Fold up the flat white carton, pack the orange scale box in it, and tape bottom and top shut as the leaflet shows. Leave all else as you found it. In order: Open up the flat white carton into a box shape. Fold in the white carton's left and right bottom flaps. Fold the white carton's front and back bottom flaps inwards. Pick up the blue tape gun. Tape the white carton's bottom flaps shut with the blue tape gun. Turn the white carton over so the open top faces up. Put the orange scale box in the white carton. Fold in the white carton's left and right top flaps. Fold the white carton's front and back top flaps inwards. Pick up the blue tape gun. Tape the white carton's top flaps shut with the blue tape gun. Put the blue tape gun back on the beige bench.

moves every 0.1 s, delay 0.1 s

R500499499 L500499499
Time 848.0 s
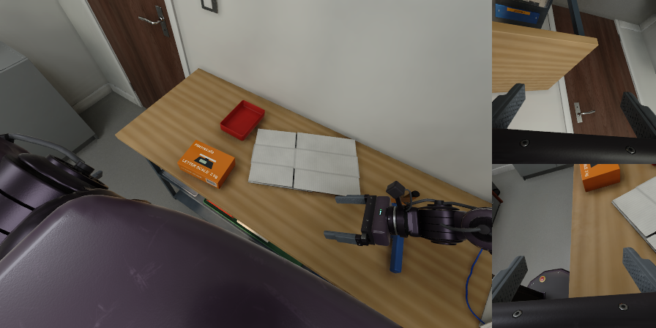C558 R556644300425560528549522585110e620579209 L374647339498561579404476516110e388534298 E530558

E490497
E465489
R501500498 E434478
L501499498 E410471
E404469
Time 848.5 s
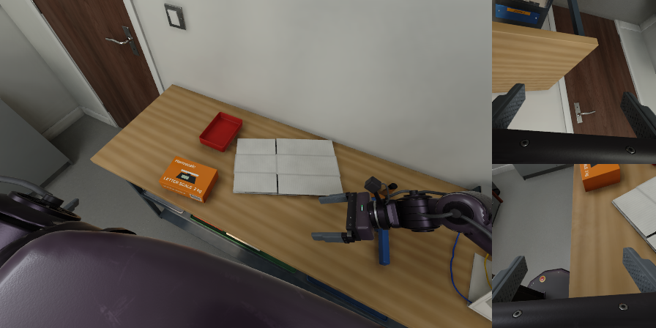C555 R544645308421560514533522592110e623580230 L358648315484561578403476499110e378535277 E520555

E419474
E449484
hold
hold
hold
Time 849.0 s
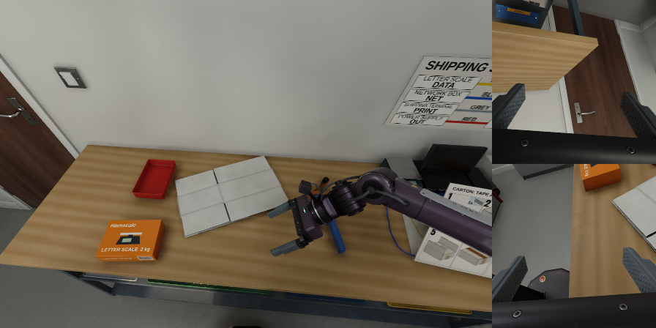C549 R517647316421560487501522598110e617582269 L339650261459561568409476467110e371537232 E500549

hold
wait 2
B500501500
B502509499
B506522499
B509533498
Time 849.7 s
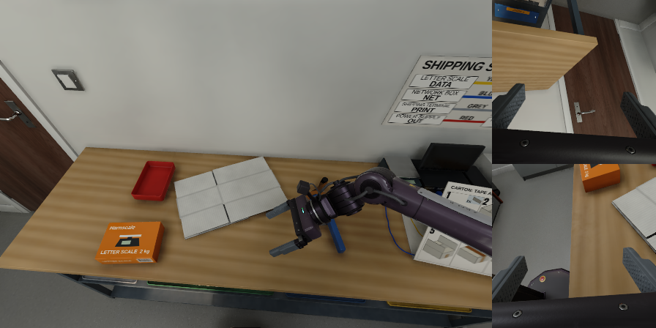C549 R516647317421560487500522598110e616582270 L338649261458561568409475467110e370537232 E500549

B510539498
B510536498
B507527498
B503513499
hold
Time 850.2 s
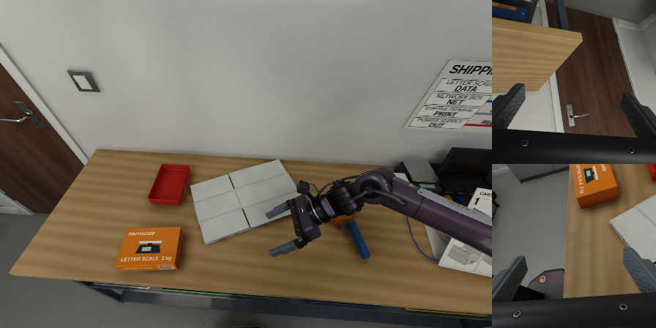C549 R518647316422561486500522597110e622582269 L341652260459562568409476467110e376537230 E500549

hold
hold
hold
hold
hold
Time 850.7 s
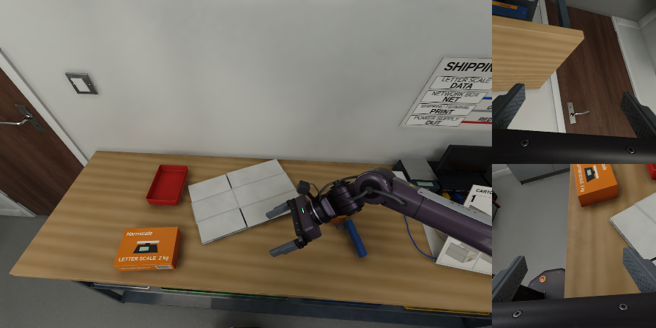C549 R516647317421560487500522598110e616582270 L338650261459561568409475467110e369537232 E500549

hold
R503499498
hold
R502499499500500500469 L504498500500500500486
R500499500498501497500 L518499519504501498500
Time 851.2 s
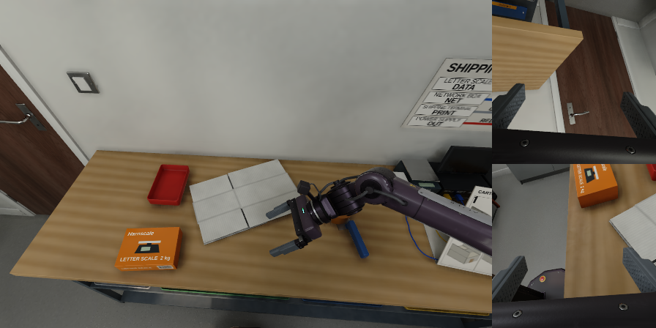C549 R517647317421560487500522598110e617582270 L339650260459561568409475467110e371537232 E500549

R500497500495503494460 L537497541510503496474
R501496501493504493460 L549496552512503495500
R502496501493504493460 L552495553512503495481
R503497501494504492460 L553494553512503494500
R504497500494505492460 L553494552511503492500
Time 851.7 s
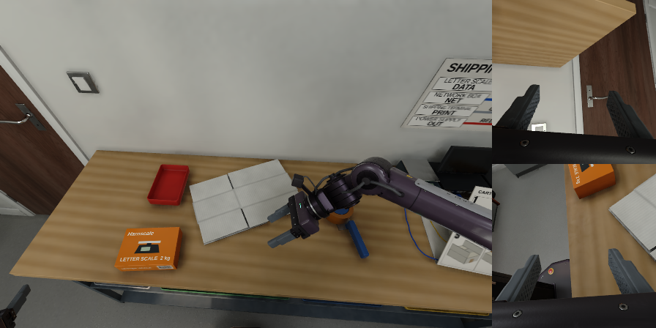C549 R517645317428567484509532594071e616581273 L362649284467551580406489468076e370541232 E500549

R504497501494506491462 L552495551511502491500
R503498501495507490500 L552495550510502490500
R504498502495508490500 L553495550509502487500
R505499504496509490500 L554496549508502485500
R506500505496511489500 L555496549506502482500
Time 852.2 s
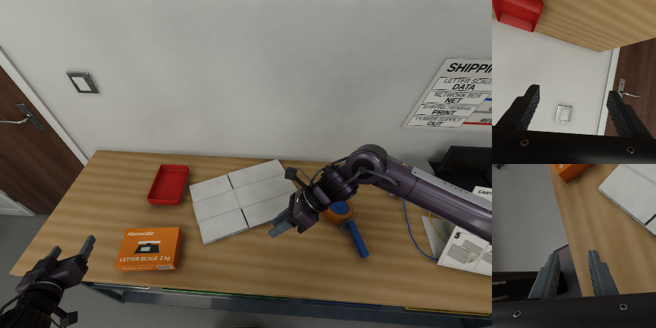C549 R519644319439578486528538588032e614580276 L391646313479540589405515471076e369554236 E500549

R507500506496513488500 L556496548504502478500
R508500507497516487500 L555497544500502474500
R508500508497519487500 L553498541497502472500
R508501510498521488500 L551498536493501470500
R509501511499523489500 L548500531488501467500
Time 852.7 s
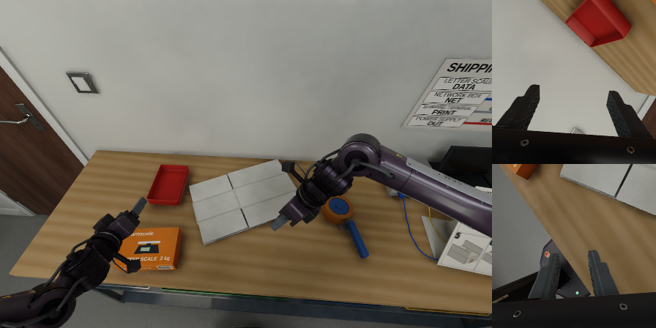C549 R522645323456590496562533571032e611579280 L421645339501543590422557474076e371565243 E500549

R509501512499525491500e496496507 L543500526484499467500
R508501512499526493500e497492508 L537501520480496469500e503501519
R507501514500528495500e498494506 L534501517477494471500
R507501514501529497500 L531501516475493473500
R506500515502530500500 L531502515474490475500
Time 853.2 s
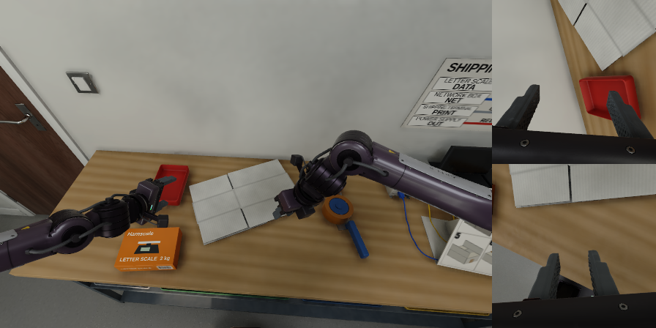C549 R526646331471595513592524531032e609577284 L443646353528563573467577446076e373568252 E500549

R505499516503532503500 L532501516473488478500
R505499517503534506500 L536500518473487481500
R504500517503535508500 L539500521474486483500
R502499517503534511500 L543499525476486486500
R500498517503534514500e501514490 L546498528479487488500
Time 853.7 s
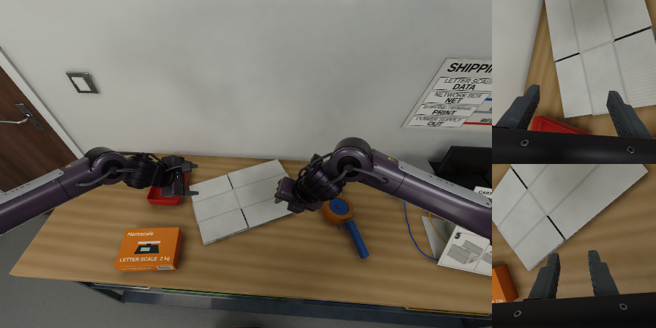C549 R528646341477591534590533472032e609580282 L462646364542579545511545411076e384577273 E500549

R500497517503534516500e501514489 L550497529481489490500
R500497515503533517500 L552497529482491491500
R500497514503531517500 L551497528484493491500
R499497513502528517500 L549498526485494492500e566486537
R499497509502521513500 L536497519489495494500e554481528
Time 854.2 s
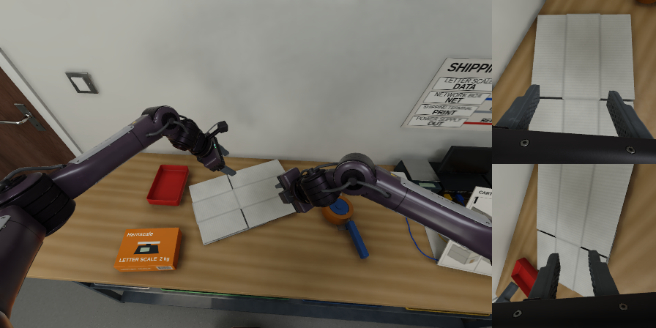C549 R528645350478582552543556430032e610586275 L490645380551582524532507406076e412580297 E500549

R499498503501510506500 L515496509
L500499500
R497498498 L496499498
hold
hold
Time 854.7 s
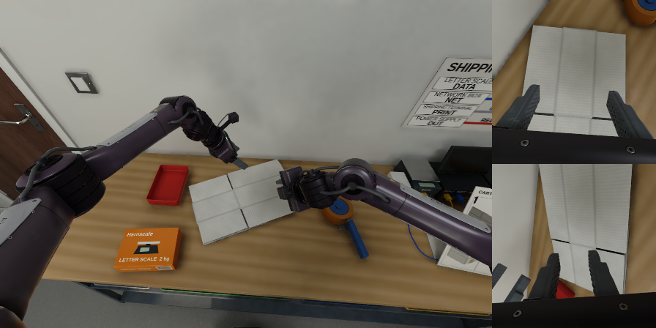C549 R528644352478580556528560425032e610588274 L497645384554582520536500407076e425576304 E500549

hold
L500499498
hold
hold
L499499497
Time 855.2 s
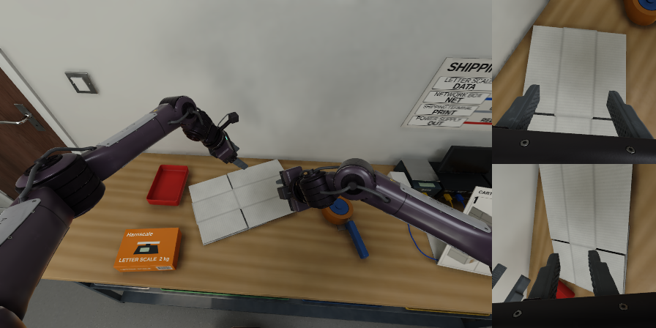C549 R528644352478580556528560425032e610588273 L497645384553582520536500407076e425576304 E500549

hold
hold
R500502499e498503503 L499502498e505501502
R500508499e498508503 L500508498e505507502
R500514499e498515502 L499513498e505514502
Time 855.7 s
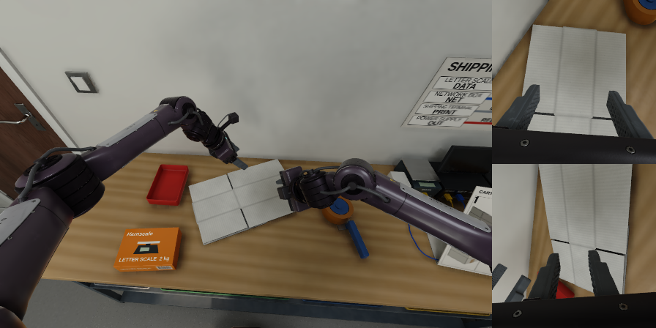C549 R528644352478580556528560425032e610587274 L497645384553582520536500407076e425575304 E500549

R499518499e498520502 L499518498e505518502
R499523499e498522501 L499523498e506520502
R499524499e498522501 L500524499e507520502
R500521498e498521501 L500521498e506520502
R500519498e499521501 L499519498e505520501
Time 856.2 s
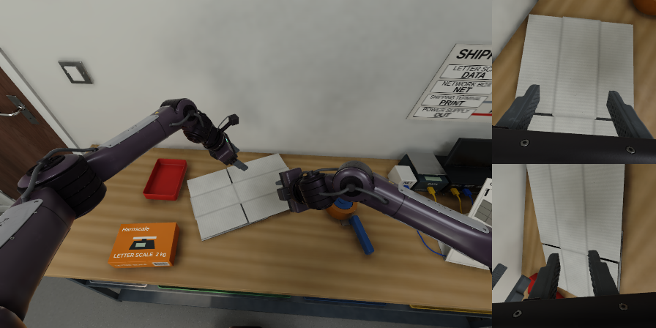C549 R528646352478580556528560425032e610587273 L497647384553582520536500407076e426575304 E500549

R500519499e498520502 L499518498e505519501
R499518499e498520502 L499518498e505518502
R499518499e498520502 L499519498e505518502
R500518499e498520502 L499518498e504518502
R500519499e498520502 L499518498e504518502
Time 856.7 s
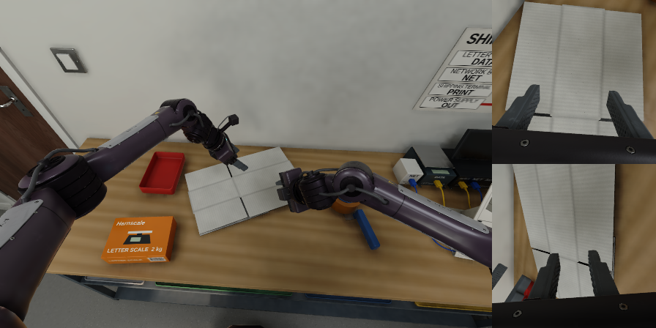C549 R528646352478580556528560425032e610587273 L497647384553582520536500407076e426575304 E500549

R500518499e498520502 L499518499e505518502
R499518498e498520502 L500518498e505519502
R499519498e498520502 L500518498e505519501
R500518499e498520502 L499517498e504518502
R500518499e498521502 L499518498e505519502
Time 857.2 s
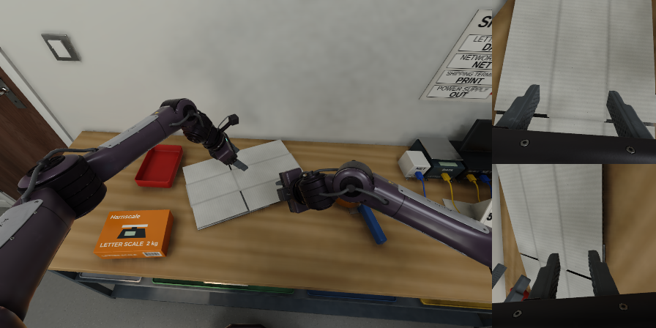C549 R528646352478580556528560425032e610587273 L497647384553582520536500407076e426575304 E500549

R500519499e498521502 L499519498e505519502
R499517499e498520502 L500517498e504518502
R499511499e498517503 L500511499e503515502
R499504499e498510503 Le503508502
R500500499
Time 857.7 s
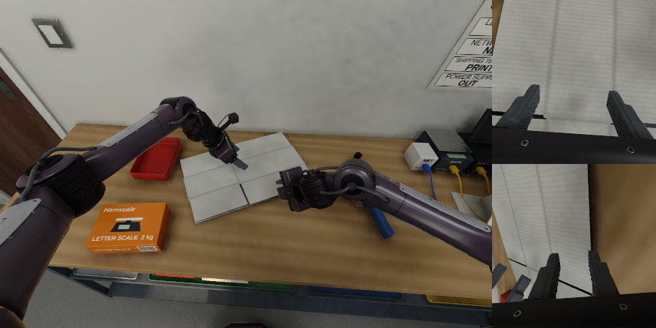C549 R528644352478580556528560425032e610587274 L497645384553582520536500407076e425575304 E500549

L499499498
hold
hold
R495513503 L505516500
R492525506500501499500 L510531501500501500500
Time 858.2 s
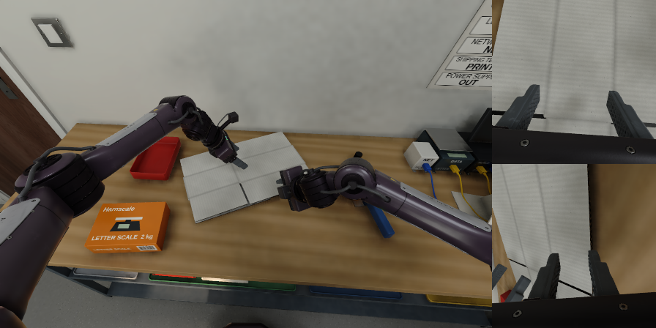C549 R528645352478580556528561426032e610588274 L497645385554582521536500407076e425576305 E500549

R494523505 L507527501
R498515503500500500500 L502515500
R499511500 L499508497
R498507500 L499505497
R499504500 L498505497
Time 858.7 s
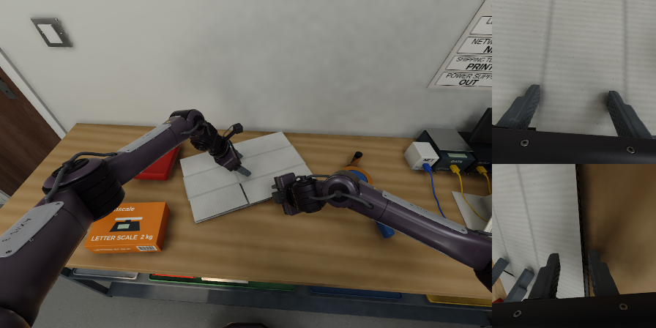C549 R525655355479580556528560425032e607591275 L500656385554582520535500406076e433579305 E500549

hold
hold
hold
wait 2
R498499500
hold
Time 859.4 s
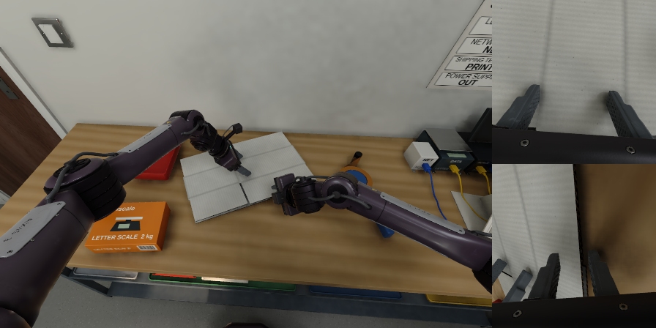C549 R525656355479580556528560425032e606592275 L500656386554582520535500406076e433579305 E500549

R499499499
hold
hold
R500503501 L499506497
R501505503 L499508497
R499504505 L499509497
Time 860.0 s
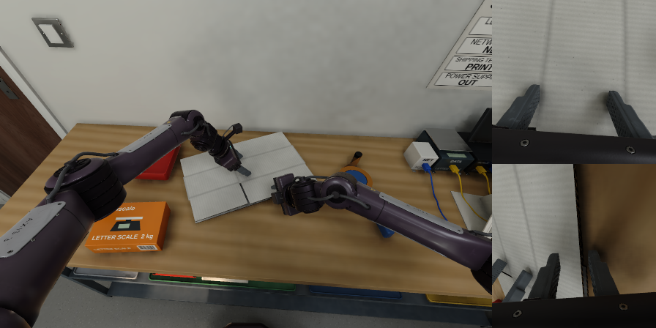C549 R525657356479580556528560425032e606592276 L500656386554581520535500406076e433579306 E500549

R498501506 L499510497
R497500508 L499511497
R497500508
R498497504 L499512497
R498493503
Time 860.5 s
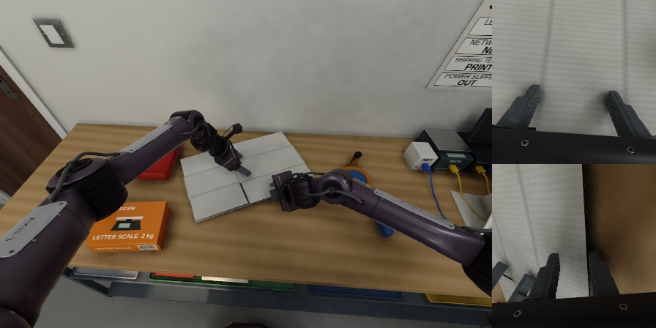C549 R524657359479580556528560425032e604593278 L500656387555581520535500406076e434579306 E500549

R498488503
R498483504
R497478507
R496474511
R493470516
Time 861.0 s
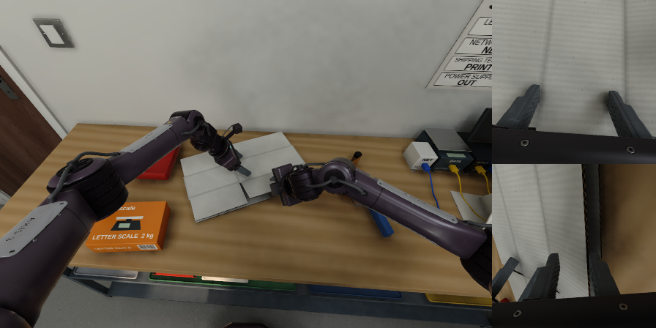C549 R524650361479581555529559425033e603592280 L500656387555581521535500406076e434579307 E500549

R491471521
R489478526
R488487527501500502500
R490498520499497505500
R492506512498494509500
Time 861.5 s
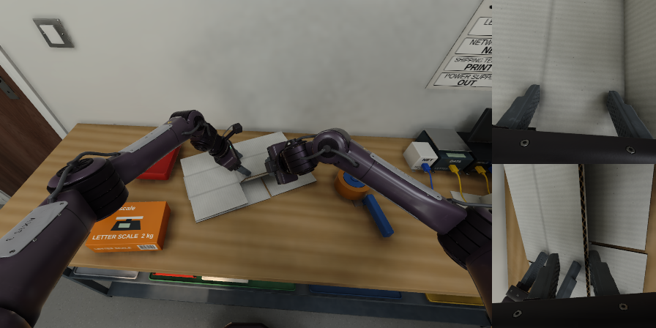C549 R520639371477580555528559425033e597589288 L500656387555581521535500406076e434579306 E500549

R494511503497490513500
R496512498495488516500
R496512495495487517500
R496511495495486517500
R496511494495486517500
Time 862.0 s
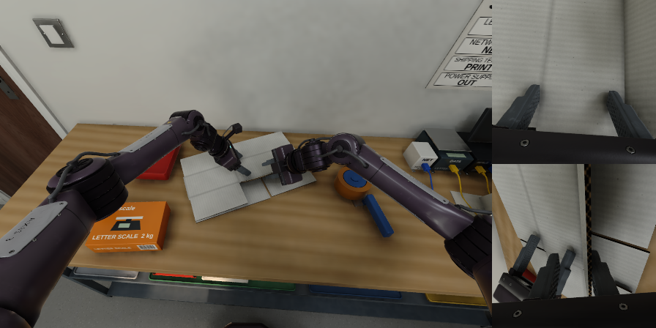C549 R517646371447575540528560425032e599591284 L500656387555581521535500406076e434579306 E500549

R497510494495488516468
R498506496496493510500
hold
R500500500500499501500
hold
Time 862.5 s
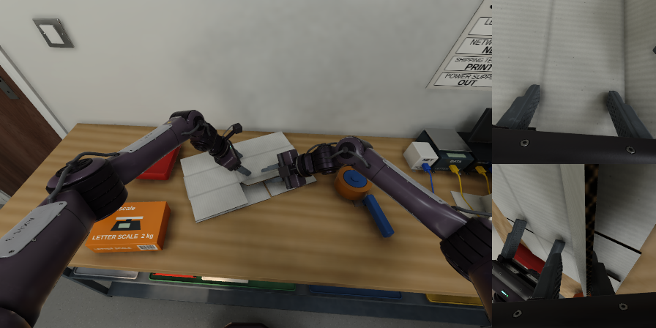C549 R516649368429565526528560425020e598592284 L500656387555581521535500406076e434579306 E500549

R500500501
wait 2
L499509496
L497498495
L492486492500501501488
L481480486
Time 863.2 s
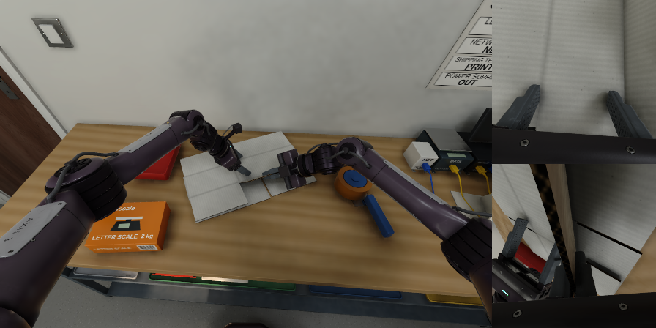C549 R516649368428565526528561426003e598592283 L499656386554582520535500406076e433579305 E500549

L470485479500500499475
L464492474500500499500
L463494474501500498462
L463495474
R500501498499500499500 L464495475500500499475
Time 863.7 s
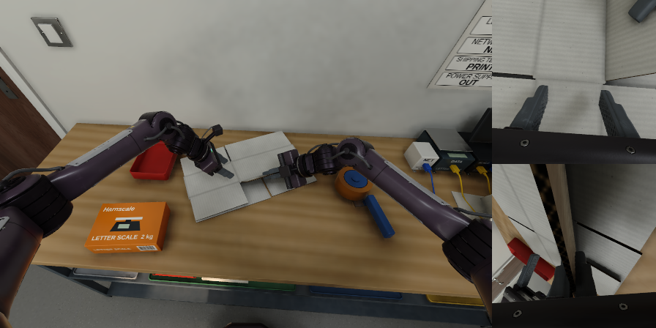C549 R516649368428564527527561426003e599592282 L484649375555581521535501406051e409581296 E500549

L464495475500501498500e468494477
L464496474500501498487
L463495474
L466496476500500499500
L480497486
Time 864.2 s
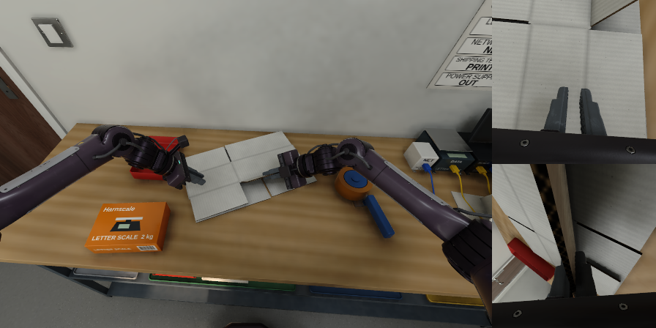C549 R516649368428564527527561426003e599593282 L463647361557580521535500406013e390579280 E500549

L494499495
hold
hold
hold
R504500486499507499500 L504503499500507500500
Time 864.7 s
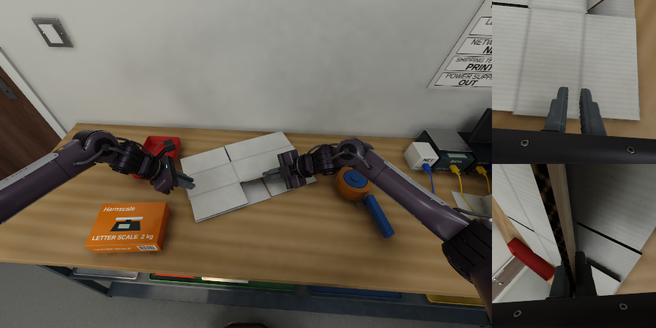C549 R516649368428565527527561426003e599593282 L458646358557579521535500406013e386577276 E500549

R508500473499513499500 L508506499500513500500
R511499467499515499500e526503465 L509506499500515500500
R512499467499515499500e524498468 L509506499500515500500
R511499468499515499500 L508508500500515500500
R509498470499514500500 L507507500500515500500
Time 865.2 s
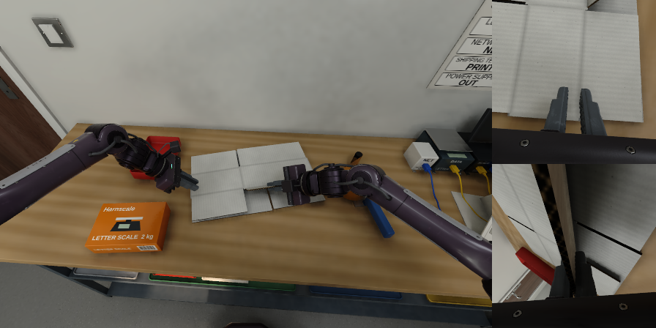C549 R520648355436565542510561421003e610594267 L461649358561579508514500401013e392577284 E500549

R505499481499509500500 L504503500500509500500
R501499493 L502501499
hold
hold
L500504499
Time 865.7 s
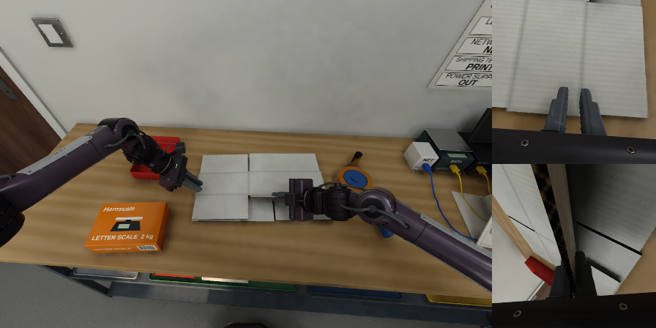C549 R522648347443565550499561421003e615593258 L463651358562579500500500400013e398577290 E500549

L500510499
L500513498
R500499499 L500511498
R499491499 L499505499
R497481499 L499500499
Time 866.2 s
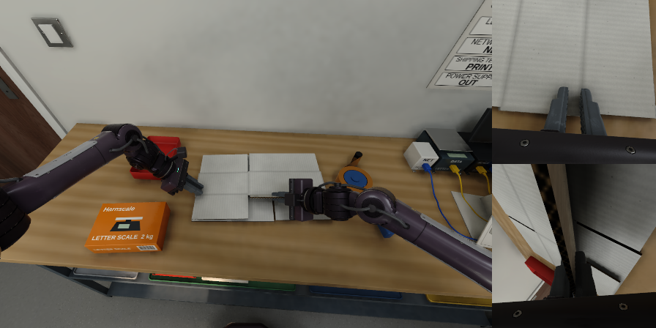C549 R522648347443565550499561420003e615593258 L463656358562579500500500400013e399579290 E500549

R494473499 L498497499
R491468499 L498496499
R487464499 L498496499
R482460499 L497496499
R475459498 L496495499
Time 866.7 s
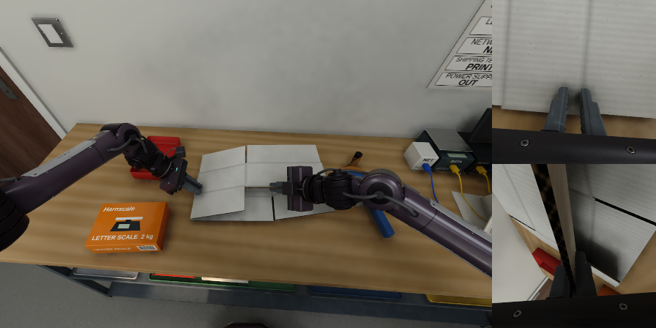C549 R519633347444566550499560420003e615590262 L462655358562579500500500400013e398578290 E500549

R469460498 L496495499
R464463498 L495495499501500498500
R460468498 L494495499501500497500
R456474498 L493495498500500496500
R454479497 L493496499500500494500
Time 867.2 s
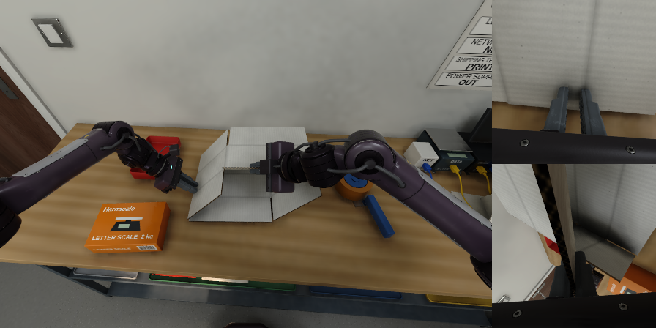C549 R503613347444565551499561421003e604591278 L459653358563578500500500400013e397577288 E500549

R453484497 L495498499500500493500
R455488498 L499498499500500492500
R467492499 L512495499500500489500
R480494498 L526492499500500486500
R492493497 L536488499500500483500
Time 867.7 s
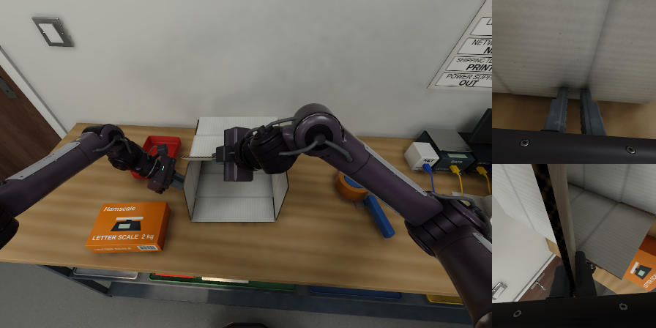C549 R480604347444565551499561421003e586590294 L458651358574568500500500400013e397578287 E500549

R499491498 L540484499501500481500
R501490498 L537480498501500480500
R500491498 L531479498500500480500
R499496499 L521486498500500486500
R499501499 L510493499500499494500
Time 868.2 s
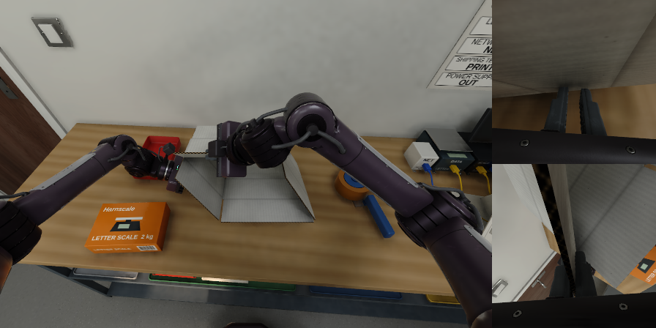C549 R478601347444566550500560420003e582588296 L476643358593538499499500400013e401586287 E500549

R500499498 L488494498500500500500
R501494498 L467490498500500503500
R502492499 L456488499500500504500
R501492498 L455488498500500503500
R500491499 L455489499500500503500
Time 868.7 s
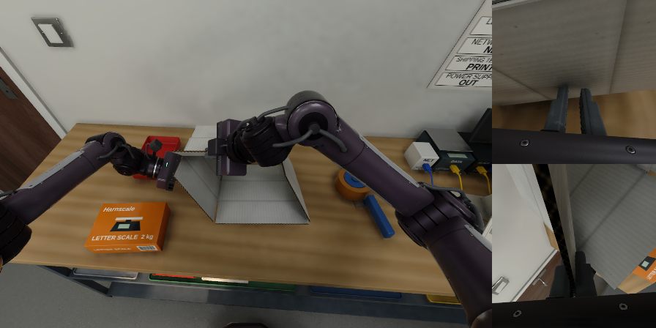C549 R478599347443565550499561420003e582588297 L466638358593537500500500400013e397582286 E500549

R501493499 L459490499500500504500
L476492498
R502498499
hold
L502500498
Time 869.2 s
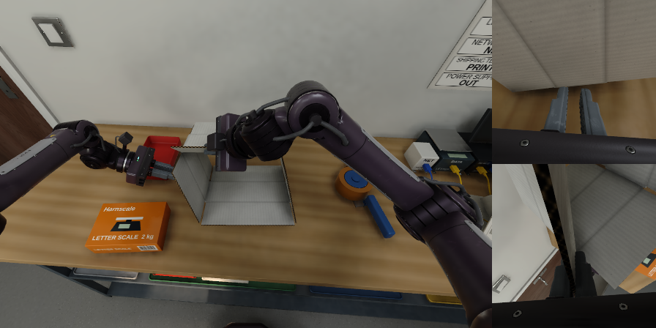C549 R478596347443565550499560420003e581586298 L449634358591541500500500400013e394575287 E500549

hold
hold
hold
R501499498 L503498497
R502499498 L504498497
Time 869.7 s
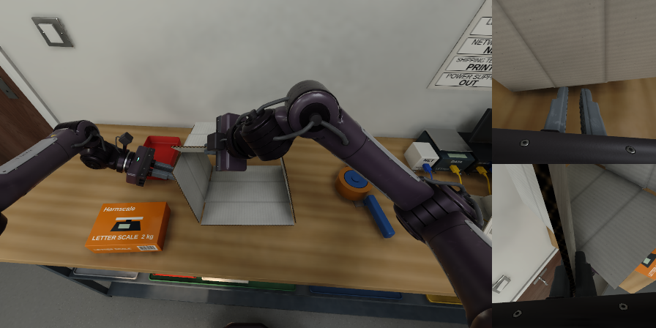C549 R478596347443565550499560420003e581586298 L449635358591541500500500400013e394574287 E500549

R502499498
hold
hold
R507496495489499500500e503480509 L494487488500500500508
R514492491479499500500e506464514 L488475478500500499516
R517489489475500499500e507460513 L485471474500500498500
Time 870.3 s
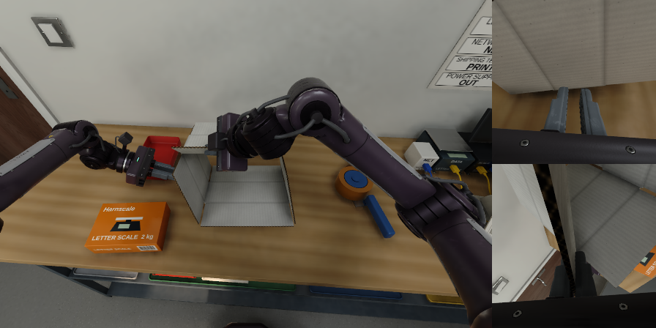C549 R479596346442568545500555417003e582583299 L449632356591541500500500400013e392574284 E500549

R517489489474500500500e507465509 L486471473500500498523
R518490490474500500500e505467507 L487471474500500498500
R518489491475500499500e505465505 L487471475500500498519
R517489490475500499500e504465503 L487472476500501498500
R517489489474500500500e503464503 L487471475500501498507
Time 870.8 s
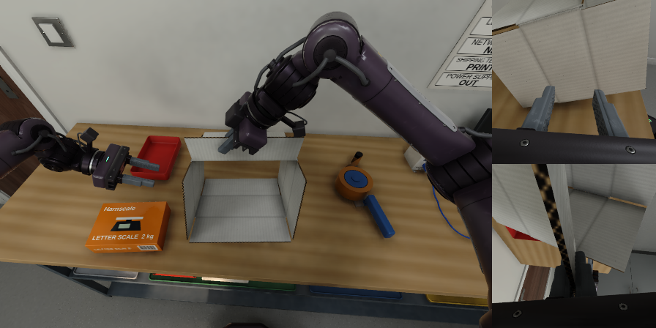C549 R488590341442581510500512401003e587563304 L440617343593538500500500400044e379570268 E500549

R517489489474500500500e502463501 L486471475500500498500
R516488491476499500500e498465501 L486473476500500498504
R513492500481499500500e490472503 L490478480
R509499512489500500500e485477504 L494484486
R505508525498500500500e483479504 L498492493500500499500
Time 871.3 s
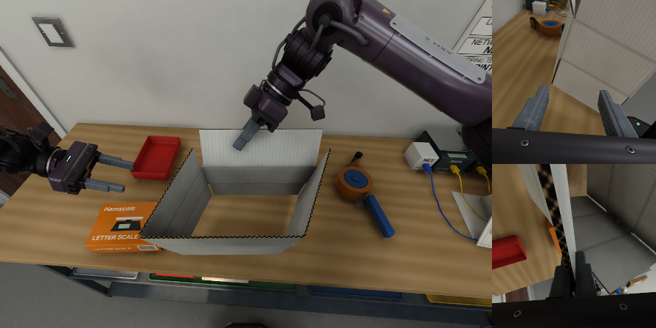C549 R496585339442577474500468405003e587545304 L432602331594535500500500400055e372562254 E500549

R502514534505500500500e481481504 L501497497
R501516539510501500500e482483503
R502516539514501500500e488491502
R502518536516500500500e492501503
R501519531517500500500e498510503
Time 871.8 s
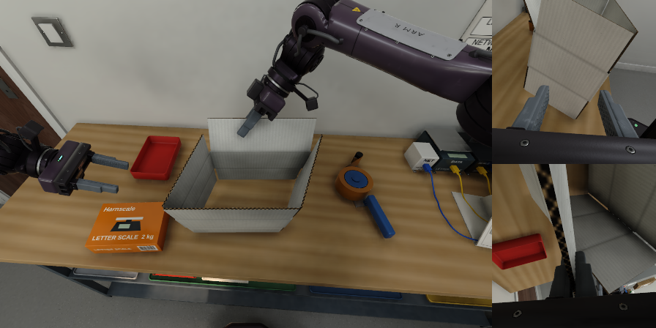C549 R497592357442580482500478403003e580536305 L431601330594534500500500400055e372561252 E500549

R500518524519500500500e506515501
R501515515519501500500e515514497
R501508505516501500500
R501502497513500500500
R500501493512500500500
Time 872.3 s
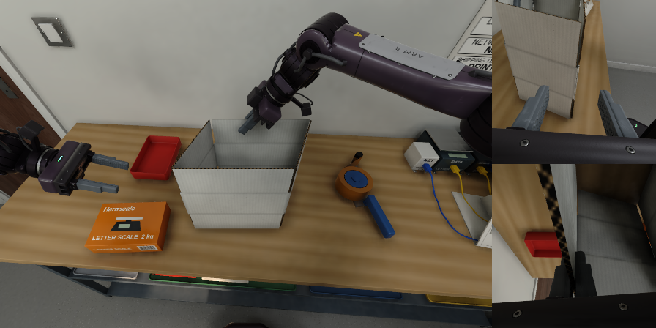C549 R497600369442581508500509400003e586541304 L431601329594534500500500400055e372561252 E500549

R500500494511500500500
R501500496507500500500
R501500498
hold
hold
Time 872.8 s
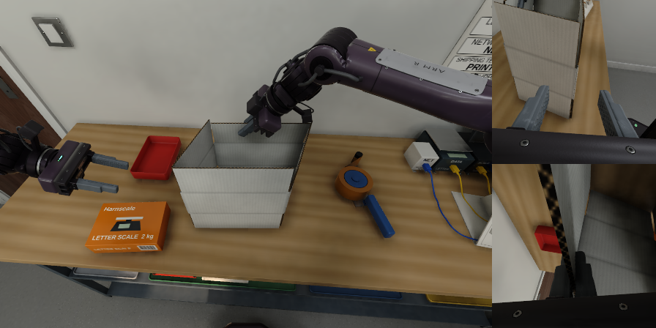C549 R497601367443579520500524403003e592543302 L431600330594534500500500400055e372561252 E500549

R501499498501500500540
R501499498501500500540
R501500499501500500540
R501500499500500500540
R501500499500500500540
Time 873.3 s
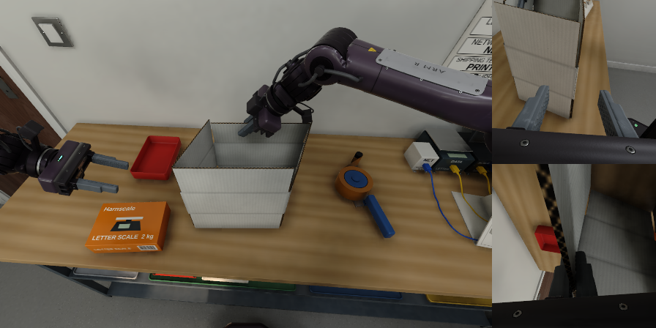C549 R497601367443579520500524403011e592543301 L431600330594534500500500400055e372561252 E500549

R501499499501500500537
hold
hold
R503496498
R511484496
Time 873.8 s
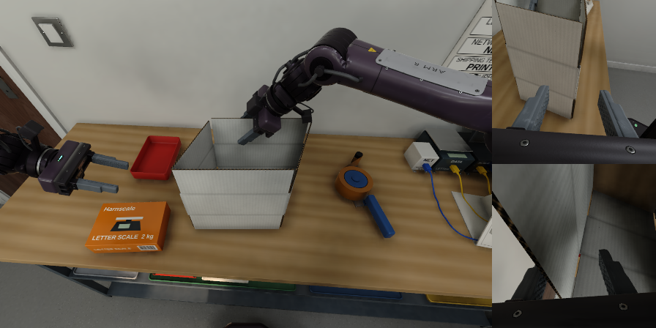C549 R497600367443579520500524403055e592543301 L431600330594534500500500400055e372561252 E500549

R519470493
R523462491
R524463490499500500504
R527469492498500501500
R532477494497499503513
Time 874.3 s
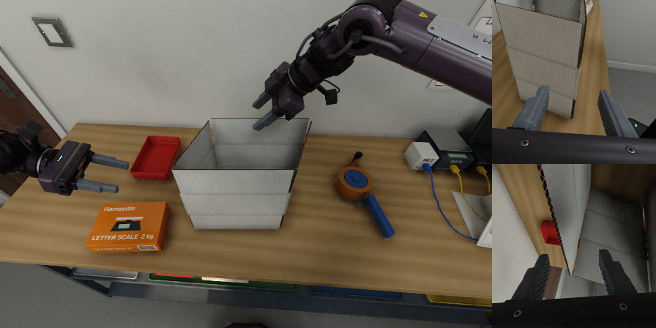C549 R508584364442579520499524403055e599537296 L431600330594534500500500400055e371561252 E500549

R541488496495499506500e519498484
R549498498494499508512
R553501499494499509500 L502499498
R553502498493499509509
R551502498492498509500
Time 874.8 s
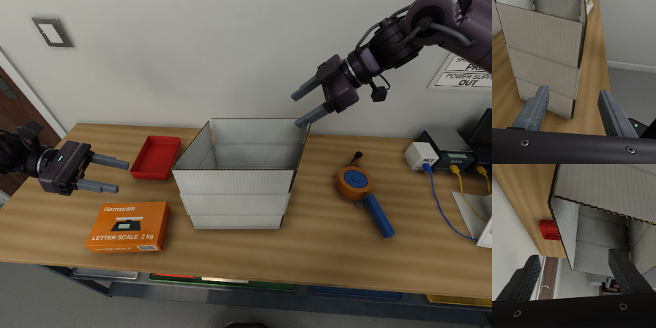C549 R533580363432573511498514401084e611538286 L431601330594534500500500400055e371561252 E500549

R551502499492498508510
R551502499493499508500e498492500
R547501499493499508500e495483502
R530500498496499505500
R510499499
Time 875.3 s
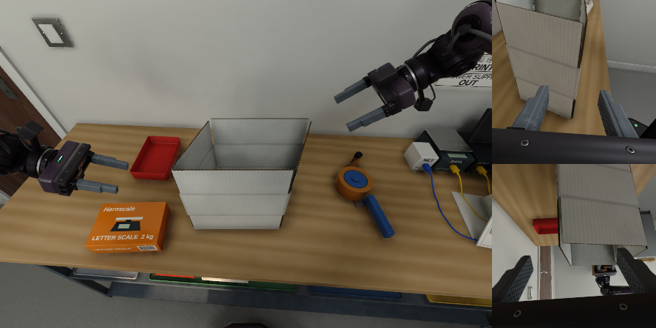C549 R559581363421562501499500400096e613536283 L431601330594534500500500400055e371561252 E500549

hold
hold
hold
hold
hold
R500500497
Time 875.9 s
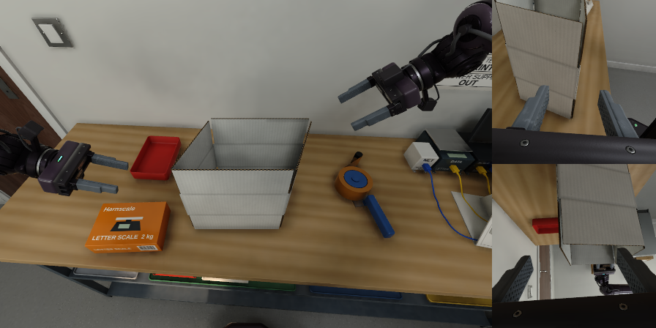C549 R560581363421562500500500400096e612534283 L431601330594534500500500400055e371561252 E500549

hold
hold
hold
R490517500500501505500 L522498500500501500540
R480535501500501510500 L543498501500501499500
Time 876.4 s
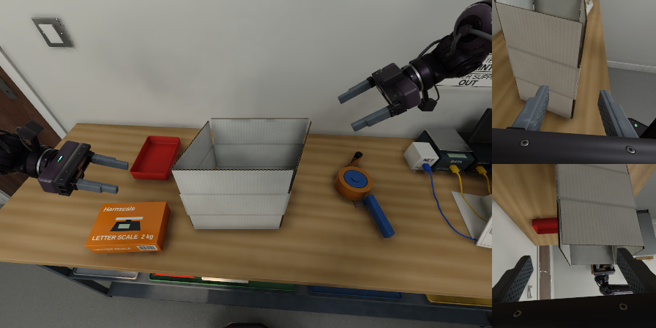C549 R560582363421561500500500400096e612535283 L432601330594534500500500400055e371561252 E500549

R479543502500501512500 L552497502e502506502
R481539502500501511500 L548496502500500499500e503507506
R487523500501500507500 L529497500e503507506
Le502504503
R498499498
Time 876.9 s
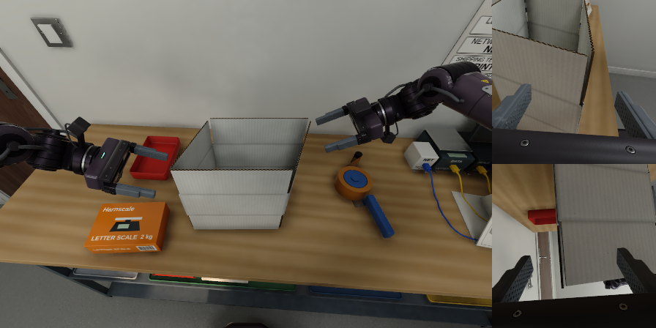C549 R550600364412547500500500400096e614551283 L453599331594533498499499400095e371564253 E500549

hold
hold
hold
hold
hold
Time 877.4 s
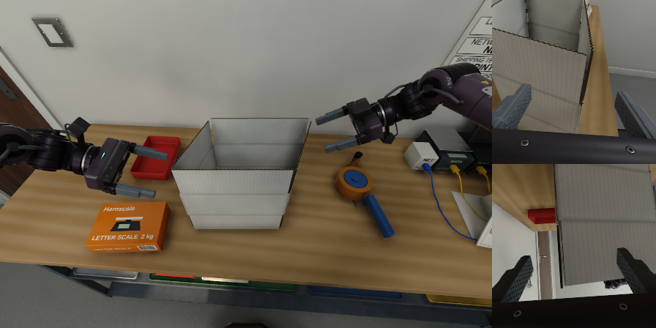C549 R550600364412547501499500400096e615551283 L453600331594533499499500400095e372564253 E500549

hold
hold
hold
L500499499
L499500499
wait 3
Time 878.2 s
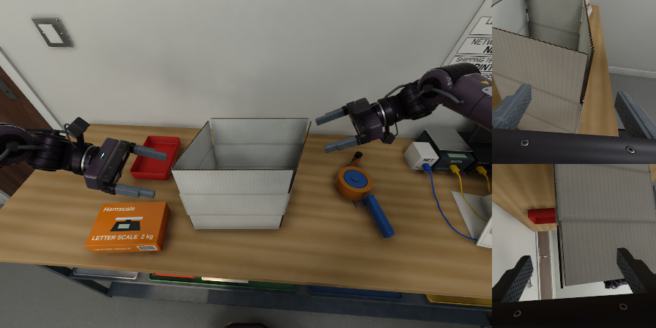C549 R550600364412547501499500400096e615551283 L452600331594533499499500400095e372564253 E500549

R489499499 L511499499
R479500499 L523500499
R476501499 L527501499
R476501499 L526500499
R476501499 L525500498501499500500
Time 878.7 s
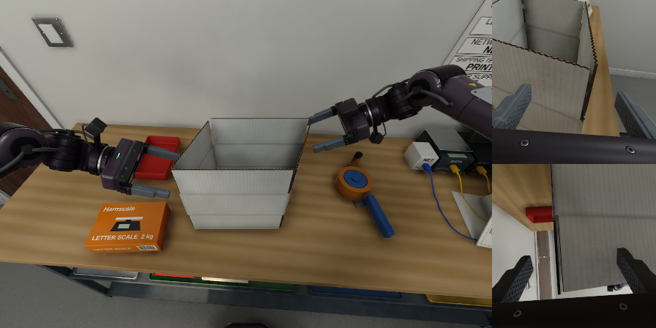C549 R541600364412547501499500400096e614553284 L462600331594533499499499400095e373566255 E500549

R476502499 L525502498
R476505498 L523505498
R476509498 L522508498
R478515497 L521514500
R481519496 L519520501
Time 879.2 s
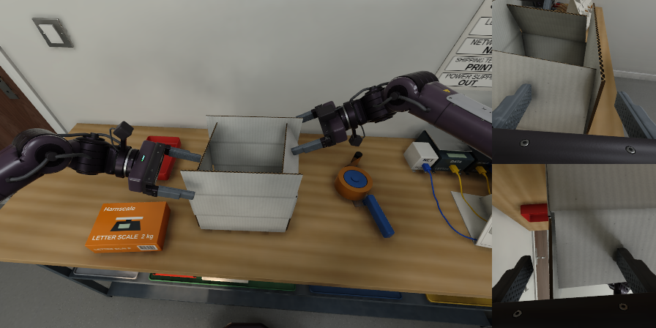C549 R529603364412547500500500400096e611557287 L474602332595533501500501400095e375571259 E500549

R487525497 L514525501
R493527498500501499480 L509527500498501501480
R497519496500501499500 L504520502
R499508494501500499460 L502509503498500501460
R501503498 L500503498
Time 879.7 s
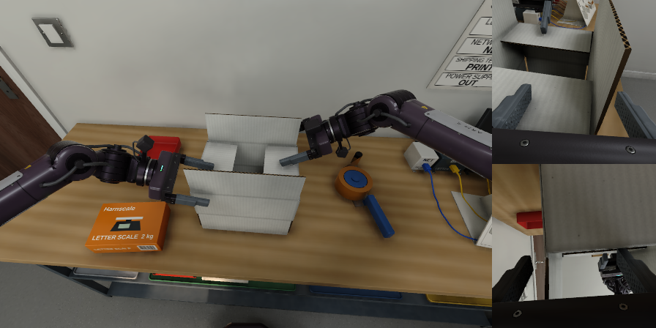C549 R524612363411546500499499400096e609562288 L479612333595532500499502400095e379577263 E500549

R502501505501500500460 L499501490498500501460
R501500510500500500460 L498501487498500500460
R501500511500500499460 L498500488499500500460
R501500510501500499471 L499499488499500501466
R501499509501500499475 L499499488499500501470
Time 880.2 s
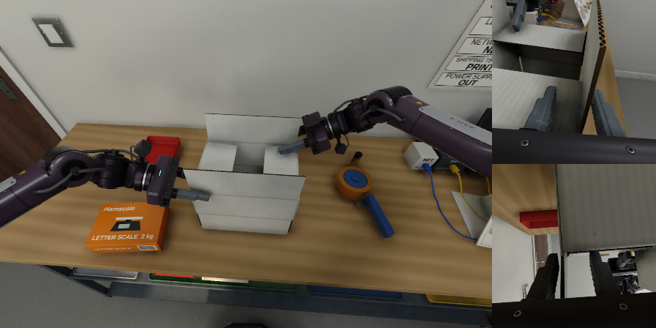C549 R524612367411547500500499400027e607562291 L479611329595532500500501400032e377576261 E500549

R501499508 L500500489
R501500507 L500500490
R501501504500501500500
hold
hold
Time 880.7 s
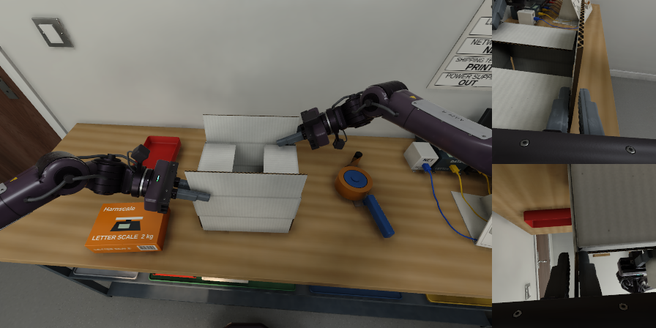C549 R523612370411546500500500400010e603561294 L479611325595532500500500400010e376575257 E500549

R503501500501500499490 L499501498500500500490
hold
R502501500500501500500
L499502498499500501500
hold
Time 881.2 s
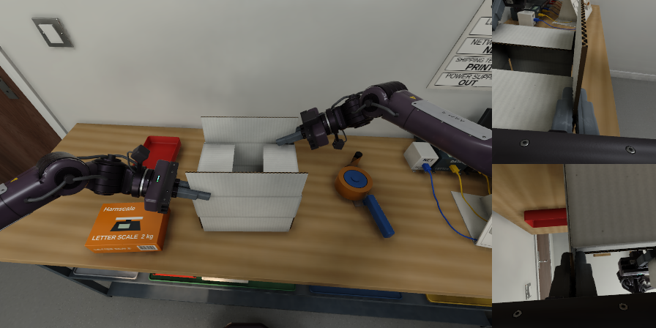C549 R523611370411546501499500400003e604561294 L480611325595532500500501400003e376575257 E500549

hold
R503501500513499500500e508500494 L500502497487499501500
R503501500525497500500 L502501496475498500500
R503501501529497501500 L503501495471497500500
R503500501529497501500 L503501495470497499500
R503500501530497501500 L503501495469497499500
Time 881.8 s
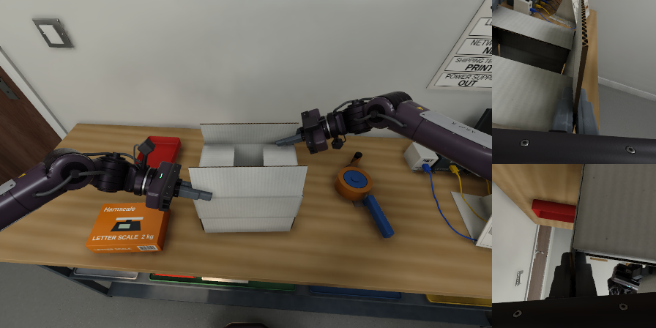C549 R523612370411544510502527404003e609563289 L481611325595531494503474404003e378577260 E500549

R502500502531497501500 L503501494468497499500
R502500503531498502500 L503502494468498498500
R502500503531498502500 L503502493468498498500
R502501504531498503500 L504502492467498497500
R501501504532499503500e502510494 L504504491467498497500
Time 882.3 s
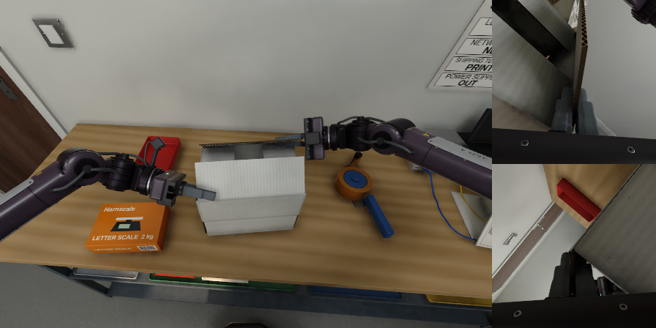C549 R522612370408532524507572431004e614567281 L483611324597522487507429430003e381583263 E500549

R502502504532499503500 L503504491467499496500
R502502505530500504500 L503504492467499496500
R503502505525501504500 L502504493471500496500
R503502505520502504500 L500504493476501495500
R503501505515503504500 L500504493481501494500
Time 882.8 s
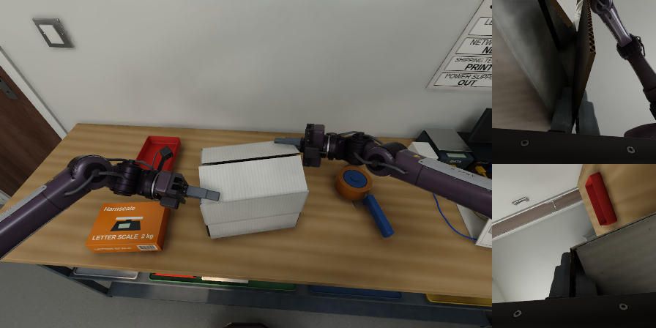C549 R521612370405515529506596471003e614571280 L485612324598513485508406468004e384589264 E500549

hold
R503500506498501501500 L502502492498499497500e498501494
R502499507485499499500 L504501490511498499500
R501498506477499497500 L504500489520498500500
R502498505475500496500 L504499489524498502500
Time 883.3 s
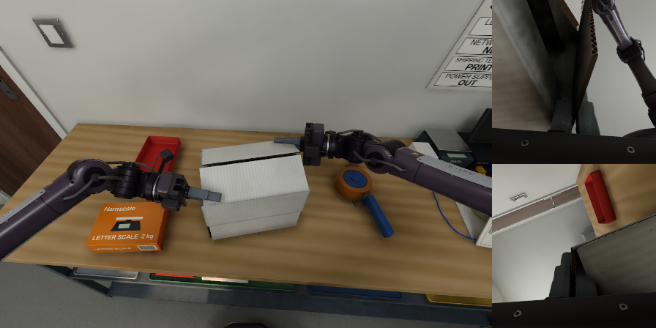C549 R521612371405517525508594466003e613570282 L486612323598514489509407465004e383588261 E500549

R503499505475500494500 L504500489524499504500
R503499505474500493500 L503500490525499506500
R503500505473500492500 L503500491526499507500
R503500505474501492500 L502501492525500507500
R504501504484502494500 L500502494515501505500
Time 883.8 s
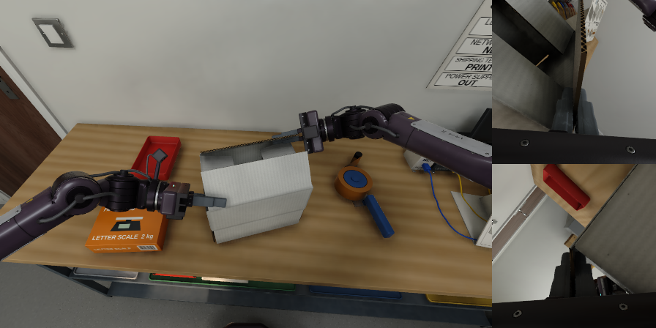C549 R520611372406535505520564426003e606563292 L489611320597525505520437425002e377583253 E500549

hold
hold
R501499499500500500500 L501499499500500500500
hold
hold
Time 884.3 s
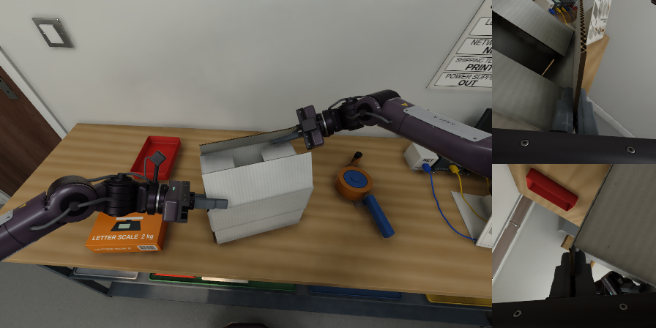C549 R520611372408539499522551417003e602560295 L490610319596527509523449417002e377581252 E500549

hold
hold
R500499498500500500515 L500500498500500500514
R500499498500500500511 L500500499500500500511
hold
hold
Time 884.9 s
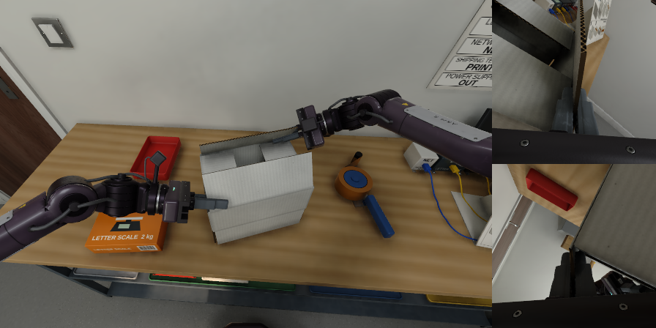C549 R520611372408539499522551417005e603560294 L490610319596527509522449417002e376581251 E500549

hold
hold
R501501498501500499527 L499500501499500500527
R504498494503502499500 L496498505497501500500
R508494490503502499500 L493495507496501500500
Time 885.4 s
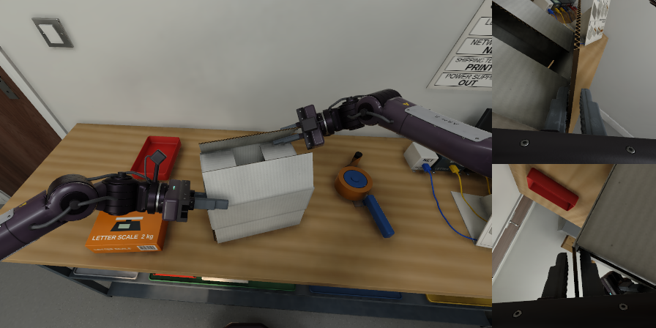C549 R520610371408539500522553418014e603560294 L490610319596527508521448417013e377581252 E500549

R511490490 L491490506
R516486492501500500500 L485486503
R526481495 L473485499
R535479497 L464485496
R538478498 L460484495
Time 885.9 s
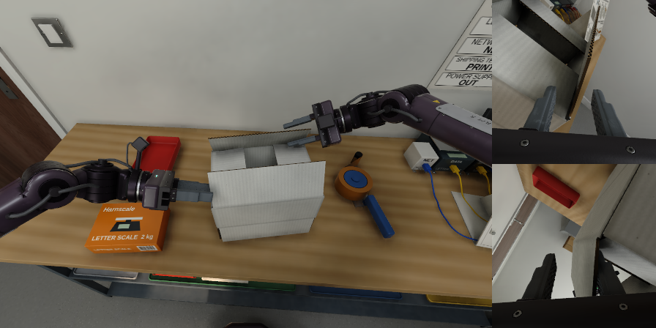C549 R530603368408539503521555419040e611558287 L479604322596527507521446419040e374576250 E500549

R534481498 L465486496
R518490498 L481492497
R505498499
hold
hold
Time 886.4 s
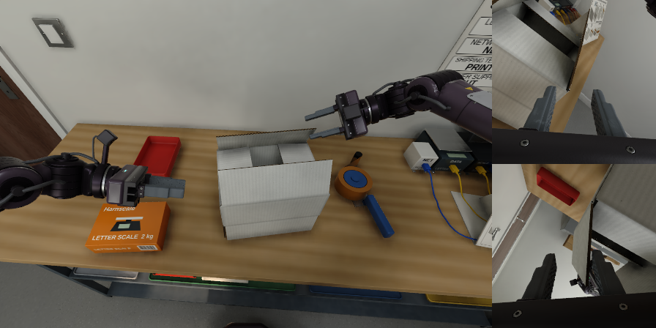C549 R542597368408539503521555419040e614553285 L468599321596527506521446419040e370562244 E500549

R499503494494505499500 L519497503506505501500
R499506489489510498500 L538494506511509502500
R498506491490509498500 L543496505510509502500
R496505495493505499500 L539502503507506502500
R493505497 L535506501
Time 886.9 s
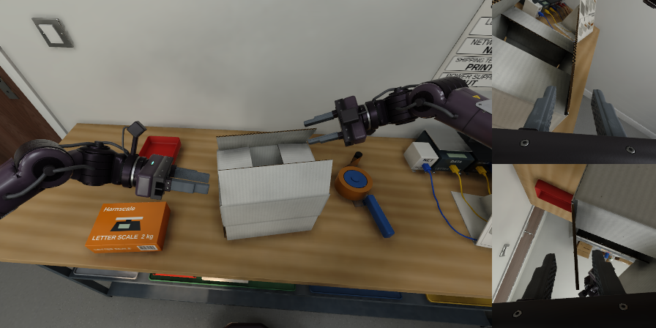C549 R540599365410542508513543411040e617555280 L482598324596529499512457411040e375576255 E500549

R491504498500501500460 L529507499501500501460
R493501499 L516504498
R498500498500500500500
hold
R500499499 L499500499
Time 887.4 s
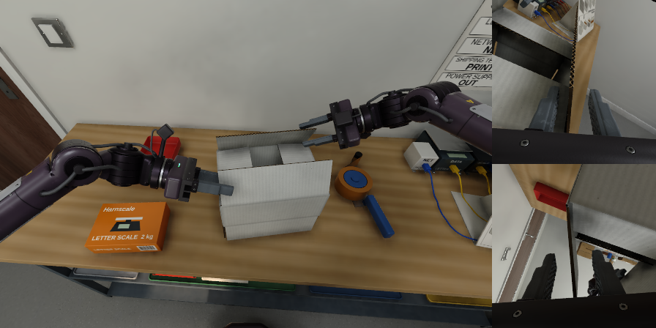C549 R538601365410542508511541410033e617556280 L493601324595530499512459410026e381584262 E500549

hold
hold
hold
R500500498502500500500 L500500499499500499500
R500503495510500501500 L499502503490500498500
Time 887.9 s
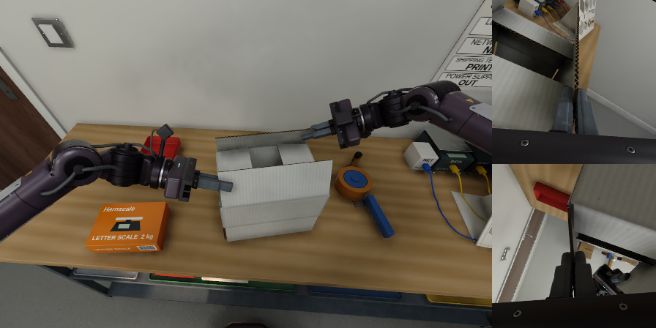C549 R538601365410542508512542410003e616556281 L493601324595530499512458410002e381584262 E500549

R501505492519501503500 L499505507480500497500
R501507490525500503500 L499507508475500496500e512508516
R499510489527499504500 L500510509473499496500
R500509492527500504500 L500509507474499496500
R500509492526500504500 L500510505475499496500
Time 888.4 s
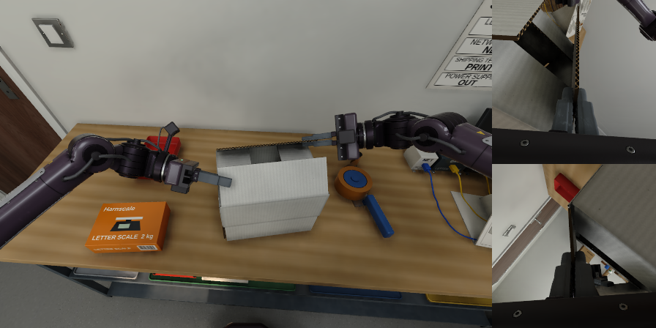C549 R538604361408532523509573432003e622560271 L492604328597523488509427432002e385587268 E500549

R500510493525500504500 L500510504475499497500
R500510494525500503500e501507495 L500511503475500497500
R500510495525500503500 L500511502475500497500
R500510496523500503500 L500511502476500497500
R500508497519500503500 L500509501481500497500
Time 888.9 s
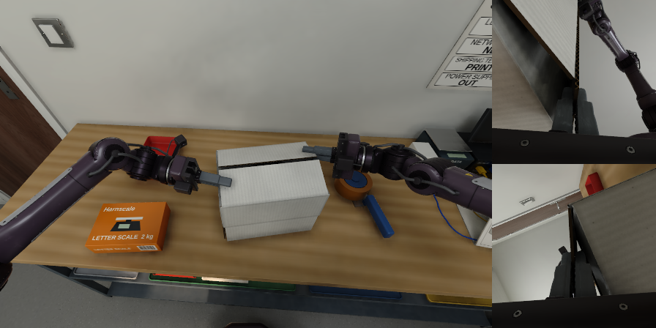C549 R539610358407513533504596473003e625565264 L492609331598509481504404473002e392592273 E500549

R499506497514500502500 L500507500486500498500
R499505498510500502500 L500507499489500499500
R499504498506500502500 L500506499
R499501500496500501500 L500502498502500500500
R499496502486500500500 L500497497513500501500
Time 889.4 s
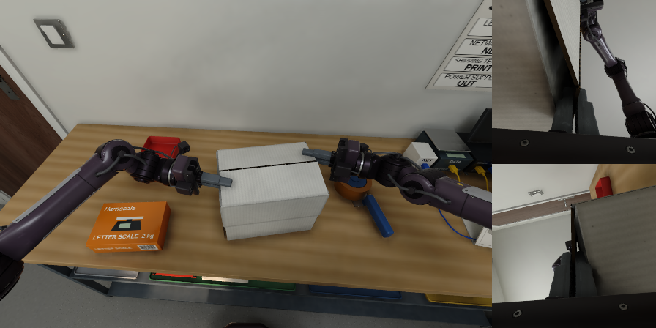C549 R539611358407508535503599485003e624568265 L492610332598506480503401484003e395594275 E500549

R498492503480501498500 L501493495520500502500
R499490503476501497500 L501491494523500503500
R499490503476501497500 L501491492524501503500
R498491504477501497500 L500491492524501503500
R498492505477501497500 L500492491524501503500
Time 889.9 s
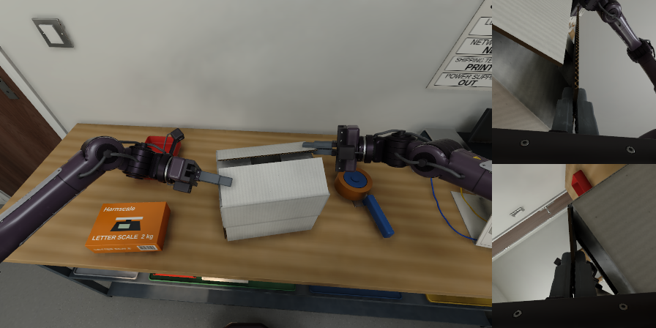C549 R539606360407526527507584447003e624563266 L492606330597518485507416447002e390591271 E500549

R498493507477501497500 L501492491524501503500
R498493507476501497500 L501493491524501503500
R498493506478501497500 L500493491522501503500
R499496504487501498500 L500496494514501502500
hold
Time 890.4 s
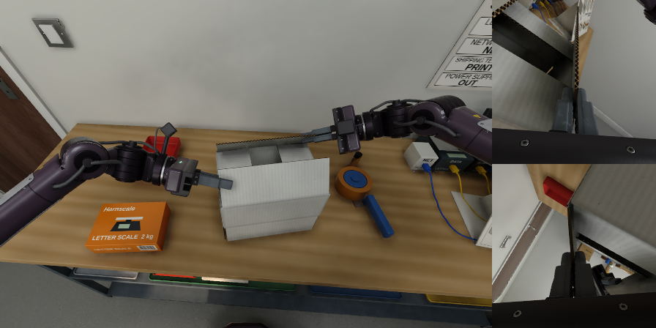C549 R538602363409540514511554417003e620559275 L493602326596527495511445417002e383586265 E500549

R499499499499501500500
hold
hold
R499500499500500500523 L500500498500500500523
hold
hold
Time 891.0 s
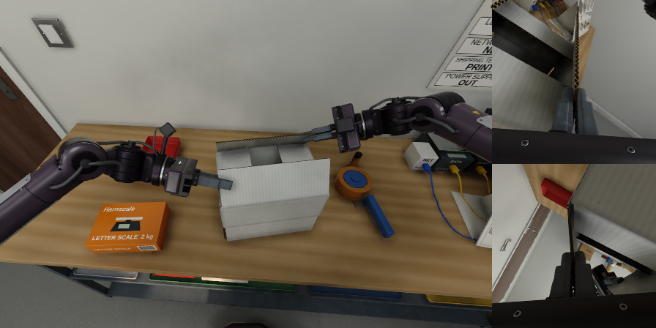C549 R538602363409540513511553416003e619558277 L492602325596528495511447416002e383585264 E500549

hold
L500499499
hold
R502497498501500500509 L497498499501500500509
R516491496500500500500 L483494500e492489496
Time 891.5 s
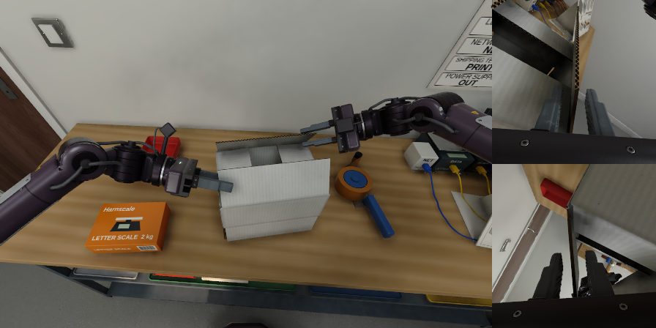C549 R538602363409540513511553416026e619558276 L493602325596528495511447416025e383586264 E500549

R529484494499500500509e506487492 L469489500501500500509
R535481493 L463486500
R533482493499500500500 L464486500501500500500
R520490496 L478492501
R506496499
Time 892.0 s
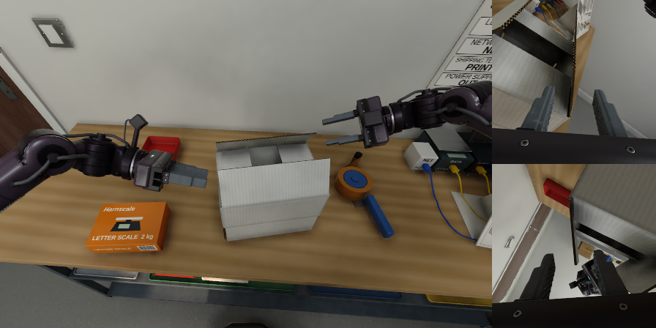C549 R553595361409540513511552415044e623553271 L477596326596528496512448415043e376576258 E500549

R499500500500500500500 L500500500
hold
R500499498
hold
hold
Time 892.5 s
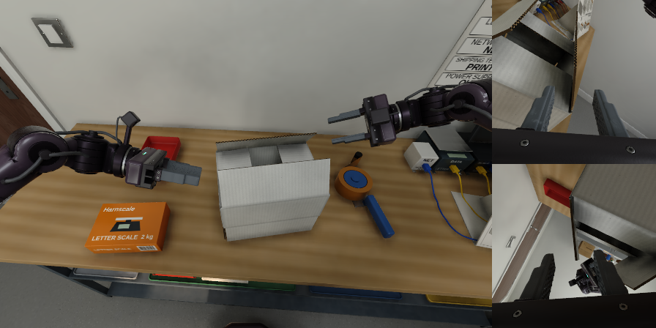C549 R554594361409540513511551415044e623553270 L476596326596528496511448415043e376576257 E500549

R510512494492509496512 L493502506502497504500
R521524489483518491516 L487505513505495509500
R525527485481522490500 L485505514506494511500
R525526485482523491500 L485505514505493510500
R525527486483524492500 L485505515505493510500
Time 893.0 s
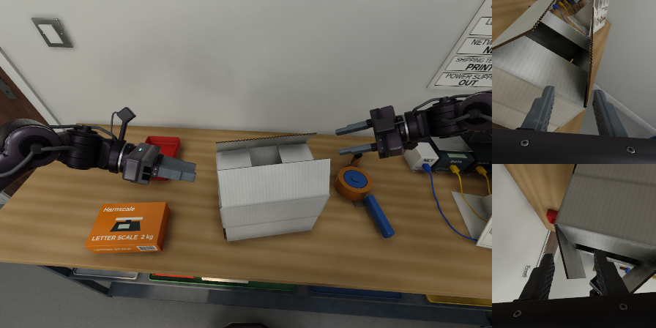C549 R561602357418553523495533406052e627553262 L471597331592538504522455413043e375573257 E500549

R525527487484525493500 L484506516505494511500
R526527487485526494500 L484505516505494511500
R526526486486527495500 L484505515505494510500
R526526485488527495500 L484505514505494511500
R526525486490528495500 L484505514505494511500
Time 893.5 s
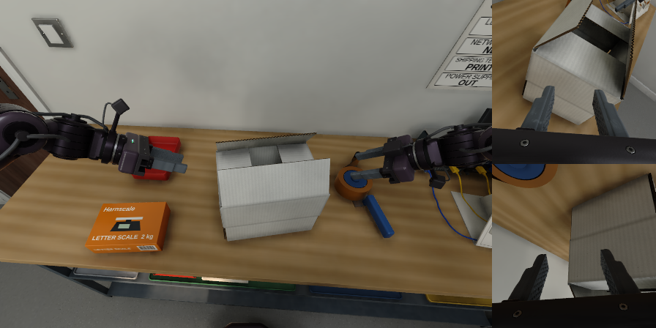C549 R576618350441571539451507413060e630554248 L463601340582555518540469414043e374570258 E500549

R526525486491529496500 L484505515505494511500
R526526486492529497500 L484504515505494511500
R526525486494529498500 L484504515504494511500
R526525485495530499500 L484505515504494511500
R527525485496531499500 L484504515505494511500
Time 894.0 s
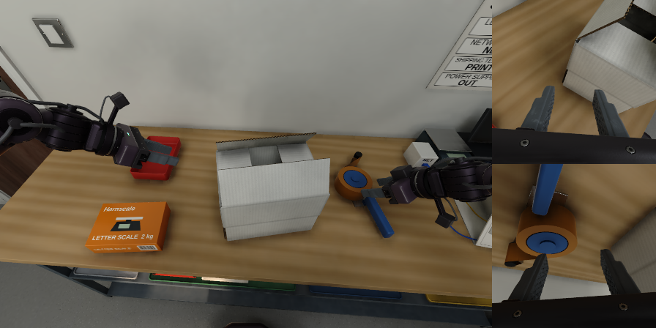C549 R591632343472582551412500452060e631553239 L454603350566568532554487417043e375569261 E500549

R525523485498528498500 L484503513504494511500
R515513490500517499500 L490502507
L497501501501499502500
hold
hold
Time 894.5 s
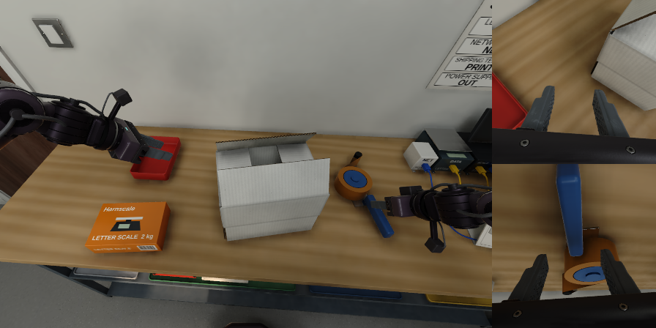C549 R601642337494584555401500489060e631552235 L448605355553574541561500421043e376568264 E500549

L499499499
hold
R499499500
hold
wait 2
R499512504
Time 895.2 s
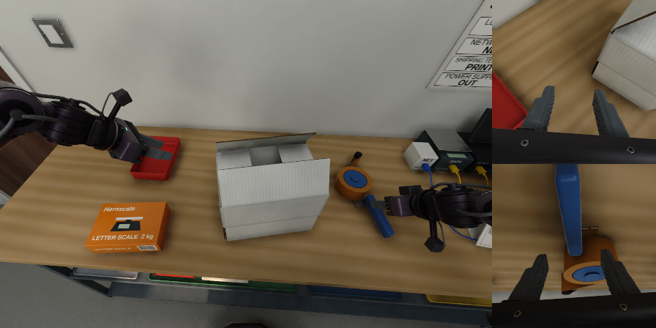C549 R601642337494584555401500489060e631552235 L448605355553574541561500421043e376568263 E500549

R498525509
R497529511
R498526510
R499522509500500500500
R499519507
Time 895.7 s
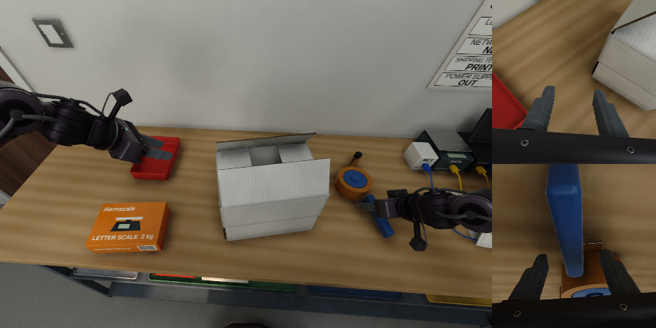C549 R600654342493584554401500489060e631556244 L448605355553574541561500421043e376568263 E500549

R499511503
hold
hold
R500499499500500499460
R500499500500500500460
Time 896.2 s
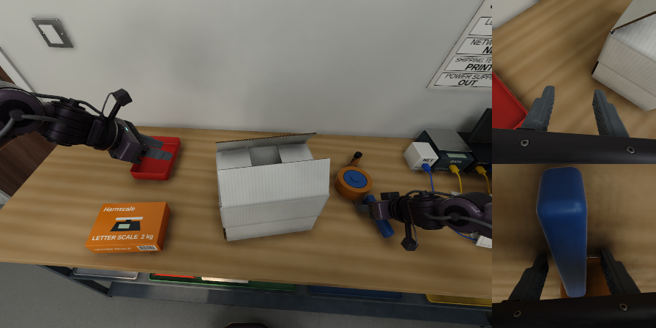C549 R600659344493584554401500489060e630559248 L448605355553574541561500421043e376568263 E500549

R499499500500500500460
R499499499500500500460
R499499499500500500460
hold
hold
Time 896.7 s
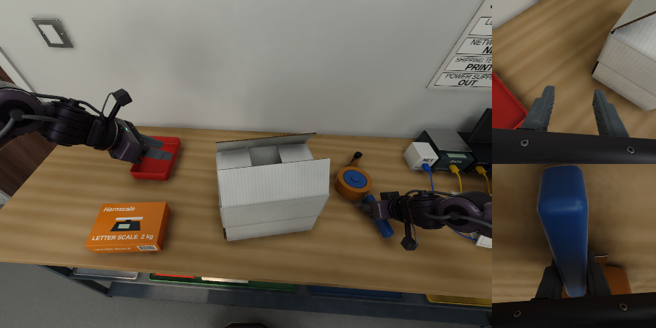C549 R600659344494584554401500489022e630559249 L448605355553574541561500421043e376568263 E500549

hold
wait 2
R500497499e500496504 L500498499
R500492499e500490504 L500492499e501493502
R500483500e500485503 L499485498e501485502
R499476500e500480500 L499478498e501481502
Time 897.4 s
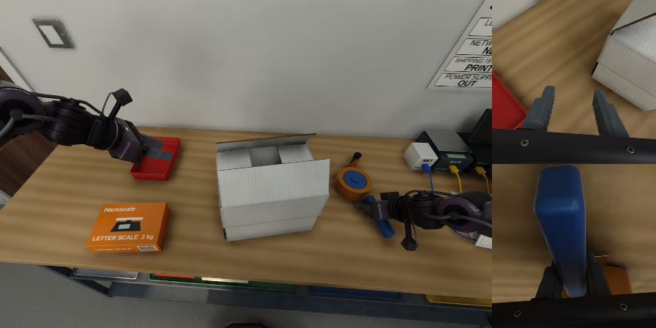C549 R600659344494585553401500488022e630558249 L448605355553574541561500421043e376568263 E500549

R499470498e501477497 L499473498e501479503
R499471498502500501500e501478497 L499475498e501480504
R499479500e500483500 L499482498e502484503
R500480500502500500500e500483501 L500481499e502483503
R500479499e500481501 L500480500e501481503
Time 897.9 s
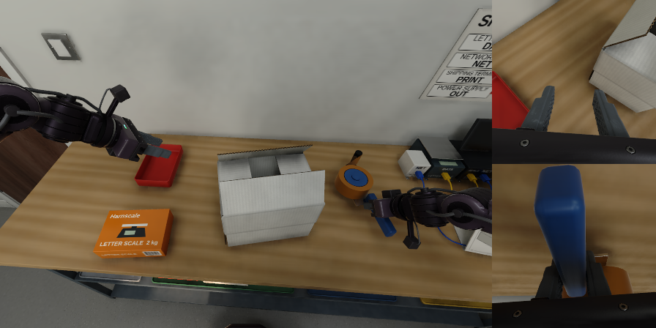C549 R599657344493584553401500488022e630557248 L448603355553574541561500421043e376568264 E500549

R499479500e500483501 L499482499e501484502
R499482498e500485502 L499484498e502486502
R500480499e500483502 L499482498e502483502
R500480499e499481503 L499481498e501481502
R499485499e499483504 L499486498e501483501
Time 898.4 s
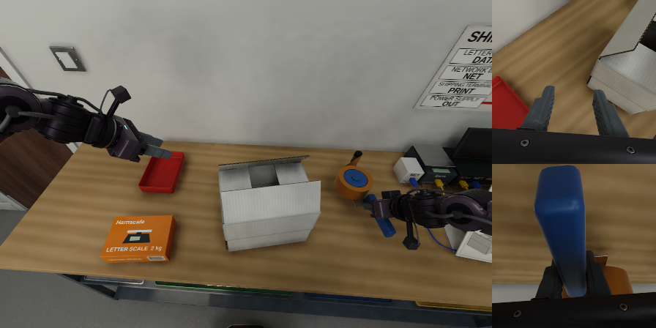C549 R600657344494584554401500488022e630557248 L448604355553574541561500421043e376568263 E500549

Le501491501
R499497498
hold
hold
R499497499
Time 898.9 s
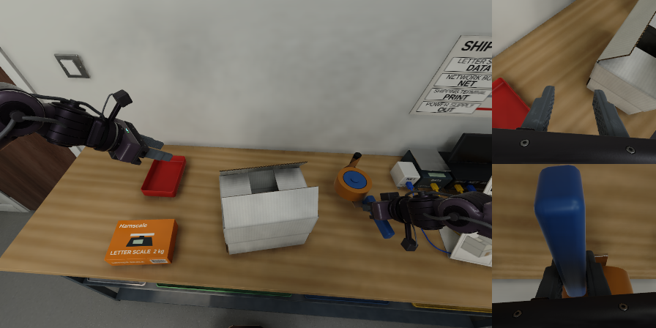C549 R600659344494584554401500488022e630558249 L448606355553574541561500421043e375568263 E500549

R498494499501499501500
R491474501499495504500
R483450502496490507500
R479437503495487508500
R478437502495485508500
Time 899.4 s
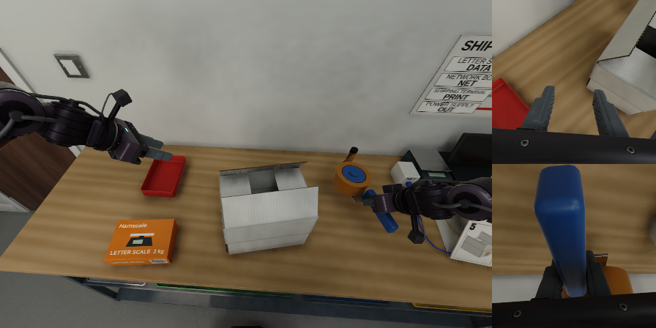C549 R596649345485586549402494480022e630556246 L448605355553574541561500421043e375568263 E500549

R478437503496482506500 L499499499
R476438504497479505500
R473444505500476504500
R471451506504473503500
R469465505507471500500e493492527
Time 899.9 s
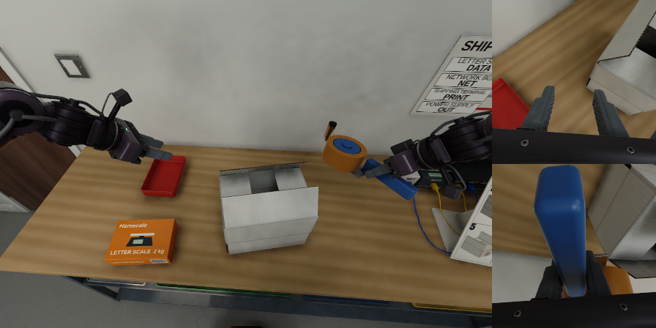C549 R583617347461586532417483447022e629552252 L448605355553574541561500421043e375568263 E500549

R468480505510471499500e491493527 Le501502503
R466495505512471498500e492497523
R468503504513474497500e492501521 Le501506504
R478503502509484499500
R493500499
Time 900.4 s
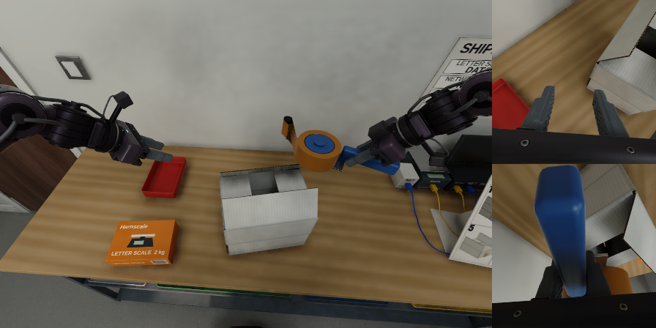C549 R566610350450584521458498409022e626551264 L448606355553574541561500421043e376568263 E500549

hold
hold
hold
hold
R499498500500499501500 E494500
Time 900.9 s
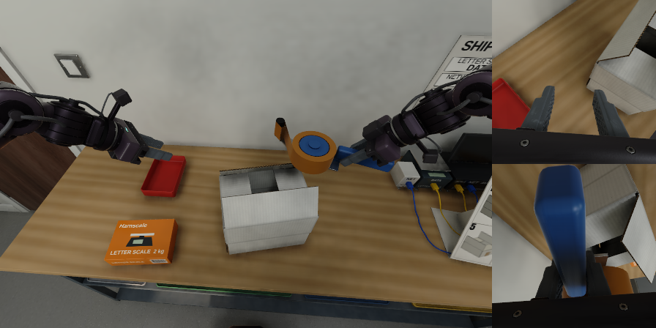C549 R564609351450584522462501408022e625550265 L448605355553574541561500421043e375568263 E500549

R499498499 E471500
E440500
E412500
E400500
E408500
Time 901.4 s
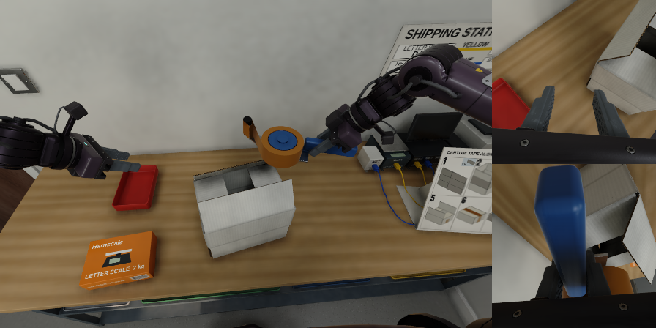C549 R538609361446584510483501401022e616550290 L424605341543574551576500436043e372568236 E488549

R500498499499500501500 E436500
hold
hold
hold
hold
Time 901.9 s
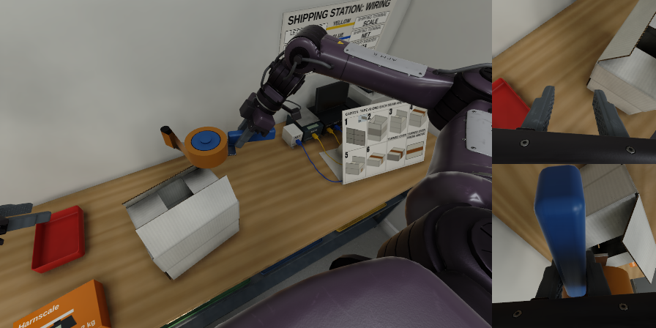C549 R494609367446584491516500401022e590550325 L392605310524574562593500464043e378568194 E469549

hold
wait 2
E512500
E538500
E570500
E594500
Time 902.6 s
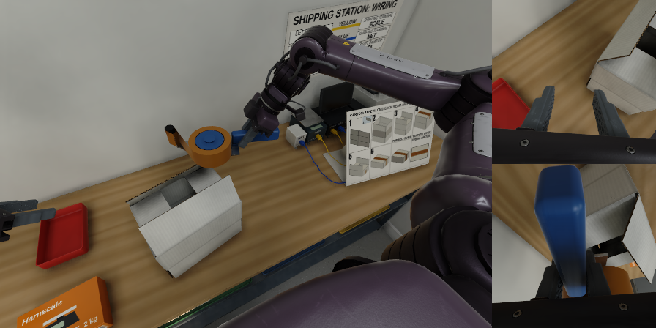C549 R500609367446584494511500401022e594550321 L396605315527574561592500460043e376568200 E472549

E600500
E585500
E554500
hold
hold
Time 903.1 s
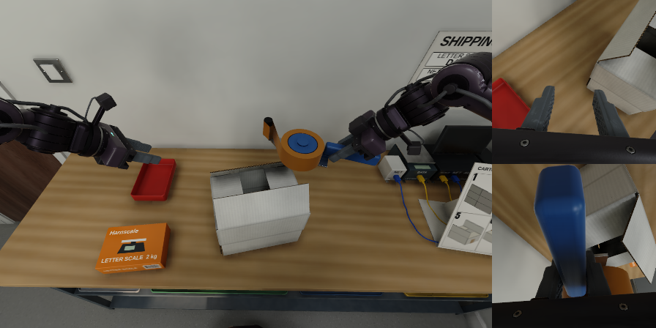C549 R560609353449584519466500406022e624550270 L444605353551574543564500423043e375568259 E498549

hold
hold
hold
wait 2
B497505497
B492513493
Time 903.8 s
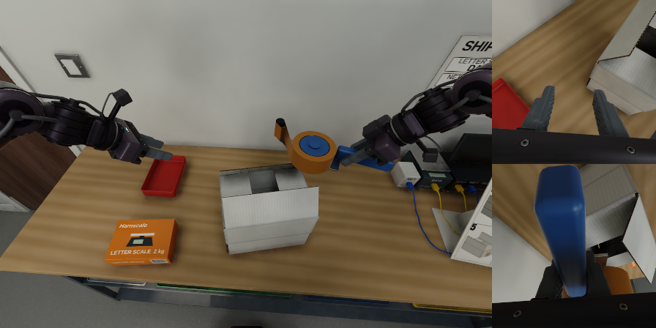C549 R564609351449584521463500407022e625550265 L448605355553574541561500421043e376568263 E500549

B486522488
R495495495501500501500 B481531484
B476539480
B472545476
B470550474
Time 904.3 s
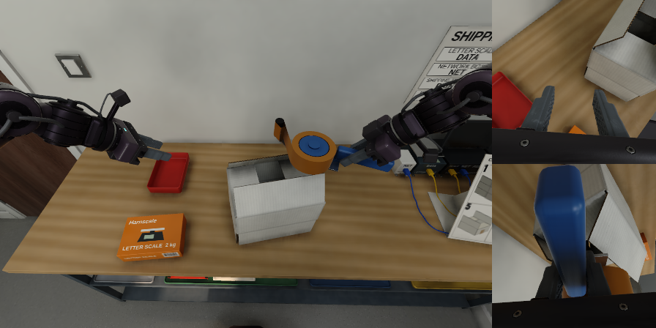C549 R564609350449584521463501407022e627550267 L447605354553574541561500421043e376568262 E500549

B468554472
B467555471
B467555470
B468554471
B469552473
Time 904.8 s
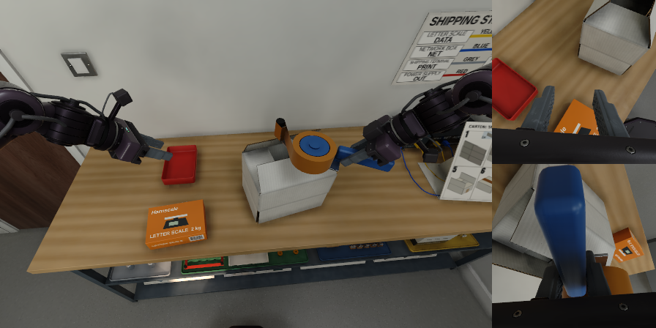C549 R564609351449584521463500407022e628550269 L448605355553574541561500421043e378568264 E500549

B471547475
B475541478
B479534482
B484526486
B489517490
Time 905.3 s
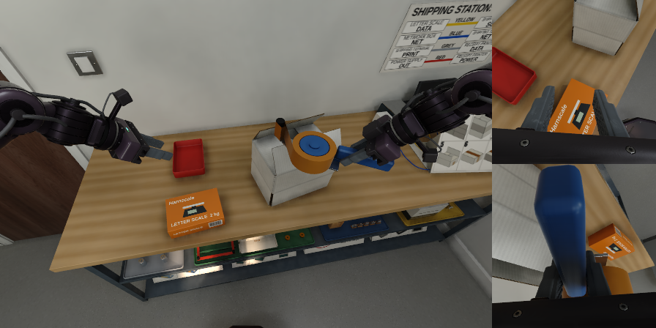C549 R565609351450584521463501407022e628550268 L449605356553574541561500421043e378568264 E500549

B495508495
hold
hold
hold
hold
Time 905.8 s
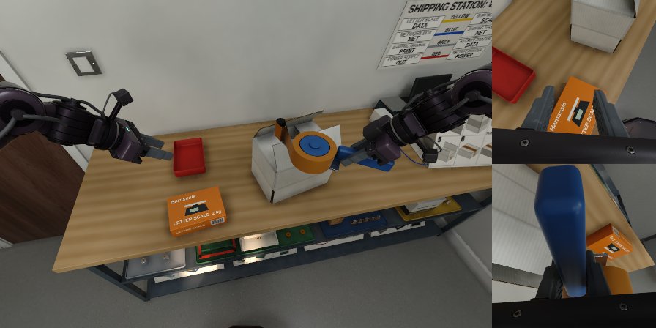C549 R564610351449584521463500407022e625550265 L448605355553574541561500421043e375568263 E500549

hold
hold
hold
hold
hold
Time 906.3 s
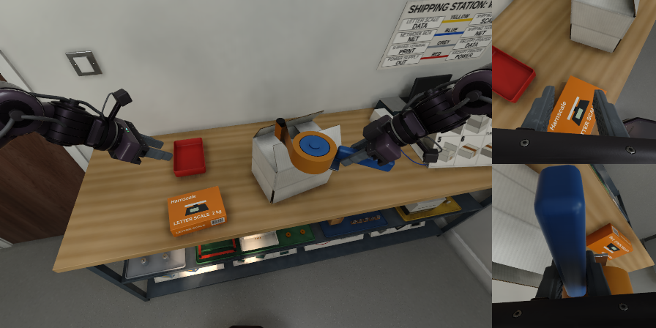C549 R565609351449584521463501407022e626550265 L448605355553574541561500421043e376568263 E500549

R508488509508490498500 L507500502500500500520
R516477518517480494500 L513500505501501500539
R518472522520477492500 L516500507
R518474522519477492500 L516500507500500500540
R518473522519477492500 L516500507500500499535
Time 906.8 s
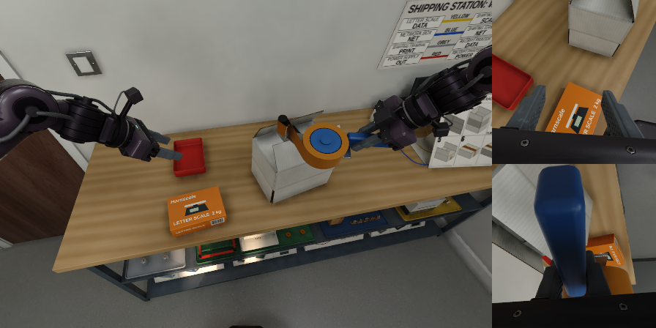C549 R571600359452584526493525404022e624548268 L454606358553574541561500420070e378570267 E500549

R518473521520478492500 L517500507501501499530
R517474520519478492500 L517500507
R517474519519478491500 L517499507501500500503
R517473518519478490500 L518499507
R517474517519478490500 L519500507500501499500
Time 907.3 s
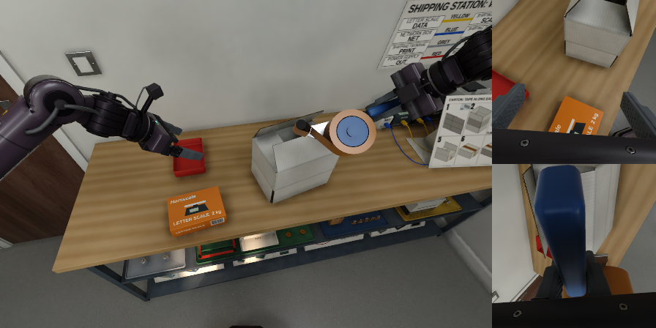C549 R581587371454582535540554426022e621542272 L464606363554573541560501420109e383574275 E500549

R516474517519479489500e491483509 L520499508501501499500
R515475517519479488500e490484510 L520499508
R515475516519479488500e490487510 L522499507501501499500
R515477515518480487500 L523499508
R514478515519481486500 L525499509501501499500
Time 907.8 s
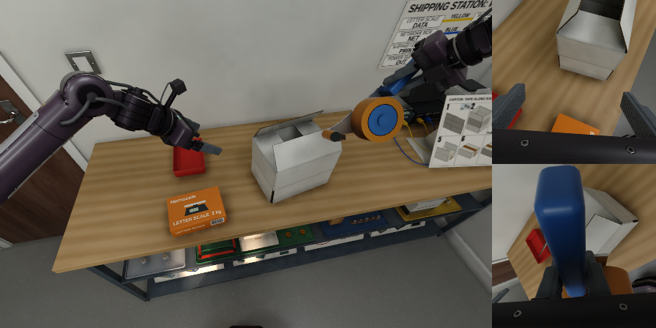C549 R591574381456578545577558473022e617534275 L476606368556572541558500419109e391576283 E500549

R513479515519481485500 L527500510501501499500
R512482516518482485500 L529499511501501499500
R510484518519482484500 L532500512501501498500
R507490519519483483500 L535501513502501498500
R505495521519486482500 L538501514502501498500
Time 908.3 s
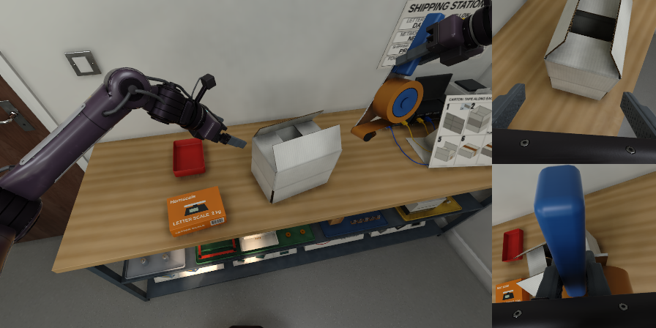C549 R598565392462572558592532522022e615530277 L493607375558570540557500418109e402578293 E500549

R499503527519488482500 L545503516502502498500
R494514532519491483500 L549505519502502497500
R487525535516495486500 L548508519501502497500
R483532537513498489500 L544509518501502498500e542493515
R478536537511500492500 L540509517502501498500e541492512
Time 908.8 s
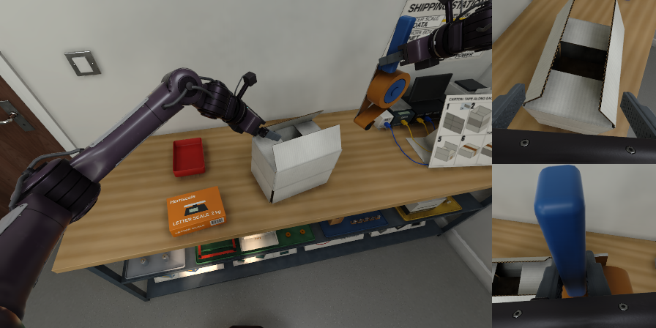C549 R596573410471560575590491542022e614535279 L519610385563567539553500415109e422578303 E500549

R478535533510502494500 L534509515502501497500
R485521518506502497500 L520505507
R494505503 L505499500
R498496496
hold
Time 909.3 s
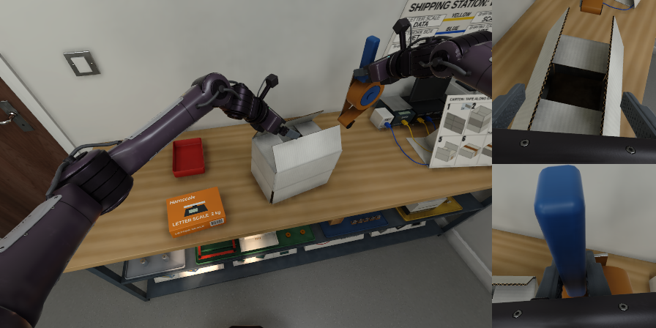C549 R590586422476553581590481539022e608542287 L531614390565565540552500415109e436576305 E500549

R499498497500500499500 L498499498
R499499499500500498500
R498503500500500499500 L499506500
R498509499500500501500 L498514499
R498514497500500502500 L497520498
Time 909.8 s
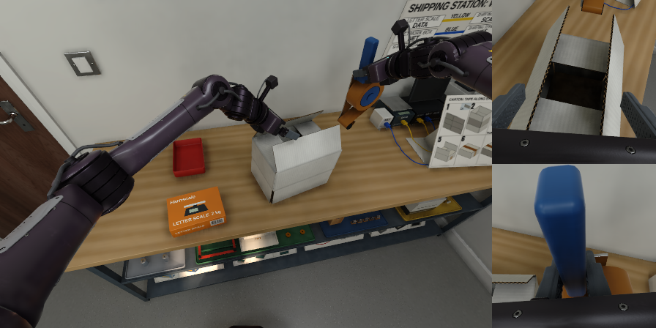C549 R590587422476553581590480540022e608542288 L531616391565565540552500415109e437576306 E500549

R499515496499500502500 L497522497
R498515497499500502500 L498522497
R498515498499500502500 L498522498
R498515498499500502500 L497524498
R498515498499500502500 L497525498
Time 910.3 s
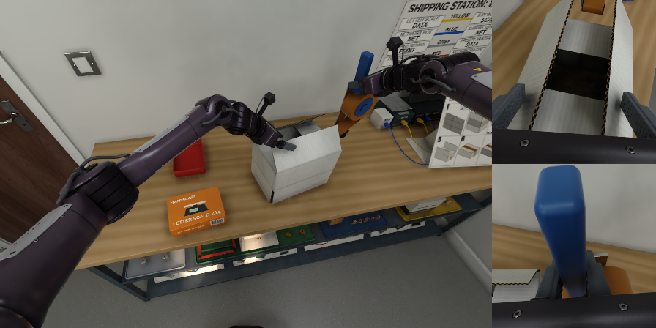C549 R589597422473554580591486540022e607547290 L531628391565564540552500415109e438581304 E500549

R498516498499500503500 L497527498
R498516499499501503500 L497528498
R499513499498501505500 L497525498500499501460
R498507499496500509500 L496520498499499501460
R498502499496500509500 L495517498498499502460
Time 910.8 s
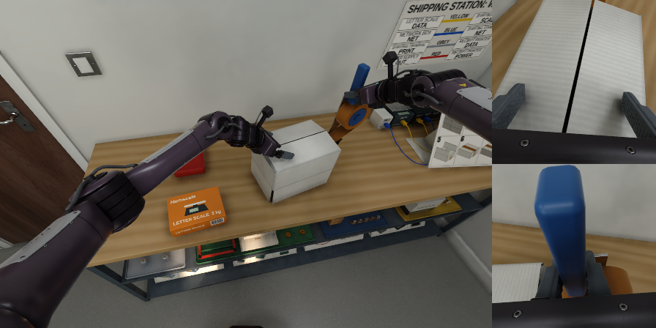C549 R589606423469554578592496540022e605552292 L531637392567562541552500415109e440585303 E500549

R498501499498500504500 L496514497498500502461
hold
R499497498500500500500
hold
hold
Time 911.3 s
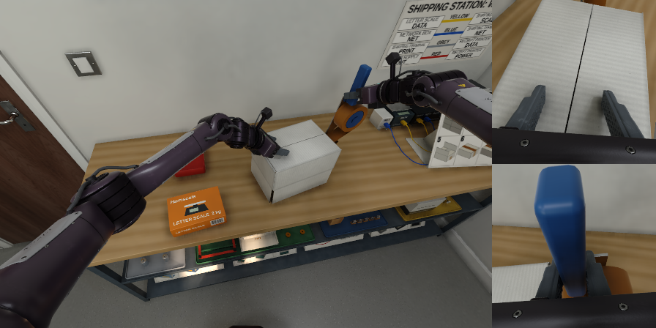C549 R589606423465554576592503540022e604554293 L531638392567562541552500415064e440586303 E500549

hold
R493498497
R487498494
R484498493
R486497494
R488492495
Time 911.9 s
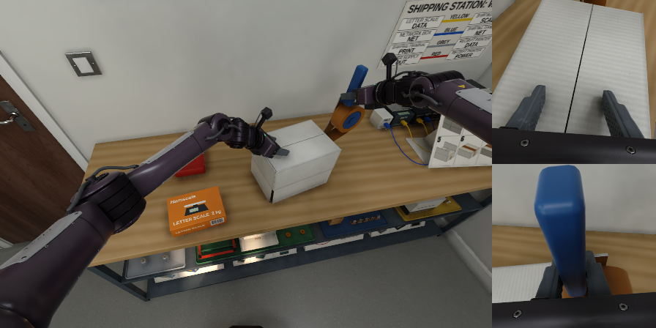C549 R585606421466554577592502539022e606553292 L531638392567562541552500415064e440586303 E500549

R492486497 L496511497
R493483498
R493482498
R493482497
R493482497
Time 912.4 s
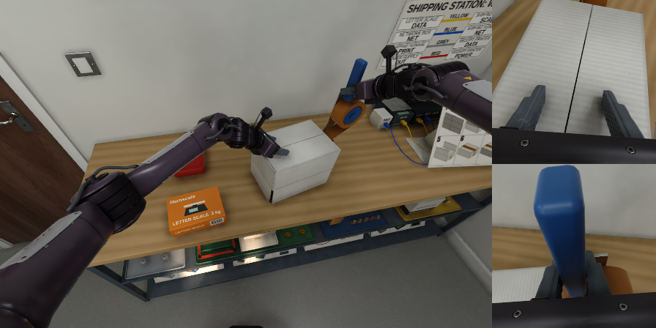C549 R584600421467555577592499539022e607550290 L531638392567562541552500415064e440586303 E500549

R494483498
R494483498
R494483498
R494486497499499502500
R495489498501499499500
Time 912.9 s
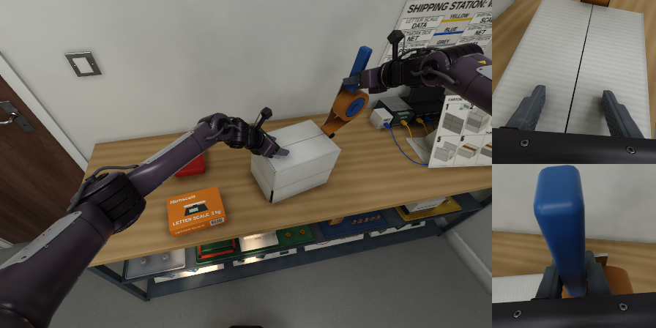C549 R583592420466554577592502540022e607547290 L531638392567562541552500415064e440586303 E500549

R493492497502500497500
R491496495502500496500
R489498494502500496500
R489500495502500496500
R489501495502500496500e499497501
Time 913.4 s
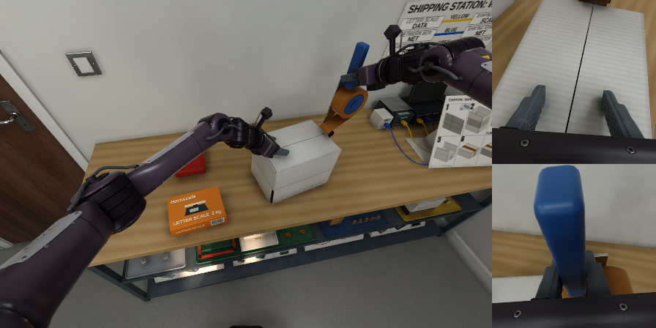C549 R579589419468554578592497540022e609545288 L531638393567562541552500415064e440586303 E500549

R489501495502500496500e499497501
R488501494502500496500e499498501
R486500493501500496500
R484498493502500496500
R483499492502499496500
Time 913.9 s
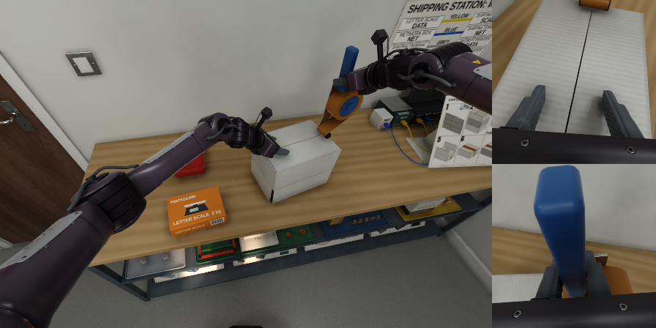C549 R573590416472554579591489540022e610543287 L531638393567562541552500415064e440585303 E500549

R484499492502499496500 L497509497
R486498493502500496500 L497501497
R487498494501500496500 L497492497499499502500
R488498494501500497500 L498483497501497501500
R488498493501500498500 L499478495503494499492e489500499
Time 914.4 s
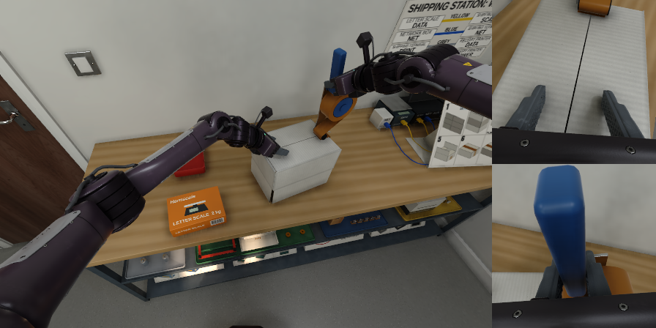C549 R565590412476554581590481540022e611542285 L530637392565564541553500415064e439585303 E500549

R490498493501500498500 L499486490506487497500
R492499494 L498495487509481495486
R492499495501500499500 L498499486511479493500
R492499495501500498500 L498499486511478493480
R493499496 L498499485511477494500
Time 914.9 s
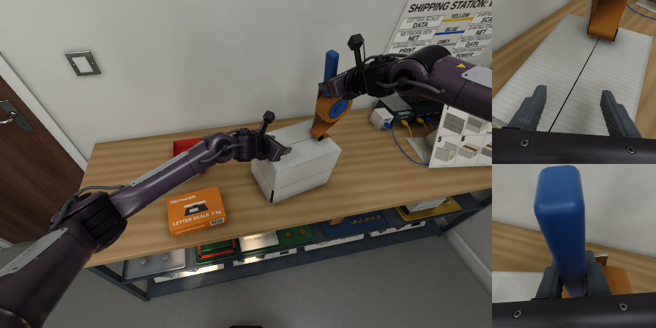C549 R560590410477553582589478539022e611542285 L530631387555553564574505432054e430595296 E500549

R493499496501500499500 L498499485511477494494
R492499495501500498500 L497499484511477493500
R492499495 L496499484512477493494e527503502
R492499496 L495500484512477494500
R492499496501500499500 L495499485511478495500
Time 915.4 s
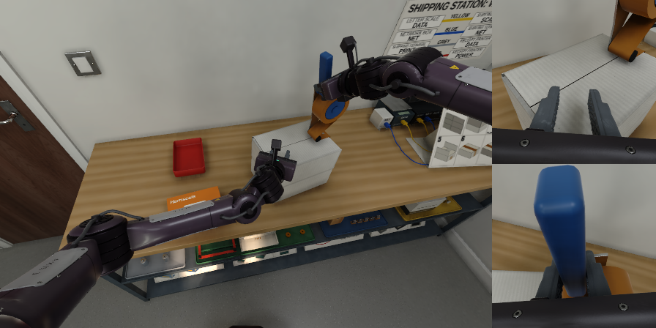C549 R557590408478553582589475539022e610542286 L529632379526532591596504471032e435602291 E500549

R491500495501500498500 L497503487509484496500
R489500493501500497500 L498507492506490498500
R486500492501500497500 L497512496503495499500
R485500493501500498500 L498514498501498500497
R490500496 L498509499500500500497
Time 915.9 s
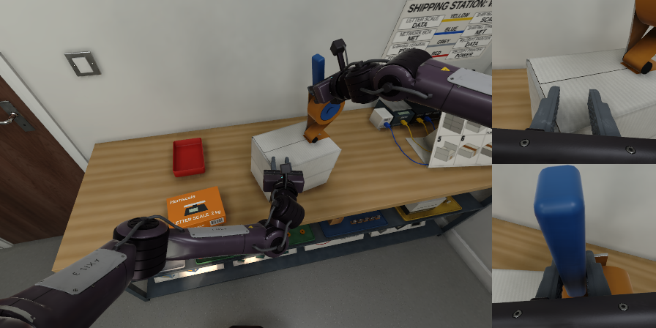C549 R551590406481552583588471538022e609542287 L527636374504519598600500496032e451604289 E500549

R496500498 L499502499500500500497
hold
hold
hold
hold
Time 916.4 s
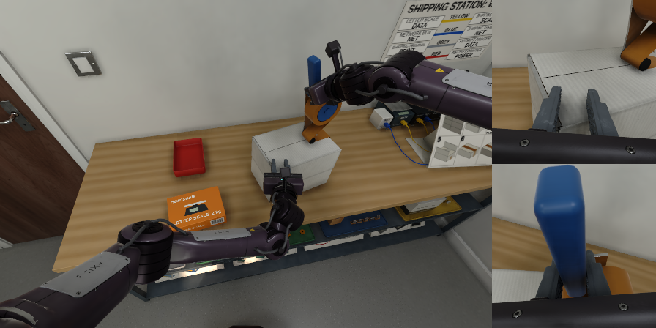C549 R550590406481552583588471538022e609542288 L528637375503518598600500497029e453604289 E500549

R489502495501500497500 L499507499
R478504490502500494500 L499511499
R467506485503500492500
R461508484503500492500
R459510484503500492500e479496516
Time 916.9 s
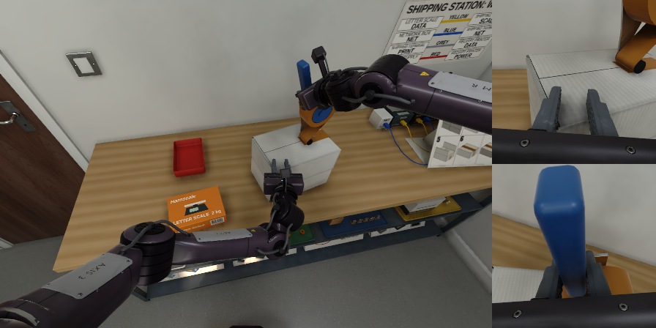C549 R542591403486550585585462537022e606541292 L528637375503516599600499497029e454605289 E500549

R459511484503499492500
R458512483503499492500
R459512482503500493500
R458512482502500494500
R458511482502500494500 L497511499
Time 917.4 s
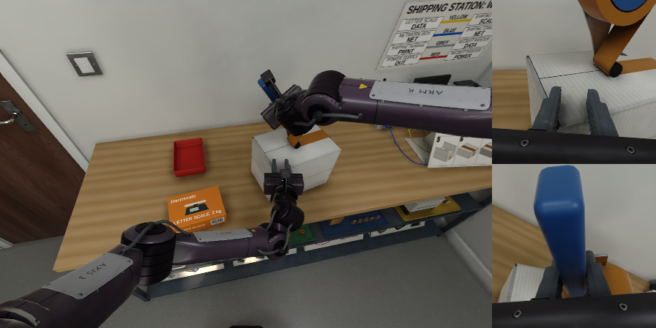C549 R521595394496544590575441532022e592539302 L529637376503516599600499497029e455605289 E500549

R458511482502500494500
R459510482502499494500
R460509483502499494500
R461509483503500494500
R466509485503500494500
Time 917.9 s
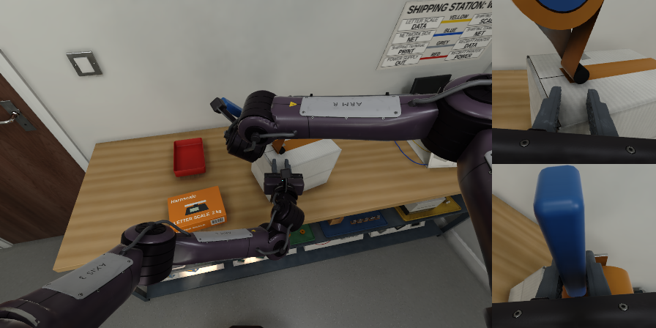C549 R499599384502537593563427528022e571546310 L529637375504516599600499497029e455605289 E500549

R472508488502500494500
R477507490502500496500
R480506490502500496500
R482505491501500497500
R486503493
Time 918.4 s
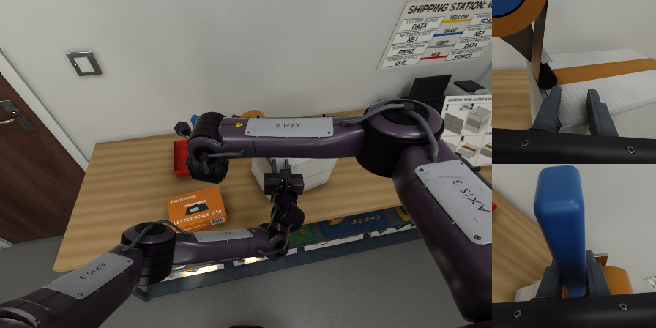C549 R485604378507531595553418523022e553556311 L529637375503516599600499497029e455605289 E500549

R492503496501500499500
R496505498
R501505500501499498500
R506503502
R509502503
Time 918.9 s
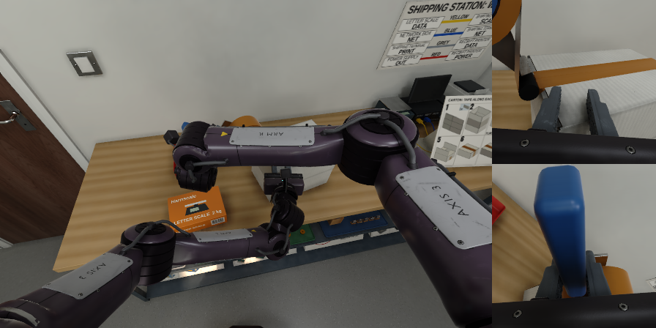C549 R480607376507531595552418523022e548558311 L529637375504516599600499497029e455605289 E500549

R511503504
R509507503
R507510503
R506512503
R506511503
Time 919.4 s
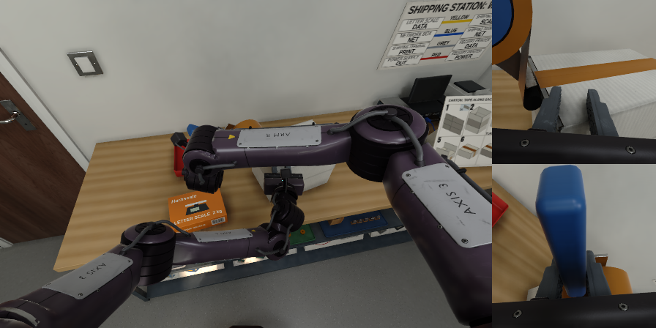C549 R482610376506532595554420524022e551557311 L529637375504516599600499497029e455605289 E500549

R506511502
R506512502
R506512502
R508510502502501496500
R514502505499501501500
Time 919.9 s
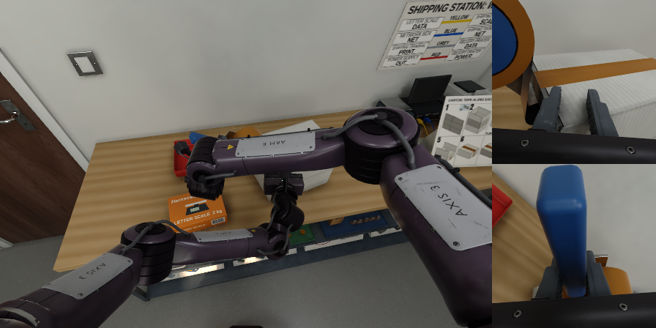C549 R482617376506532595555420524022e549558311 L529637375503516599600499497029e456605289 E500549

R520492509497500507500
R522486510496500509500
R522486509495501510500
R521486509495501510500
R520485509496500510500
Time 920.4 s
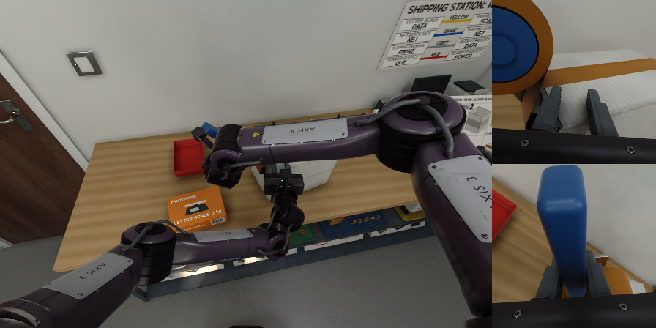C549 R489615379499541591569434531022e562551311 L529637375503516599600499497029e455605289 E500549

R520486509496500510500
R519488508496500510500
R514492506498500505500
hold
hold
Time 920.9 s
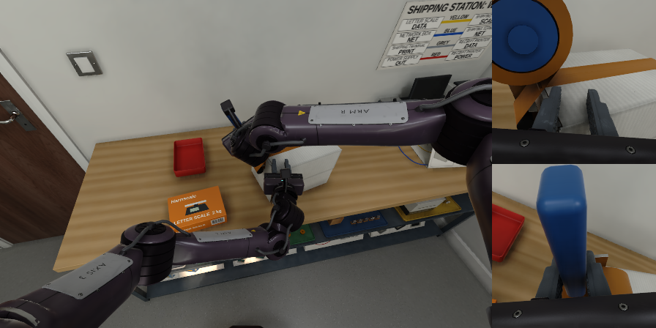C549 R497608383488548587582456536022e577545309 L528637375503516599600499497029e455605289 E500549

hold
R491501496503500494500
R479502490504500492500
R471502487503500492500
R472498488503500494500
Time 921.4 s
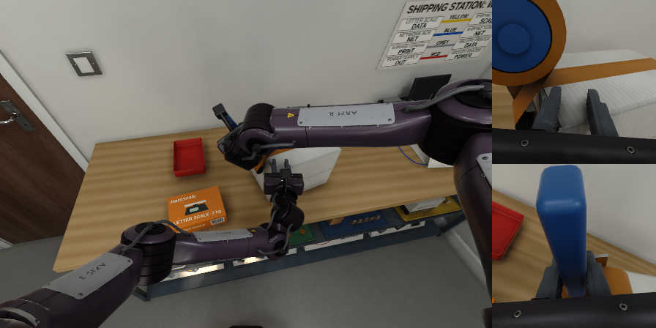C549 R492609381491547588579449535022e571547310 L528637375503516599600499497029e454605289 E500549

R485487493501500499500 L499508495
R501474499498500504500 L501504491
R514464505497500507500 L504499489
R520460507497500509500 L504494489e496496504
R524461508497500509500 L499489489497503501500
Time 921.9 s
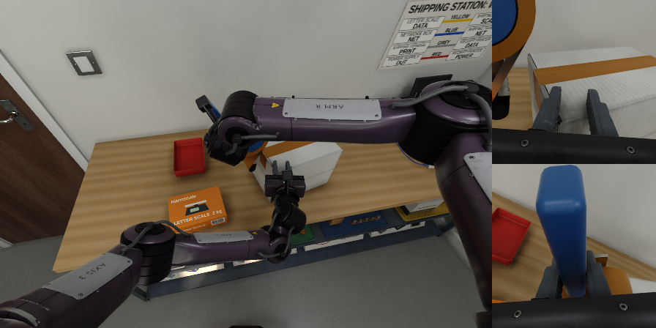C549 R488600378490548587580451535022e569547309 L529637372503518598600500497029e455605288 E500549

R527465509497500507500 L489487489496505502500
R533477513498500504500 L471489491494509503500
R539489516 L458490494491513504500
R542494519501500500500 L452489495490514505500
R542495518500500501500e529498484 L453489494490515505500e424496470
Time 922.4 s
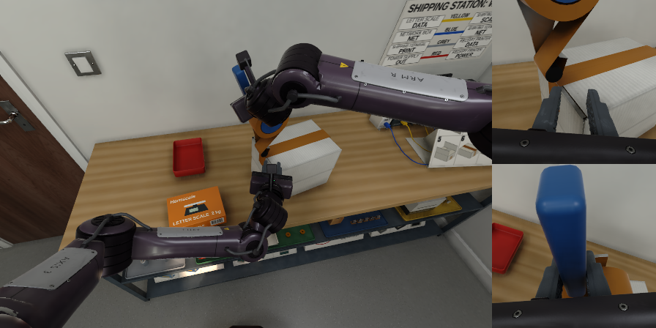C549 R505586386484551585585464538022e588542303 L518632367515529595599504483029e431602290 E500549

R543495516 L455490493490515505500e433494464
R542494516500500500500 L455490493490515505500e443486468
R542495516 L454491493490515505500e453479474
R545495518500501501500 L450492493489516505500e459471480
R549495521 L445492492488517506500e463464484
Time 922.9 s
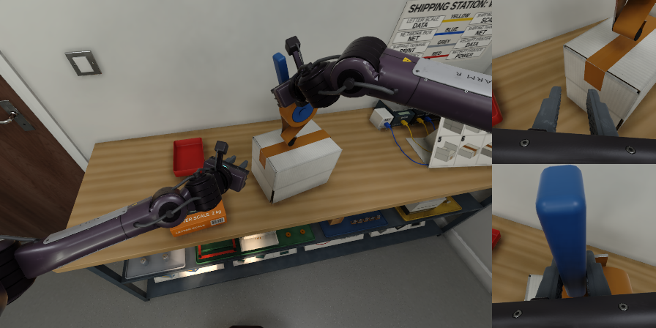C549 R529583396483551584586466538022e603541293 L493626365536548580589508456029e396595274 E500549

R553495522500500501500 L441491491486518507500e469461488
R553494521500500501500 L440490491485518507500e476463491
R549495516498502503500 L445490491487516506500
R541495509496504507500 L454491492489514505500
R530497498494507513500 L466493494492510503500
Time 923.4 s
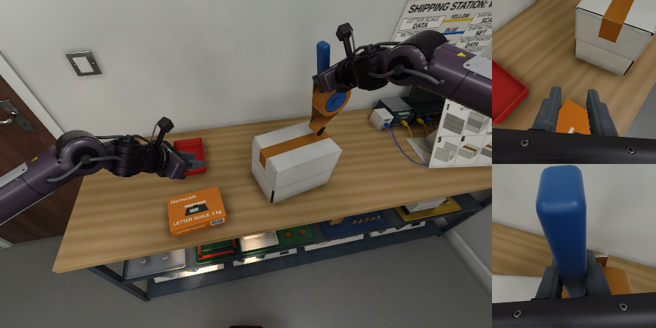C549 R557582408481552583588471538022e611543286 L463621361550568553570504428029e379576266 E500549

R518498488491510518500 L480496495495505501500
R509499481489512521500 L490498497497502501500
R505500476487513524500
R503504474486515525500
R501506475485516524500
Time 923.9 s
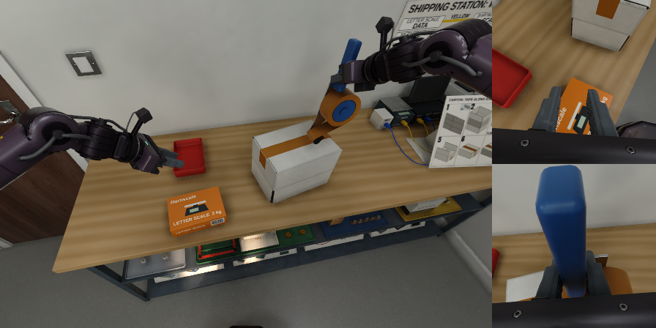C549 R567582402476560576597512521022e616545280 L453619359553574541562500421029e378572266 E500549

R500508475484516524500
R500508474484516523500
R500510474483517522500
R498512474483518522500
R498514474482518521500
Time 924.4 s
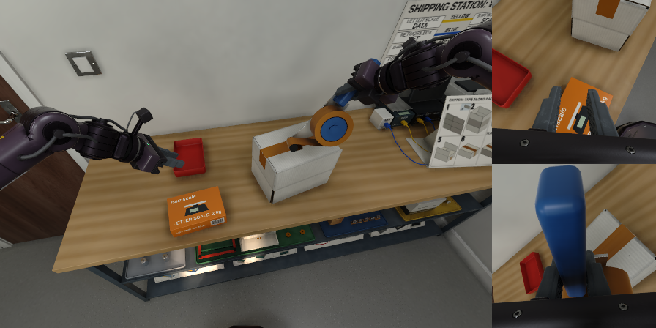C549 R567587389468569565582555481022e620549275 L453619359553574541562500421029e378572266 E500549

R498516474481518520500e502503496
R498517474480518519500e502503497
R498517473480519518500e502504496
R497518473479520518500
R497519473479520517500
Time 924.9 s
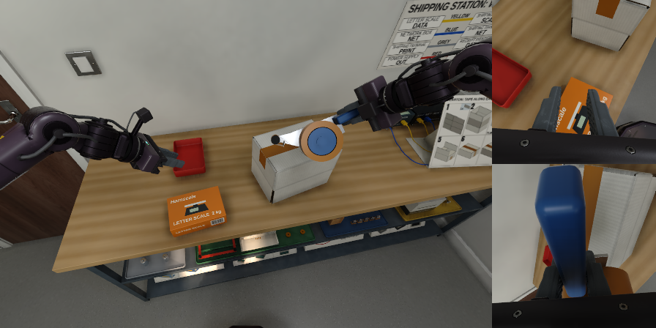C549 R566597375462577551542564436022e623551271 L453619359553574541562500421029e378572266 E500549

R498521473478520516500 L500499498
R498522473478520515500
R498522472477521514500
R498522472477521513500
R498523472477520512500
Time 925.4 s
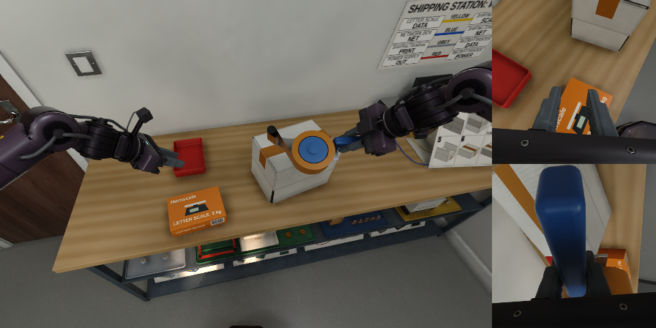C549 R565609361456582535494536407022e624555267 L453619359553574541562500421029e378572266 E500549

R498523472477520511500
R499516479483515508500
R499505490492507504500
hold
R499497499
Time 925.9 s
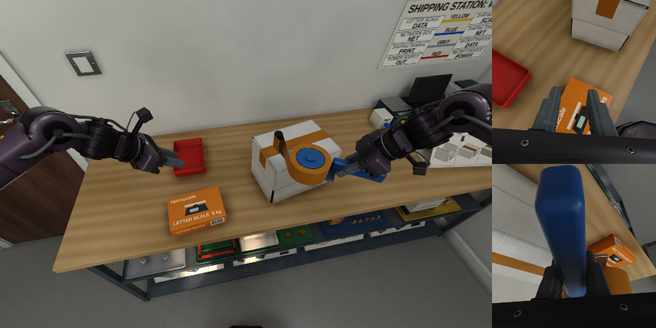C549 R564620350451585521462501408022e625557265 L453619359552574541562500421029e378572266 E500549

R500498499501499502500
B501498502
R500498498500500502500 B502492508
B504484515
B506476523
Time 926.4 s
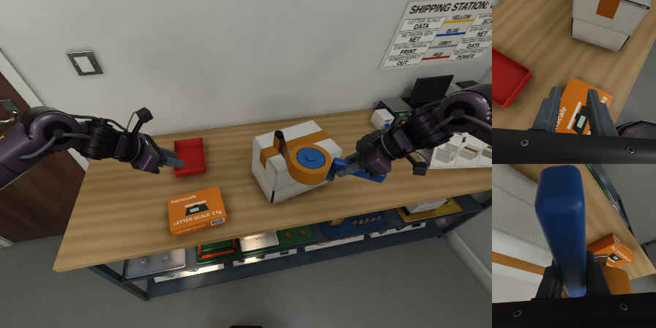C549 R565619350450584521462500407022e626558265 L453619359553574541562500421029e379572267 E500549

B509469530
B511462536
R501498500501500502500 B513457542
B514452547
B516447552
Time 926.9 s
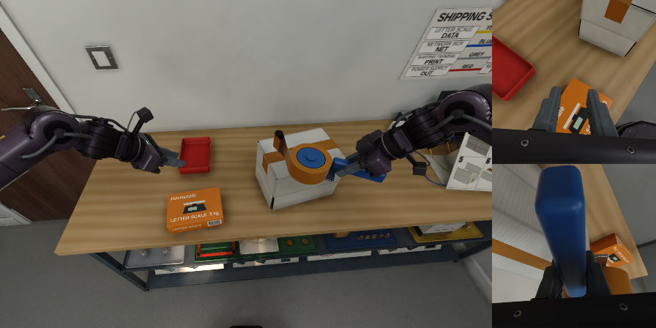C549 R564620350450584521462500407022e625558265 L453619360553574541562500421029e378572267 E500549

B517443555
B518441558
B519440559
B519439560
B519439560
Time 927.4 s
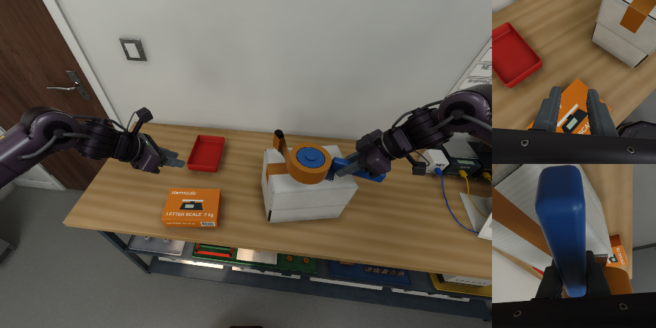C549 R564619350450584521462501407022e625558266 L453619360552574541562500421029e378572267 E500549

R499498498 B519441558
B518444555
B516447552
B514451548
B513456543
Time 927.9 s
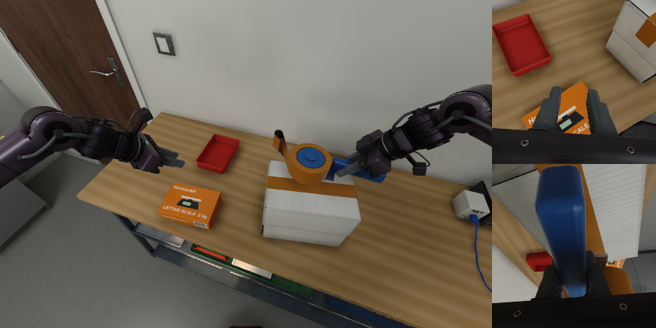C549 R564620350450584521462500407022e625558265 L453619359552575541562500421029e378572266 E500549

B511462537
B509469531
B507476524
B505483517
B502490509
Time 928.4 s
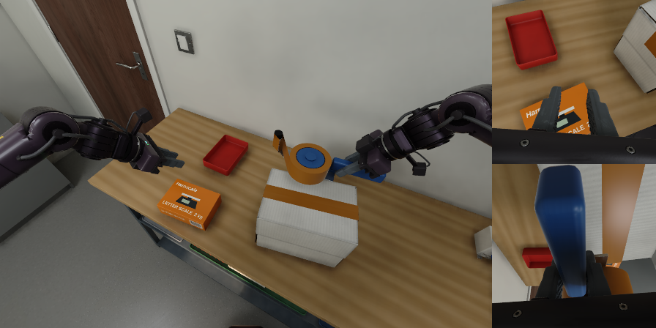C549 R564620350450584521462500407022e624558265 L452619359552575541562500421029e377572266 E500549

hold
hold
hold
hold
hold
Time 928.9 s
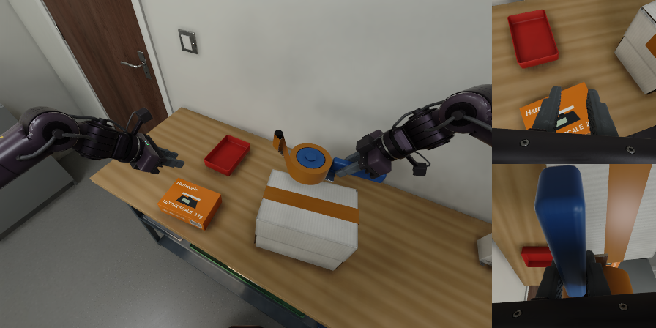C549 R564619350450584521462501407022e625558265 L453619359553574541562500421029e378572266 E500549

hold
hold
hold
hold
hold
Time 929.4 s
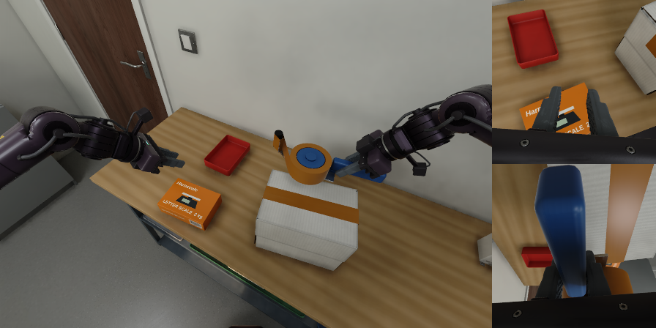C549 R564620350450584521462501407022e625558265 L453619359552574541562500421029e378572266 E500549

hold
Re499503503 L500499499e502504504
Re499507503 L500498499e502507504
R500497498e499510503 Le501510504
Re499512503 Le501512505
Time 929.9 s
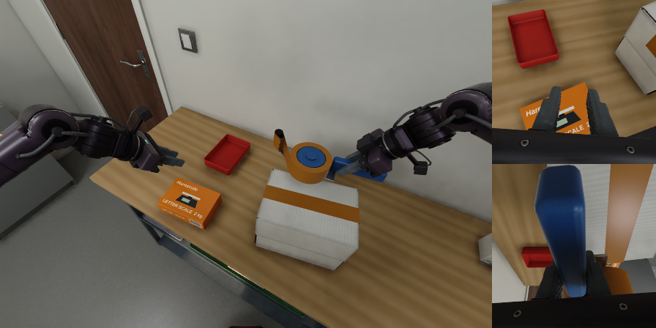C549 R564618350450584521462501407022e625557265 L453618360553574541562500421029e378571267 E500549

Re499514504 Le501514505
Re499515504 Le502515506
Re499514505 Le503515506
Re499512504 Le502512506
R499498499e498512505 L500500498e502513507
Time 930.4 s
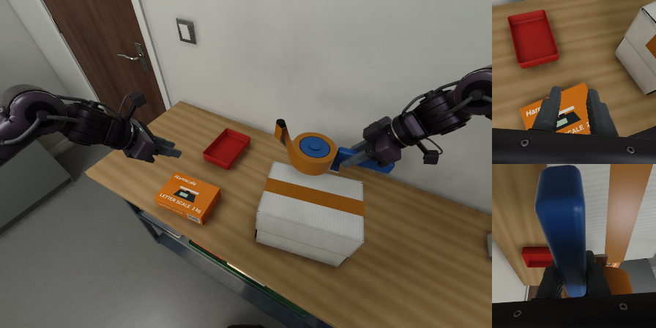C549 R564609350450584521462501407022e625556265 L453608359553574541562500421029e378569268 E500549

Re498511505 Le502512506
R499498499e498507504 L500500498e502508505
hold
hold
R500498498
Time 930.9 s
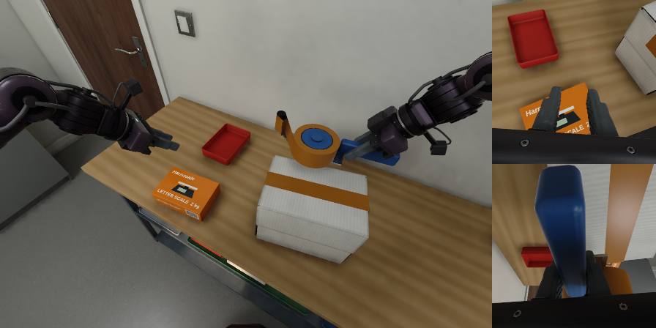C549 R564603350450584521462500407022e625554266 L453602359552574541562500421029e378567269 E500549

hold
hold
R513494505500512501500
R527492512500524501500
R540499516500521501500
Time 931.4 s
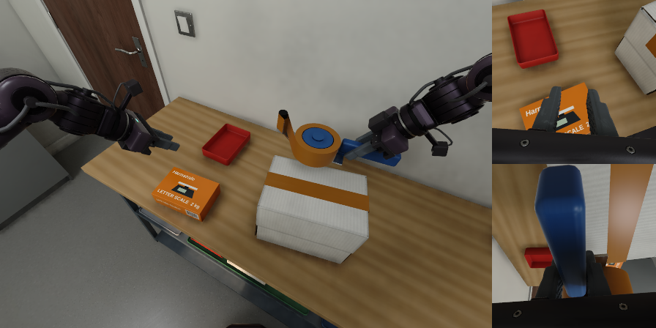C549 R567602351452584525455500411022e626554264 L453602359553574541562500421029e378567269 E500549

R548512519500514502500
R547526519500509502500
R541537517501506501500
R534544514
R530547512501502500500
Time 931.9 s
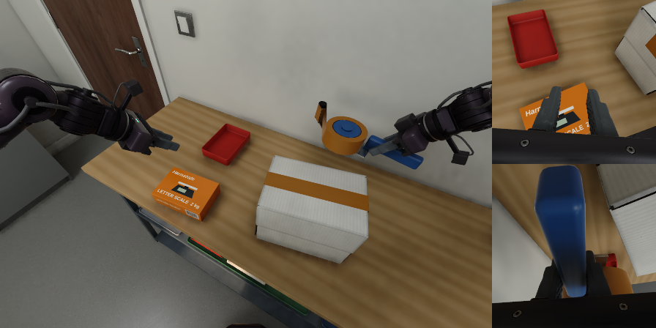C549 R590613361459584536433499426022e626556262 L453602359552574541562500421029e378568269 E500549

R527549510
R524551509
R522552508501500501500
R519551508e485516523
R512547505e484516522
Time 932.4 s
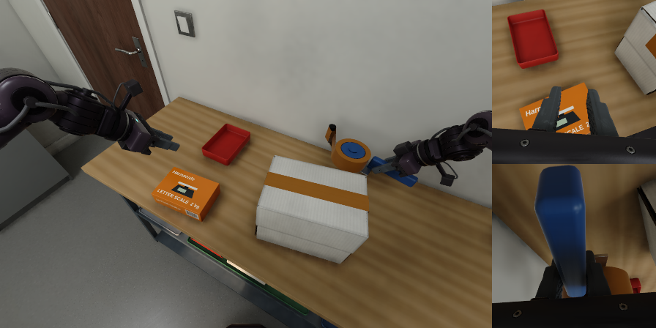C549 R606642368460584536432499427022e622564270 L453602359552574541562500421029e378568269 E500549

R504541504
R498537501
R496532499 L498500498
R496522499
R497513499501501499538
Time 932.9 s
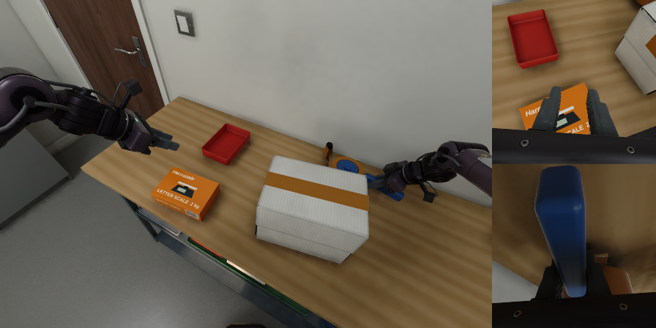C549 R610665370460584537432499427022e614573279 L453602359552574541562500421029e378567269 E500549

R498505499
R498499498501500501500
R499499497
hold
hold
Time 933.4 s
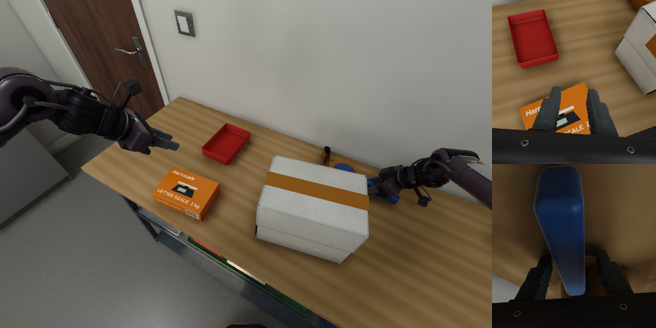C549 R609669371461584538431500428058e613575280 L453602359553574541562500421029e378567269 E500549

hold
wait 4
R499499498
hold
R499498498
hold
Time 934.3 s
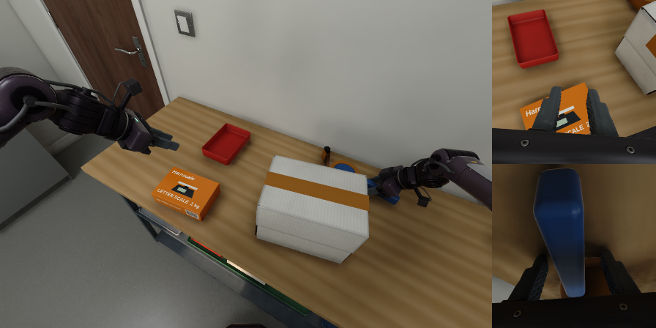C549 R609669370460584538431500428060e613575279 L453602359553574541562500421029e378567269 E500549

hold
R504484494
R508468489 L500500499500500500507
R509463485500499501500 L503501497500502500500
R503467482501497502500 L509505496500505499531
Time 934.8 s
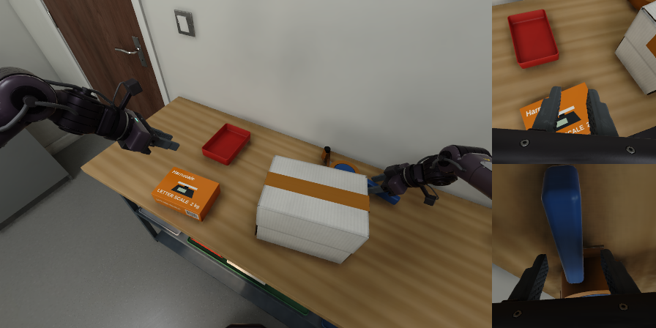C549 R611662368461584538431500428060e617572275 L453602359553574541562500421029e378567269 E500549

R492475475503494506500 L524517495499513497500
R482483467504491509500 L538527492499521495500
R477487462505489511500 L546532491499525494500
R476487460506488512500 L547532490500525493500
R476486460506488512500 L546532489501525492500
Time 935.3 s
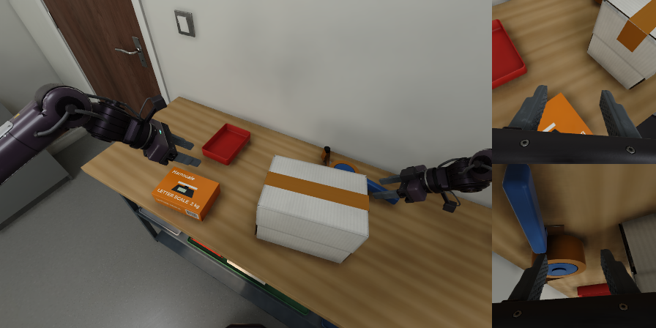C549 R606650354446576536441497419060e626565259 L469613357567571522536495407060e385574277 E500549

R475485460507488512500 L545531489501524491500
R475485460507489512500 L545530489502523489500
R476486460507490512500 L544531489502523488500
R477486460507490512500 L543530490502523488500
R479487463507491511500 L540527491503521488500
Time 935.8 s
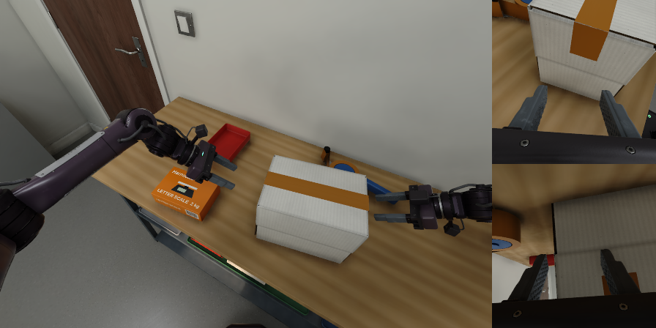C549 R593642332424557531460497408060e631558243 L495631351582556488489495401060e404582292 E500549

R486492476505494507500 L524517494502512492500
L507505498
R497498497
hold
hold
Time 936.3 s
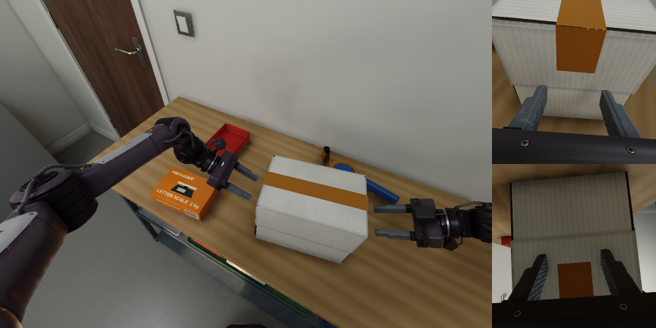C549 R586639322416547528469500405060e631554238 L506639349584547473469500405060e420582301 E500549

hold
R501500500
R500500500
R499500500
hold
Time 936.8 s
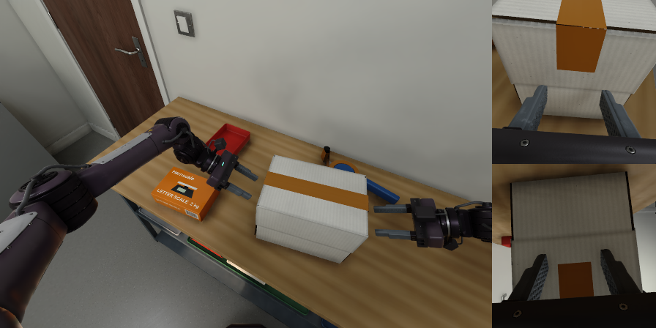C549 R587639322416547528469500405060e631554239 L506639349584547473469500405060e420582301 E500549

hold
hold
R491501502 L506502495
R483504504 L513504493
R482504504 L515504493
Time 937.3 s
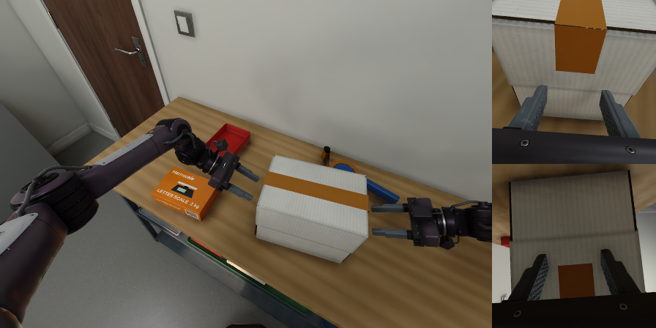C549 R585640323416547528469500405060e631555239 L508640348584547473469500405060e420583301 E500549

R485503504 L512503494
R488502503 L509502495
R491501501 L507501495
R495499500 L504500496
R495499500 L503500496500501499500
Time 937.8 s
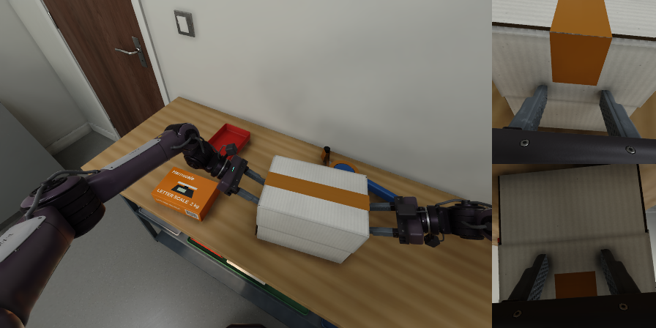C549 R579642325416547528469500405060e631557241 L513642346584547473469500405059e422585300 E500549

hold
hold
R494486501508499511500 L504486496500501487500
R492473502515498522500 L506473496500502474500
R492469501518497523500 L506469495501503471500
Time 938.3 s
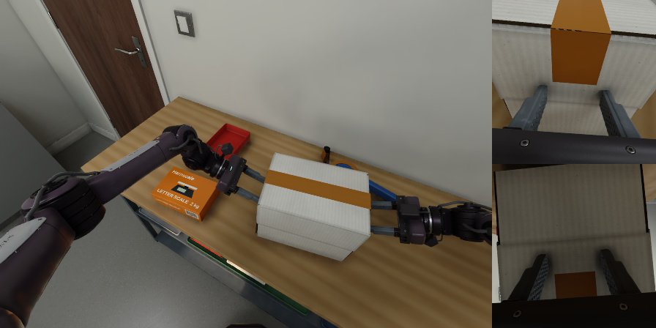C549 R579638325412536530469504405060e631557241 L513638347589535472469504405060e422586300 E500549

R492470500520496520500 L505471494504504472500
R492479500524495511500 L502480493514504478500
R491490501528495501500 L499489493524502485500
R490494502531494495500 L497493492529500488500
R489495502532494492500 L496494492531500489500
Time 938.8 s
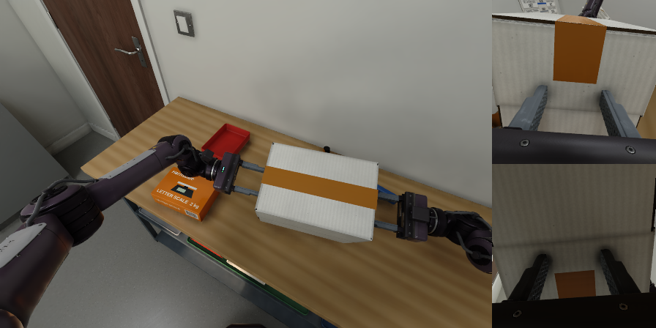C549 R577628326405504530474539412060e629565243 L513628346596505472473540412060e421588298 E500549

R490495503532495492500 L497496492532500490500
R491497503532495492500 L498497493532500491500
R492498503533496492500 L499498493532500492500
R491498502532496492500 L499498494532500493500
R491499501532495492500 L498499494532500493500
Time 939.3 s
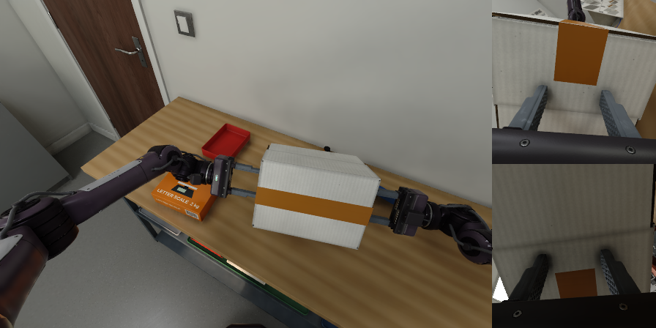C549 R575627328403503525490586450060e629567247 L510627344597503477486586451059e411590292 E500549

R491499502532495492500 L498498493533500493500
R491499503532496492500 L499499493533500494500
R491498503533496493500 L499499494533500494500
R490498502533496493500e496501514 L499499494532499494500
R491499502532497493500e496500515 L499499494532499495500
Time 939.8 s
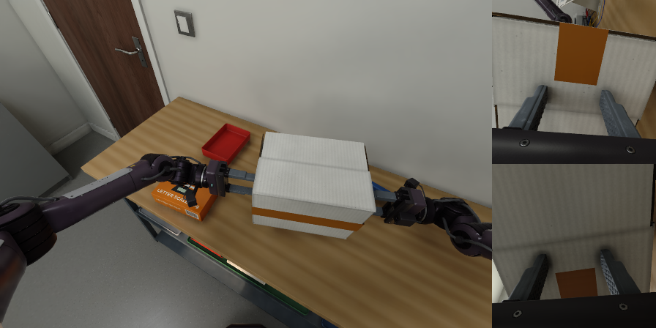C549 R573627330402502519504599509060e628568251 L507627343598503481499599511059e404588289 E500549

R491499503532496494500 L499499494533499495500
R490499503533496494500 L499498495533499495500
R491501503533497494500 L499500494533500496500
R491503503533496494500 L499503494533499496500
R491508503532496495500 L499508495533499497500
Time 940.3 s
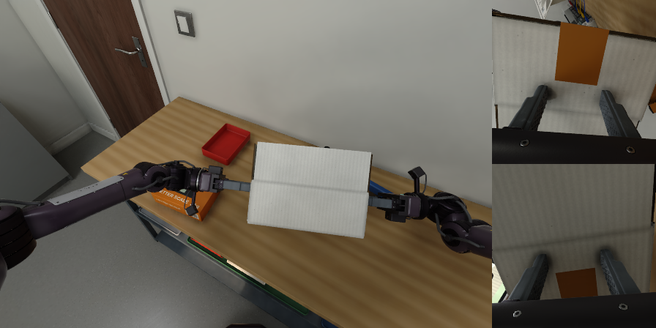C549 R571627331401503514512574566060e626569257 L504627341599503486507574566059e399586286 E500549

R490512504532496495500 L498512495533499498500
R490515504533496495500 L498514495533498498500
R490516503532496495500 L498516495533498498500
R491520502527496490500 L499519495528500504500
R492522502520497485500e495480524 L500522497522501511500
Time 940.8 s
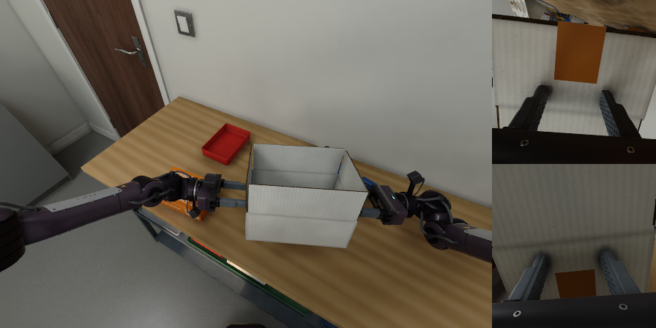C549 R568635333400506508509523597060e621577264 L501635339599506491508522597060e397585285 E500549

R494520502513498484500e498470522 L502520497516501514500
R495519500507499484500e497469520 L503518497509501514500
R496518500504499484500e498468516 L503516497506501514500
R497517500503500484500e502470505 L503516498506501514500
R497516499502500487500e503480501 L503514498504501512500
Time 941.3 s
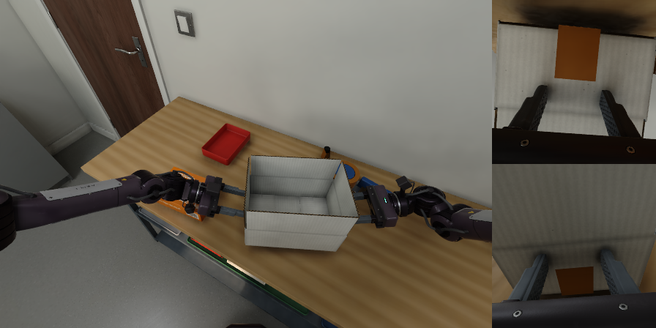C549 R568647334406533507508502600060e620563274 L500647339594533492507502600060e397578289 E500549

R497514498501500490500e500491501 L503513497502501509500
R496508499500500494500 L503508497501501505500
R496502499
hold
hold
R507494498501500498500 L491496498501500502500
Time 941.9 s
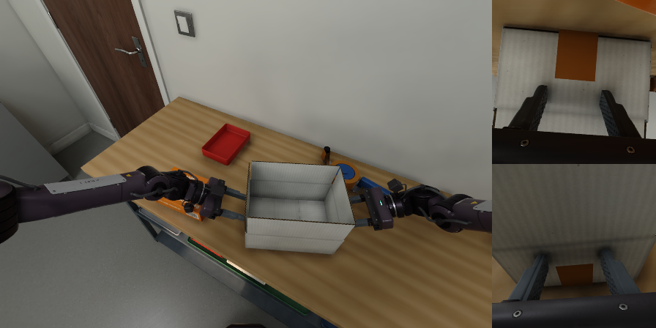C549 R569652334410544507508501600060e620557274 L500652339589544493508500600060e398575291 E500549

R518489497500500496494 L481490499501500504494
R517480497500501493500 L482480500501500506500e490477500
R507471498500500491500 L492472499501501508500
R502465498499499490500 L497466499501501510500
R501459499498500488490 L497460499500500512500
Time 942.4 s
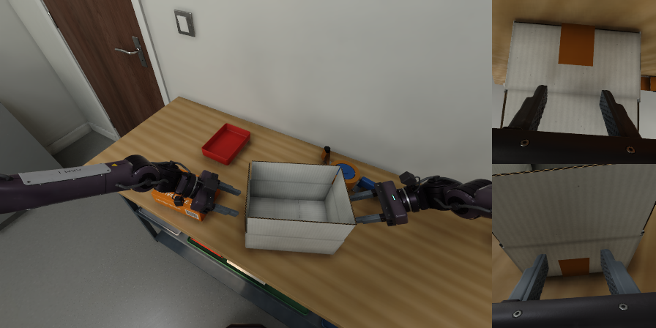C549 R575644333415552508509499600057e625550266 L495643339585552494508499600059e394565290 E500549

R500453499499500486488e506485479 L497455500501500513488
R499451498499499486500e504493484 L498452499501500514500
R496455498498499486500e502496493 L503456498501500514500
R483469499498499486500e498496505 L517470498501500513500
R470484502499499488500e496496514 L529485497501500512500
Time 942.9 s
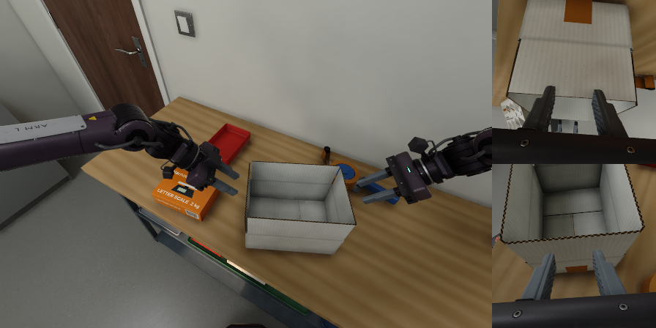C549 R575620333430571506509500600042e629544255 L495620340570572495508499600042e393547291 E500549

R467501503499500490500e494497519 L531501497500501510500
R473514502499500493497 L525514498500501507497
R487523500 L511525498
R502527498 L496529498501499501497
R516522496e501509500 L481522499
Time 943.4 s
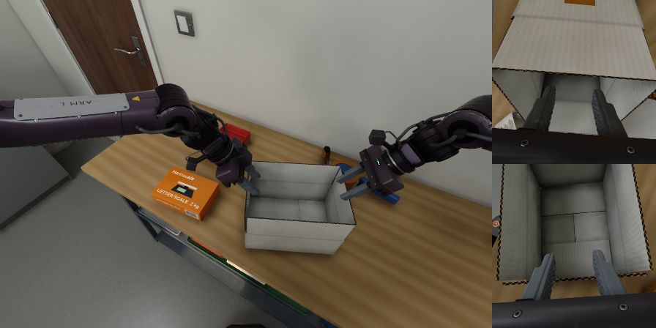C549 R562623334443582504508501600042e626543261 L508623338557582495509500600039e406544301 E500549

R526515496500501499497e502507497 L472513500500500499500
R529516496500501499500e501505497 L469515501
R528518497500500501500e501506498 L471519501500500499500
R525521497500500502500 L475521501500500498500
R519517497499501502500 L479514501499499498500
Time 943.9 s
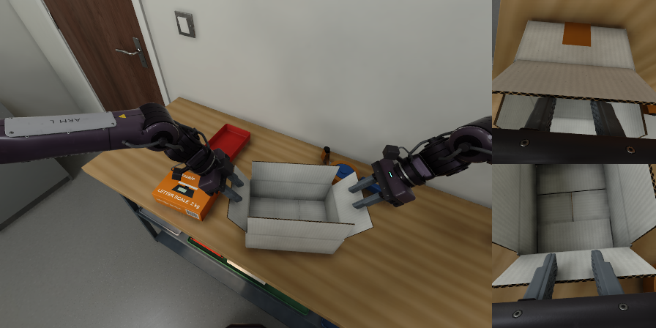C549 R575632334442581505508500600039e627547260 L495632340558581496508500600039e400548298 E500549

R509494498497505499500 L488493501497496501500
R500470498495509495500 L498472498495492504500
R495460498494510494500 L504461497495491506500
R493460498493509495500 L504460497494491506500
R493461500493509495500 L505460499494490506500
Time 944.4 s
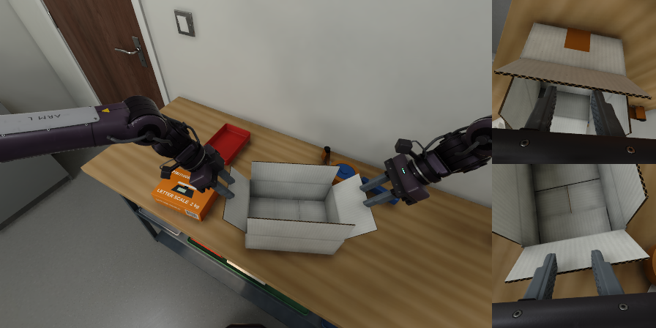C549 R578625333445583505518506598039e628547256 L491625340556583496498506600039e397545294 E500549

R493465500494508496500 L505465500495491506500
R496479500496505498500 L503479499497495503500
R498493499
hold
hold
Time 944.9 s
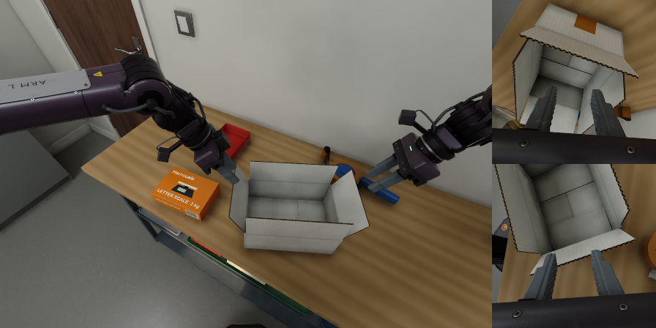C549 R576611333450586504530513594039e628543257 L493611340550587496485513598039e400538295 E500549

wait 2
R498499498 L498499499
R497498498
hold
L499500499
hold
R499499499500500499530 L499500499500500500530
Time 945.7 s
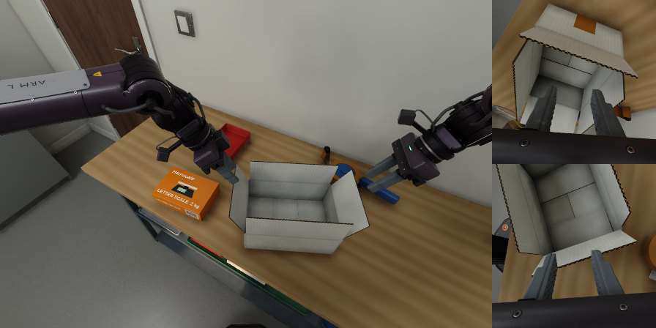C549 R576611333450586504530513594039e628543257 L493611340550586496485513598039e400538295 E500549

R484493503498506498500 L490502503500498501500
R460484510495516497540e492489519 L477506509499495502540
R444480514494522497540e487482526 L469508513498492502540
R439479515494523497500e483482532 L467510514498491503527
R439482514494522497500e478483537 L470511513498491503500
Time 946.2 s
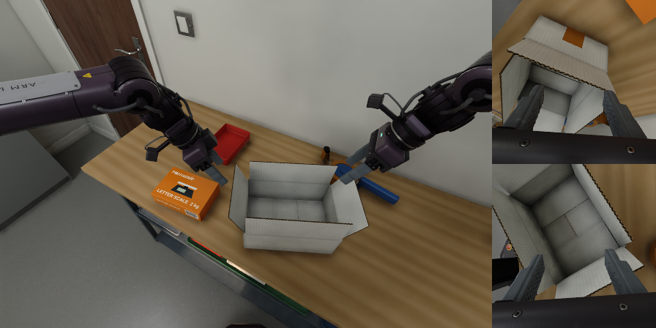C549 R558605338455589509553518583076e625539263 L483614344548588499476514596074e397538293 E500549

R440487513495521498500 L473512513498492502500
R440490513496520499500 L474513511497491502500
R439492512496519499500 L474512511498491502500
R438494511496519499500 L474513511498491502500
R437498510497519500500e451490538 L474514511497490502500e500502501
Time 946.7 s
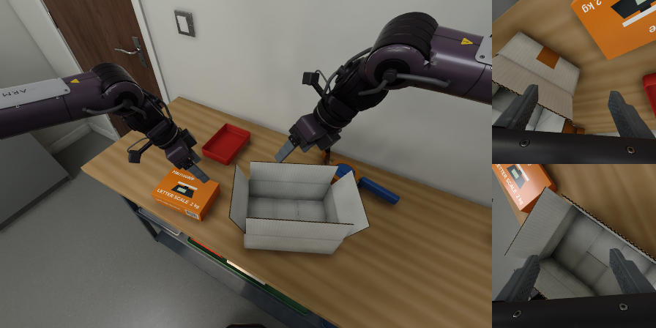C549 R524599346464592516581522555080e609531285 L469621352544590503460517590080e394541291 E500549

R438503510498519500500 L474514511497489502500
R439507510498519500500 L474513512497489502500
R441513509498520500500 L474515511497488502500
R444519508498520500500 L473516512497487501500
R448527506498521501500 L472516512496486501500
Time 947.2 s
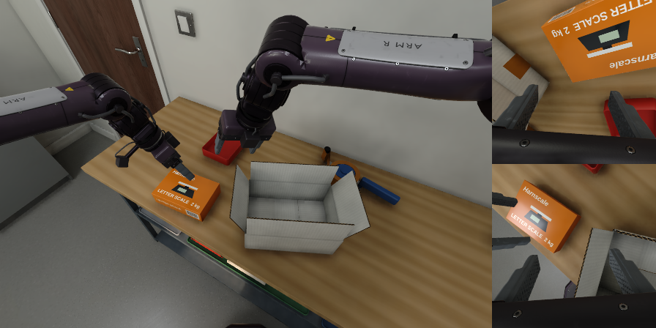C549 R490603352472593523595524520080e580529303 L454630359540591506441521578080e393543290 E500549

R453534505499521501500 L472515512496486501500
R464543503500521501500e450524508 L473515511496486502500
R475551501500520501500e460529504 L474514511496485501500
R485557499500519502500e469534502 L476513510497485501500
R491561498500519502500e474540500 L476513510497485501500
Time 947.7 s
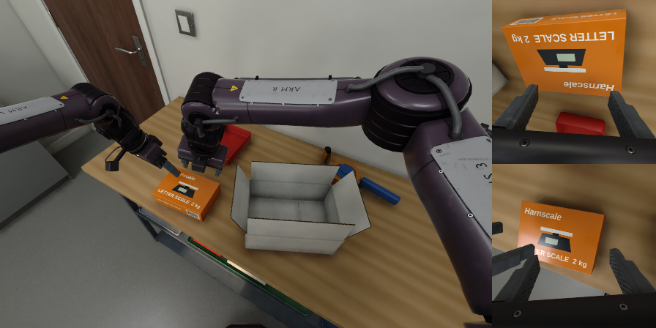C549 R468626354481594529595525482080e552540309 L439639366537593509421526556080e394548290 E500549

R497545498500514501500e481531499 L482509506497490501500
R501520498 L493503502499496501500
R503503499501501500500
hold
hold
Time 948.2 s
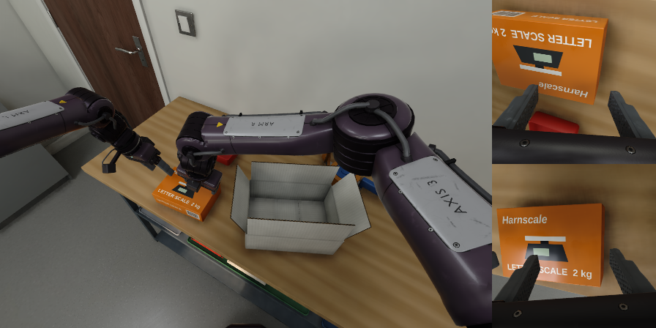C549 R466642353484593532591527467080e544552309 L433643369535593510415527545080e394550291 E500549

R502500500
R502500500
R503500500
R504500500 L502499499
hold
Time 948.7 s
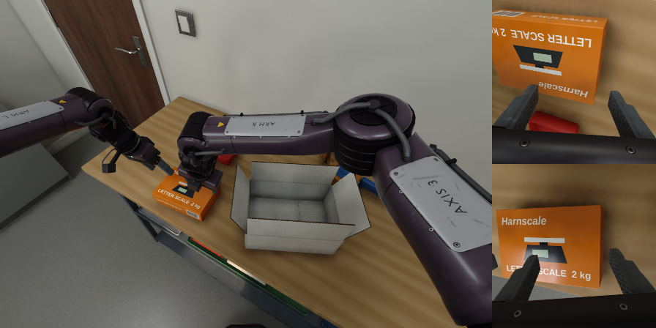C549 R467642354484593532591527467080e544552309 L433643369535593510415527545080e394550291 E500549

R502499499
hold
hold
R500511499 L502510498
R500523500 L504522497
R499528500 L504527497
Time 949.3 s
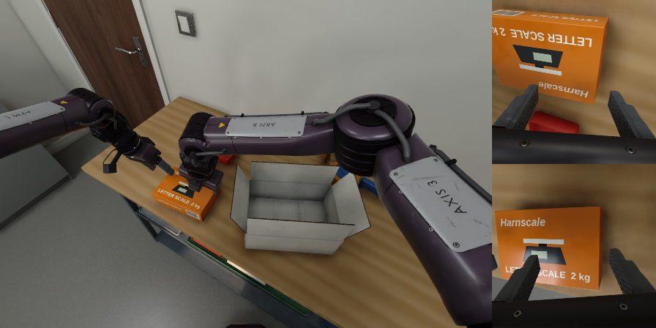C549 R467645354484593533591527467080e544553309 L433644369535593510415527545080e394551292 E500549

R498525500 L504525498
R498520500 L505520497500499500500
R496513501 L507513495
R494506501 L508505495
R493501502 L509501495
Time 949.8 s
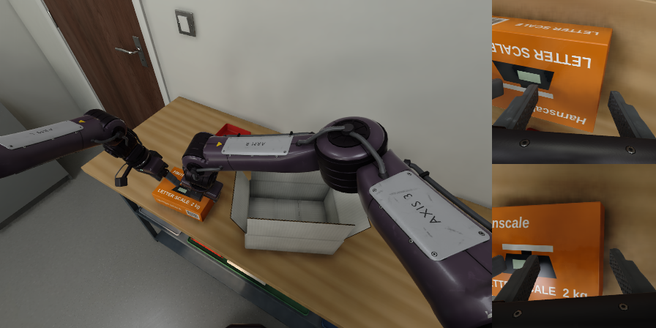C549 R465657355484593532591526467080e540561307 L435657368535593510415527544080e397557293 E500549

R493499502 L509499495
R494499502 L509499495
R493498502 L509498496
R494498501
hold
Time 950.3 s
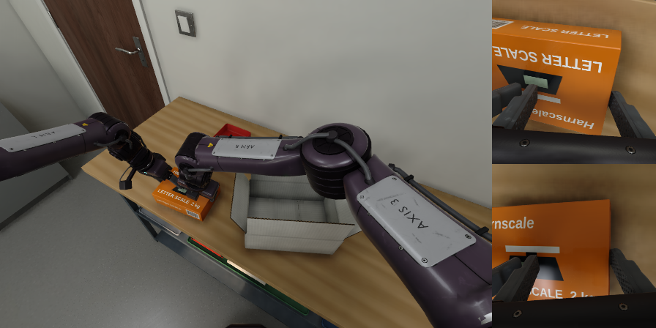C549 R463658356486594532591524467081e535562306 L437658367533594511414525544081e396558293 E500549

hold
R495489500 L508490496
R495480500 L509481496
R496472500 L510473496
R498467499 L511468495
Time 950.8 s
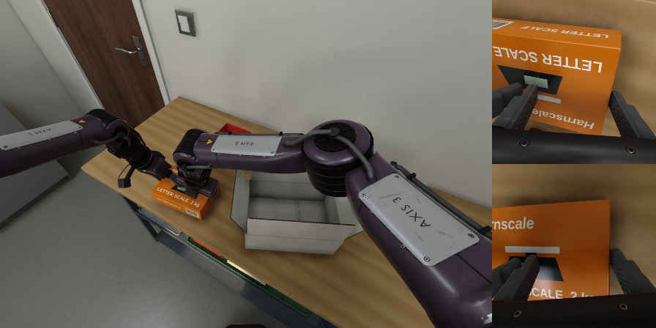C549 R463655356487594532591524467082e536560306 L437654366533594511413525544082e395556292 E500549

R499461498 L513462495
R501457498e509477504 L514458495
R501454498e509474502 L514456495
R501453498 L514455495
R501454498 L514455494e503481500
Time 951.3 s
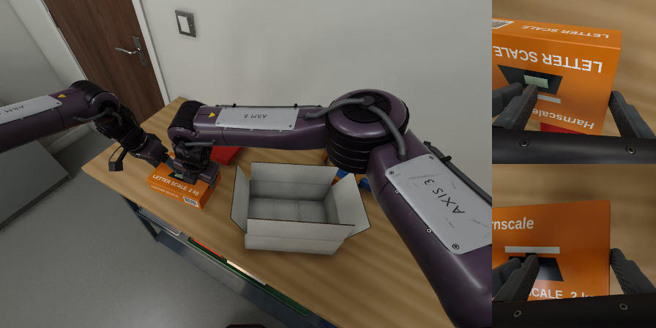C549 R465635356487594532591524467081e541549308 L440635366532594512413525544081e392548289 E500549

R502454498 L515455495
R503455497 L515456494
R505457497 L517458493
R510463496501498503500 L523464492499500497500
R517469495501497503500e524479497 L530471490499499497500
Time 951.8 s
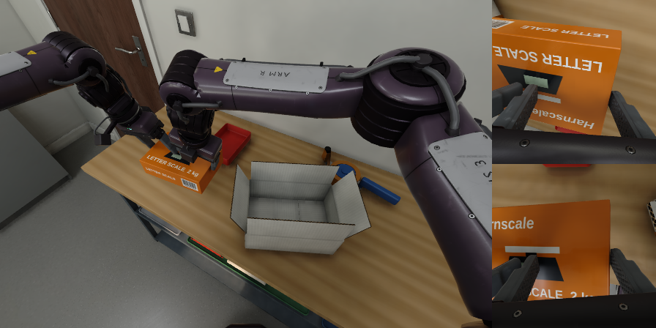C549 R469612354487594532591524467081e548536308 L444612364533594511413525544081e392538287 E500549

R526478492501496503500e532479496 L538479487499498498500
R533485490501495503500e540488496 L545486483499497498500
R540491489500494503500e547497495 L552491481499496498500
R543494488500493503500e551500492 L555495480499496498500
R544496488501493503500 L556497480500496498500
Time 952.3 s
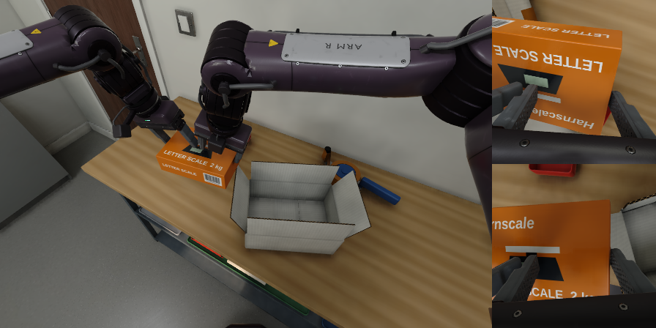C549 R487603350484594530593524473082e568528306 L461602358532594513410525537082e395535289 E500549

R544497488501493502500 L556498480500495497500
R544497487500493502500 L556497480499495497500
R543497487500493503500 L556496480499495497500
R544497487500493503500 L556497480500495497500e531497518
R544497487500493503500 L556497480500495497500
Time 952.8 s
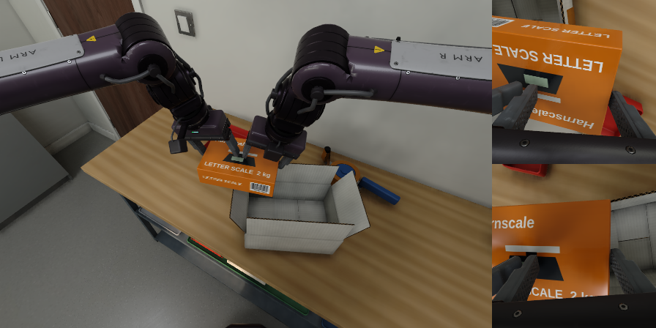C549 R514603344480594527596525484082e595530296 L487602349529594516407525526082e405534297 E500549

R543497487501493502500 L556497481500495497500
R543497487501492502500e537510465 L555497481500495497500
R543496487500492502500e535510462 L555496481500495497500
R540497487500493502500e528509464 L551496481500495497500
R522498491e516506478 L534497487
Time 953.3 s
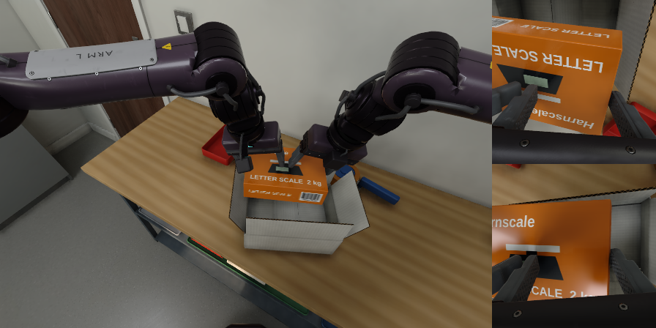C549 R541603337477594524597525496082e616535277 L514603340527594519404525515082e424532305 E500549

Re505503494
hold
hold
hold
L508496498
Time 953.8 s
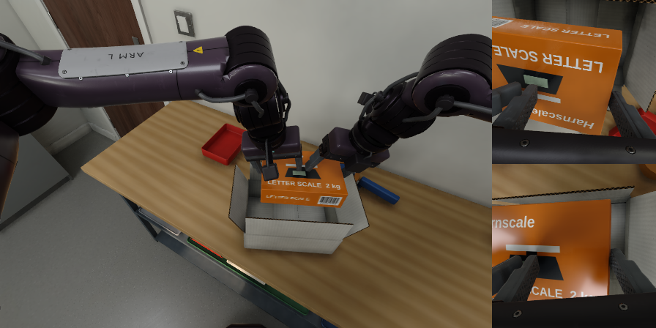C549 R547603336476594523597525498082e620537272 L520603337527594519404525512082e430532307 E500549

hold
hold
hold
hold
R492514499 L504514498
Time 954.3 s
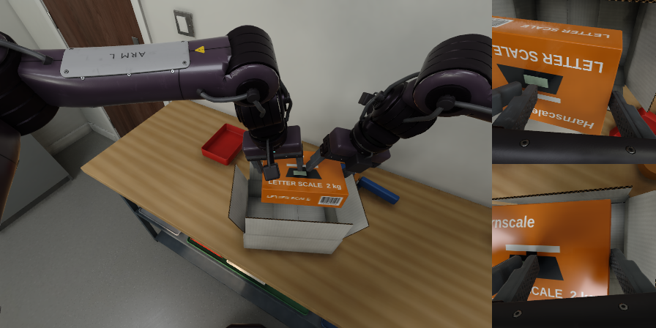C549 R548603336476594523597525498082e620537272 L521603337527594519404524512082e430532307 E500549

R493532499 L505532498
R494541499 L506540498500500497500
R494540499 L506539499
R493540498 L506539498
R493540497 L505539497e504521503
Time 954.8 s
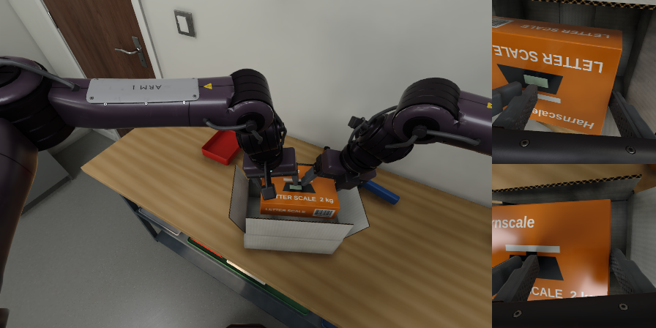C549 R548620336476594523597525498081e620543273 L521620338527594519404525512081e431541309 E500549

R493539497e497513507 L505539497
R493539498e496512508 L506538498
R493537499e495512509 L506536498
R493532499 L505532498
R493524498 L505524498
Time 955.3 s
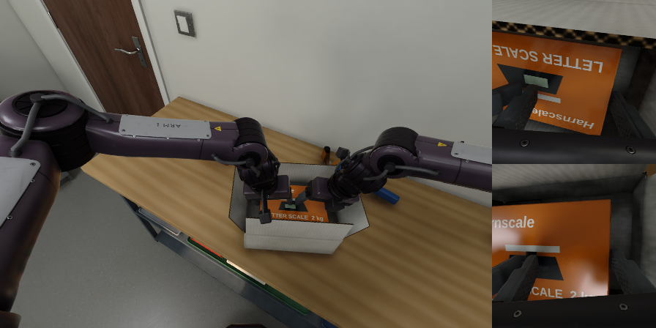C549 R548643336477594523597525498081e619550277 L521643337527594519404525512081e433552310 E500549

R492518498 L505518498
R493513498 L506513498
R493511498 L506511498
R493506498 L506506498
hold
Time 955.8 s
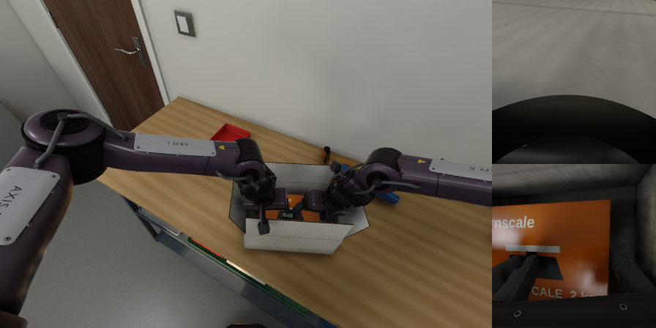C549 R548655336476594523597525498081e617555279 L521655337527594520404525512081e435559310 E500549

R492497499
hold
R493497499
R496496499 L502496499
R499496498 L498496499
R502496498 L495496499
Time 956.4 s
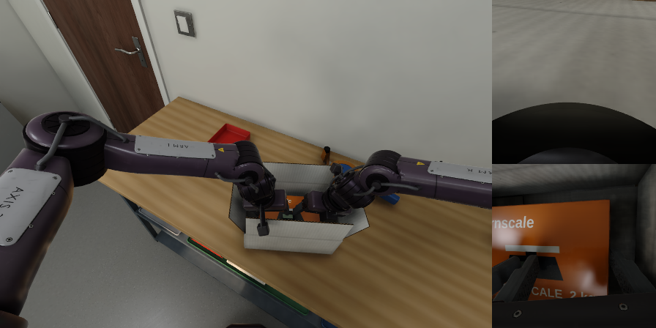C549 R548656336476594523597525499080e617555279 L520655337528594520404526512080e434559310 E500549

R505493498 L493493500
R504476499 L494477500
R501458499 L497458500
R499449498 L499449499
R499448498e503481493 L499448498e496471499
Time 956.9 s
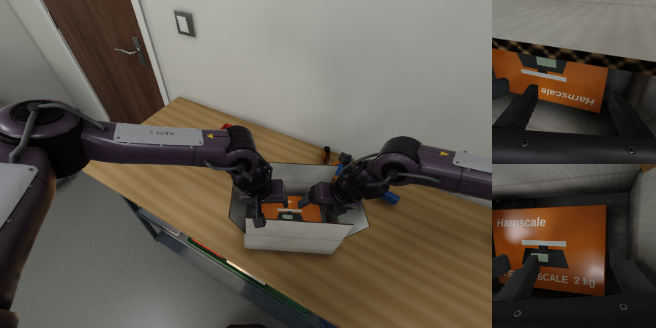C549 R550643335474594524596527499080e620552274 L519642337529594520405527512080e430554309 E500549

R499448499e502481495 L499448499
R499449500499500500500e501483496 L498449500
R502455500497502502500 L496456500497498499500
R507463500494505504500 L491464501493494497500
R516476502488510508500 L483477504487489494500
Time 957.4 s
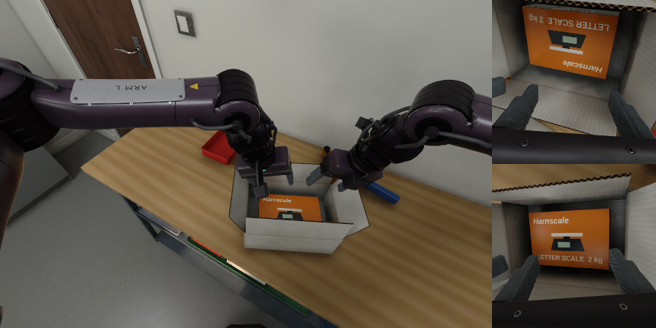C549 R551616336473594522596529496080e622542270 L518615338530594518405529509080e426539308 E500549

R522488503483515511500 L476489506482485491500
R524494504482517512500 L473495508480484489500
R523494504483516512500 L475495507482485490500
R514496501489509508500 L485496503489490494500
R504498499 L495498499496497498500
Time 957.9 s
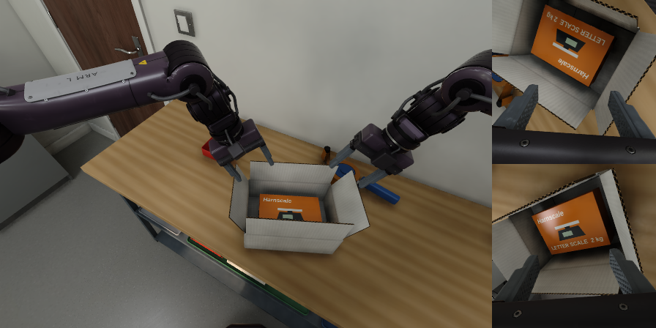C549 R563610338457590504582541461080e624543266 L506609342543590498413541473080e413543304 E500549

hold
hold
L499499499
hold
R498499498
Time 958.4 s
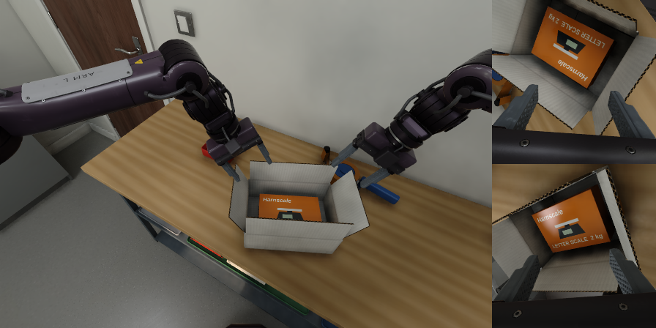C549 R563610338456590503582542460080e624543267 L505609342544590497414541471080e412544304 E500549

R497499497 L498499499
R497499498
L498499498
R498499499
hold
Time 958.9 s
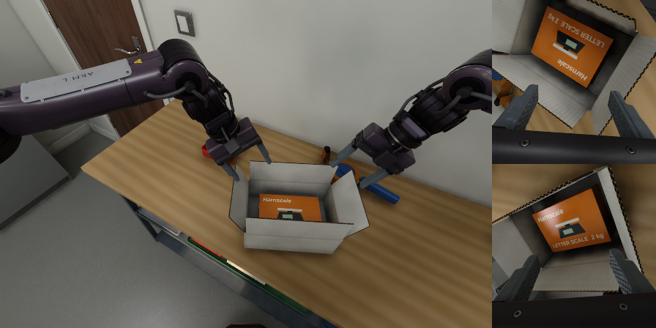C549 R563610338456590503582541460080e624543267 L505609342544590497413541472080e412544303 E500549

R499499498500501500514 L499499499500500500514
R504497500496509502500 L493497496497495498500
R511495502490519505516 L485493491493487495516
R516495503487524507500 L480492488490483493500
R517495504486526507500 L479494487489481492500
R518498506485526507500e500499500 L479498487487480492500
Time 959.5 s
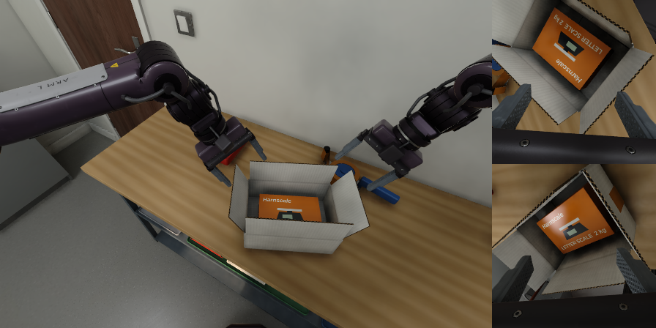C549 R567608339451587503566540437096e625544265 L500607339550587496422543454096e403547299 E500549

R519501507485524508500 L478502487485479492500
R520504507485523508500 L478506487483478492500e473512476
R519508506485522508500 L479509487482478492500e476513476
R519511507486520508500 L479512487481479493500
R519513506486518507500 L479516487480479493500
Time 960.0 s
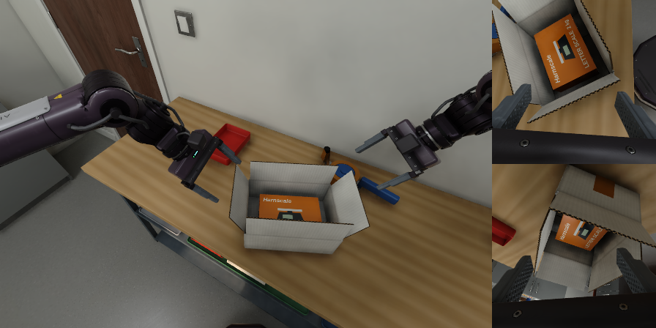C549 R579611343439579504524523406096e625546264 L489609332564577496456532416096e387556285 E500549

R517515506486517507500 L480518488479479493500
R516517506487515507500 L480520489479480494500
R511513504492510505500 L486515492485486496500
R504505501
L499500498
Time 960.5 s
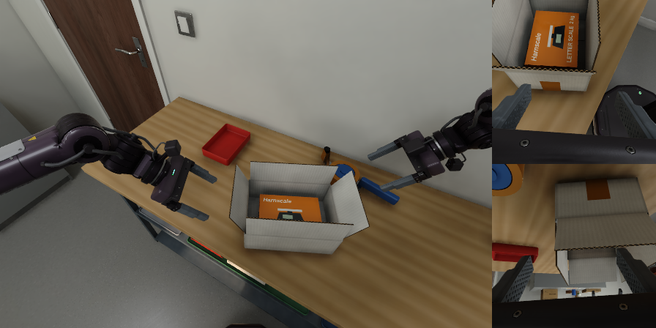C549 R588619347431572505493500400096e623550269 L479619327574567495492501400096e379562272 E500549

R500499498 L500499498500500500500
hold
hold
hold
R496515499500500509500 L503516498500500489500
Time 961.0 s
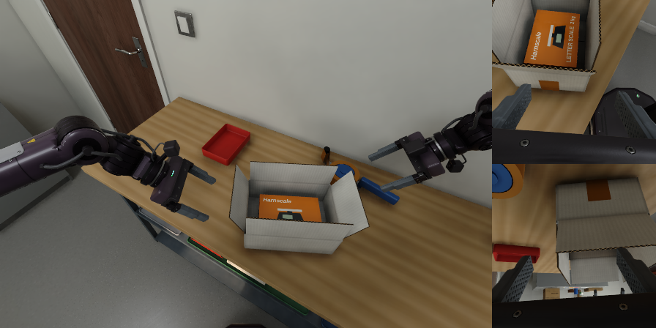C549 R588619347431572505493500400096e623550269 L478619327574567495493500400096e379562272 E500549

R493531498501500518500 L508531498499500479500
R487536499501500519500 L513536498498500477500
R482531500501500515500 L518532498499500479500
R478520500501501510500 L521521497500499485500
R477508499501501506500 L522509496500499491500
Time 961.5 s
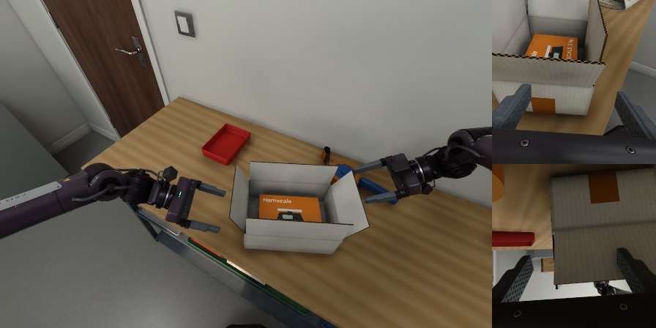C549 R582635347414550505493499400096e620560274 L486635326592538493493500400096e381573270 E500549

R477498499 L523499496500500496500e509509510
R476493500 L523494497e508505511
R475493501 L523494498e509506510
R474497501 L523497497e510507510
R474502501 L523502497e512509511
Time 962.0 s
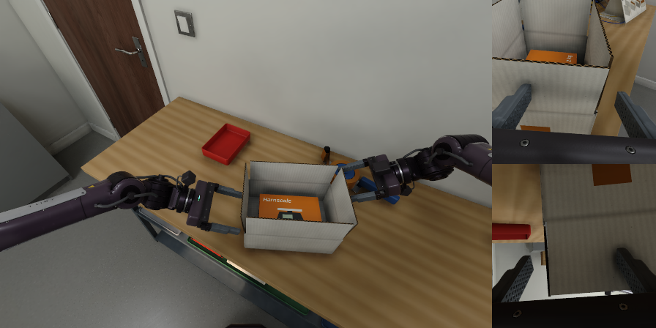C549 R569634348412547506493500400096e621564271 L499634325594533493493500400096e385579275 E500549

R476507500 L522507497e513510511
R479513499 L519513499
R482518497 L515518500
R487524496 L511523501
R492526497500500500481 L507525501499500500480
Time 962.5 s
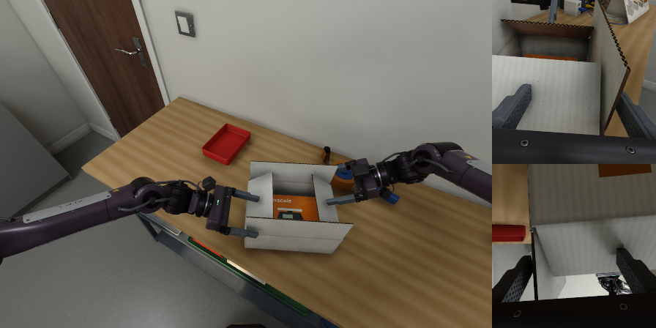C549 R558639349412547506493500400095e620569273 L509639325594532493493501400095e391584280 E500549

R496519500 L503518499
R499508502501500499460 L500508495499500501460
R501502505 L498503491
R502500508501500499460 L497502489499499501460
R501500509 L497501490499499501474
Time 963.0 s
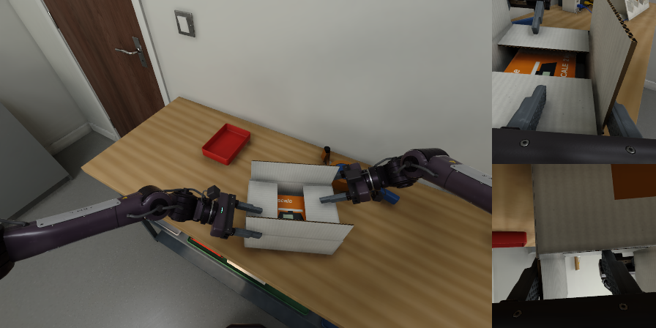C549 R557645351412547506493500400055e617572275 L511644323595531493492501400055e394587280 E500549

R499500509500500500471 L497500492500499501472
R500499509 L497499491500500501500
R499499507500500499488 L498498491500500501486
R501499507 L498500490
R501500506500500499490 L498500492499500501491
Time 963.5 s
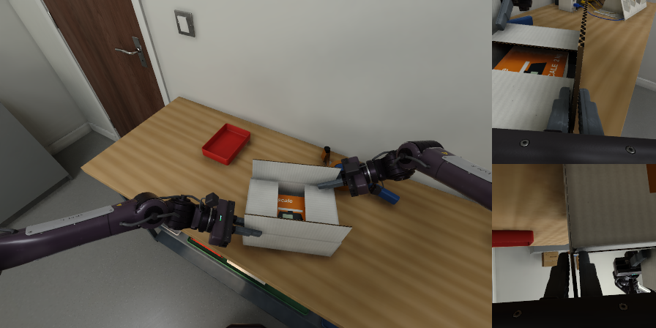C549 R557644356412547506493500400010e614572280 L511643317594532494493501400009e391587277 E500549

R501500504 L498501493
hold
R505501500501500499500
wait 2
R505502500513500499500 L495502499488499501500
R505502499525500498500 L495502500476499502500
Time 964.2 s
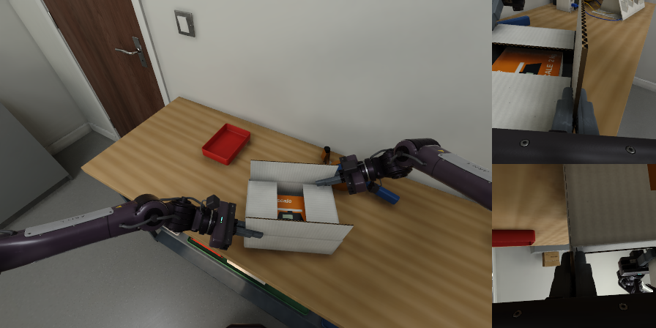C549 R556644358412547506492499400003e612572282 L511643316594532493492500400003e391587276 E500549

R505502499529500497500 L495503500470500503500
R505502499530500498500 L495503499469500503500e511502511
R505502500531500498500 L495503499469500503500e512502511
R505502500531500497500 L495503499468500503500e514504511
R505502501531501497500 L495503498467501503500
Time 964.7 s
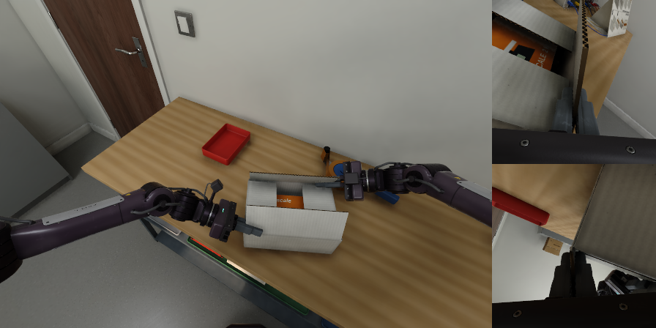C549 R556644357413541528494547412003e620575268 L511644317594528479494454411003e396589282 E500549

R505502502531501497500 L495503497468501503500
R505502502531501497500 L495503497468501503500
R506502503532502497500 L495503496467502503500
R506502503532502497500 L495503496466502502500
R506501503531503497500 L495503496466501501500
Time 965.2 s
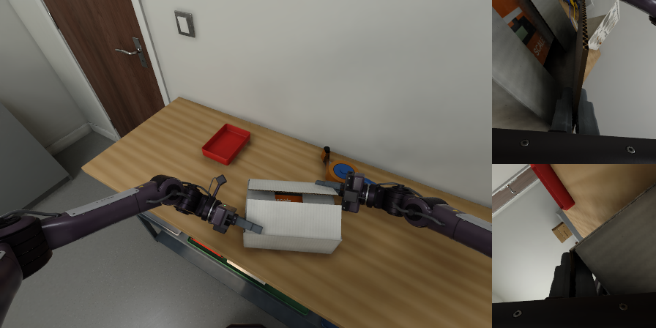C549 R556645356414523545496586449003e622579260 L511644318593518467497415447003e404592286 E500549

R506501504526503498500 L495503495472501501500
R506500504520503499500 L495503495478500500500
R506500504516503500500 L495502495483500499500
Re494511502
R506500505500503502500 L495502494499500497500
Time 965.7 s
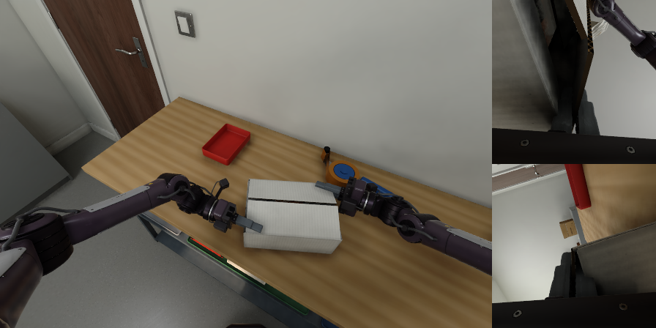C549 R556645356414512550501598478003e620583259 L511645319592510462501403477003e410595288 E500549

R505499505488503503500 L495501494511500496500
R506499505481503503500 L495501494518501496500
R506499505479503503500 L495501494520501496500
R506500505477503502500 L495501494521501497500
R506500504476502501500 L495501494522501498500e485491494
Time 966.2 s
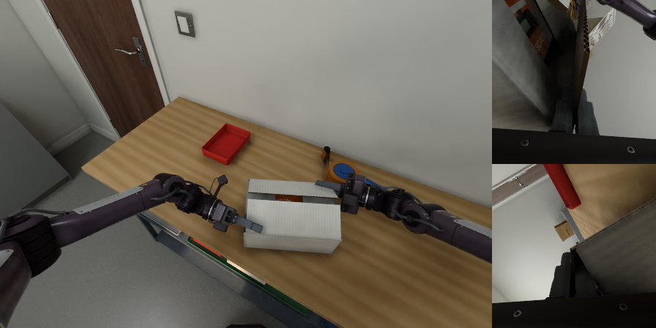C549 R556644356414522546497588452003e622579260 L511644318592517466497413450003e405593286 E500549

R506500504476502500500 L495501494523501498500
R506500503475502500500 L495501494524501499500
R506500503474502500500 L494501494524501499500
R506500502476502499500 L494501495523501499500
R506500501486502498500 L495501495514501500500
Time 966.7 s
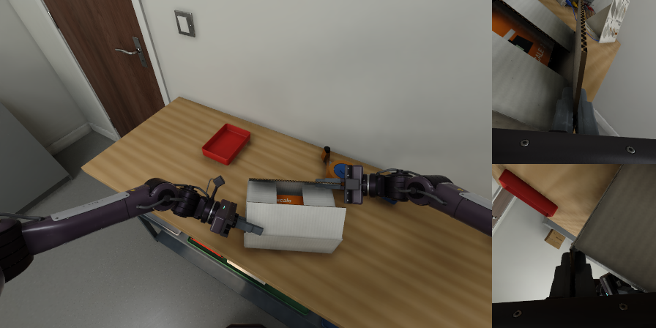C549 R556644357413537531494555417003e621575266 L511643317593527476494446416002e397589282 E500549

hold
hold
R499499499500500500500 L499499499500500500500
hold
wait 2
R500499498500500500515 L499499499500500500514
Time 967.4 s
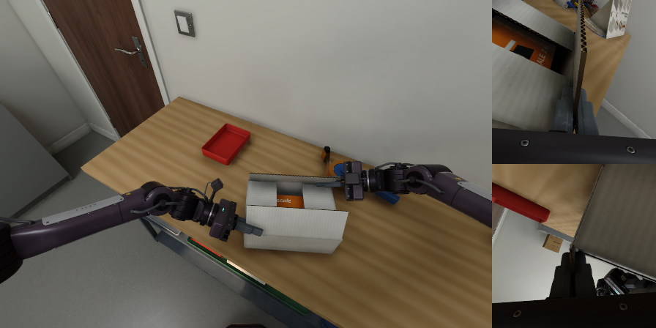C549 R556643357412540526493544410003e620575268 L511643317594529480494457410002e395589280 E500549

R500499498500500500511 L499499499500500500511
hold
hold
hold
hold
R499501498500500499527 L499501500500500500527
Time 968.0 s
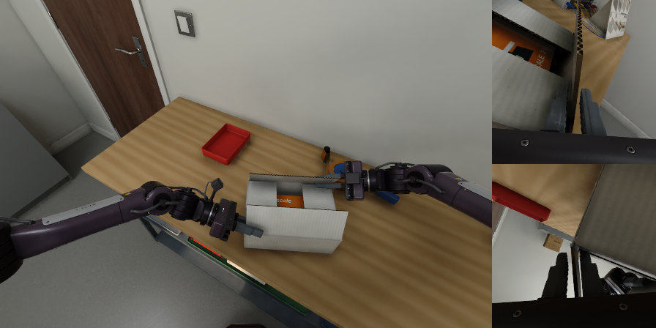C549 R556643357412540526493544410013e620575268 L511642317594528479493457410013e395589281 E500549

R501498495501501497500 L497498503498500501500
R504494490503501497500 L495495508496500502500
R507490488 L492491509
R510487489 L490488507
R518482490 L480484506
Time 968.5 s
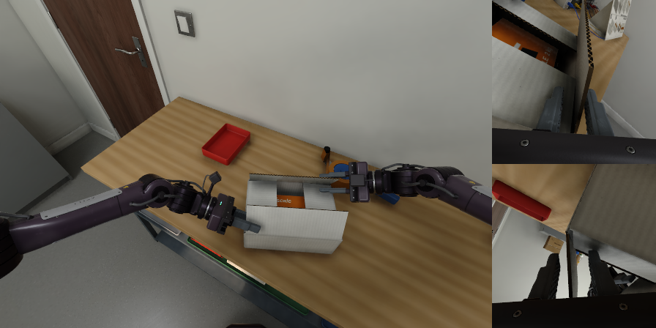C549 R558640353414542528493547412039e623572263 L509640320593529478494453412030e395587282 E500549

R529478489 L466483507501500500500
R535477488499500500500 L460483507
R534478488 L461484506501500499500
R523485492 L474489505
hold
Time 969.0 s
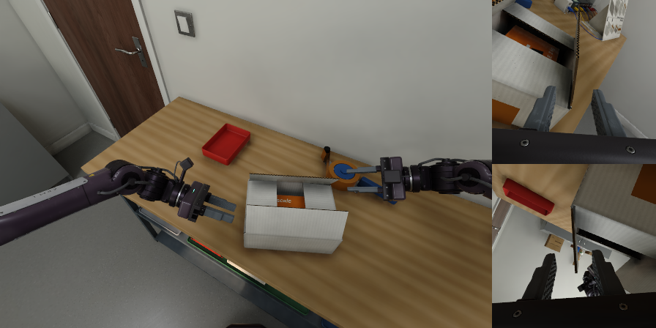C549 R575629348414542528493546411040e628564255 L491631324593529479494455411040e387579277 E500549

L499499500
L500500499
hold
hold
R499499497
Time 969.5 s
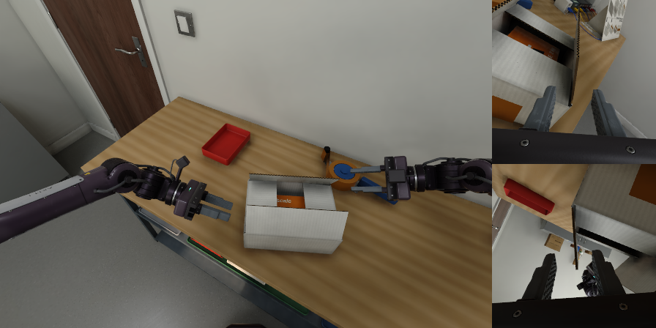C549 R575628348414542528493546411040e628563254 L491631324593529479494454411040e386579276 E500549

R500499497 L499500498
L500500498
hold
hold
hold
R514508507491507496519 L489493512504494507500
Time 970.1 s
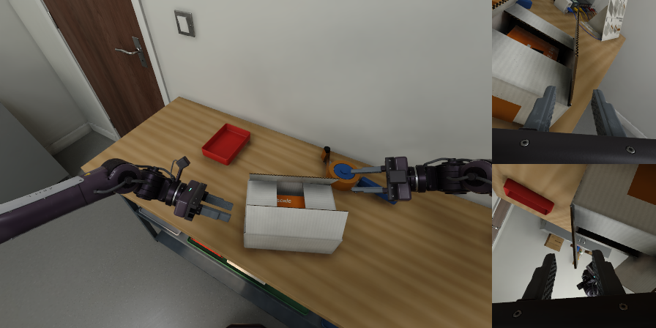C549 R576628347414542528493546411040e628563254 L491631324593529479494454411040e386579276 E500549

R529517514483514492500 L478487525507487514500
R533520516481517491500 L474484529508485516500
R533520515481518491500 L474484528508485516500
R534520515482519491500 L474483529508485516500
R534520516484520491500 L474484529508485516500e494482498
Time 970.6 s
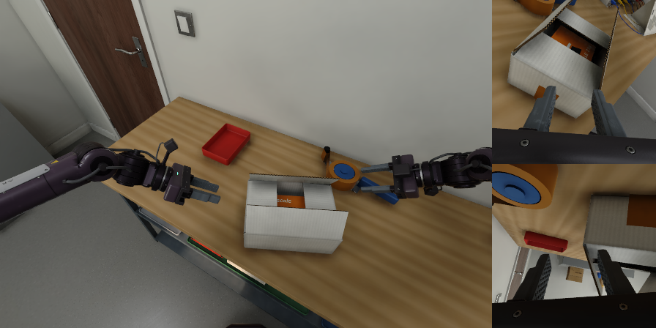C549 R590637355427560533475522406059e626564259 L481625336586551503522467408040e380571271 E500549

R534520516485521492500 L473484529507485516500
R535520515486522492500 L473483529508485516500
R535519515487523492500 L473482528508485516500
R532517514488522492500 L474483525507486515500
R519510508493514495500 L483489515505491509500
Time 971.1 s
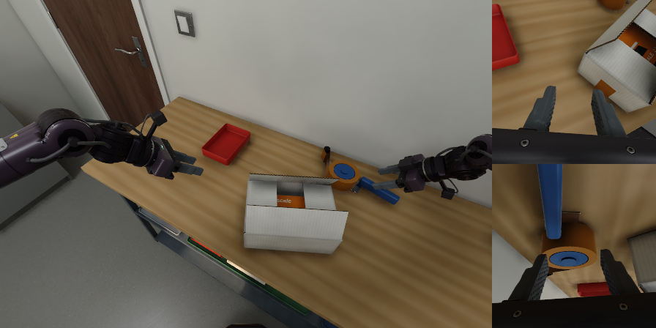C549 R610649364453580538440502420059e622567268 L466615353562571534555492417040e377563270 E500549

R506502502
L499499499
hold
hold
hold
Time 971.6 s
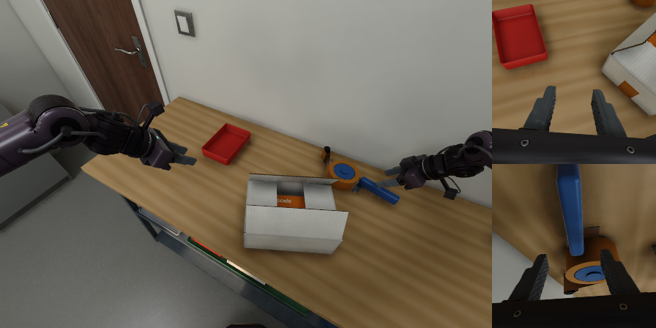C549 R615651366461584538430500428059e621568271 L462613357553574542562500421040e377561270 E500549

R498499500 L500501500
R498499500 L500501500
R499499500
hold
R499499498
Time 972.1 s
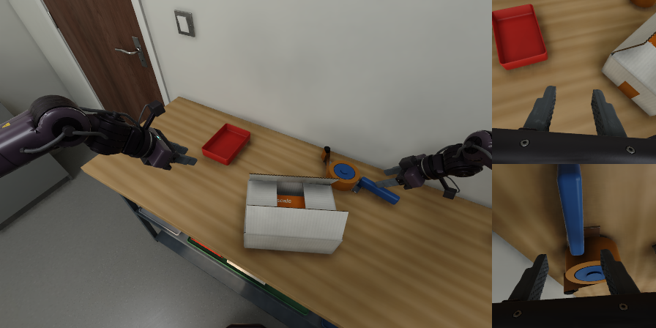C549 R615652366461584538430500428059e620568271 L462613358553574541561500421040e378562270 E500549

hold
R497506500
R492519503500499500500
R489527504
R489527505500499499500 L499500500
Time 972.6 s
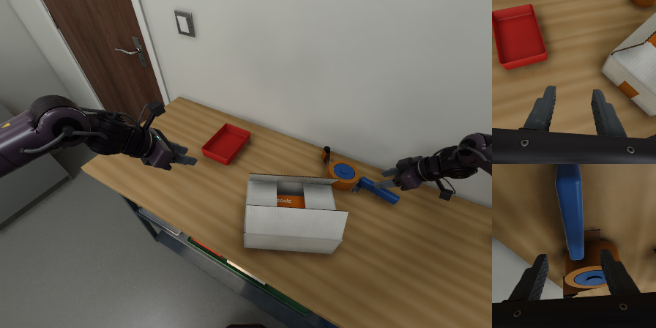C549 R614656367460584537431500428059e619570274 L462613358553574542561500421040e378562271 E500549

R491524504
R492521504
R495515503
R497506501
hold
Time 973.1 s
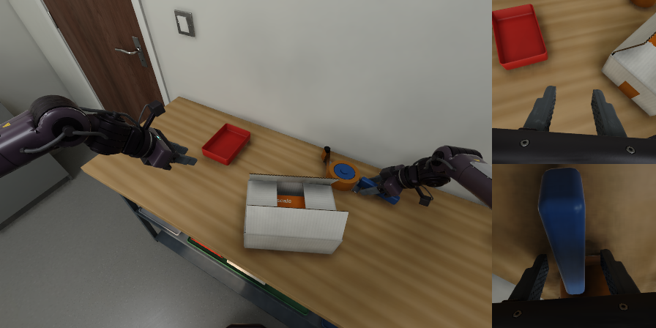C549 R610669370461584537432500427059e612576280 L462613358553574541561500421040e378562270 E500549

hold
R499498498501500500460
R499499498500500500460
R499499498500500500460
R499498499
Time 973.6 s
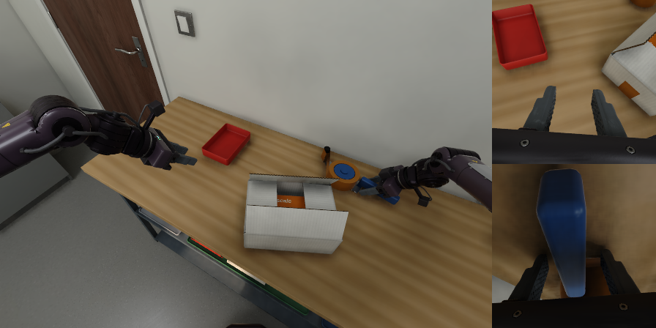C549 R609669370461584537432500427059e612576280 L462613358553574542561500421040e378562271 E500549

hold
R499498499500500500460
R499499498500500500469
hold
R499499498
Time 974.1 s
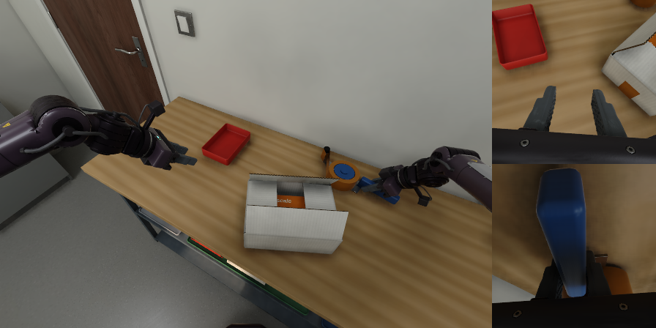C549 R609669370461584537432500427022e612576280 L462613358553574541561500421040e378562270 E500549

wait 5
R499499498
hold
R499499498
hold
hold
R504483494e509489494
R508466489
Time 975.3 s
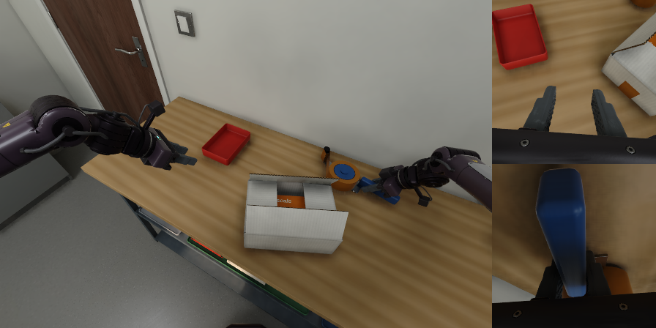C549 R610669370461584537432500427022e612576280 L462613358553574541561500421040e378562270 E500549

R510457489
R507455489 L499498497500500500500
R500452496500499502500
R490449504499498502500
R480447509499496503500
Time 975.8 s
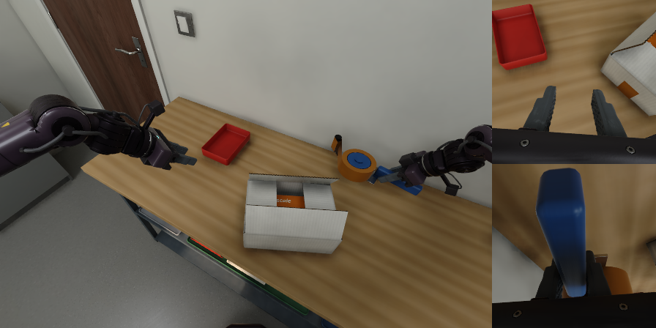C549 R613646366461585535433500426022e621566271 L462613358553574541561500421040e377562271 E500549

R473446508499495503500
R466449504499494502500
R460454498500492502500
R454462490501491502500
R450470483501490501500e502494496
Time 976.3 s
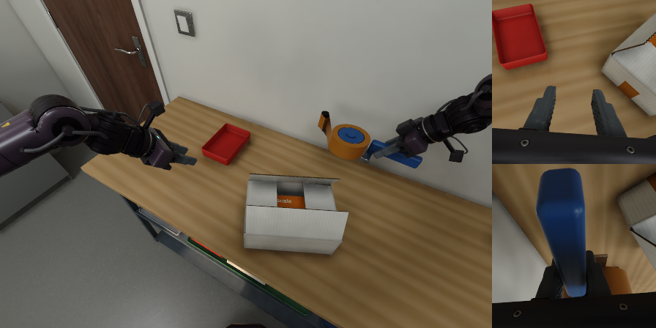C549 R596620368455585528442497419022e620558274 L462613357553574541561500421040e378561270 E500549

R448478476501489501500e503495492
R449486470502489501500e506498490
R450491467503489501500
R455494467502490501500
R472497478501494502500
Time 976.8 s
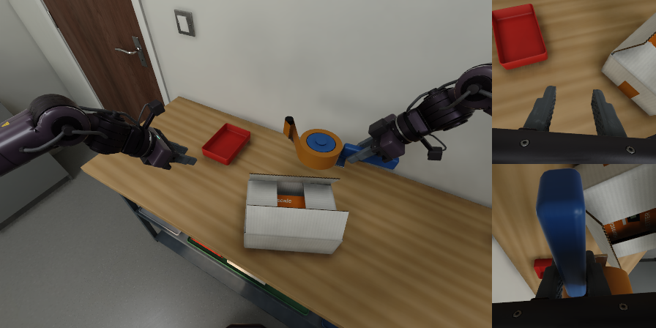C549 R569612354452585522459500409022e624555268 L462613357553574541561500421040e378561270 E500549

hold
hold
hold
hold
hold
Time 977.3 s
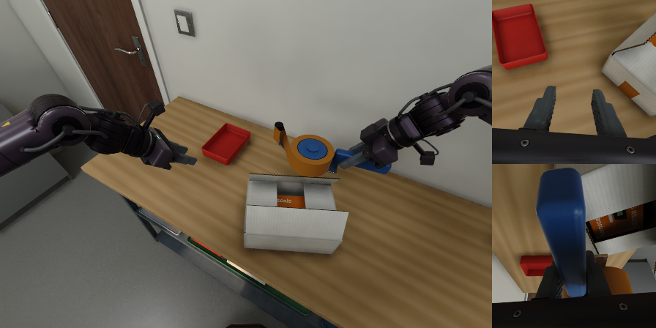C549 R564612350450585520462500407022e624556266 L462613358553574541561500421040e378561270 E500549

R499497498501500502500 B498502499
B494509494
B487518488
B481528481
B475536476
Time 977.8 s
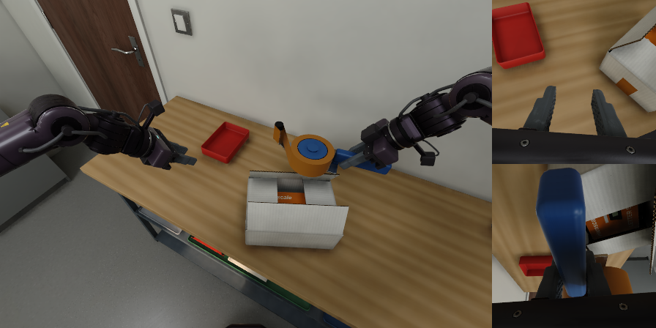C549 R564612350449584520462500407022e624556266 L461613357553575541561500421040e377561269 E500549

R496496496 B470543472
B467548469
B465551467
B465552466
B465552466
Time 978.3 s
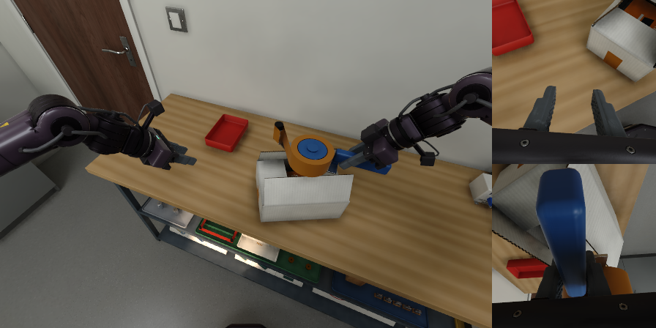C549 R564612350450584521463500407022e627556270 L462613358553574541561500421040e380561271 E500549

B467550467
B469546470
B473539474
B478532479
B483524484
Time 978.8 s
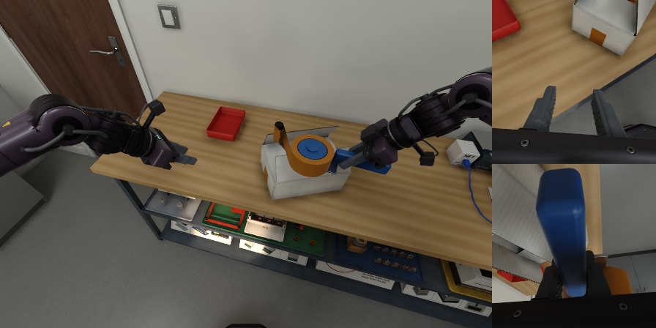C549 R565611351450584521462500407022e627556269 L462613358553574541561500421040e380562272 E500549

B490514490
B496505496
hold
hold
hold
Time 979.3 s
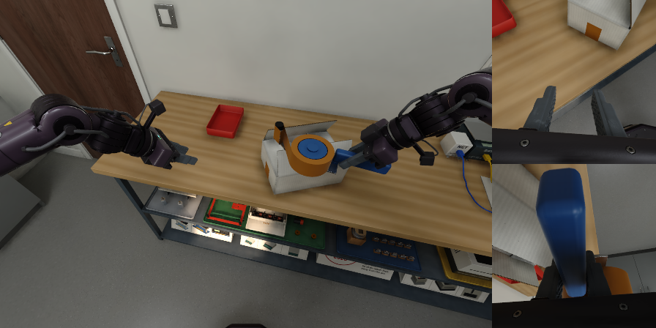C549 R564612351450584520462500407022e625556266 L462613358553574541561500421040e378562271 E500549

hold
hold
hold
hold
hold
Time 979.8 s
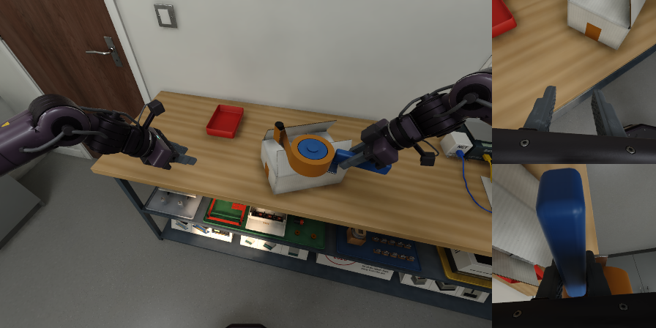C549 R564612350450584521462500407022e625556266 L462613358553574541561500421040e378561271 E500549

hold
R506491503509490496500 L506498498501501500522
R513484507518481492500 L512496498501501500540
R515482509521478491500 L515496498501502501540
R515483509521478490500 L516496499502502501540
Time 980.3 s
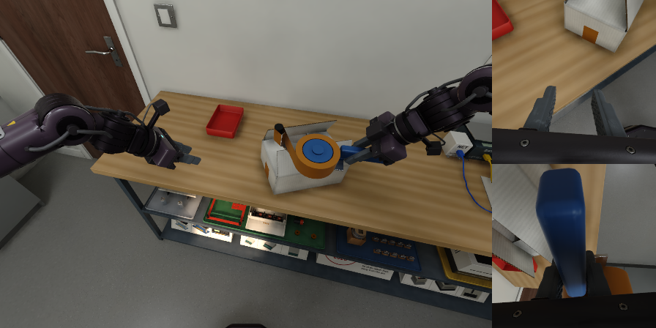C549 R568608353453585525482519404022e625555265 L466612357553574541560501420040e379562272 E500549

R515481510520479490500 L516497499502502501540
R516480511520479489500 L516497499502502500540
R516478512520478488500 L516497499502502500536
R516477512519479488500 L517497500502502501500
R517476514519480487500 L518496501502502501500
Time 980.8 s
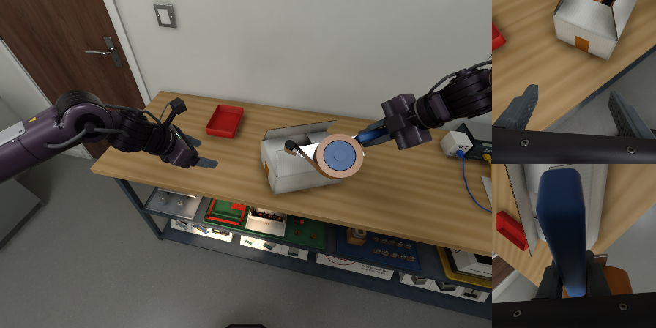C549 R577598360459583539531552420022e626552262 L475611358554573542557505418083e382563277 E500549

R518475515519479486500 L519497501502502500500
R518474516518479485500 L520497501503503500500
R519473518518480484500 L520498502503503500500
R519472520518481483500 L522497504503503500500
R519471521517482482500 L523498505503503500500e516500517
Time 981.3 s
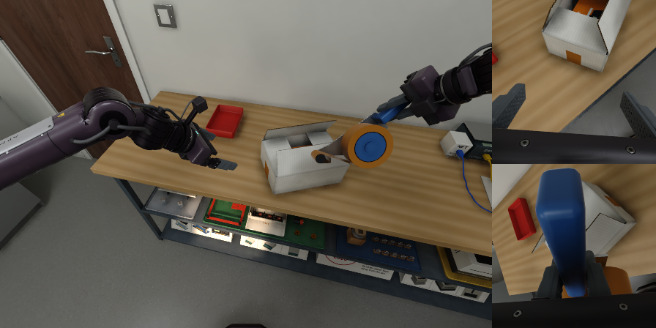C549 R588585370466578553573557462022e626549262 L486610359555572542553509416109e387565284 E500549

R520472523517482481500 L525499506504503500500
R520473525517483480500 L526499508505504500500
R520474527517484479500e493488513 L529500511505505500500
R518477530516485478500e492490515 L532501514506505499500
R516486533516487477500e492497516 L538503519507505499500
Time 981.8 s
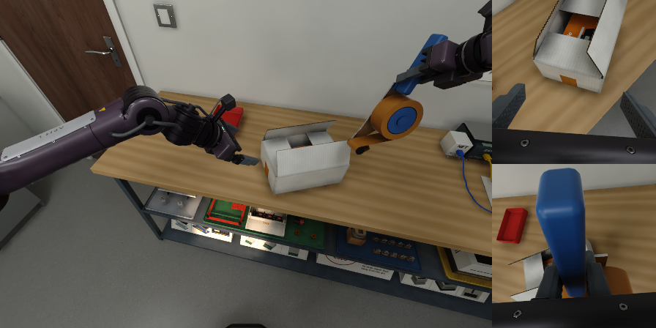C549 R600571385476570567596527506022e624545266 L502610365559568543546516413109e397566293 E500549

R511499535515490477500e492501516 L543505524508506499500
R504516533514493481500e494505513 L547505527509507499500
R496531529512496485500 L548505527509507499500
R489544524510499488500 L548504527509506498500
R485547518508501492500 L544503524508505498500
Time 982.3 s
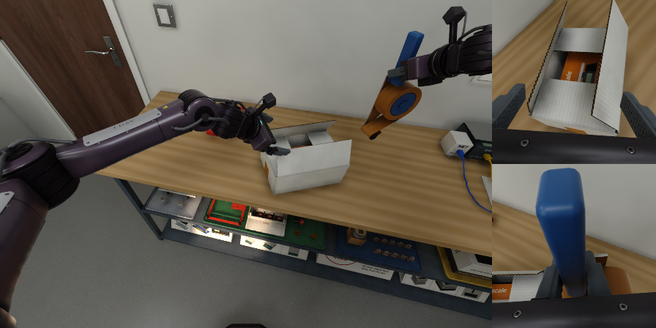C549 R604579403490557582597487522022e621547271 L528613379565561545535529411109e417569304 E500549

R488530508504502496500 L525501513505503499500
R494509500 L506498503
L497497498
R496496496500499499500
hold
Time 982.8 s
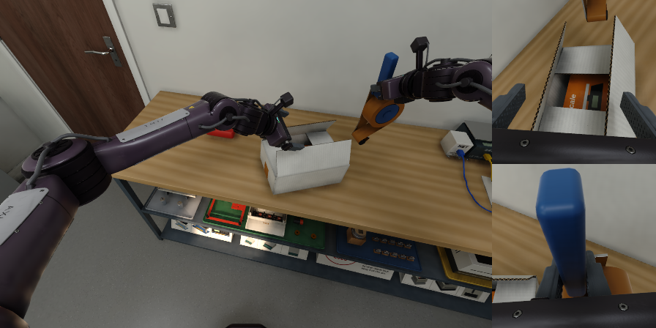C549 R600590407494553584596480519022e620552273 L538614385568557546532534411109e429570307 E500549

hold
R500499499501500499500
hold
R498497497500500499500
L497497497
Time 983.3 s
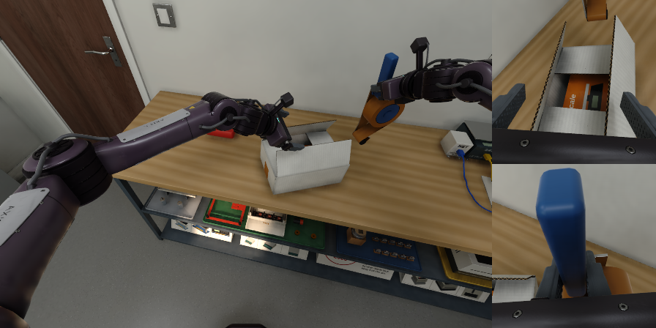C549 R600591407494553585596480520022e620552273 L538614385568557546532534411109e429570307 E500549

hold
hold
R499498499
hold
R499501498 L499504499e505499501
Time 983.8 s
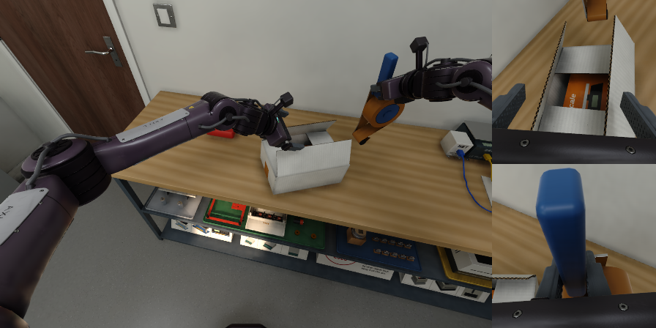C549 R600591407494553584596480520022e620552274 L537614385568557546532533411109e429570307 E500549

R498506499500500501500 L498512499e505503500
R498511499500500502500 L497517501500499500500e506507499
R499513499500500502500 L497517504e509506500
R500513499500500502500 L496514509499500499500
R499513498499500502500 L496510512496500498500
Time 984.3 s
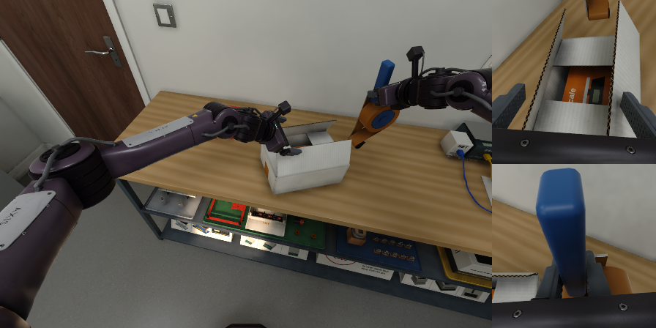C549 R600597408492553584596483520022e620554274 L537621387568557546533533411109e430572307 E500549

R498512498499500502500 L495510512492499498500
R499510499 L497510507488500498500
R499509499500500501500 L498512501486500498500
R499509498500500501500 L499515497488499498500
R499508498500500501500 L498524494490499498500
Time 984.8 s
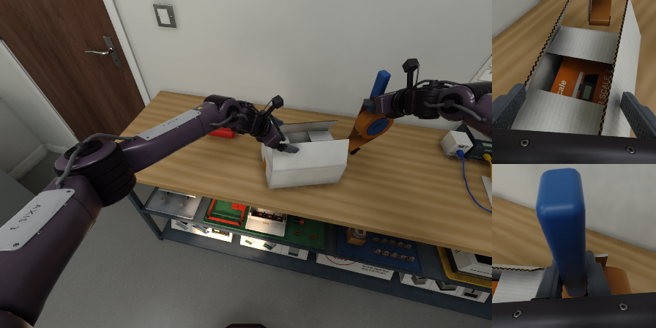C549 R600604408489554583597487521022e619556275 L536626392571561535534514407109e439572308 E500549

R499510499500500501500 L498535494491500499500
R499511502499500502500 L500535497492500499500
R499509500 L501528494494500499500
R498506497499500504500 L498525493496500500460
R498503496498500510500 L497517495499499501460
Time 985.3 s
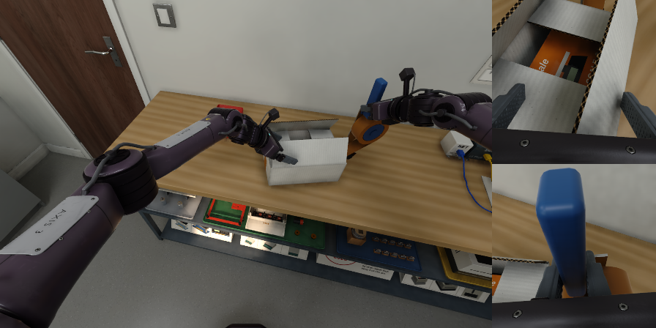C549 R600610408487555583597492521022e619558275 L537640389573563526534500406109e448575307 E500549

R499501498498500510500 L498515497500499502460
R500501500499500505500
hold
L498506499501499502464
R498498499
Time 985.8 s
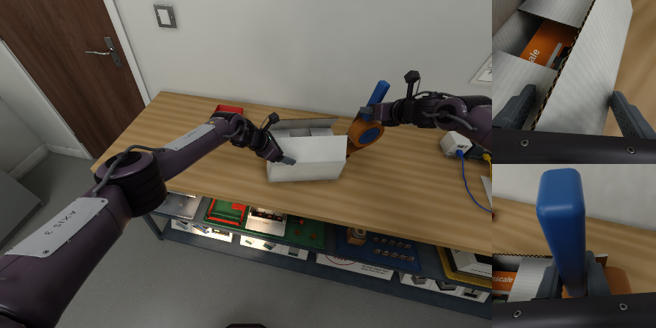C549 R600611408480555582598504521022e618560277 L537643389573563525533499406078e452576307 E500549

hold
L495506500
hold
hold
hold
hold
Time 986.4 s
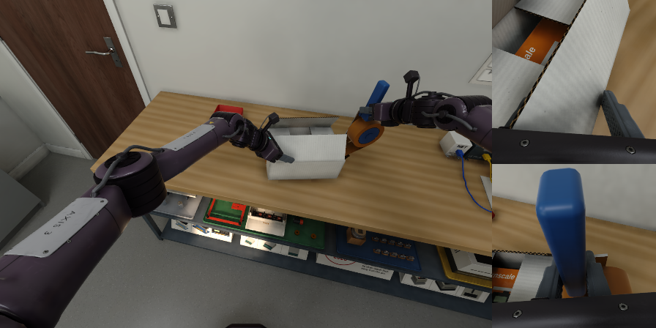C549 R600611408481554582598504521022e618560277 L537643389573563525533499406064e452576307 E500549

hold
R499498501
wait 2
R498499499
hold
R500498499 L495505500
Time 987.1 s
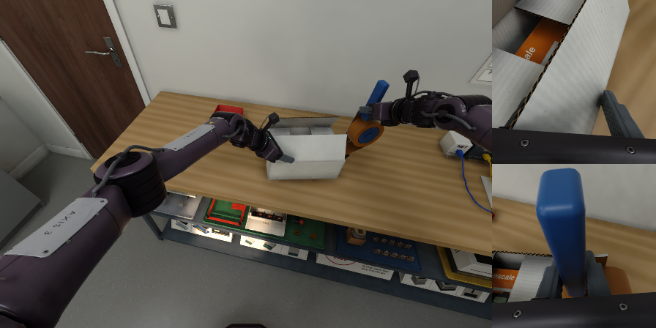C549 R600611409481554582598503521022e618560277 L537643389573563525533499406064e452576307 E500549

R504498500 L492498498501499501500
R508498501 L487489495500500500500
R508495501 L483481492
R508491500 L478478490
R509488498 L471478488
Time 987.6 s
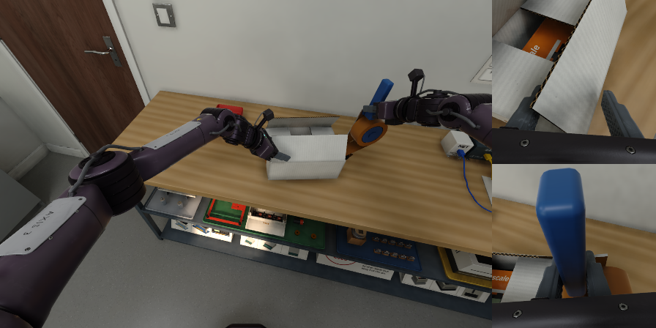C549 R603611409480555581598504521022e618559276 L532638386573564525533498406064e442576306 E500549

R508487499501500499500 L469480487500500497495e463497495
R500486503501499497500 L473486484498499489500
R491486506501497495500 L479491481496497481490
R486485508502496494500 L482495479495496476500
R485484507503496493500 L483495479495495474486
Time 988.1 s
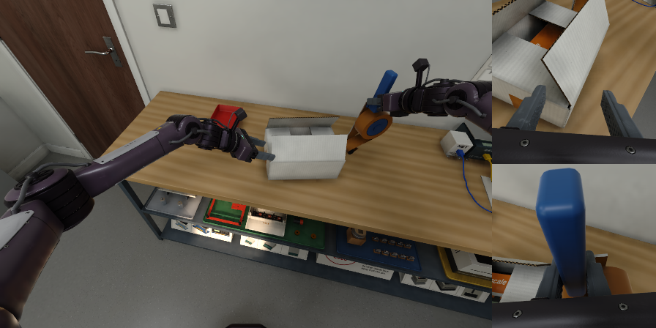C549 R604605412481555582597498524022e617557278 L518631379583549526535488407055e419581300 E500549

R484483507502497493500 L483494478495495473500
R485483507502496493500 L483494478495495473495
R485484507502496493500 L483495479495495473500
R486486507502497494500 L483496480496495474500
R491490504502498496500 L488497487498497483500
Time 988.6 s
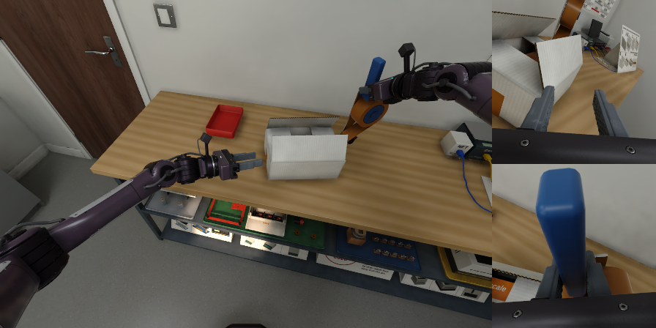C549 R596597417482554582594485531022e614554283 L509628368595507531532462413044e407598282 E500549

hold
R499498498
R499498498
hold
hold
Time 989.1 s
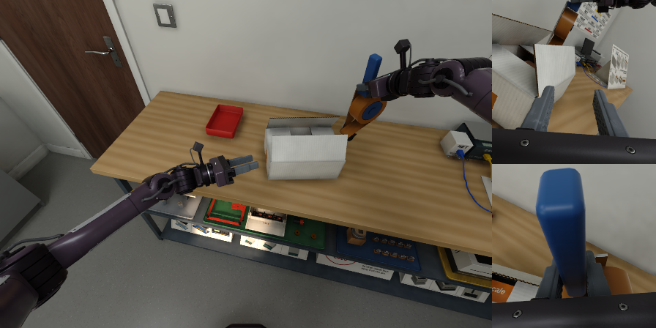C549 R595596418482554582593483532022e613553284 L507628366594498533529458414044e406603276 E500549

R498496497
R498496496
hold
hold
hold
R499497498
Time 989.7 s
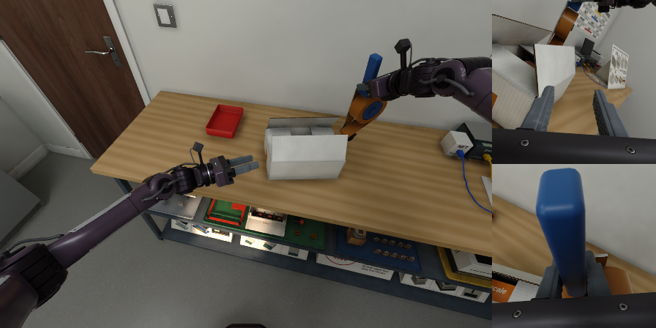C549 R595595418482553583593483532022e613553284 L507628366594498533529458414044e406603276 E500549

B501502499
B505509491
B513520479
B521532467
B527541458
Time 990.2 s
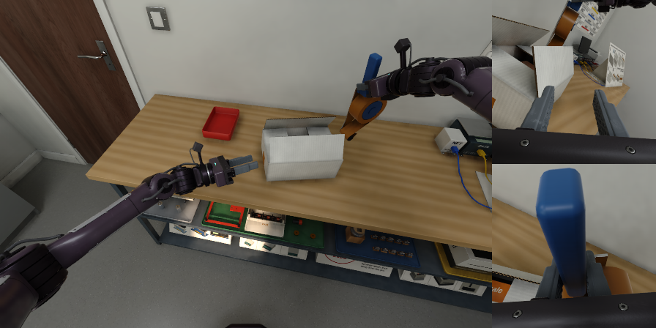C549 R594595418482553583593483531022e612553286 L506628367594499533529458414044e406603275 E500549

B530546453
B531547452
B530545454
B526539459
B519529469
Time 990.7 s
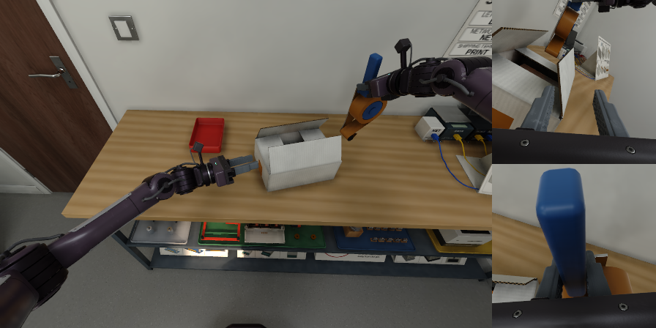C549 R595595418482554582593483532022e615553284 L508628366594498533529458414044e409603273 E500549

B511517482
hold
hold
hold
hold
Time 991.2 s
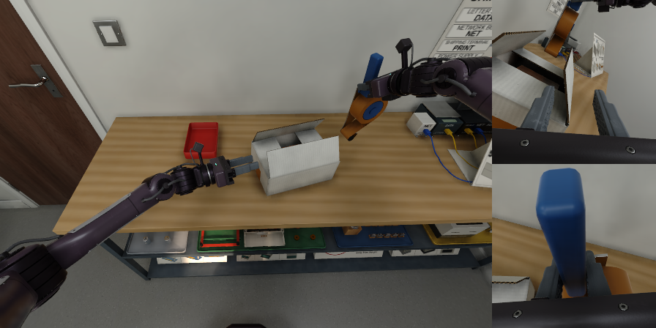C549 R595595417482553583593483532022e614553283 L507628366594498533529458414044e406603276 E500549

hold
hold
hold
L499498497500500500500
L500499497
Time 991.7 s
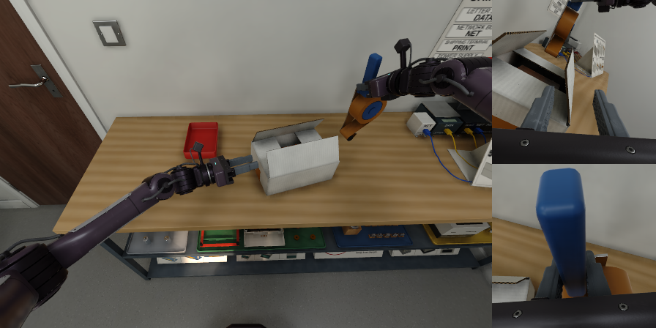C549 R595595418482554582593483532022e613553284 L507628366594498533529458414044e407603276 E500549

hold
R499493498 L500492500500500502540
R499479499 L505471505501500507540
R500466498 L509453510503500513540
R499463496501501498500 L512447511503501517540
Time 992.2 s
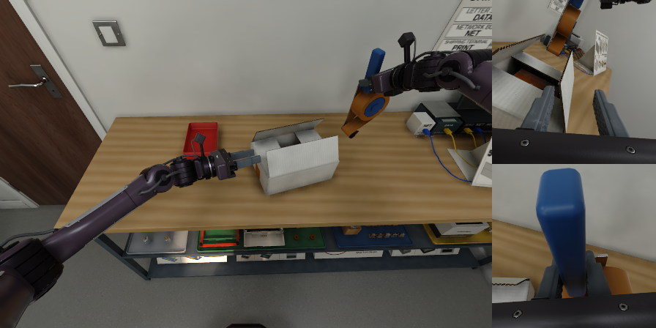C549 R595590418482554582593483532022e613552283 L509620368594505533532461414044e405601277 E500549

R498470494 L515452512503502520540
R495480492501501499500 L518462516504504524540
R491494491501501499500 L520479520505505527540
R489510491501501498500 L521505524505506527527
R489520491 L521527527505506525500
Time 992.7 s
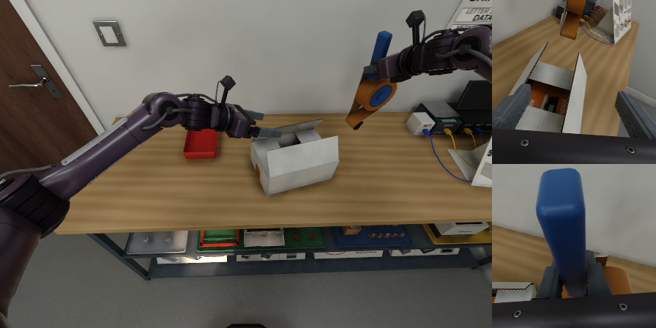C549 R593580415485553583594481529022e615548282 L520601378586543529538485409104e410580296 E500549

R490524493 L519541527504506521500
R492519496500500499500 L515540521503505516500
R495509497 L507522510
L499505501501500502500
R497496496
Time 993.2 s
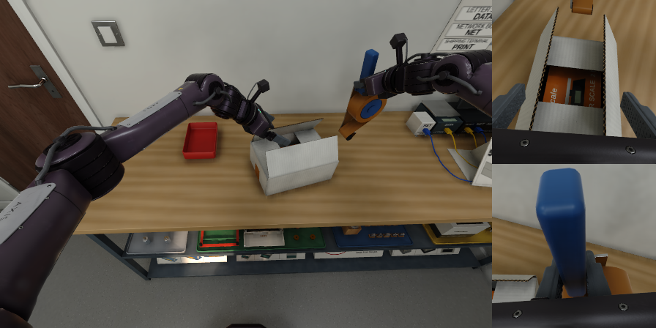C549 R589591413486554583593480529022e615552280 L527618389572564525533500406109e434568308 E500549

hold
hold
L501500498
R501500499 L501500498
R501500499 L500500498
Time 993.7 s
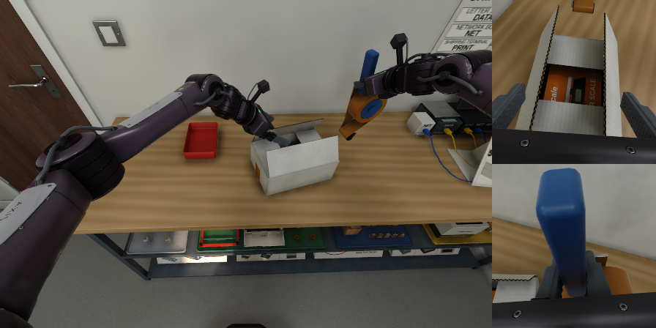C549 R589591413486554583593480529022e616552280 L528618389572564525533500406109e435568308 E500549

hold
hold
R497504498501500500500 L498509497
R497511498500500502500 L497519497
R497515498499500502500 L498522498
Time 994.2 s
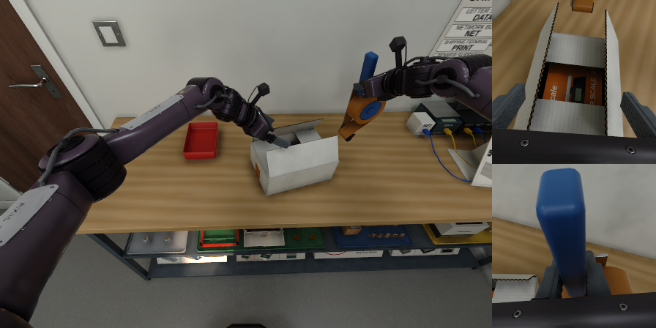C549 R589593413485553583594480529022e616552280 L528622389572564525533500406109e435569308 E500549

R497514498500501502500 L498521498500498499500
R498514498500501502500 L499522496500497499500
R499514498499500503500 L498522496500497500500
R499515498499500503500 L498524497500496500500
R499517499499500502500 L499526497500496500500e506510497
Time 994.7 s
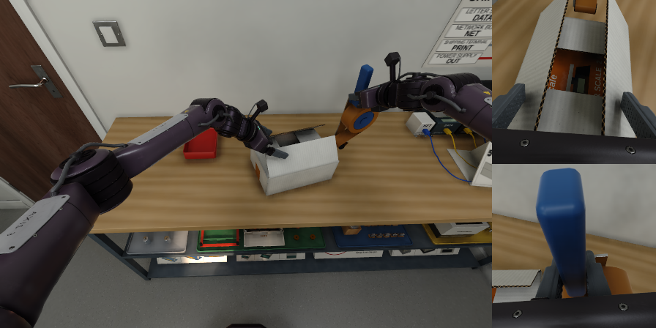C549 R589602413482554583595487529022e615556281 L528633389572564528537500407109e437575307 E500549

R499516500499500502500 L498527497499496501500
R499514499499500504500 L498526496499496501460
R499509498498500508500 L498522496499497501460
R499505499497500511500 L496518497499498502460
R499501500498500507500 L496515497499499502460
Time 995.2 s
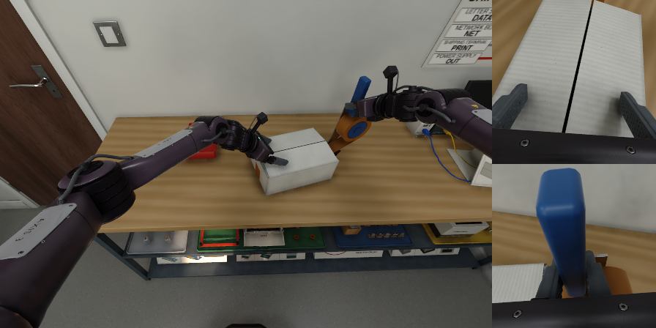C549 R589610413476554581596499529022e614560282 L528642389571562533542500409097e437580305 E500549

hold
R498497499500500500500
hold
hold
L497509497
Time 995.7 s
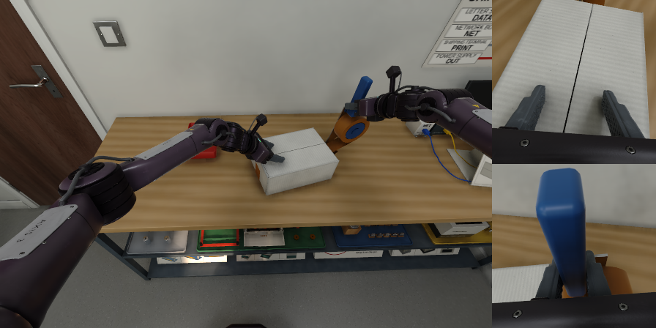C549 R589611414474554580596503529022e614561283 L528643389571562533543500410064e437581305 E500549

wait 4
R498498499
R497498499
hold
hold
hold
R494499498
R488499496
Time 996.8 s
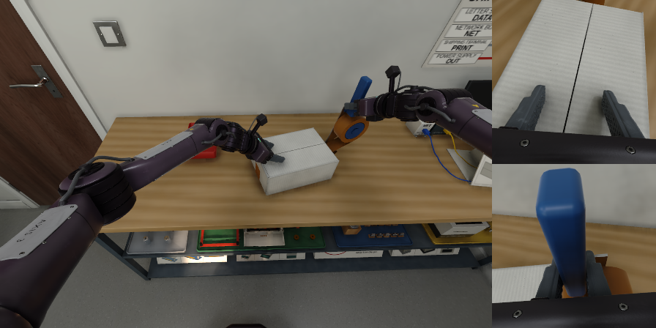C549 R588611413474554580596503529022e614561283 L528643389571562533543500410064e437581305 E500549

R486499494
R487498495
R489493496
R492486498
R494482498 L496509497499500502500
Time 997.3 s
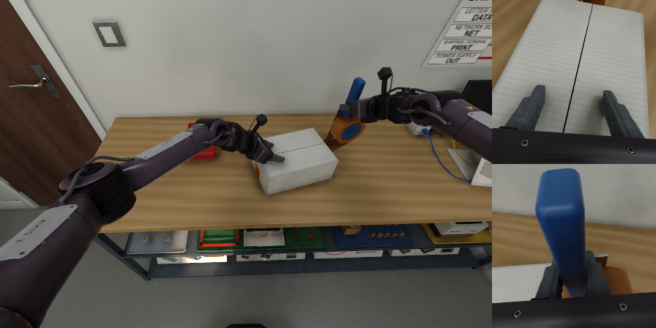C549 R584610412476554581596499529022e614560282 L528643389571562533543500410064e437581305 E500549

R494482498
R494481498
R494481499
R494482499e498491503
R494482499e498491503
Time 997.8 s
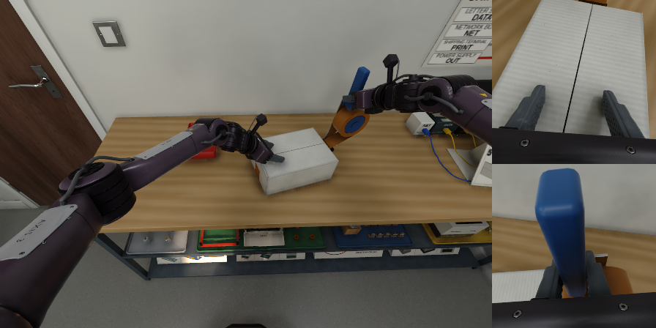C549 R584602412476554580596499529022e615557281 L528643389571562533542500409064e436581305 E500549

R494482498e498496503
R493484498500499503500
R495490498500500499500
R494492498501500497500
R491494497502500496500
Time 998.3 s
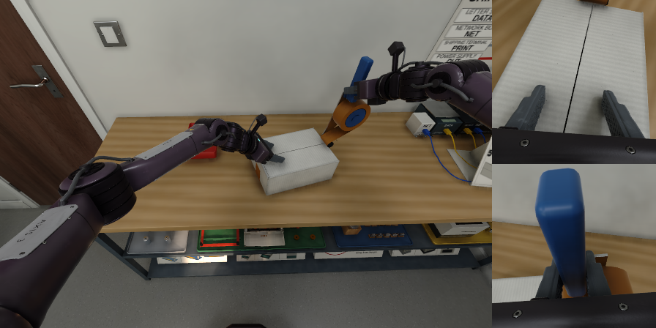C549 R582595411475554580596501529022e616554281 L528643389571562533542500409064e437581305 E500549

R489498496502500496500
R488500496501500496500
R489502496501500496500
R489501496501500496500
R488501495501500496500
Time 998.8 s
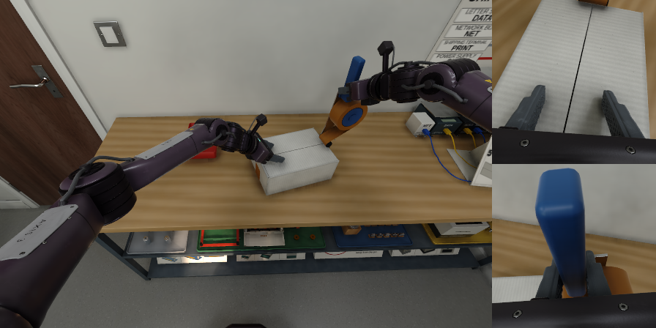C549 R577594410479554581595494529022e616554281 L528643389571562533543500409064e437581305 E500549

R485500495502500496500
R483500494502500495500
R483500494501500495500
R483500495501500496500 L497508497
R484500495501500497500 L498500497
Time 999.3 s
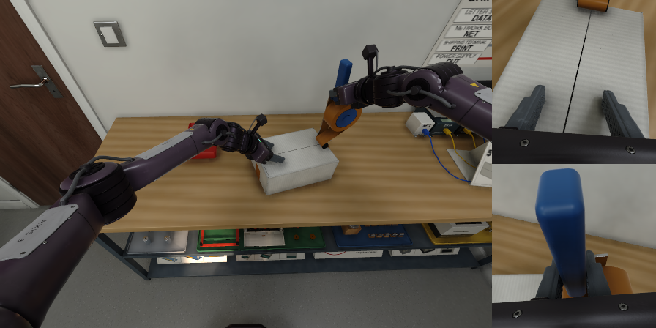C549 R569594407484553583595485529022e615554282 L528643389571562533543500410064e437581305 E500549

R486500495501499497500 L498491498
R488501496501499497500 L500482498500498501500
R488501495501500498500 L501477496502495499492
R490501494500500498500 L499487491505488497500
R491501495 L497495487507481495486
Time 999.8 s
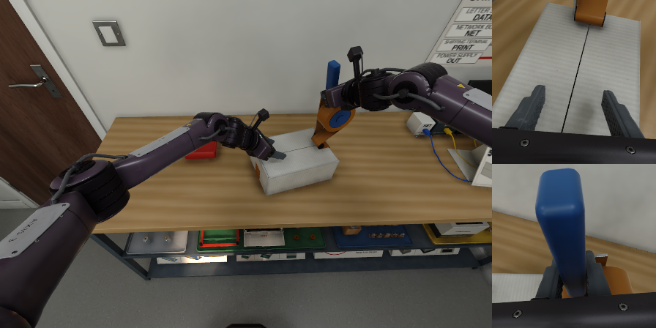C549 R562594405486552584593479529022e614554282 L528637388569563536546501411064e433580304 E500549

R492501496500500499500 L496499486508478494500
R492501497 L497498486509477493479e487524481
R492501497500500499500 L497499485509477493500e494522483
R492501497 L496499485509477493494e501521486
R492501497501500499500 L495500485509477493500e509518490
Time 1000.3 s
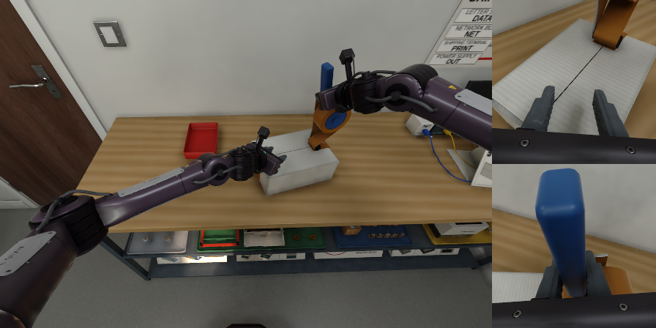C549 R558595404487553584593477529022e613554284 L527636381553548570578505437043e423594294 E500549

R492501497501500499500 L495500485509476494494e518514494
R492501497500500499500 L495500484509476494500e528510499
R492501497500500499500 L495501484509478494500
R490501496500500498500 L495505489507484496500
R487501495501500498500 L497510494504491498500
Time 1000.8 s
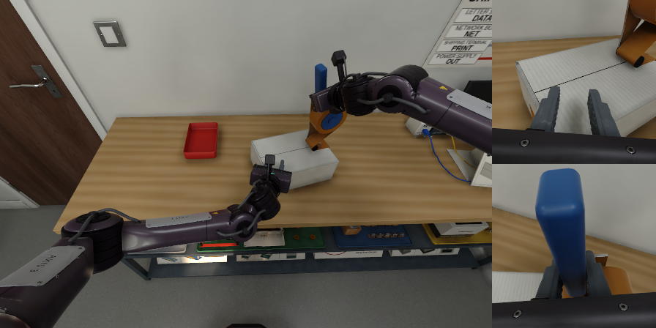C549 R554595403489552585592474528022e612554286 L524636373522531593597501477031e432601292 E500549

R484502494501500498500 L498514497
R485502495500500498500 L499514499
R490502496 L499508500
R496501498500500500500 L500503499
hold
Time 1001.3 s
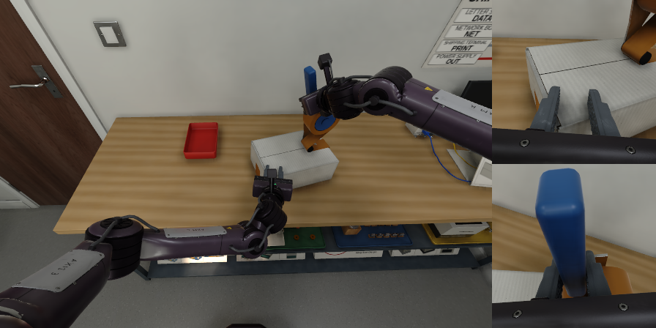C549 R548595401491552585591470528022e610554288 L524642372515527595599499485031e439604290 E500549

hold
R489503496501500498500 L499506499
R476505492502500494500 L499509499
R465508489502500492500e481499517 L498510498
R460509489502500492500
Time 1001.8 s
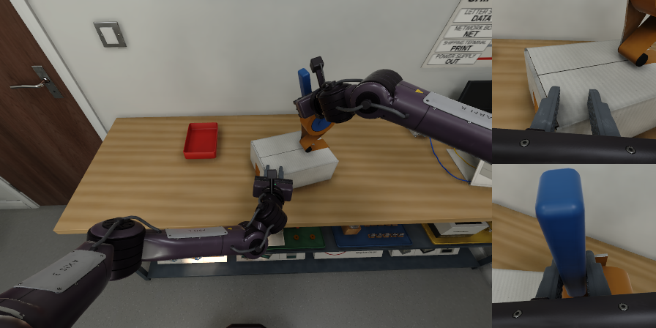C549 R543596400494550586589464527022e607554291 L524643372515526595599499485031e439604291 E500549

R457511488502500492500
R457512488502500493500
R458513488501499493500
R458513487501499494500
R458512487501500494500
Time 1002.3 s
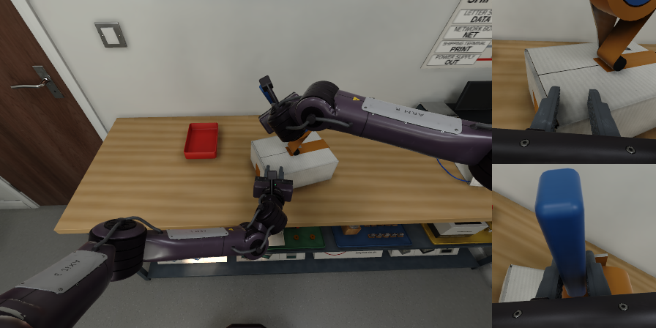C549 R522599394504545589579444524022e592555303 L524643373515525596599499485031e440604291 E500549

R458512488501500494500
R457511488502500495500
R458510487502500494500
R459509487501500494500
R461509487502500494500
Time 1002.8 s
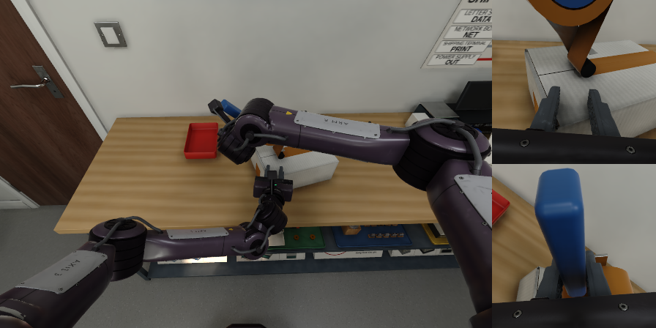C549 R500604387512538592567429520022e570562310 L524643372515525596599499485031e441604291 E500549

R467509489502500494500
R472508491501500495500
R477507492501500496500
R479506493501500496500
R483505494501500498500
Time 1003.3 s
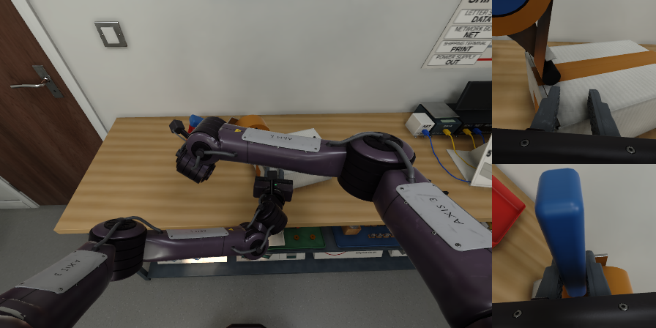C549 R482608381518532593557419517022e550568309 L525643372515525596599499485031e441604291 E500549

R486503495500499499500
R492504497
R496505498501500498500
R502505500
R507503501
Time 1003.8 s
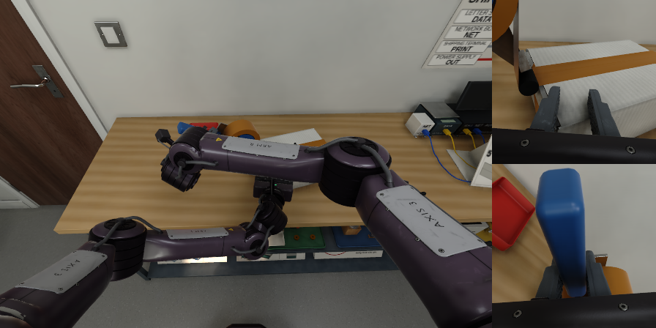C549 R475612379518531593554418517022e543569308 L524643372515525596599499485031e441604290 E500549

R510502502
R512503503
R510506503
R508509503
R507511502
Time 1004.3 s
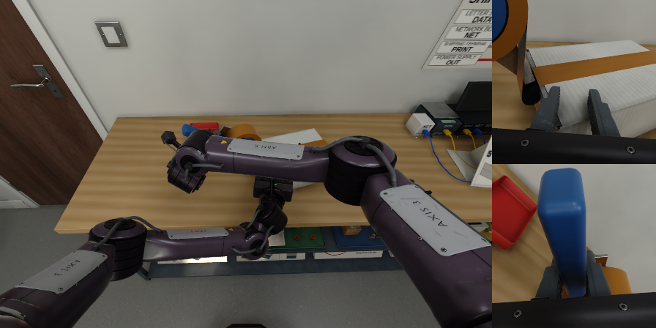C549 R478615380517532593557420518022e546569309 L525643372515525596599499484031e441604291 E500549

R507511502
R507511502
R507511502
R507512502
R508510502
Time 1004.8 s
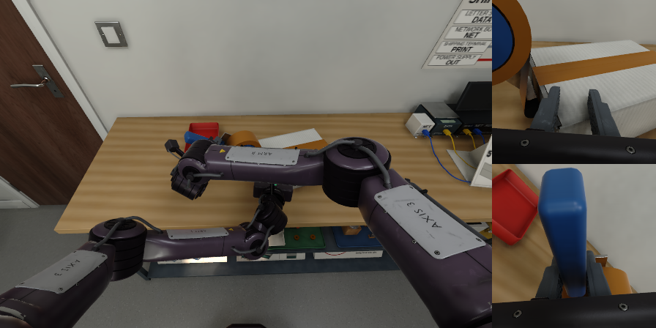C549 R478622380516532593557420518022e544570308 L525643372515525596599499485031e441604291 E500549

R515501504500501500500
R522491507498501507500
R525486508497501510500
R524486507497500510500
R522485507497500510500
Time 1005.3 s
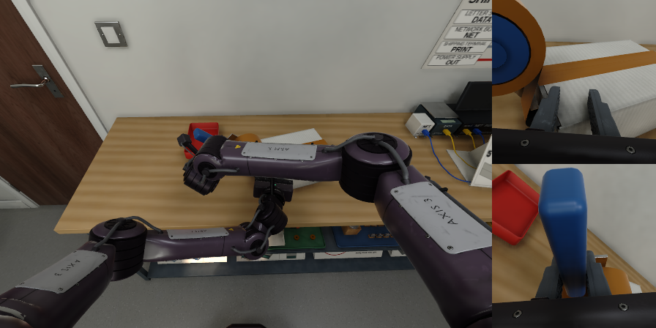C549 R483622381511539591569430521022e553568310 L525643372515525596599499485031e441604291 E500549

R521485507497501510500
R522487507497501510500
R522488507497501510500
R516492505499501505500
hold
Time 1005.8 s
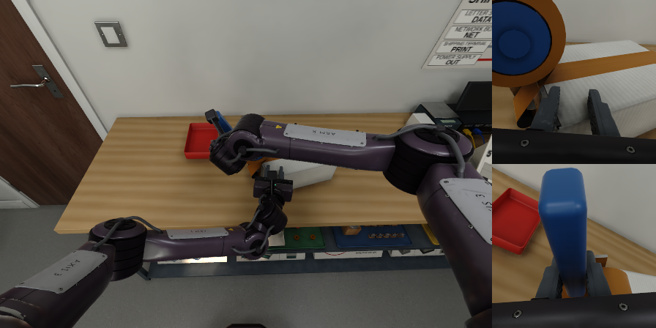C549 R492614384499548588585454526022e571564309 L525643372515525596599499485031e441604291 E500549

R506500502
hold
R504500501
R493501497502500493500
R480502494502501491500
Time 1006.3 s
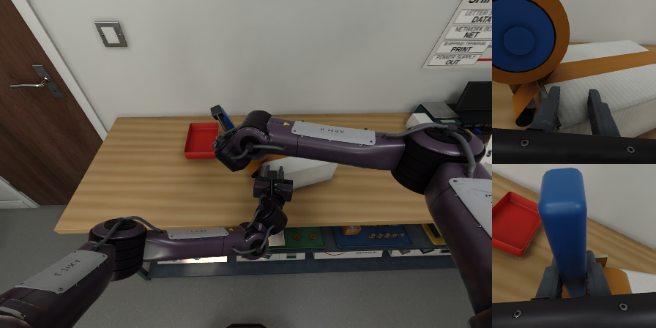C549 R493614384498548588586455526022e572563309 L525643372515525596599499485031e441604291 E500549

R471502491503501491500
R471498490503500494500 L498509497
R485486494500499499500 L499506494
R503472500498500504500 L501502491
R516462503498500508500 L503497489e497498503
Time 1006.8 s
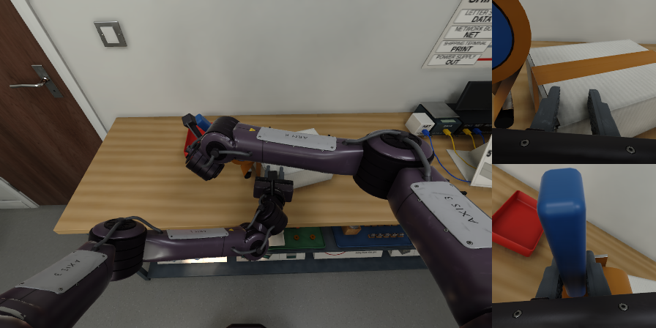C549 R481613380504546589580446525022e559567309 L525643371515525596599499485031e441604290 E500549

R521459504498500510500 L503492488
R527461506498500509500 L496487489498502501500
R532466508498500508500 L485486490496505502500
R543477511499500505500 L466487492493511504500
R553488515500500502500 L450487494490515505500e419484481
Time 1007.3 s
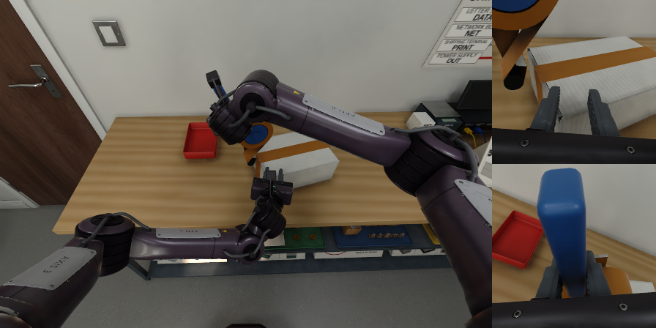C549 R493593384495551586589462527022e572565307 L522638365518530594598501481031e432602291 E500549

R556494516 L445487495490516506500e421478474
R556494516500500500500 L447487495490517506500e433473471
R558494516 L445488494489517506500e443467472
R560494516500500501500 L442488493488517507500e453462476
R561494516 L441489492488518507500e463460480
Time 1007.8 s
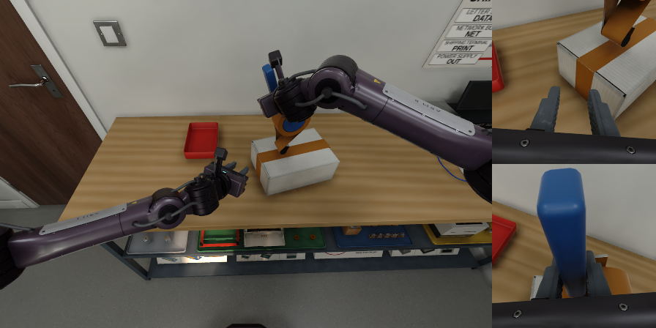C549 R524589393493551586590465528022e598560297 L493631363539550578588505452031e394588277 E500549

R561493517500501501500 L440488493487517507500
R558494515499501502500 L442489493488516507500
R553495512499502504500 L446489494489515506500
R543496505497505509500 L456491494490512504500
R530497498494507515500 L469493495493509503500
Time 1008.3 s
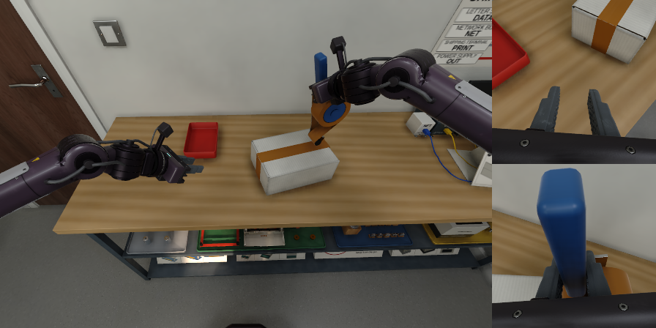C549 R556587403491552585592471527022e612558285 L462625360551569551568503427031e378569267 E500549

R517500489492510520500 L483496497496505502500
R507501483490513524500 L494498499
R502503480489514526500 L499499499
R501505478488515527500
R500507477487516526500
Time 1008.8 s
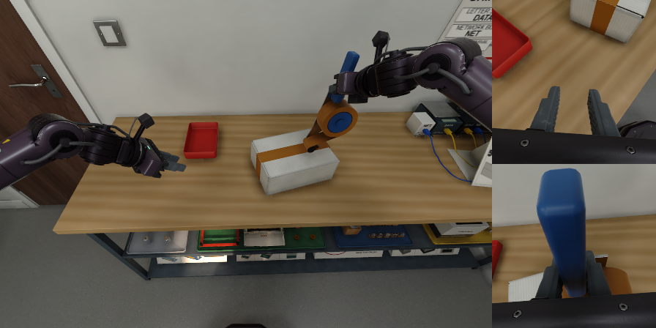C549 R566588397484561578599515508022e616559280 L453623359553574541562500421031e377566266 E500549

R500508477486516525500
R499511477485516525500
R499513477484517524500
R499514476483518523500
R499515475483518522500 L500499499500501500500
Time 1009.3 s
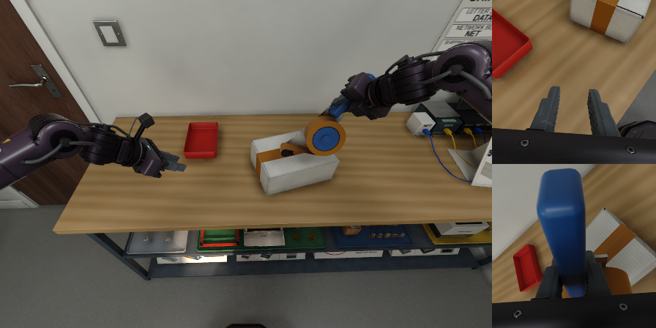C549 R565594385474571566576557469022e619562276 L453623359553574541562500421031e377566266 E500549

R498517474482519521500
R499518474481519521500
R498519474480519520500
R498520474479520519500
R498521474478520518500
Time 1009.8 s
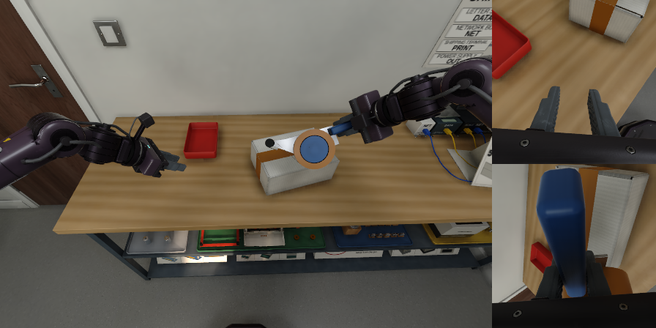C549 R565604372464579551531561427022e621565271 L453623359553574541561499421031e377566267 E500549

R499521473478520517500
R499521473478520516500
R499521472477520514500
R499522472476520513500e500503498
R499522473476520513500e502498497
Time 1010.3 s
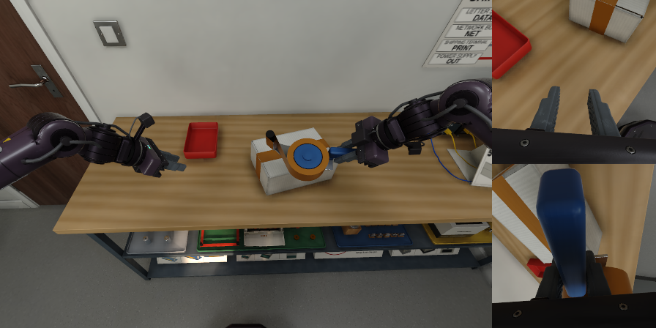C549 R564617358456584532483527405022e622569268 L453623359553574541561499421031e377567267 E500549

R500513482484513509500e501498499 L499500498
R500503492e499501501
Re499501501
R499498499500500501500
hold
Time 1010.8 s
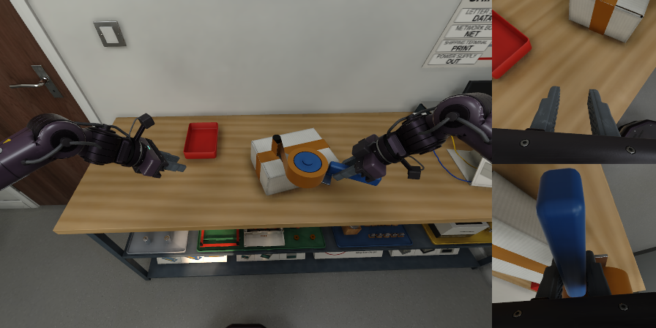C549 R564624350451585521462501407022e623568266 L453623359553574541561500421031e377567267 E500549

hold
R499497499501500502500 L500499499
hold
R500498498500500502500 L500498499
R500498498500500502500
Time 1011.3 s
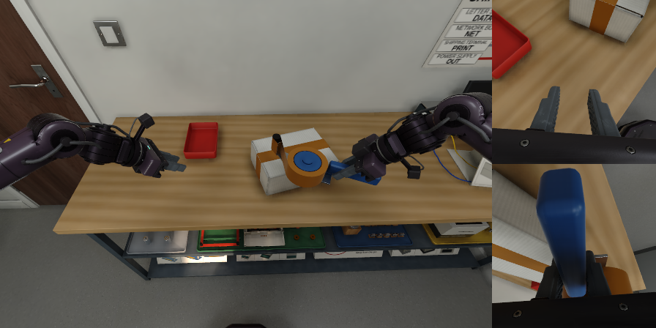C549 R564624351451584521462501407022e623568266 L453623359553574541561499421031e377567267 E500549

hold
hold
B501498501
B504492502
L500499499 B510483504
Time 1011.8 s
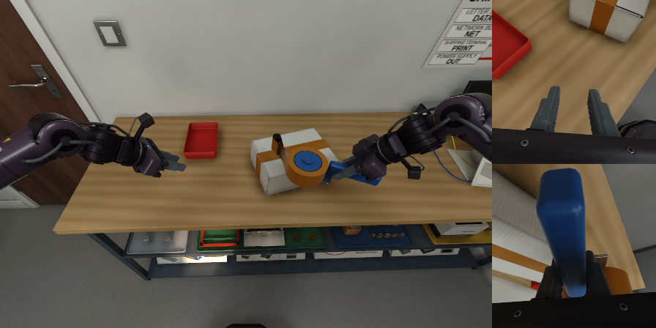C549 R564624351450584521462500407022e623568266 L453623359553574541561499421031e377567267 E500549

R502500500500500502500 B516473506
B521463509
R504500501 B525455510
B528450511
R501497498 B530447513
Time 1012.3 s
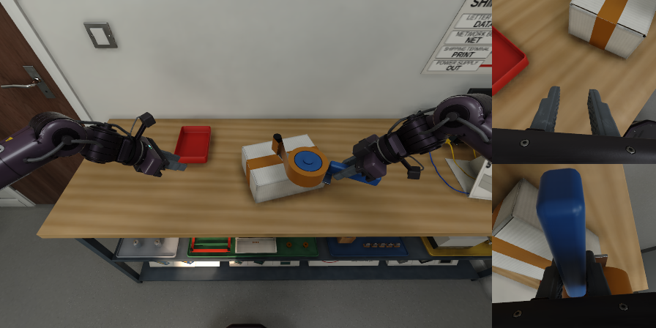C549 R565624351450584521462500407022e624569267 L454623360554574541561499421031e378567268 E500549

B531445514
B531445513
B530447512
B528451512
B525456510
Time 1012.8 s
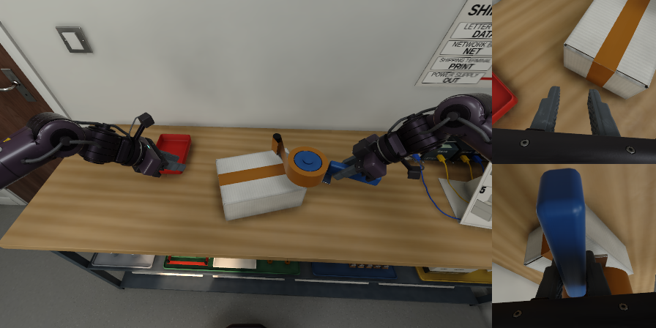C549 R564624351450584521462500407022e623568266 L453623359553574541561499421031e377566267 E500549

B520464508
B515472507
B510482505
B505492502
hold
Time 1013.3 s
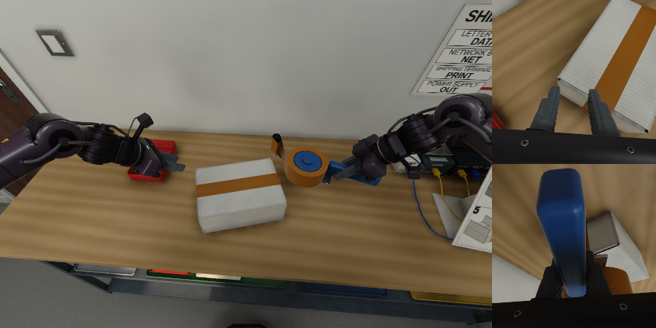C549 R563624350449584521462500407022e622568265 L452623359553574541561500421031e375566265 E500549

hold
hold
hold
hold
hold
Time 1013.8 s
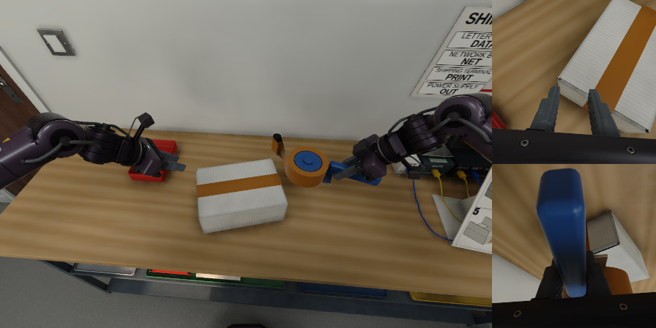C549 R564624351450584521462500407022e623568266 L453623359553574541561499421031e377567267 E500549

hold
hold
R510508497499512499500
R521519497497524498500
R525523495498527498500
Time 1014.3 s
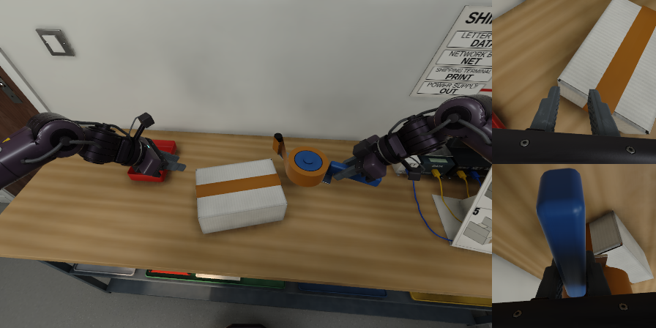C549 R566626350453585524455500411022e624568264 L453623359553574541561499421031e377566266 E500549

R524522496499527499500
R524522496500528500500
R523521496501527500500
R524521496502527501500
R524521496503527502500
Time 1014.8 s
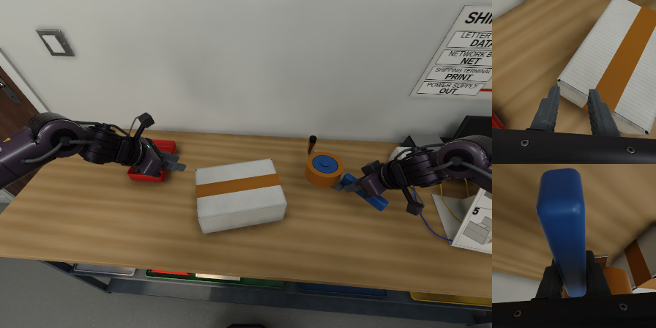C549 R579639349474587542415500447022e628567253 L453623359553574541561499421031e377567267 E500549

R523522496504525502500
R519524497504522502500
R512529499503514502500
R504533501502505501500
R500532501502501500500
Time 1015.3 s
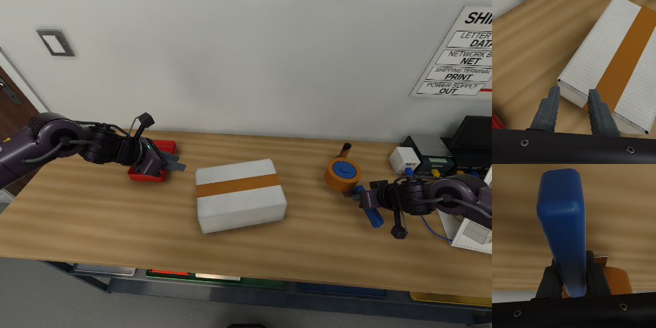C549 R591654348493585553401499488022e629568248 L453623360553574541561500421031e377567267 E500549

R499527501
R499520499
R498512499501499499538
R499504499
R499500499
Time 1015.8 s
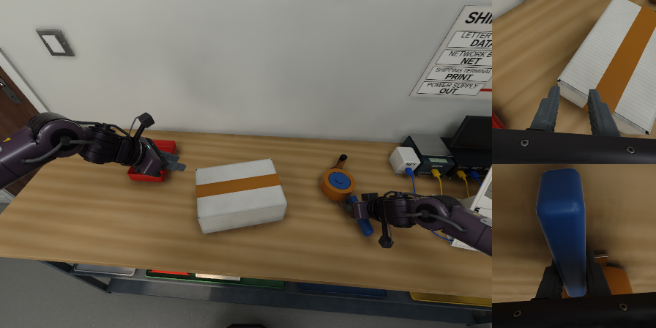C549 R591669349494584553401500489022e626575250 L453623359553574541561500421031e377567267 E500549

hold
hold
hold
hold
hold
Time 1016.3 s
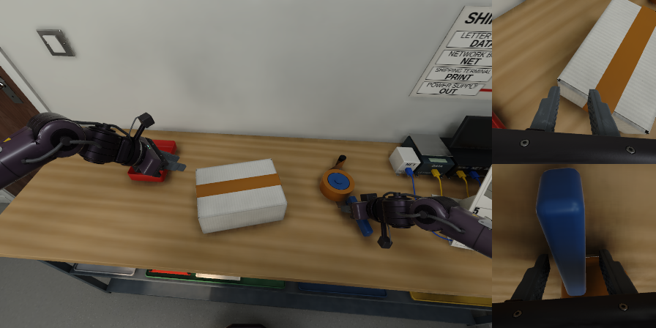C549 R591669349494584554401500488060e626576251 L453623360553574541561499421031e377567267 E500549

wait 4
R501499499
hold
hold
hold
R500482492
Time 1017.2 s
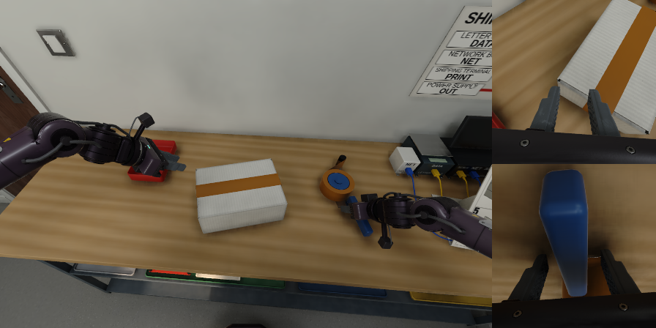C549 R591669349494584554401500488060e626575250 L453623360553574541561499421031e377567267 E500549

R501465485
R502460484500496500500
R501463487499491500500
R501467493498482499500
R501471498497473499500
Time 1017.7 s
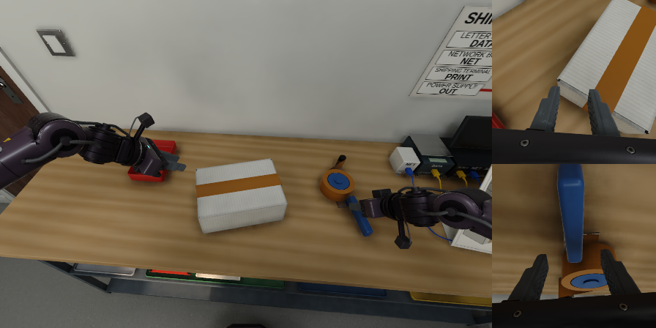C549 R592653343491584553402500482060e630563245 L453623360553574541561500421031e377567267 E500549

R501472501498469500500
R501472500500469501500
R501471499501469502500
R501472498502471502500
R500483499502483501500
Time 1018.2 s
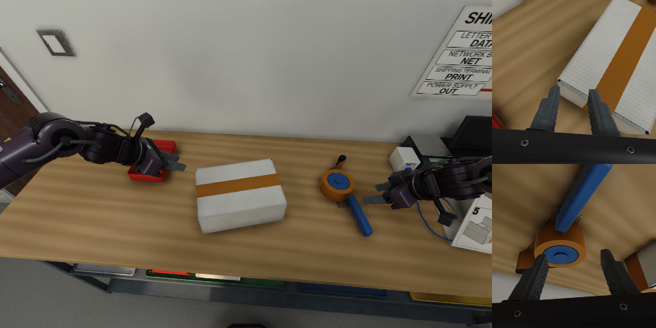C549 R592637343464585539426500432060e631558244 L453623360553574541561499421031e377567267 E500549

R499494499501495501500
hold
R500500499500500500500
R500500499
hold
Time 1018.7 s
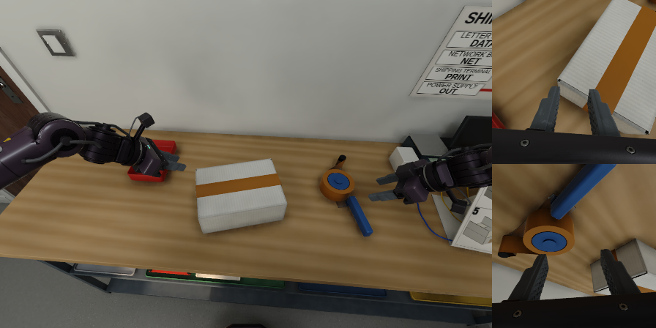C549 R592633343457584534438500422060e630559246 L453623360553574541561500421031e377567267 E500549

R500499499500500500540 L500499499500500500540
R500499499500500500540 L500499499500500500540
R499499499500500500540 L500499499500500500540
R499499499500500499540 L499500499500500500540
R499499498500500499540 L499500499500500500540
R499499498500500500530 L499500499500500500540
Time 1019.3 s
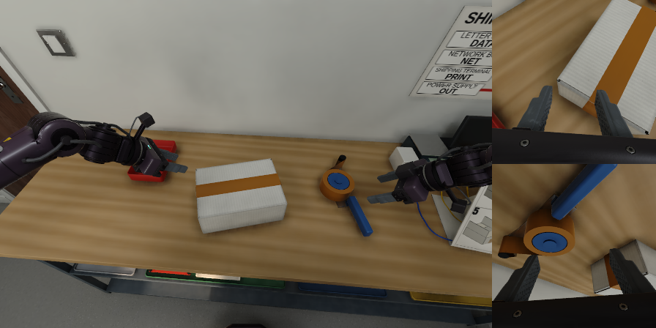C549 R592633343458584534438500422087e630560246 L453623360553574541561499421055e377567267 E500549

L499499499500500500540
L500499498500500500538
hold
hold
L499499499
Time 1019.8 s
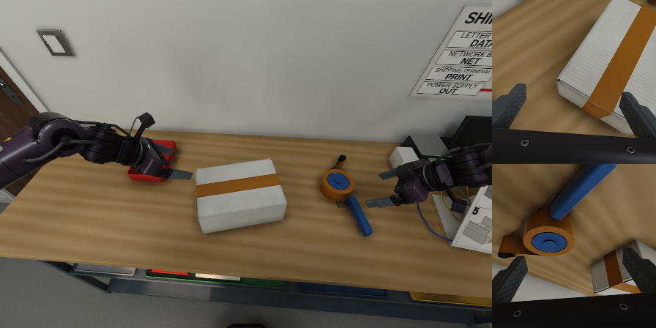C549 R592633343457584534438500422110e630559246 L453623359553574540561499421109e377567267 E500549

hold
hold
hold
hold
hold
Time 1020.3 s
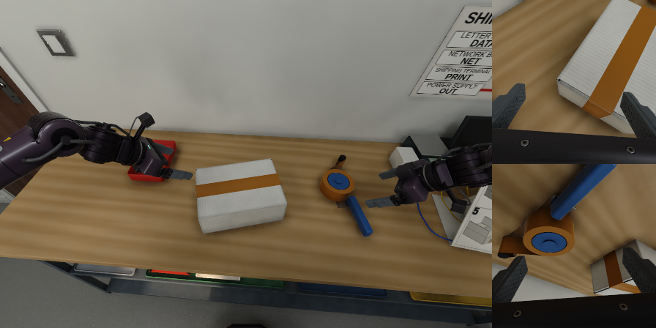C549 R592633343457584534438500422110e630559246 L453623360553574540561499421109e377567267 E500549

hold
hold
hold
hold
hold
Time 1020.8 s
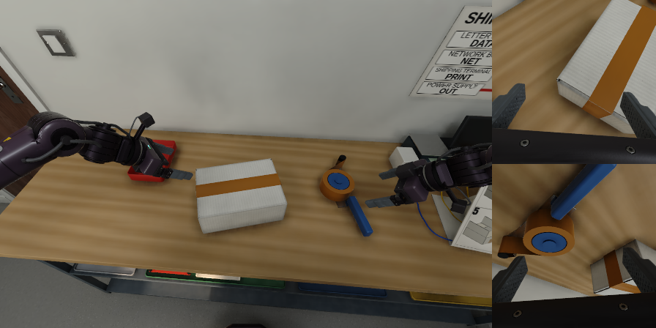C549 R592633343457584534438500422110e630559246 L453623360553574540561499421109e377567267 E500549

done
